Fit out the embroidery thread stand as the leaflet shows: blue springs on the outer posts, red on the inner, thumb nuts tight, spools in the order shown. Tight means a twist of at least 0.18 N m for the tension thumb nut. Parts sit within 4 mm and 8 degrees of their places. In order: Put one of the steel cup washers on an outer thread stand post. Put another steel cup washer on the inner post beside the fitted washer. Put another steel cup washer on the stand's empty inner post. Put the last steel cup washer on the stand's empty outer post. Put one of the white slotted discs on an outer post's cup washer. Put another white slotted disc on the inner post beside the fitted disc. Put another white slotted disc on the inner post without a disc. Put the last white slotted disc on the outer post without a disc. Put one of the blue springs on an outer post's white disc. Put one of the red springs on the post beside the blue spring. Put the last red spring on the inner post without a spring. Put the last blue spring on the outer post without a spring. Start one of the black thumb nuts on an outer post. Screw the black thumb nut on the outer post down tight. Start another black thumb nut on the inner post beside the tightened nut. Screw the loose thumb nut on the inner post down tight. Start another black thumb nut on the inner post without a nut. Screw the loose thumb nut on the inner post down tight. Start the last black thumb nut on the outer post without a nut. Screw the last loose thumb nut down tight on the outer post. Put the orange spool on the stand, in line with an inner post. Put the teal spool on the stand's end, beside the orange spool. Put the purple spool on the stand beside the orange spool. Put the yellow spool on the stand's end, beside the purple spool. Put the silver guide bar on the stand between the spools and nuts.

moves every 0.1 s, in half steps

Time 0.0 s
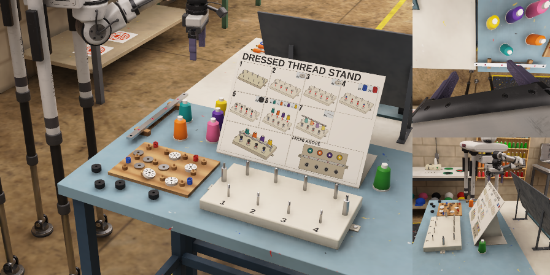C529 R488690726501600500478500403110e476655813

hold
B500499500
B499497501
B498495502
B497492502
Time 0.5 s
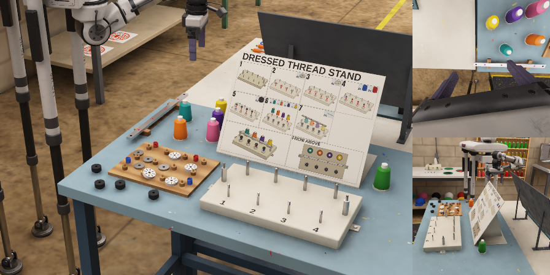C529 R488690726500600500478500402110e476655813

B496489503
B494486504
B493484504
B493482505
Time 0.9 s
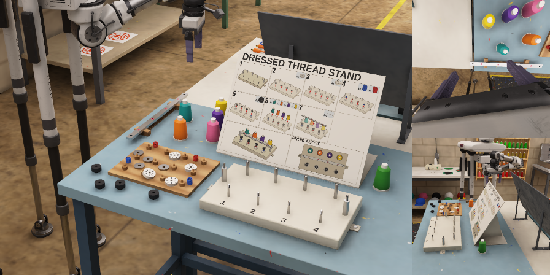C529 R485690722501600500479500402110e472655809

B492479506
B491476506
B490474507
B489472508
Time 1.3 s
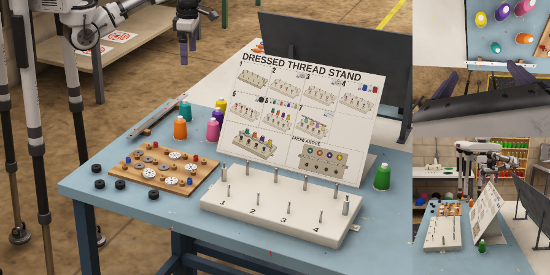C529 R481690716501600500481500402110e466655802

B489470508
B488468508
B487466509
B486464510
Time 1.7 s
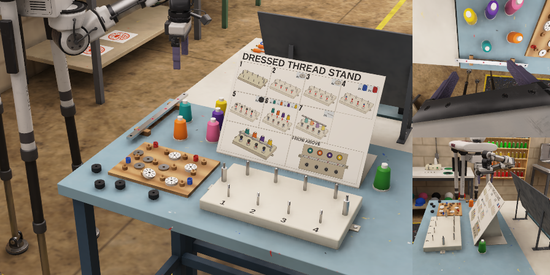C529 R475690708500600500483500401110e458655794

B486463511
B485461511
B484459511
B484458511
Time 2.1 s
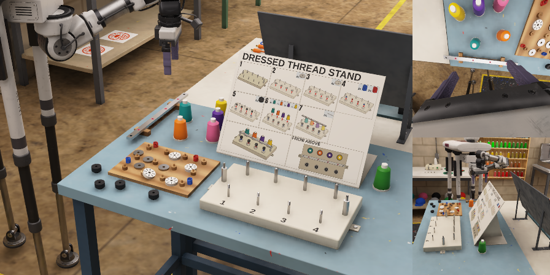C529 R468690697500600500486500401110e448655782

B484457511
B483456512
B483455513
B483455513
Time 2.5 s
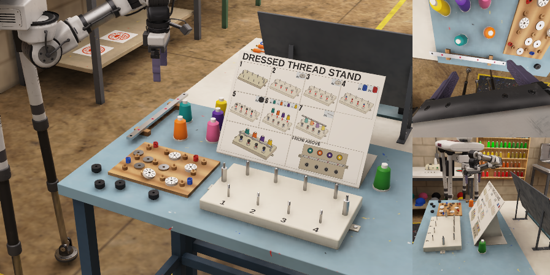C529 R460690685501600500490500401110e438655769

B483454512
B482454512
B482453513
B482453513
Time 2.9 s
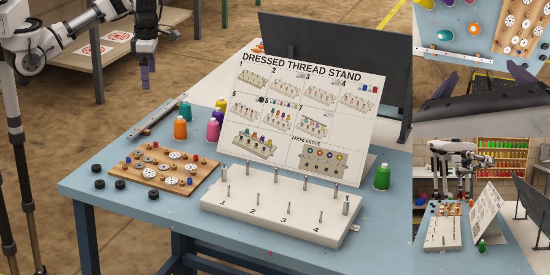C529 R454690673500600500493500400110e427655755

B482453513
B483454512
B483455512
B483455512
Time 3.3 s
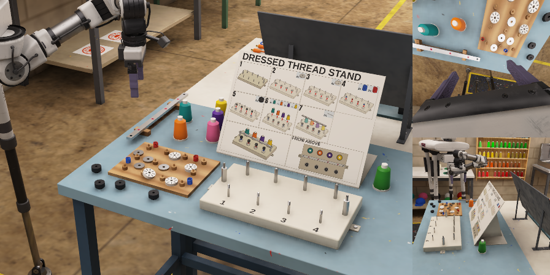C529 R446690658501600500497500400110e417655741

B483455512
B483456512
B484458512
B484459512
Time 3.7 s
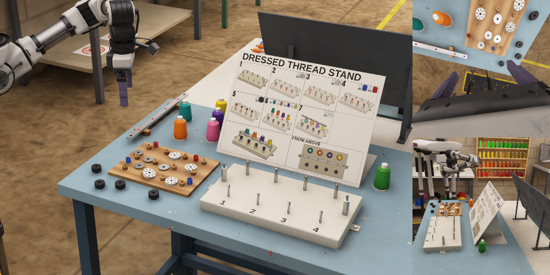C529 R441690646501600500501500400110e408655727

B485460511
B485461510
B486463510
B486465510
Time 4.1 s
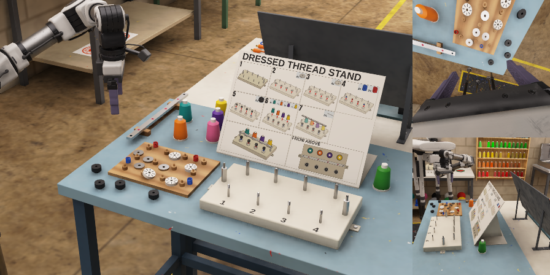C529 R435690633500600500504500400110e401655714

B487467509
B488468508
B489470508
B490473508
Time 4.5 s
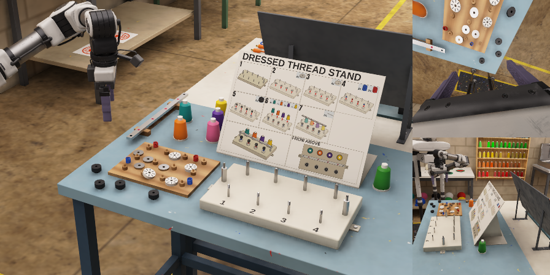C529 R432690623500600500507500400110e395655703

B490476507
B491478506
B492480505
B493482505
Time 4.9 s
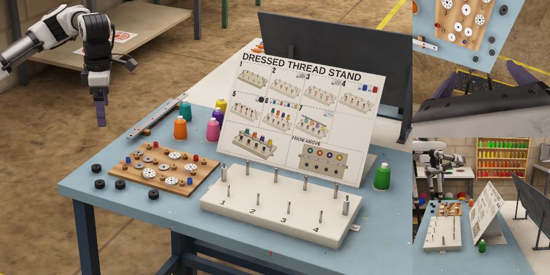C529 R429690616501600500509500400110e391655695

B494485504
B496487503
B497490503
B497493502
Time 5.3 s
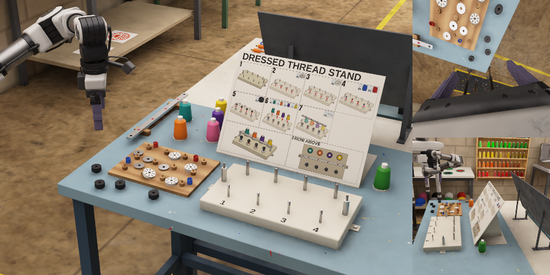C529 R428690612500600500510500400110e389655691

B498496501
hold
B500498501
B500497502
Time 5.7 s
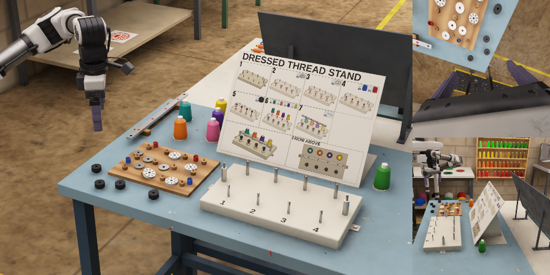C529 R427690612500600500510500401110e388655690

B500495504
B501492505
B501490506
B502488508
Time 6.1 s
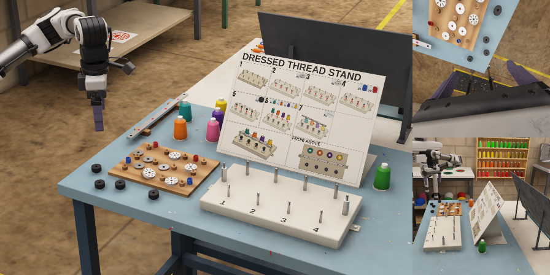C529 R428690611500600500511500401110e388655689

B502486509
B502484511
B502482512
B502480513
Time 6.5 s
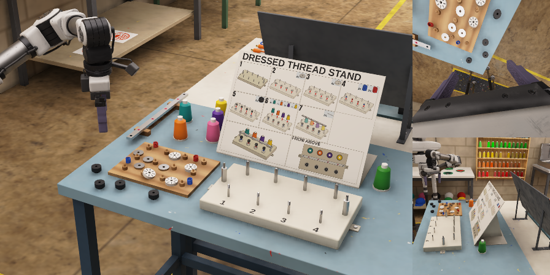C529 R430690610500600500515500401110e388655686

B502478514
B503476516
B503474517
B504472518
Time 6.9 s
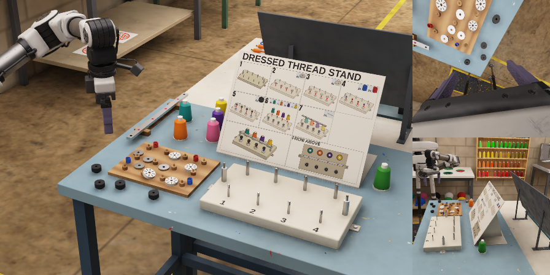C529 R434690607500600500519500402110e388655682

B504470519
B504469521
B504467522
B504466523
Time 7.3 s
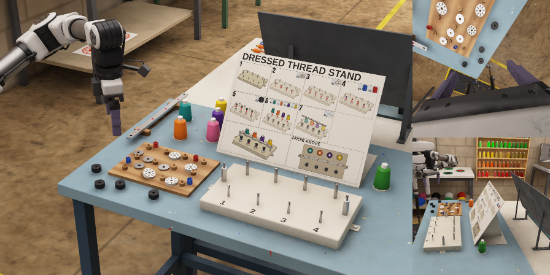C529 R438690605500600500525500403110e388655676

B505464524
B505463524
B505462525
B505460526
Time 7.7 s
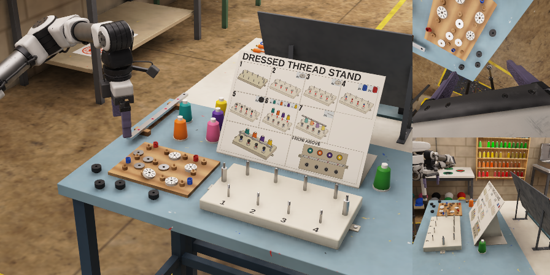C529 R444690602500600500532500405110e388655670

B505459527
B506458528
B506457528
B506456529
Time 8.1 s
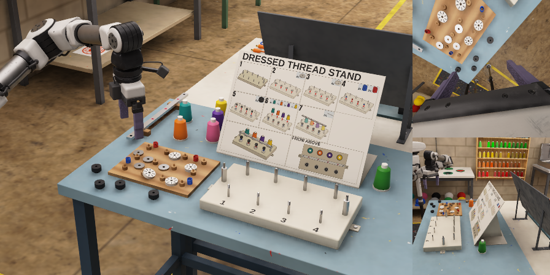C529 R450690600500600500540500408110e389655663

B506456529
B506455530
B506455530
B506454530
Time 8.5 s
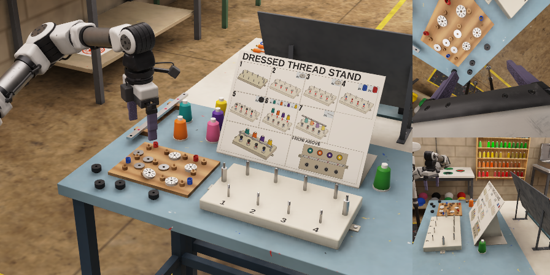C529 R457690598500600500548500412110e391655655

B506454530
B506453531
B507453531
B507453531
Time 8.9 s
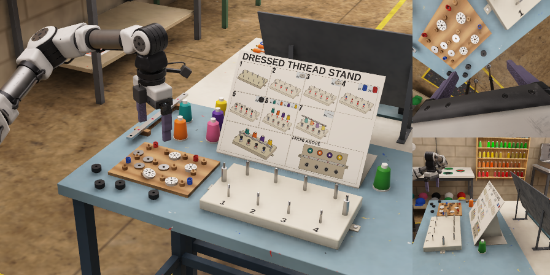C529 R465690596500600500556500417110e393655647

B506453531
B506453531
B506454531
B506454530
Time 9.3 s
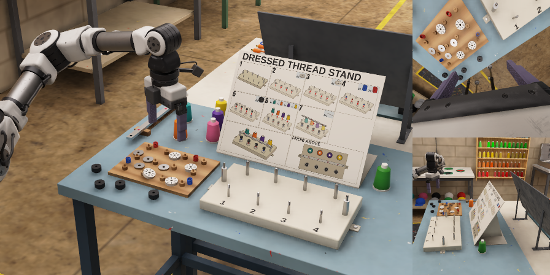C529 R473690596500600501563500423110e397655639

B506455530
B506455529
B506456529
B506457529
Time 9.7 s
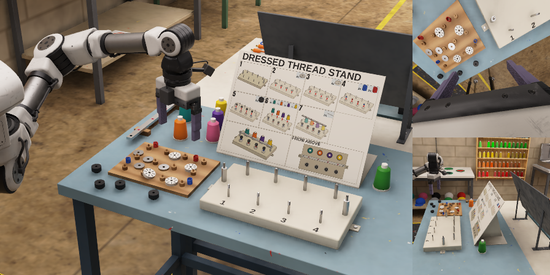C529 R480690595500600500570500428110e401655632

B506458528
B506458527
B505459527
B505460526
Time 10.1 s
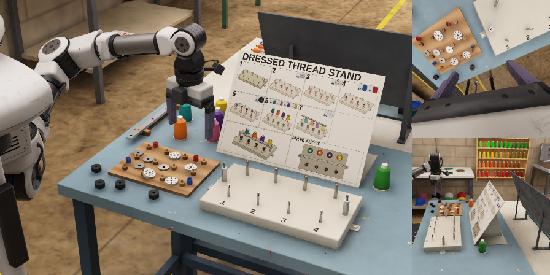C529 R487690596500600501576500435110e405655626

B505462525
B505463524
B505465524
B504466523
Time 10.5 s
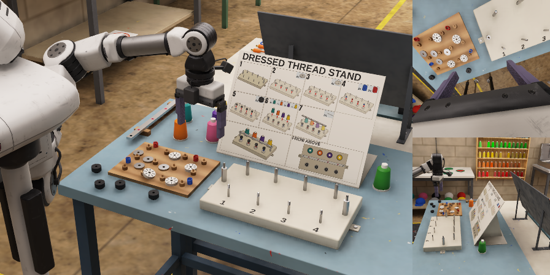C529 R493690597500600501580500440110e409655621

B504468521
B504469520
B504471519
B503473518
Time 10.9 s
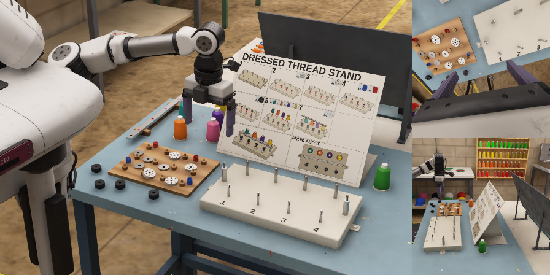C529 R498690598500600501584500445110e413655617

B503475517
B503476515
B503478514
B502481513
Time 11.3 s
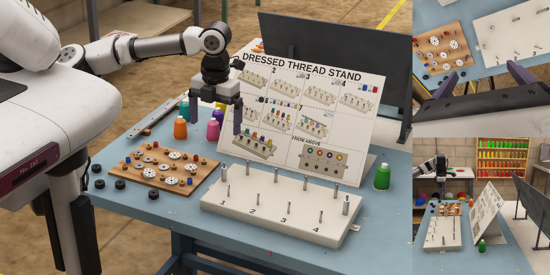C529 R502690599500600501586500449110e416655614

B502483512
B502484510
B502486509
B501489507
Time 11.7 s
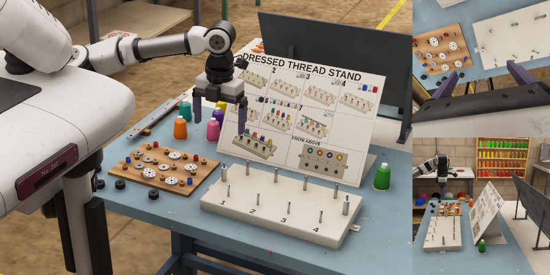C529 R505690600500600501588500452110e418655612

B501491506
B501493505
B500495503
hold
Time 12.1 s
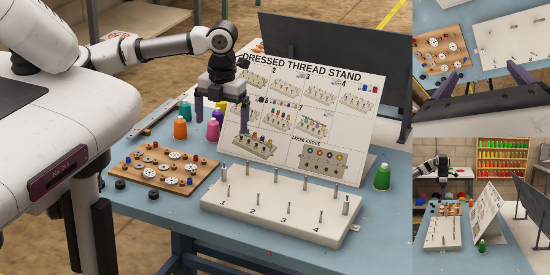C529 R506690601500600501588500453110e419655612

hold
hold
hold
hold
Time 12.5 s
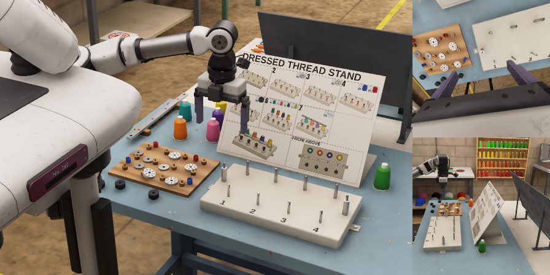C529 R506690601500600501588500453110e419655611

hold
R475494505
R448488512
R423484518
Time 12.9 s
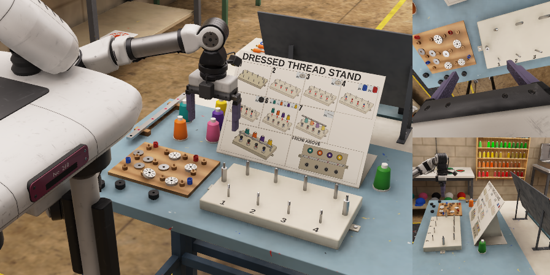C529 R498688602500600501588500453110e414655611

R406482522
R398484523500502500500e406510480
R398486523e400490463
R398492523498502502500e403492457
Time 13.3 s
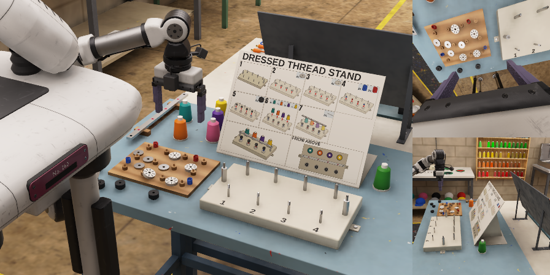C529 R477685607501600501588500452110e393656606

R400498524e405496452
R406514522e412500448
R421524520e427512458
R450528512e454520478
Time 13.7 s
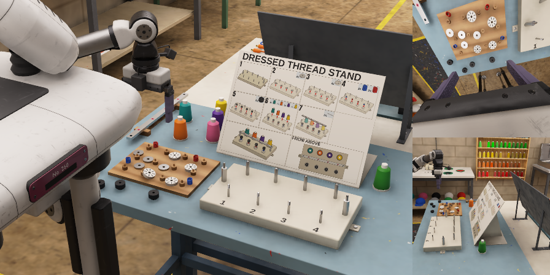C529 R458688612500600500588500452110e375657596

R481526506
R496520499
R500510500500500500500
hold
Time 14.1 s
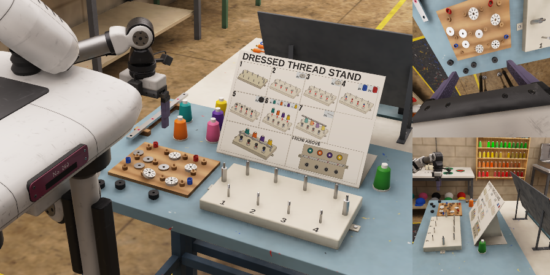C529 R457692612500600500588500452110e372660595

hold
hold
R500500500
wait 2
R495520511500500500460e493502495
R489544525e484494484
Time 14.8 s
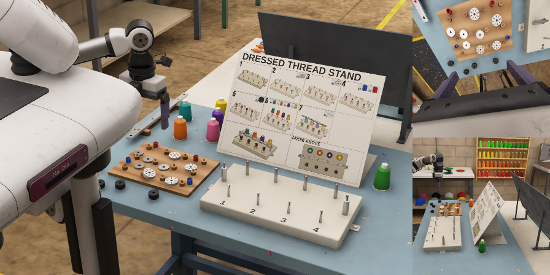C529 R457695614500600500588500452110e372660595

R481566538e479510487
R478580544500500500510e480532497
R480588546
R480588544502500500460
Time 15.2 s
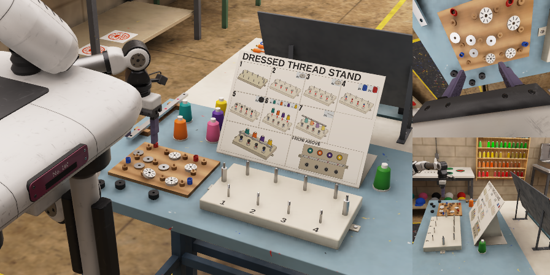C529 R452712623500600499588500452083e368666594

R483584536502500500465
R487576527
R492556517
R497534508
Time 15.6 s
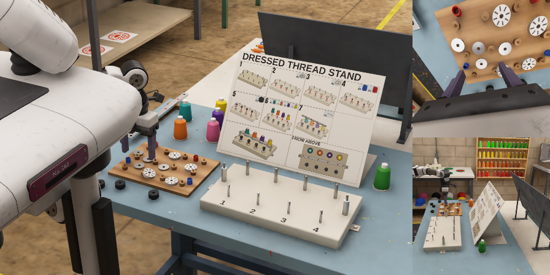C529 R450726628500600500588500452069e366674595

R500516502
R500508500
hold
hold
R500500500
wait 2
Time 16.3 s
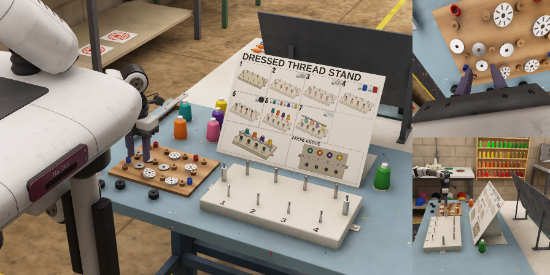C529 R450728628500600500588500452040e366675595

R500510498
R500522498
R500528498
R500528500
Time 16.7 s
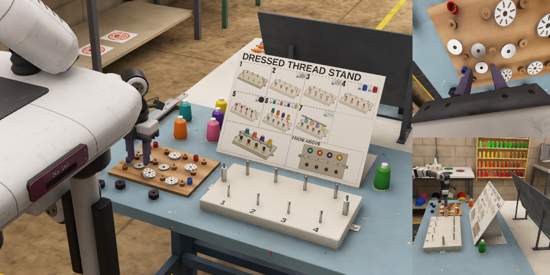C529 R450732628500600500588500452040e365677595

R500520500
R500512500
hold
R500502500
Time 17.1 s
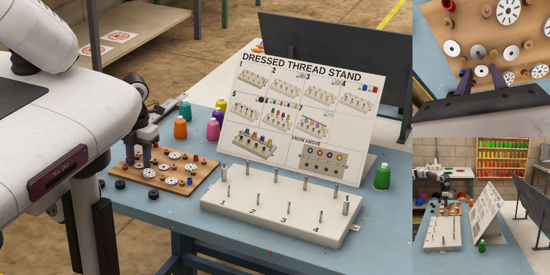C529 R450735628500600500588500452040e365679595

R500500500500500500460
hold
hold
hold
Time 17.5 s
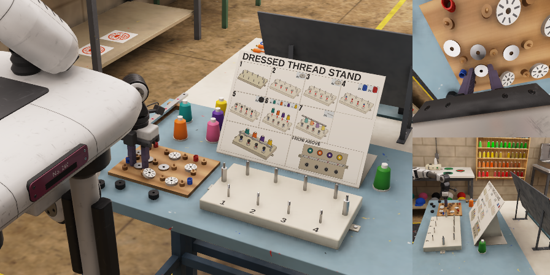C529 R450735628500600500588500452029e365679595

hold
hold
R504476497
R511452491
R531440476
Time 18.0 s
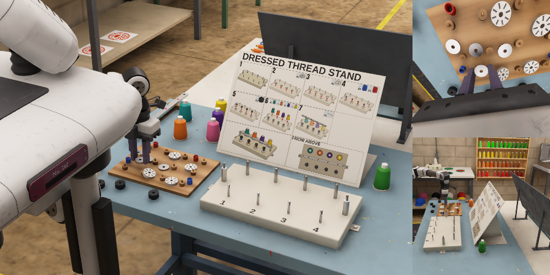C529 R451730627500600500588500452029e366676596

R553442460
R569448448
R574458443
R576466441
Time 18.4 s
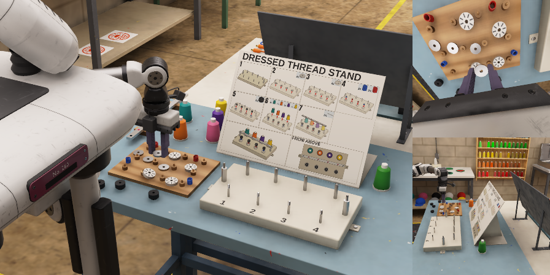C529 R466718615499600501588501452029e376669601

R578470441
R580474440
R581478438
R581480438e578468522
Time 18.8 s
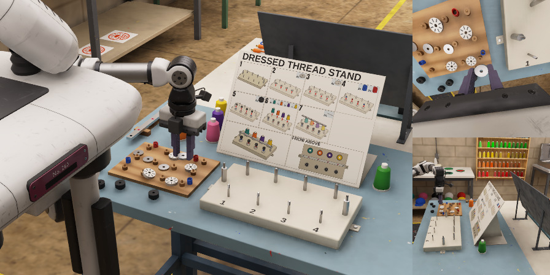C529 R481713604500600500588501452029e391662607

R580484440e585468517
R581490438
R578494439e592498520
R574504443e592518522
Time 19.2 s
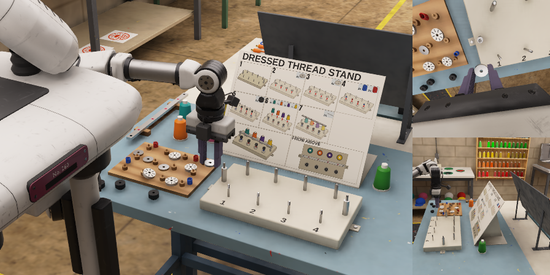C529 R501710589500600500588500452029e411657611

R565514450e581520516
R540520469
R518520486
R504516497
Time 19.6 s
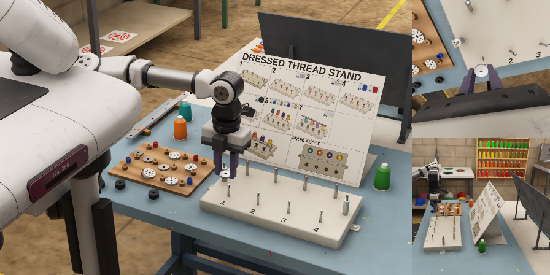C529 R508714583500600500588500452029e422660614

R500510500
hold
R500500500
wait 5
R508504503
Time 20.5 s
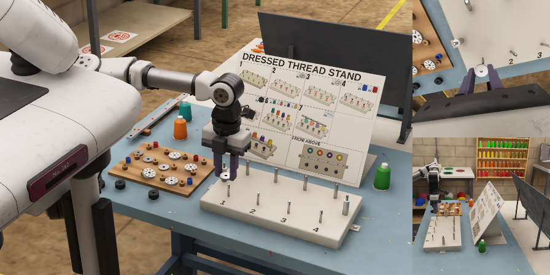C529 R508715583500600500588500452029e423661614

R514510504
R510520501
R502526500
R500522500
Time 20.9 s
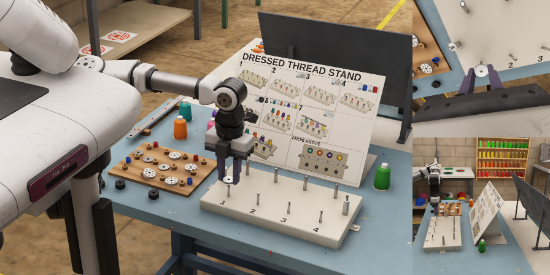C529 R510718583500600500588500452029e424663614

R500516500
R500518500
R500522500
R500526500
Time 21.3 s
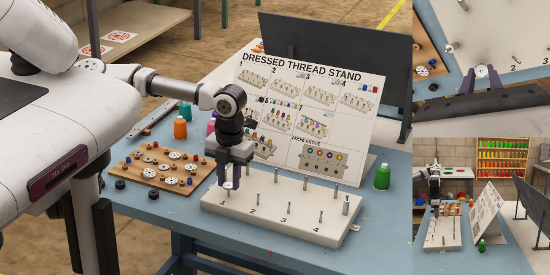C529 R510723583500600500588500452029e425665615

R500528500
R500526500
R500520500
R500514500
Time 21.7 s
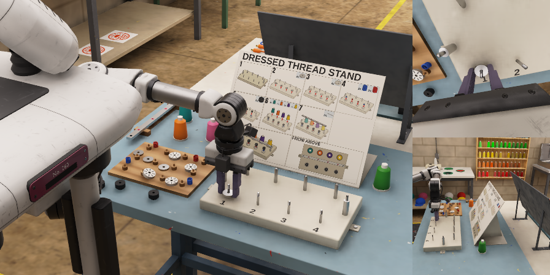C529 R510728584500600500588500452029e425667616

R500508500
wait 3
R500500500500500500511
hold
hold
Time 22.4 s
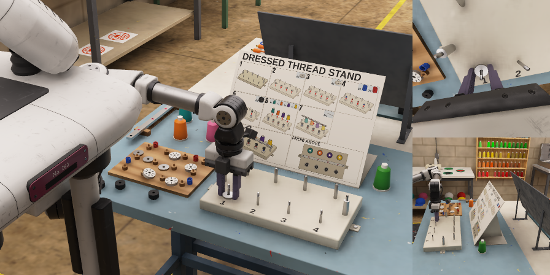C529 R510729583500600500588500452029e425668616

hold
hold
hold
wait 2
R500472500
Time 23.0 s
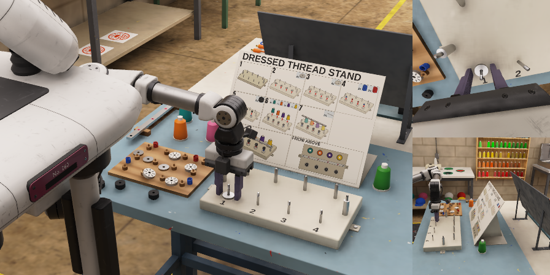C529 R510729583500600500588500452040e425668616

R498442502
R495418505500498500500
R488406513500496500500
R468414532500490500500
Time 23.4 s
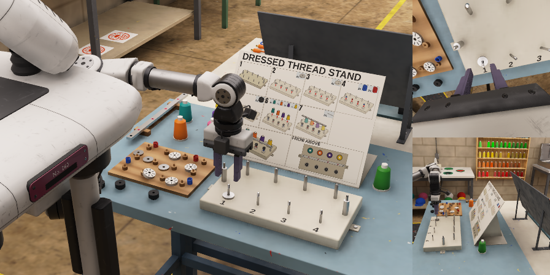C529 R509713585500600500588500453040e422661614

R447434552500484502500
R433462568500480502500
R428482573500480500500
R424496575500480500500
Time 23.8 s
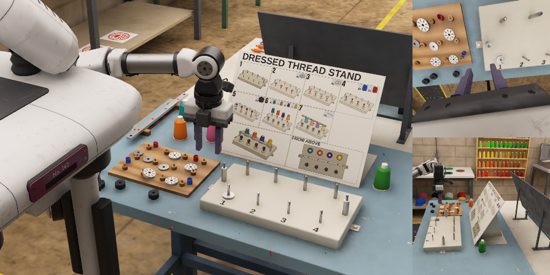C529 R496704598500600500594500465040e407659611

R424506577500480500500
R424514577500482500500
R424520575500482502500e430516479
R426524573500482502500
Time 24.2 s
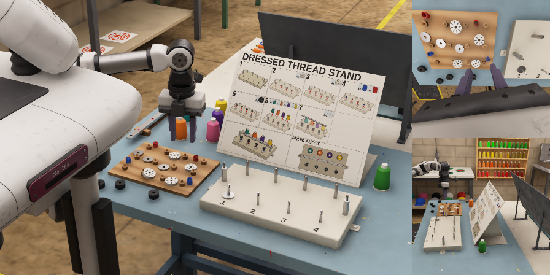C529 R481705612501600500597499477040e390663607

R426528573502484500500
R426532573502484500500
R428536573500484500500
R430538572500486500500
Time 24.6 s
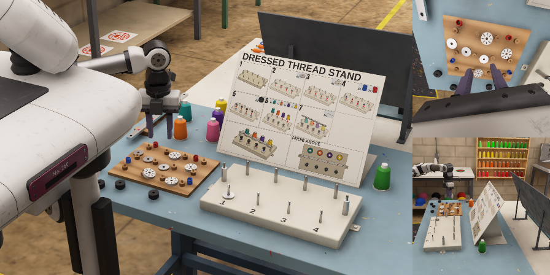C529 R465712628500600500599500489040e378669603

R431544570500486502500
R436548562502490502500
R445550553502494500500
R465542536
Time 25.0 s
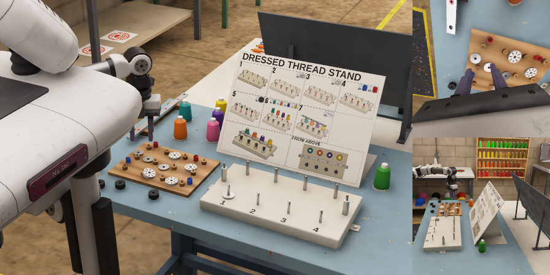C529 R450723644500600500600500498040e371675600

R484532516
R496520503
R500510502
hold
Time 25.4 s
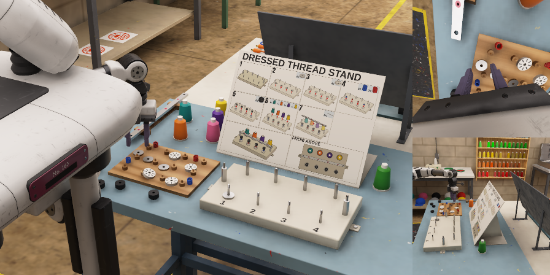C529 R448728646500600500600500498040e370678599

R500500500
hold
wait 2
R500512498500500500497
R500522498500500500497
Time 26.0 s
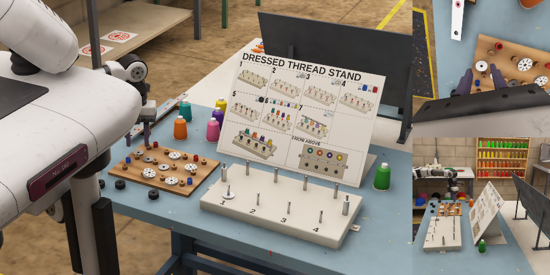C529 R448728646500600500600500498040e370678599

R500528498
R500526500
R500520500
R500512500
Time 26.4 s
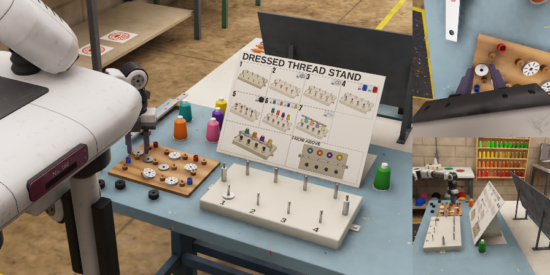C529 R448734646500600500600500498037e370680599

R500506500
hold
hold
R500500500500500500463
hold
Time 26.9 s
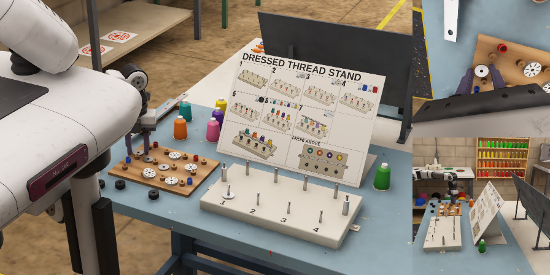C529 R448735646500600500600500498037e370681599

hold
hold
hold
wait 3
R507474495500502500500
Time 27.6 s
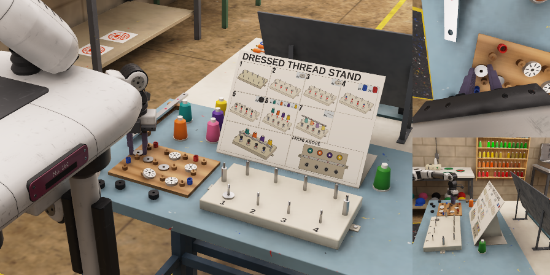C529 R448735646500600500600500498027e370681599

R518448486500504500500
R541440465500510500500
R561446445500514500500
R575454433500516500500
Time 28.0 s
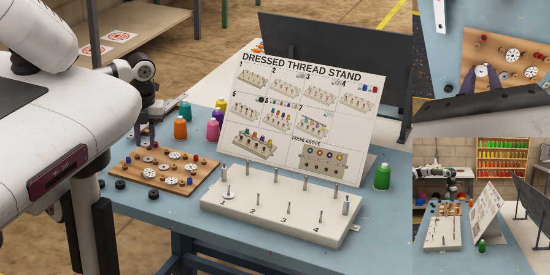C529 R454725641500600501600500493027e374675601

R578462429498516500500
R580468430498516500500
R582472430498516500500
R582476428500516500500
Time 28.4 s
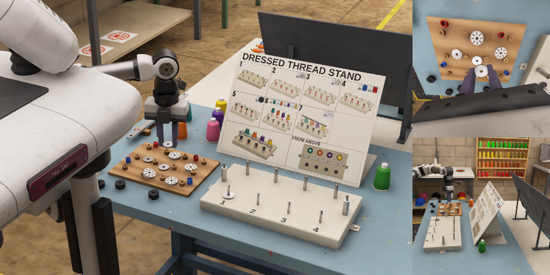C529 R473716624500600500598500480027e385669607

R582480426500514500500
R584480426500514500500
R584482426498514500500
R584486426498514498500
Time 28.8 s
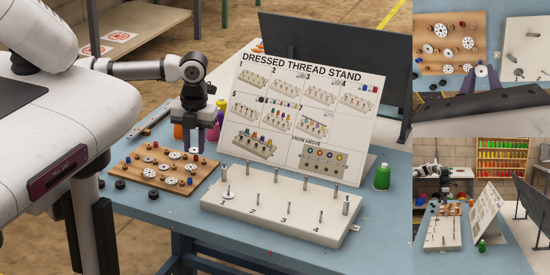C529 R491712607499600500595501470027e401665612

R582488426500514498500
R582492426500514500500
R584494426500514500500
R584500426500514500500
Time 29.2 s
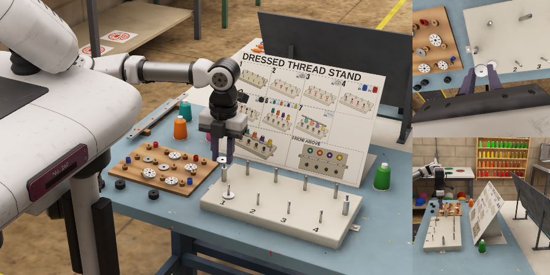C529 R508710591499600500592501460027e421661614

R582504428500512500500
R577516431498510498500
R570526438498506498500e582500486
R546532459
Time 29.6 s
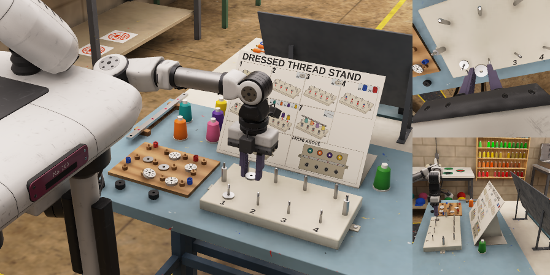C529 R525713577499600500588500453027e442660612

R521530480
R505522495
R500512500
hold
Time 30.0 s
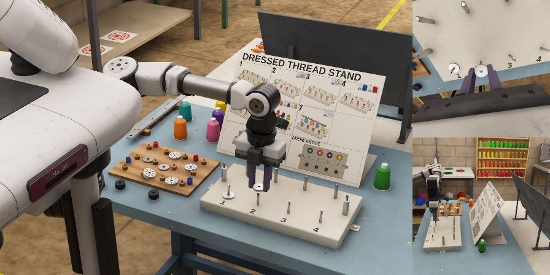C529 R528718574500600500588500453027e445662612

hold
R500500500
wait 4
R500506500
R500514500
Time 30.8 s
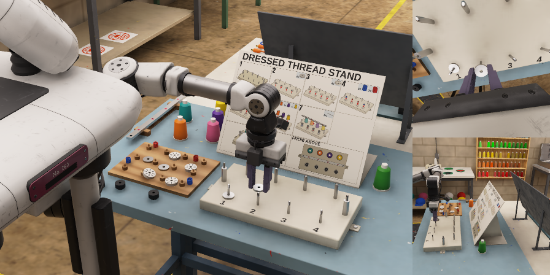C529 R528718574500600500588500453027e445662612

R500516500
R500514500
R500518500
R500522500
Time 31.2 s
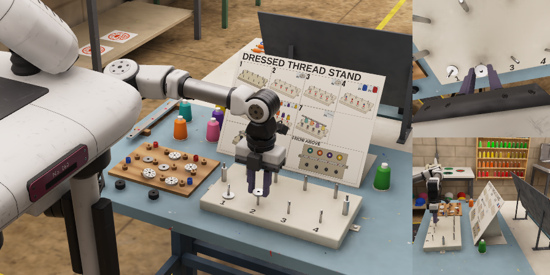C529 R528722574500600500588500453027e445664612

R500526500
R500528500
R500526500
R498522500
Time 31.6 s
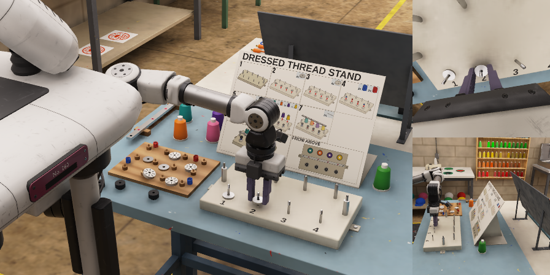C529 R528728574500600500588500453027e446667613

R500514500
R500506500
R500502500
hold
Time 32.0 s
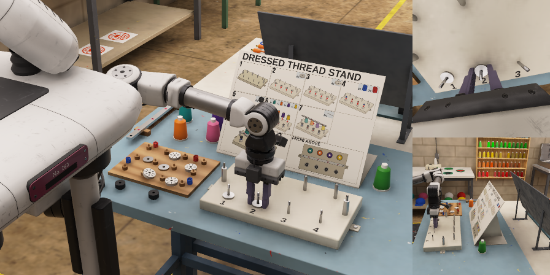C529 R528730574500600500588500453027e446668613

hold
R500500500502500500511
hold
R500500500500500500500
hold
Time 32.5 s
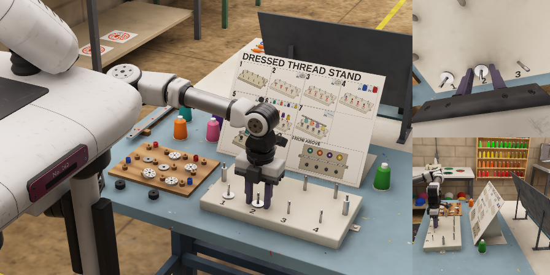C529 R528730574500600500588500453036e446667613

hold
hold
R500474500
R500444500
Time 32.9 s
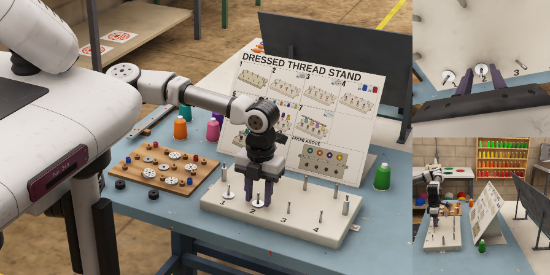C529 R528726574500600500588500453038e446667613

R496418503500498500500
R487406510500494500503
R468414528500482500500
R448430546500472500500
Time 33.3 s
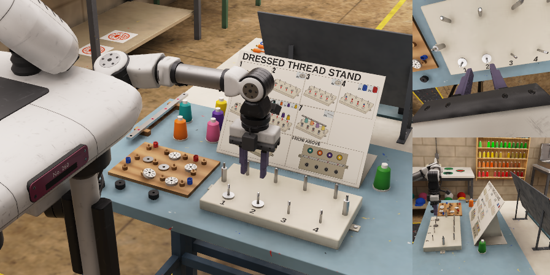C529 R523708578500600500592500461038e440658611

R432454560500468500500
R423472565500468502500
R421486567500468502500
R421496569500468500500
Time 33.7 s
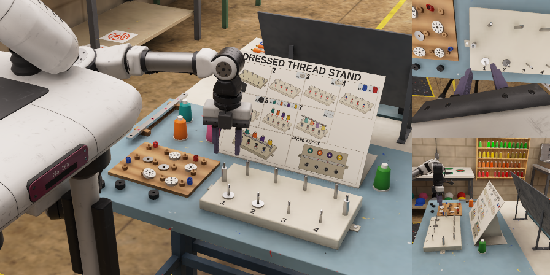C529 R509702590500600500598500482041e421655612

R420504570500468500500
R420510570500468502500
R421514569500470502500
R421518567500470500500
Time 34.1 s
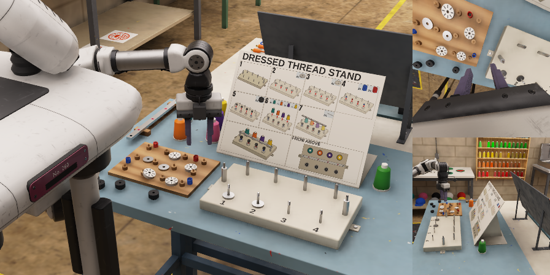C529 R490704607500600500600500508041e402658610

R421522567500472500500
R421526567500472502500e428512477
R423532567500474502500
R425534565502474500500
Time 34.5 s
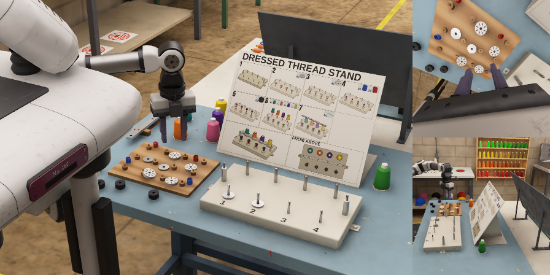C529 R473710622500600500596500528041e386662605

R425540565502476500500
R428546561500478500500
R437552554500486500500
R448556544
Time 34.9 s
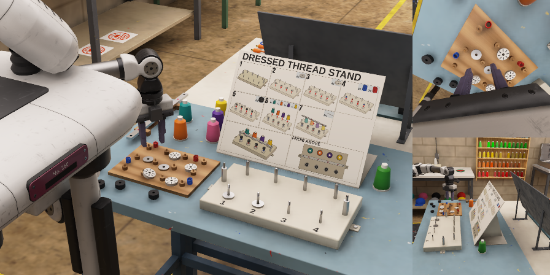C529 R460719633500600500592500540041e375668600

R468548526
R489534511
R498520502
R500510500
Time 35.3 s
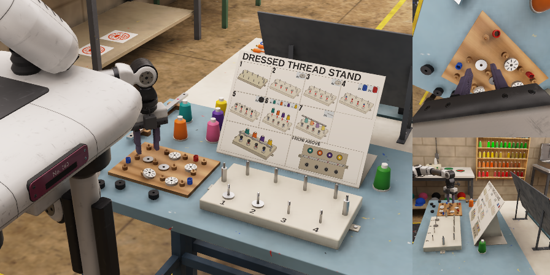C529 R456727637500600500592500540041e372672600

hold
hold
hold
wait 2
R500512500500498500497
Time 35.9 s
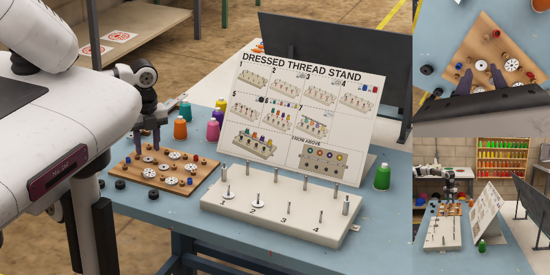C529 R456727636500600500592500540041e372672600

R500524500
R500528500
R500526500
R500520500
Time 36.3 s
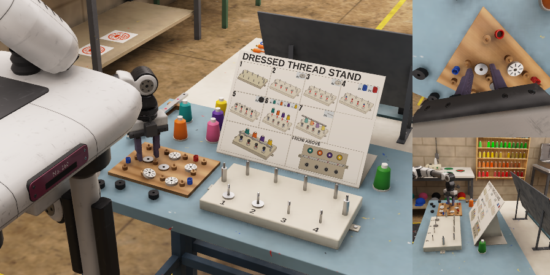C529 R456733636500600500591500541038e372675600

R500514500
hold
hold
R500500500500500500462
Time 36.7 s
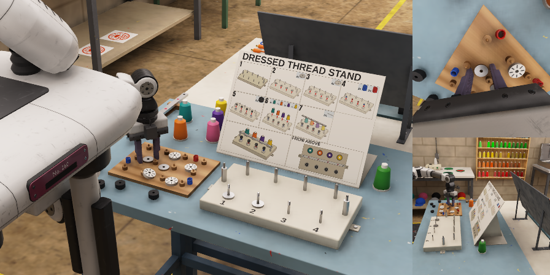C529 R456735636500600500591500541032e372676600

hold
hold
hold
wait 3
R506474497500504500500
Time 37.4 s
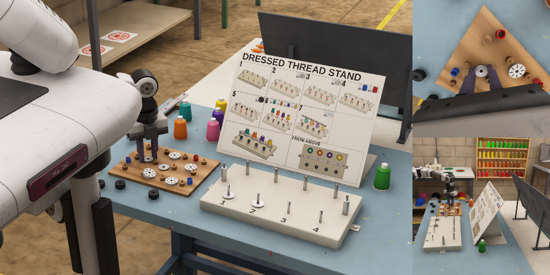C529 R456734636500600500591500541027e372676600

R518450488500508500500
R540442469500516500500
R563448452500526500500
R576456439500530500500
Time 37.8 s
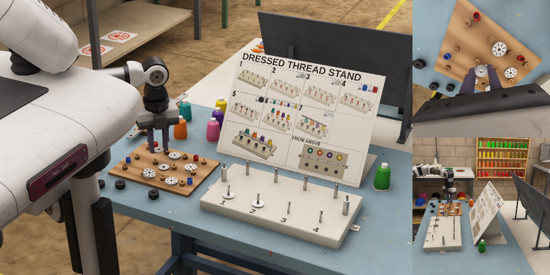C529 R466722629500600500596500527027e377670602

R579464435500528500500
R581470436500528500500
R583474434498528500500
R585478434498526500500
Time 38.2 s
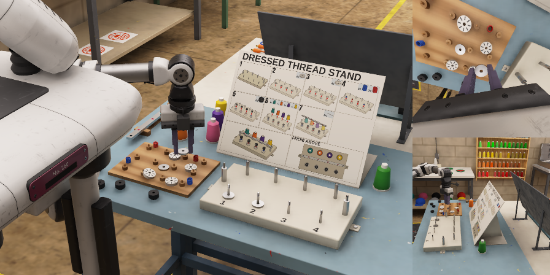C529 R483716614500600500600500506027e391666608

R585480434500526500500
R583482434500526500500
R583482432500524500500
R585484432498524498500
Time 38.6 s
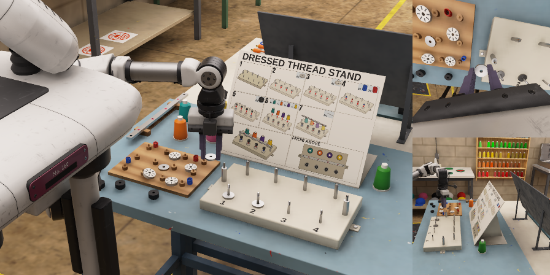C529 R499713602499600500599501490027e410662613

R585488432498526498500
R585490434500524500500
R585492434500524500500
R585494432500524498500
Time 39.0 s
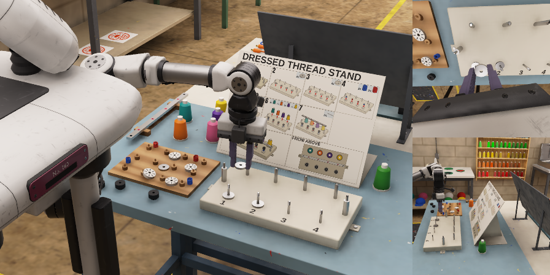C529 R520710586499600500595500470027e431660613

R585498432500524498500
R585502432500522500500
R583508434500520500500
R579518437500514498500
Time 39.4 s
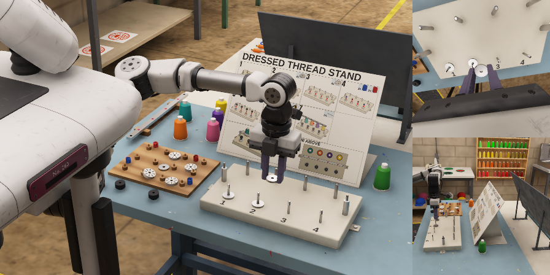C529 R538711571499600500589501455027e453660609

R567528446500508498500
R543532465
R520530486
R504520497
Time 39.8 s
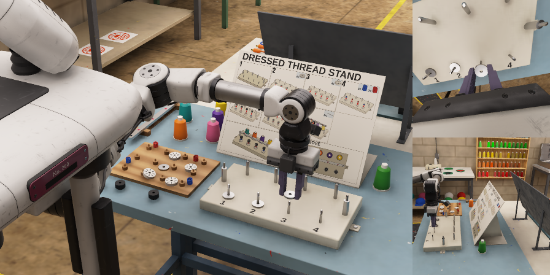C529 R546717565500600500588500453027e464663605

R500510500
hold
R500500500
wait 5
R498506502
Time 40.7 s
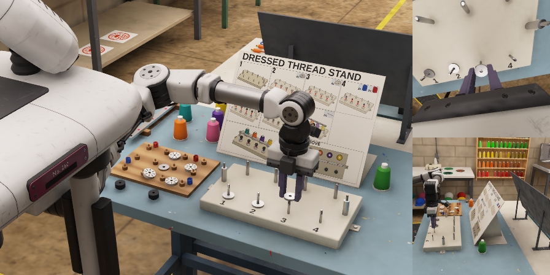C529 R546718565500600500588500453027e464664605

R498512502
R500516500
R500516500
R500518500
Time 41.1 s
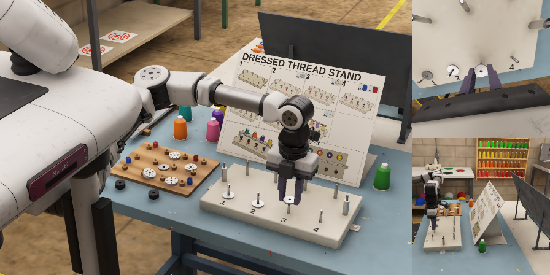C529 R545721565500600500588500453027e464665606

R500522500
R500526500
R500528500
R500526500
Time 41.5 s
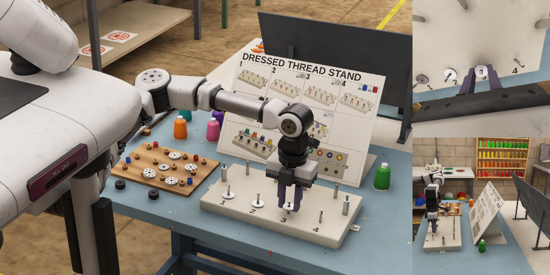C529 R545726565500600500588500453027e465668606

R500522500
R500514500
R500506500
hold
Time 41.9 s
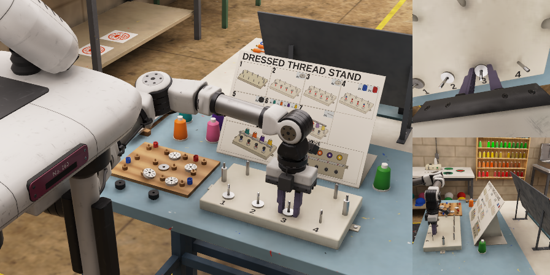C529 R545730565500600500588500453027e465669607

hold
R500500500500500500511
hold
hold
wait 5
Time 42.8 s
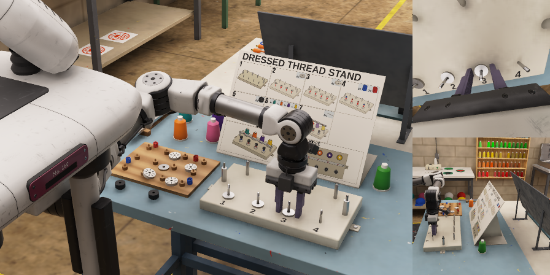C529 R545730565500600500588500453038e465669607

R500474500
R498444500
R494418503500496500500
R486406512500490500503
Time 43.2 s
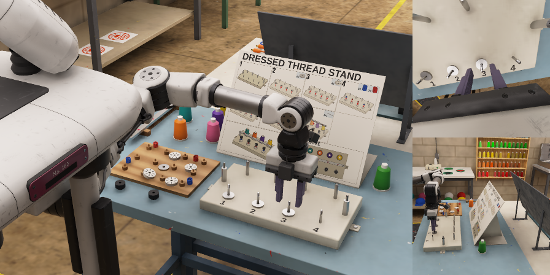C529 R545719565500600500589500454038e464665606

R464416530500476500500e455450502
R442436547500464500500e430458513
R426458557500458500500e413468519
R419476562500458502500
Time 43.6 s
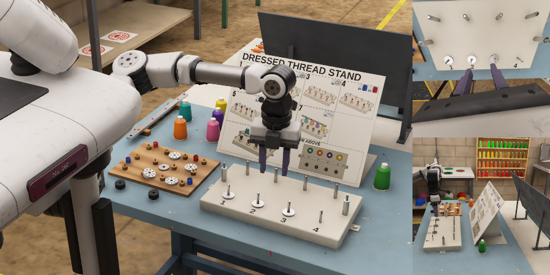C529 R534705574501600500597499476041e450656608

R415492564500458502500
R415502566500458500500
R415508566500460500500
R417512564500462502500
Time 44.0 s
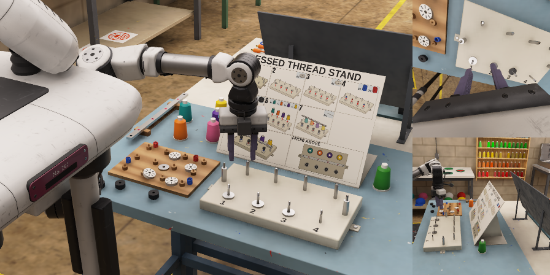C529 R516704588501600501600499507041e428654611

R417518564498462502500
R417520564500464500500
R417524564500464500500
R417526564500464502500
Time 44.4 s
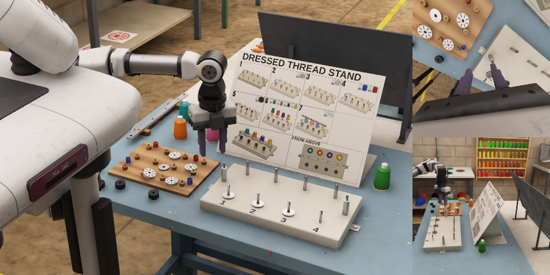C529 R500708600501600500595499530041e407656610

R419530564500466502500
R419532562500468502500
R420536560500468500500
R422540561502472500500
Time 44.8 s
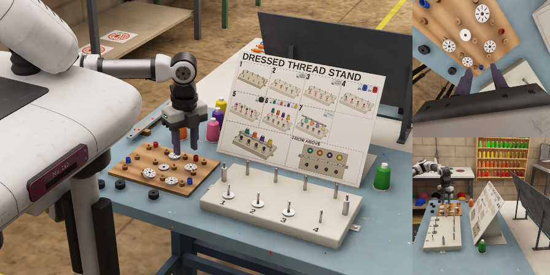C529 R483714614500600500584500554041e390661606

R428544555500480500500e443516477
R440546547500488502500e454518482
R462540531
R482530516
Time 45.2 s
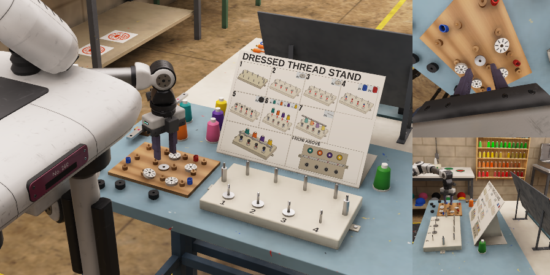C529 R468725625500600499576500564041e380665603

R493518505
R498510500
hold
hold
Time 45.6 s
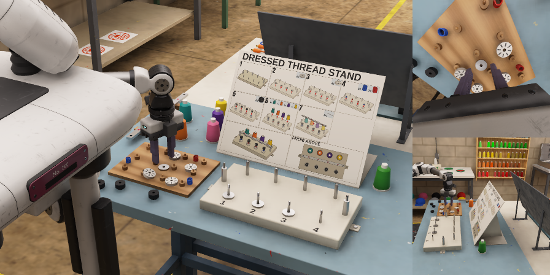C529 R467728626500600500577501564041e379666603

hold
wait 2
R500512500500500500497
R500524500
R500530500
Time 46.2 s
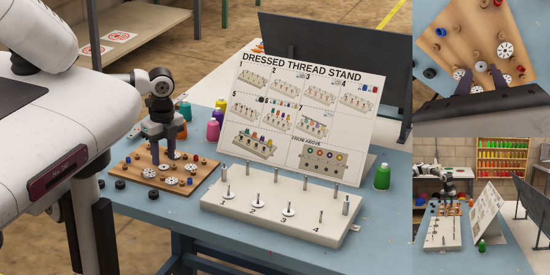C529 R467730626500600500577500564041e380667603

R498526500
R500518500
R500512500
R500506500
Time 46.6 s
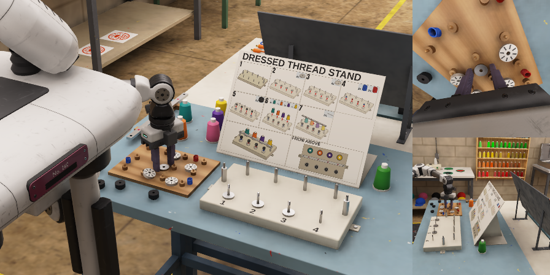C529 R467734626499600500577501564038e379669604

R500502500
R500500500500500498462
hold
R500500500500500500500
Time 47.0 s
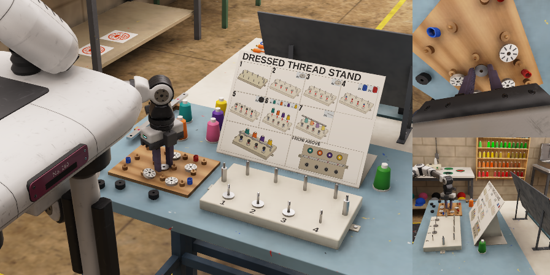C529 R467735626500600500577500564028e379670603

hold
hold
hold
R505474493500504500500
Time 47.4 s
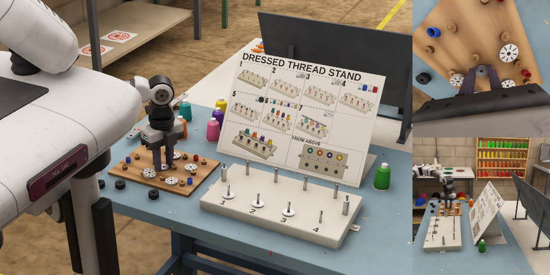C529 R467734626500600500577500564028e379670604

R512450481500510500500
R532446456500522500500
R551452430500532500500
R565462420500538500500
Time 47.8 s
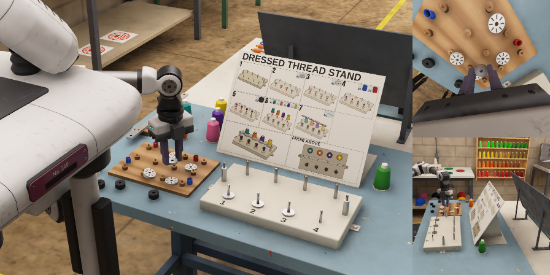C529 R475723615500600501587500549028e383664604

R571468418500538500500
R575474421498536500500
R577478421498534500500
R580482424500534500500
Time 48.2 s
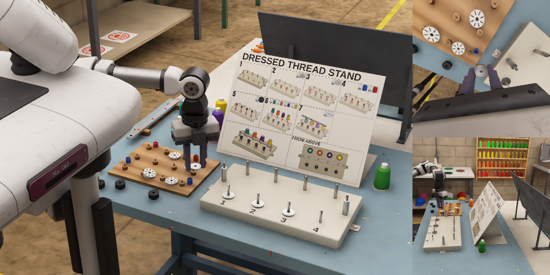C529 R491718597500600500597500524028e399661610

R582484426500534500500
R586484430498534500500
R587486433500532498500
R589488435500532498500
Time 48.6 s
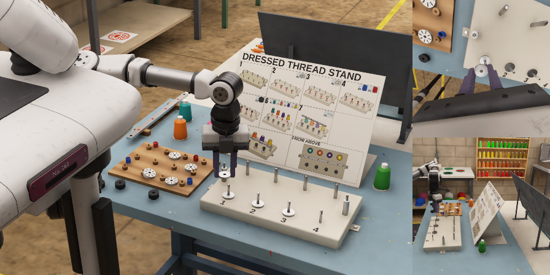C529 R510715582500600500600500499028e421658613

R591490437500532500500
R592492439500532500500
R596492442500532498500
R598494446500530498500
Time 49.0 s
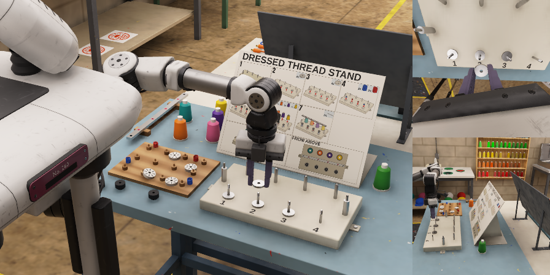C529 R527713571499600500598501478028e446658610

R599498448500530498500
R601500452500528498500
R600502456500526498500
R600508462500520498500
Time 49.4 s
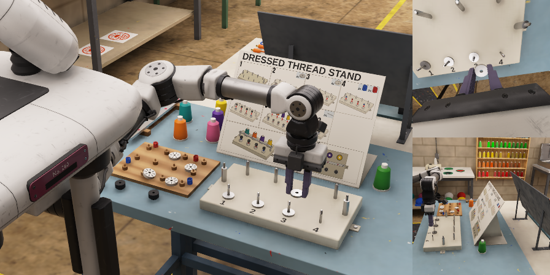C529 R551713559500600500590501456027e468660602

R591516469500512500500
R563522482
R533524492500502498500
R512516500
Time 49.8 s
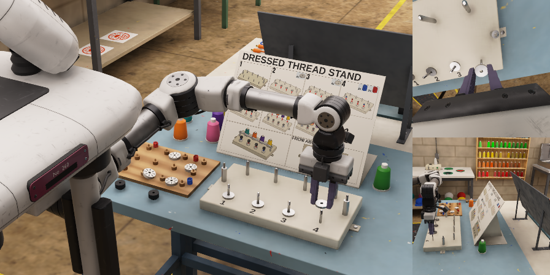C529 R563717555499600500588501453027e481664594

R504510502
hold
hold
hold
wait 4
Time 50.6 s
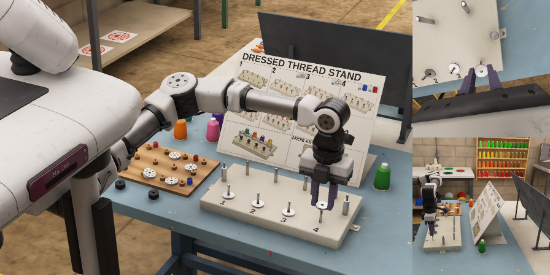C529 R563718555500600500588500453027e481665594

R500506500
R498512500
R498516502
R500516502
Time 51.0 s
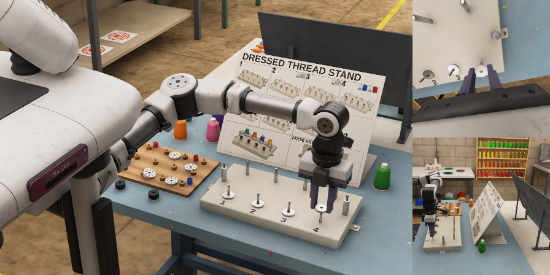C529 R563720555500600500588500453027e481666595

R500518500
R500522498
R500526500
R500528500
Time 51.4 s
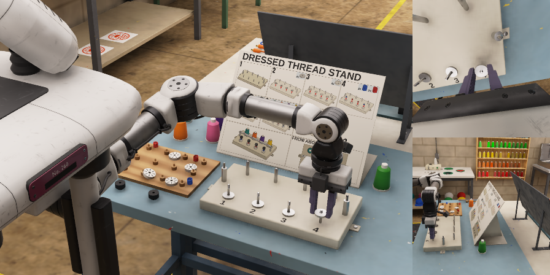C529 R563724555500600500588500453027e481668595

R500534500
R500524500
R500514500
R500508500
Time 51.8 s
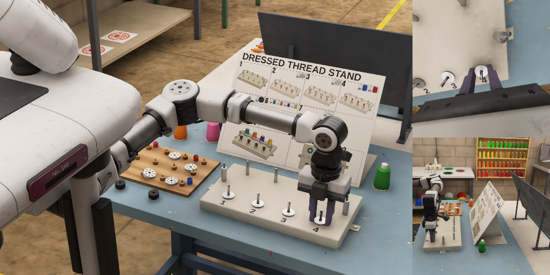C529 R563729555500600500588500453027e482670596

hold
hold
hold
R500500500500500500511
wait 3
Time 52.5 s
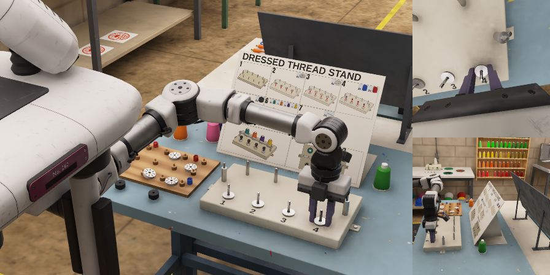C529 R563729555500600500588500453033e482670596

hold
hold
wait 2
R500470500
R500440500
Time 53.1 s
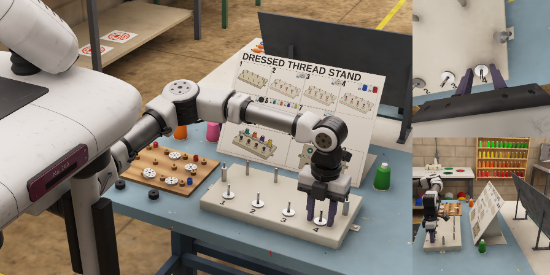C529 R563727556500600500588500453038e481669595

R493414505500498500500
R482404514500496500506
R461412533500494500500
R441434553500492500500
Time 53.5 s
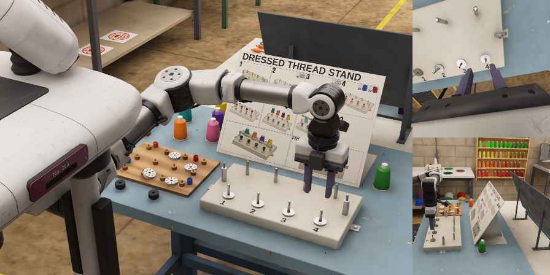C529 R559709559500600500589500455038e476660596

R427458567500490500500e418470540
R420474572500490502500
R418488572500490502500
R416496574500490502500
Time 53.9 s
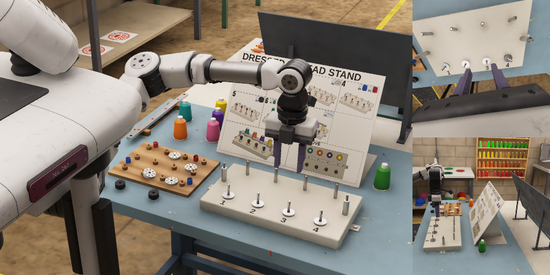C529 R542702574500600500592500462044e458656605

R416504574500490500500
R416508574500492500500
R418514572500492502500
R418518572500492502500
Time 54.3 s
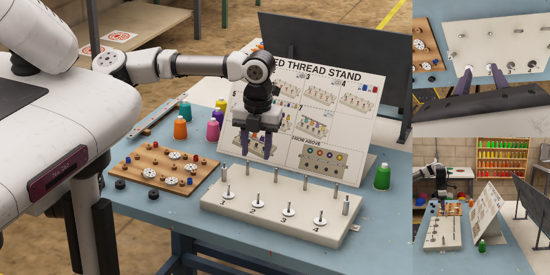C529 R524704590500600500595500468044e437658612

R418522572500492500500
R418524572500492500500
R418530570500492502500
R420534570500492502500
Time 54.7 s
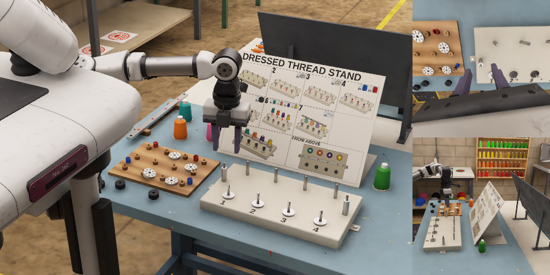C529 R509708603501600500596499473044e417662614

R422538571500492500500
R425544567500492500500
R430552560
R441556551500498502500
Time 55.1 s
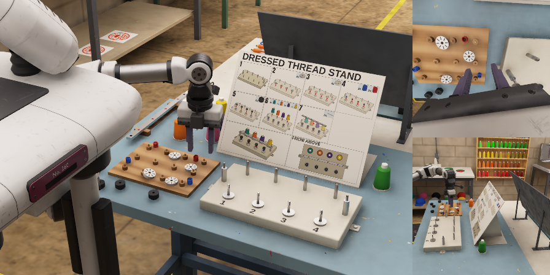C529 R493717618500600500598500479044e400669613

R463550534
R484538516
R496522503
R498510500
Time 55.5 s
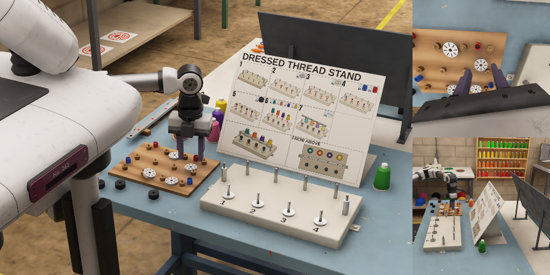C529 R486727624500600500598500479044e396674612

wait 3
R500500500
hold
hold
R500512500500500500497
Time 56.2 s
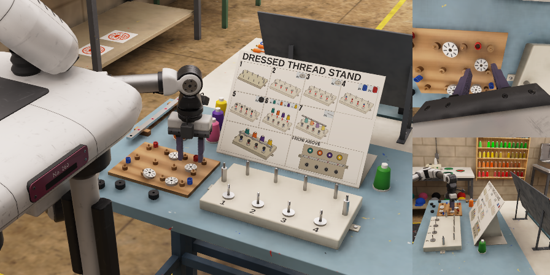C529 R486727624500600500598500479044e396674612

R500524502500500500497
R500530502
R500528500
R500520498
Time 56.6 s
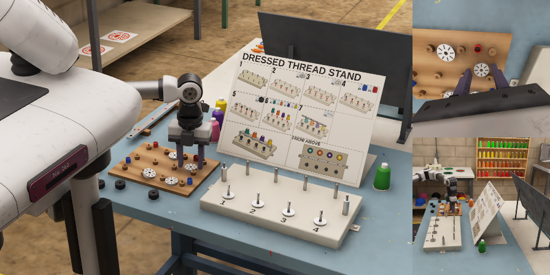C529 R486733624500600500598500479044e396677613

R500512500
hold
hold
R500500500500500500460
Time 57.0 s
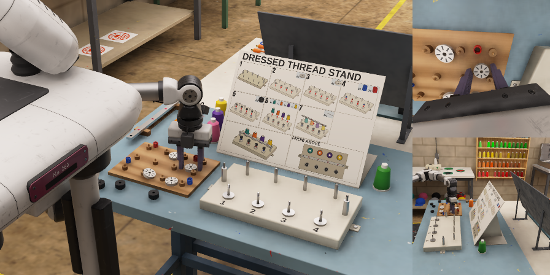C529 R486734624500600500598500479035e396678613

hold
hold
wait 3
R502474498
R505448495
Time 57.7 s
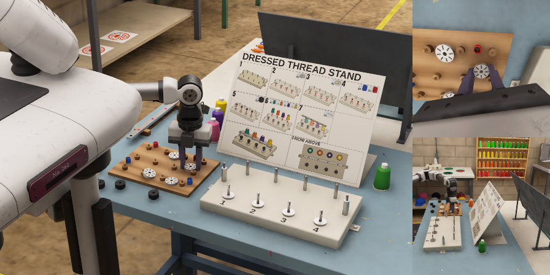C529 R486733624500600500598500479032e396677613

R513428477500506500500
R523422459500512500500
R538430440500516500500
R546446427500516500500
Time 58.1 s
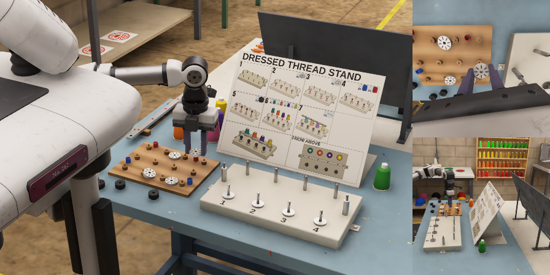C529 R491717616500600500596500472032e400669612

R549462420500518500500
R551474416498518500500
R554486412498518500500
R554498412500516500500
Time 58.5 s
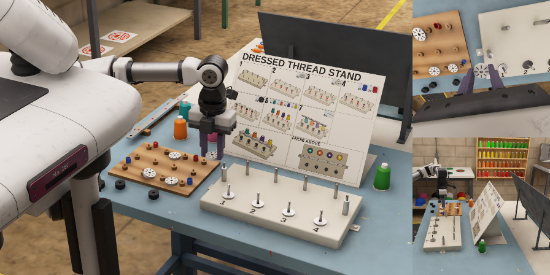C529 R501711598500600500591500460032e413664614

R549512420500512500500
R539524432498508500500
R523528459498506500500e534502502
R510526483
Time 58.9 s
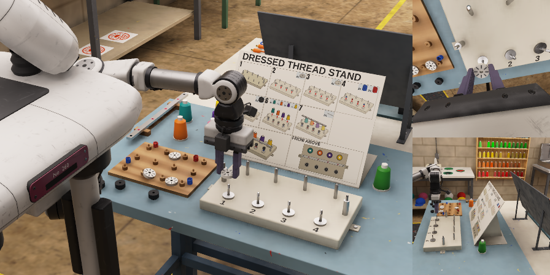C529 R509714585500600500588500453032e425663615

R502518496
R502510498
R500504500
hold
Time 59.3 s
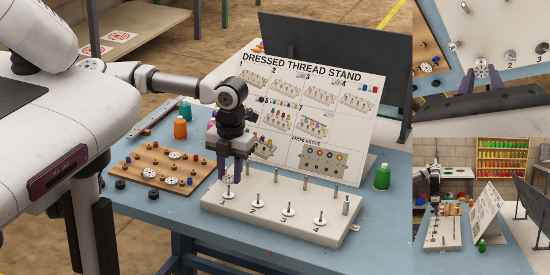C529 R510718584500600500588500453032e425664615

hold
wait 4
R500506500
R500512500
R500514500
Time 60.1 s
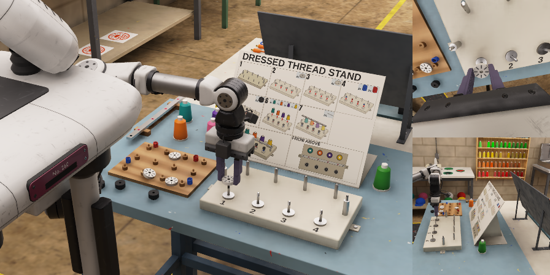C529 R510719584500600500588500453032e425665615

R500514500
R500518500
R500522500
R500526500
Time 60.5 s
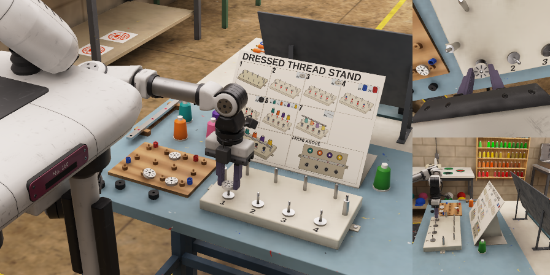C529 R510723584500600500588500453032e425667615

R500528500
R500522500
R500514500
R500506500
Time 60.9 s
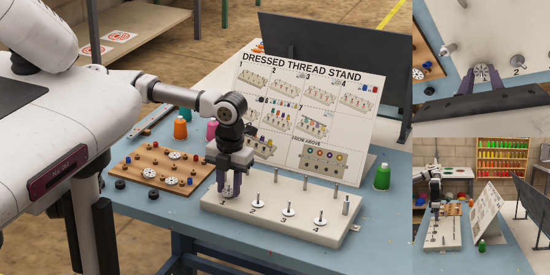C529 R510727584500600500588500453032e425669616

R500504500
hold
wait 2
R500500500500500500511
hold
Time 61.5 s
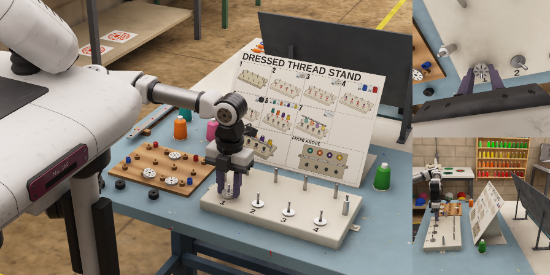C529 R510728584500600500588500453032e425669616

hold
hold
hold
hold
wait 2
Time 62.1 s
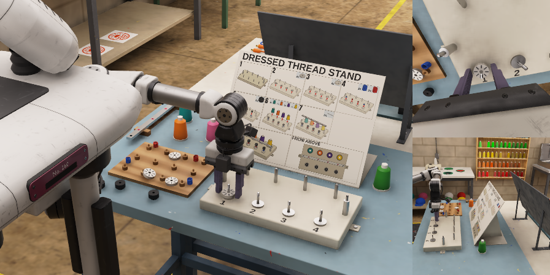C529 R510728584500600500588500453043e425669616

R500472500
R500440502500498500500
R491416507500488500500
R476408515500474500500
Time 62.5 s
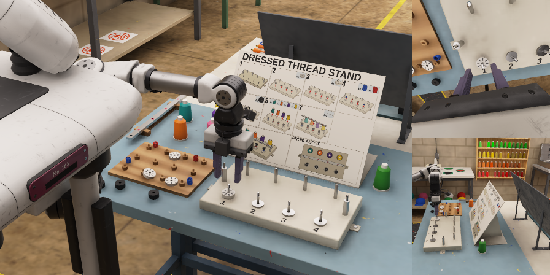C529 R509717584500600500590500456043e424664615

R448428532500454500500
R425458549500438500500
R412492557500432500500
R408514557500432502500
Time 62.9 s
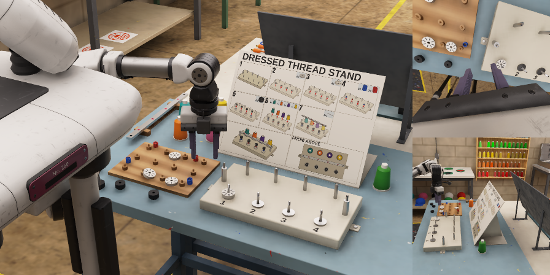C529 R493708595500600500600500502043e406658611

R412534555500436502500
R419548552500444500500
R430564543500460500500
R445570535500476500500
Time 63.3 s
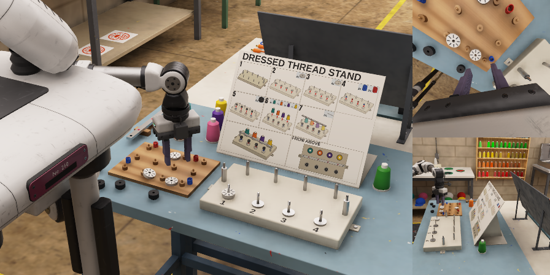C529 R476719605500600500593500538043e387662605

R467560520500488502500
R487542508
R498524502
R500512500
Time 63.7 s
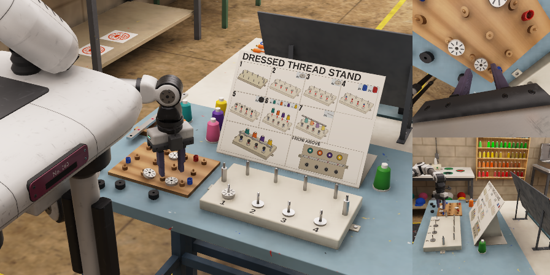C529 R473727607500600500591500541043e383666605

hold
hold
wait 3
R500512500
R500524500
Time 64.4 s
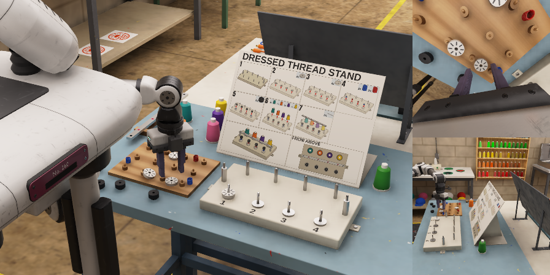C529 R473728607500600500591500541043e383667605

R500528500
R498526500
R498520500
R500512500
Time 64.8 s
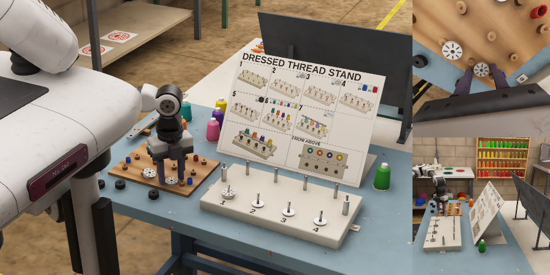C529 R473734607500600500591500541043e383669605

hold
R500502500
R500500500500500500460
R500500500500500500460
R500500500500500500460
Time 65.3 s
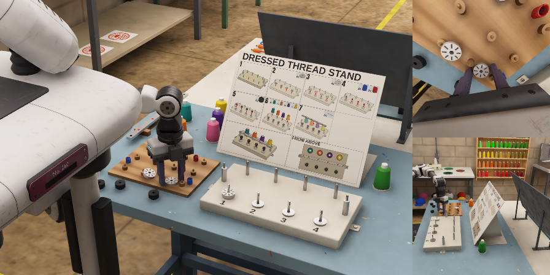C529 R473734607500600500591500541043e383669606

hold
R500500500500500500465
hold
hold
hold
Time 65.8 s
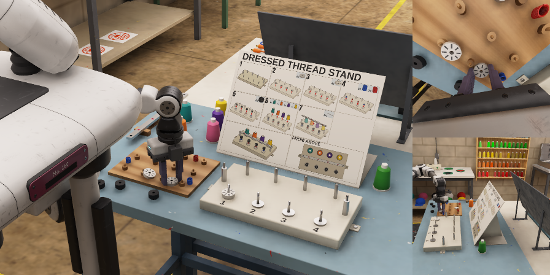C529 R473734607500600500591500541031e383669606

R504476499500502500500
R511450493500508500500
R535438478500524500500
R559440465500538500500
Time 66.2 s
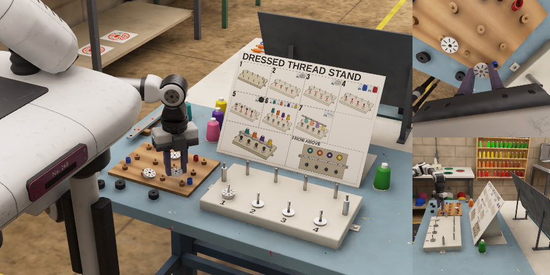C529 R478724604500600500596500529031e386666606

R576450455500544500500
R583458452500546500500e588474523
R585466448500544500500e594482522
R587472449500544498500e598490519
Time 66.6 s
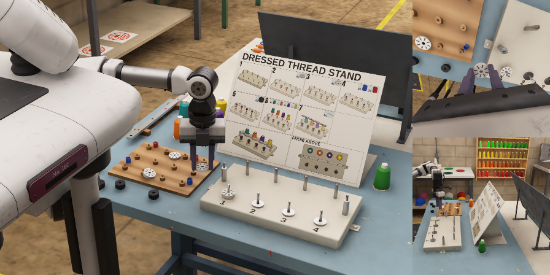C529 R496715593499600500600501496031e405661611

R587480447500544498500
R587484447500542500500
R589490447500540500500
R589496449500538498500
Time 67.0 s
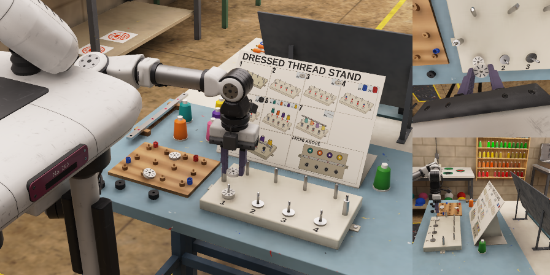C529 R515712582499600500594501466031e427660613

R583506450500532498500
R572514457500522498500
R546522474500510500500
R520524488
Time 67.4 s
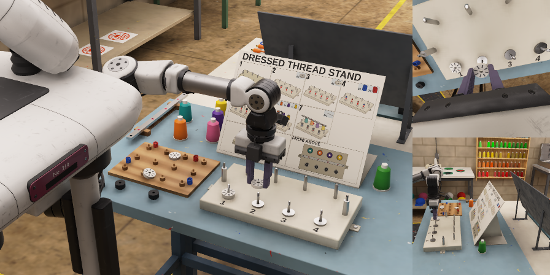C529 R528716574499600500588501453031e445661612

R504516497
R500508500
hold
hold
R500500500
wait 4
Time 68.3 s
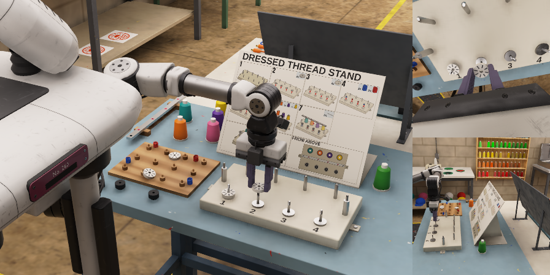C529 R528717574500600500588501453031e446663612

R498506500
R498512500
R500516500
R500516500
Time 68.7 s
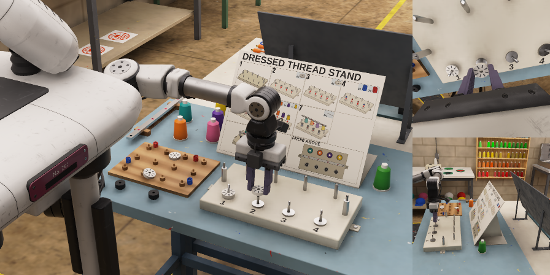C529 R528720574500600500588501453031e446664612

R500518500
R500520500
R500526500
R500528500
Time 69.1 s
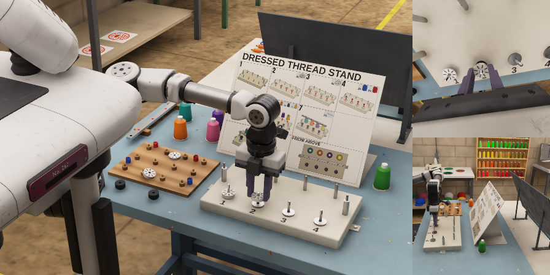C529 R528725574499600500588501453031e446666613

R500520500
R500512500
R498508500
R500506500
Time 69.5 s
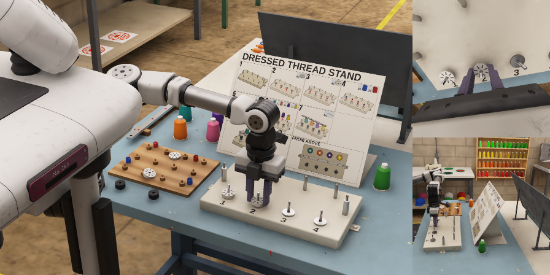C529 R528728574500600500588500453031e446667613

hold
R500500500
hold
hold
R500500500500500500511
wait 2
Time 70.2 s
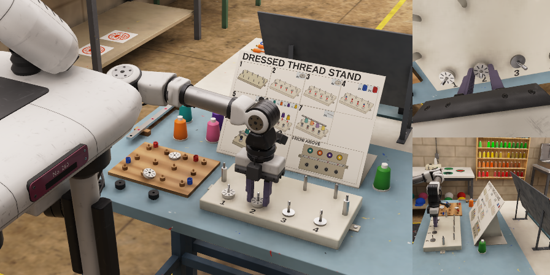C529 R528728574500600500588500453033e446667613

hold
hold
hold
R500472500
R498440504
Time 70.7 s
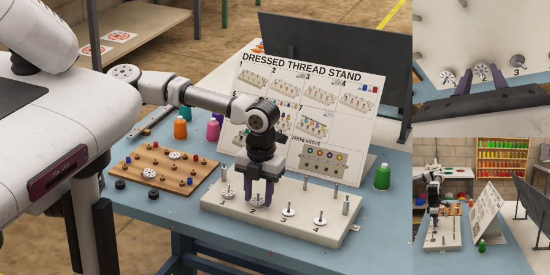C529 R528726574500600500588500453042e446666613

R488418515500492500500
R476414531500480500503
R457432555500468500500
R440458575500460500500
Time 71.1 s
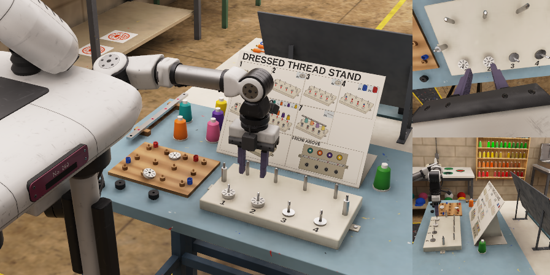C529 R522709581500600500594500466042e438659612

R431480586500456500500
R428490588500458500500
R429500586500460500500
R429506586500460500500
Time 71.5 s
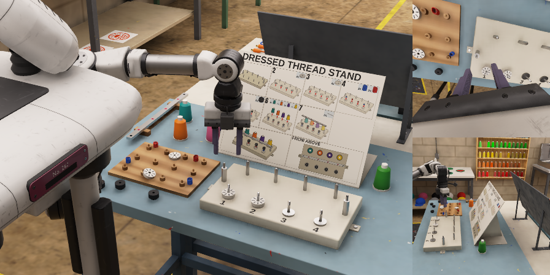C529 R509706597500600500600500493045e418658612

R431512586500462502500e423502490
R431518586500464502500e431506489
R431522586500464500500e435508488
R431526586500464500500e439512488
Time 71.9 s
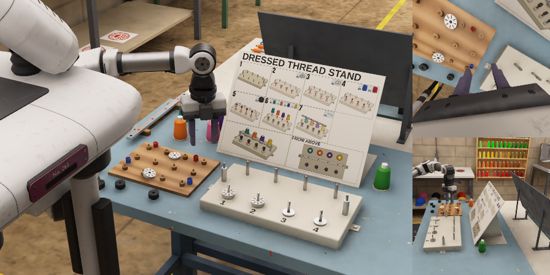C529 R493710618500600500597500524045e402659610

R431532584502466500500e447518489
R435540580502470500500
R440548573500478500500
R448554562500488502500
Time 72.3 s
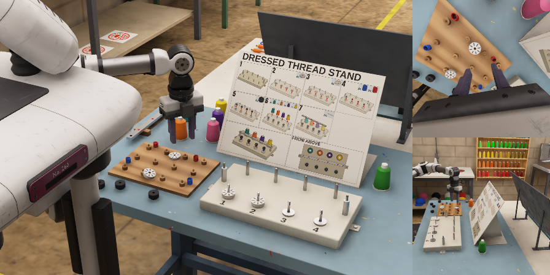C529 R479718635500600500589500545045e392665608

R467550538
R488540519502498500500
R497524506
R498512500
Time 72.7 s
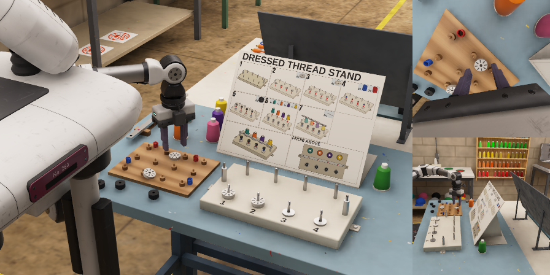C529 R474726641500600500588500547045e389669609

hold
hold
hold
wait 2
R502512500500500500497
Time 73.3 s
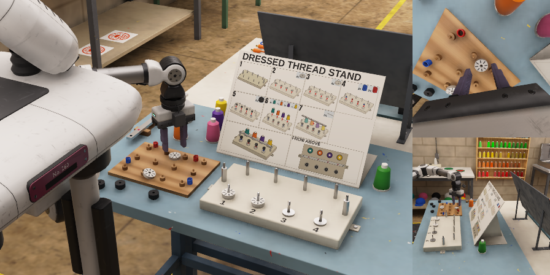C529 R474727640500600500588500547045e389669608

R502522500
R500528500
R498528500
R500520500
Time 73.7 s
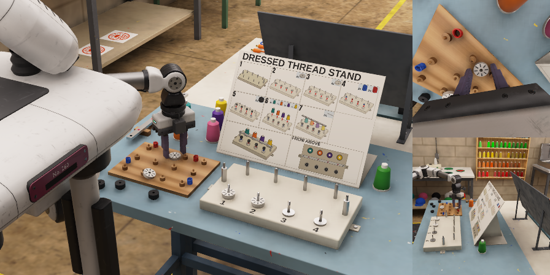C529 R474733640500600500588500547042e389672609

R500512500
hold
hold
R500500500500500500460
R500500500500500500460
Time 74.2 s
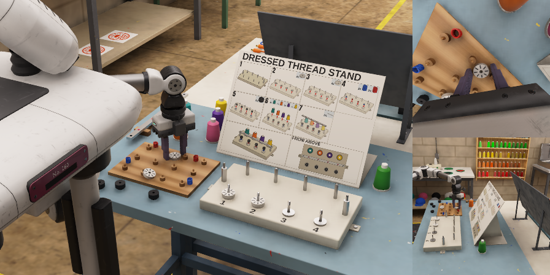C529 R474734640500600500588500547042e389672609

R500500500500500500460
R500500500500500500460
hold
hold
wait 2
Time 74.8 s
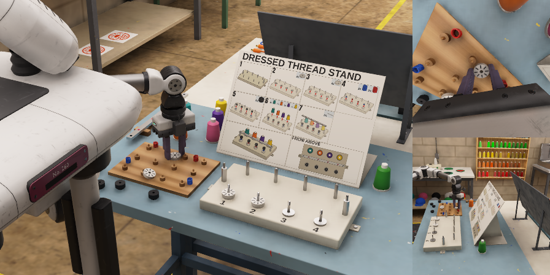C529 R474734640500600500588500547033e389672609

R503474494500502500500
R506446485500506500500
R517432460500516500500
R529436431500528500500
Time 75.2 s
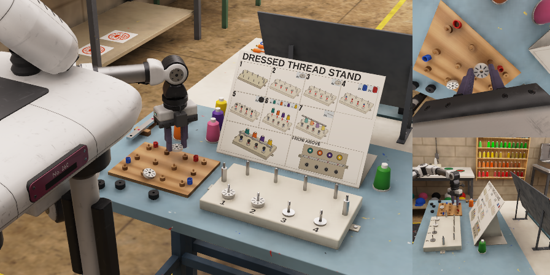C529 R477723634500600500592500539033e389668608

R541448415500532500500
R550460410498534500500
R556468408498534500500
R560474409498532500500
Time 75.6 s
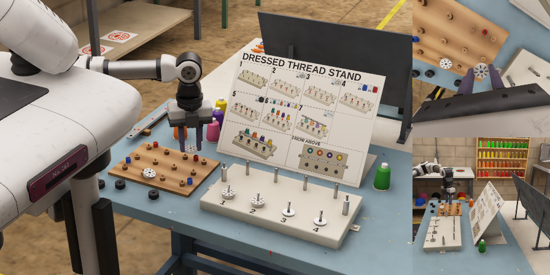C529 R487715615500600500599500515033e395663609

R564480411500532500500
R567484414500532500500
R573486417498532500500
R577488419498530500500
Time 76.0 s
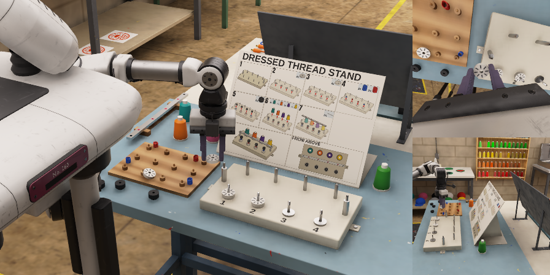C529 R502711596500600500600500491033e411660612

R579492421500530500500
R580494424500530500500
R584498428500530500500
R589500433500528498500
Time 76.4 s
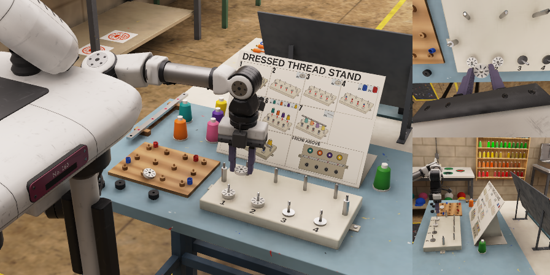C529 R520710580499600500595501469033e433658612

R591504435500526498500
R592508439500526498500
R591514447500520498500
R584520456500512500500
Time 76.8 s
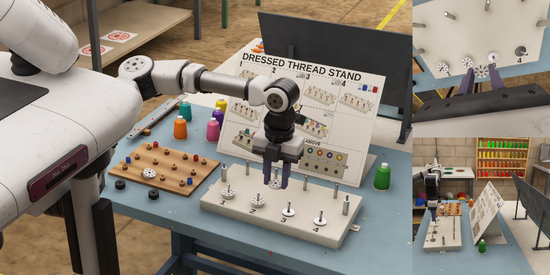C529 R539713568499600500589501454033e455660608

R558524473
R530524488
R510518497498500498500
R504510501
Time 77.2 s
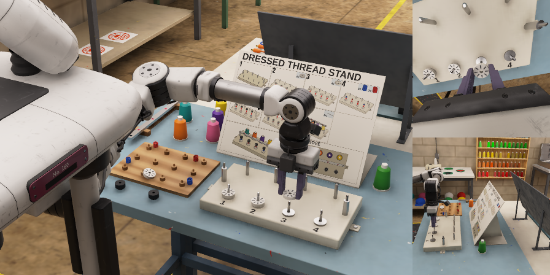C529 R546717565500600500588500453033e464663605

R500504500
Re498492498
hold
hold
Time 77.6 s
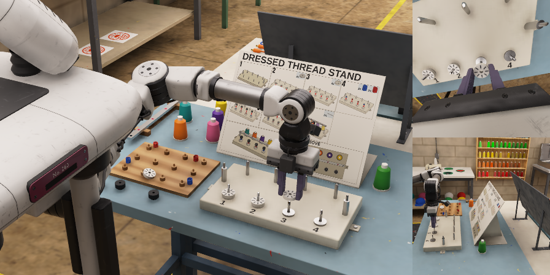C529 R546717565500600500588500453033e464662605

hold
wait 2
R500508500
R498516500
R498518500
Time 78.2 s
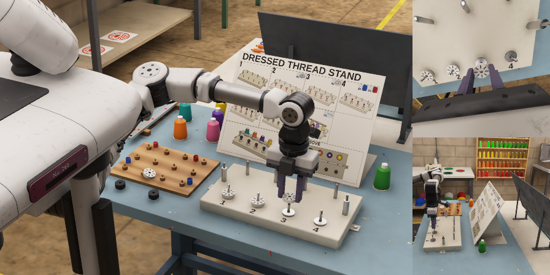C529 R545719565500600500588500453033e464663605

R500516502
R500518500
R500522500
R500526500
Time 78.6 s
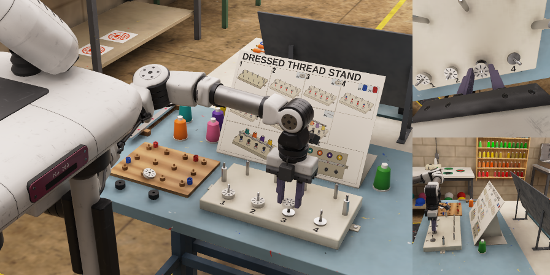C529 R545723565500600500588500453033e464664605

R500526500
R500520500
R500512500
R500508500
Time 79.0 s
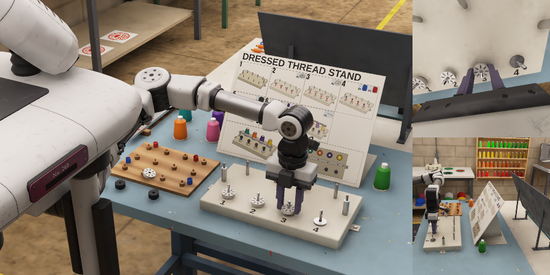C529 R545727565500600500588500453033e464667606

R500506500
hold
hold
hold
R500500500500500500511
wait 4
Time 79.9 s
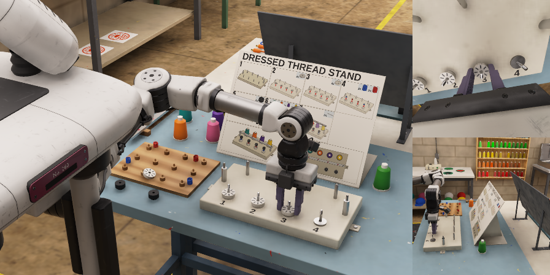C529 R545728565500600500588500453033e464667606

hold
hold
hold
hold
hold
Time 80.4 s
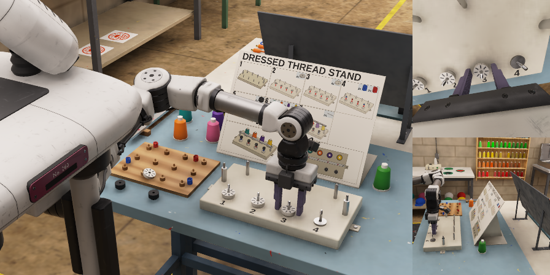C529 R545728565500600500588500453044e464667606

R500472500
R498444502502498500500
R483422510504490502500
R463418519503478506500
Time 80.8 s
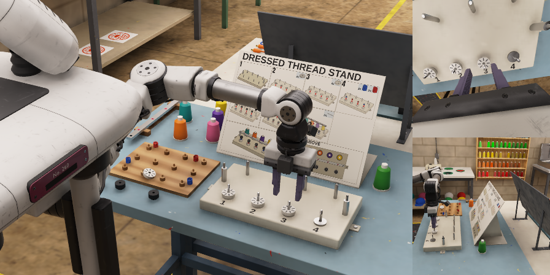C529 R544718566499600501590501456044e463662605

R439432537507466509500
R417456548511458511500
R405478552511456511500e427490523
R402490554511456509500e422502524
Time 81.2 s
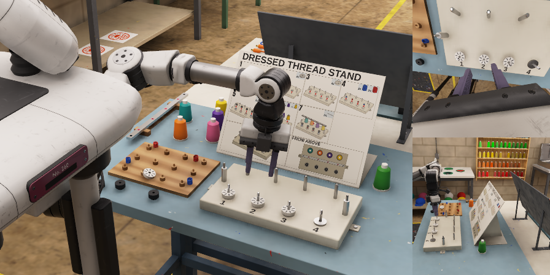C529 R525707576491599507599510487044e449654607

R402498556513458510500
R400502556513458510500
R400506554513460508500
R402512554513462508500
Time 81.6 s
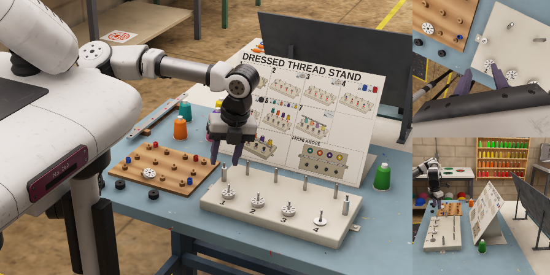C529 R504708588483598512597515519044e430651610

R404514554515464508500
R404518554515464506500
R404522554515466506500
R404526554513468506500
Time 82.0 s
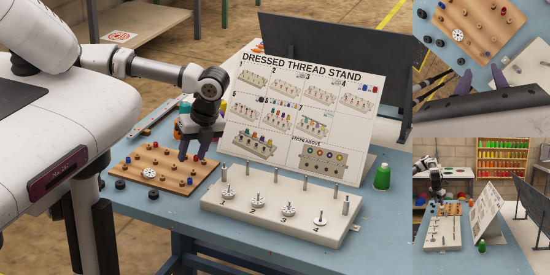C529 R483712600475595517588515545044e412649608

R407530553514470504500e418532498
R411534551514474504500e422540498
R419542546510484503500e429532491
R430546540504492501500
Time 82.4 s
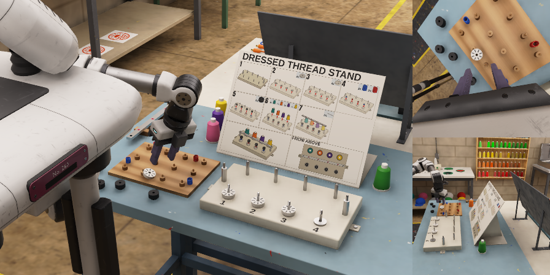C529 R465720611470593520579513559044e395655606

R452542526
R474532515
R491520507
R498510502
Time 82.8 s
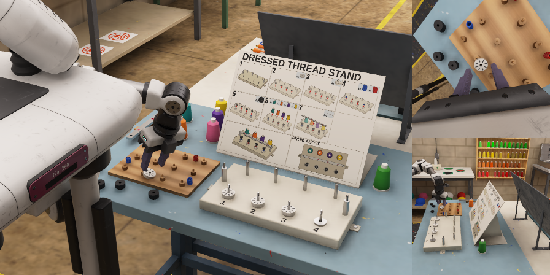C529 R460726614470593520579512560044e388659605

hold
R500500500
hold
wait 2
R500502502502492500497
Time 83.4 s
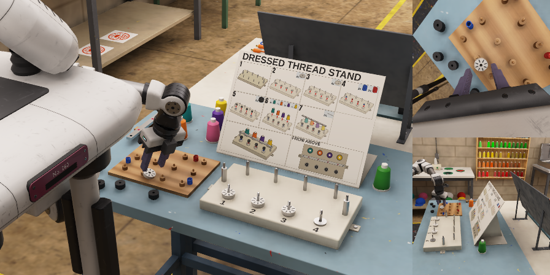C529 R460726614470593520579512560044e388659605

R498504502504482501500
R498504502504478501500
R499504504502480498500
R498510504502488498500
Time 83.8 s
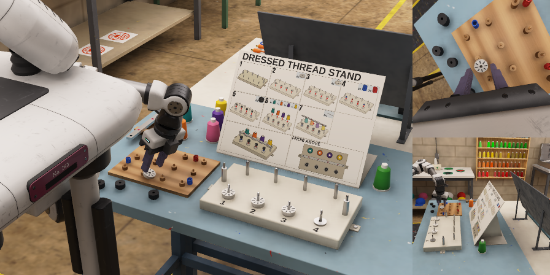C529 R460727615468593518569510572041e389659605

R496516503
R492520503500500500500
R492522503
R494518503
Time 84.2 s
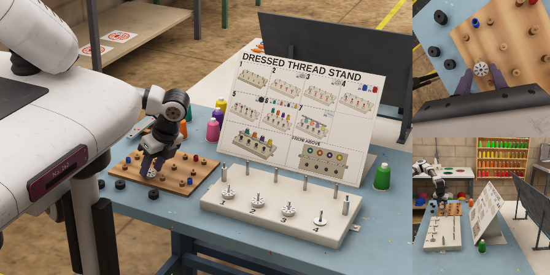C529 R458731615468593518569510572041e388661605

R496512501
R498506502
hold
hold
R500500500500500500460
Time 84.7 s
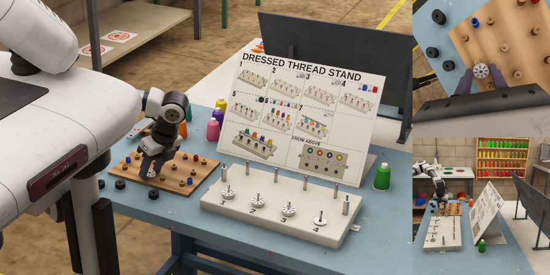C529 R458733616468593518569510572041e387661605

hold
hold
hold
hold
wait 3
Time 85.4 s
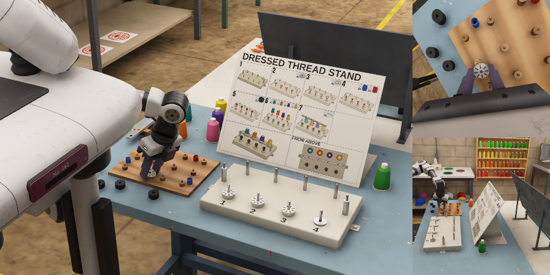C529 R458733616468593518569510572033e387661605

R513478492498502500500
R530456484496508499500
R556450469490520499500
R578456456484532496500
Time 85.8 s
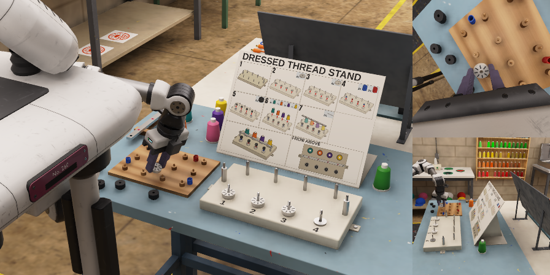C529 R464726612470594517574512566033e392659606

R591466449482538496500
R593472447484538496500
R593476447485536494500
R593480447485536494500
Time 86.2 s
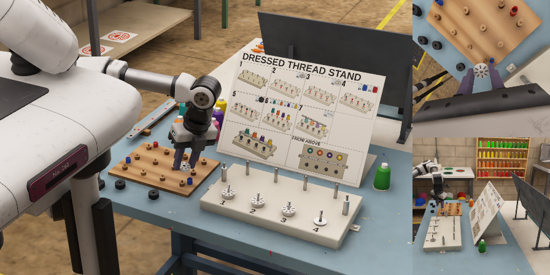C529 R484719601477596513589516542033e409659611

R593482447487536494500
R596484446489536495500
R596486446489536493500
R596488446489534493500
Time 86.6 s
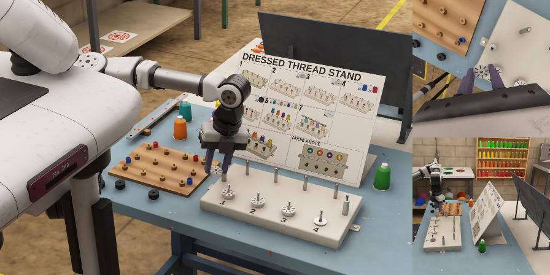C529 R504715589483598509598515515033e428660613

R596488446489534493500
R598490446491534493500
R597492448493534491500
R596494446493534491500
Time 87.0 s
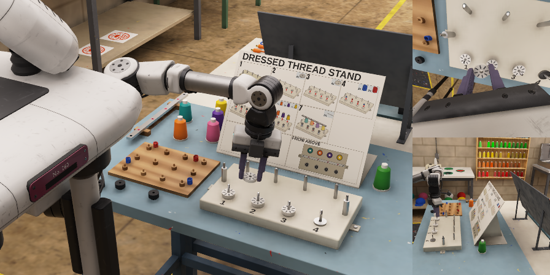C529 R525713577490599505599511488033e448663611

R596494446493534491500
R596496446493534491500
R596500446493532491500
R595504448495530491500
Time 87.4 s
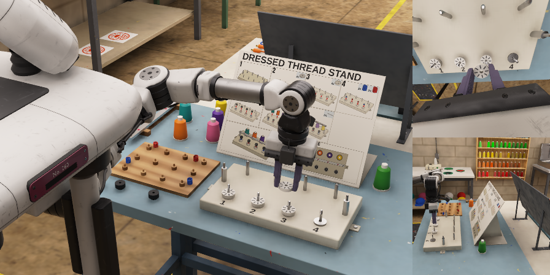C529 R543712567496600502594505466033e467666604

R591510451497522494500
R580514456499514496500
R552520470
R526522485
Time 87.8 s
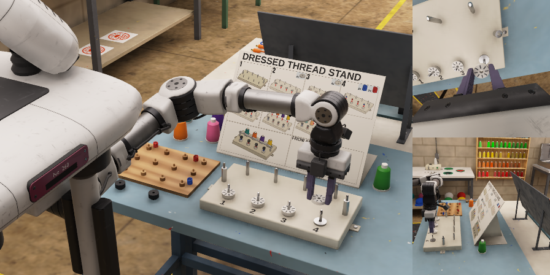C529 R561714556499600500588501453033e481668595

R508518497
R502510500
hold
hold
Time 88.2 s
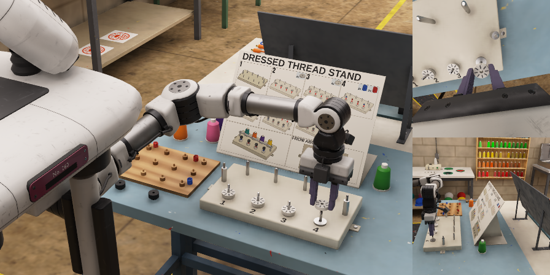C529 R563717555499600500588501453033e482670595

hold
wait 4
R500508502
R500514502
R500516502
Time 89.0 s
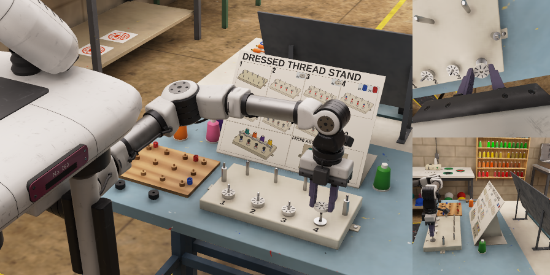C529 R563719556499600500588501453033e482670595

R500514500
R500518500
R500522500
R500526500
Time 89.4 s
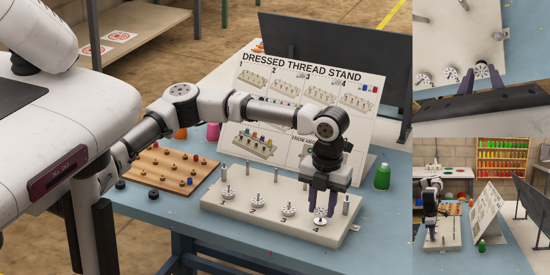C529 R563723556499600500588501453033e482672596

R500528500
R500522500
R500512500
R500506500
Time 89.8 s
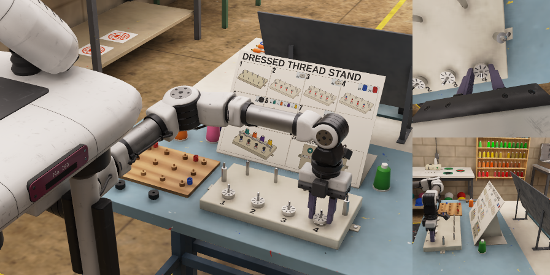C529 R563727556499600500588501453033e482674596

R500504500
hold
R500502500
hold
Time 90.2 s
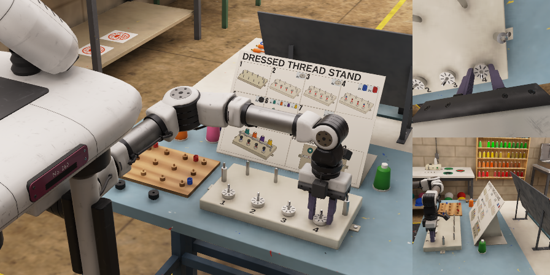C529 R563728556500600500588500453033e482675596

hold
R500502500500500500511
hold
hold
hold
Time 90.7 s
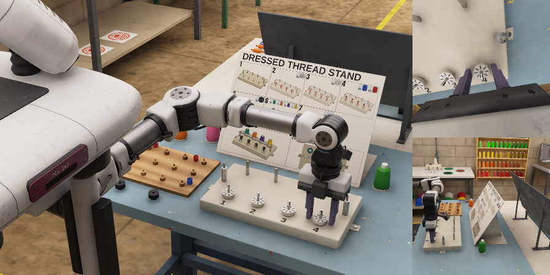C529 R563728556500600500588500453044e482675596

hold
hold
R500470500
R498440502
R487416508500498500500
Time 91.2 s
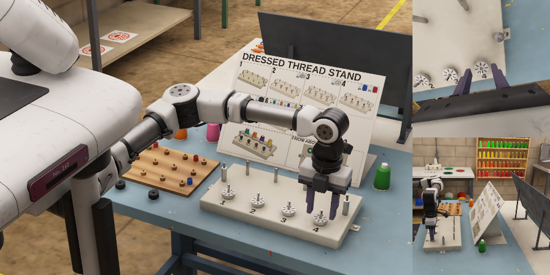C529 R563722556500600500588500453044e482672596

R471410519500496500481
R447424534500494500500
R425448549500492500500
R412468557500490500500
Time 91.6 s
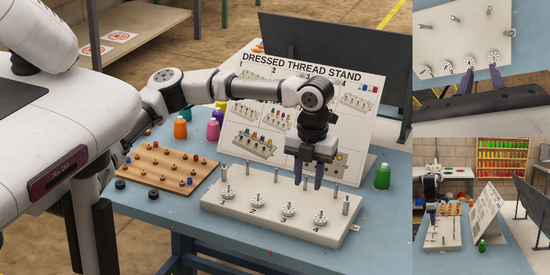C529 R552706563500600500590500457029e471664601

R408480559500490502500
R408488561498490502500
R406494561498492502500
R406500561500492502500
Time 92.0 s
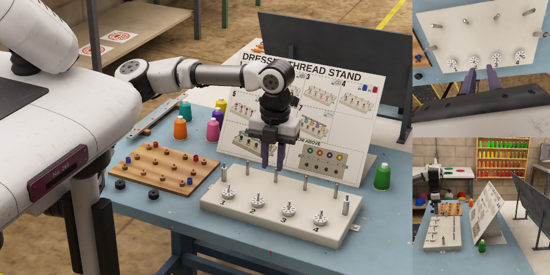C529 R535703574500600500593500463025e450663610

R406504561500492500500
R406508561500492500500
R406510561500492502500e392502510
R408510559500492502500e389486498
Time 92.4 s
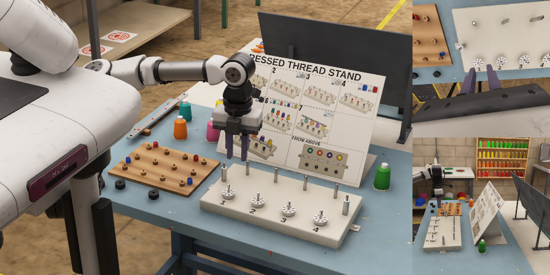C529 R512704589501600500595500469025e427665615

R408512559500492502500
R406514561500492502500
R408516561500492500500
R408518559500492500500e396504475
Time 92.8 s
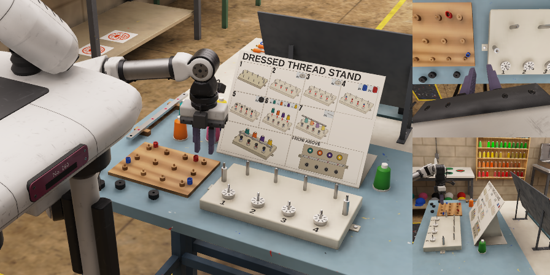C529 R492707602500600500597500475025e404667613

R408518559500492500500e400492465
R408520559500492502500e408502464
R408524559500492502500e416518465
R410524559500492500500
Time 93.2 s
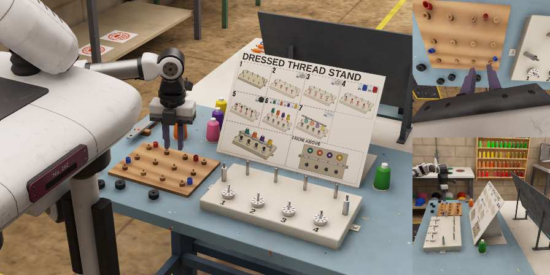C529 R473712614500600500598500480025e383668605

R410526559500494500500
R410528559500494500500
R410532557500494502500
R417536554502496502500
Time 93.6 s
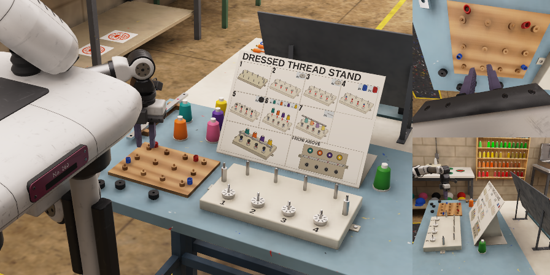C529 R453718627500600499599500485025e369675597

R425538547
R450534532
R474530517
R491520507
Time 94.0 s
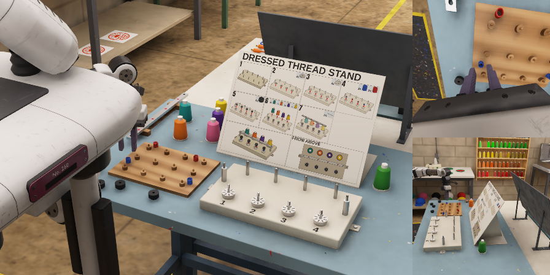C529 R442725634500600500599500486025e362680593

R498510502
hold
hold
R500500500
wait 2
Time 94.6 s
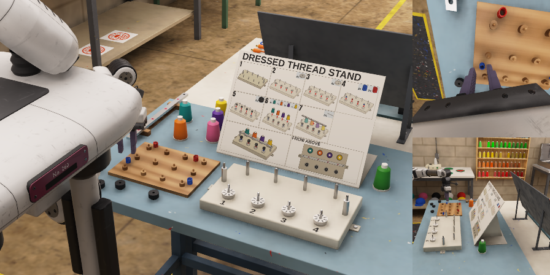C529 R442727634500600500599500486025e362680593

R501512496500500500497
R503524494500500500497
R502528496
R500526498
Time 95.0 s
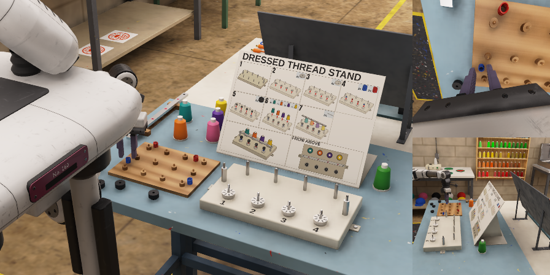C529 R442731634500600500599500486022e362682593

R500520500
R500512500
R500506500
hold
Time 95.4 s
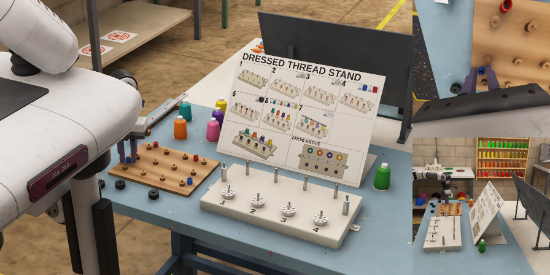C529 R442734634500600500599500486022e362684592

hold
R500500500500500500478
hold
hold
hold
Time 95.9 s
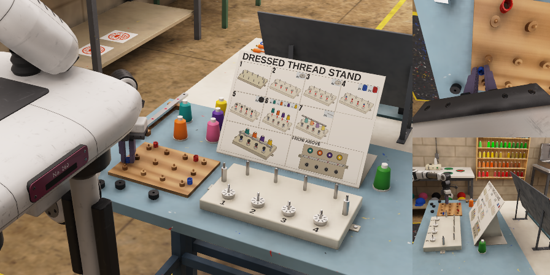C529 R442734634500600500599500486014e362684592

hold
hold
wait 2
R506472497
R516446488500502500500
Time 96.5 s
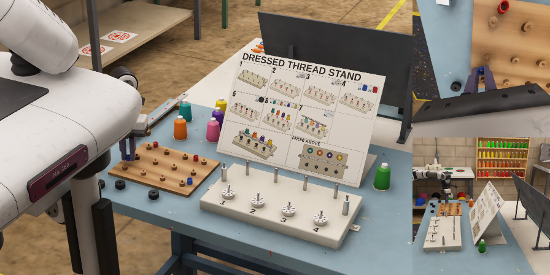C529 R443730633500600500599500486013e362683593

R542438469500508500500
R567446452500514500500
R582456442498516500500
R586464438498514500500
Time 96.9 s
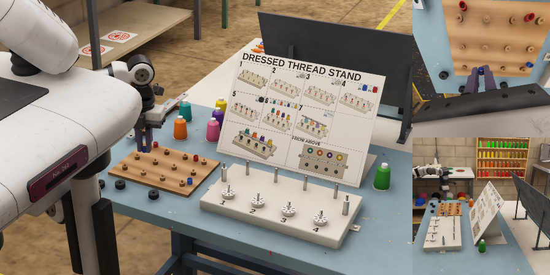C529 R457719623500600500597500476013e369676598

R587470436500514500500
R589474435500514498500
R591478435498514498500
R589482435498514500500
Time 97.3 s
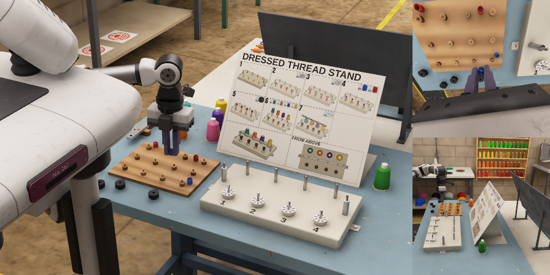C529 R476714609500600500594500466013e384670606

R589486435500514500500
R591488433500514500500
R591494433500512498500
R589498435500512498500
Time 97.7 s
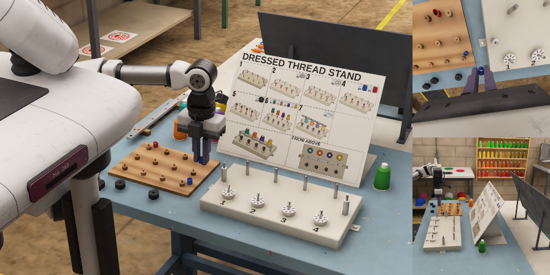C529 R495712594500600501590500457013e405665613

R586506438498510500500
R578512443498506500500
R553520460500504498500
R527524479
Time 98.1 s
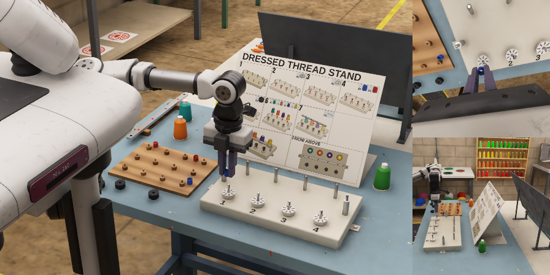C529 R509715584500600500588500453013e424664615

R509520493
R502512498
hold
hold
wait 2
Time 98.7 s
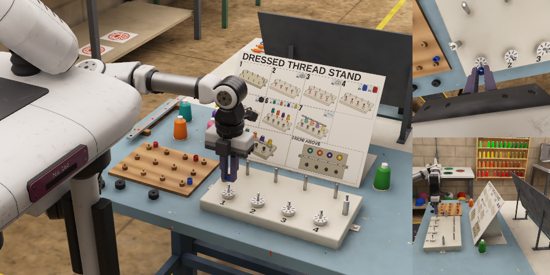C529 R510717583500600500588500453013e425665615

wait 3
R500506500
R500512500
R500516500
R500516500
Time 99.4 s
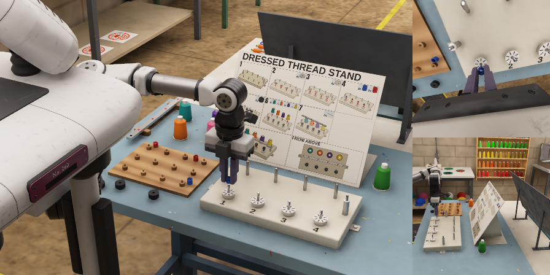C529 R510719583500600500588500453013e425666615

R500518500
R500520500
R500522500
R500520500
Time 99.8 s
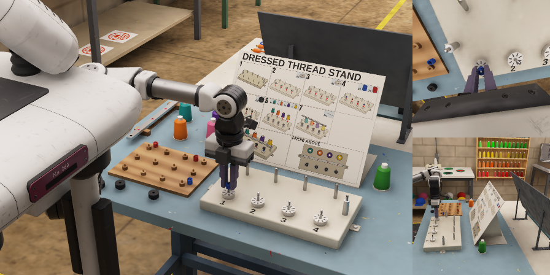C529 R510723583500600500588500453013e425668616

R500514500
R500508500
hold
hold
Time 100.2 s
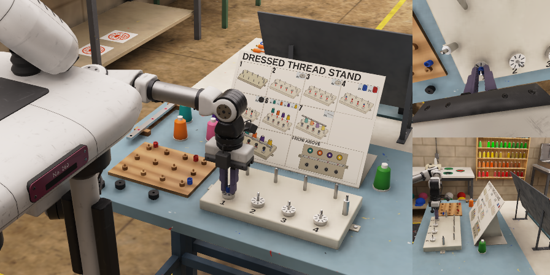C529 R510725583500600500588500453013e425669616

hold
R500500500500500500511
hold
hold
hold
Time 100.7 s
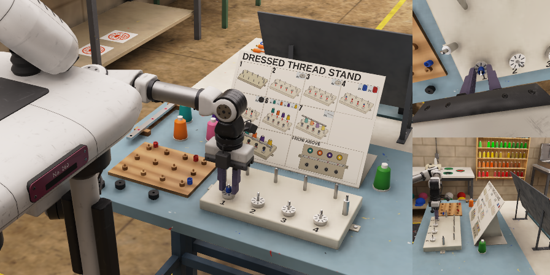C529 R510725583500600500588500453024e425669616

hold
hold
R500470500
R497442506500496500500
R486432532500478500500
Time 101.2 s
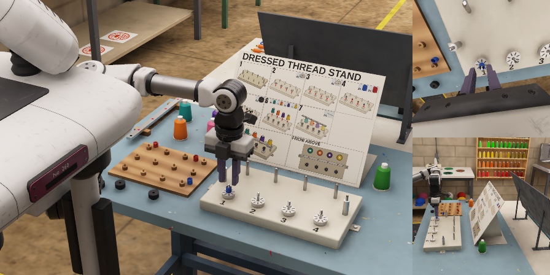C529 R510717584500600500590500456024e424666615

R474442563500456502500
R465464588500444502500
R461488602500442500500e439486490
R458508606500444500500
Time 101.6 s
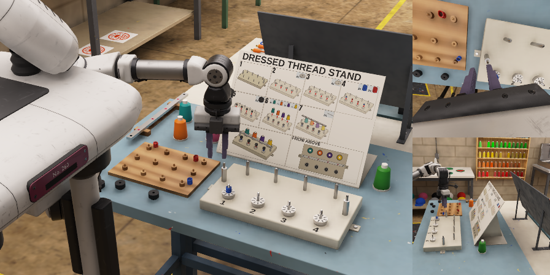C529 R502711604500600500600500495024e413661613

R456518605500446500500
R459524602500448500500
R459530600502452500500
R462540594502462500500
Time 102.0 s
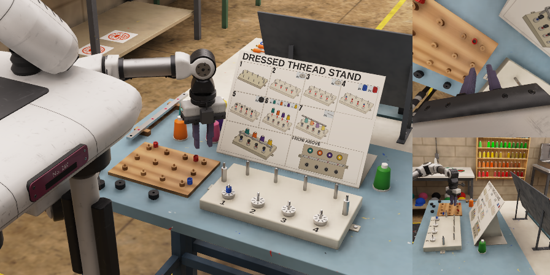C529 R493717626500600500595500531024e404663612

R465548582502470500500
R479544554500484500500
R490536527
R497524508502500500500
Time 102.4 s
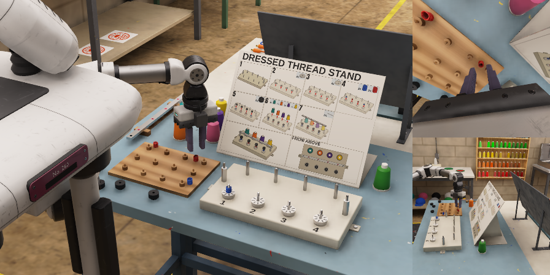C529 R489726636500600499591500541024e401668613

R498512502
hold
hold
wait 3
R502512498
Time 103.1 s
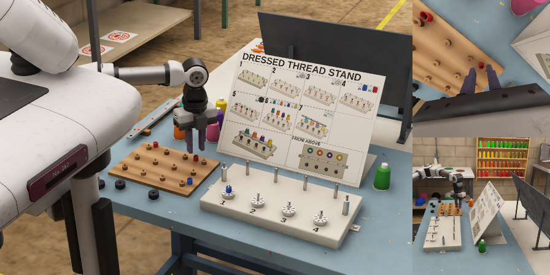C529 R489727636500600500591500541024e401669613

R502524498
R500528500
R500526500
R500520500
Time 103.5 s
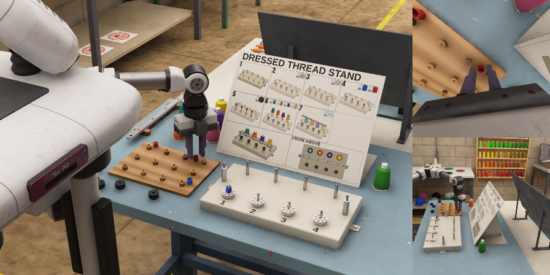C529 R489732636500600500591500541024e401671613

R500512500
R500506500
hold
hold
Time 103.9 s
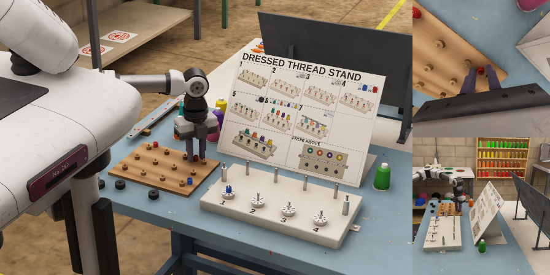C529 R489734636500600500591500541024e401672614

R500500500500500500476
hold
hold
hold
hold
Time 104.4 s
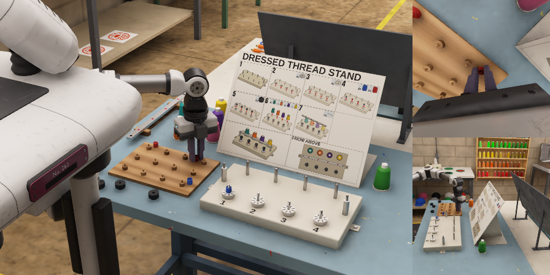C529 R489734636500600500591500541013e401672614

hold
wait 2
R502476496500502500500
R507450489500508500500
R520436466500520500500
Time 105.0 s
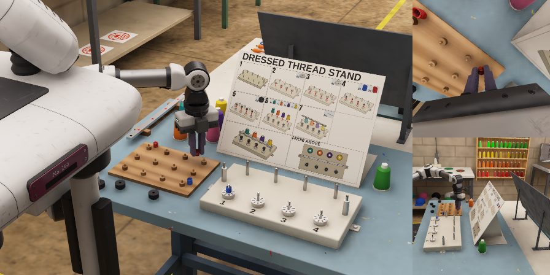C529 R490727634500600500593500537013e402670613

R535438444500532500500
R546446427500540500500
R551454420498540502500
R553462418498540502500
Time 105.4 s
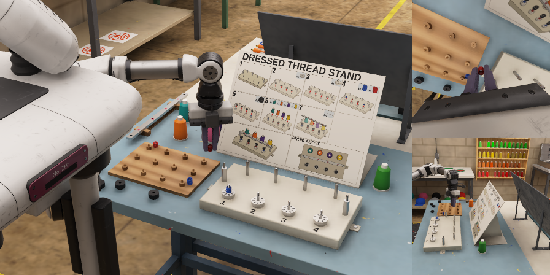C529 R500716618500600500600500509013e408664613

R553468416500538500500
R553474414500538498500
R553478414500538500500
R555482414498538500500
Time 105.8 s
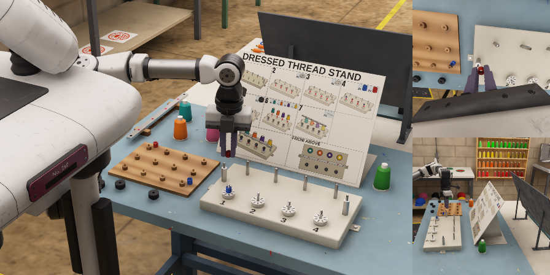C529 R512710600500600501598500480013e421661614

R556486412498536500500
R556494412500534500500
R555502414500532500500
R550518422498524500500
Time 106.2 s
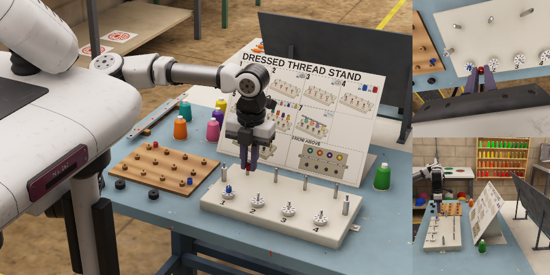C529 R523710581499600500590501457013e437660613

R541532435498514500500
R523534461500506498500
R510528485500502498500
R500518498
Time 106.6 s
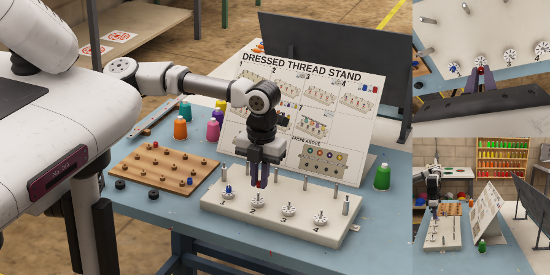C529 R528716574500600500588500453013e445662612

R500510500
hold
hold
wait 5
R498508502
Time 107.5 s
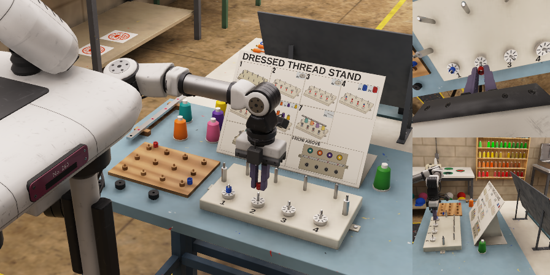C529 R528717574500600500588500453013e445663612

R498514502
R500516502
R500514500
R500518498
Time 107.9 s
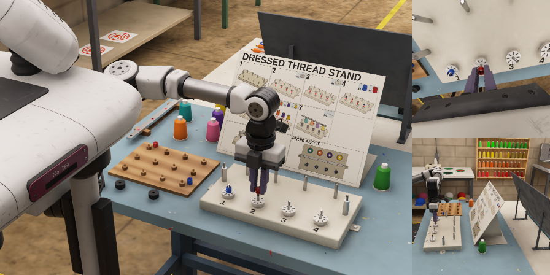C529 R528720574500600500588500453013e445665612

R500522500
R500522500
R500520500
R500514500
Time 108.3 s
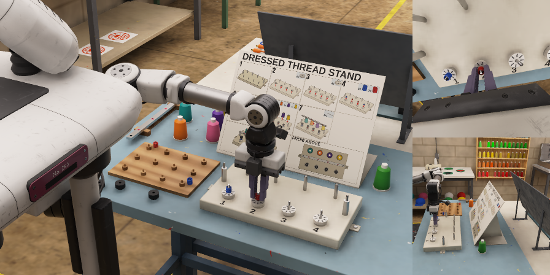C529 R528725574500600500588500453013e445667613

R500508500
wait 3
R500500500500500500511
hold
hold
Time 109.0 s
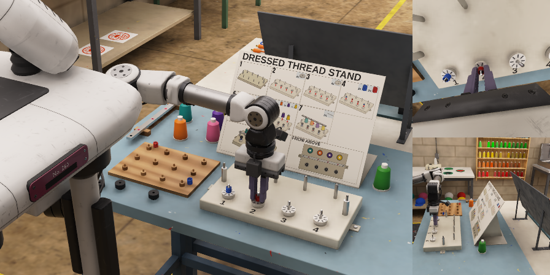C529 R528725574500600500588500453013e445667613

hold
hold
hold
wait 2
R500474500
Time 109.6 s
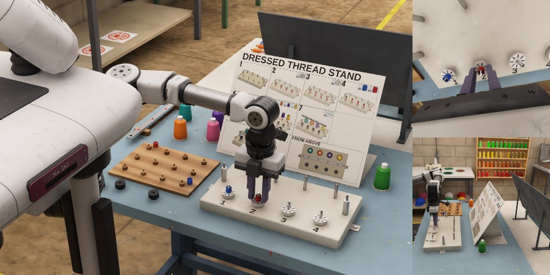C529 R528725574500600500588500453024e445667613

R498446504
R483430520
R467430540500498500500
R450446560
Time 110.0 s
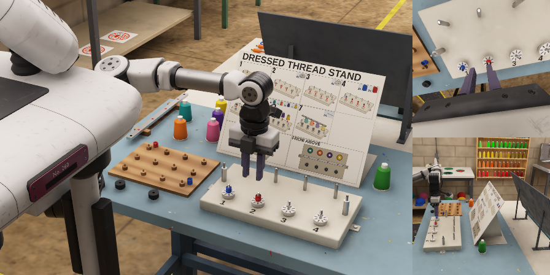C529 R523711580500600500589500454024e440662613

R438468573500498500500
R434484578
R433494580500498502500
R433500582500496502500e419508500
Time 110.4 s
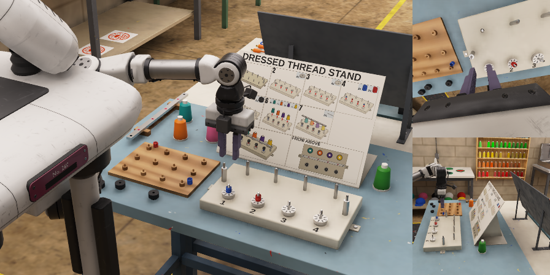C529 R509708597500600500589500455024e423662614

R431504582
R431508580
R431510580502498500500
R433512580
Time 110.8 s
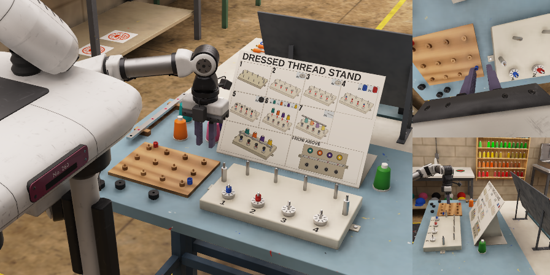C529 R494709614500600500590500457024e406666613

R433514580500498500500
R433518580
R433520580500498500500
R433522580
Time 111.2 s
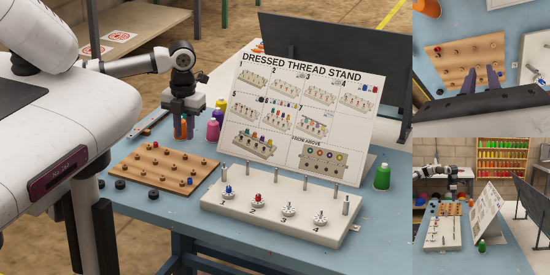C529 R480713632501600499591499458024e394671611

R434524578502498500500
R434528578
R436530576502498502500
R441534571500498502500
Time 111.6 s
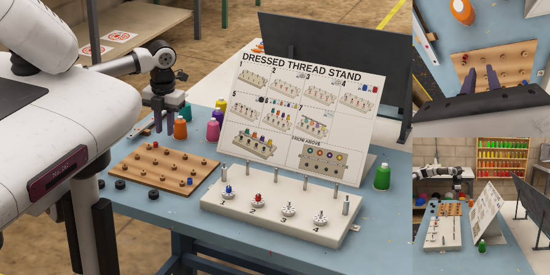C529 R466719648500600500591500459024e386675608

R450538560
R467534540
R484528518
R495518505
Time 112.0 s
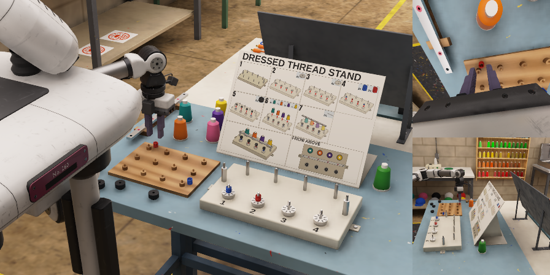C529 R460726656500600499591500459024e384679608

R500510502
hold
hold
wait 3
R500510498
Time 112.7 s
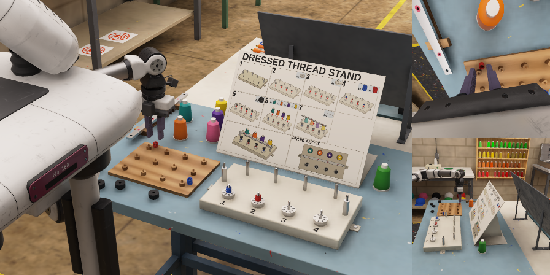C529 R460727656500600500591500459024e384680608

R501522496
R501528496
R500528498
R500520500
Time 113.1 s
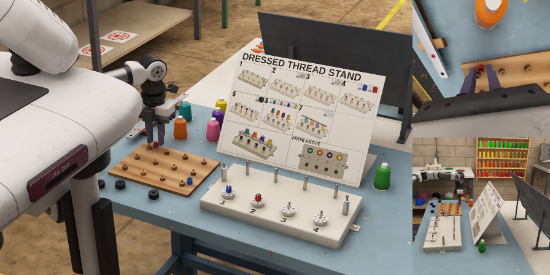C529 R460732655500600500591500459024e383682608

R500512502
hold
R500502500
R500500500500500500476
hold
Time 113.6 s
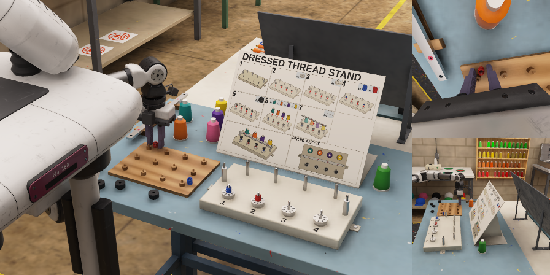C529 R460734655500600500591500459024e383683608

R500500500
hold
hold
hold
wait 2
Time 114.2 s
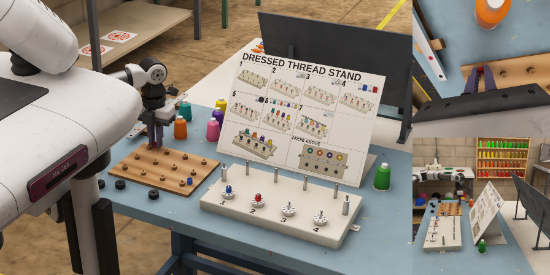C529 R460734655500600500591500459013e383683608

R505476495
R514452486
R535444464
R556450443500502500500
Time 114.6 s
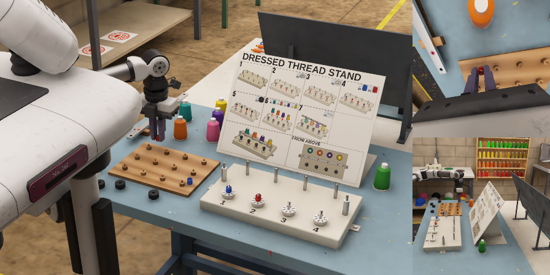C529 R462727653500600500591500459013e384679608

R567458430
R570464426500502500500
R572470427
R572474427498502500500
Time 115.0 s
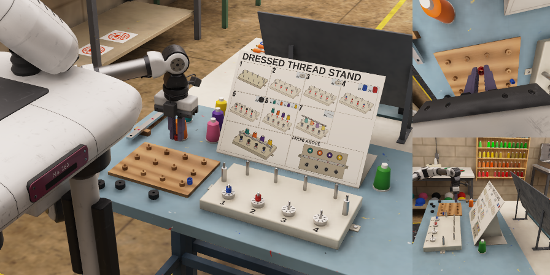C529 R478718636499600501591501458013e392673611

R572478425498502500500
R572480425
R572482423500502498500
R574482423
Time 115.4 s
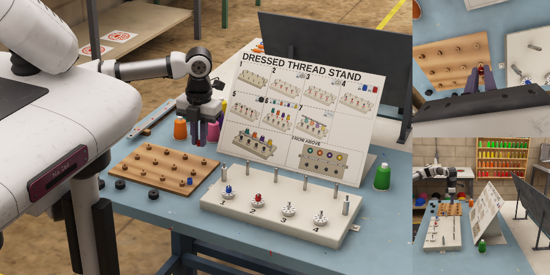C529 R493713620500600501590501457013e404669614

R574484423498502500500
R572486425498502500500
R572488425500502500500
R572490423500502500500
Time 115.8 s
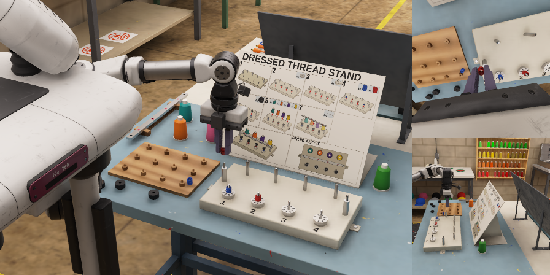C529 R509710603500600500590500455013e420665615

R574492423
R574494423500502500500
R574496423
R574500423500502498500
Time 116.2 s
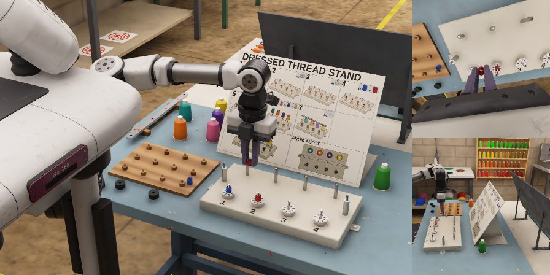C529 R525709586499600500589501454013e440662613

R574504423
R572508425
R565518430500502500500
R556528439
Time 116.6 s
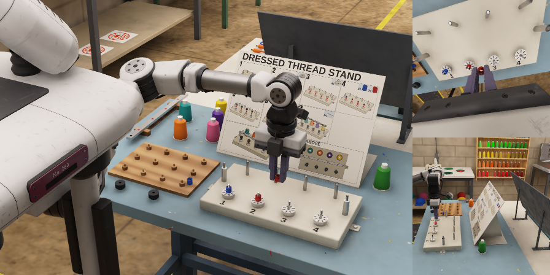C529 R540711570499600501588501453013e458661607

R537530460
R516528484
R504518497
R500510500
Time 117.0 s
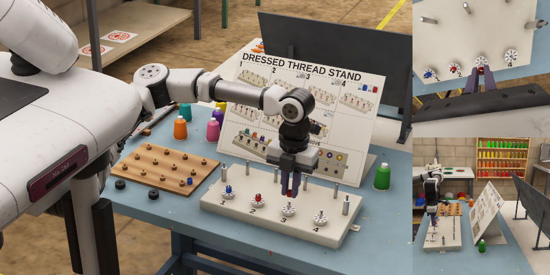C529 R545716565500600500588501453013e464664605

R500504500
hold
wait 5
R500506500
R500514500
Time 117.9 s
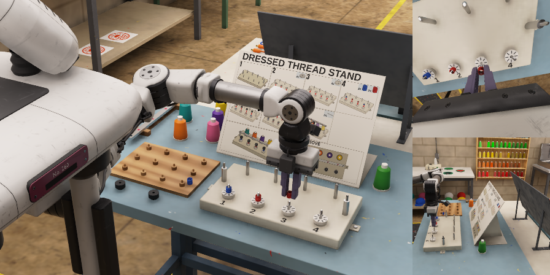C529 R545717565500600500588501453013e464664605

R500516500
R500514500
R500516500
R500522500
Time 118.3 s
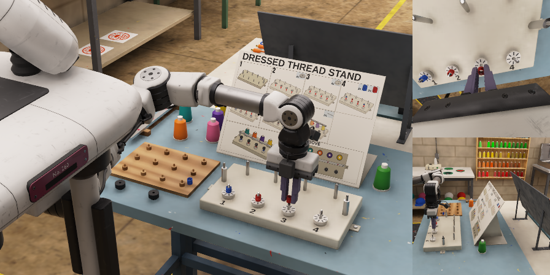C529 R545721565500600500588501453013e465666606

R500524500
R500520500
R500514500
hold
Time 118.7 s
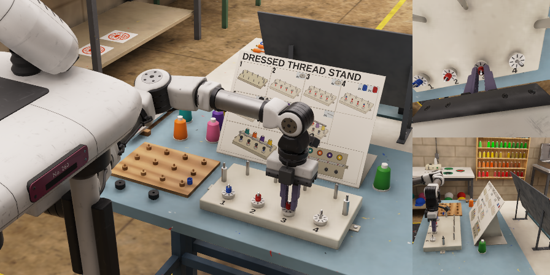C529 R545725565500600500588501453013e465668606

R500502500
hold
hold
R500500500500500500511
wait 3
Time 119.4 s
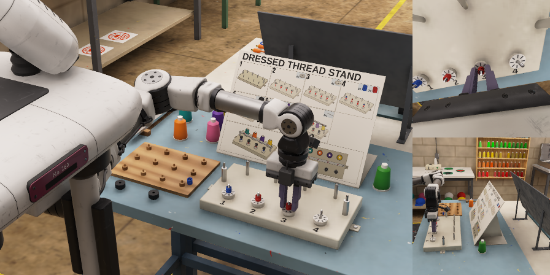C529 R545725565500600500588500453024e465668606

hold
hold
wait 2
R500474500
R498444502500502500500
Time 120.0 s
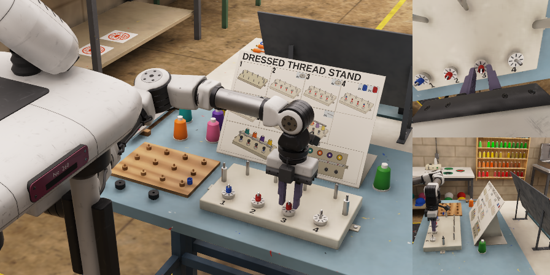C529 R545722565500600500588500453024e465667606

R480426514500510500500
R456428529498518500500
R434448546498524500500
R420472556500530500500
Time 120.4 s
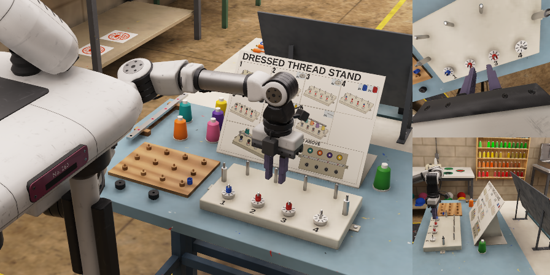C529 R535709572500600500581500441024e455662609

R414492560500530500500
R412502561500530500500
R412512561500528502500
R412516559500528502500
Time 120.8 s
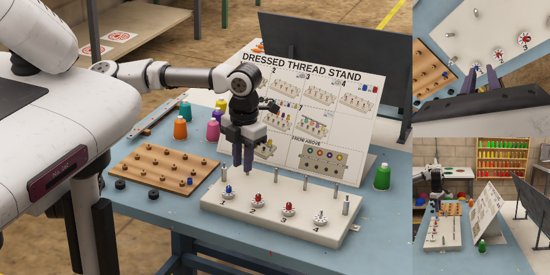C529 R516710585500600500566500425024e434666615

R414522560500526502500
R414526560500526500500
R414532558500524500500e402530497
R418538556500522500500e406532492
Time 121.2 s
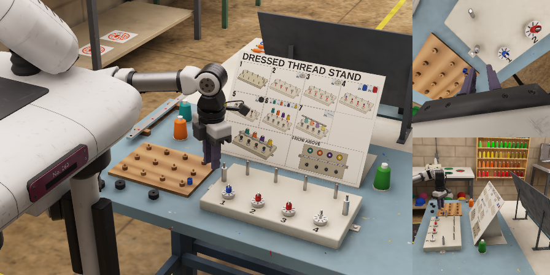C529 R497716598501600500550500414024e412673616

R425542553500516502500e417538489
R434546544500510502500
R458542529
R482532514502502500500
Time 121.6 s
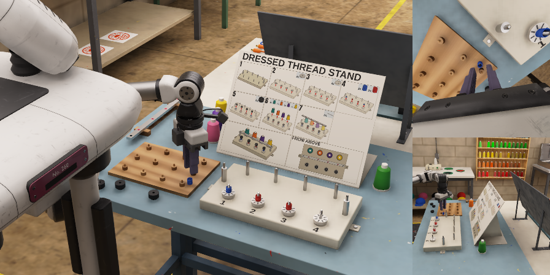C529 R486725606500600500544500410024e397681614

R496520503
R498510500
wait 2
R502500500
hold
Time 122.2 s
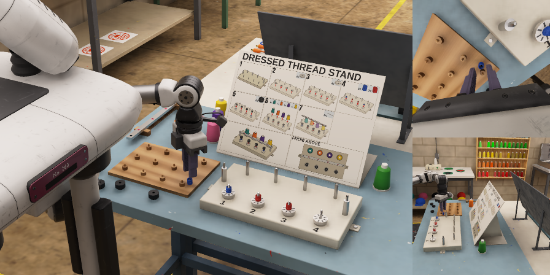C529 R486727606500600500544500410024e396682613

hold
hold
R500512500
R500522500
R500528500
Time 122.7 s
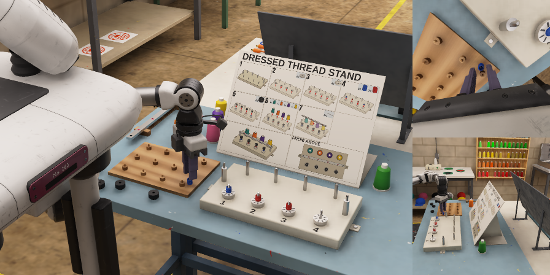C529 R486729606500600500544500410024e396683613

R498526500
R498520500
R500512502
hold
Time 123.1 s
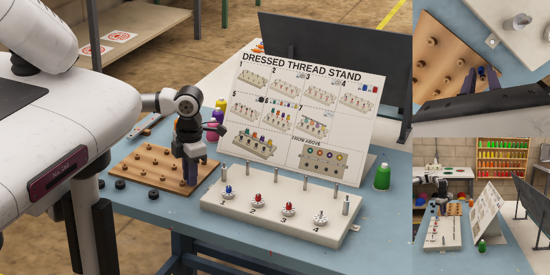C529 R485733606500600500544500410024e396685613

R500502500
R500500500500500500476
hold
hold
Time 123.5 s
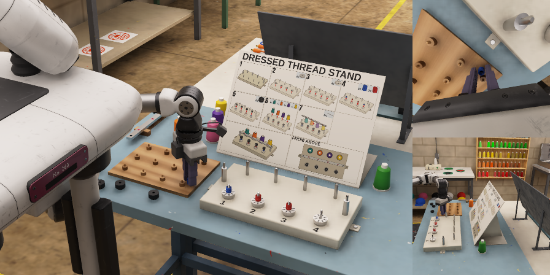C529 R485734606500600500544500410014e396686613

hold
hold
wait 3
R507476495500498500500
R515450490500494500500
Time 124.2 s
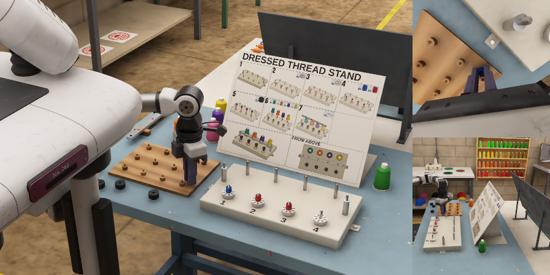C529 R486733606500600500544500410013e396685614

R540442473500486500500
R566446456500480500500
R583456448500476500500
R588464445498476500500
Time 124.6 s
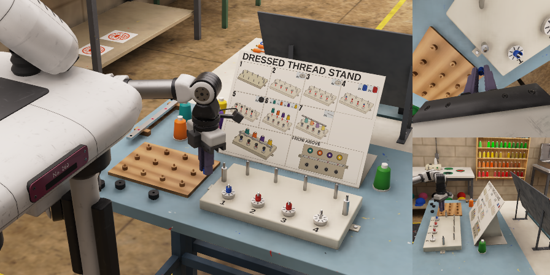C529 R498720598500600501556501417013e411676616

R588472443498476500500
R588476443500478500500
R588480443500478500500
R590482441500478498500
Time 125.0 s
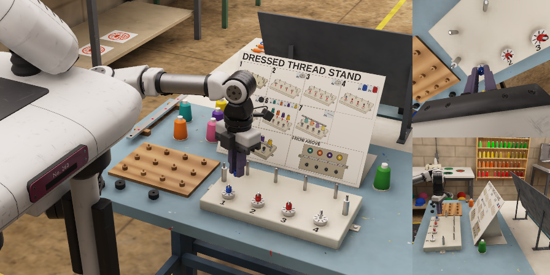C529 R517715585499600500570500428013e433669616

R590484441500478498500
R590488443500480500500
R590490443500480500500
R590492441500480498500
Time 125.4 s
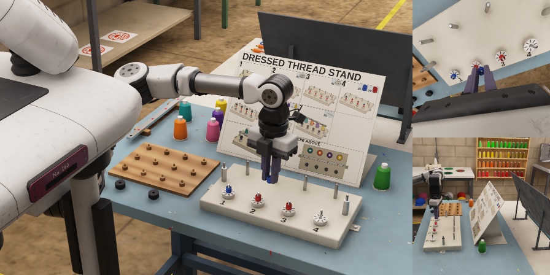C529 R537712573499600500580501440013e455665610

R590494441500480498500
R590500441502482498500
R586508444502486498500
R577516451500490498500
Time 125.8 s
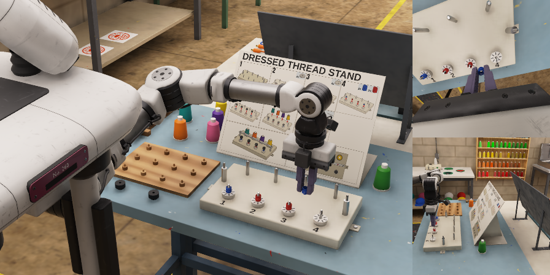C529 R556712560499600500587501451013e475664599

R550522468
R524524485
R508518497500500500500
R502510500
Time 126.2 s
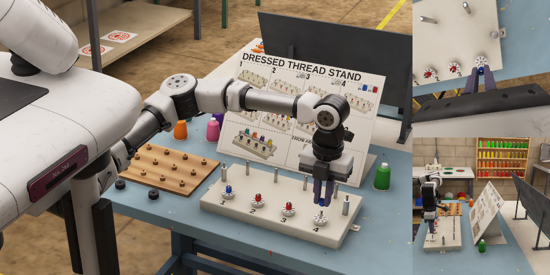C529 R563716555500600500588500453013e481666594

hold
hold
hold
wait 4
R500508500
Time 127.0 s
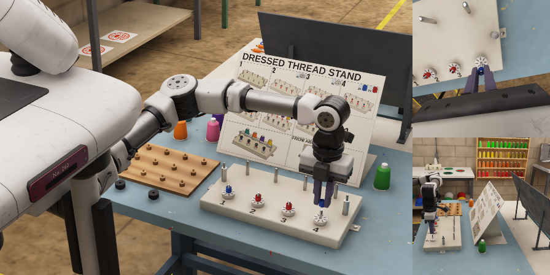C529 R563716555500600500588500453013e481666594

R500516502
R500518502
R500514500
R500516500
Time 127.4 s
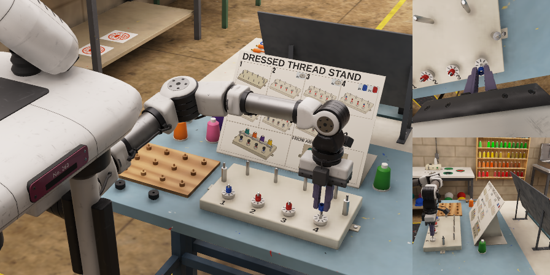C529 R563720556500600500588500453013e481668595

R500522500
R500524500
R500520500
R500514500
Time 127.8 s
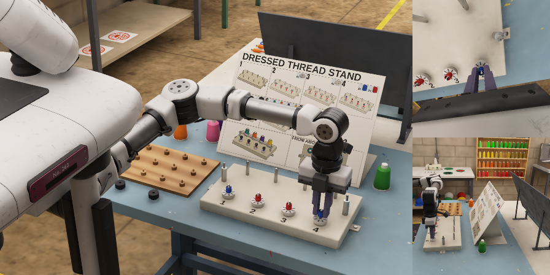C529 R563724555500600500588500453013e482670595

hold
R500502500
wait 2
R500500500500500500511
hold
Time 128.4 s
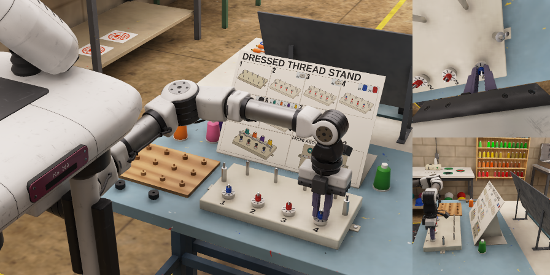C529 R563725556500600500588500453013e482670596

hold
hold
hold
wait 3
R500472500
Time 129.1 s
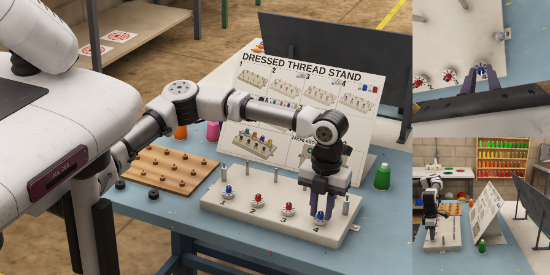C529 R563725556500600500588500453024e482670596

R494446503500500500513
R460446515500496500500
R422464528500490500500
R398482537500488500500
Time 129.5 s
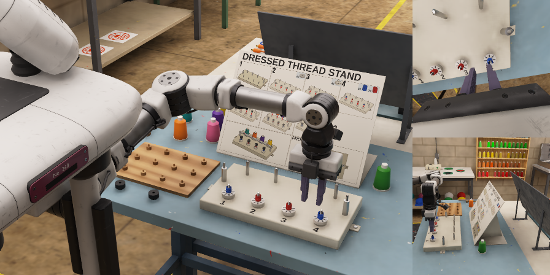C529 R555715559500600500590500456028e474665600

R394492539500490500500
R394500539500490502500
R394504539498490502500
R392506539498490502500
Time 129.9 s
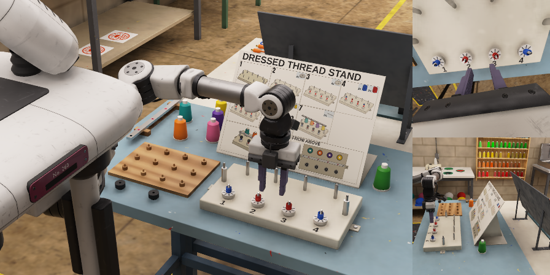C529 R532715567500600500593500463037e452663610

R392506539500492502500
R394506539500492502500
R394510539500492502500
R394512539500492500500
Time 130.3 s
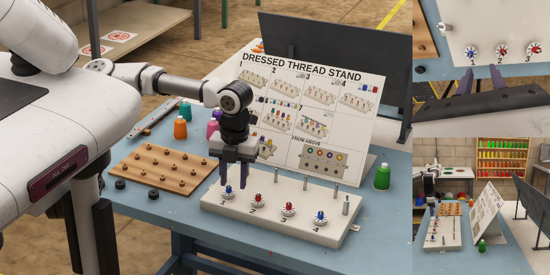C529 R509716576500600500595500469037e428665615

R394512539498492500500
R394514539498492502500
R394516539500492502500
R396520537500492502500
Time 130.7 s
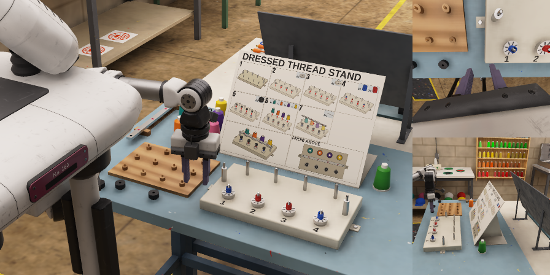C529 R490719583500600500597500474037e401670613

R396522537500492502500
R403526536500494500500
R413530533
R441532523
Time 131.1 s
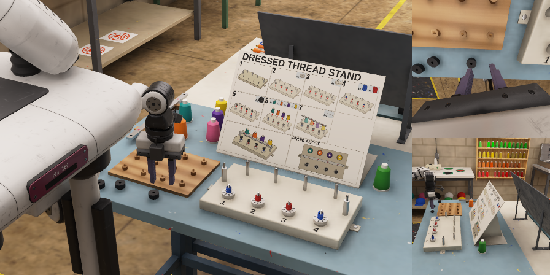C529 R466725592501600500598499479037e376678603

R468530510
R490520503
R498510502
R500504500
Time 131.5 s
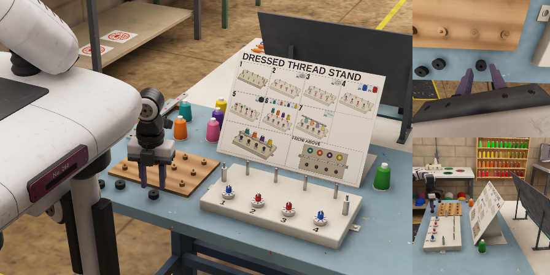C529 R462729593500600500598500479037e372681601

hold
hold
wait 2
R500510500
R500520502
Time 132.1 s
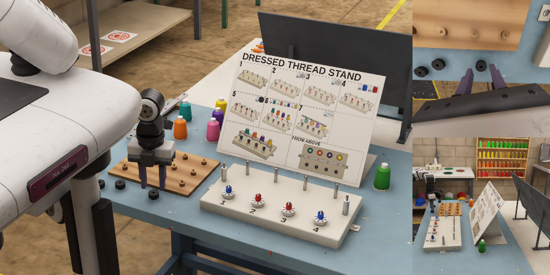C529 R462730593500600500598500479037e372681601

R500526502
R500526500
R500520498
R500512500
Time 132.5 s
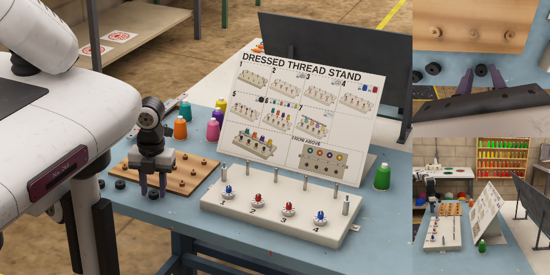C529 R462735593500600500598500479037e372684601

hold
R500502500
R500500500500498500462
R500500500
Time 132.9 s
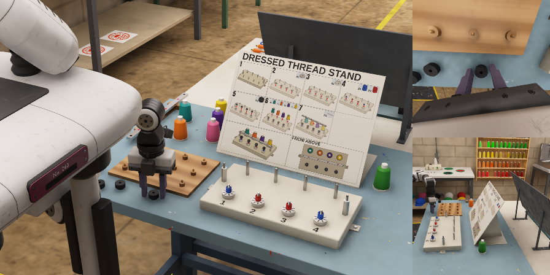C529 R462736593500600500598500479037e372684601

hold
hold
hold
hold
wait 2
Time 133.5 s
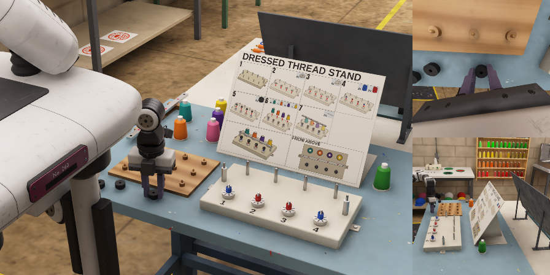C529 R462736593500600500598500480026e372684601

R504478499500494500500
R510458497500482500500
R521454495500462502500
R533462494500442502500
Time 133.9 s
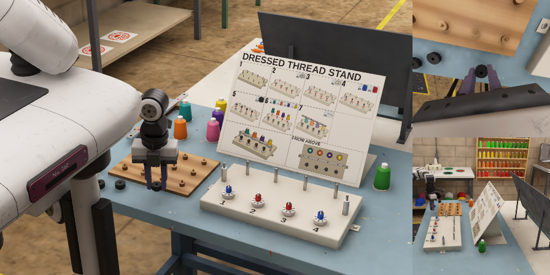C529 R465728593499600500600501500026e375679602

R543466493500434500500
R547470492500432500500
R548472490500432500500
R550474490500432500500
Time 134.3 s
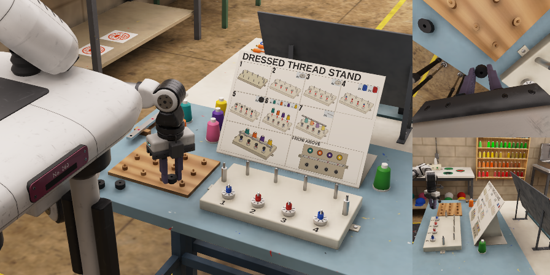C529 R475722591499600500587501549026e385668606

R552474490500432498500
R554476489500432498500
R554478489500432500500e557470511
R554480489500432500500e560488516
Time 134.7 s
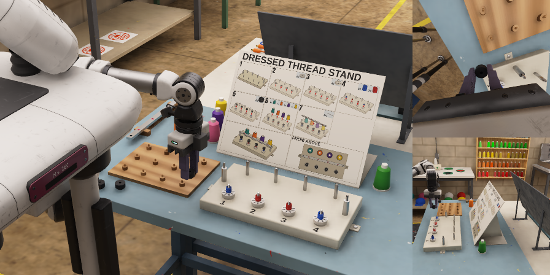C529 R485717589500600500558500581026e397659608

R556482489500432500500e560502520
R556482489500432500500e562502516
R558484489500432500500e561492510
R560488488500434500500e565500510
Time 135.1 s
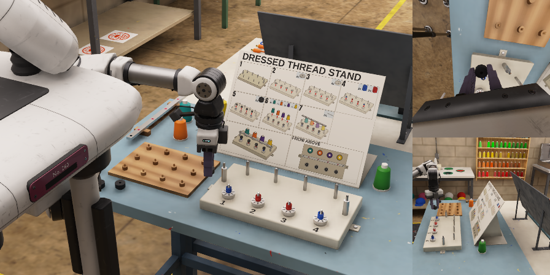C529 R498713586500600500511500599026e411658612

R562496488502442500500e567500509
R560506488502454500500
R541514491500472498500
R519520496
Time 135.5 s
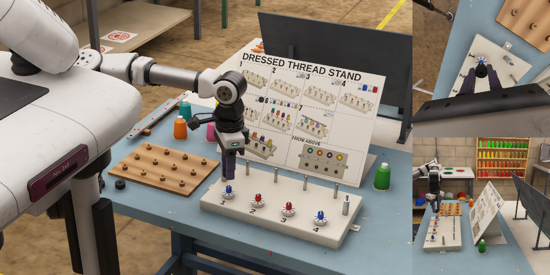C529 R510715583500600500477500597026e423657613

R504518501
R502510500
hold
hold
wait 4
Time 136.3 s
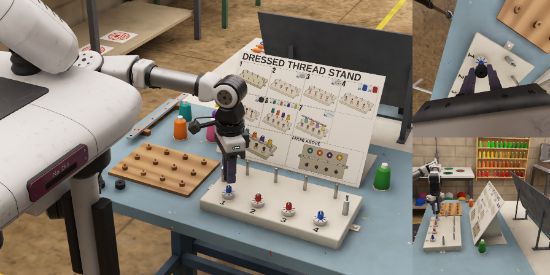C529 R510717584500600500477500597026e424659613

hold
R498508500
R496516499
R496516499
R500512500
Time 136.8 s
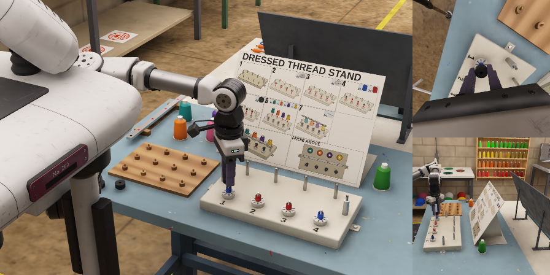C529 R509719583500600500477500597026e423660613

R502510500
R500508500
hold
R500504500
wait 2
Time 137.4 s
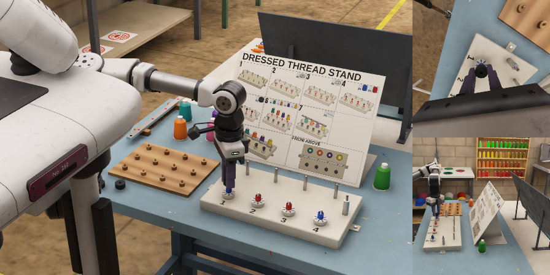C529 R510720583501600500477500597026e424660614

R498504502500544502500
R498504502500588500500
R500504502500606500500
R500504500500608500500
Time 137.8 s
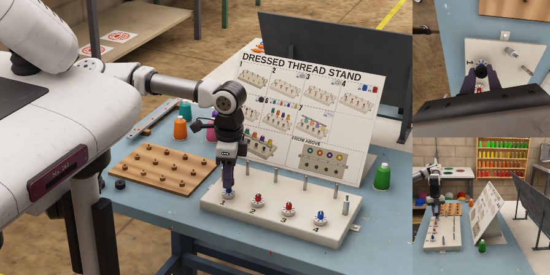C529 R510720583500600500517500599025e424665615

R500502500500608500500
R500502500500608500500
R500502500500608500500
R500502498500608500500
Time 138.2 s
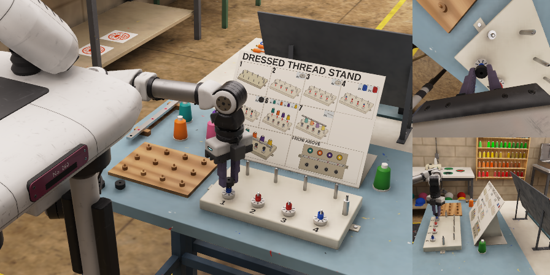C529 R510720584500600500587500549025e426671617

R500502498498608500500
R500502498498608500500
R498502498500608500500e502512502
R498502498500608500500e498496500
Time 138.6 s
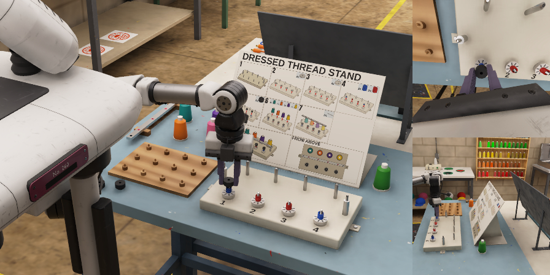C529 R510720584500600500596500472025e427676617

R498502498500608500500
R498502498500608500500e504510501
R498502498498610500500e498490498
R498502498498610500500
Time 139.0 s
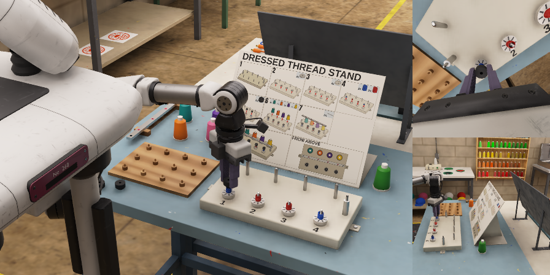C529 R510720584500600500547500412025e427675617

R496502498500608500500
R496502498500600500500
R496502499498564500500
hold
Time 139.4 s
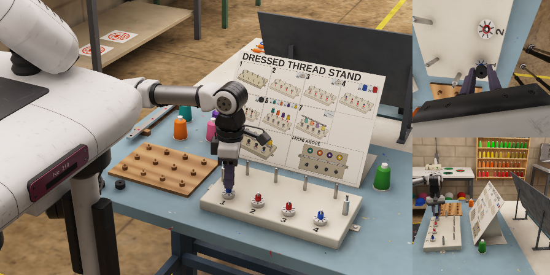C529 R510720583500600500484500401025e428679618

R496502499500506502500
R496502499500502502500
R496502499500500502510
hold
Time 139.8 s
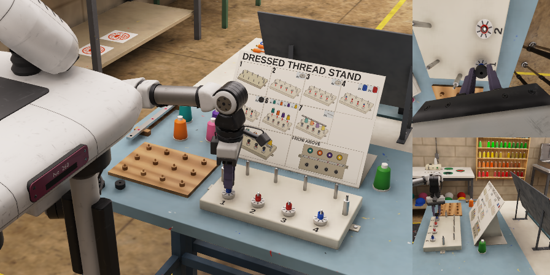C529 R510720583500600500481500402025e428679618

hold
hold
hold
R500500500500500500500
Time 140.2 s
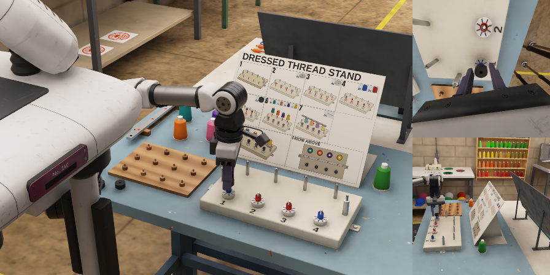C529 R510721583500600500482500402035e427679618

R502500500500492500500
R500498500500454500500
R500498500500414500500
R498500500500394500500
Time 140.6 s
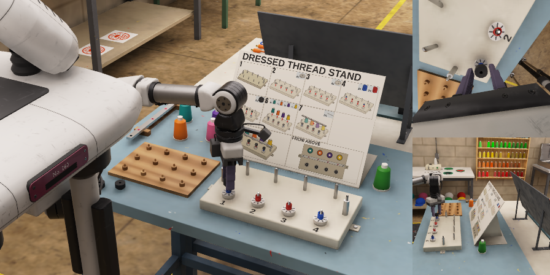C529 R510720583500600500524500403035e427677617

R500500500500388500500
R500500500500388502500
R500500500500388502500
R500500502500388500500
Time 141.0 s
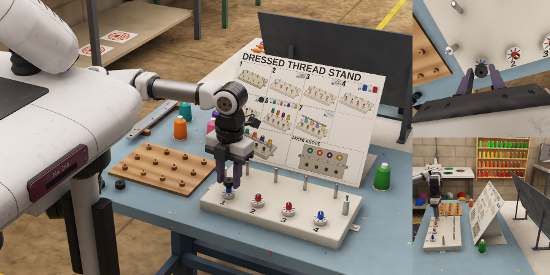C529 R510721583500600500588500452035e426670616

R500498500500388500500
R500498500500388500500
R500500500500388500500
R500500500500390500500
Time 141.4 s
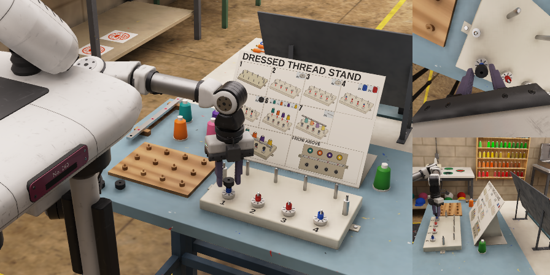C529 R510720583500600500594500533035e424663614

R500500500500390500500e497478494
R500500500500388500500e498492498
R500500500500388500500e498496498
R500500500500388500500e500504500
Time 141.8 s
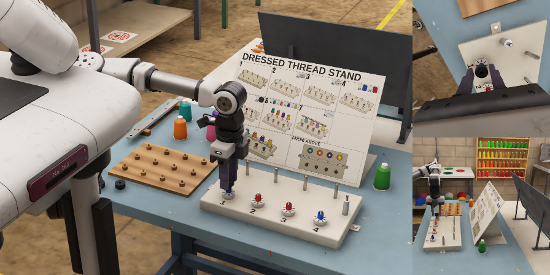C529 R510720583500600500540500592035e424659613

R500500502500388500500e500496498
R500500500500388500500e502506502
R500500500500388502500e502500500
R500500500500390502500e500504502
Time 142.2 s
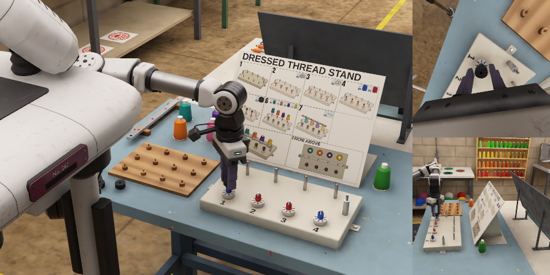C529 R510720583500600500459500591035e424660613

R500500500500390500500e500502500
R500500500502388500500e498498500
R500500500502388500500e504504501
R500500500500388500500
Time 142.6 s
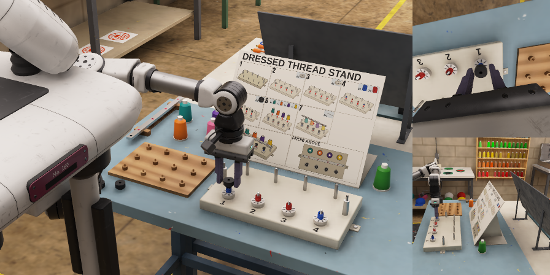C529 R510720583500600500405500532035e424660614

R500500500500388500500e500504502
R500500500500388502500e504502501
R500500500500390500500
R500500500500390500500
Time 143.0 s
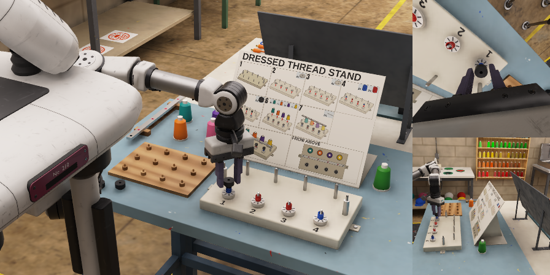C529 R510720584500600500412500452035e424658613

R498498500500396500465e498464486
R500500500500434500500
R500500500500476500500
R500500500
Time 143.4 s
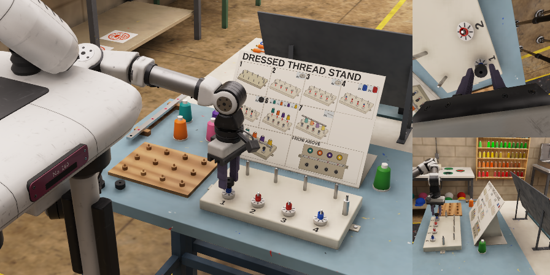C529 R510720583500600500438500421033e423653611

hold
hold
R500500500500508500500
R500500500500546500500
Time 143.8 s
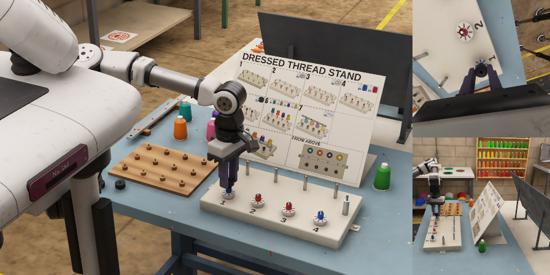C529 R510720583500600500433500426027e423653611

R500500500500588500500
R500500500500608500500
R500502498500612500500e502544516
R498502498500612500500
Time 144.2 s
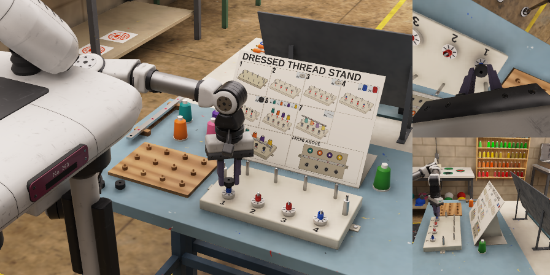C529 R510720584500600500400500495027e424661614

R498502498498612500500
R498502498498612500500
R498502498500614500500
R498502498500614500500e507540509
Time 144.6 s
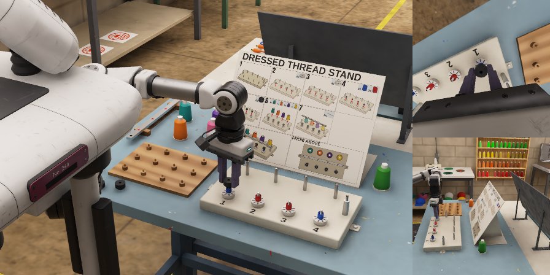C529 R510720584500600501429500571027e425668616

R498502498498612500500
R498502498498612500500
R496502499500614500500
R496502499500614500500
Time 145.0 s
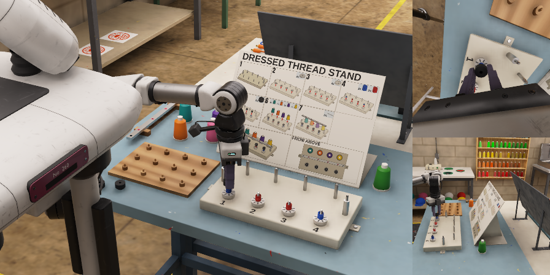C529 R510720583500600501505499600027e427675617

R496502499500612500500e498498500
R498502500500612502500
R498502500500612502500
R498502500500612500500e496496499
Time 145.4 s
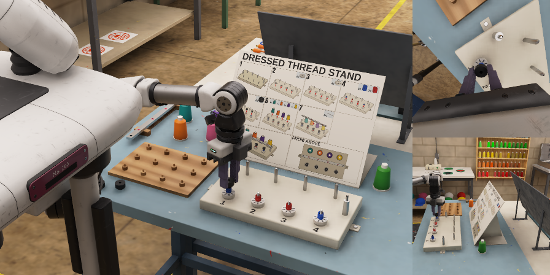C529 R510720583500600500577500563027e427677617

R498502500500612500500e496486498
R498502502500612500500
R498502502500614500500e500502500
R498502502500614500500e498490498
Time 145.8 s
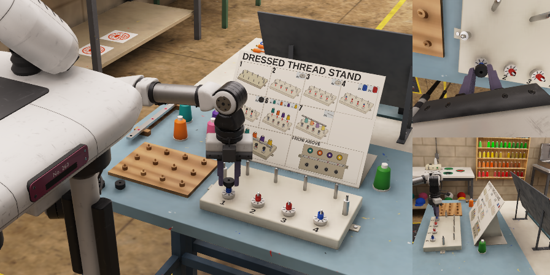C529 R510720583500600500599500485027e427676617

R498502502500612500500
R498502502500612500500e504510501
R500502502500612500500e496490499
R500502500500612500500
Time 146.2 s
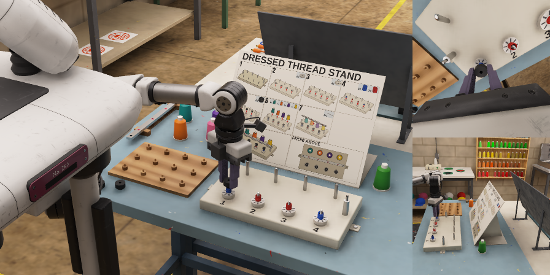C529 R510720583500600500555500417027e427676617

R500502500500612500500
R500502500500612500500
R500502500500606500500
R500502500498566500500
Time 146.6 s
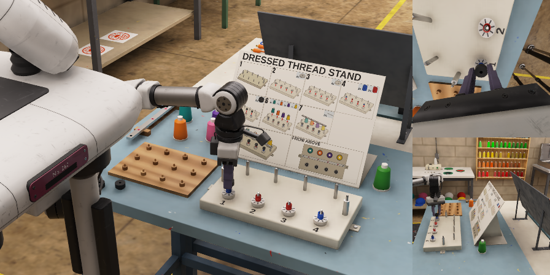C529 R510720584500600500481500402027e428680618

R500502500498524500500
hold
R500502500500500500500
R500502500500500500510
R500502500500500500508
hold
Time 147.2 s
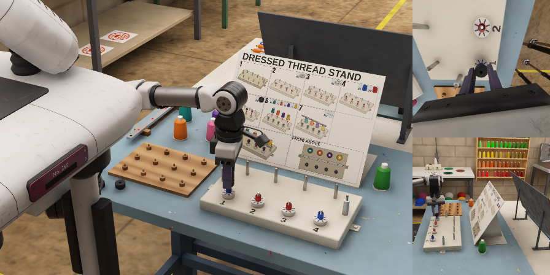C529 R510720584500600500477500403027e428681618

hold
hold
hold
R500500500500492500500
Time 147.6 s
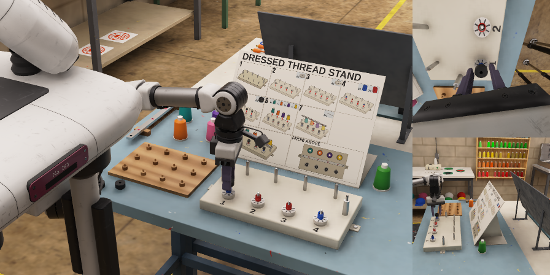C529 R510721584500600500477500403035e428681618

R500500500500454500500
R500498500500412500500
R500498500500390500500
R500500500500388500500
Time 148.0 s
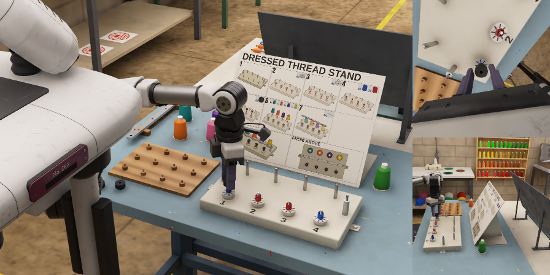C529 R510721583500600500530500405035e427677617

R500500500500388500500
R500500500500388500500
R500500500500386500500
R500500500500386500500
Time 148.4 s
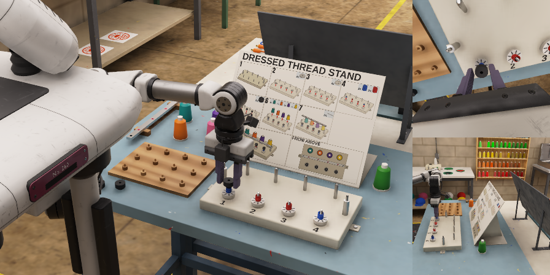C529 R510721584500600500591500459035e425671616

R500500500500388500500
R500500500500388500500
R500498500500388500500
R500498500500388500500
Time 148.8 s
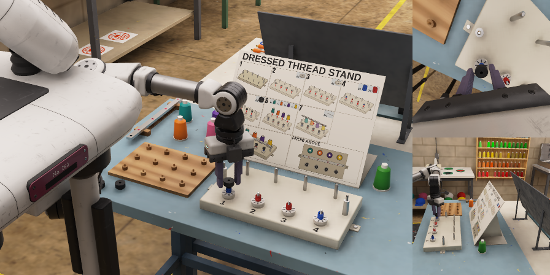C529 R510721583500600500592500540035e424663614

R500500500500388500500e497480494
R500500500500388500500e498494498
R500500500498388500500e498496498
R500500500500388500500e500504502
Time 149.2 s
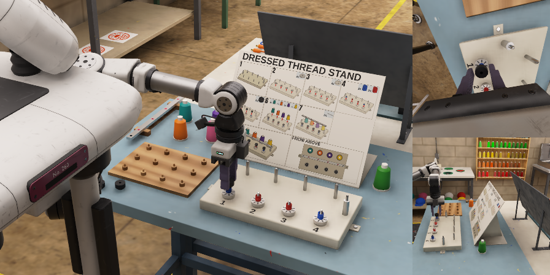C529 R510721583500600500532500595035e424660613

R500500500500388500500
R500500500500388500500e498498500
R500500502500386502500e500502500
R500500500500388502500e502496498
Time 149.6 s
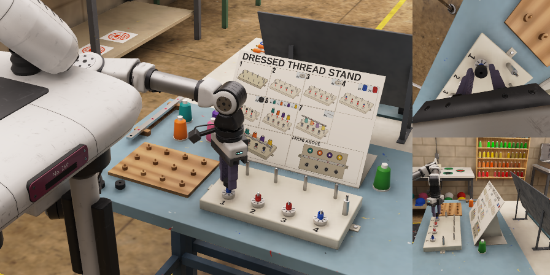C529 R510721583500600500461500592035e424660613

R500500500502388500500e500504502
R500500500502388500500
R500502500500388500500e500506502
R500500500500388500500e500502500
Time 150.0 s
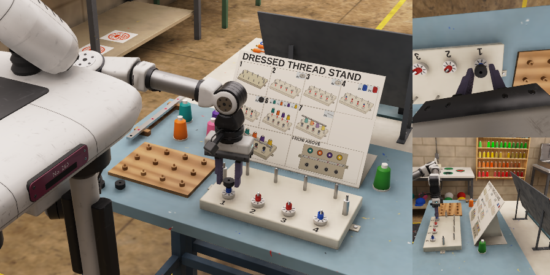C529 R510721583500600500403500523035e424660613

R500500500500388500500e500504502
R500500500500386502500e504502501
R500500500500386502500
R500500500500396500500
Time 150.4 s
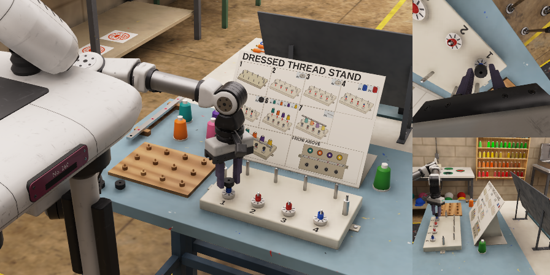C529 R510721583500600500418500443035e424659613

R500498500500434500500
R500500500500476500500
hold
R500500500500500500465
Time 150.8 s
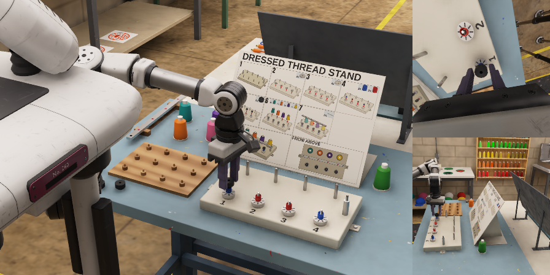C529 R510721583500600500438500421035e424655612

hold
hold
hold
hold
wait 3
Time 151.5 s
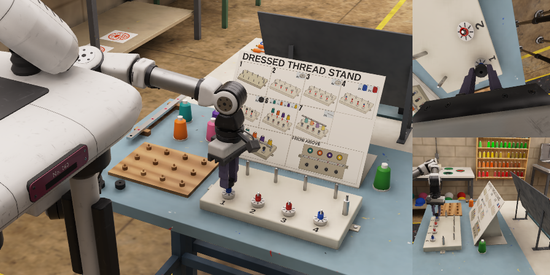C529 R510721583500600500438500421026e424655612

R500500500500508500500
R500500500500546500500e501524510
R500500500500588500500
R500500500500608500500
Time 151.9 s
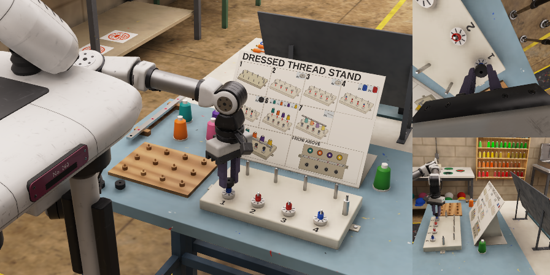C529 R510721583500600500422500438026e424659613

R500502500500612500500
R498502498500614500500
R498502498498614500500e505540511
R498502498498612500500
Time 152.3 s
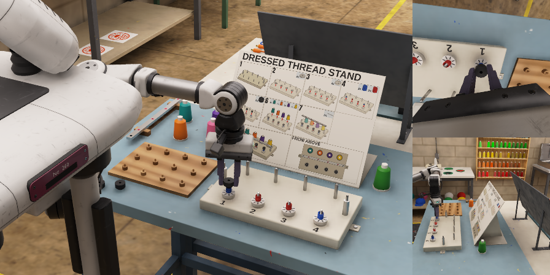C529 R510721584500600500403500526026e425667615

R498502498498612500500
R498502500500612500500
R498502500500612500500e505536507
R498502500498614500500
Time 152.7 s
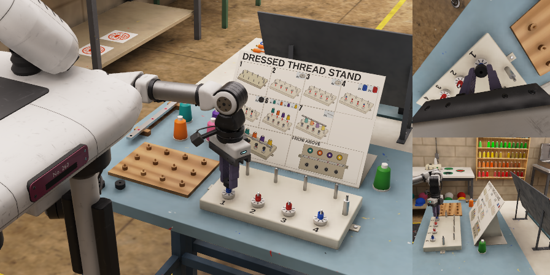C529 R510721584500600500454500589026e426674617

R498502500498614500500
R498502500500612500500e498496500
R498502500500612500500
R498502500500612500500
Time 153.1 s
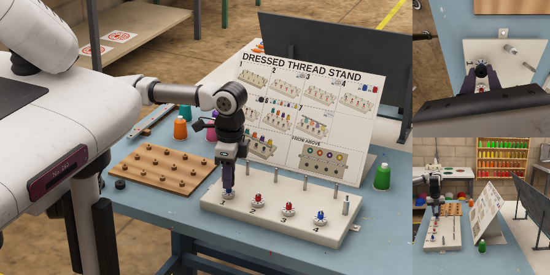C529 R510721583500600500535500594025e427676617

R498502500500612500500e500492498
R498502500500612500500e496484498
R498502500500614500500
R498502500498614500500e500502500
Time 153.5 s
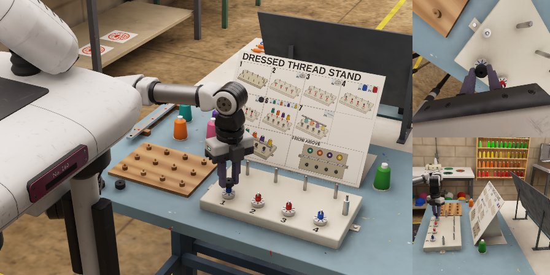C529 R510721584500600500593500536025e427676617

R498502500498612500500e496494499
R498502500500612500500
R498502500500612500500
R498502500498612500500e496494499
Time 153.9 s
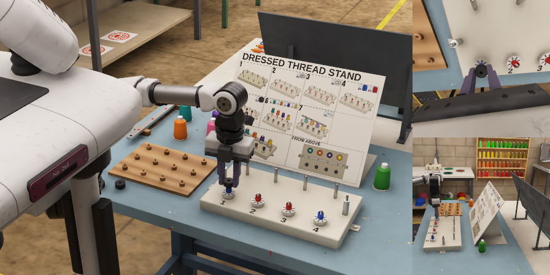C529 R510721584500600500594500465025e427678618

R498502500498614500500
R498502500500614500500
R498502500500612500500
R498502500500612500500
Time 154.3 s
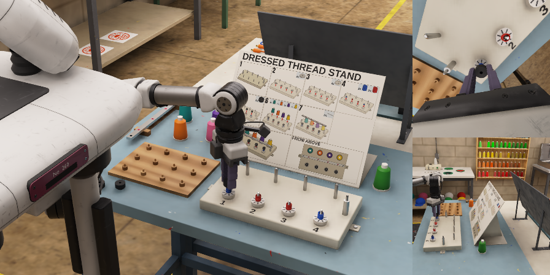C529 R510721584500600500537500407025e428679618

R498502500498604500500
R498502500498566500500
R498502500500526500500
hold
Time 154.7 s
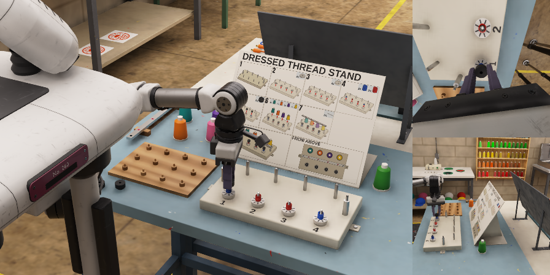C529 R510721584500600500477500403025e428682618

hold
R498502500500498500510
hold
hold
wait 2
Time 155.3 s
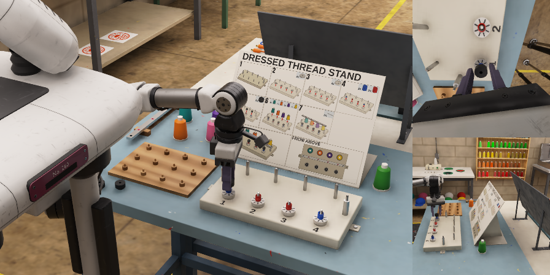C529 R510721583500600500477500403035e428682618

hold
R500500500500492500500
R500498500500454500500
R500498500500412500500
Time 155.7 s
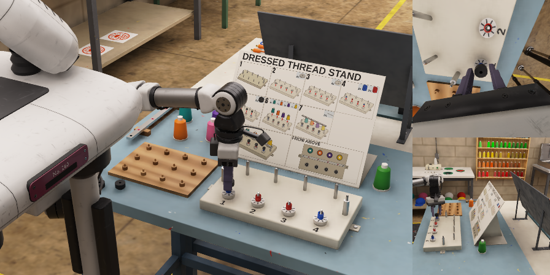C529 R510721583500600500491500400035e428681618

R500500500500390500500
R500500500500388500500
R500500500500388502500
R500500500500388502500
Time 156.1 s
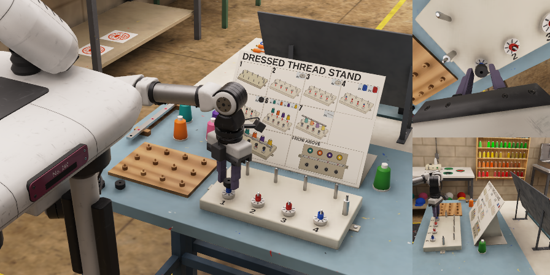C529 R510721583500600500566500425035e427676617

R500500500500388500500
R500500500500388500500
R500500500500386500500
R500498500500386500500
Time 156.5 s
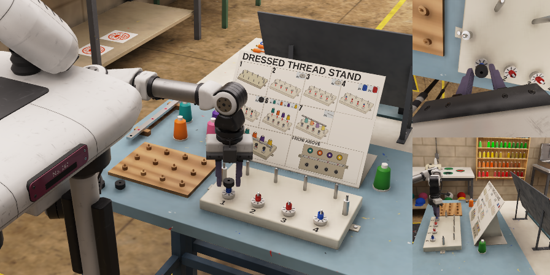C529 R510721583500600500600500510035e425669616

R500498500500388500500
R500500500500388500500
R500500500500388500500
R500500502500388500500e497476492
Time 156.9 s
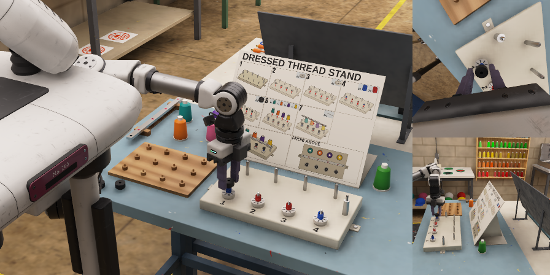C529 R510721583500600500568500574035e424661614

R500500500500388500500e496492498
R500500500500388500500
R500500500500388500500e500500500
R500500500500388500500e500502500
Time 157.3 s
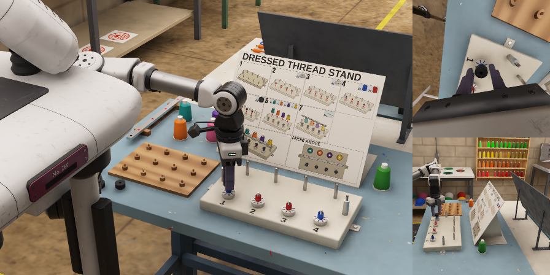C529 R510721583500600500491500600035e424659613

R500500500500388500500e500506502
R500500502500386502500e502502500
R500500500500388502500e502496498
R500500500500388500500e500506502
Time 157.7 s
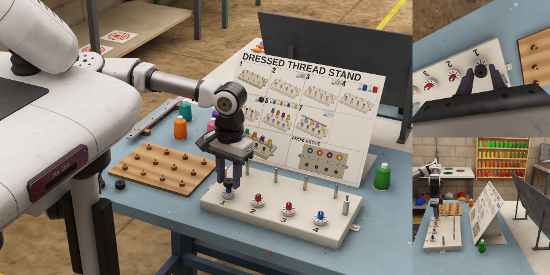C529 R510721583500600500414500552035e424659613

R500500500502388500500
R500500500500388502500e502504502
R500500500500388502500e502502500
R500500500500388500500
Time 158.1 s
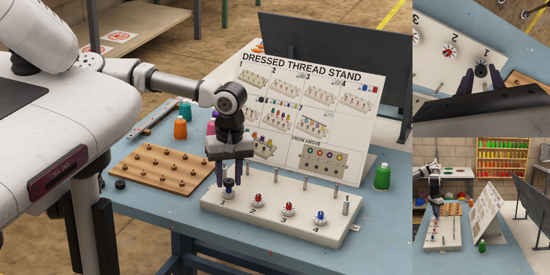C529 R510721583500600500404500471035e424660613

R500500500502386500500
R500498500500394500500e499478492
R500500500500434500500
R500502502500476500500
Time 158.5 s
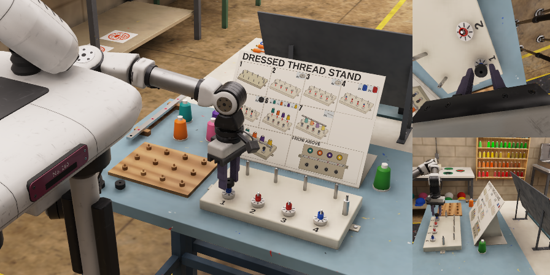C529 R510721584500600500438500421035e424655611

R500500500
R500498500500500500465
R500500500
hold
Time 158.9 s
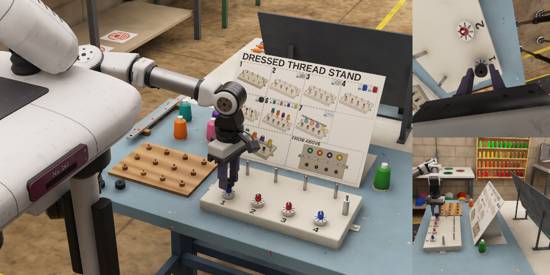C529 R510721584500600500438500421035e424654611

hold
hold
hold
R500500500500508500500
R500500500500548500500e501524510
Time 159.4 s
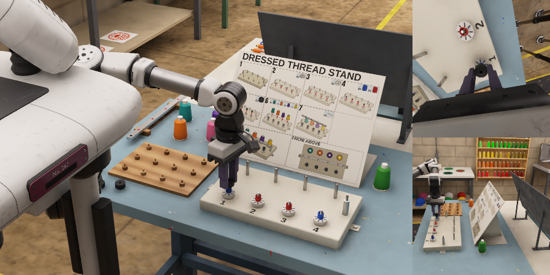C529 R510721584500600500437500423027e424655611

R500500500500588500500
R500500498500608500500
R500500498500612500500
R500500498498612500500e504542513
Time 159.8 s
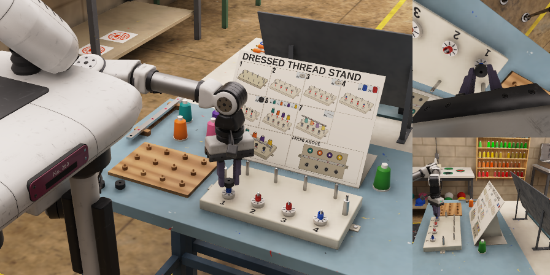C529 R510721584500600501401500484027e424662614

R498500498498612500500
R498500498498614500500
R498500498500614500500
R498500498498612500500
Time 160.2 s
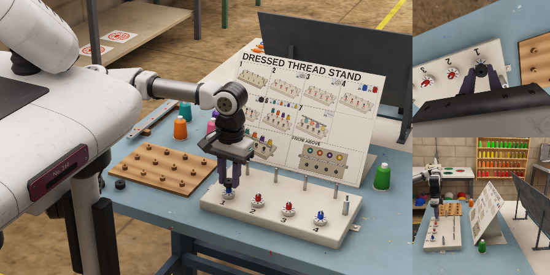C529 R510721584500600501422500563027e426670616

R498502498498612500500e505536507
R496502498498614500500
R496502498498614500500
R496502499500612500500e498500500
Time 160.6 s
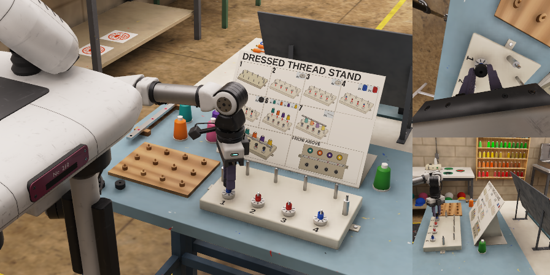C529 R510721583500600500495500600027e427676617

R496502499500612500500
R496502499500612500500
R496502499500612502500e502512502
R496502499500612502500e494486499
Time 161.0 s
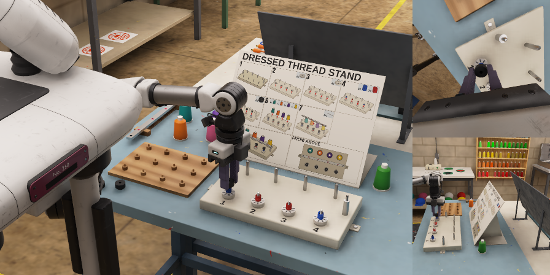C529 R510721583501600500570499571027e427678618

R498502502500612500500
R498502502500614500500
R498502502500614500500e496494499
R498502502500612500500
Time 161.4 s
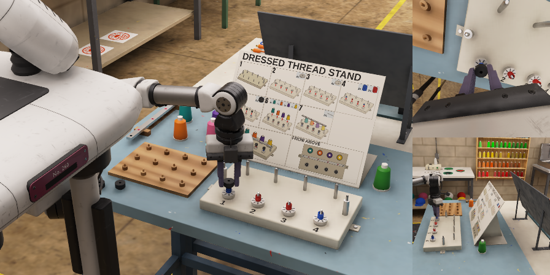C529 R510721583500600500600500506027e427677617

R498502502500612500500
R498502502500612500500e502496498
R500502502500612500500e496482498
R500502502500612500500
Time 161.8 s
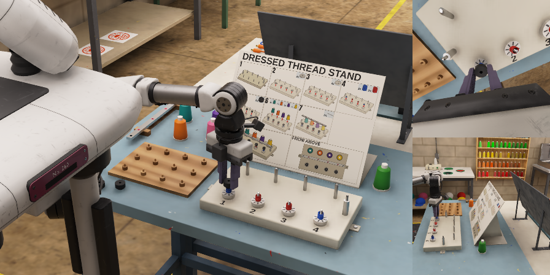C529 R510721583500600500564500423027e427676617

R500502502500612498500
R500502500500612498500
R500502500500606500500
R500502500500566500500
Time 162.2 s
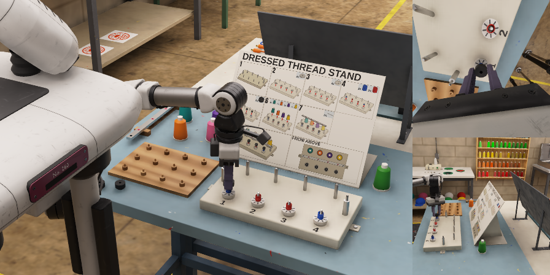C529 R510721584500600500488500401027e428681618

R500502500500524500500
hold
hold
R500502500500500500510
R500502500500500500508
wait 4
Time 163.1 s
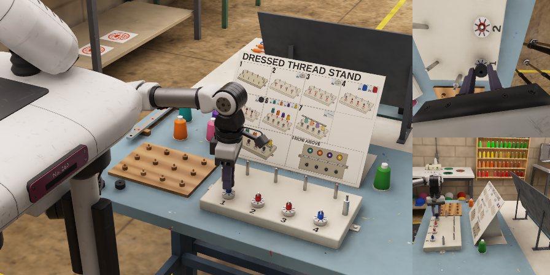C529 R510721584500600500477500403027e428681618

hold
hold
hold
hold
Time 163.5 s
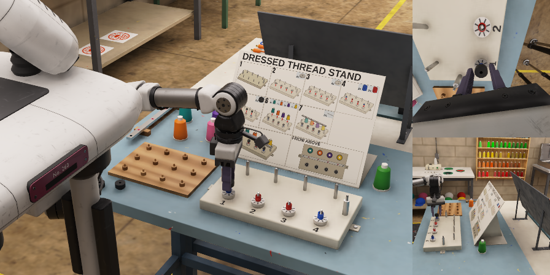C529 R510721584500600500477500403035e428681618

R500500498500492500500
R500498500500454500500
R500498500500412500500
R500498500500392500500
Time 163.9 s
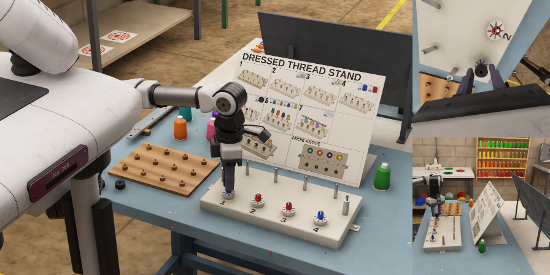C529 R510721584500600500510500401035e427679618

R500500500500388500500
R500500500500386500500
R500500500500386500500
R500500500500388500500
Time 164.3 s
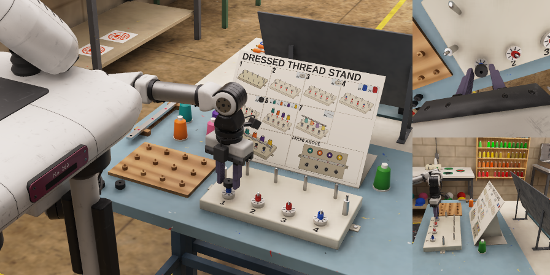C529 R510721583500600500586500450035e426673617

R500500502500388500500
R500500500500388500500
R500500500500388500500
R500500500500388500500
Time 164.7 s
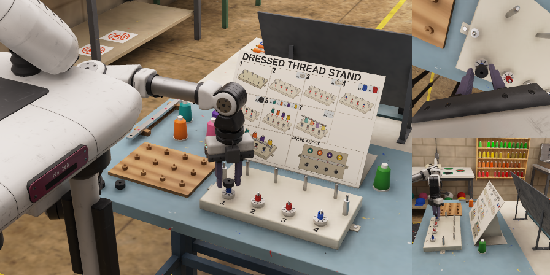C529 R510721583500600501595500530035e425666615

R500500500498388500500
R500500500500388500500
R500498500500388500500e498490498
R500498500500388500500e500498500
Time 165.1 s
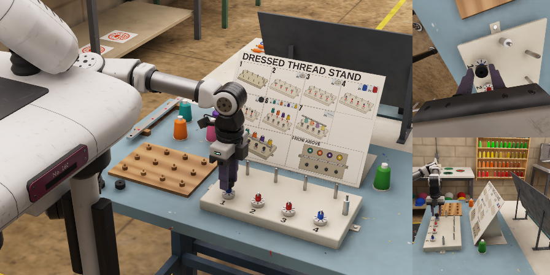C529 R510721583500600500542500591035e424660613

R500502500500386500500e500504502
R500502500500386500500e500504500
R500500500500388500500e500498498
R500498500500388500500e500504502
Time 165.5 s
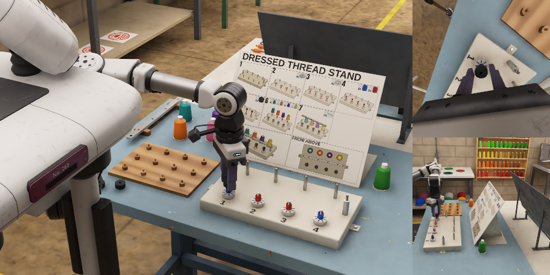C529 R510721583500600500461500592035e424660613

R500500500500388500500
R500502500500388500500e502498498
R500500500500388502500e500502500
R500498500500388502500e502496498
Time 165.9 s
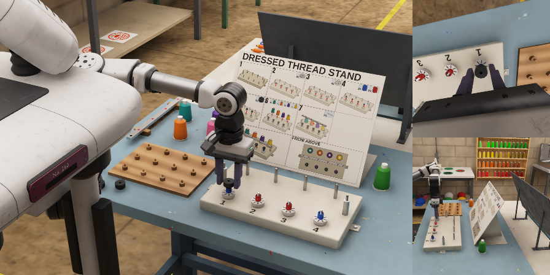C529 R510721583500600500405500533035e424660613

R500500500500388500500e498502502
R500500500500388500500e496496499
R500500502500388500500e498500500
R500500502500386502500e500500500
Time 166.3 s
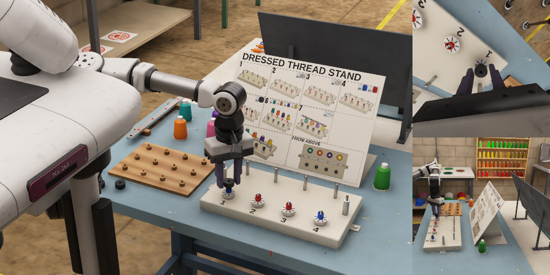C529 R510721583500600500412500452035e424660613

R500500500500394502465
R500500500500434500500
R500500498500476500500
hold
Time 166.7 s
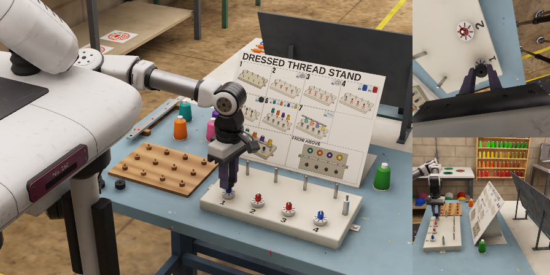C529 R510721583500600500438500421026e424657612

R500500500
hold
R500500500500508500500
R500500500500546500500
R500500500500588500500e504536513
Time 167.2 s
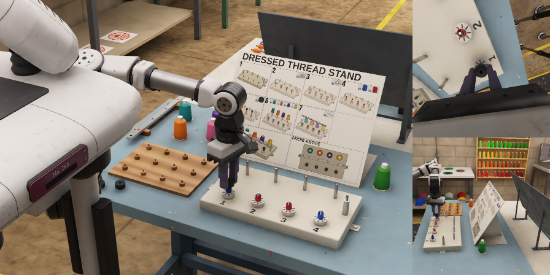C529 R510721584500600500428500431026e424658613

R500500498500606500500
R500500498500610500500
R498500498500610500500
R498500498500610500500
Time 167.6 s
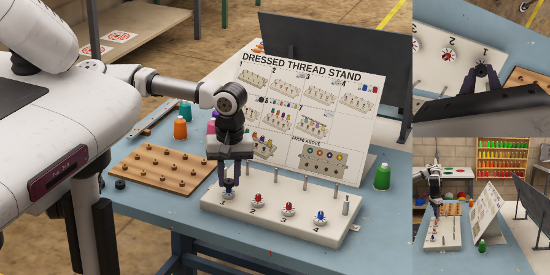C529 R510721584500600500400500503026e425666615

R498500498498612500500e507540509
R498500498498612500500
R498500500498610500500
R498500500500610500500
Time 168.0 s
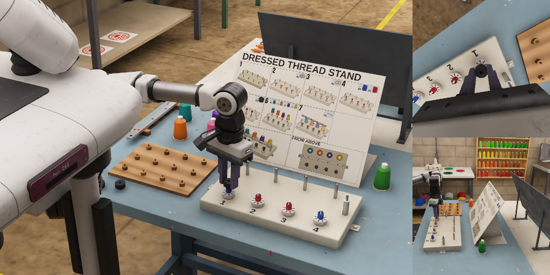C529 R510721583500600500427500569025e426673617

R498500500500612500500
R498500500500612500500
R498500500500610500500e498498500
R498500500498610500500
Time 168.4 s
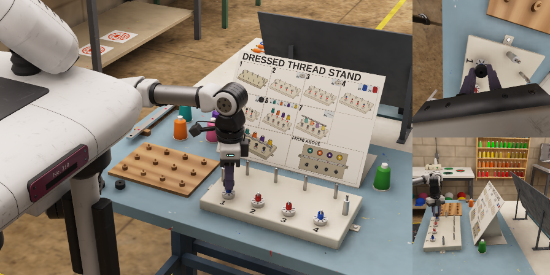C529 R510721583500600500511500599025e427676617

R498500500498610500500
R498500500498610500500e496492499
R498500500500612500500
R498500500500612500500
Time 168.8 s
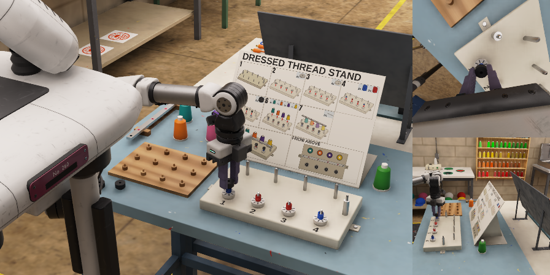C529 R510721583500600500580500560025e427676617

R498500500500610500500e502506500
R498500500500610500500e496484498
R498500500498612500500
R498500500498612500500
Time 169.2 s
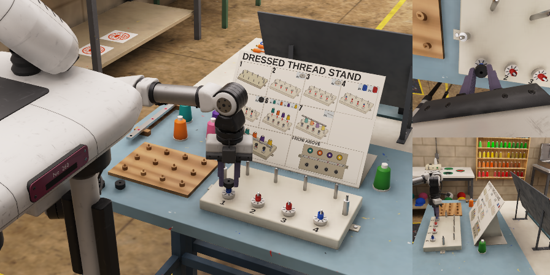C529 R510721583500600500598500482025e427677617

R498500500498612500500e496492499
R498500500500612500500
R498500500500614500500e502504500
R498500500500606500500
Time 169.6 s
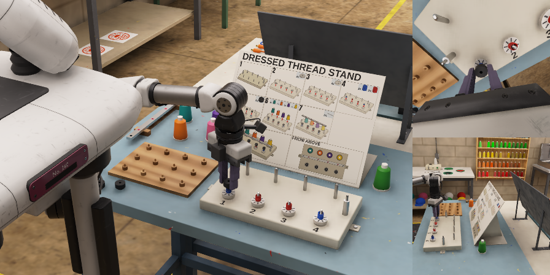C529 R510721583500600500554500416027e427677617

R500500500500566500500
R500500500500526500500
hold
hold
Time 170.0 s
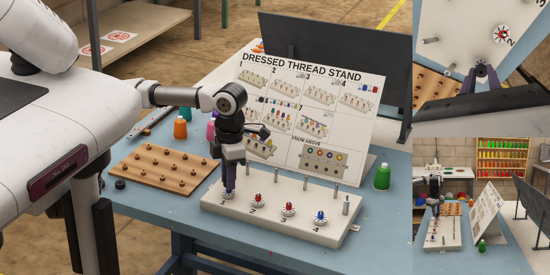C529 R510721583500600500528500404025e427679618

R500500500500530500500
R500500500500554500500
R500500500500542500500
hold
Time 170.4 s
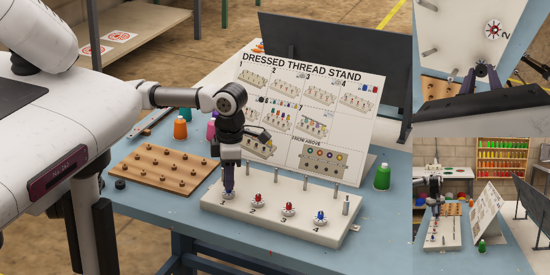C529 R510721583500600500505500400027e428680618

R500500500500504500500
hold
R500500500500508500500
R500500500500532500500
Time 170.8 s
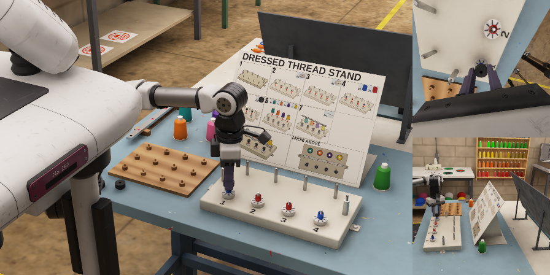C529 R510721584500600500501500400027e428680618

R500500500498552500500
R500500500498540500500
hold
hold
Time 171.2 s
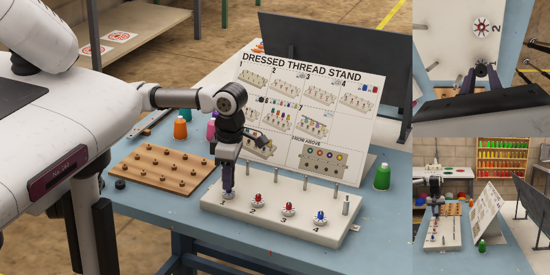C529 R510721584499600500476500403027e428682618

hold
R500500498500500498510
hold
R500500500500500500500
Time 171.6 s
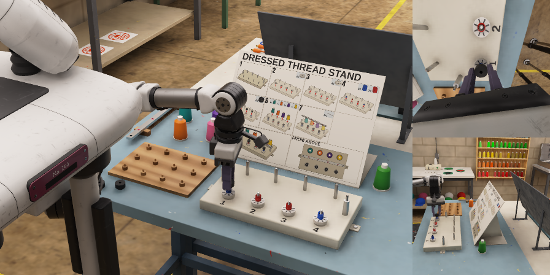C529 R510721584500600500476500403027e428682618

hold
R500500500
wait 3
R498478502500494500500e492468497
R492458503500484500500e485438492
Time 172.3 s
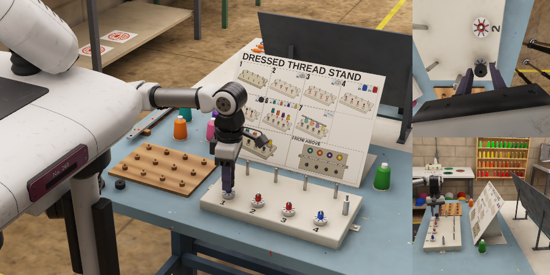C529 R510720584500600500477500403037e427679618

R481460506500462500500e473446492
R471478508500440500500
R462490513500430500500
R458494515500428500500
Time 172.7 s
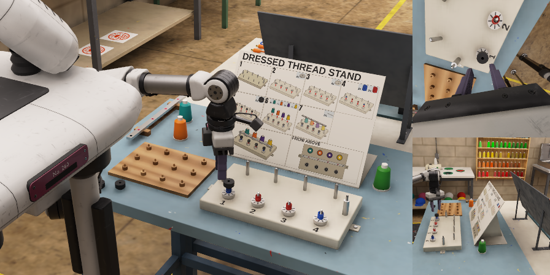C529 R505714585500600500509500400037e420671616

R454496512500428500500
R454498514500426502500
R452500514500426502500
R452502516500428500500
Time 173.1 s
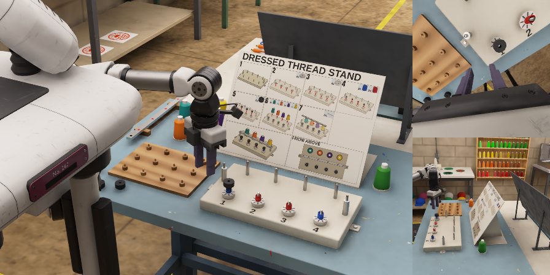C529 R494713588500600500565501424037e408667614

R450502516500428500500
R450504516498426500500
R450504516500426500500e437476472
R448506515500428502500e438474468
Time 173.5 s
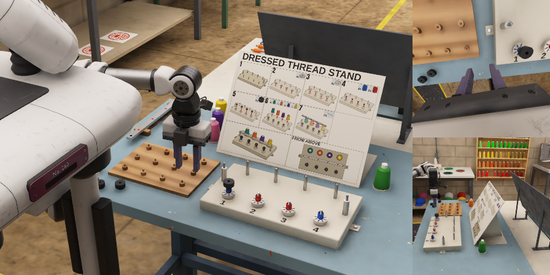C529 R483714592500600500595500469037e394663609

R448506515500428502500
R445508517500428500500
R445508517500428500500
R443508517500426500500
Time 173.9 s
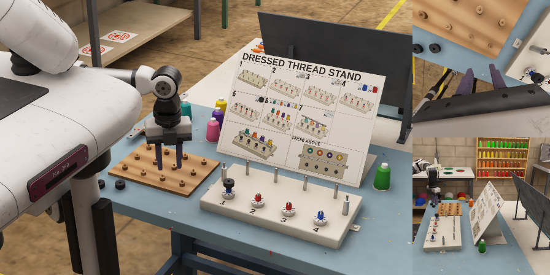C529 R471716595500600500597500522037e381659601

R445510517500426500500e444504465
R443512517500428500500e446522469
R443512517498428500500e446516463
R441514519500428502500
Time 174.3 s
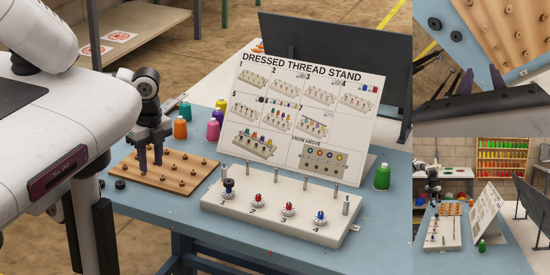C529 R459718599501600500571500570037e368661593

R439516518500428502500
R439520518500430500500
R435526520500440500500
R435532520500454500500
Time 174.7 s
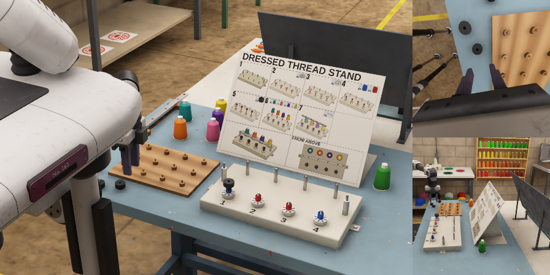C529 R446723603500600500529500596037e358660581

R454534514500474500500
R475530507
R492520503
R498510502
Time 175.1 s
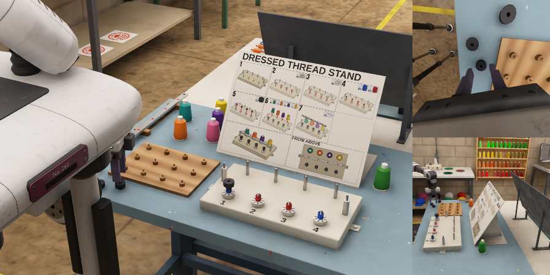C529 R439729605500600500517500599037e353663577

R500504500
hold
hold
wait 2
R500510500
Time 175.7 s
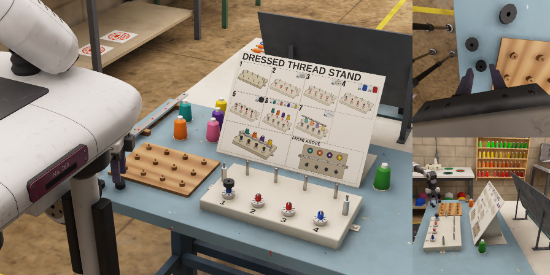C529 R439729605500600500518500598037e353663577

R502522498
R502528498
R500526500
R500520500
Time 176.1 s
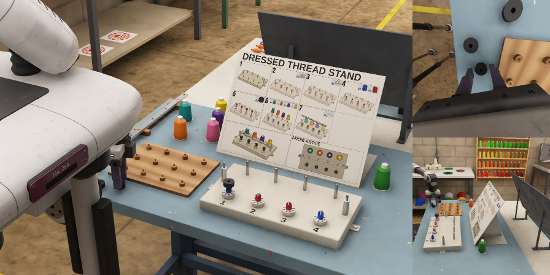C529 R439734605500600500518500598037e353665578

R500512500
hold
hold
R498500500500500500463
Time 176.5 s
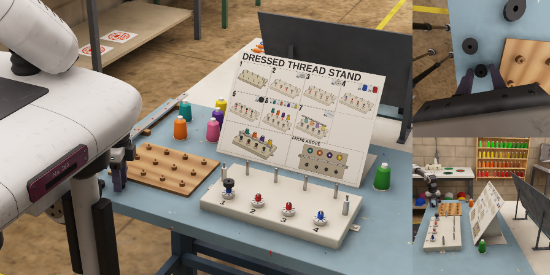C529 R439736605500600500518500598037e353666578

hold
hold
hold
hold
hold
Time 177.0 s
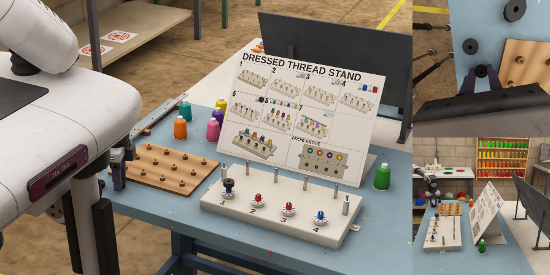C529 R439736605500600500518500598027e353666578

R506474497
R519450494500498500500
R548440484500494500500
R576446475500490500500e553478555
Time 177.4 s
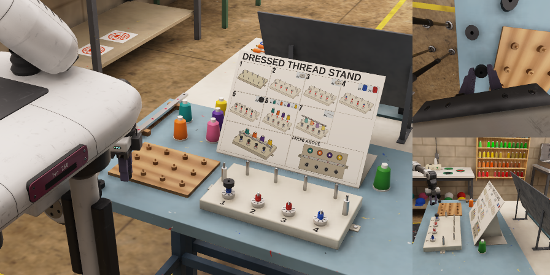C529 R446726603500600500515500599027e357661580

R591454469500490502500e567490573
R597464466500490500500e581490575
R601470465500490500500e591500578
R601472465498490500500e600494569
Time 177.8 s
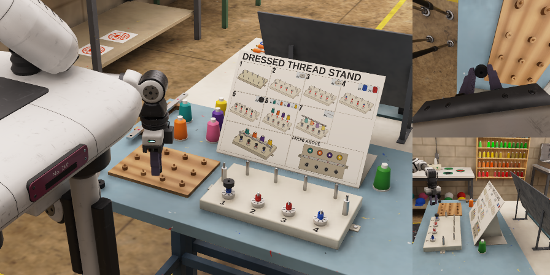C529 R467718595499600500507500600027e374659596

R601476467498490500500e605500564
R601480465500490498500e608504556
R603484465500490498500e613498545
R603484465500490500500e618508541
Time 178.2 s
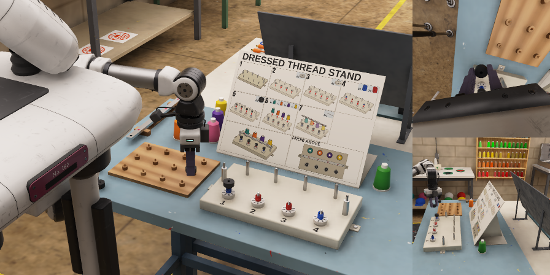C529 R489714588500600500499500600027e398658608

R601486465500490500500e621506530
R603490465500492500500e617492515
R603494465502492498500e613482502
R603496465502492498500e613504502
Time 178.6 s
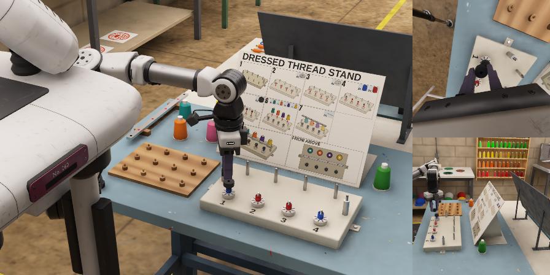C529 R511712580499600500492500600027e424657612

R597504466500494498500e611524500
R587514469500496500500e595524496
R559520481
R530522490500498498500
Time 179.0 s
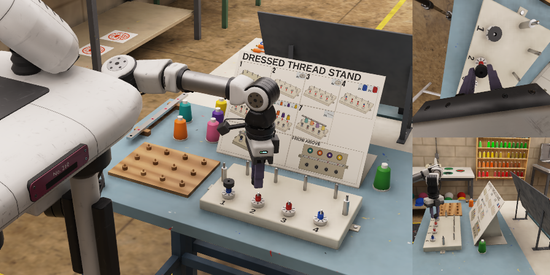C529 R527715574499600500490500599027e444661612

R510518497
R502510500
hold
hold
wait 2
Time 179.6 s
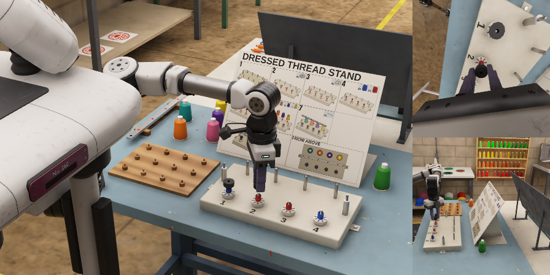C529 R528717574500600500489500599027e445662612

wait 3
R498508500
R498516500
R498516502
R500512502
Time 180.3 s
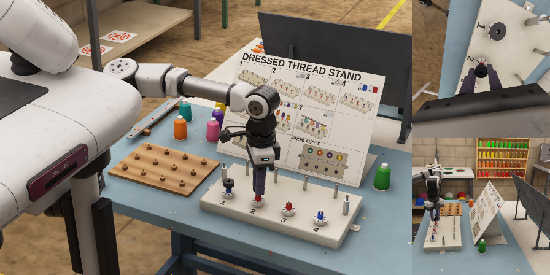C529 R527719574500600500489500599027e445663612

R500510500
R500510500
hold
hold
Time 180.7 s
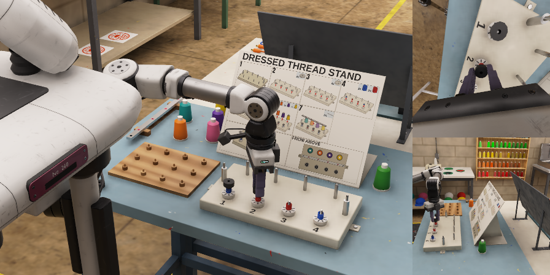C529 R528720574500600500489500599027e445664612

R498506502500544500500
R498506502500588500500
R498506502500606500500
R500504500500606500500
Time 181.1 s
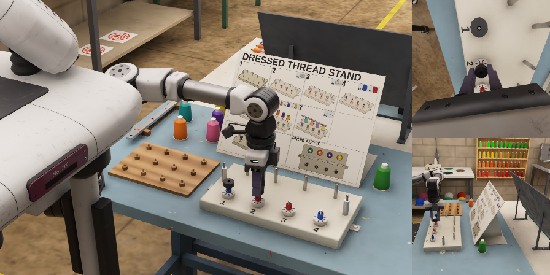C529 R528720574501600500539500592027e445667613

R500504500500606500500
R500504500500608500500
R498504500500608500500
R498504500500608500500
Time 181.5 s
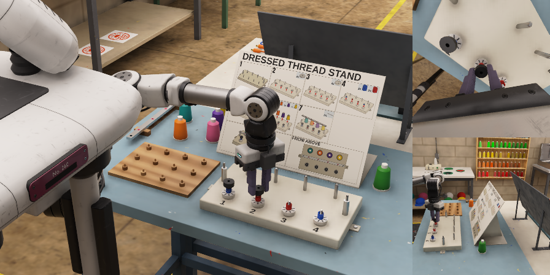C529 R528720574500600500593500538027e446672614

R498504500500608500500
R498504500500606500500
R498504500500606500500
R498504500500608500500e498496500
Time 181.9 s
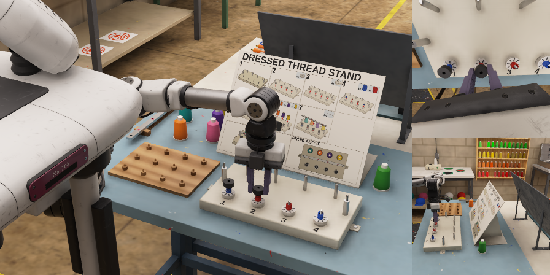C529 R528720574500600500592500462027e447677615

R498504500500608500500
R498504500500606500500
R498504500500608500500
R498504500500608500500
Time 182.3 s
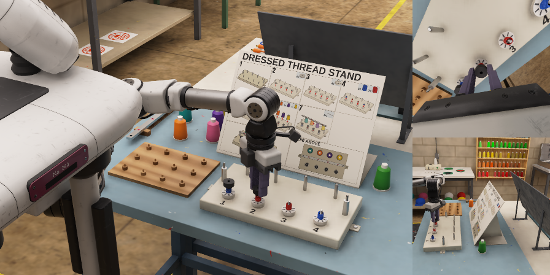C529 R528720574500600500538500408027e448678615

R498504500500608500500
R498504500500600500500
R498502500500564500500
hold
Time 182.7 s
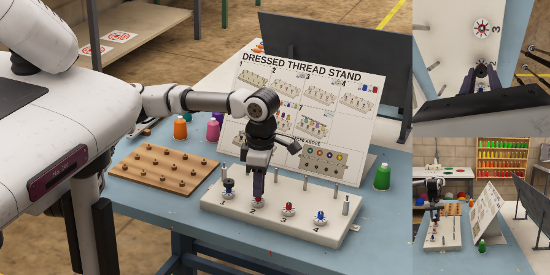C529 R528720574500600500474500404027e448681615

hold
hold
R498502500500500502510
R498502500500500502508
hold
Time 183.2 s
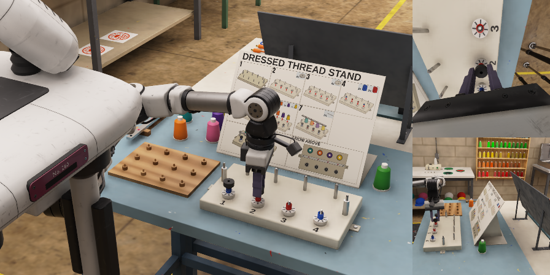C529 R528720574500600500472500404027e449681615

hold
hold
hold
R500500500500476500500
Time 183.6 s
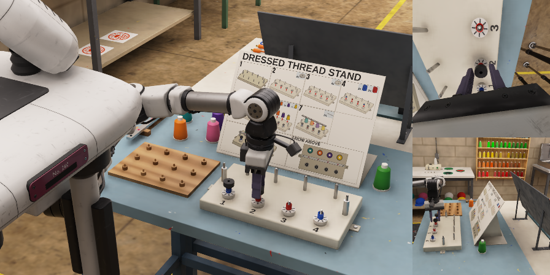C529 R527721574500600500472500404035e448681615

R500500500500432500500
R500500502500400500500
R500500502500390500500
R500500500500388500500
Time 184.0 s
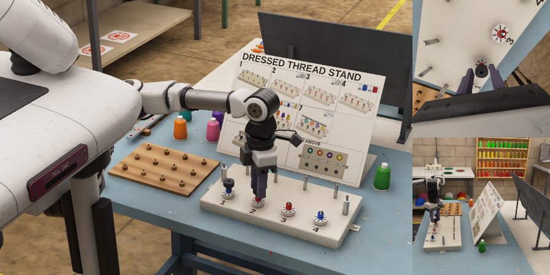C529 R527721574500600500535500406035e447677615

R500500500502388502500
R500498500500388502500
R500498500500388500500
R500500500500388500500
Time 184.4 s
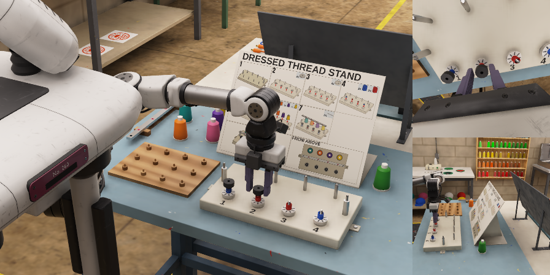C529 R527720574500600500593500463035e446672614

R500500500500388500500
R500500500500388500500
R500500500500388500500
R500500500500388500500
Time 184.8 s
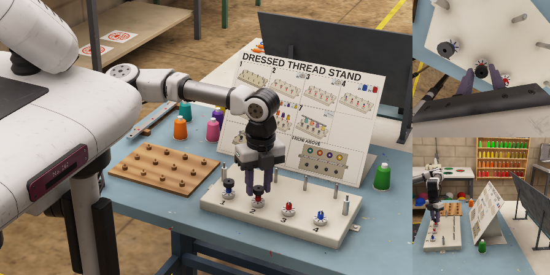C529 R527721574500600500594500534035e445666613

R500500500500388500500
R500500500500388500500e497478494
R500500500500388500500
R500500502500388500500e501492496
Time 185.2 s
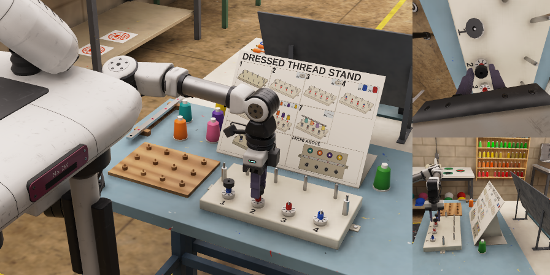C529 R527721574500600500538500592035e444661611

R500498500500388500500e500500500
R500500500500388500500
R500500500500388500500e502502500
R500500500500388502500
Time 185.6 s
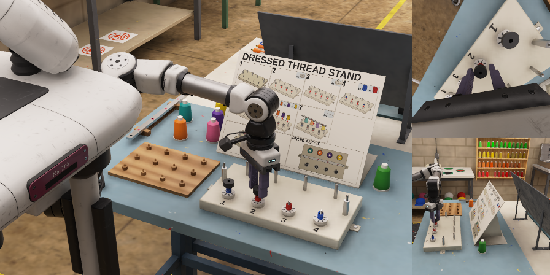C529 R527720574500600500448500586035e444660611

R500500500500388502500e500500500
R500500498502388500500e502506502
R500500498502390500500
R500500500500390500500e500500500
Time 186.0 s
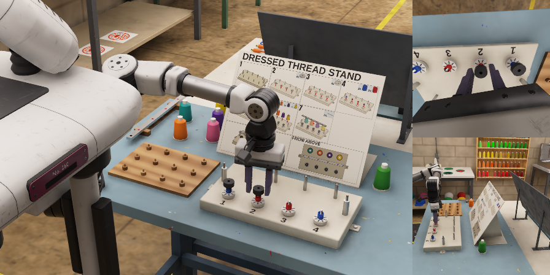C529 R527721574500600500402500520035e445659611

R500500500500388500500e498504502
R500500500500388500500
R500500500500388500500
R500500500500412500465
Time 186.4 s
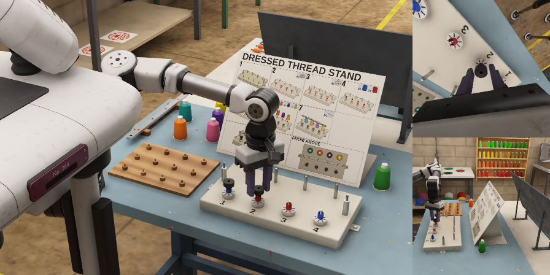C529 R527721574500600500419500441035e444656610

R500500502500456500500
hold
R500500500
hold
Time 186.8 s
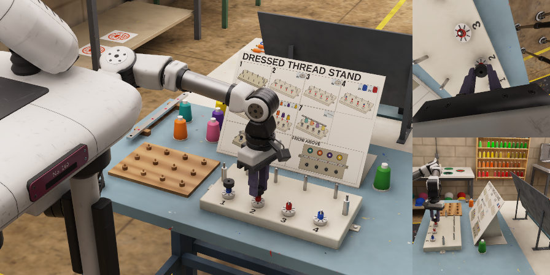C529 R527721574500600500432500426025e444654609

hold
R500500500500526500500e501516506
R500500500500570500500
R500500500500600500500
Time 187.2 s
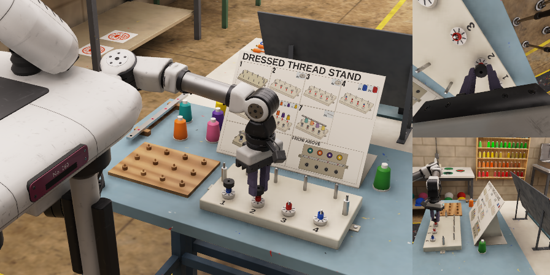C529 R527721574500600500422500437025e444658610

R500500498500610500500
R500500498500612500500
R498500498500614500500
R498500498500614500500e505540511
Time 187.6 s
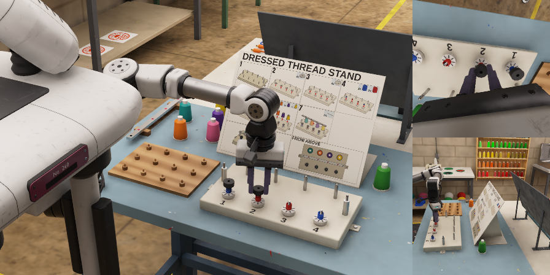C529 R528721574500600500401500513025e445664612

R498500498500612500500
R498500498498612500500
R496500498498612500500
R496500499500612500500
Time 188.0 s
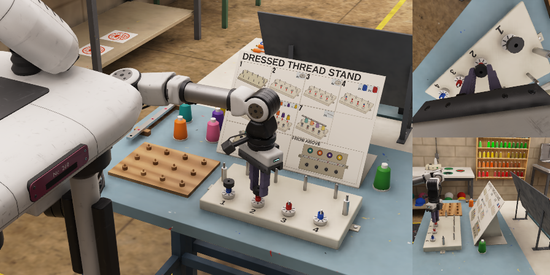C529 R528721574500600500452500588025e446671614

R496500499500614500500
R496502499498614500500
R496502499500612502500
R496502499500612502500
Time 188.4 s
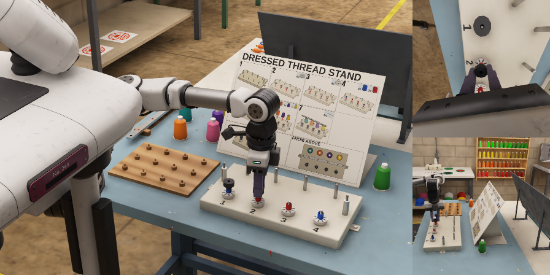C529 R528721574500600500533499594025e447675614

R496502501500612502500e500502500
R496502501500612500500e496492499
R496502501500612500500
R498502502500612502500
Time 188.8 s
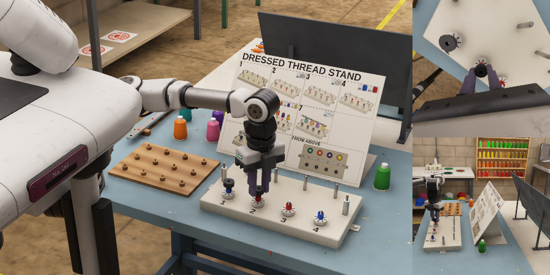C529 R528721574501600500592499539025e447676614

R498502502500614500500e498496500
R498502504500612500500e496490499
R498502504500612500500
R499502504500612500500
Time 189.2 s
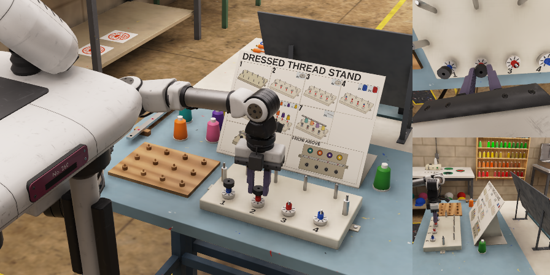C529 R527721574500600500591500458025e447677615

R500502502500612500500e500500500
R500502502500612500500e498484498
R500502502500612500500
R500502502500612500500
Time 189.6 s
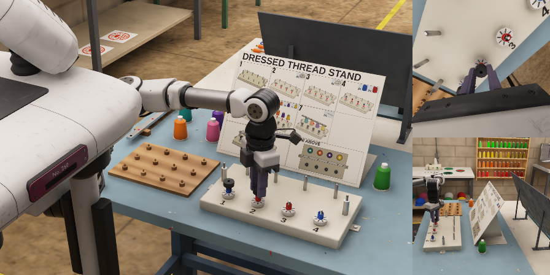C529 R527721574500600500530500405025e447676615

R500502502500614500500
R500502500500588500500
R500502500500544500500
hold
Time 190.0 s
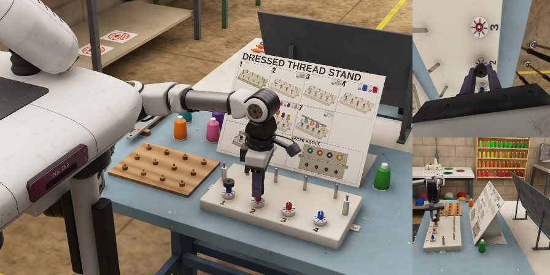C529 R527721574500600500470500405025e448679615

hold
R500502500498498500510
hold
R500502500500500500500
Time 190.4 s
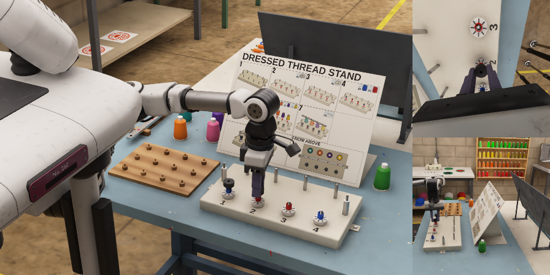C529 R527721574500600500469500405025e448679615

hold
hold
hold
R500498500500492500500
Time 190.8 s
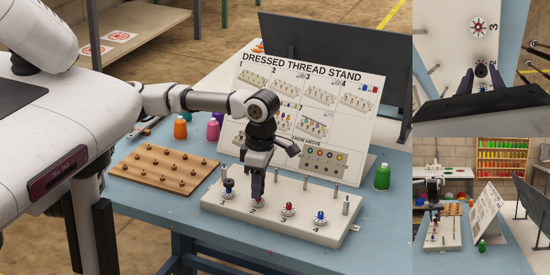C529 R527721574500600500469500405035e448679615

R500498500500452500500
R500500500500412500500
R500500500500392500500
R500500500500388500500
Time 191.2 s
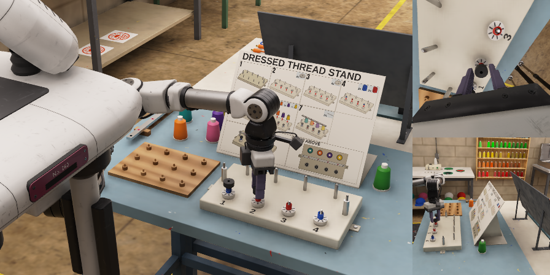C529 R527721574500600500523500403035e447676615

R500500500500388500500
R500500500500388500500
R500500500500388500500
R500498500500388500500
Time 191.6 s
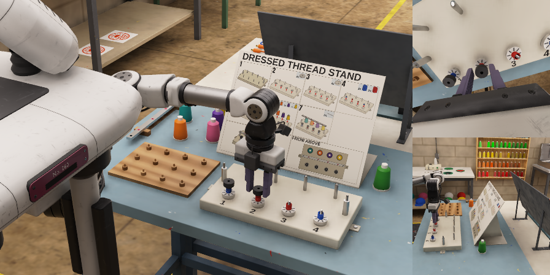C529 R527721574500600500587500451035e446671614

R500498500500386500500
R500500500500386502500
R500500500500388500500
R500500500500388500500
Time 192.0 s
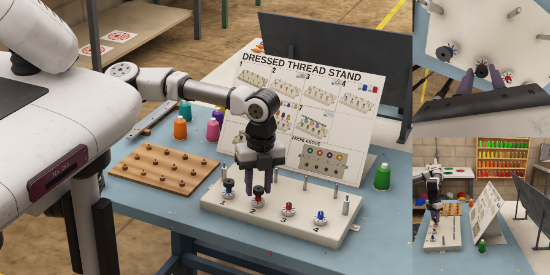C529 R527721574500600500597500522035e445665613

R500500502500388500500
R500500500500388500500
R500500500500388500500e500496498
R500500500500388500500e500504502
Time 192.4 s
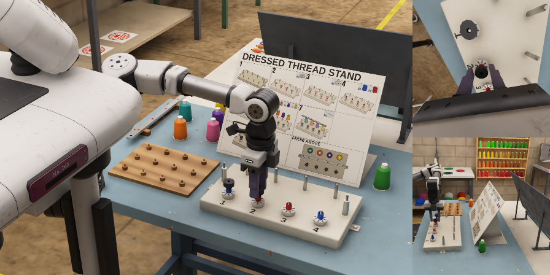C529 R527721574500600500540500592035e444660611

R502500500500388500500e500496498
R500498500500388500500e500502500
R500500500500388500500
R500500500500386500500e500500500
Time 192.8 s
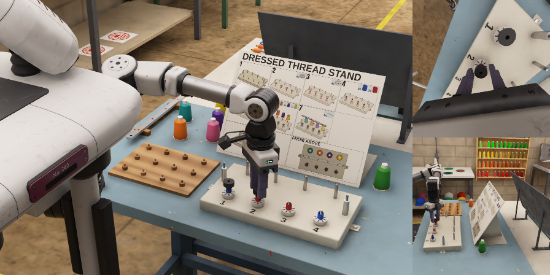C529 R527721574500600500468500595035e444660611

R500500500500386500500e500504502
R500500500500388502500
R500500500500388502500e502502500
R500500500502388500500e502506502
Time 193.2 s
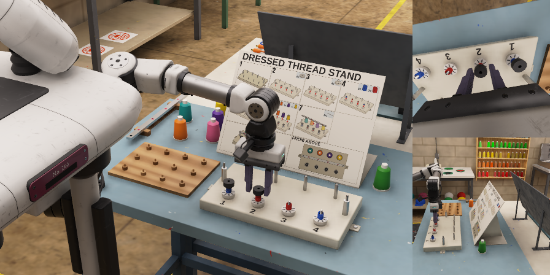C529 R527721574500600500408500540035e444660611

R500502500502388500500e502508502
R500500500500388500500e502504500
R500500500500388500500
R500498500500394500465
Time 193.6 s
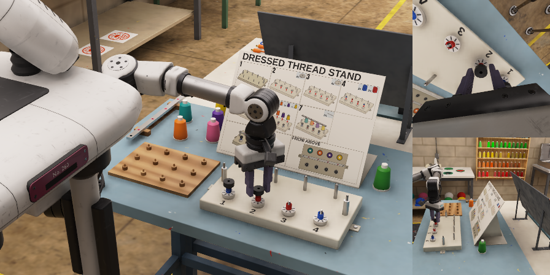C529 R527721574500600500414500450035e444659611

R500498500500434500500
R500500500500476500500
hold
R500502500500508500500
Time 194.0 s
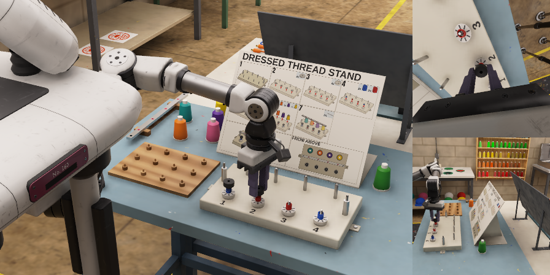C529 R527721574500600500432500426027e444656610

R500502500500548500500e503522508
R500502500500588500500
R500502500500608500500
R500502500500614500500
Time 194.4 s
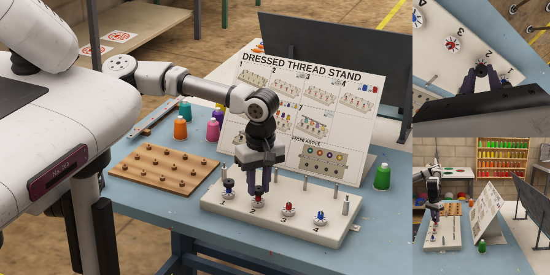C529 R528721574500600500404500471027e445661612

R498502500500614500500
R498502500500614500500e505538509
R498502500500614500500
R498502500500614500500
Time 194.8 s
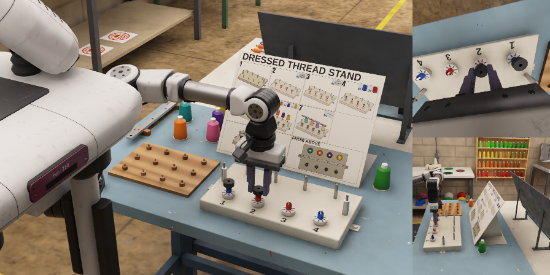C529 R528721574500600500415500552027e446668613

R498502500500614500500
R498502500500614500500
R496502499500614502500
R496502499500614502500
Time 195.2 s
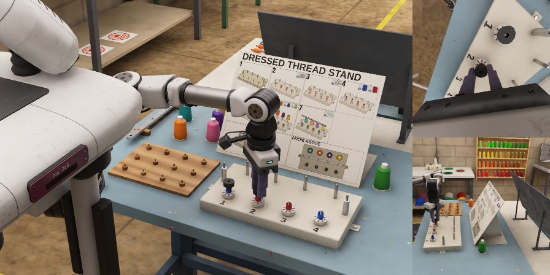C529 R528721574500600500481500598027e447673614

R496502499500614502500e503528504
R496502499500614500500
R496502501500612500500e498498500
R496502501500612502500
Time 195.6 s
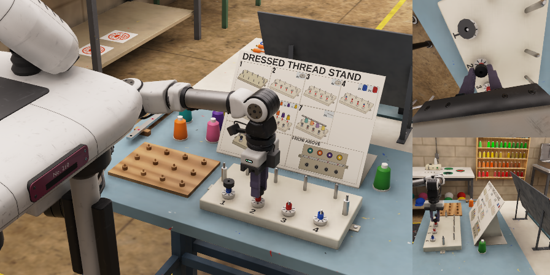C529 R528721574501600500560499580027e447676615

R498502502500614502500
R498502502500614502500
R498502502500614500500e498494500
R498502502500614500500e494482499
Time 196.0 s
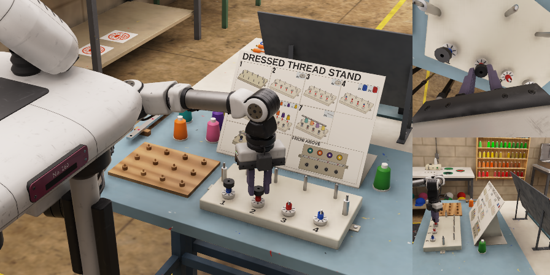C529 R528721574500600500600500509027e447677615

R498502502500612500500
R498502502500612500500
R500502502500614500500e498494500
R500502502500614500500e494482499
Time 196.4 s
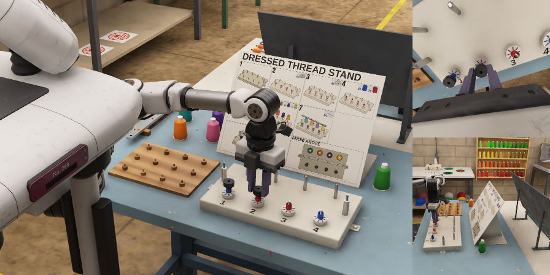C529 R527721574500600500573500432027e447677615

R500502502500612500500
R500502502500612500500
R500502502500614498500
R500502500500606498500
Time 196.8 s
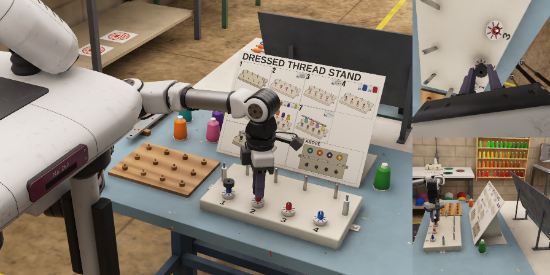C529 R527721574500600500498500400027e448678615

R500502500500566500500
hold
R500502500500504500500
hold
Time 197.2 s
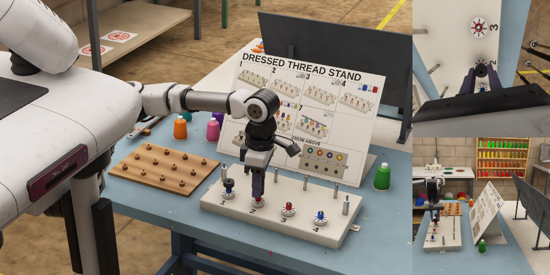C529 R527721574500600500469500405027e448679615

hold
R500502500500500500510
R500502500500500500508
hold
hold
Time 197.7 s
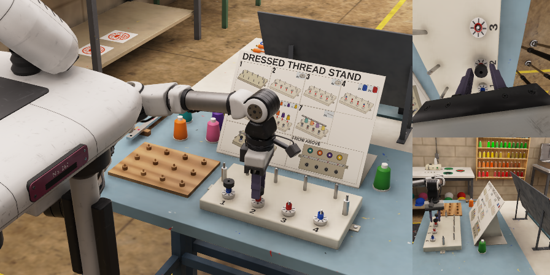C529 R527721574500600500469500405037e448680615

R500502500500490500500
R500500500500452500500
R500498500500412500500
R500498500500392500500
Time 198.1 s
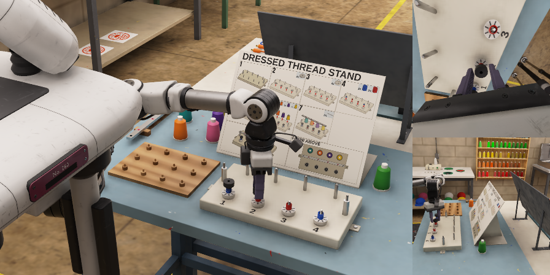C529 R527721574500600500512500401035e448678615

R500500500500388500500
R500500500500388500500
R500500500500388500500
R500500500500388500500
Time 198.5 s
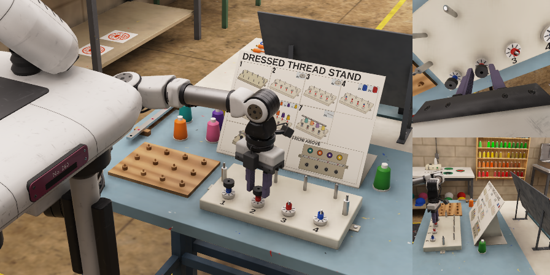C529 R527721574500600500582500442035e446673614

R500500500500388500500
R500500500500386500500
R500500500500386500500
R500498500500388500500
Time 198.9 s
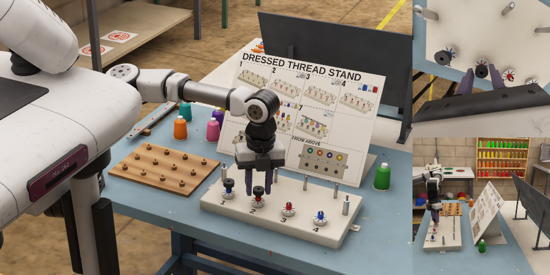C529 R527721574500600501597500522035e446667613

R500498500500388500500
R500500502500388500500
R500500502500388500500
R500500500500388500500e497482496
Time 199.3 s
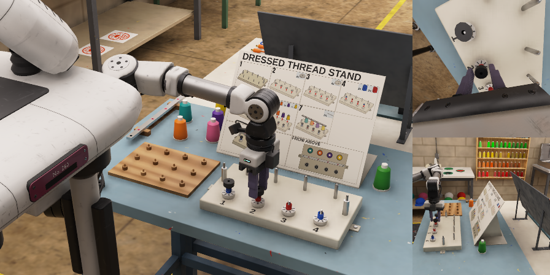C529 R527721574500600500549500587035e445660611

R500500498500388500500e500506502
R500500500500388500500
R500500500500388500500e500502500
R500498500500386500500e500506502
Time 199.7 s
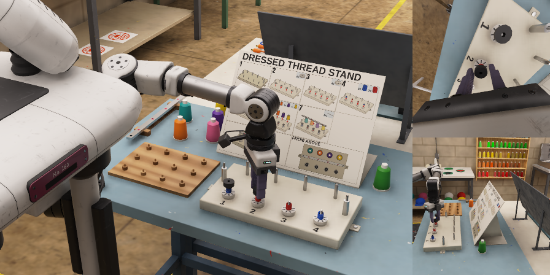C529 R527721574500600500468500595035e444660611

R500500500500388500500
R500500500500388500500e502502500
R500500500500388500500e500504502
R500502500500388500500e500496498
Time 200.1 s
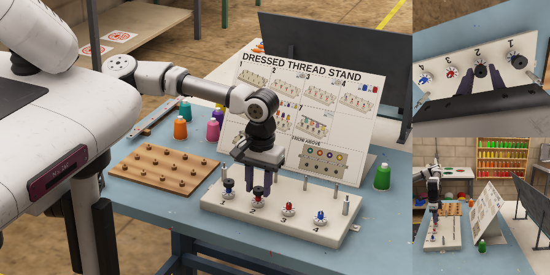C529 R527721574500600500413500549035e444660611

R500500500500388502500e502502500
R500500500500388502500
R500500500502388500500e499478492
R500500500502386500500
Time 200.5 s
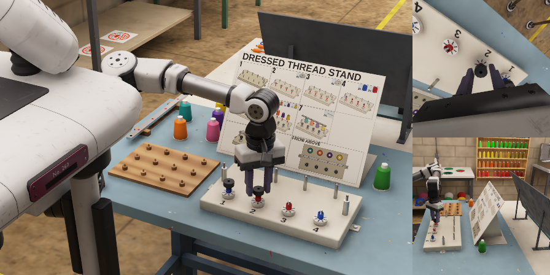C529 R527721574500600500409500459035e444658610

R500500500500394500465
R500498500500434500500
R500500500500476500500
R500500500
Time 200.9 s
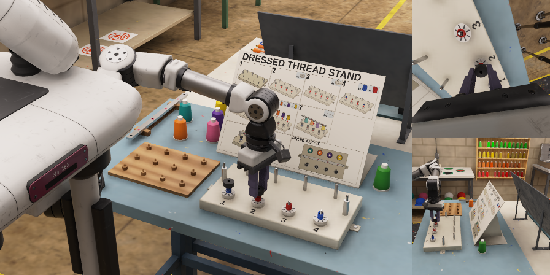C529 R527721574500600500432500426026e444653608

hold
hold
R500500500500508500500
R500500500500546500500
R500502500500588500500
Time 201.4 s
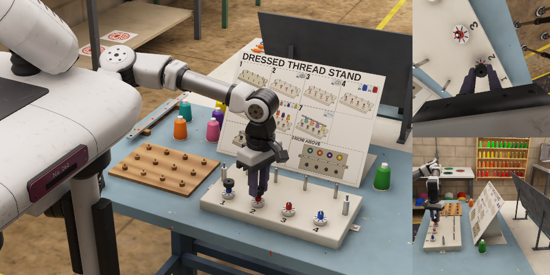C529 R527721574500600500423500437026e444654609

R500502500500608500500
R500502500500612500500e504542515
R498502500500614500500
R498502500500614500500
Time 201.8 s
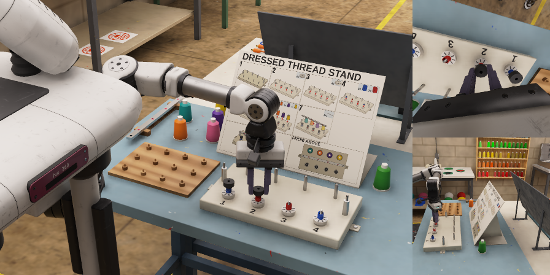C529 R528721574500600500401500513026e445662612

R498502500500612500500
R498502500500612500500
R498502500500612502500
R498502500500612502500
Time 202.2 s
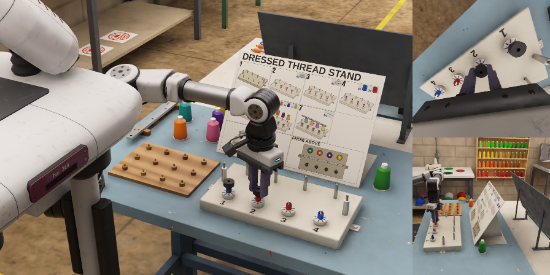C529 R528721574500600500443500582025e446668613

R498502500500612500500
R498502500500614500500e505536507
R498502500500614500500
R498502500500612500500
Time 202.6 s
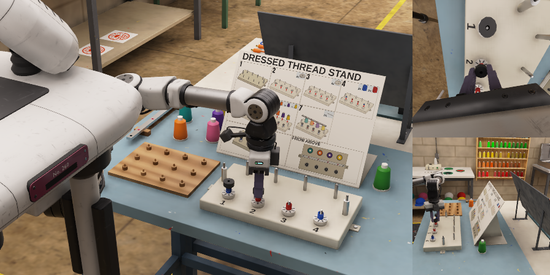C529 R528721574500600500513500599025e447674614

R498502500500612500500
R498502502500612500500
R498502502500612500500e498496500
R498502502500612500500e496490499
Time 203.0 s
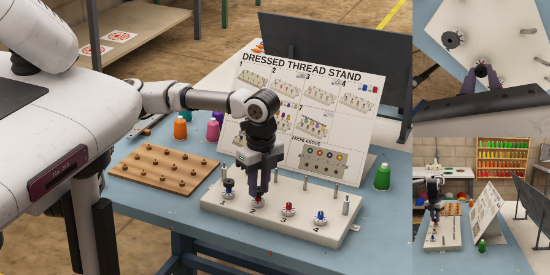C529 R528721574500600500588500548025e447677615

R498502502500614500500
R498502502500614500500
R498502502500612500500e498496500
R498502502500612500500e494484499
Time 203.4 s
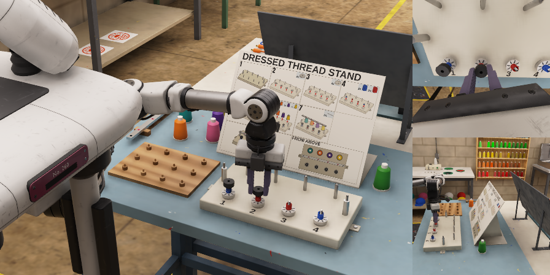C529 R528721574500600500597500477025e448677615

R498502502500612500500
R498502502500612500500
R500502502500612500500e504512501
R500502500500612500500e496488499
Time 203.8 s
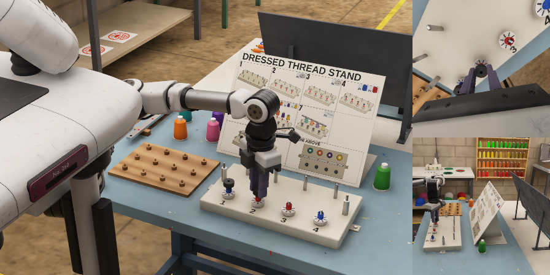C529 R528721574500600500539500408025e448678615

R500502500498612500500
R500502500498606500500
R500502500500568500500
hold
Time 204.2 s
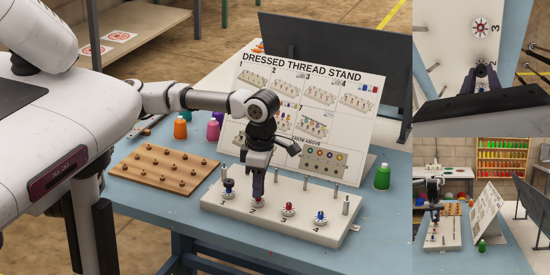C529 R527721574500600500471500404025e448678615

hold
hold
R500502500500500500510
hold
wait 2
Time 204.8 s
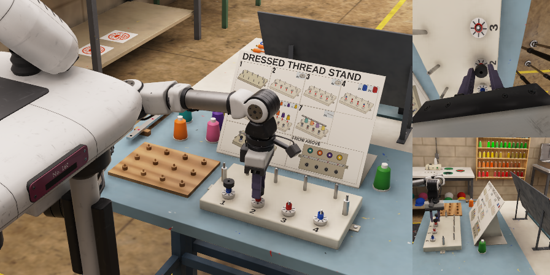C529 R528721574500600500469500405035e448678615

hold
hold
R500500500500474500500
R500500500500430500500
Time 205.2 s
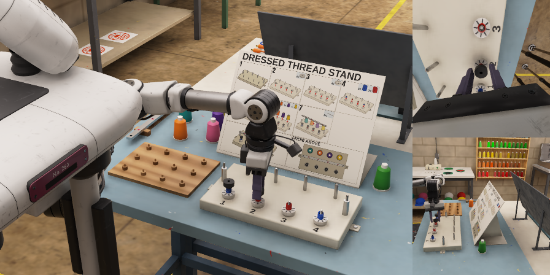C529 R528721574500600500476500403035e448678615

R500498500500400500500
R500498500500390500500
R500500500500388500500
R500500500500386500500
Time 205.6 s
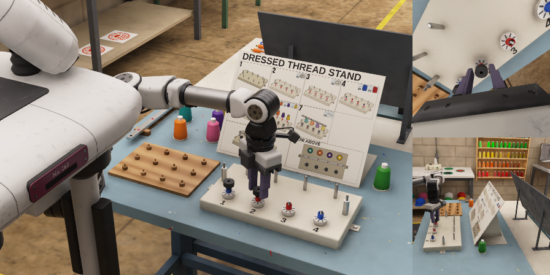C529 R527721574500600500560500420035e447673614

R500500500500388500500
R500500500500388500500
R500500500500388500500
R500500502500388500500
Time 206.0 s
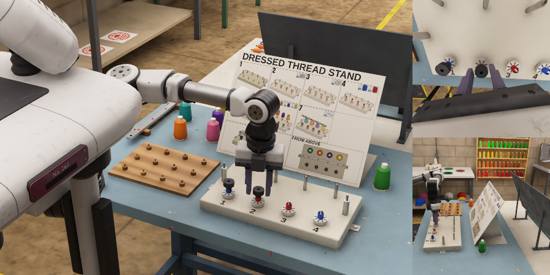C529 R528721574500600501600500491035e446667613

R500500502500388500500
R500500500500386500500
R500498500500386500500
R500500500500388500500e496488498
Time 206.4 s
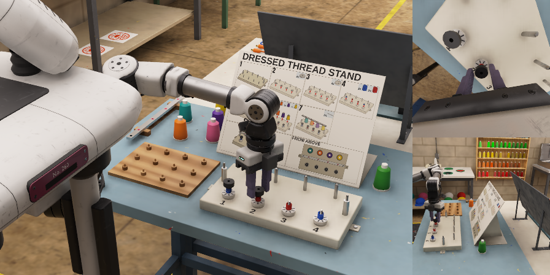C529 R527721574500600500580500560035e445661611

R500500500500388500500e498498500
R500500500500388500500
R500500500500388500500e498502502
R500498500500388500500
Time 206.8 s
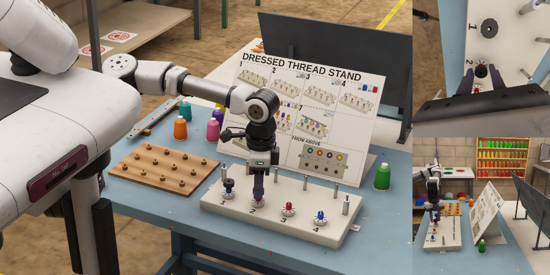C529 R527721574500600500509500600035e445660611

R500502500500388500500e502502500
R500500500500388500500e500506502
R500500500500388500500
R500500500500388500500e500502500
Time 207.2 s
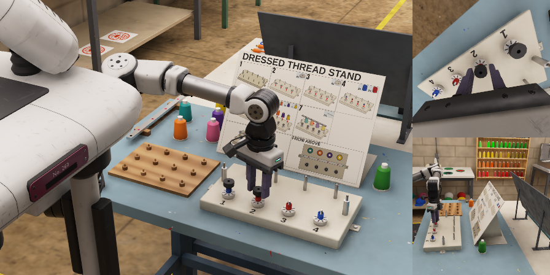C529 R527721574500600500425500566035e444659611

R500500500500388500500e502508502
R500500500500388502500
R500500500500386502500e502500500
R500500498502386500500e500504502
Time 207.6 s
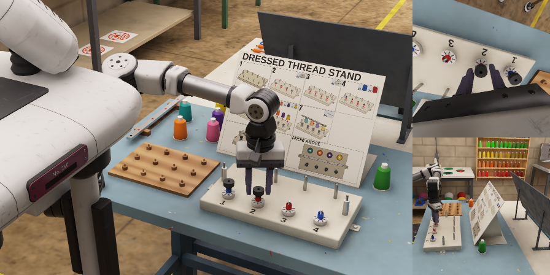C529 R527721574500600500401500489035e444660611

R500502500500388500500
R500498502500388500500
R500498500500412500500
R500500500500458500500
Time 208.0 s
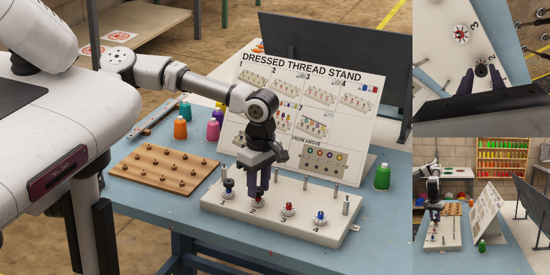C529 R527721574500600500431500427035e444655609

R500502500500490502500
hold
R500498500500500500465
hold
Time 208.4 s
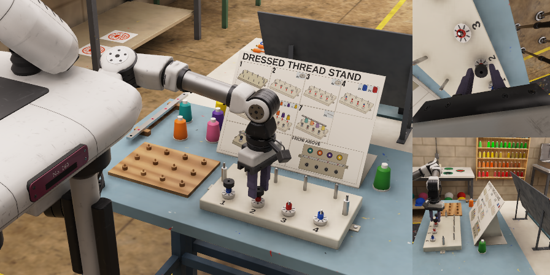C529 R527721574500600500432500426035e444654609

hold
hold
hold
hold
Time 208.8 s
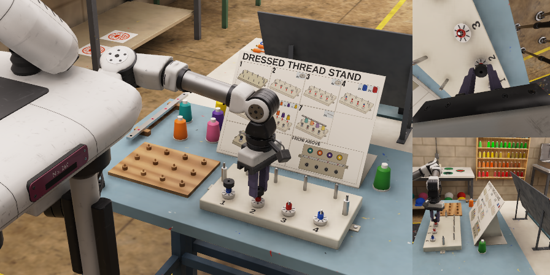C529 R527721574500600500432500427027e444654609

R500500500500524500500
R500500500500568500500
R500500500500600500500
R500502500500610500500e504542515
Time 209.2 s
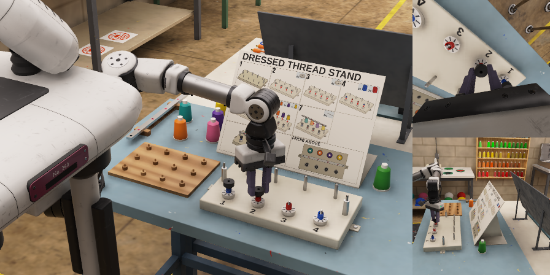C529 R528721574500600500404500471027e444658610

R500502500500612500500
R498502498498612500500
R498502498498612500500
R498502498498610500500
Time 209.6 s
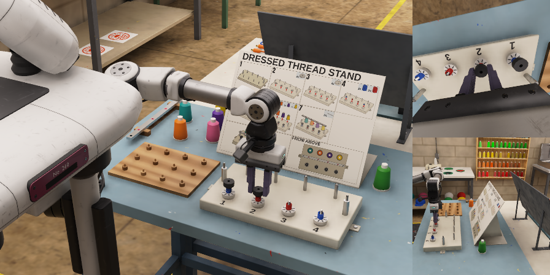C529 R528721574500600500414500551027e445665613

R498502500498610500500
R498502500498612500500
R496502499498612500500
R496502499498612500500
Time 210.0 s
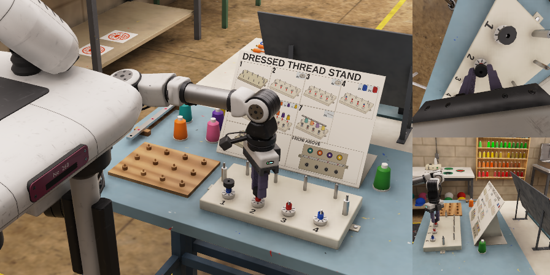C529 R528721574500600500469500595027e446671614

R496502499500612500500e503528504
R496502499500612500500
R496502499500610500500
R496502501500610502500
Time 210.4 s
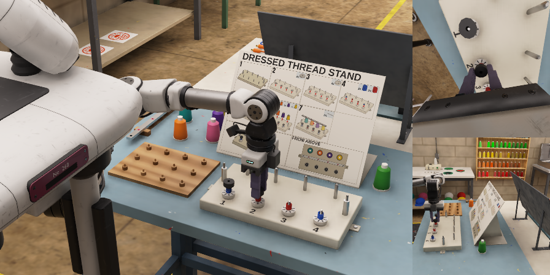C529 R528721574501600500558499582027e447676614

R496502501500612502500e500500500
R496502501500612502500e496488499
R498502502500610500500
R498502502500610500500
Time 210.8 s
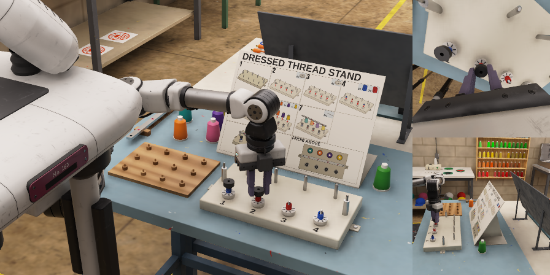C529 R528721574500600500599500513027e447676615

R498502502500612500500e502506500
R498502502500612500500e496490499
R498502500500612500500
R498500500500612500500
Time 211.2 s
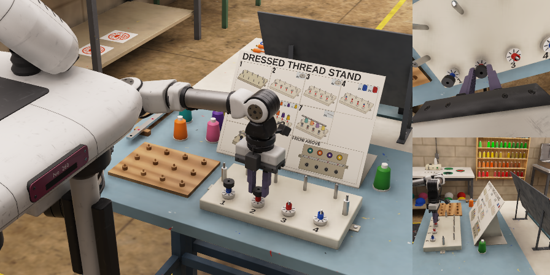C529 R528721574500600500577500436025e447677615

R498500500500612500500
R498500500500614500500e494482499
R498500500500590500500
R498500500500546500500
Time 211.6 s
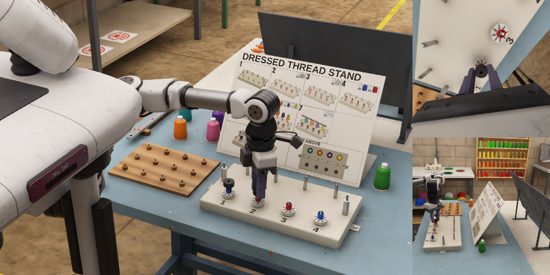C529 R527721574500600500519500402028e447676614

hold
hold
R500500500500530500500
R500500500500554500500
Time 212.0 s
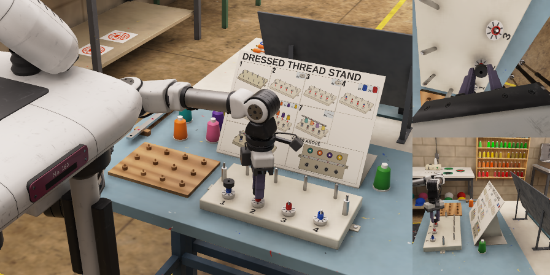C529 R527721574500600500503500400027e447676615

R500500500500540500500
R500500500500516500500
hold
hold
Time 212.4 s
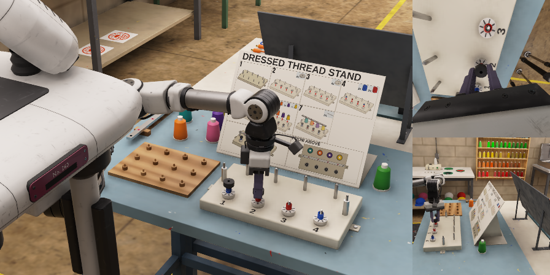C529 R527721574500600500490500401026e447677615

R500500500500528500500
R500500500500552500500
R500500500500540500500
hold
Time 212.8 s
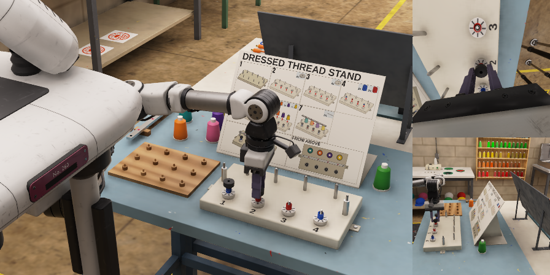C529 R527721574500600500466500406026e448678615

hold
hold
R500500500500502500511
hold
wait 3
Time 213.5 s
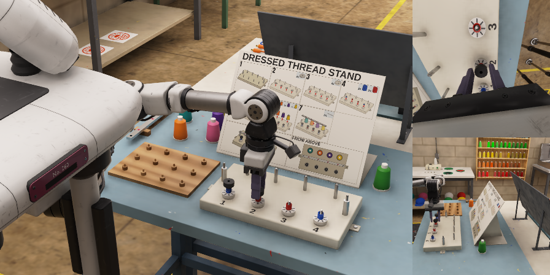C529 R527721574500600500466500406037e448679615

hold
hold
hold
R496478501500494500500
R488458502500484500500
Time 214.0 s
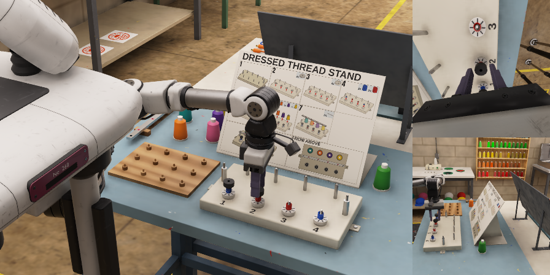C529 R527718574500600500469500405037e448678615

R473460509500462500500
R456476515500442500500
R443486519500430500500
R437490518500426500500
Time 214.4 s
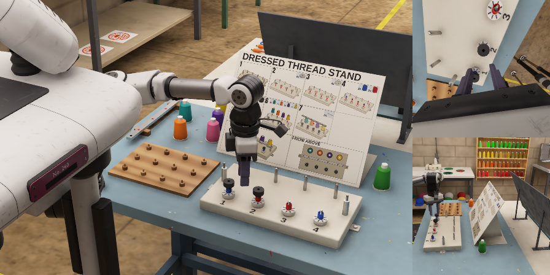C529 R517713578500600500512500401037e438673616

R433492520500426500500
R433494522500428500500
R431496521500428502500
R428498523498426502500
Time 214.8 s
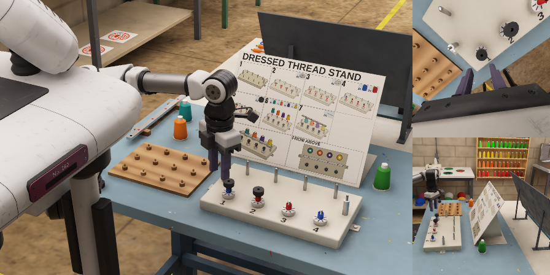C529 R502712582500600500562500421037e421669616

R425500523498426500500
R425502523500426500500
R423502522500428502500
R422502524500428502500
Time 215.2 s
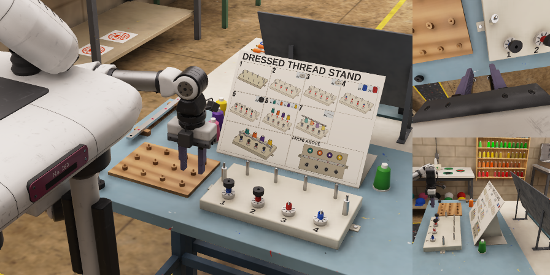C529 R486713587500600500594500465037e401667612

R422504526500426502500
R420504524500426502500e405484456
R418506524500428500500e406484446
R418508526500428500500
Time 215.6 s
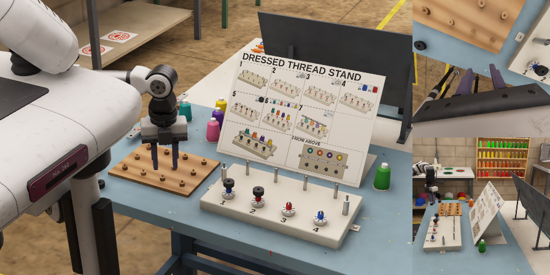C529 R468714593500600500598500519037e381664603

R418510526500428500500
R416510526500428500500
R414512527500426502500
R412516527498426502500
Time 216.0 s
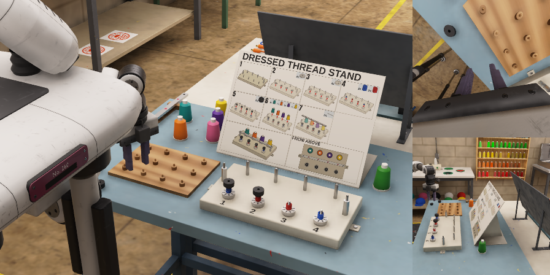C529 R450716598500600500573500568037e362664588

R410520527500428500500
R408526529500432500500
R410534529500450502500
R420542526500470502500
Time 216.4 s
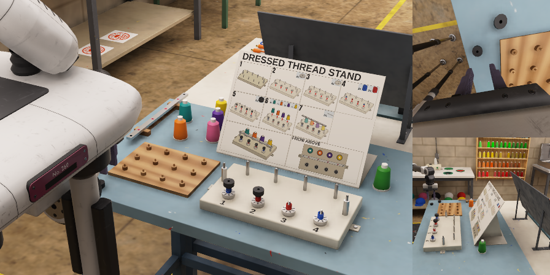C529 R431723604500600500538500592037e348667571

R448542515500486500500
R475536507
R494522503
R500510502
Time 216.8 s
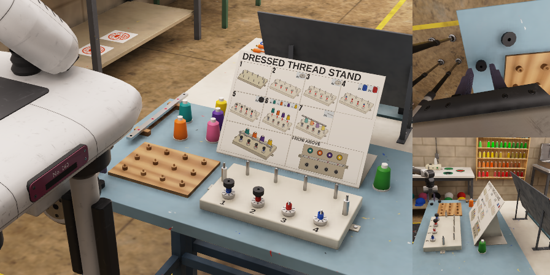C529 R426729606500600500535500594037e344671565

R500504500
hold
hold
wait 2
R502510498
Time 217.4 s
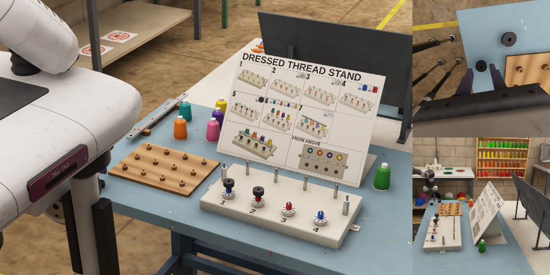C529 R426729606500600500535500594037e344672565

R502520498
R500526498
R500524500
R500520500
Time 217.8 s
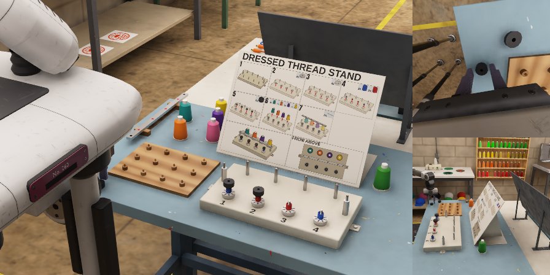C529 R426734606500600500535500594037e344674566

R500512500
R500506500
hold
R500500500
R500500500500500500463
hold
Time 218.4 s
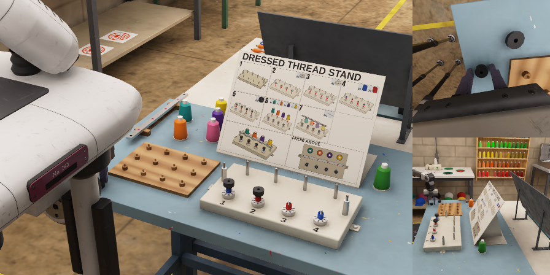C529 R426736606500600500535500594037e344674566

hold
hold
hold
hold
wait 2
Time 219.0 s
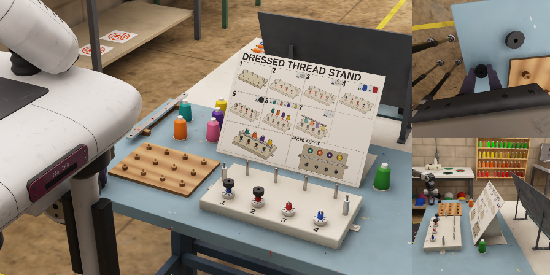C529 R426736606500600500535500594026e344674566

R506476497
R519452494500498500500
R548446484500492502500
R576452473500488502500
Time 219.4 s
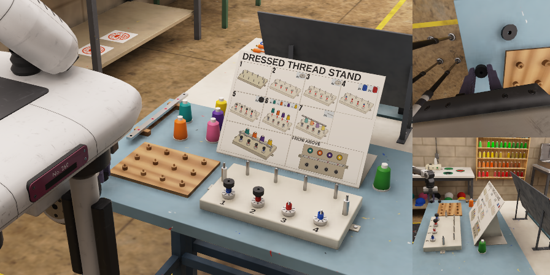C529 R429729605500600500533500594026e347669569

R593460469500486500500
R597468468500486498500
R599474466500488498500
R601476467498488500500e584484583
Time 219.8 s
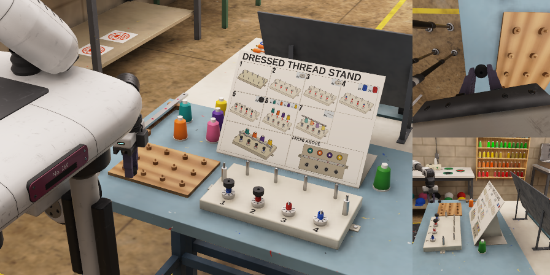C529 R451721597500600501523499597026e361659585

R601478467498488500500e593490580
R599482466500488500500e599494575
R599484466500488500500e606500570
R601486467500490498500e615510565
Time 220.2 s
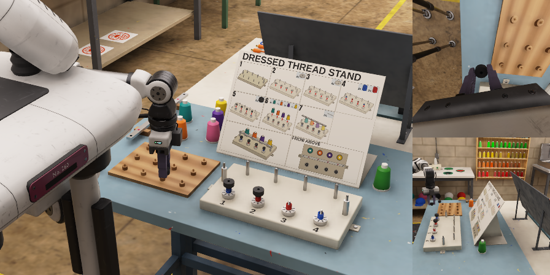C529 R473717590499600500514500599026e383658602

R601486467500490498500e616510555
R601486467500490498500e616494539
R601488467500488500500e619498531
R601490467500488500500e622510526
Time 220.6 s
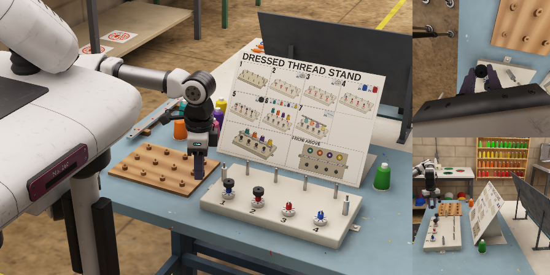C529 R494714582499600500506500600026e409658611

R601492465500490500500e617504513
R601494465500490498500
R601494467500490498500
R601494467500490498500
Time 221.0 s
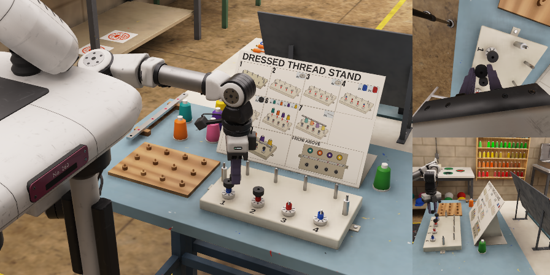C529 R516712575499600500498500600026e434657612

R601498467500490498500e610522488
R601502467502492498500e609532484
R595510470500494500500
R584514472
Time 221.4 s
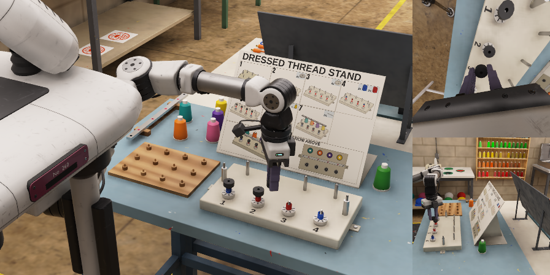C529 R537712567499600500492500600026e457661608

R557518483
R529522492
R510516499500500498500
R502508500
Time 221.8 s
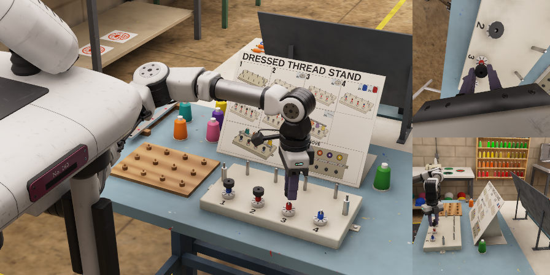C529 R546716565500600500491500600026e464663605

hold
hold
hold
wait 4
R498508500
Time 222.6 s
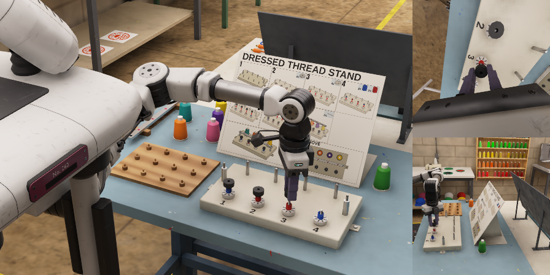C529 R546717565500600500491500600026e464663605

R498516500
R498516502
R500512500
R500510500
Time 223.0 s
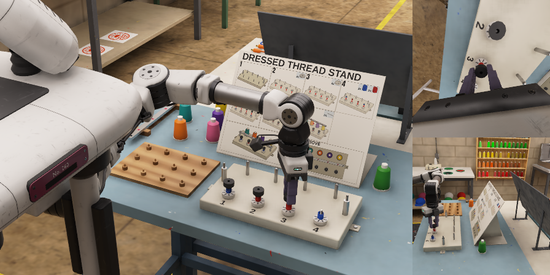C529 R545720565500600500491500600026e464664605

R500510500
hold
hold
R500504500500544500500
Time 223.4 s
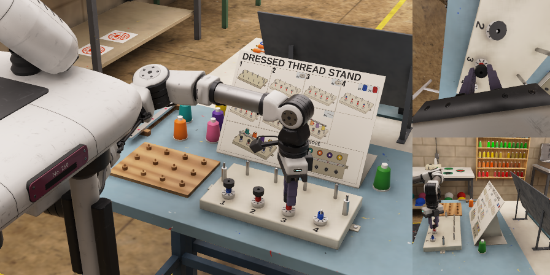C529 R545720565500600500495500600026e464664605

R500504500500588500500
R500504500500604500500
R500504500500606500500
R498504500500608500500
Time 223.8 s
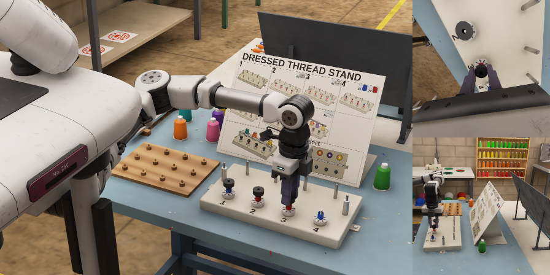C529 R545720565500600500557500582026e465668606

R498504500500608500500
R498504500500606500500
R498504500498606500500
R498504500498608500500
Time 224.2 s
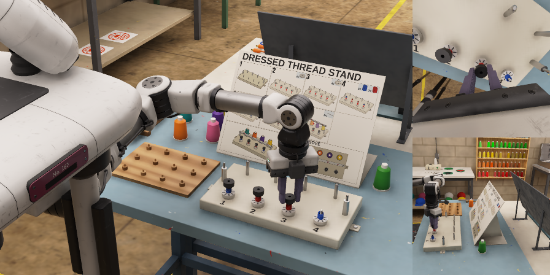C529 R545720565500600500600500508026e465672607

R498504500500608500500
R498504500500608500500
R498502500500608502500
R498502500500608502500
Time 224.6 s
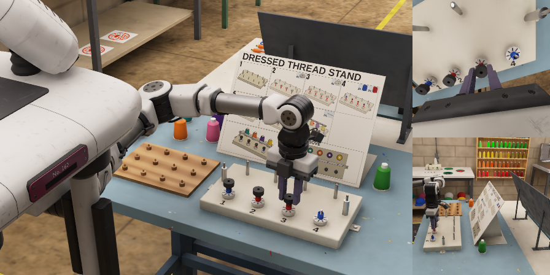C529 R545720565500600500582500442026e466676607

R498502500500606500500
R498502500500606500500
R498502500500608500500
R498502500500608500500
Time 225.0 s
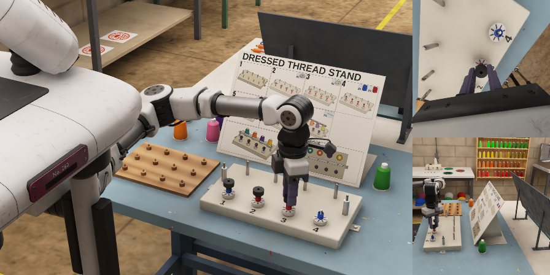C529 R545720565501600500507500400026e466678607

R498502500500600502500
R498502500500564502500
hold
hold
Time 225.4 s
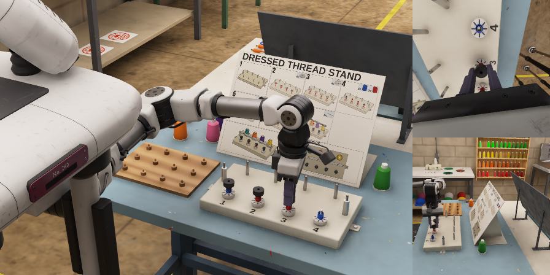C529 R545720565500600500470500405026e467679607

hold
R498502500500502500510
R498502500500502500509
hold
hold
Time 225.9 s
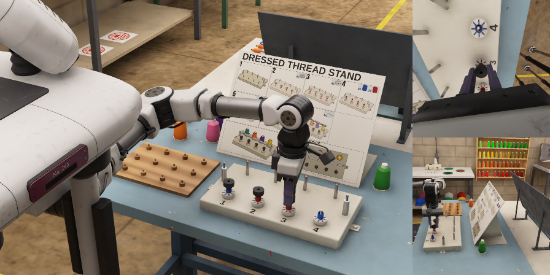C529 R545720565501600500469501405026e467679607

hold
hold
R500500502500474500500e504506499
R500500500500430500500e498476498
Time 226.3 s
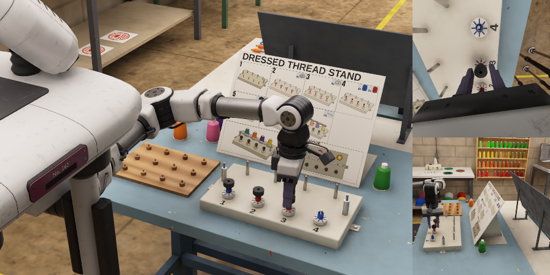C529 R545721565500600500476500403035e467680607

R500500500500400500500e492454497
R500498500500390500500
R500498500500388500500
R502500500500388500500
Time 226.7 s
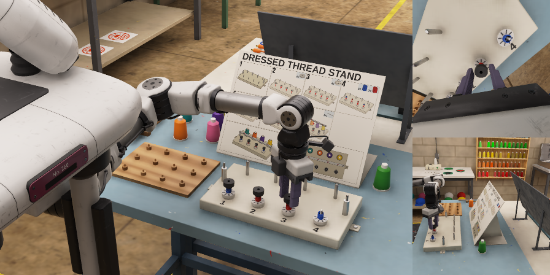C529 R545721565500600501551501414035e465673607

R502500500500388500500
R500500500500388500500
R500500500500388500500
R500498500500388500500
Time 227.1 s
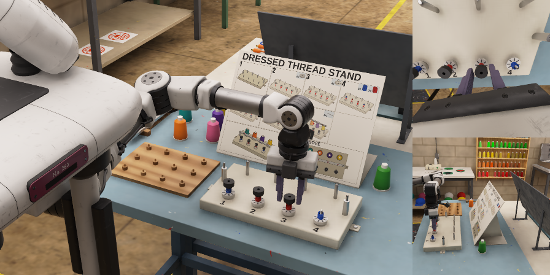C529 R545721565500600500598500480035e465668606

R500500500500388500500e496490499
R500500500500388500500
R500500500500388500500
R500498500500388500500
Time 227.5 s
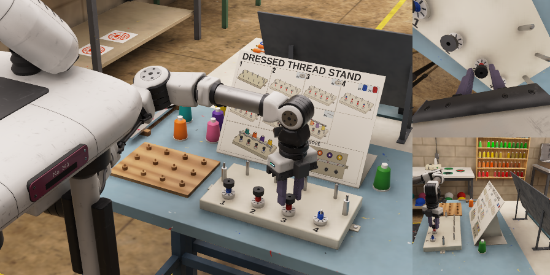C529 R545721565500600500586500550035e464665605

R500500500500388500500
R500500500500388500500
R500500500500388500500e497478494
R498500500500388500500e498492498
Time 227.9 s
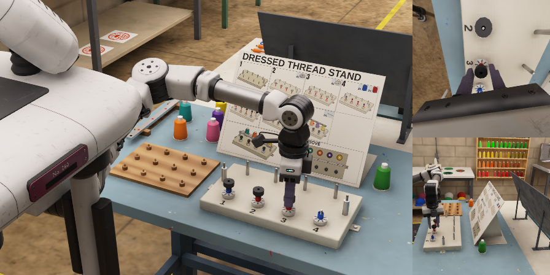C529 R545720565500600500511500599035e463660604

R500500500500388500500e500504502
R500500502502388500500e501512504
R500500500502388500500
R500500498500388500500e500496498
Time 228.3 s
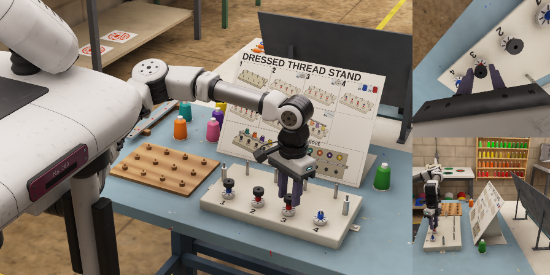C529 R545721565500600500434500575035e463660604

R500500500500388500500e500506502
R500500502500388500500
R500500500500388500500e500502500
R500498500500388500500e502508502
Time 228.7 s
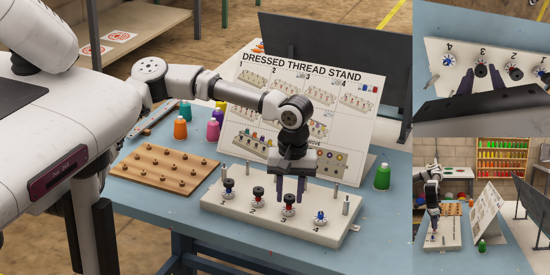C529 R545720565500600500400500501035e463660604

R500502500500388500500
R500500500500388500500
R500498500500414500465
R500500500500458500500
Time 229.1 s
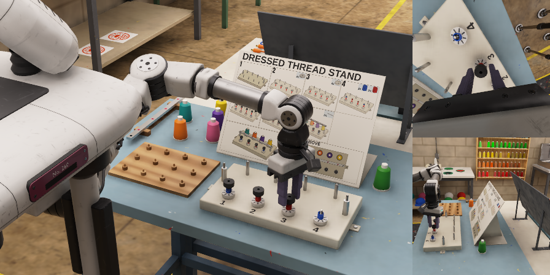C529 R545720565500600500427500432035e463657603

R500500500
hold
hold
hold
R500500500500524502500
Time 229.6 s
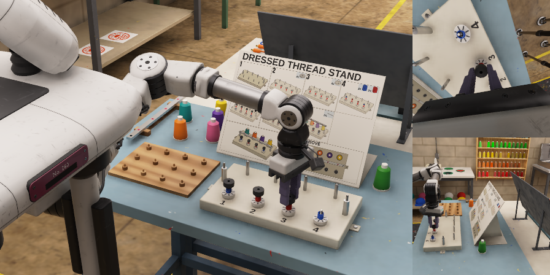C529 R545720565500600500430500428026e463656603

R500500500500568502500
R500500500500602500500
R500502500498612500500
R500502500498612500500
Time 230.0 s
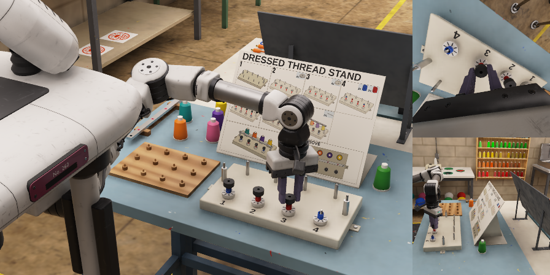C529 R545720565500600500401500485026e464661604

R498502500500612500500
R498502500500612500500e503532508
R498502498500612500500
R498502498498614500500
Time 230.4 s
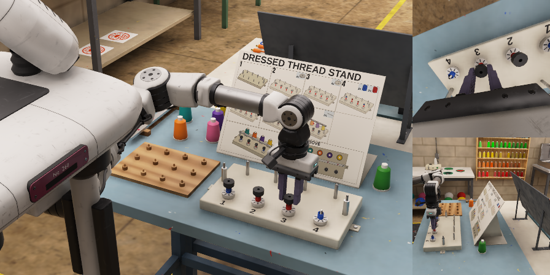C529 R545720565500600500422500562026e464667606

R498502500498614500500
R498502500500612500500
R498502500500612500500
R498502500500612500500
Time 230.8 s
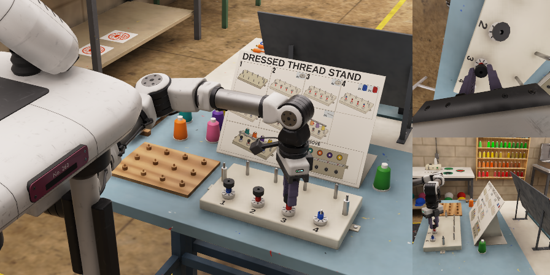C529 R545720565500600500484500599026e465671607

R498502500500612500500
R498502500500614502500
R498502500500614502500
R498502500500612500500e504524502
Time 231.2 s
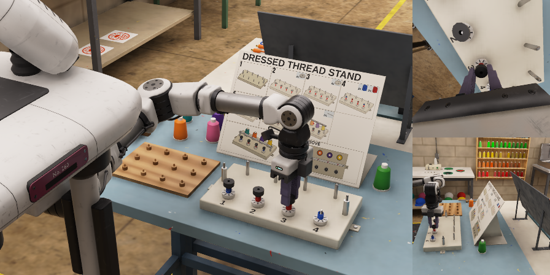C529 R545720565500600500570500571026e466674607

R498502500498612500500
R498502500498612502500
R498502498500612502500e500500500
R498502498500614500500e496484499
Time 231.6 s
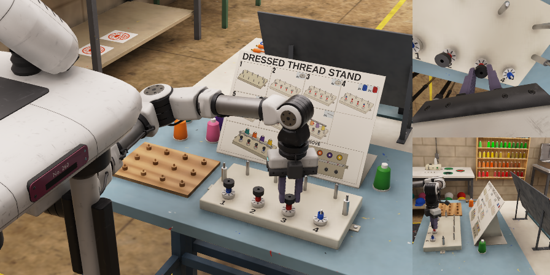C529 R545720565500600500600500496025e466678607

R498502498500614500500
R498502498500612502500
R498502498500612502500
R498502498500612500500
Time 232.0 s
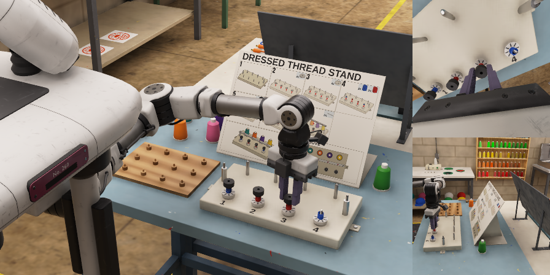C529 R545720565500600500564500423025e466678607

R498502500500614500500e500500500
R496502499500614500500e496484499
R496502499500612500500
R496502499500588502500
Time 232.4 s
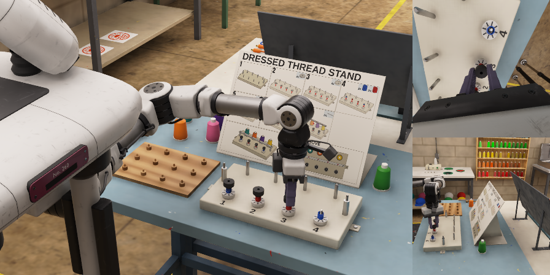C529 R545721565501600500486500401025e466677607

R498502500500544502500
hold
hold
R496502499500498500510
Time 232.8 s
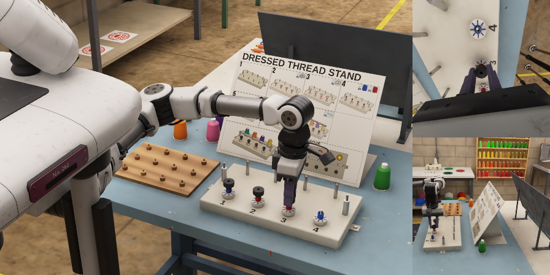C529 R545721565500600500467500406025e466677607

hold
hold
R498502500500500502500
hold
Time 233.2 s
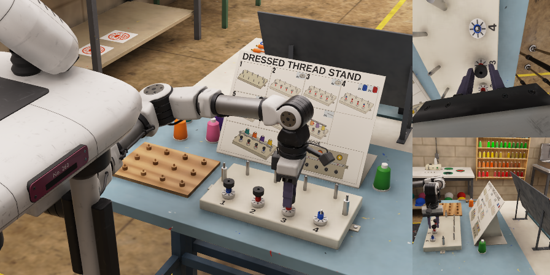C529 R545721565500600500467500406035e466678607

hold
R500500502500490500500
R500500502500452500500
R500500500500412500500
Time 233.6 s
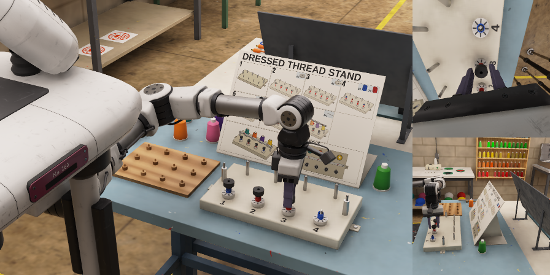C529 R545721565500600500481500402035e466677607

R500498500500392500500
R500498500500388500500
R500500500500388502500
R500500500500388502500
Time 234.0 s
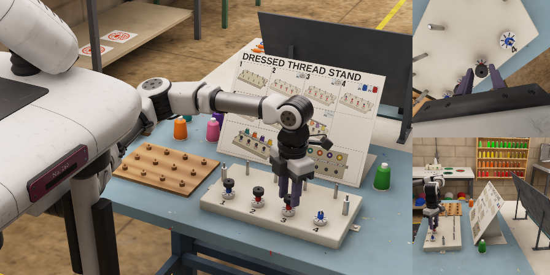C529 R545721565500600500558500419035e465673607

R500500500500388500500
R500500500502388500500
R500500500500388500500
R500498498500388500500
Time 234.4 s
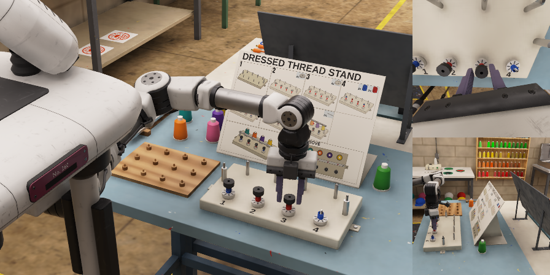C529 R545721565500600500599500488035e465669606

R500500500500386500500
R500500500500386500500
R500500500500388500500
R500500500500388500500
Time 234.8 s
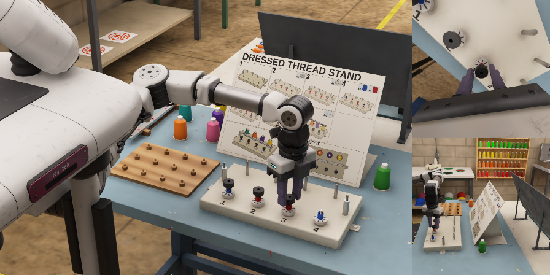C529 R545721565500600500575500566035e464663605

R500500500500388500500
R500500502500388500500e499480494
R500500500500388500500e502502500
R500500500500388500500
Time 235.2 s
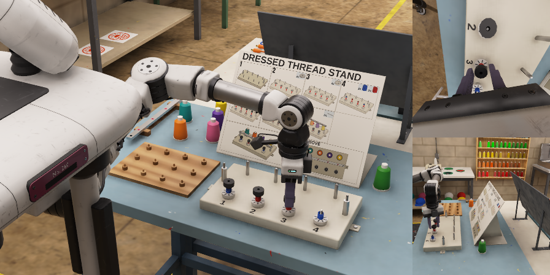C529 R545721565500600500501500600035e463660604

R500500500500388500500e500502500
R500498500500388500500e502508502
R500500500500388500500
R500500500500386500500e500494498
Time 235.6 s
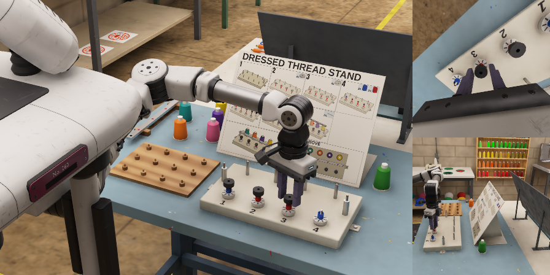C529 R545721565500600500427500568035e463660604

R500500500500386502500e502504500
R500500500500388502500
R500500500500388500500e500504502
R500500500502388500500e502508502
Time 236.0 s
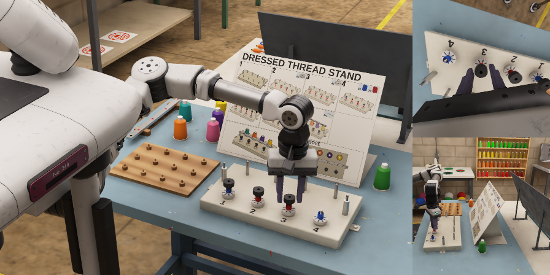C529 R545721565500600500400500491035e463660604

R500502500500388500500
R500500500500396500465
R498498500500434500500
R500498500500476500500
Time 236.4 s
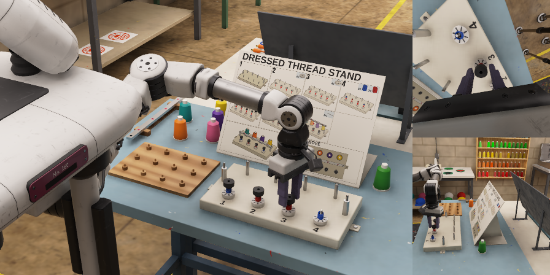C529 R545721565500600500427500432035e463657603

R500500500500496502500
hold
hold
R500500500500508500500
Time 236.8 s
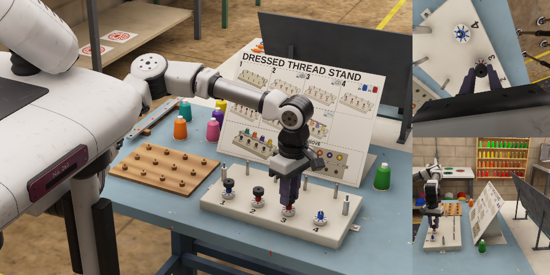C529 R545721565500600500430500428027e463657603

R500502500500546500500
R500502500500588500500
R500502500500610500500
R500502500500614500500
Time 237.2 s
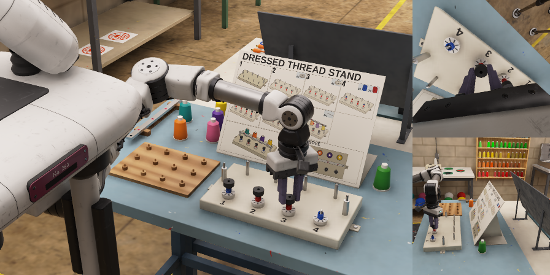C529 R545721565500600500403500474027e464660604

R498502500498612500500e503534510
R498502498498612500500
R498502498500612500500
R498502498500614500500
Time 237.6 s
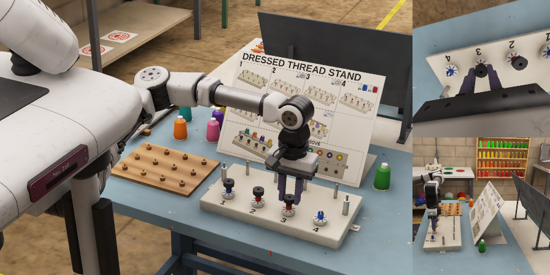C529 R545721565500600500416500554027e464666606

R498502500498614500500
R498502500498612500500
R498502500500612500500
R496502499500612500500
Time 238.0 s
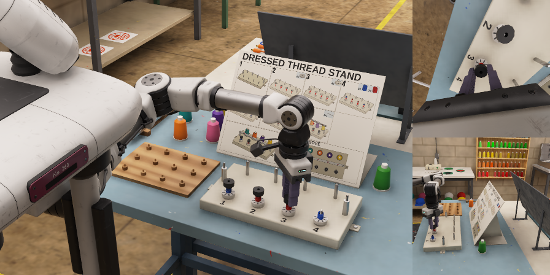C529 R546721565500600500484500599027e465671607

R496502499500612500500
R496502499500614502500e506526503
R496502499500614502500
R498502500500612502500
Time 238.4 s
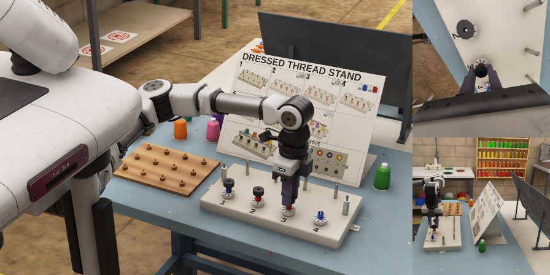C529 R545721565501600500563500578027e466675607

R498502502500612502500
R498502502500612500500
R498502502500612500500
R498502502500612500500e498492500
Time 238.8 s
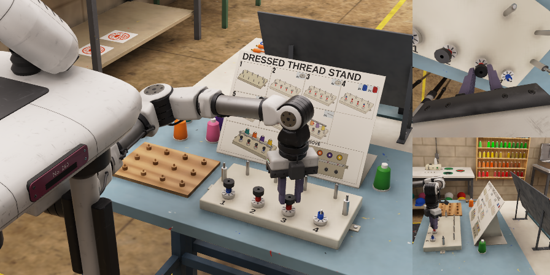C529 R545721565500600500600500506027e466678607

R498502502500612500500
R498502502500612500500
R498502502500614500500
R500502502500614500500
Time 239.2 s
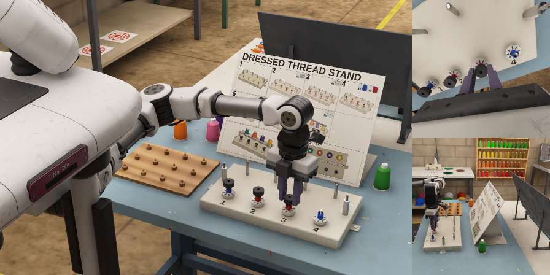C529 R545721565500600500571500430027e466678607

R500502500500612500500
R500502500500612500500
R500502500500612500500
R500502500500604500500
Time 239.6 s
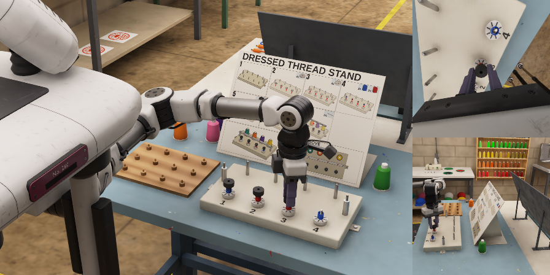C529 R545721565500600500496500400027e467680607

R500502500500566500500
R500502500500526500500
hold
hold
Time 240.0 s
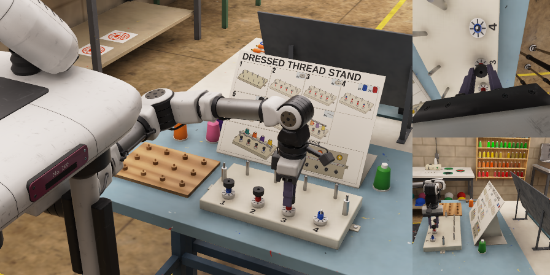C529 R545721565500600500467500406027e467681607

R500502500500498500510
R500502500500498500508
hold
hold
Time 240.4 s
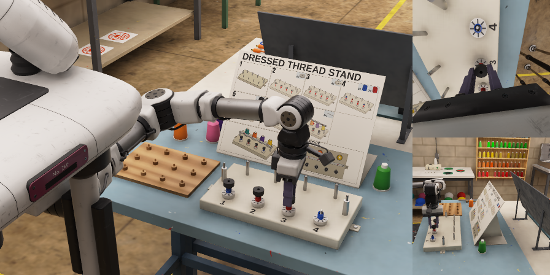C529 R545721565500600500467500406032e467681607

hold
hold
R500500500500492500500
R500500500500454500500
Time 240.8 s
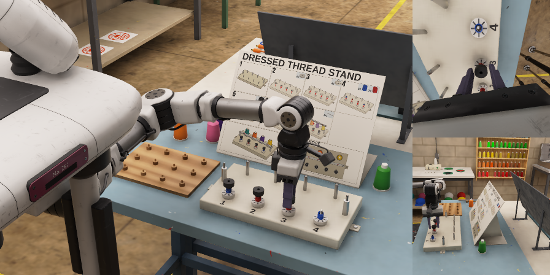C529 R545721565500600500473500404035e467681607

R500500500500412500500e492460499
R500498500500392500500
R500498500500388500500
R500500500500388500500
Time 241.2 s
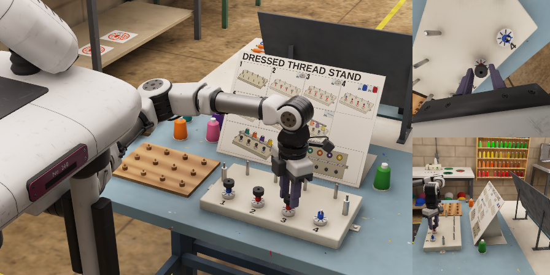C529 R545721565500600500550500413035e466674607

R500500500500388500500
R500500500500388500500
R500500500500388500500
R500500500500388500500
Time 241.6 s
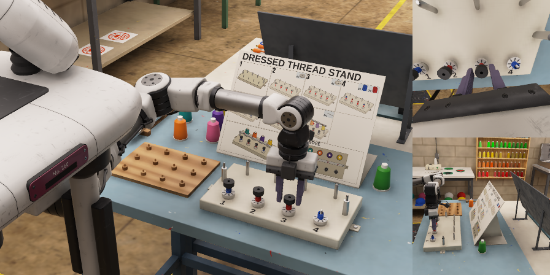C529 R545721565500600500598500478035e465670607

R500498500500388500500
R500500500500386500500
R500500500500386500500e496488498
R500500500500388500500
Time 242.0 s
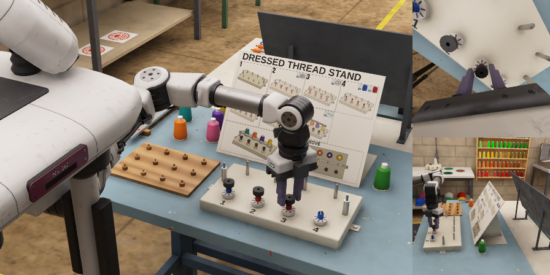C529 R545721565500600500581500558035e464666606

R500500500500388500500
R500498500500388500500
R500500500500388500500
R500500500500388500500
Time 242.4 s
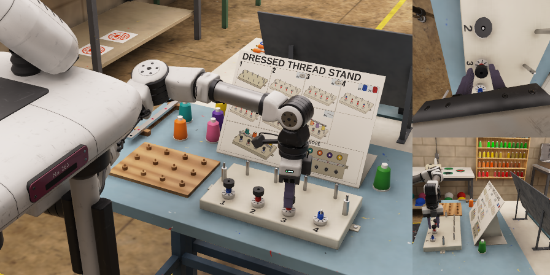C529 R545721565500600500512500599035e464661605

R500500502500388500500e497484496
R500500500500388500500e500498500
R500500500500388500500e501512504
R500500500500388500500
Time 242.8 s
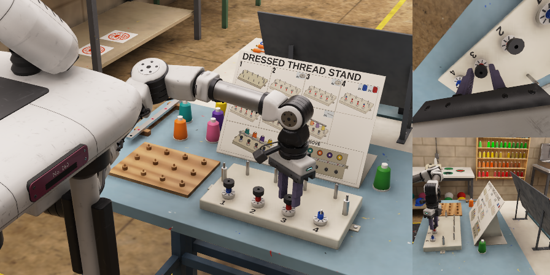C529 R545721565500600500434500576035e463660604

R500500500500388500500e500500500
R500498500502386502500e502508502
R500502500500386502500
R500500500500388500500e500498500
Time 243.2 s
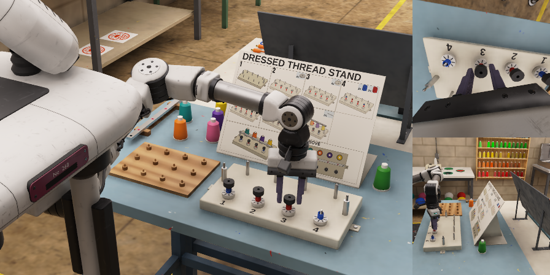C529 R545721565500600500400500501035e463660604

R500498500502388500500e500504502
R500500500500388500500
R500502500500396500500
R500500500500434500500
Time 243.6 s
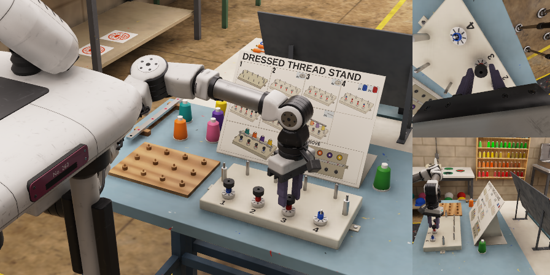C529 R545721565500600500427500431035e463658604

R500500500500476500500
hold
R500500500500500500465
hold
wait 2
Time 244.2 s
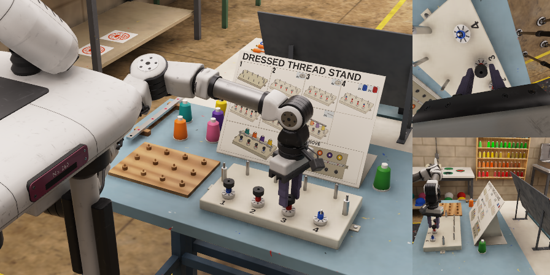C529 R545721565500600500430500428035e463657603

hold
hold
R500500500500508500500
R500500500500546500500
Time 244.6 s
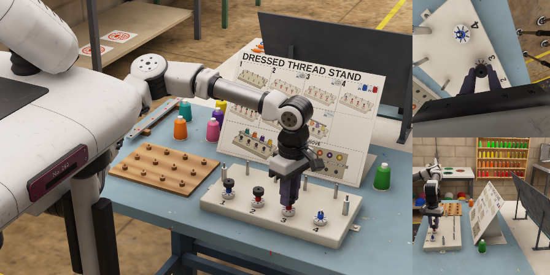C529 R545721565500600500429500430025e463657603

R500500500500588500500
R500500500500608500500
R498500500500612500500
R498500500500612500500
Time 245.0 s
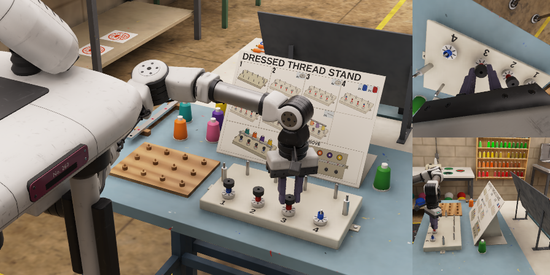C529 R545721565500600500400500495025e464662605

R498500500500612500500e505534509
R498500500500614500500
R498500500500614500500
R498500500500612500500
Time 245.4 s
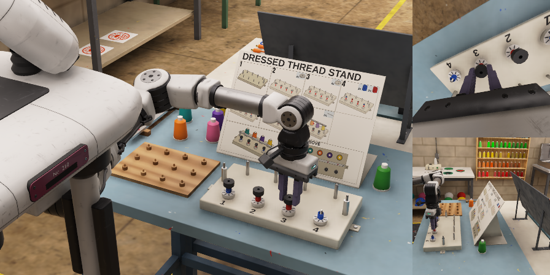C529 R545721565500600500429500571025e464668606

R498502500500612500500
R498502500500612500500
R498502500500612502500
R498502500500614502500
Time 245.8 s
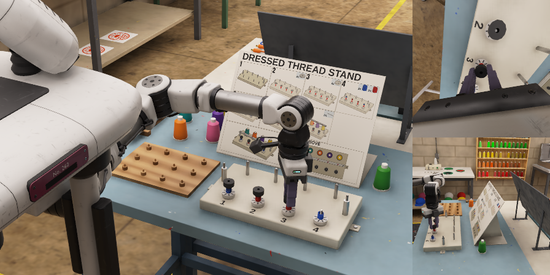C529 R545721565500600500504500600025e465672607

R498502500500614500500
R498502500500612500500
R498502500500612500500e504524502
R498502500500612500500
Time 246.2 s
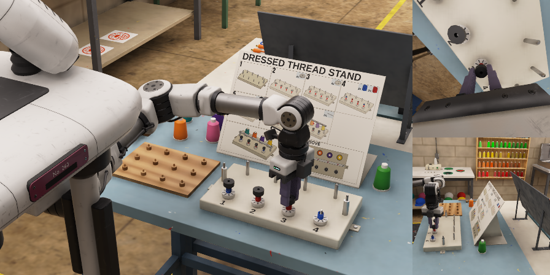C529 R545721565500600500577500564025e466676607

R498502500500612500500
R498502500500614500500
R498502500498614500500e498494500
R498502500498612500500e496484499
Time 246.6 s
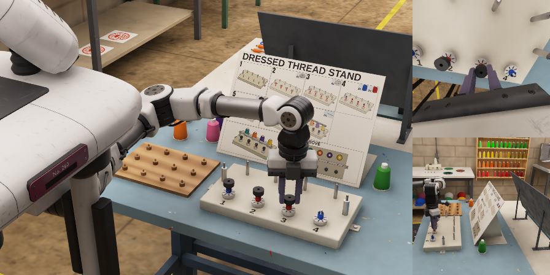C529 R545721565500600500599500485025e466677607

R498502500500612500500
R498502500500612500500
R498502500500612500500
R498502500500612500500
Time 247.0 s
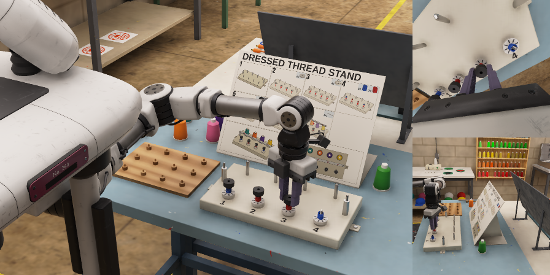C529 R545721565500600500564500423025e466678607

R498502500500614500500
R498502500500614500500
R498502500500604500500
R498502500500566500500
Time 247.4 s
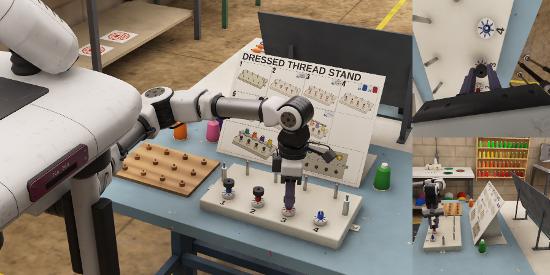C529 R545721565500600500478500402025e467680607

hold
R498502500500504500500
hold
R498502500500500500510
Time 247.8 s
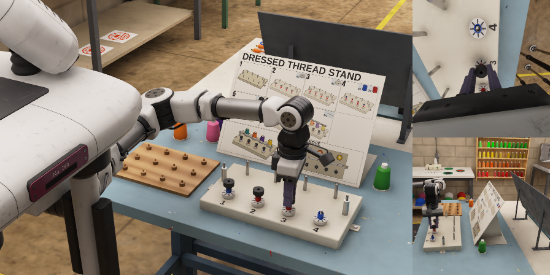C529 R545721565500600500467500406025e467680607

hold
hold
hold
R500500500500492500500
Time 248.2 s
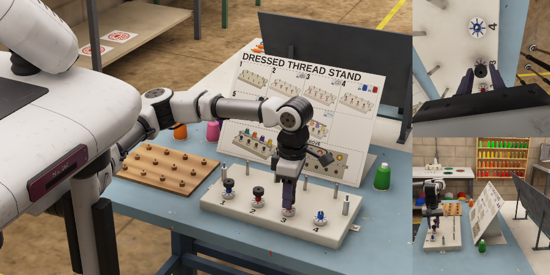C529 R545721565500600500467500406035e467680608

R500500500500452500500
R502498500500410500500e498476498
R502498500500392500500e490458499
R500498500500388500500
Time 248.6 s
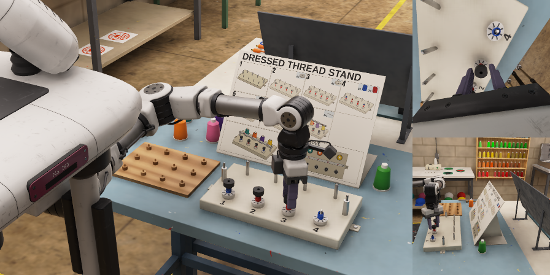C529 R545721565500600500520500402035e466676607

R500500500500388500500
R500500500500388500500
R500500500500388500500
R500500500500388500500
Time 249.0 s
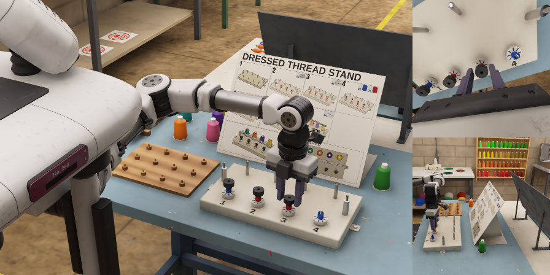C529 R545721565500600501586500449035e465671607

R500500500500388500500
R500500500500388500500
R500500500498386500500e496490499
R500498500500386500500
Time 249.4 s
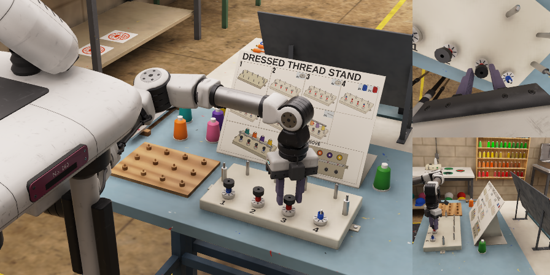C529 R545721565500600500595500530035e464667606

R500500500500388500500
R500500500500388500500e499484496
R500500502500388500500
R500500500500388500500
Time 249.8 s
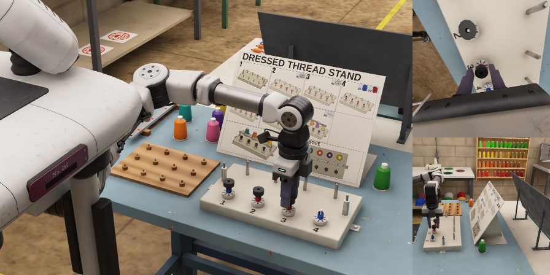C529 R545721565500600500542500591035e464663605

R500500500500388500500
R500500500500388500500e499482494
R500500500500388500500e500494498
R500500500500388500500e501512504
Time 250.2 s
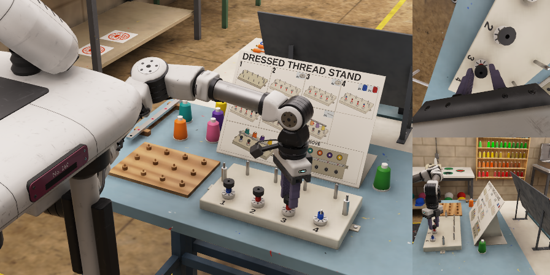C529 R545721565500600500461500592035e463659604

R500500500500388500500
R500500500500388500500e501492496
R500498500500386502500e502504500
R500500500500386502500
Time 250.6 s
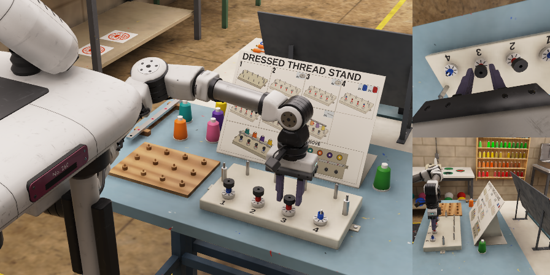C529 R545721565500600500405500532035e463660604

R500502500500388500500e500500500
R500500500502388500500e502508502
R500500500500388500500
R500500500500396500465
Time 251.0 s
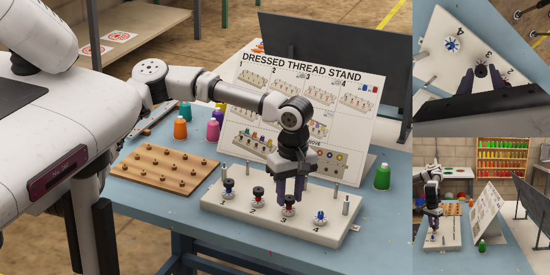C529 R545721565500600500408500461035e463660604

R498500500500434502500
R500500500500476500500
R500500500500496500500
hold
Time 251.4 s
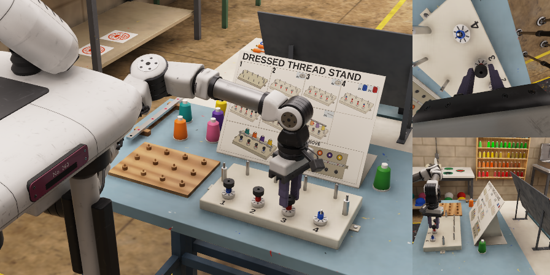C529 R545721565500600500431500428028e463657603

R500498500
R500498500500508500500
R500498500500546500500
R500498500500588500500
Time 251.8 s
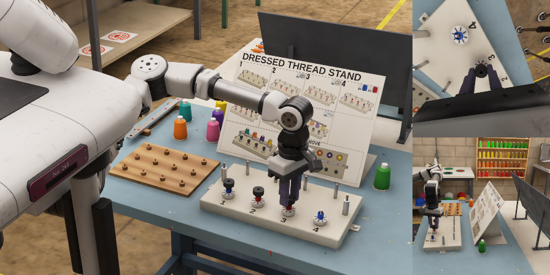C529 R545721565500600500421500438027e463658604

R500500500500608500500
R500500500500610500500e507534509
R498500500500610500500
R498500500500610500500
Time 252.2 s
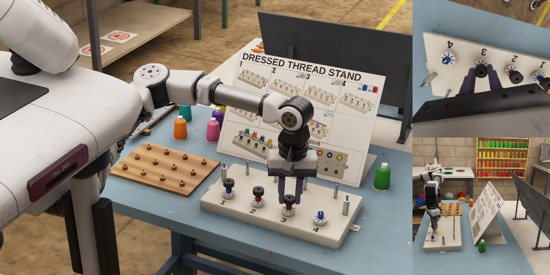C529 R545721565500600500401500514027e464664606

R498500500500612500500
R498500498500612500500
R498500500498612500500
R498500500498612500500
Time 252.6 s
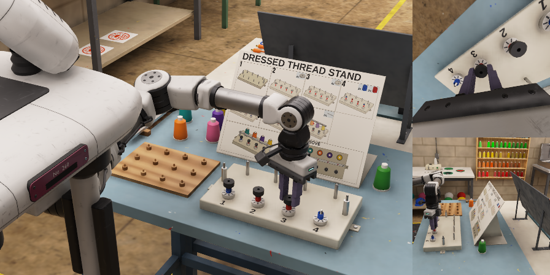C529 R545721565500600500444500583027e465669606

R498500500500610500500
R498500500500610500500
R498500500500612500500e501524504
R496500499500612500500
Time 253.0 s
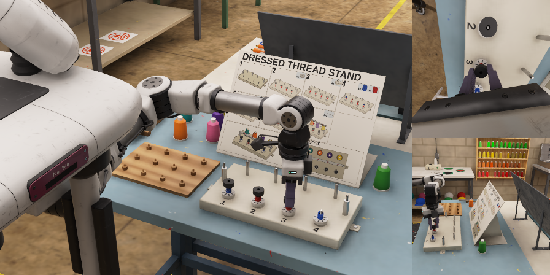C529 R545721565500600500522500597027e465673607

R496500499500610500500
R498500500500610502500
R498500500500612502500
R498500502500612500500
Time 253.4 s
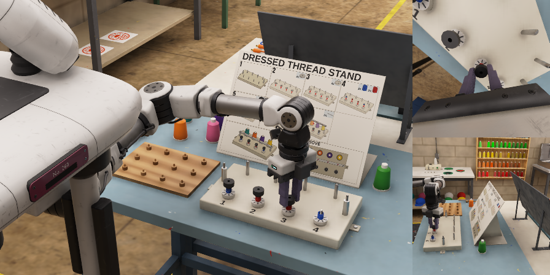C529 R545721565500600500587500550027e466677607

R498500502500612500500
R498500502500610500500
R498500502500610500500e500488498
R498500502500612500500
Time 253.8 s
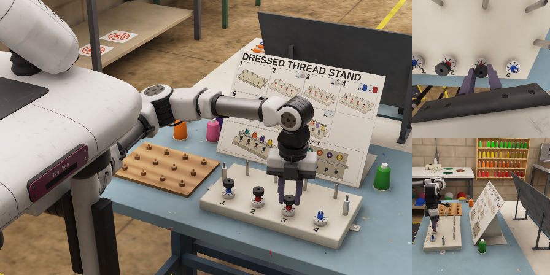C529 R545721565500600500596500471027e466677607

R498500500500612500500
R498500500500612502500
R498500500500612500500
R498500500500606500500
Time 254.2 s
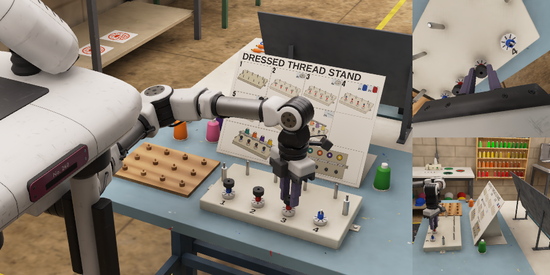C529 R545721565500600500553500415025e466679607

R498500500500568500500
R500500500500526500500
hold
hold
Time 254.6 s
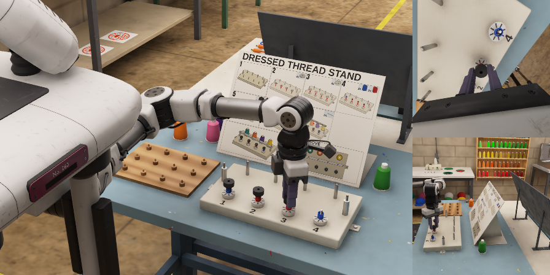C529 R545721565500600500516500401027e467680607

R500500500500530500500
R500500500500556500500
R500500500500542500500
R500500500500516500500
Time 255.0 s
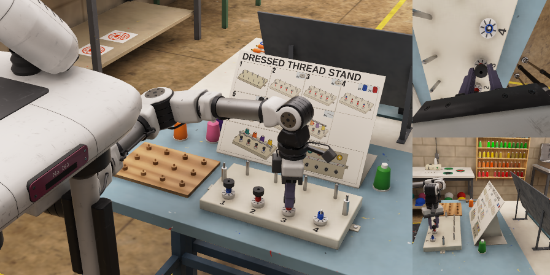C529 R545721565500600500490500400027e467680607

hold
hold
R500500500500530500500
R500500500500554500500
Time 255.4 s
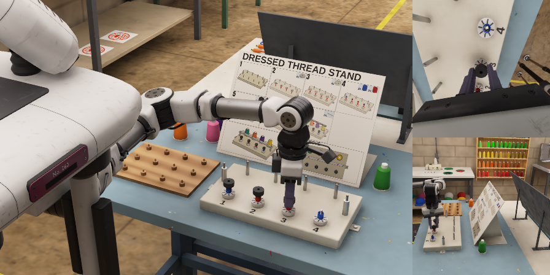C529 R545721565500600500481500402027e467680607

R500500500500540500500
R500500500500514500500
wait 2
R500500498500502500512
hold
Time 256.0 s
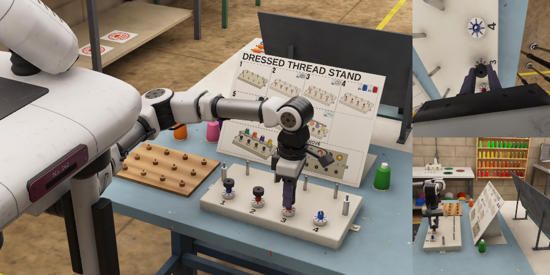C529 R545721565500600500464500407025e467681607

hold
hold
hold
hold
hold
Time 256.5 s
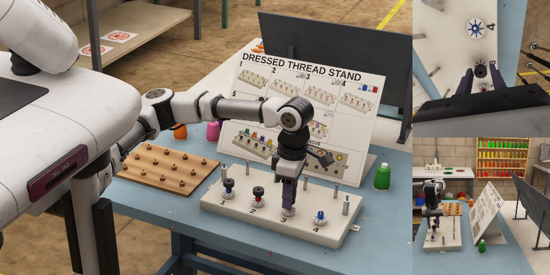C529 R545721565500600500464500407037e467681607

hold
R496474503500494500500
R489450507500484500500e482448502
R472452517500464500500e465440508
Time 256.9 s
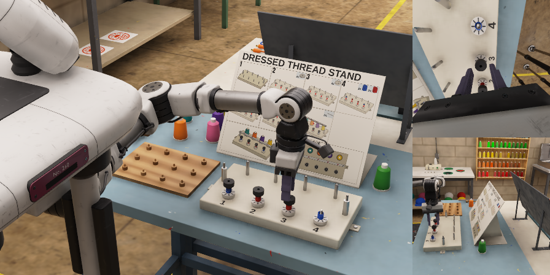C529 R544716565500600500469500405037e466676607

R451468524500444500500
R436482530498434500500
R429488535500430500500
R425492537500428502500
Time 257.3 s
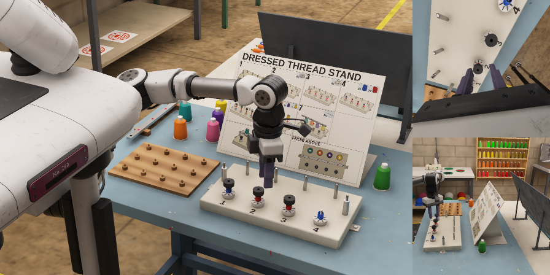C529 R529711573501600501521500402037e452670612

R422496538500428502500
R418498540500426502500
R416500542500426500500
R414502541500428500500
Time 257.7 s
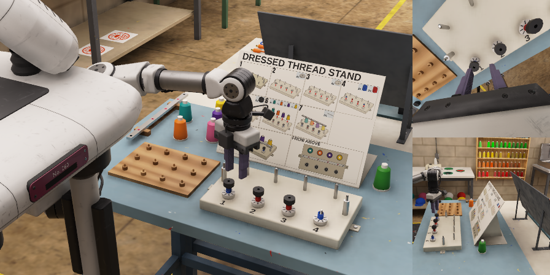C529 R512711581501600501569500427037e431667615

R414504541498428502500
R412504543498428502500
R412506545500428502500
R410508543500428502500
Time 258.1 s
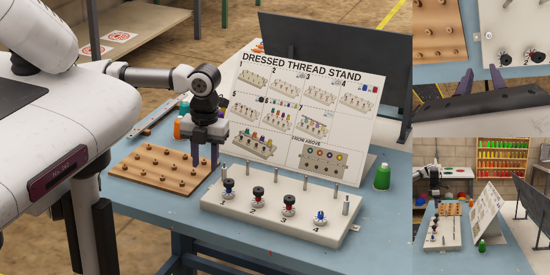C529 R493712591500600500596500473037e408666614

R408508545500428500500
R407508547500428500500
R405510546500428502500
R405512546500428502500
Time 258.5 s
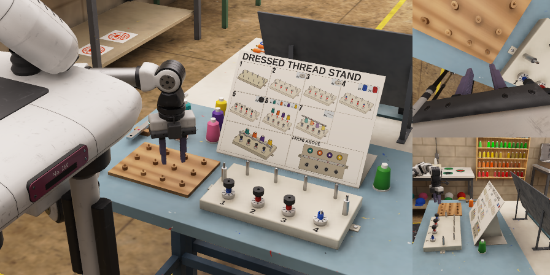C529 R473714601500600500596500527037e385665605

R403514546500428502500
R403516548500428502500
R403516548500428500500
R401518548500430500500
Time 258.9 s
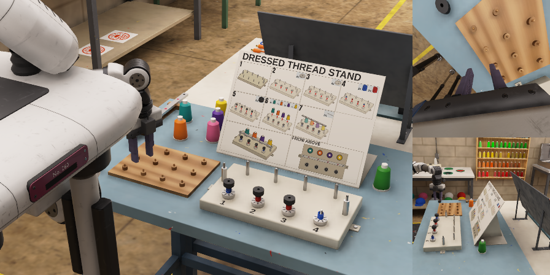C529 R452718611501600500569500573037e365666592

R401520548500432502500
R403520548500434502500
R403524546500440502500
R408528545502458500500
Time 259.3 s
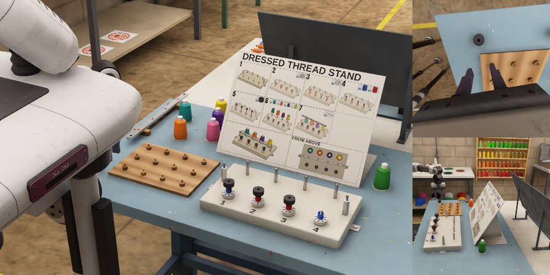C529 R431723621500600499529500596037e353668578

R418532540502478500500
R444532527
R472528515
R491518505
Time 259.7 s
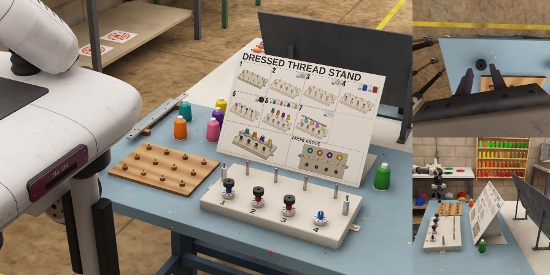C529 R421729626500600500523500597037e348673572

R498508502
R500504500
hold
hold
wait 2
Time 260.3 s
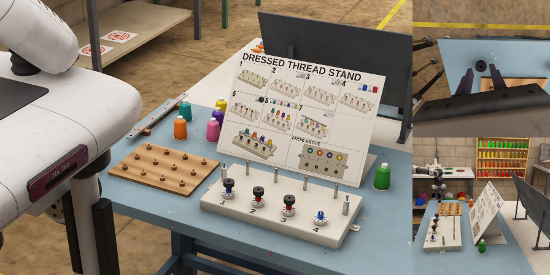C529 R421730626500600500523500597037e347673572

R500508500
R500518498
R500526498
R500526500
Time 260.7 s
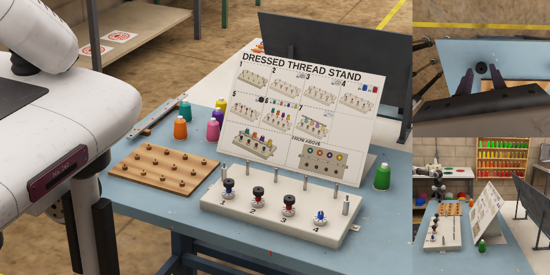C529 R421733626500600500523500597037e347675572

R500520500
R502512500
R500506500
hold
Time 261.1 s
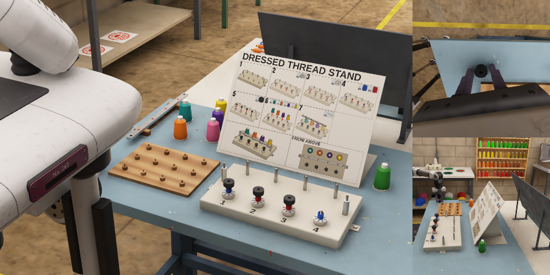C529 R421736626500600500523500597037e347676573

hold
R500500500500500500463
hold
hold
hold
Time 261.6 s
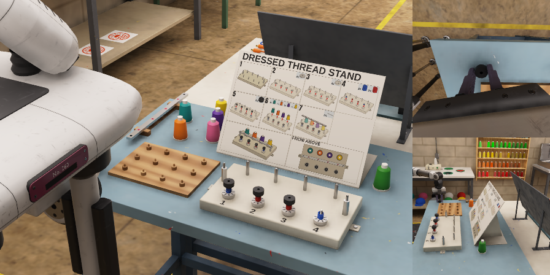C529 R421736626500600500523500597027e347676572

hold
hold
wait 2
R506472497
R517446492500498500500
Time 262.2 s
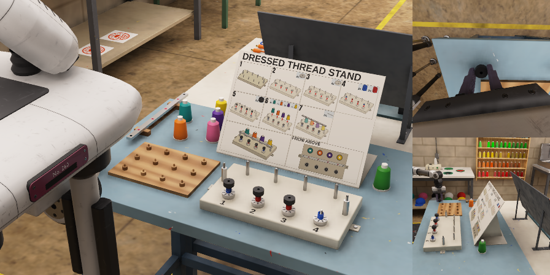C529 R422732626500600500523500597027e347675572

R545436478500494500500
R575444463500492500500
R592454455498492500500
R597464452498492500500
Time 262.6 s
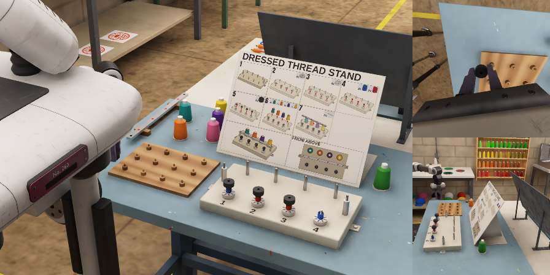C529 R438721618500600500518500598027e354666579

R599472452500492500500
R599476452500492500500
R601478452498492500500e571478561
R601480450498492498500e576496566
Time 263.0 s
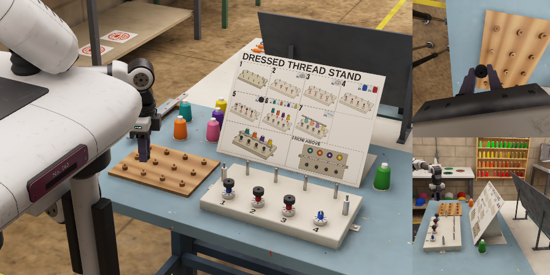C529 R459716607499600500512500599027e368659591

R601484450500492498500e585488559
R601486450500492500500e593494560
R601488450500492500500e601504559
R601490450500494500500e605494548
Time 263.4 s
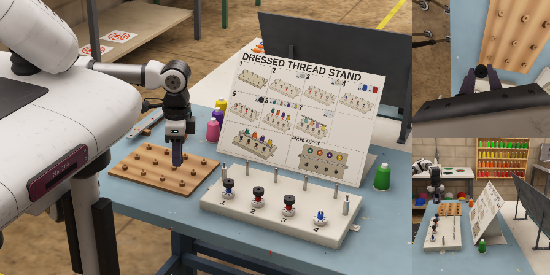C529 R481713596499600500506500600027e388658604

R601490450500494500500e612496540
R601490450500492498500e614508537
R601494450500492498500e616502525
R601494450500494500500e615492513
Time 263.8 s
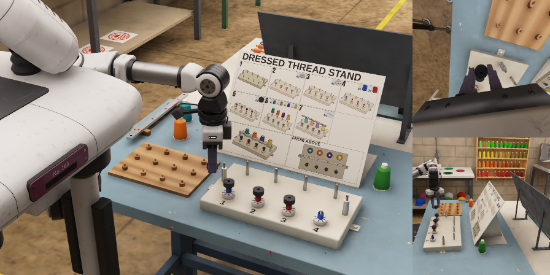C529 R502711586499600500500500600027e413658612

R601494450500494500500e622510510
R601496450500494498500e619516503
R601500450500494498500e614506490
R601500450500492498500
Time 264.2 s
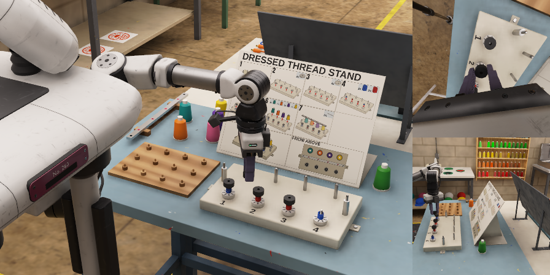C529 R524710575499600500495500600027e439659612

R603500451500492498500
R603500451500494498500
R601504450500494498500
R601506452500494498500
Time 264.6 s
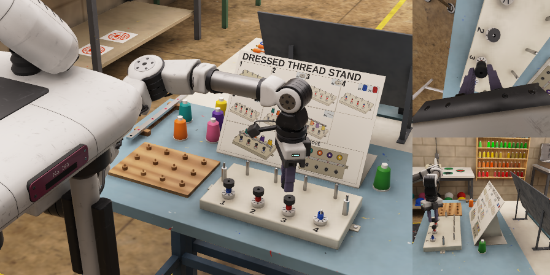C529 R546711563500600500490500600027e462658604

R597512454
R588516459
R562522472
R534522486
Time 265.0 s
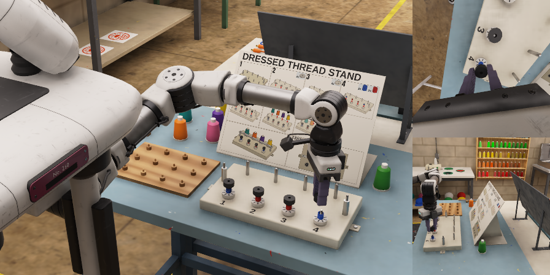C529 R561714556499600500489500599027e479661594

R512518498
R504510501500500500500
hold
hold
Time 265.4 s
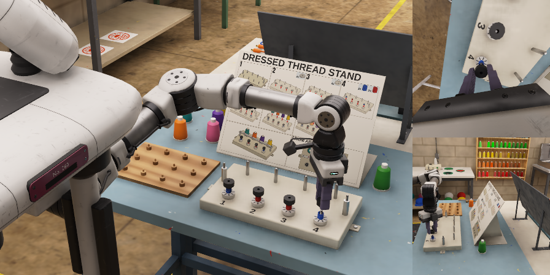C529 R563716555500600500489500599027e481662593

hold
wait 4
R500510500
R500518500
R500516500
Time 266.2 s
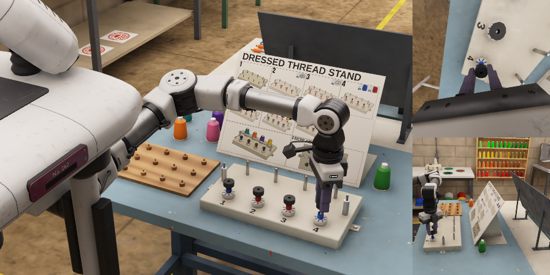C529 R563719555500600500489500599027e481663594

R500510500
R498508500
R498508500
R500506500
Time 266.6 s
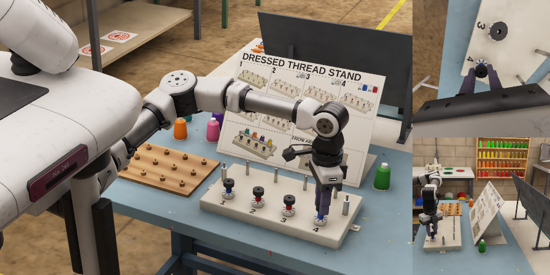C529 R563720555500600500489500599027e481664594

hold
hold
R500504500500544500500
R500504500500586500500
R500504500500604500500
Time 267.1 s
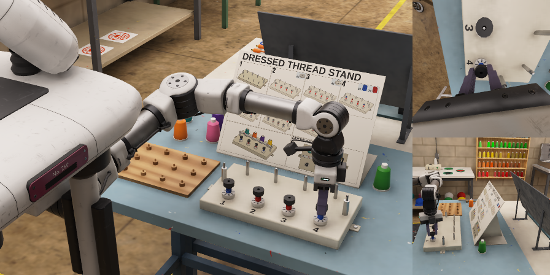C529 R563720555500600500529500596027e481665595

R500504500500606500500
R500504500500608500500
R498504500500608500500
R498504500500608500500
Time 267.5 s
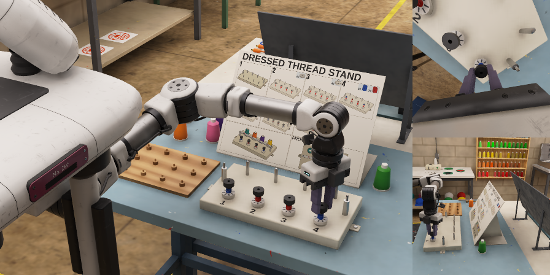C529 R563720555500600500588500547027e481669595

R498502500500608500500
R498502500500608500500
R498502500500606500500
R498502500500606500500
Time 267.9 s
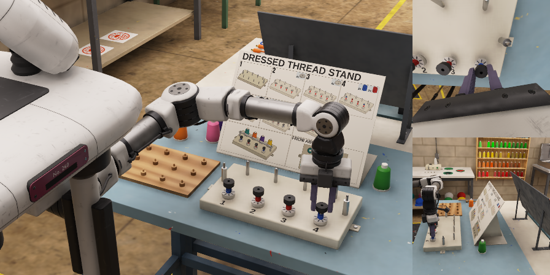C529 R563720555500600500596500471027e482672596

R498502500500608500500
R498502500500608500500
R498502500500608502500
R498502500500608502500
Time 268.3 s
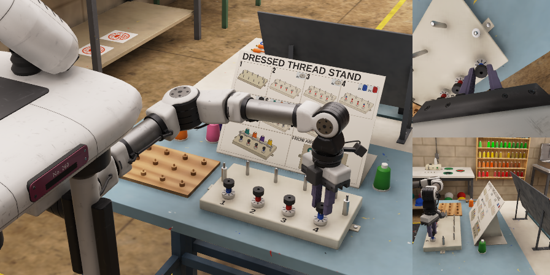C529 R563720555500600500547500412027e482674596

R498502500500606500500
R498502500500606500500
R498502500500600502500
R498502500500564502500
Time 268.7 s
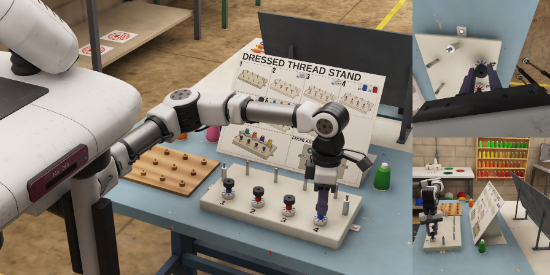C529 R563720555500600500476500403027e483676596

R498502500500524500500
hold
hold
R498502500500500502510
R498502500500500502508
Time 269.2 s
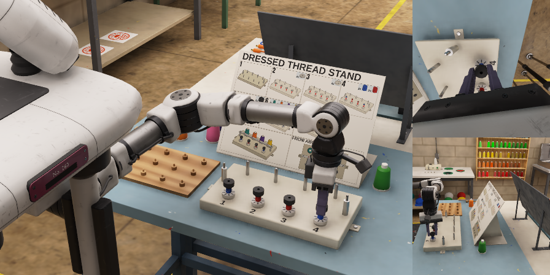C529 R563720555500600500472500404027e483676596

hold
hold
hold
hold
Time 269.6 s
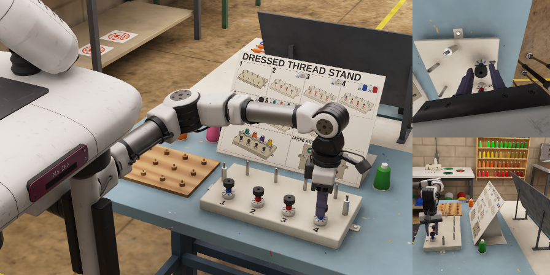C529 R563721555500600500472500404035e483676596

R500500500500476500500
R500498500500432500500
R500498500500400500500
R500500500500390500500
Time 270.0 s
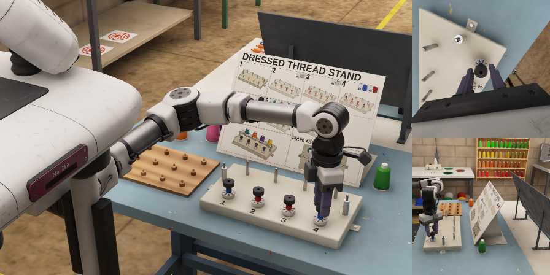C529 R563720555500600500525500403035e483675596

R500500500500388500500e500498500
R500500500500388500500
R500500500500388500500
R500500502500388500500
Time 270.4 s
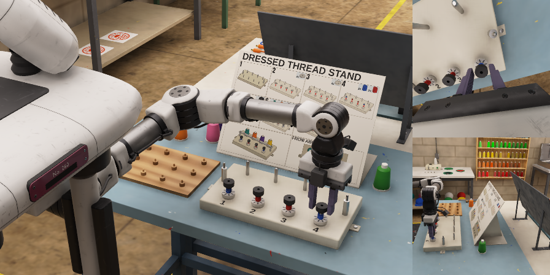C529 R563720555500600500588500453035e482674596

R500500500500388500500
R500500500500388500500
R500500500500388500500
R500500500500388500500
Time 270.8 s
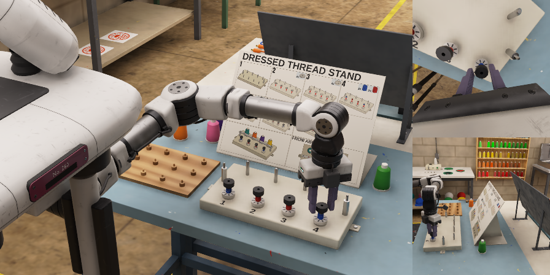C529 R563720555500600500594500534035e482671596

R500500500500388500500
R500500500500388500500
R500500500500388500500
R500500500500388500500
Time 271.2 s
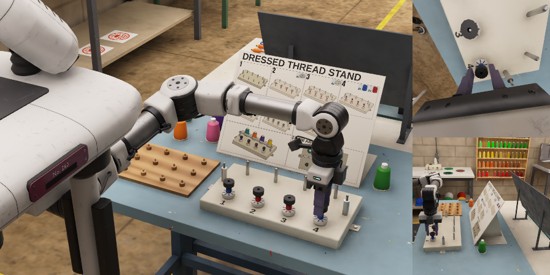C529 R563721555500600500538500592035e481667595

R500500500500388500500
R500498500500388500500
R500498500500388500500
R500500500500388500500
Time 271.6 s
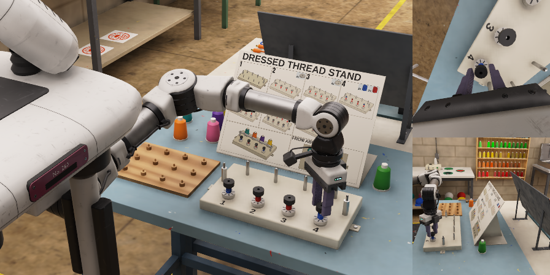C529 R563720555500600500457500590035e480663594

R500500500500388500500
R500500500500388500500
R500500500500388500500e501490496
R500500500500388500500e502508502
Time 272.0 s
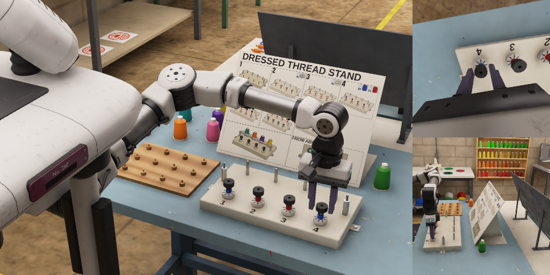C529 R563720555500600500404500529035e480659593

R500500500500388500500
R500500500500388500500
R500498500500388500500
R500500500500388500500
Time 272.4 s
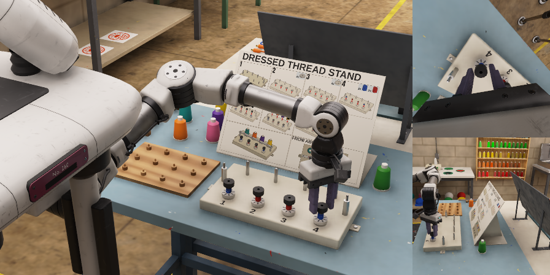C529 R563720555500600500414500449035e480657592

R500500500500412502465
R500500500500456500500
hold
R500500502500500500500
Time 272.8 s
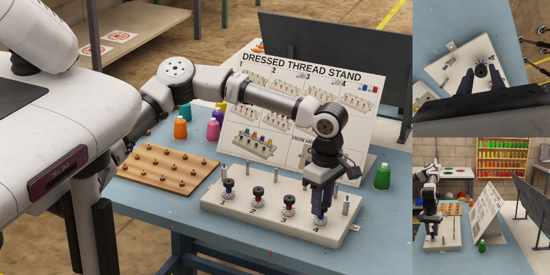C529 R563721555500600500433500426032e479654591

hold
hold
hold
hold
R500500500500526500500
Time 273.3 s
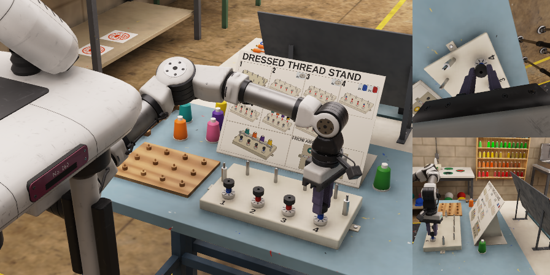C529 R563720555500600500431500427025e479654591

R500500500500570500500
R500500500500600500500
R500500498500610500500
R500500498500612500500
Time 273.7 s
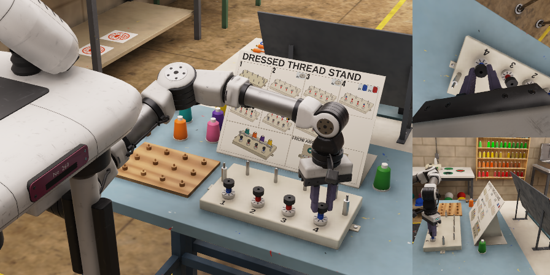C529 R563720556500600500400500492025e480658592

R498500498500614500500
R498500498500614500500
R498500498500612500500
R498500498500612500500
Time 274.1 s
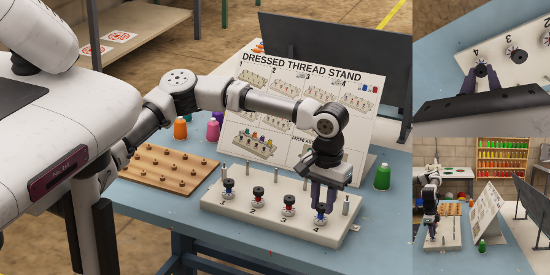C529 R563720556500600500427500568025e481663594

R498500498500614500500
R496500498500614502500
R496500499500612502500
R496500499500612500500
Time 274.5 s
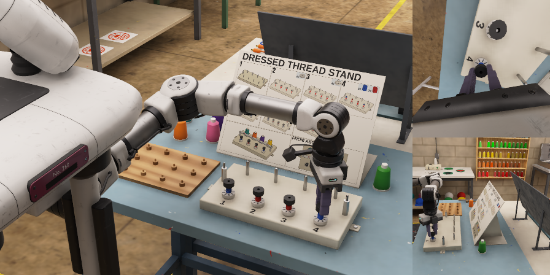C529 R563720555500600500502500600025e481667595

R496500499500612500500
R496502499500612502500
R496502499500614502500
R496502501500614502500
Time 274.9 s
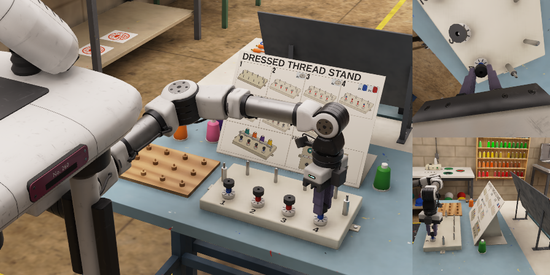C529 R563720555501600500576500565025e482670595

R496502501500612502500
R498502502500612502500
R498502502500612500500
R498502502500612500500
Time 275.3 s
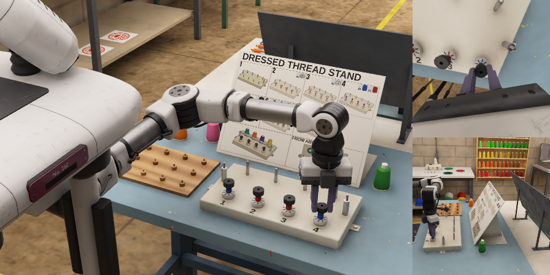C529 R563721555500600500599500488025e482673596

R498502502500612500500
R498502502500612500500
R500502502500612500500
R500502502500614500500
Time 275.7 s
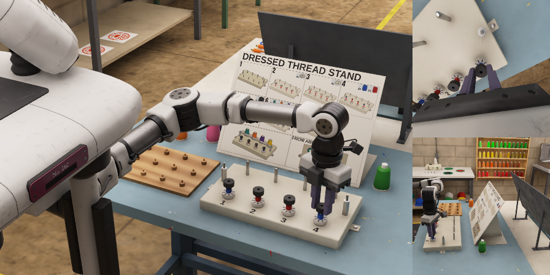C529 R563721555500600500558500419025e482675596

R500502502500614500500
R500502500500612500500
R500502500500612500500
R500502500500588500500
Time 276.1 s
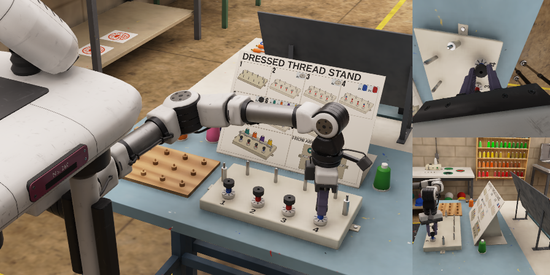C529 R563721555500600500480500402025e483677596

R500502500500544500500
hold
hold
R500502500500500500510
hold
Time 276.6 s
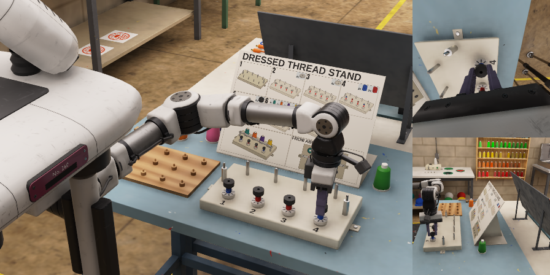C529 R563721555500600500470500405025e483677596

hold
hold
R500500500500492500500e504506499
R500498500500452500500
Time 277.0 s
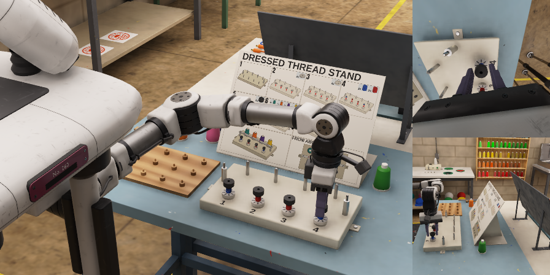C529 R563721555500600500472500404035e483678596

R500498498500412500500
R500498500500392500500
R500500500500388500500
R500500500500388500500
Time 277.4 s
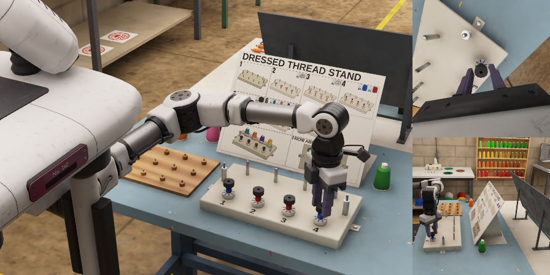C529 R563721555500600500543500410035e483676596

R500500500500388500500
R500500500500386500500
R500500500500386500500
R500500500500388500500
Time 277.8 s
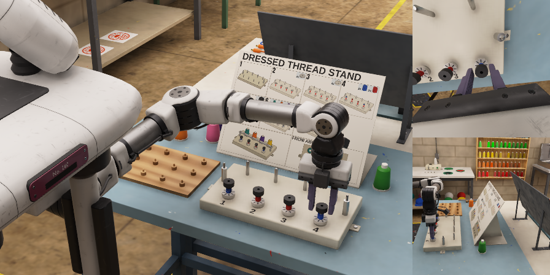C529 R563721555500600500596500472035e482674596

R500500500500388500500e502498498
R500500500500388500500
R500500500500388500500
R500498500500388500500
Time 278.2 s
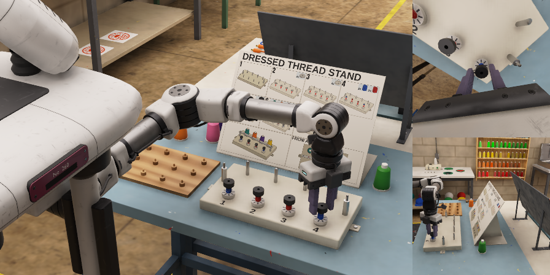C529 R563721555500600500586500552035e482672596

R500500500500388500500
R500500500500388500500
R500500500500388500500
R500500500500388500500
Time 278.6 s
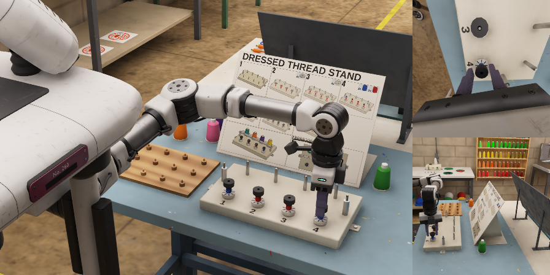C529 R563721555500600500529500596035e481669595

R500500500500386500500
R500500500500386500500
R500500500500388500500
R500498500500388500500
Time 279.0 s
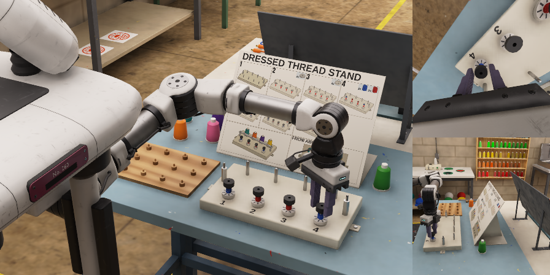C529 R563721555500600500440500580035e481665595

R500500500500388500500
R500500500500388500500
R500500500500388500500
R500498500500388502500
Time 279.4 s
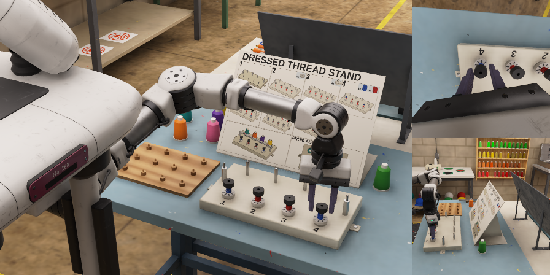C529 R563721555500600500400500509035e480660593

R500500500500388500500
R500500500500388500500
R500500502500394500465
R500500500500434500500
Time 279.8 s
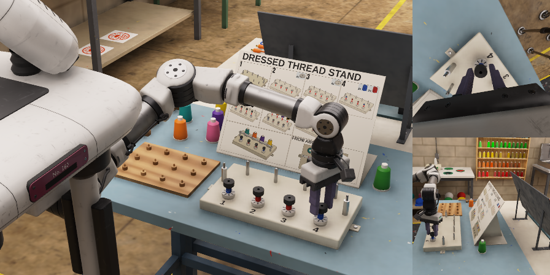C529 R563721555500600500425500434035e479655591

R502500500500476500500
R500500500
hold
hold
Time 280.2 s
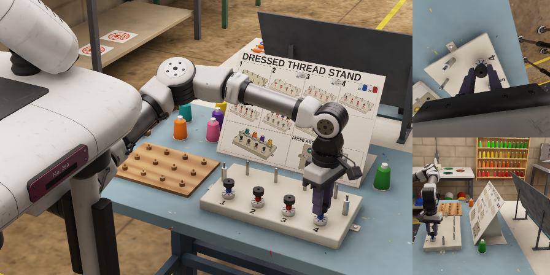C529 R563721555500600500433500426027e479654591

R500500500500508500500
R500500500500546500500
R500500500500588500500
R500500500500608500500
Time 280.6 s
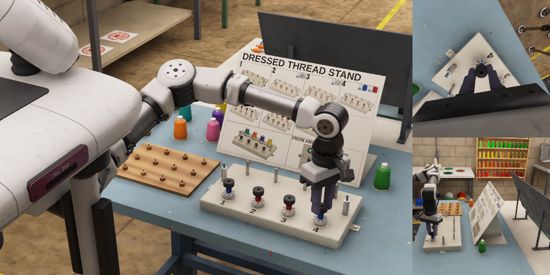C529 R563721555500600500412500452027e480656592

R500500500500612500500
R498500500500614500500
R498500500500614500500
R498500500500612500500e505530509
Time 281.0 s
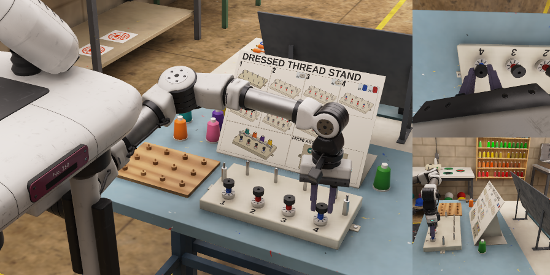C529 R563721555500600500406500533027e480661593

R498500500500612500500
R498500500500612500500
R498500500500612500500
R498500500500612500500
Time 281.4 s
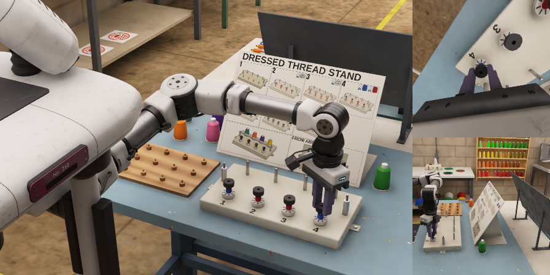C529 R563721555500600500452500587027e481667595

R498500500500614502500
R498500500500614502500
R498500500500612500500
R498500500500612500500
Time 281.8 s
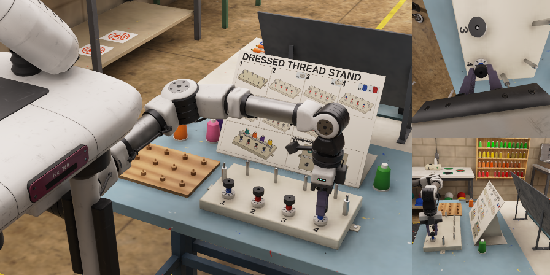C529 R563721555500600500542500591027e482670595

R498502500500612500500
R498502500500612500500
R498502500500614502500
R498502500500614502500
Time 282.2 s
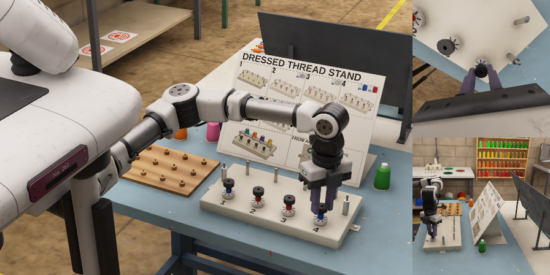C529 R563721555500600500596500529027e482673596

R498502500500612500500
R498502500500612500500
R498502500500612500500
R498502500500612502500
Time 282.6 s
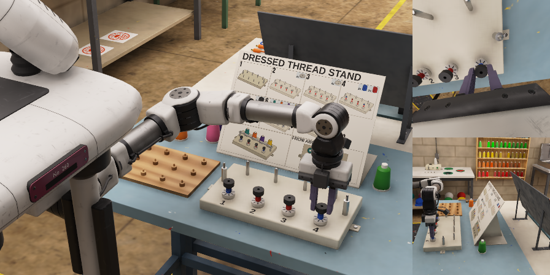C529 R563721555500600500586500449027e482675596

R498502500500612502500
R498502500500614500500
R498502500500614500500
R500502500500612500500
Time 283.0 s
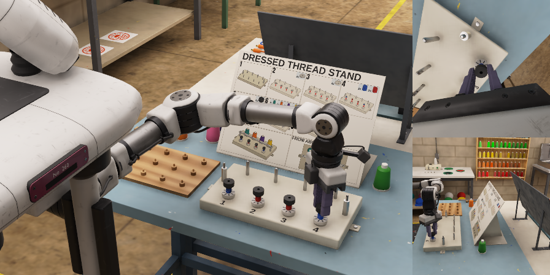C529 R563721555500600500530500405027e483677596

R500502500500604502500
R500502500500566502500
R498502500500524500500
R498502500500504500500
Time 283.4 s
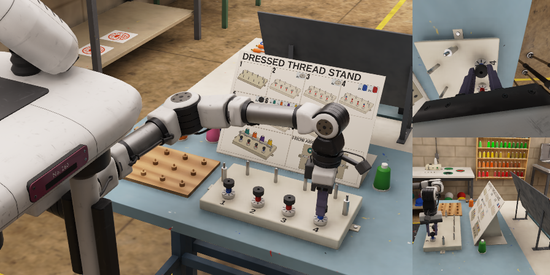C529 R563721555500600500470500405027e483678596

hold
R500502500500500500510
R500502500500500500508
hold
hold
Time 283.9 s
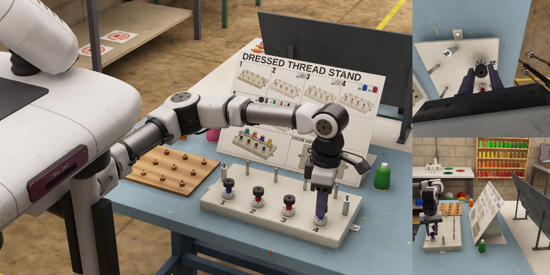C529 R563721555500600500470500405037e483678596

hold
hold
R500498500500492500500
R500498500500454500500
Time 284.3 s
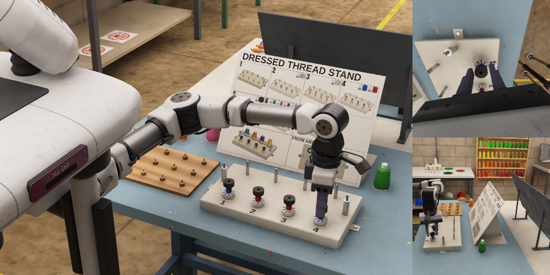C529 R563721555500600500476500403035e483678596

R500500500500412500500e500498500
R500500500500392500500
R500500500500388500500
R500500500500386500500
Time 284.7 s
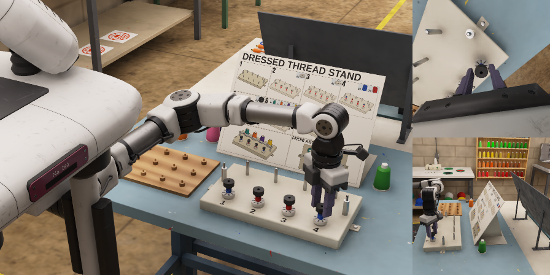C529 R563721555500600500552500415035e483676596

R500500500500386500500
R500498500500388500500
R500498500500388500500
R500500500500388500500e500498500
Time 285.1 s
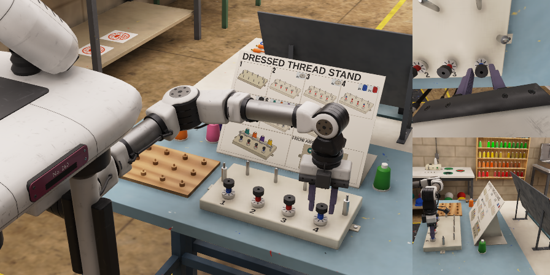C529 R563721555500600500598500481035e482674596

R500500500500388500500
R500500500500388500500
R500500500500388500500
R500500500500388500500
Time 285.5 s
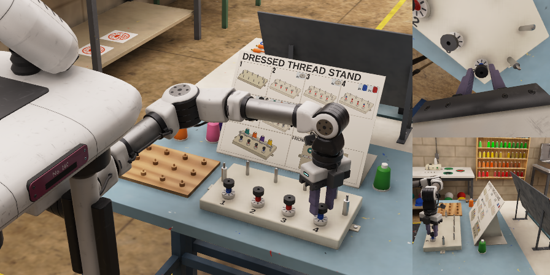C529 R563721555500600500580500560035e482672596

R500500500500386500500
R500500500500386500500
R500500500500388500500
R500500500500388500500
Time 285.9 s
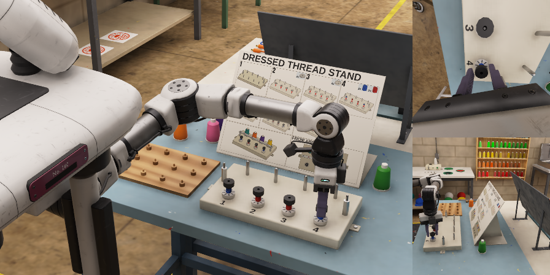C529 R563721555500600500509500600035e482669595

R500500500500388500500
R500500500500388500500
R500500500502388500500
R500500500500388500500
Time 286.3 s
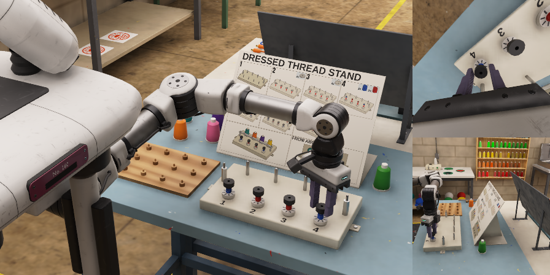C529 R563721555500600500432500573035e481665595

R500498500500388500500
R500498502500388500500
R500500500500388500500
R500500500500388500500
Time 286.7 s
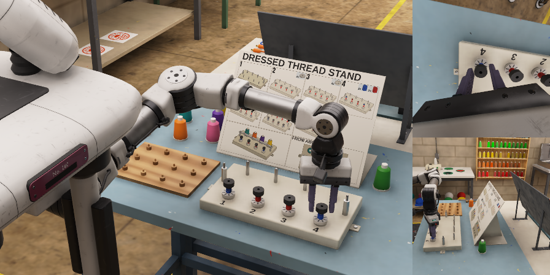C529 R563721555500600500400500499035e480661593

R500500500500388500500
R500500500500388500500e501484492
R500500500500394500465
R500500500500434502500
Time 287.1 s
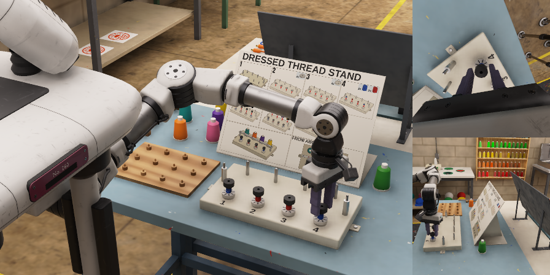C529 R563721555500600500429500429035e480657592

R500500500500476502500
R500500500500496500500
hold
hold
R500500500500508500500
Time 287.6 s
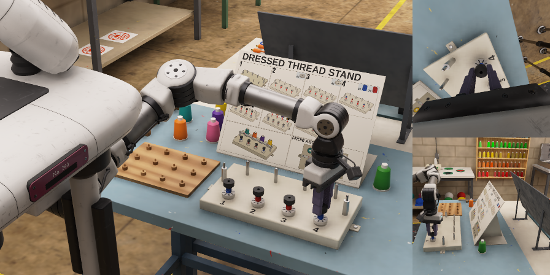C529 R563721555500600500433500426026e480656591

R500500500500546500500
R500500500500588500500
R500500500500608500500
R500500500500612500500
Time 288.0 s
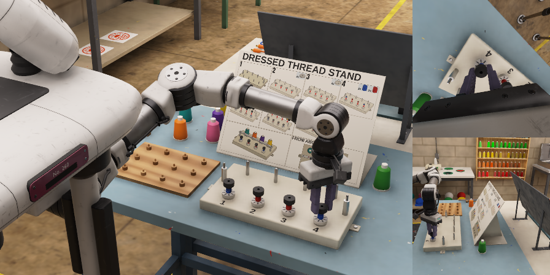C529 R563721555500600500404500471026e480659593

R500500500498614500500
R498500500498614500500
R498500500500612500500
R498500500500612500500
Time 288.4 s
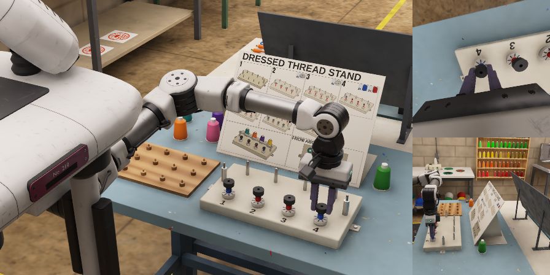C529 R563721555500600500410500543025e481664594

R498500500500612500500
R498500500500612500500
R498500500500612500500
R498500500500614500500
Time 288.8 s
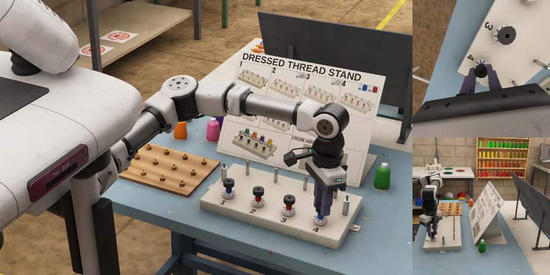C529 R563721555500600500481500598025e481667595

R498500500500614500500
R498500500500612500500
R498500500500612500500
R498502500500612500500
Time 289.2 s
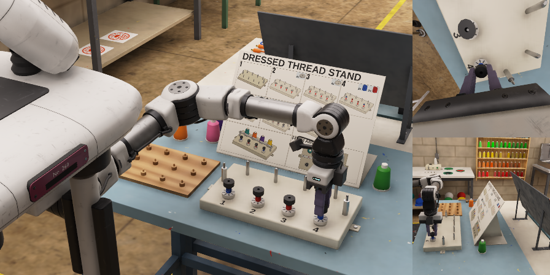C529 R563721555500600500560500580025e482671595

R498502500500612500500
R498502500500614500500
R498502500500614500500
R498502500500612500500
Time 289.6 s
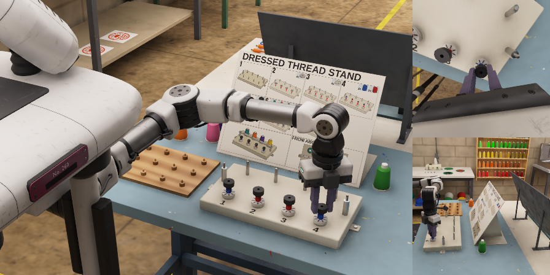C529 R563721555500600500598500519025e482673596

R498502500500612500500
R498502500500612500500
R498502500498612500500
R498502500500614502500
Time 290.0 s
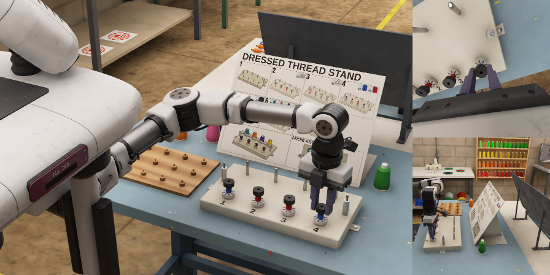C529 R563721555500600500574500433025e483675596

R498502500500614502500e502514500
R498502500500612500500
R498502500500612500500
R498502500500606500500
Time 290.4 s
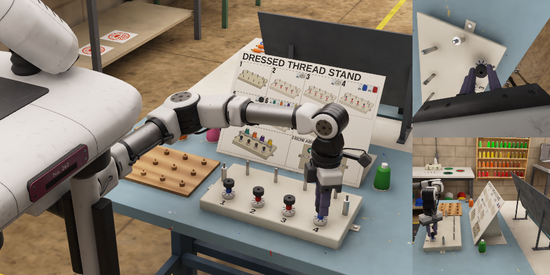C529 R563721555500600500499500400025e483678596

R498502500500566502500
R498502500500524502500
hold
hold
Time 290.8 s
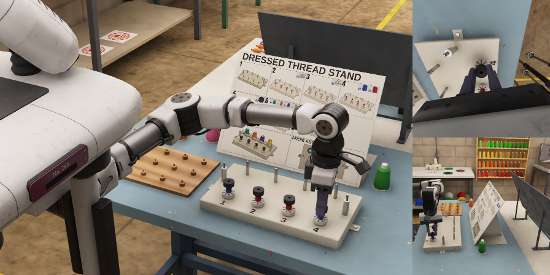C529 R563721555500600500470500405025e483678596

R498502500500500500510
hold
hold
hold
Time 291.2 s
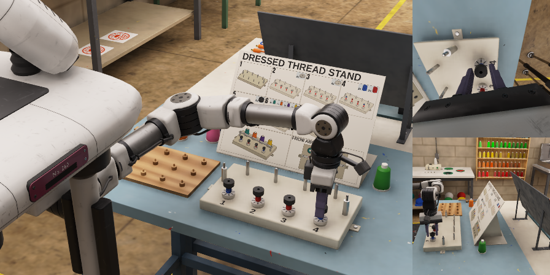C529 R563721555500600500470500405035e483678596

R500500500500492500500
R502498500500452500500
R500498500500410500500
R500500498500392500500
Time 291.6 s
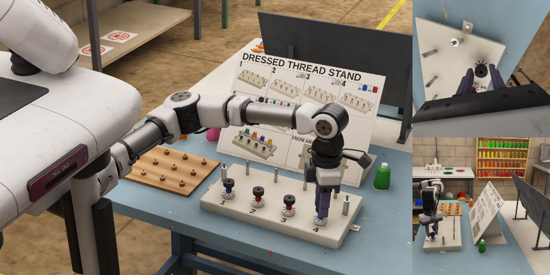C529 R563721555500600500503500400035e483677596

R500500500500388500500e500498500
R500500500500388500500
R500500500500388500500
R500500500500388500500
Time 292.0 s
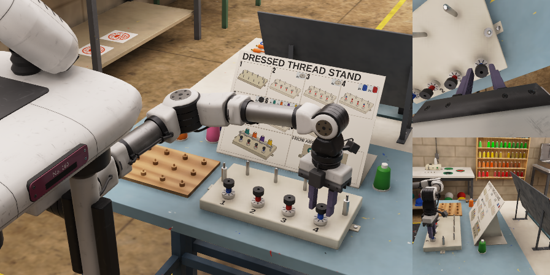C529 R563721555500600500576500435035e483676596

R500500500500388500500
R500500500500388500500
R500500500500388500500
R500500500500386500500
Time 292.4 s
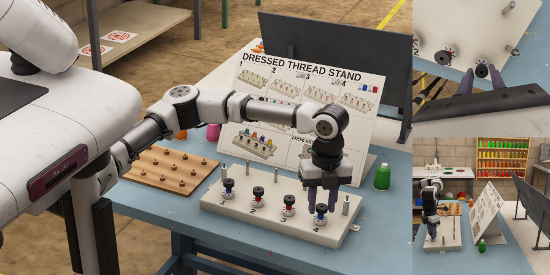C529 R563721555500600500597500523035e482674596

R500500500500386500500
R500500500500388500500
R500500500500388500500
R500500502500388500500e498492500
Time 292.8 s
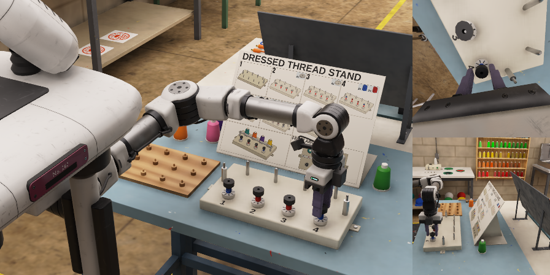C529 R563721555500600500548500588035e482671595

R500500500500388500500
R500500500500388500500
R500498500500388500500
R500498500500388500500
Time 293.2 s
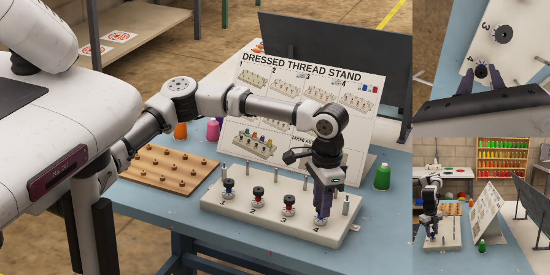C529 R563721555500600500468500595035e481668595

R500500500502388500500
R500500500502388500500
R500500500500388500500
R500500500500386500500
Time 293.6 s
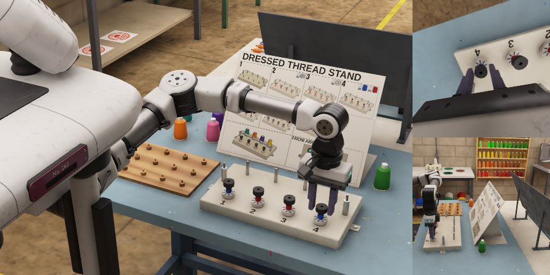C529 R563721555500600500408500540035e481664594

R500500500500386500500
R500498500500388500500e499484494
R500500500500388500500
R502500500500388500500
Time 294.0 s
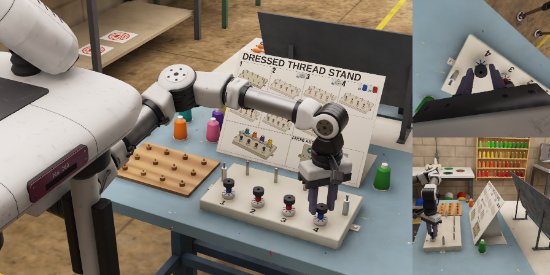C529 R563721555500600500409500458035e480660593

R500500500500396500465
R500500500500434500500
hold
R500500500500496500500
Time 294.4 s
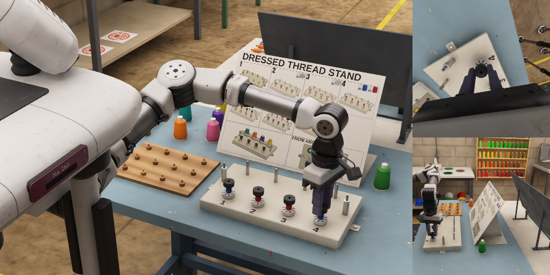C529 R563721555500600500432500426027e480656592

R500500500500508500500
R500500500500546500500
R500500500500588500500
R500500500500608500500
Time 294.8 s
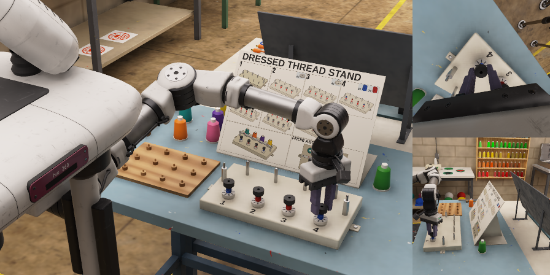C529 R563721555500600500408500461027e480658592

R500500500500610500500
R498500500500610500500
R498500500500612500500
R498500498500612500500
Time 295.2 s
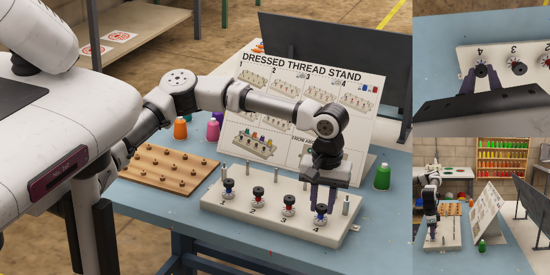C529 R563721555500600500409500542027e481663594

R498500498500610500500
R498500498500610500500
R498500500500612500500
R498500500500612500500
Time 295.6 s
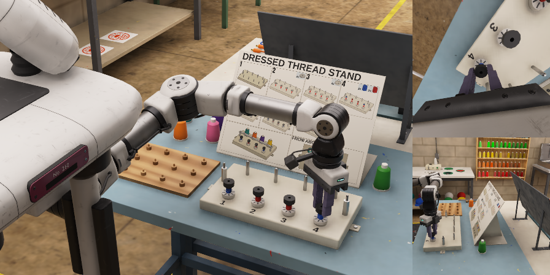C529 R563721555500600500469500595027e481667595

R498500500500612502500
R496500499500612502500
R496500499500610500500
R498500500500610500500
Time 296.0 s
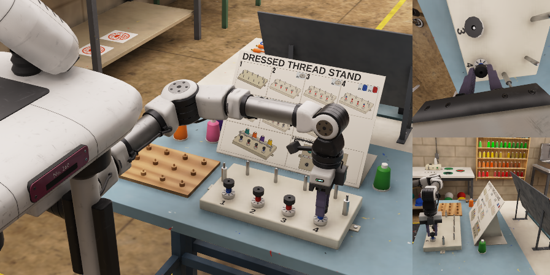C529 R563721555501600500548499588027e482670595

R498500500500612502500
R498500500500612502500
R498500502500612502500
R498500502500610502500
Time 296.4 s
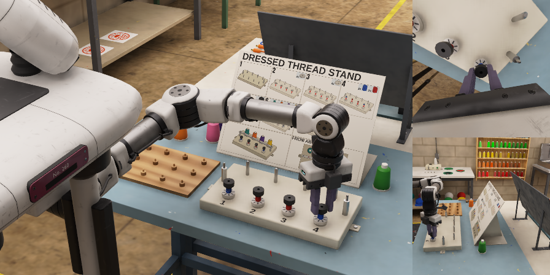C529 R563721555500600500597500524027e482673596

R498500502500610500500
R498500502500612500500
R498500500500612502500
R498500498500612502500
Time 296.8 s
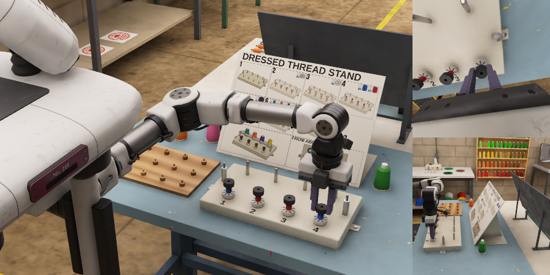C529 R563721556501600500584500446025e482675596

R496500498500612502500
R496500498500612502500
R496500498500606502500e502514500
R500500500498568500500
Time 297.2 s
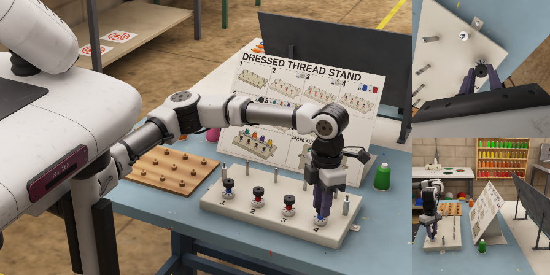C529 R563721555500600500523500403028e483677596

R500500500500528500500
hold
hold
R500500500500528500500
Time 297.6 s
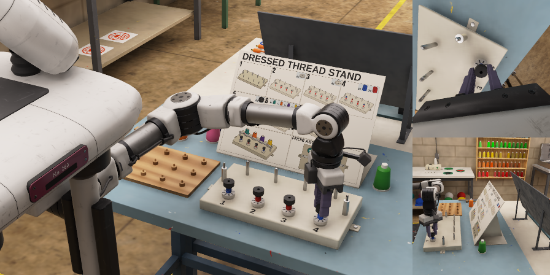C529 R563721555500600500516500401027e483678596

R500500500500554500500
R500500500500542500500
hold
hold
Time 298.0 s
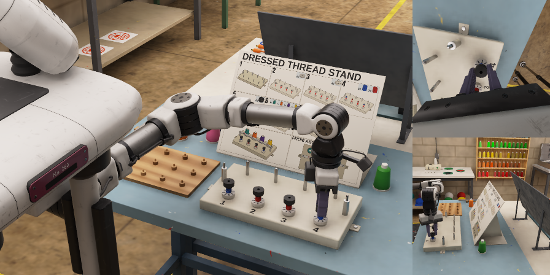C529 R563721555500600500492500400025e483678596

hold
R500500500500528500500
R500500500500554500500
R500500500500542500500
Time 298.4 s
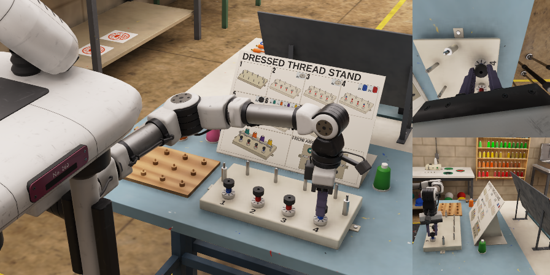C529 R563721555500600500474500404026e483678596

R500500498500518500500
hold
hold
R500500500500502500511
hold
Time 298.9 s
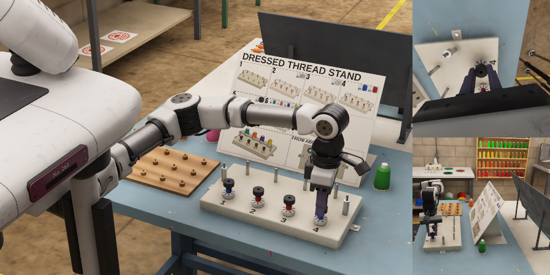C529 R563721556500600500467500406026e483678596

hold
hold
R500500500
hold
hold
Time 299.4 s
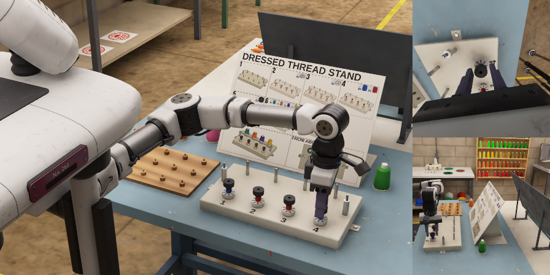C529 R563721555500600500466500406037e483678596

R498472502500492500500
R493444509500484500516
R473434537500474500500e470456516
R453444567500462500500e439448535
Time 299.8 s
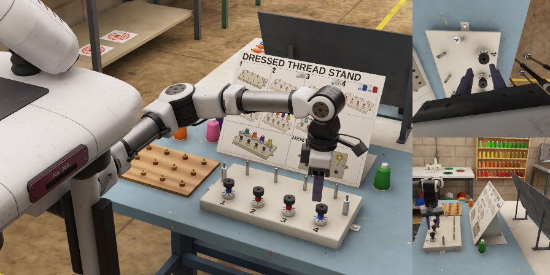C529 R559710561500600501480501402037e480673597

R441458583498454500500e426460543
R437472587498450500500
R436480589500450500500
R434486590500452502500
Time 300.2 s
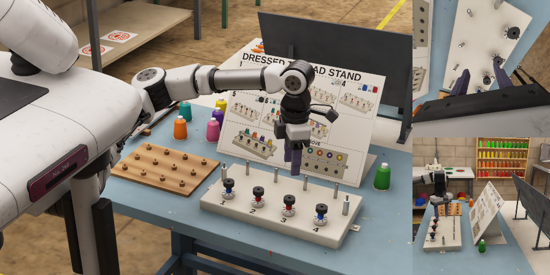C529 R545705579501600500517500401053e463667607

R432490592500452502500
R434492592500452500500
R434494590500454500500
R434498590500456502500
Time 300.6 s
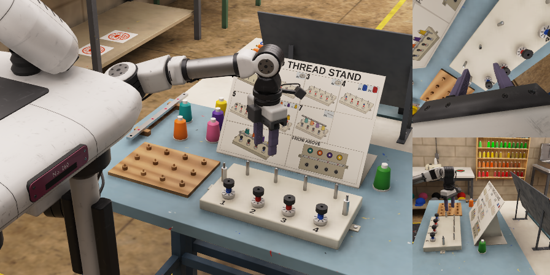C529 R531703599501600500550499413053e446666613

R434500592500456502500
R434500592500456502500
R432502592502456500500
R432504590502458500500
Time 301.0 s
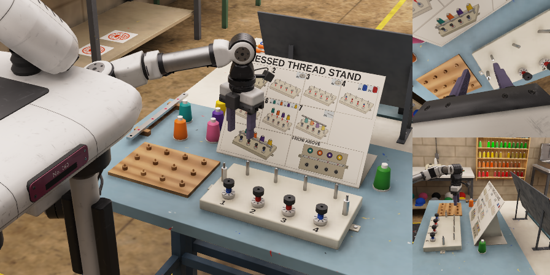C529 R517703619500600500575500434053e430666615

R434506590500458500500
R434506592500458500500
R434508592500460502500
R434510590500460502500
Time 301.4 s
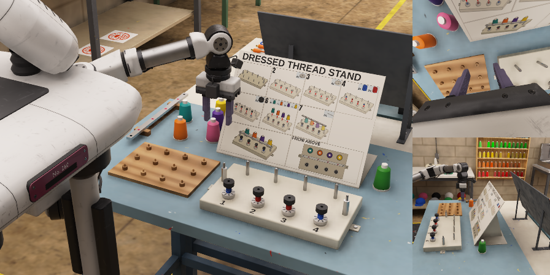C529 R503705639500600499592500460053e419667615

R434512590502460500500
R434512592502462500500
R434514590500464500500
R434518588500466500500
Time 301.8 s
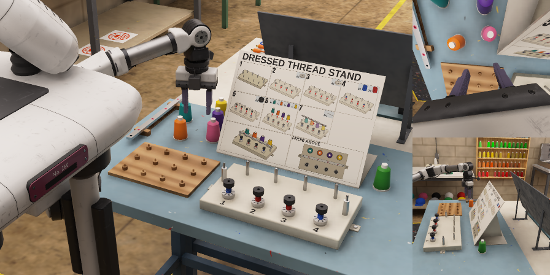C529 R488708658500600499599500487053e412668615

R437524587502476500500
R444528577502486500500
R461528553
R478526529
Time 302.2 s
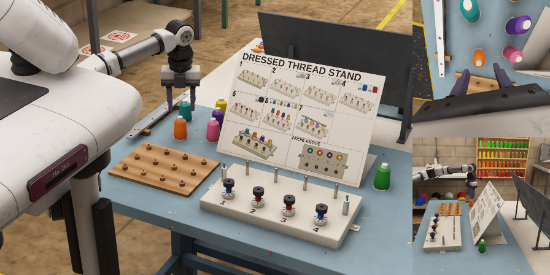C529 R478713673500600500600500497053e410671615

R493520511
R500510502
hold
R500500500
hold
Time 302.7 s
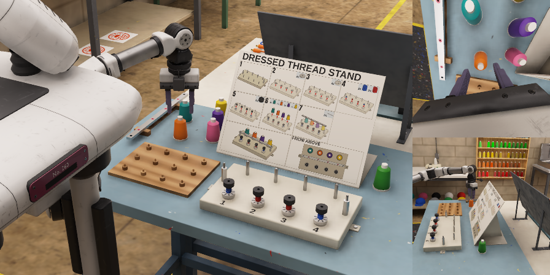C529 R478715673500600500600500497053e410673616

hold
hold
R498514500500500500497
R498530500
R498542500
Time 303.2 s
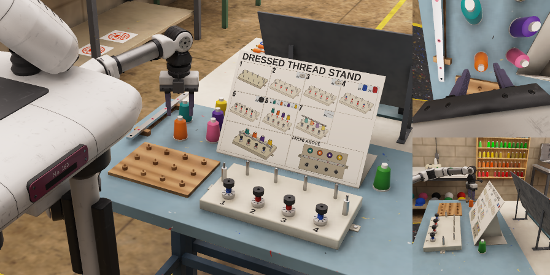C529 R477718673500600500600500497050e409674616

R500546500
R500542500
R500532500
R500520500
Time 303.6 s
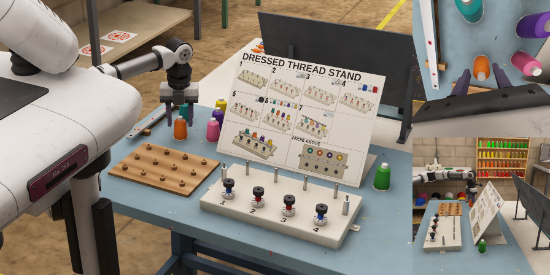C529 R477727673500600500600500497050e408679616

R500510500
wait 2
R500500500500500500460
R500500500500500500460
R500500500500500500460
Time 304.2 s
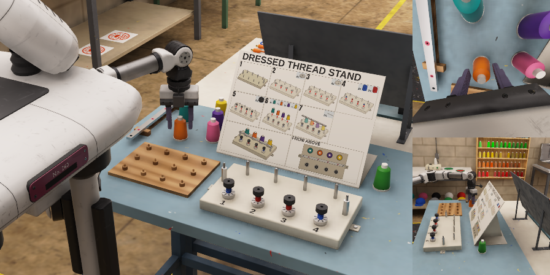C529 R477728674500600500600500497050e407679616

hold
hold
R500500500500500500462
hold
hold
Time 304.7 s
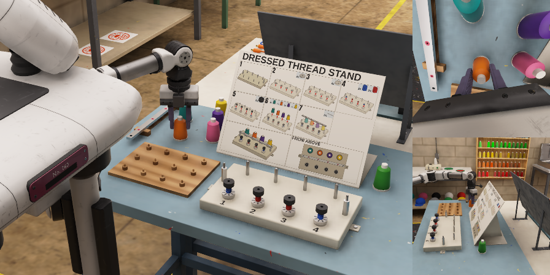C529 R477728673500600500600500497037e407679616

R505474495500502500500
R514448484500504500500
R535436460500510500500
R556444437500516500500
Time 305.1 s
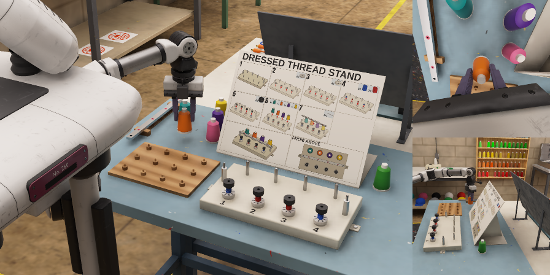C529 R482718667500600500600500491037e409675616

R568454424500518500500
R569462420498516500500
R571466418498516500500
R573472419500516500500
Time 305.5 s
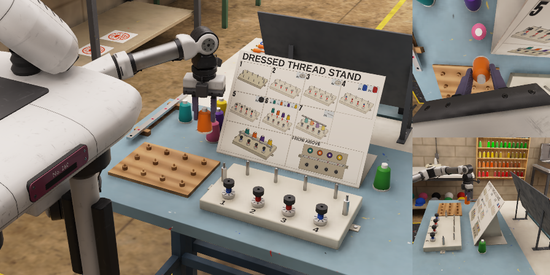C529 R497710650500600500598500479037e414670616

R573476417500516500500
R573478417498516500500
R573480417498516500500
R573482417500516500500
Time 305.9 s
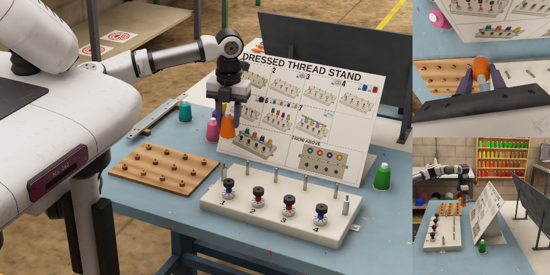C529 R513706632500600500595500468037e424667615

R573484415500514500500
R573488415500514500500
R573492415500516500500
R573494417500514500500
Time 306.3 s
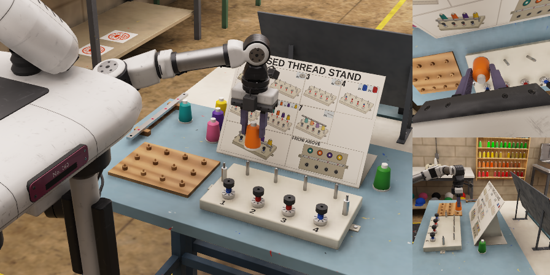C529 R529703614499600500590501457037e438664614

R571500418500510500500
R566508426498508500500
R545518449
R524524473
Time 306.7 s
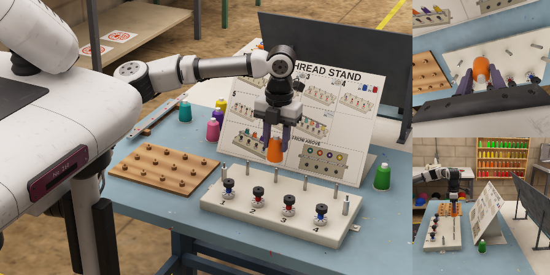C529 R540706600499600500588501453037e452664610

R507518491500500498500
R502510496
R500504500
hold
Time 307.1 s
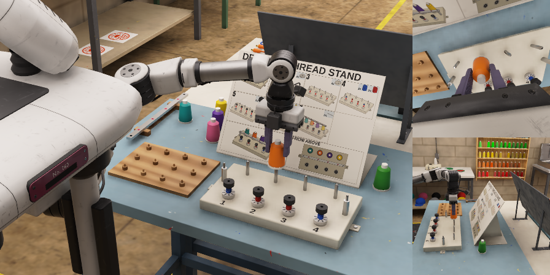C529 R541708599500600500588500453037e452665611

hold
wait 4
R500506500
R500512500
R500516502
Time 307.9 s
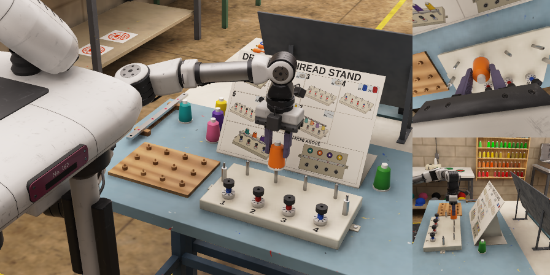C529 R541709599500600500588500453037e452666611

R500516502
R500520500
R502524498
R502530500
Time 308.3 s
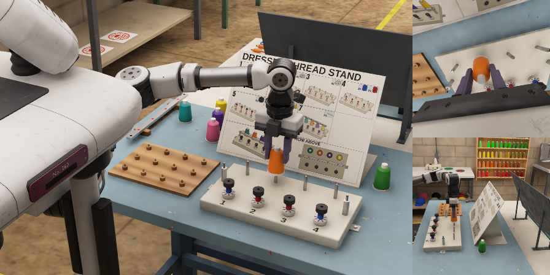C529 R541713600500600500588500453037e452668611

R500534500
R498532500
R500522500
R500514500
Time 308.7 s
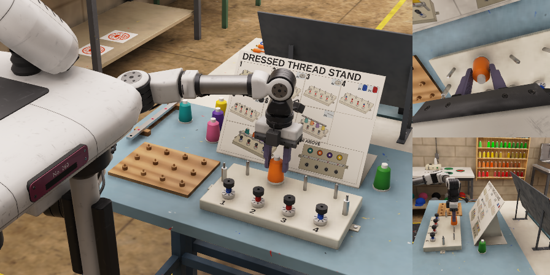C529 R541719600500600500588500453037e452671612

R500508500
R500504500
hold
hold
R500500500500500500511
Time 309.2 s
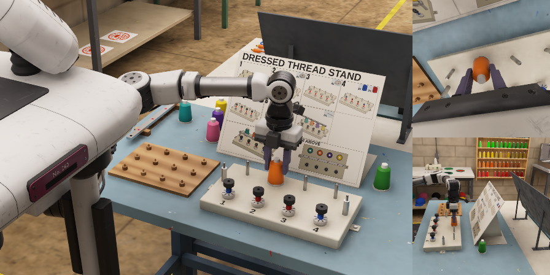C529 R541721600500600500588500453037e452672612

hold
hold
hold
hold
hold
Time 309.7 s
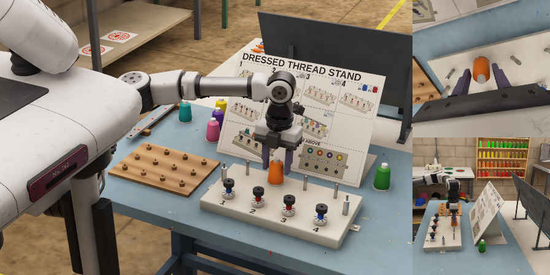C529 R541721600500600500588500453048e452672612

R500472500
R498440502
R495412505500496500500
R488402515500490500500
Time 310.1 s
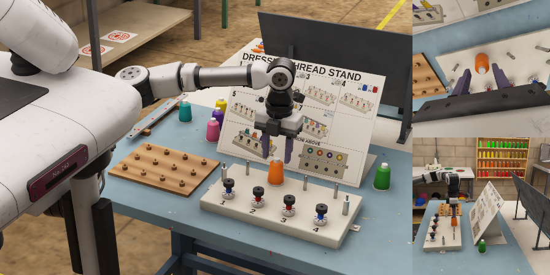C529 R541713600500600500588500453048e452666611

R471410537500482500500
R452428558500472500500
R440450575500466500500
R433468582500466500500
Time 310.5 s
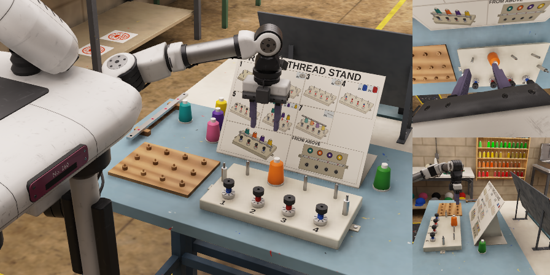C529 R532694611500600500596500471048e444659611

R431484586500466500500
R431494586500466502500
R430502588500466502500
R430510588500468500500
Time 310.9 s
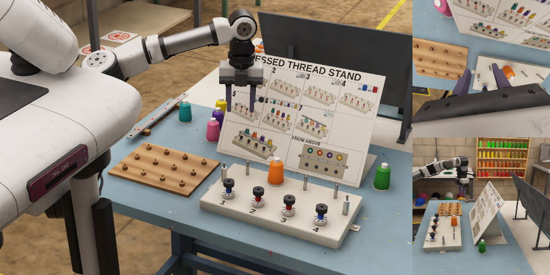C529 R517692630500600500600500496048e431658613

R429516586502470500500
R429520584502470500500
R433524584500470500500
R433530584500472500500
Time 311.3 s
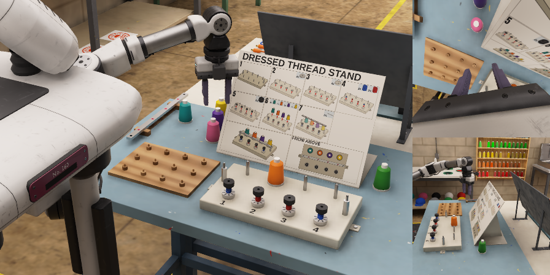C529 R502696648500600500598500519048e421661614

R438538577500480500500
R445542568502486500500
R464540546
R483534522
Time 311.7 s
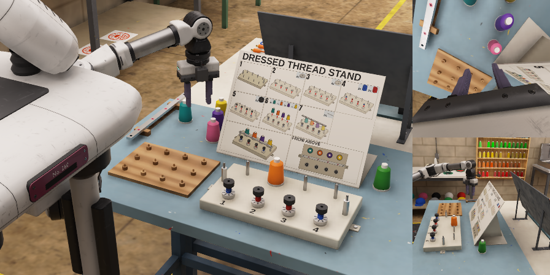C529 R491704662500600500595500530048e416665615

R495522507
R498512502
hold
hold
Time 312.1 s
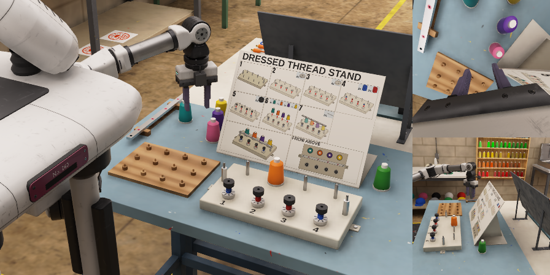C529 R490708663500600500595500530048e415667615

hold
B504502500
B515507500
B530513499
B541518499
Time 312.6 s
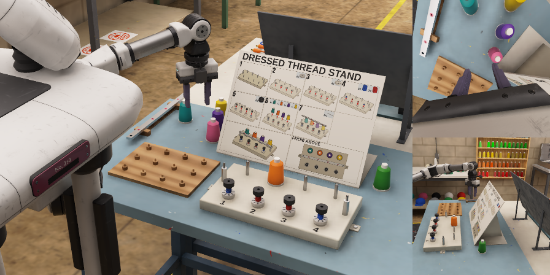C529 R490707667500600501595499530048e415667622

B544519499
B539517500
B528512500
hold
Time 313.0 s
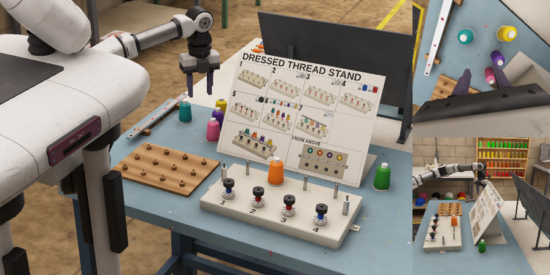C529 R492708688500600500595500530048e417667640

hold
hold
hold
hold
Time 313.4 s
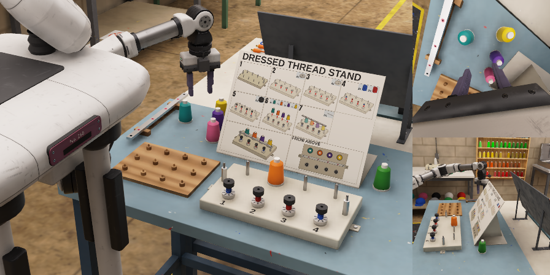C529 R492707688500600501596500530048e417667640

hold
hold
hold
R500500500
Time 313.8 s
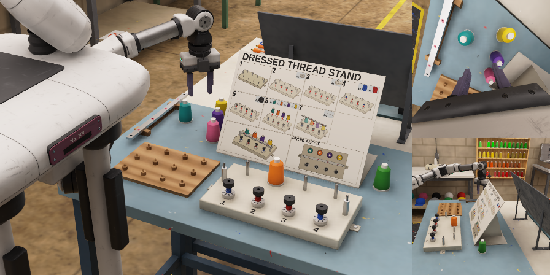C529 R492707688500600500596500530048e417667640

hold
R498500504500500500505
R483502522500494500500
R466506542500488500500
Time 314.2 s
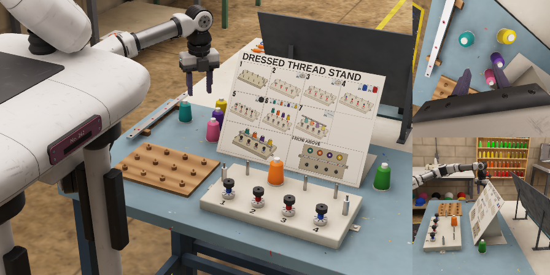C529 R491708690500600500595500531048e417667640

R454516557500482500500
R452526560500480500495
R466532542500486500500
R486532518
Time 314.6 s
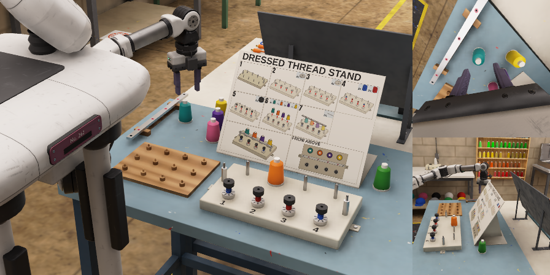C529 R482712701500600500590500543053e416670640

R498522504500500500510
R500510500
R500502500500500500505
hold
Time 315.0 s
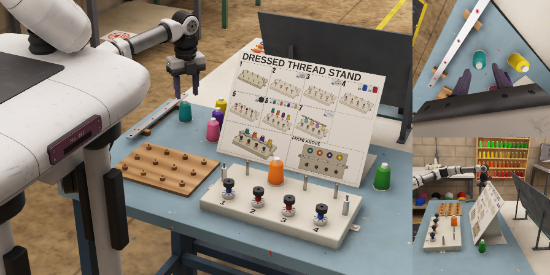C529 R482715701500600500590500543048e416671641

R500500500
hold
hold
hold
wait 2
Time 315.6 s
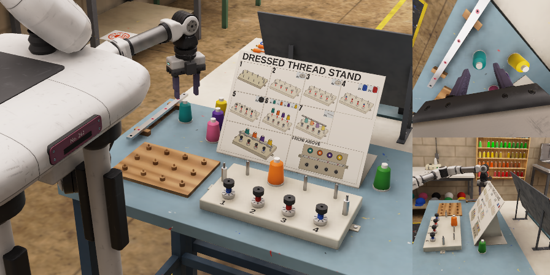C529 R481715701500600500590500543053e416671641

R496504501
R492508501
R492516501
R496524499
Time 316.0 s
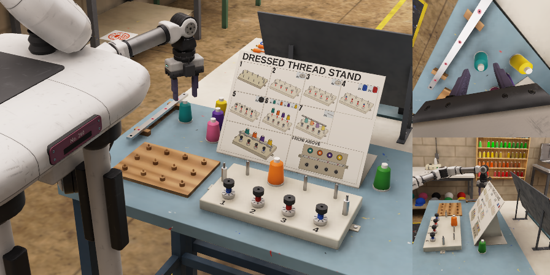C529 R480718702500600500590500543053e414672641

R500536500
R500544500
R500540500
R500532500
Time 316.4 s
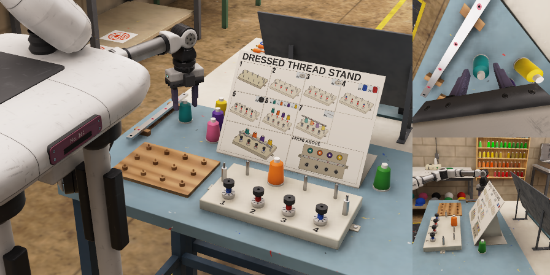C529 R480726702500600500590500543053e413676641

R500520500
R500510500
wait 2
R500500500500500500460
R500500500500500500460
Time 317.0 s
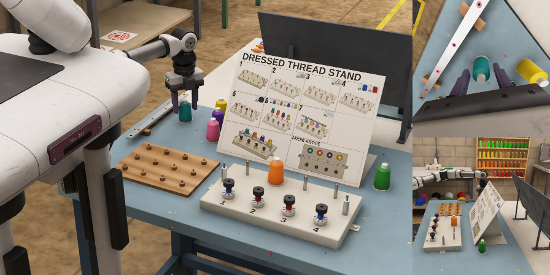C529 R480728702500600500590500543053e413678641

R500500500500500500460
hold
R500500500500500500461
hold
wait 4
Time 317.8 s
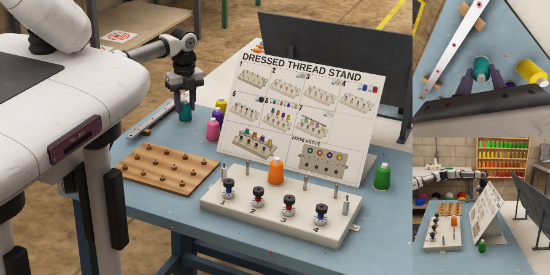C529 R480728702500600500590500543037e413678641

R502474496500502500500
R505446489500504500500
R517432464500516500500
R530434437500526500500
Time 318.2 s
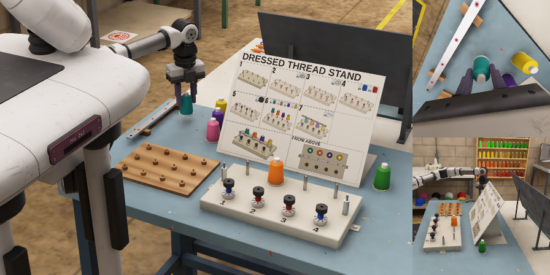C529 R482719698500600500593500538037e413673640

R538442420500532500500
R541454413500532500500
R544464407498532500500
R544470405498530502500
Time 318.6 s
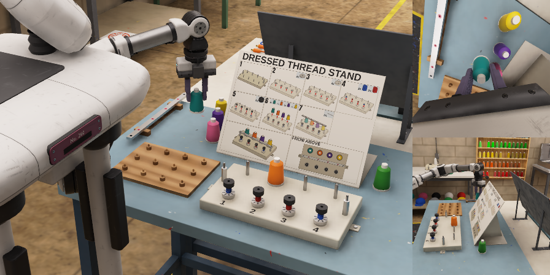C529 R490709680500600501599500515037e411667639

R547474403498530500500
R547478401498530500500
R547482401498530500500
R547486403500530500500
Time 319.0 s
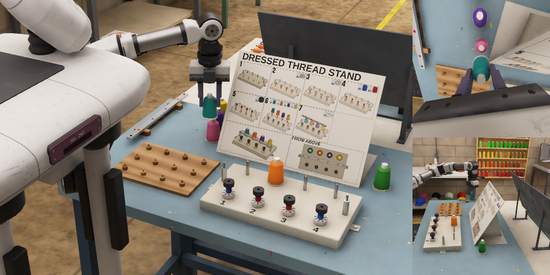C529 R499704661500600500600500496037e414664639

R547488403500528500500
R547490403498528500500
R547492401498528500500
R547496401498528500500
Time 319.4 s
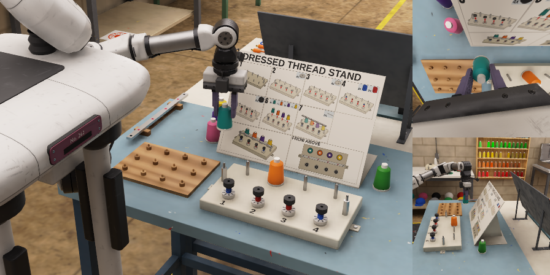C529 R510702638500600500596500472037e421662639

R547498401500526500500
R547502403500524500500
R544510407498518500500
R539518416498512500500
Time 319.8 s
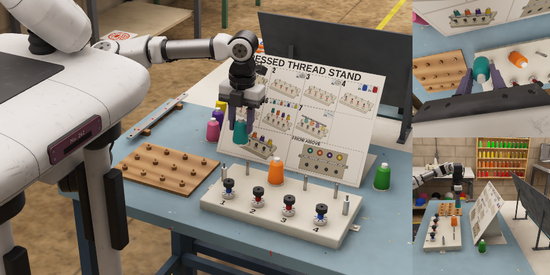C529 R520703617500600500590500456037e433661638

R525522445
R513522473500502500500
R505518493
R500510498
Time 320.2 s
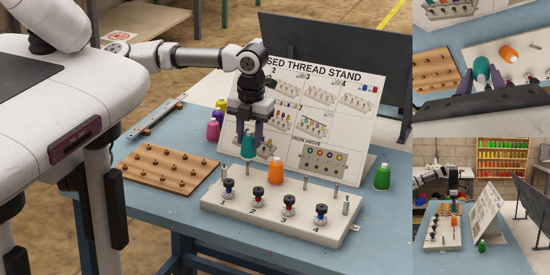C529 R524707609500600500588500453037e439662638

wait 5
R500500500
hold
hold
R500508500
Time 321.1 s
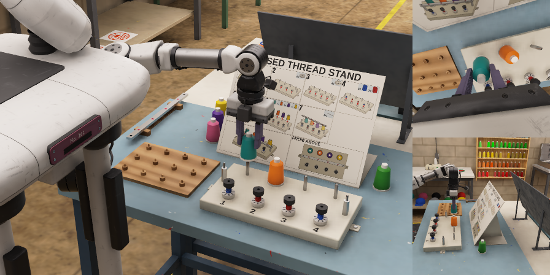C529 R523708609500600500588500453037e439662638

R498516500
R498516500
R500514500
R500520500
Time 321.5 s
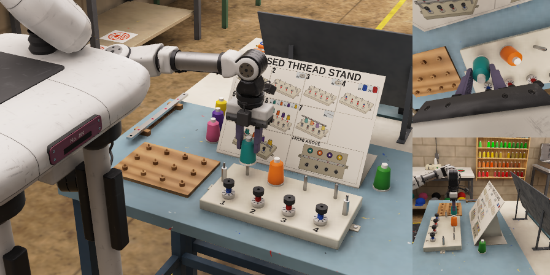C529 R523711609500600500588500453037e438664639

R500526500
R500532500
R500534500
R500530500
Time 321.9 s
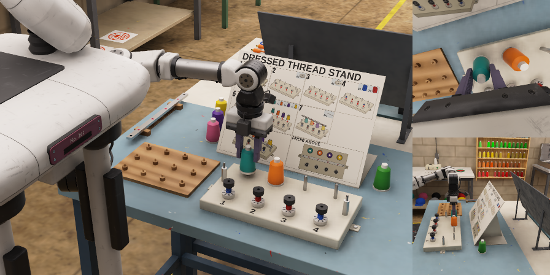C529 R523718609500600500588500453037e438667639

R500522500
R500514500
R500508500
R500504500
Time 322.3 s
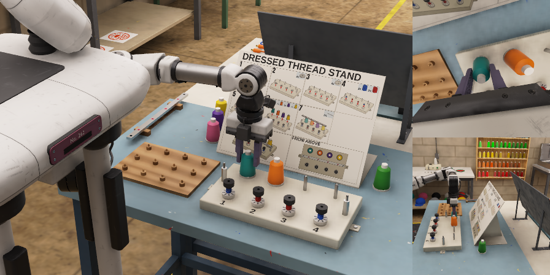C529 R523721609500600500588500453037e438669640

hold
hold
R500500500500500500511
hold
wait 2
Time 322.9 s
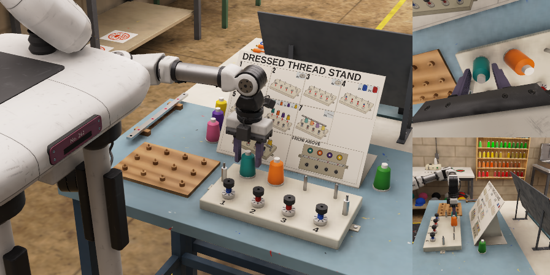C529 R523721609500600500588500453048e438669640

hold
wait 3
R500474500
R500444502
R497418510
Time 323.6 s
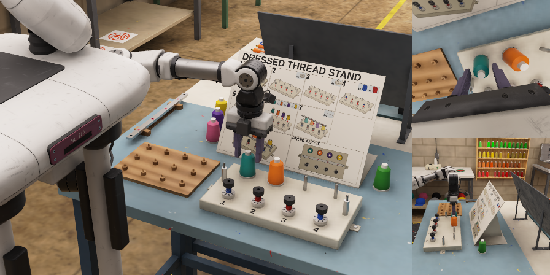C529 R523715609500600500588500453048e438666639

R493408521500500500506
R484418548
R472440575
R464464592
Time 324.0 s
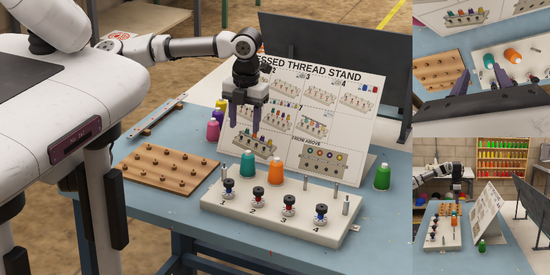C529 R520698619500600500588500453054e433660638

R459482598
R455494597500498500500
R453502597498496500500
R454510595496488499500e458508501
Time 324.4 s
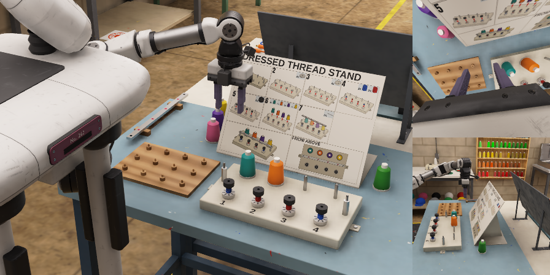C529 R511696640500600499589499454054e423662639

R454516595494480501500e460492495
R454518593490474503500e470490494
R456522593488470502500
R464528594488466502500
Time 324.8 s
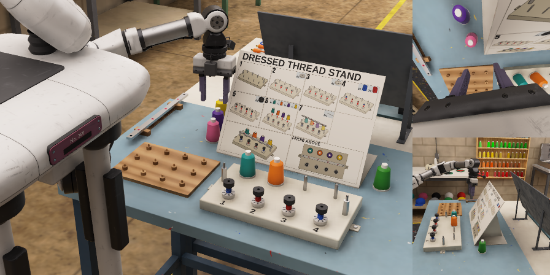C529 R501700660500600491596498471054e417662638

R474532595485464504500
R490536593485466506500
R506540592489470507500
R530542582494480503500
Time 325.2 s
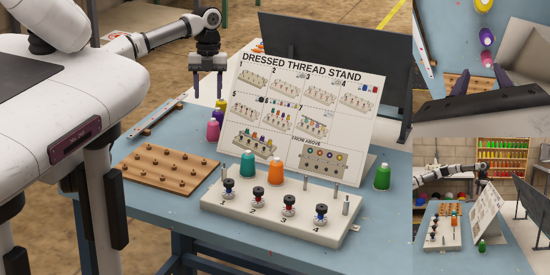C529 R498707680500598480600499496054e426668640

R544540568
R537534541502498500500
R524526517
R512516504
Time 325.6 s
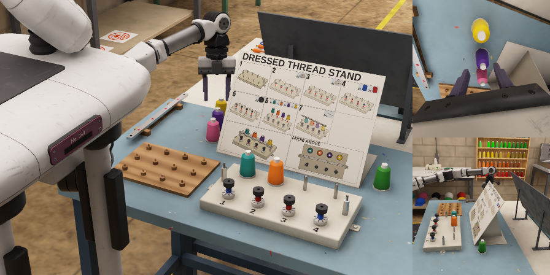C529 R505714690500598478600500500054e441672640

R506510499
hold
hold
hold
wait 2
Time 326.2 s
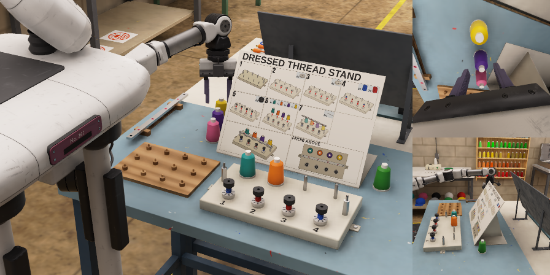C529 R506716690500598479600500500054e441673640

R501514496500500500497
R499528492
R499540492
R499544492
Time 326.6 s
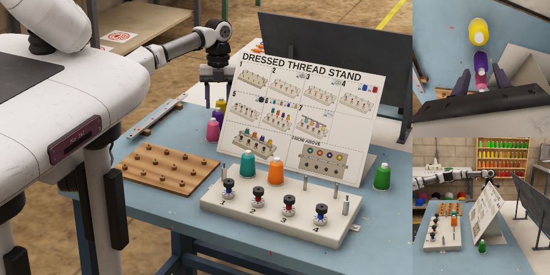C529 R506721689500598479600500500051e438675641

R499540492
R501530492
R501518496
R500512498
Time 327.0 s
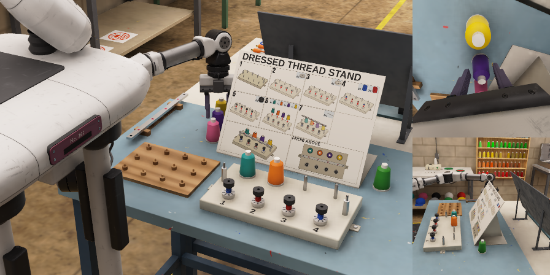C529 R506727687500598479600500500051e436679642

hold
hold
R500498500500500500460
R500498500500500500460
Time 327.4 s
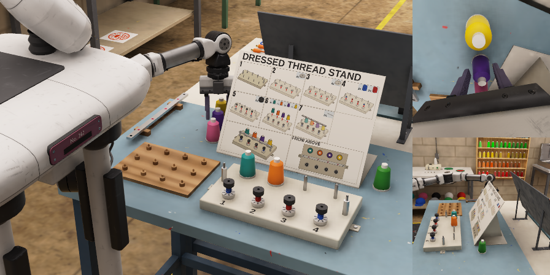C529 R506728687500598479600500500051e436679642

R500500500500500500460
R500500500500500500460
R500500500500500500490
R500500500500500500490
R500500500500500500490
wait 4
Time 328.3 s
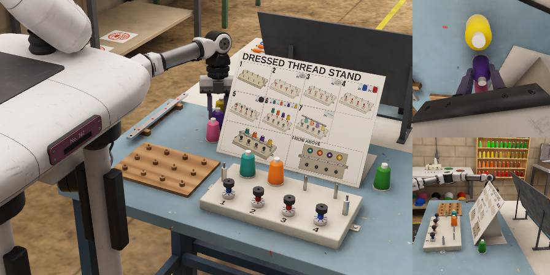C529 R506728687500598479600500500035e436679642

R498472502
R492444501
R476422483
R461418461
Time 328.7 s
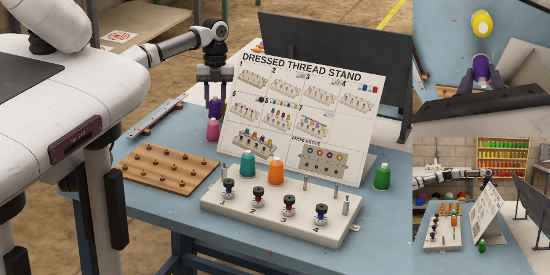C529 R502716685500598480600500500035e433674641

R459420438
R469428424
R495440413
R518448406
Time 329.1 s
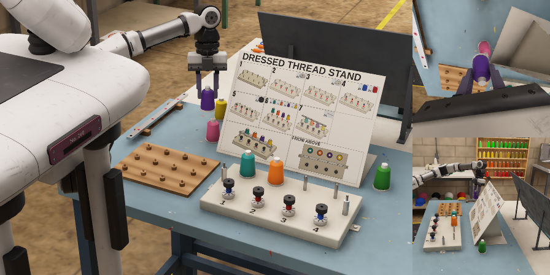C529 R498702668500598480600500500035e420666640

R542460407
R562468413
R575478417e549480496
R581484422e555478493
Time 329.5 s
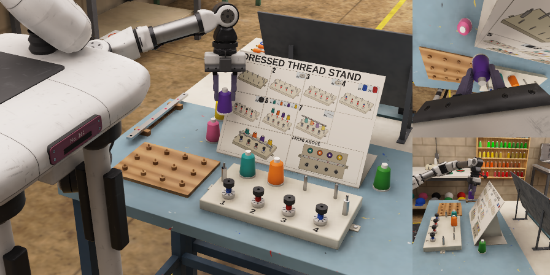C529 R511695650500598480600500500035e425661638

R582490424498506500500
R582496426498512500500
R582500424500518500500
R581502422502522498500
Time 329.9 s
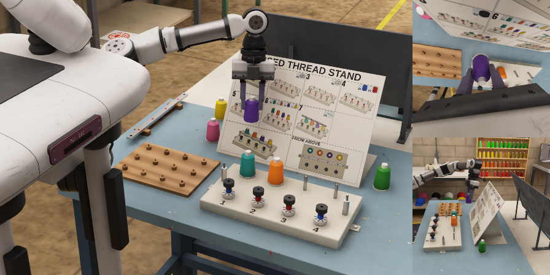C529 R529695633497598480599501490035e440659637

R579504421500524498500
R575508421500526500500
R571514416500528500500
R567516414500530498500
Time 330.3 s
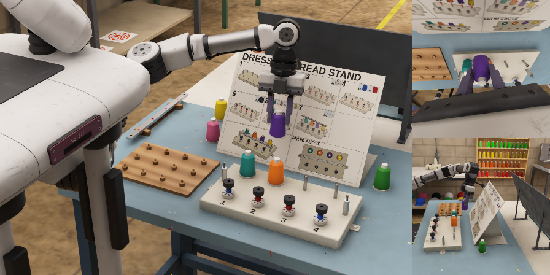C529 R545697616494598481595500470035e458660632

R562520411500530498500
R558522409500528500500
R552528412498520500500
R543532419498510500500
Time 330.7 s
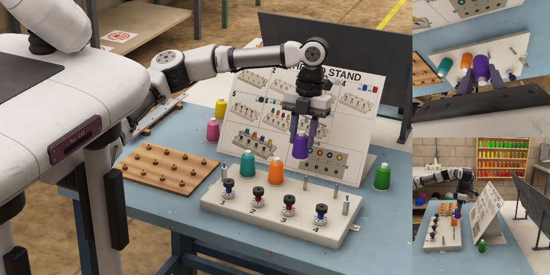C529 R555701599490598482589500454035e473663625

R527532443e531508482
R512528469
R504518488
R501510496
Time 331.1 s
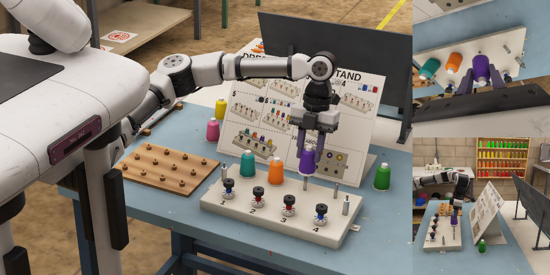C529 R559707590490598481589500453035e478665623

R500504500
hold
hold
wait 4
R498506500
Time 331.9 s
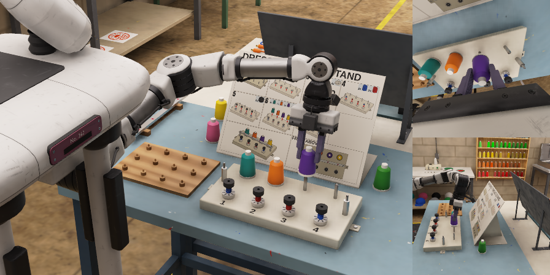C529 R559708590490598481589500453035e478665623

R496512499
R498516500
R500516500
R500520500
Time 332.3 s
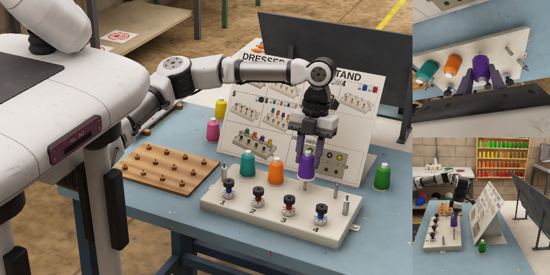C529 R559711590490598481588500453035e477666624

R500524500
R500530500
R500534500
R500530500
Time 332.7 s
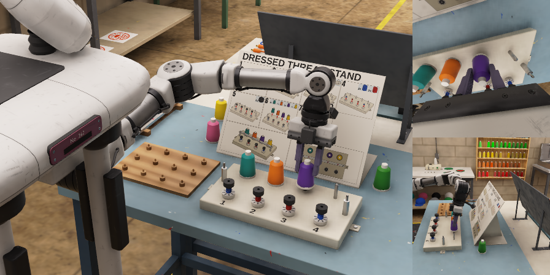C529 R559717590490598481589500453035e477669625

R500524500
R500516500
R500508500
R500502500
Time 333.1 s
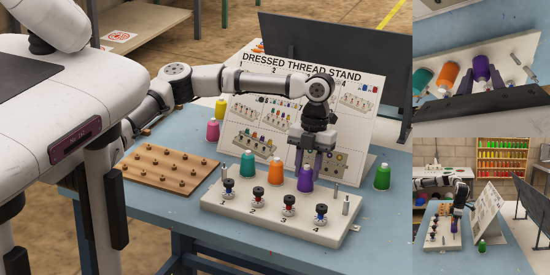C529 R559721590490598481589500453035e477671625

hold
hold
R500500500502500500511
hold
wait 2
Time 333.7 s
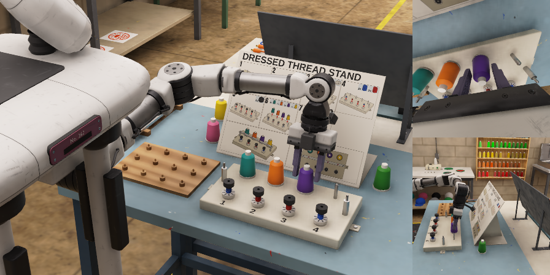C529 R559721590490598482589500453046e477671625

hold
hold
R501474504
R504444513
R503420523
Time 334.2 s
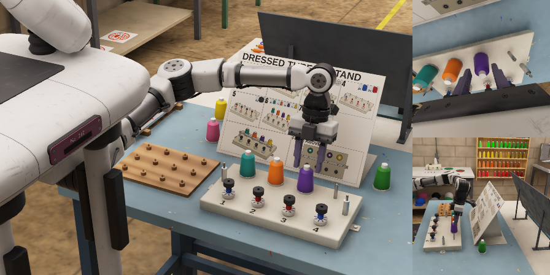C529 R559713592490598482589500453046e477668624

R496412534502498498507
R479424556506494497500
R460444578508492497500
R450462588508490497500
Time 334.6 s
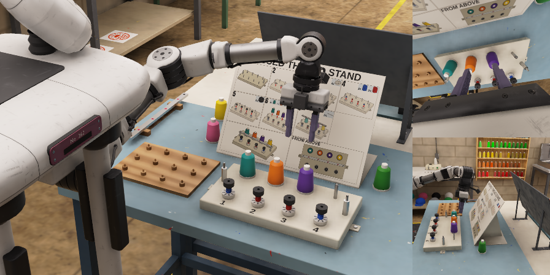C529 R554698605493599486591500458053e471660626

R446476590510488497500
R440488589510490497500
R436494589508492497500
R434498588508492497500e424490525
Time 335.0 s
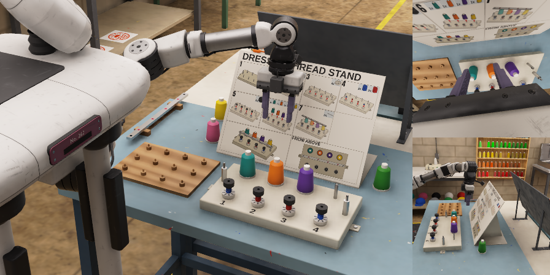C529 R542696622496600492593500464053e456658632

R431502586508492497500e423490520
R427504581506492499500
R426506577506492499500
R424510575506494499500
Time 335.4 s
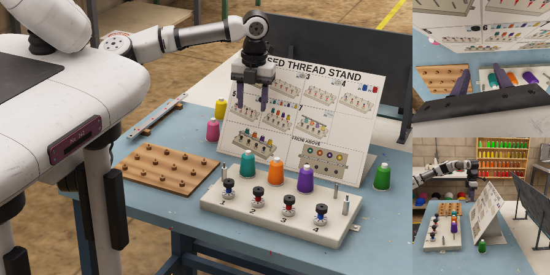C529 R525697642499600498595500470053e439657636

R424512575504494499500
R422512575502496498500
R422514575502498498500
R424518575
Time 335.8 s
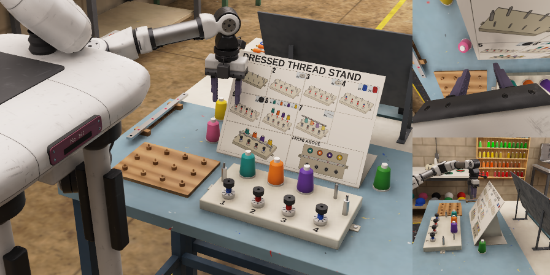C529 R508700658500600500596499472053e423660638

R428520577
R437522583
R448524588
R468526595
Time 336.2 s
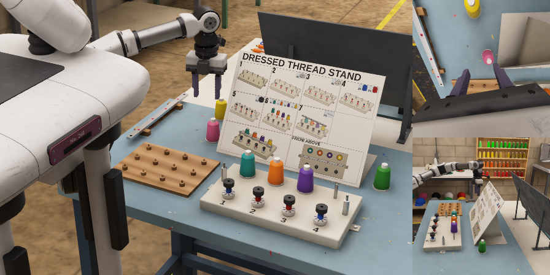C529 R496704677500600499596499472053e415664639

R489528599
R518528599
R538528594
R554526582
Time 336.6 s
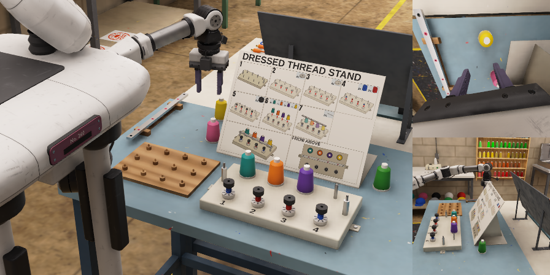C529 R499710695500600498596499472053e429668640

R560522568504500501500
R547520544
R529518522
R513514510
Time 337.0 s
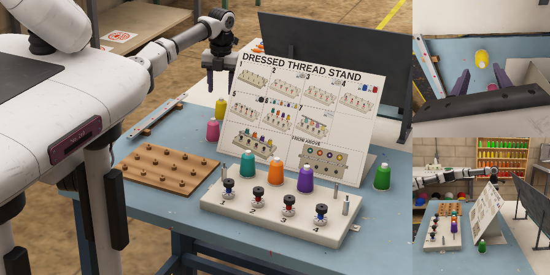C529 R508714705500600499596500472053e450672638

R506508503
hold
R502500500
hold
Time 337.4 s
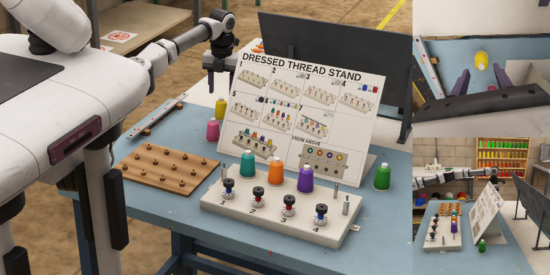C529 R509715706500600500596500472053e450672638

hold
R500500500
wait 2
R500514500
R500530500
R500544500
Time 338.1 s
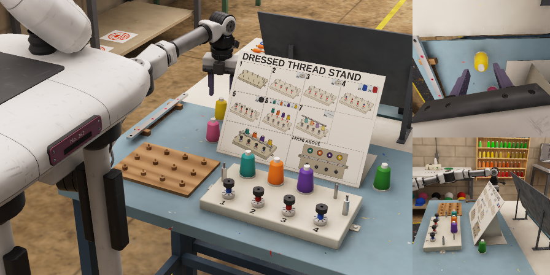C529 R509718706500600500596500472053e449674639

R500548498
R500540498
R500530500
R500518502
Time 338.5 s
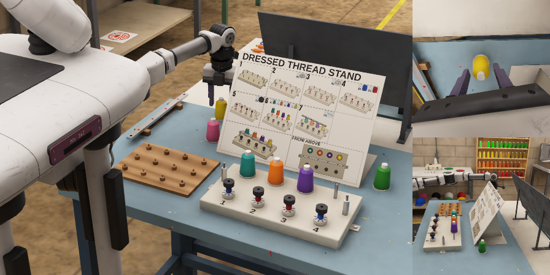C529 R509727705500600500596500472053e447678640

R500512500
hold
hold
hold
R500500500500500500460
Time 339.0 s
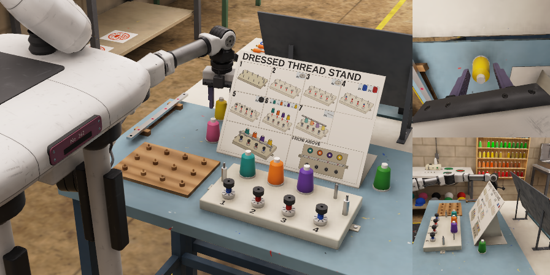C529 R509728705500600500596500472053e447678640

R500500500500500500460
R500500500500500500460
R500500500500500500460
R500500500500500500465
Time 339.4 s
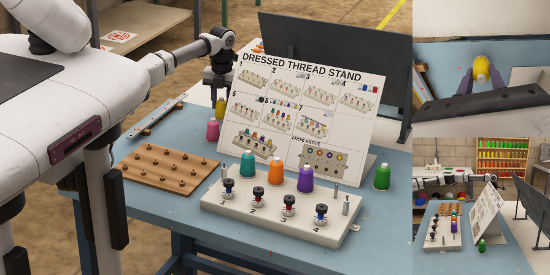C529 R509728705500600500596500472035e447678640

hold
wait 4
R495474495
R486450486
R467440461
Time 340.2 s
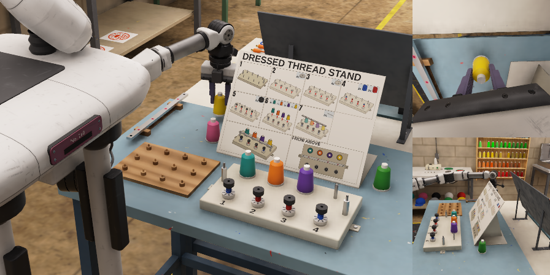C529 R507722703500600501596500472035e444676640

R451444439500502500500
R447448423498504500500
R453452411496504499500
R470456403498504500500
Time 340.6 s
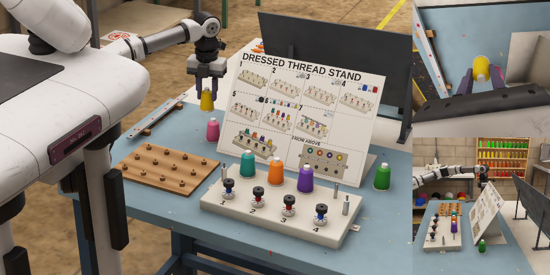C529 R496711686500600501595500470035e421669640

R487460399498506500500
R507462398498506502500
R527466401498506502500
R546468405498506500500
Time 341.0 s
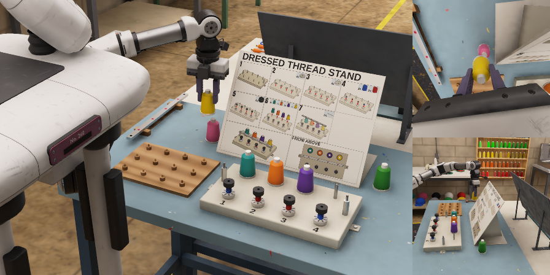C529 R498704668500600501594501467035e414663638

R558472409498506500500
R567476416498506500500
R573480419498506500500
R577484421
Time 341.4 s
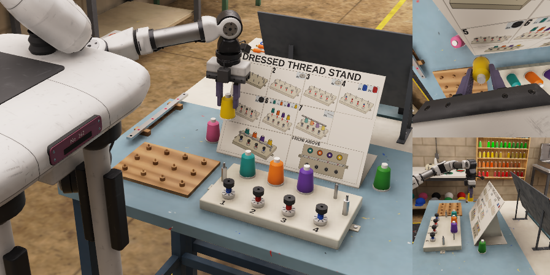C529 R513699647500600500593500462035e423659638

R576486423500504500500
R578488423500506500500
R578490423500506500500e574482485
R576492423500504498500
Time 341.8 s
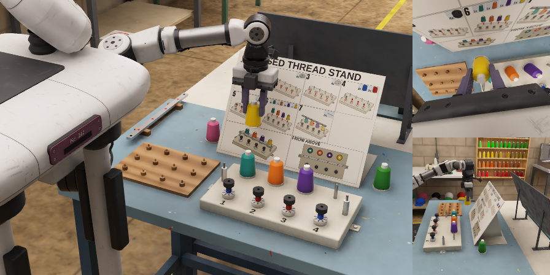C529 R530696630499600500591501459035e439656636

R575494421500504498500
R573496419498506500500
R573498419
R571500416500504498500
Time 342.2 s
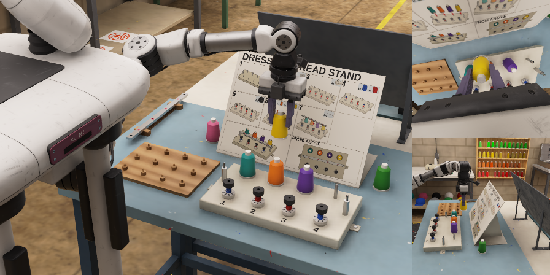C529 R546695613499600500590500456035e456654631

R569504416500504498500
R567506416500504500500
R569510416500504500500
R571514418
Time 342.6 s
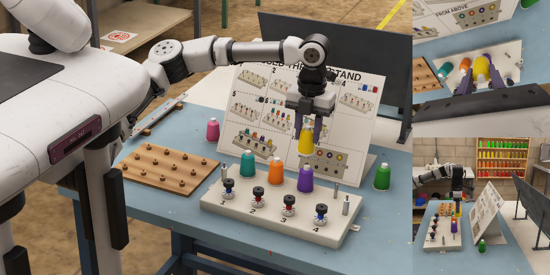C529 R560697595499600500588500453035e473655622

R572520423
R571530434
R565538448
R546536470
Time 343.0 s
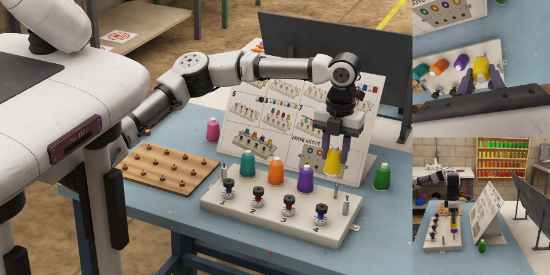C529 R575704581499600500588501453035e489659611

R522530487
R506520499
R502510500
hold
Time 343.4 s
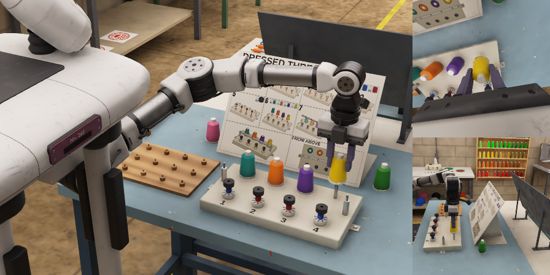C529 R576707581500600500588500453035e491661609

hold
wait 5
R498508502
R498514502
R500516502
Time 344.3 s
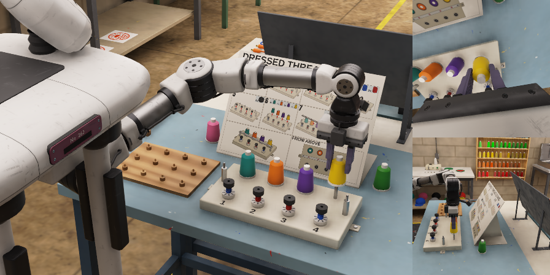C529 R576709581500600500588500453035e491662610

R500516500
R498520500
R498526500
R500532500
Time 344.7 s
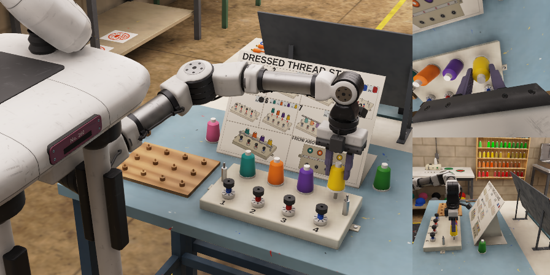C529 R576713581500600500588500453035e491664611

R502534500
R500530500
R500522500
R500514500
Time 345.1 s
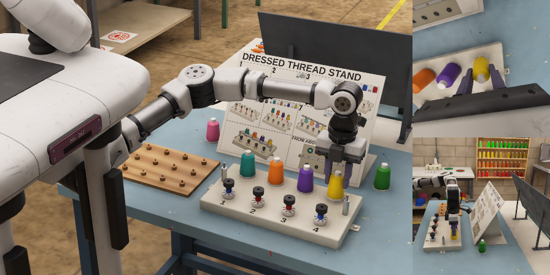C529 R576720581500600500588500453035e491667612

R500508500
R500504500
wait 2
R500500500500500500511
hold
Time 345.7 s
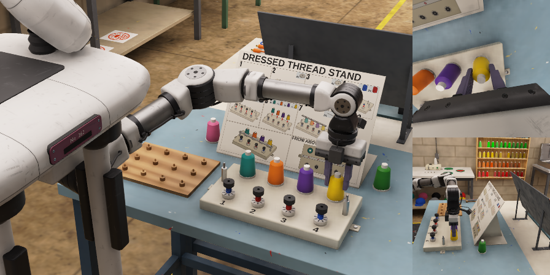C529 R576721581500600500588500453035e491667612

hold
hold
hold
hold
R500472500
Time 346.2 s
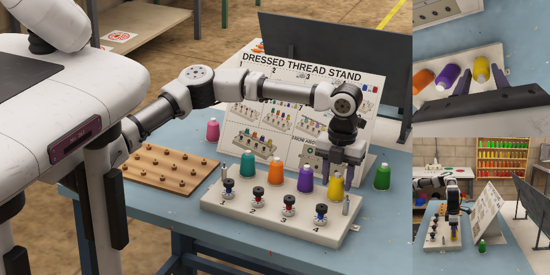C529 R576721581500600500588500453046e491667612

R500442502
R495416505500496500500
R486404512500486500492
R470410530500464500500
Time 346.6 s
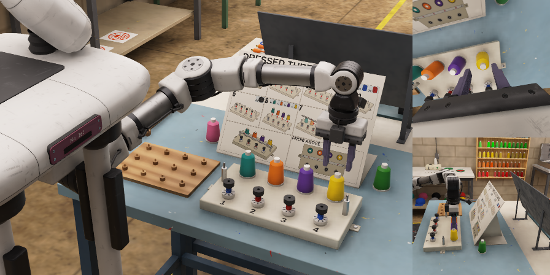C529 R575708582500600500590500456046e490660610

R451426550500442500500e449448524
R439446565500432500500
R432460572500430502500
R428474573500430502500e427492549
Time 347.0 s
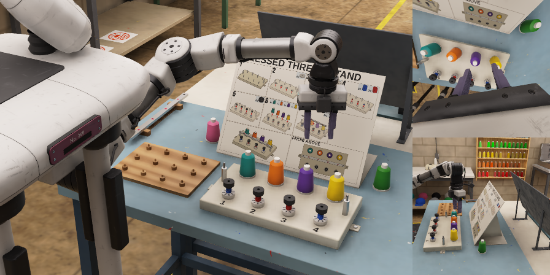C529 R565693593501600500600499496046e476650617

R426484575500430502500e423502551
R425492579500432502500e420492542
R425496579500434500500e417488536
R424500577500436500500e422508538
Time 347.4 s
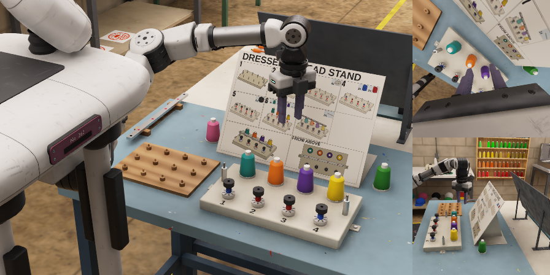C529 R547690612501600500586499552038e459649627

R423504579500436502500e423514535
R425508579500436502500
R426508577500438500500
R426510577500440500500
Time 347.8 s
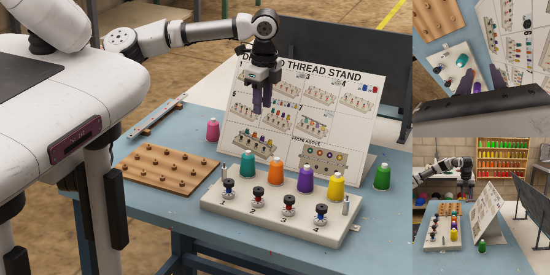C529 R531691629500600500553500585038e441650633

R426514577500440502500
R426516577500440502500
R426518577500442500500e432516509
R426520577500442500500e436532514
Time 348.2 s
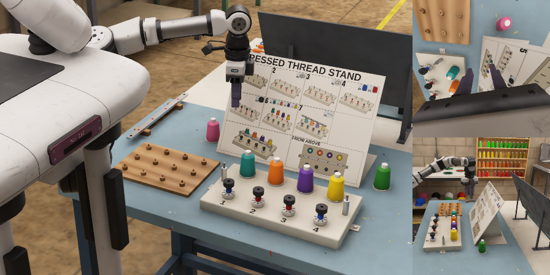C529 R517694643500600500516500599038e426651635

R426522577500444500500e440526509
R428522577500444500500
R426522575500444500500
R426526575500446502500
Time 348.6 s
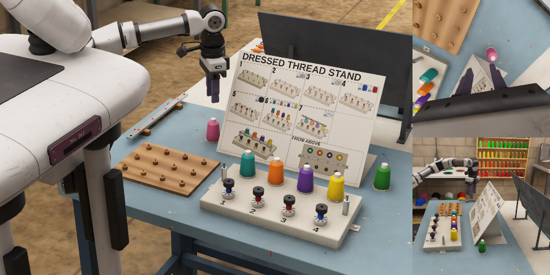C529 R499699662501600500468500595038e413655635

R428528577500446502500
R428530575502448500500
R428530575502448500500
R428532573500450500500
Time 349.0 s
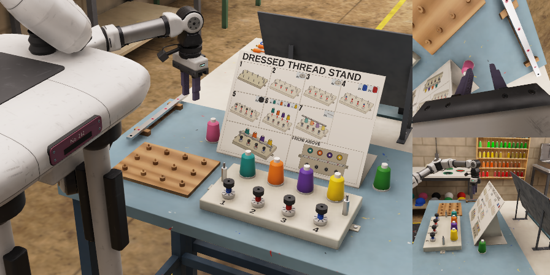C529 R483705678500600500434500575038e405658634

R430536574500452500500
R430540574500458500500
R430544572502466502500
R437548565502480502500
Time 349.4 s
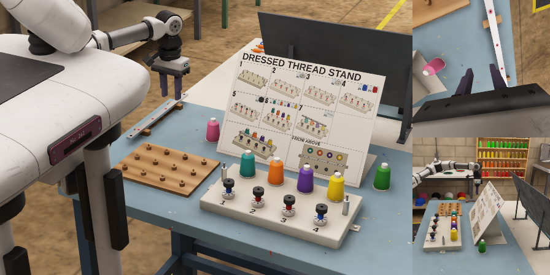C529 R470712692500600499415501553038e400662635

R447550554
R465544534
R484534516
R495520505
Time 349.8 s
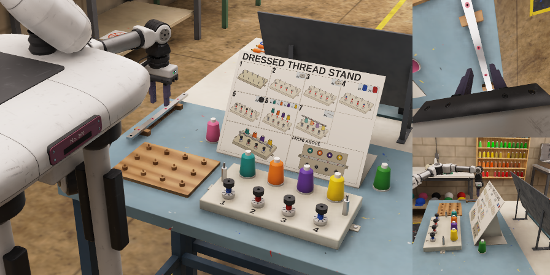C529 R461723702500600500412500548038e399668636

R500510502
hold
hold
hold
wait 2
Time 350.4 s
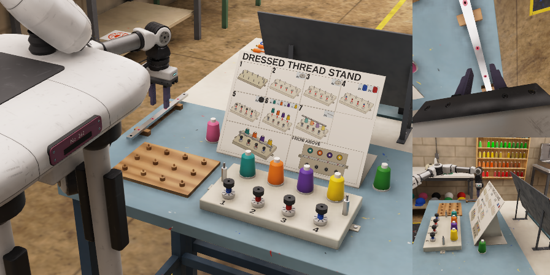C529 R460724703500600500412500548038e399668636

R496514498500498500497
R492530497
R494538499500498500500
R498536500
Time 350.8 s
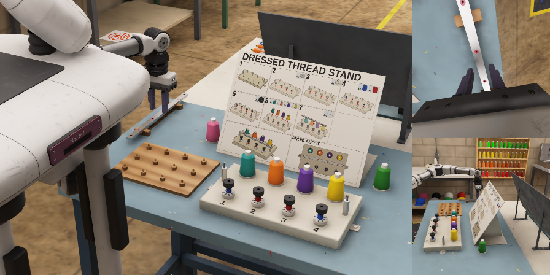C529 R459729702500600500412500547035e397670636

R500528500
R500518500
hold
hold
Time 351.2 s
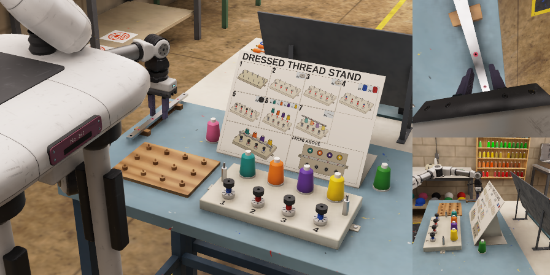C529 R459734702500600500412500547035e397672636

R500500500500500500465
R500500500
hold
hold
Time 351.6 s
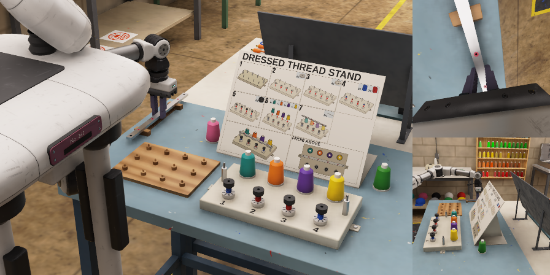C529 R459734702500600500412500547018e397672636

hold
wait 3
R497472494500502498500
R494446481500508498500
R490434452500532500500
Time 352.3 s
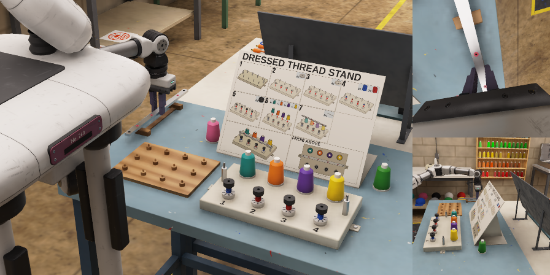C529 R459728701501600500413500549017e395670635

R485438426500558502500
R491448412498572500500
R500458407498574500500
R512466405498574500500
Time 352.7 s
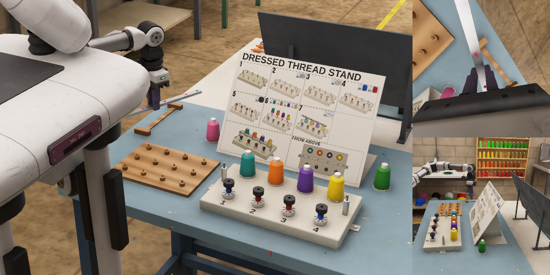C529 R457717683500600501446499584017e384663628

R522470404498574500500
R533474401498574500500
R543476403498574500500
R553478402498570500500
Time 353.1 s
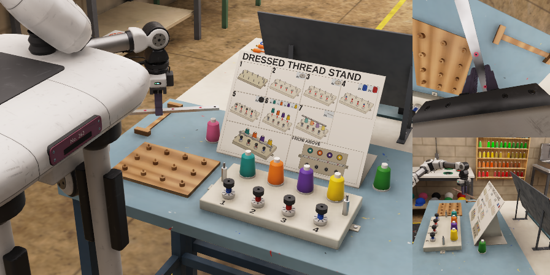C529 R463711662500600501498499600017e381661625

R561482403498564500500
R566484408500556500500
R572486410500546500500
R576488413498532500500
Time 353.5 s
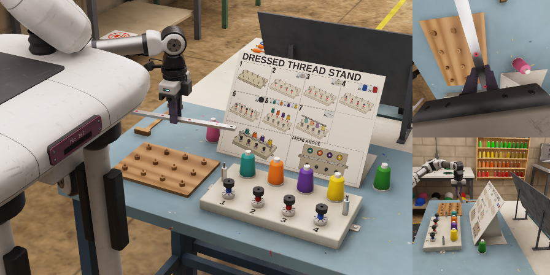C529 R477708642500600501539499592017e388660629

R577490415498520500500
R581492420
R583494422
R584496424e594498524
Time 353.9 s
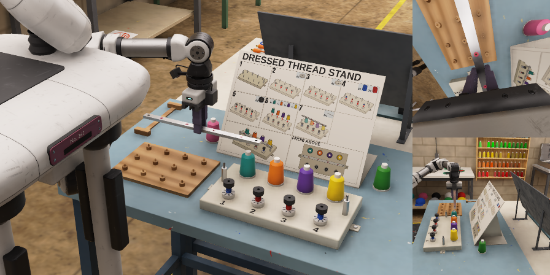C529 R494706625500600500547500588017e404655633

R584496424e602514525
R586498426e605506515
R588500429
R588502429
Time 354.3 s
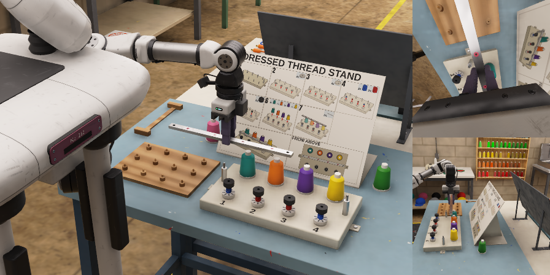C529 R513706609500600500547500588017e427656637

R588504429e613516496
R588506429e614526492
R588510431
R583514432
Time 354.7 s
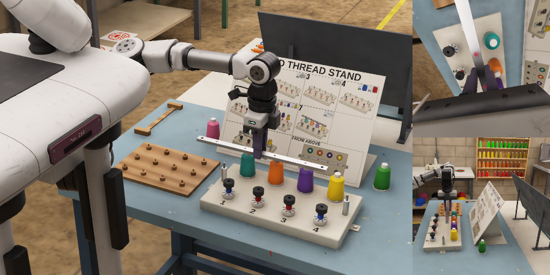C529 R531707593500600500547500588017e451658634

R573518435
R550522454
R527524475
R509518491
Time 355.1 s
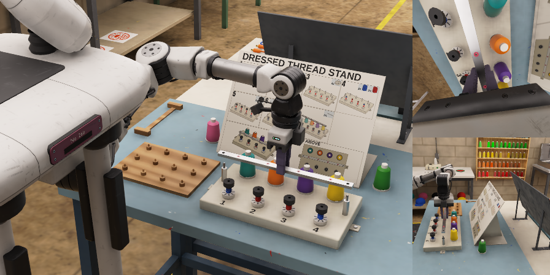C529 R543712583500600500547500588017e465659629

R500510498
hold
R500500502
hold
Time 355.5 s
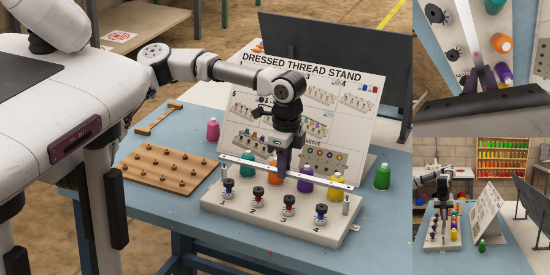C529 R543713583500600500547500588017e465660629

hold
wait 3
R500504500
R500510498
R500514498
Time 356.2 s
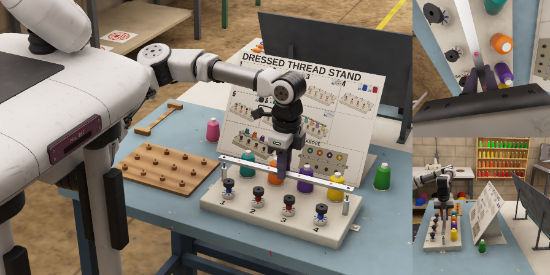C529 R543714583500600500547500588017e465660629

R500512500
R500512500
R500514500
R500516500
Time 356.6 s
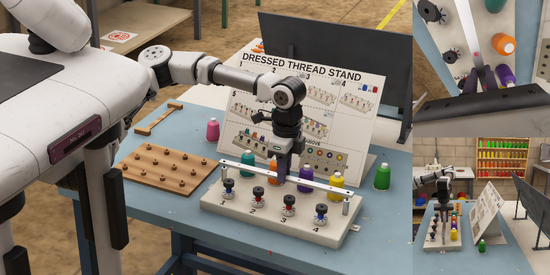C529 R543717583500600500547500588017e465661630

R500516500
R500510500
R500506500
hold
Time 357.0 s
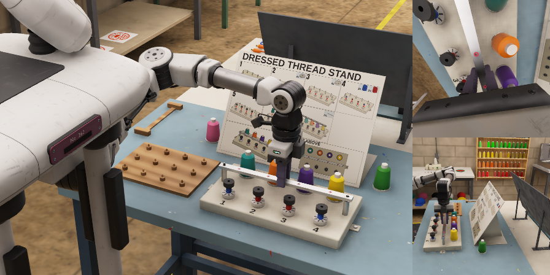C529 R543720583500600500547500588017e465663630

hold
R500498500500502500500
hold
R500498500500500500500
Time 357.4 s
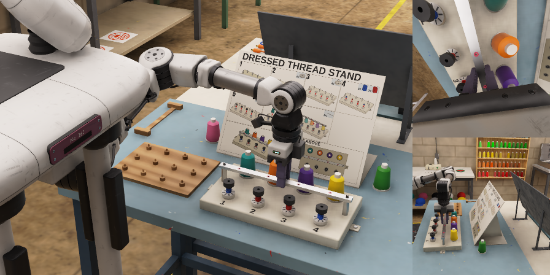C529 R543720583500600500547500588017e465663630

R500500500500500500512
hold
hold
hold
hold
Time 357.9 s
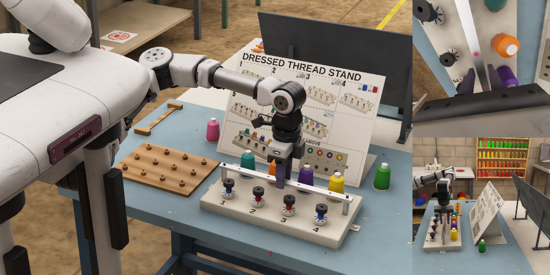C529 R543720583500600500547500588029e465663630

hold
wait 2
R498472500
R498438500500500500530
R498410500
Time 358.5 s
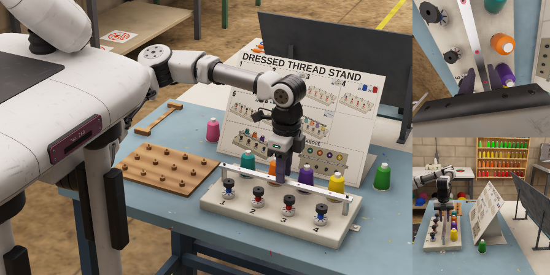C529 R543714583500600500547500588029e465660629

R494398497
R475400489
R458412483
R452444480
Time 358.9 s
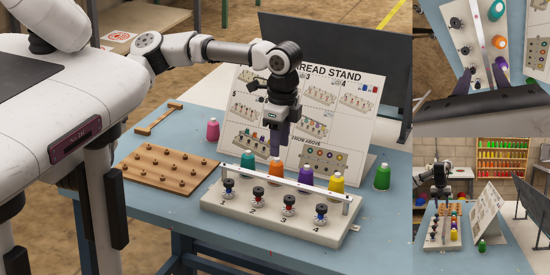C529 R538693581500600500547500588055e461650627

R458476483
R473494489
R487498494
hold
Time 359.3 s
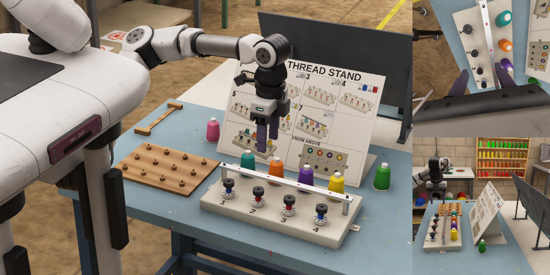C529 R532690578500600500547500588059e457648627

hold
hold
hold
hold
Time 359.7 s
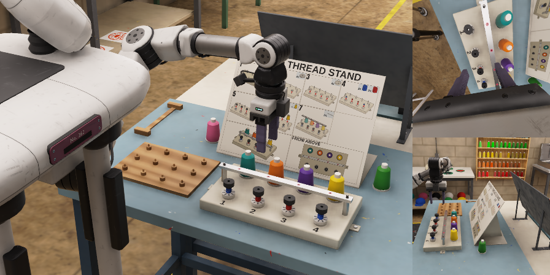C529 R532690578500600500547500588059e457648627

hold
hold
hold
hold
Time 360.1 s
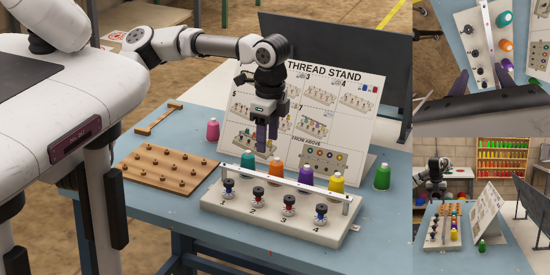C529 R532690578500600500547500588059e457648627

done
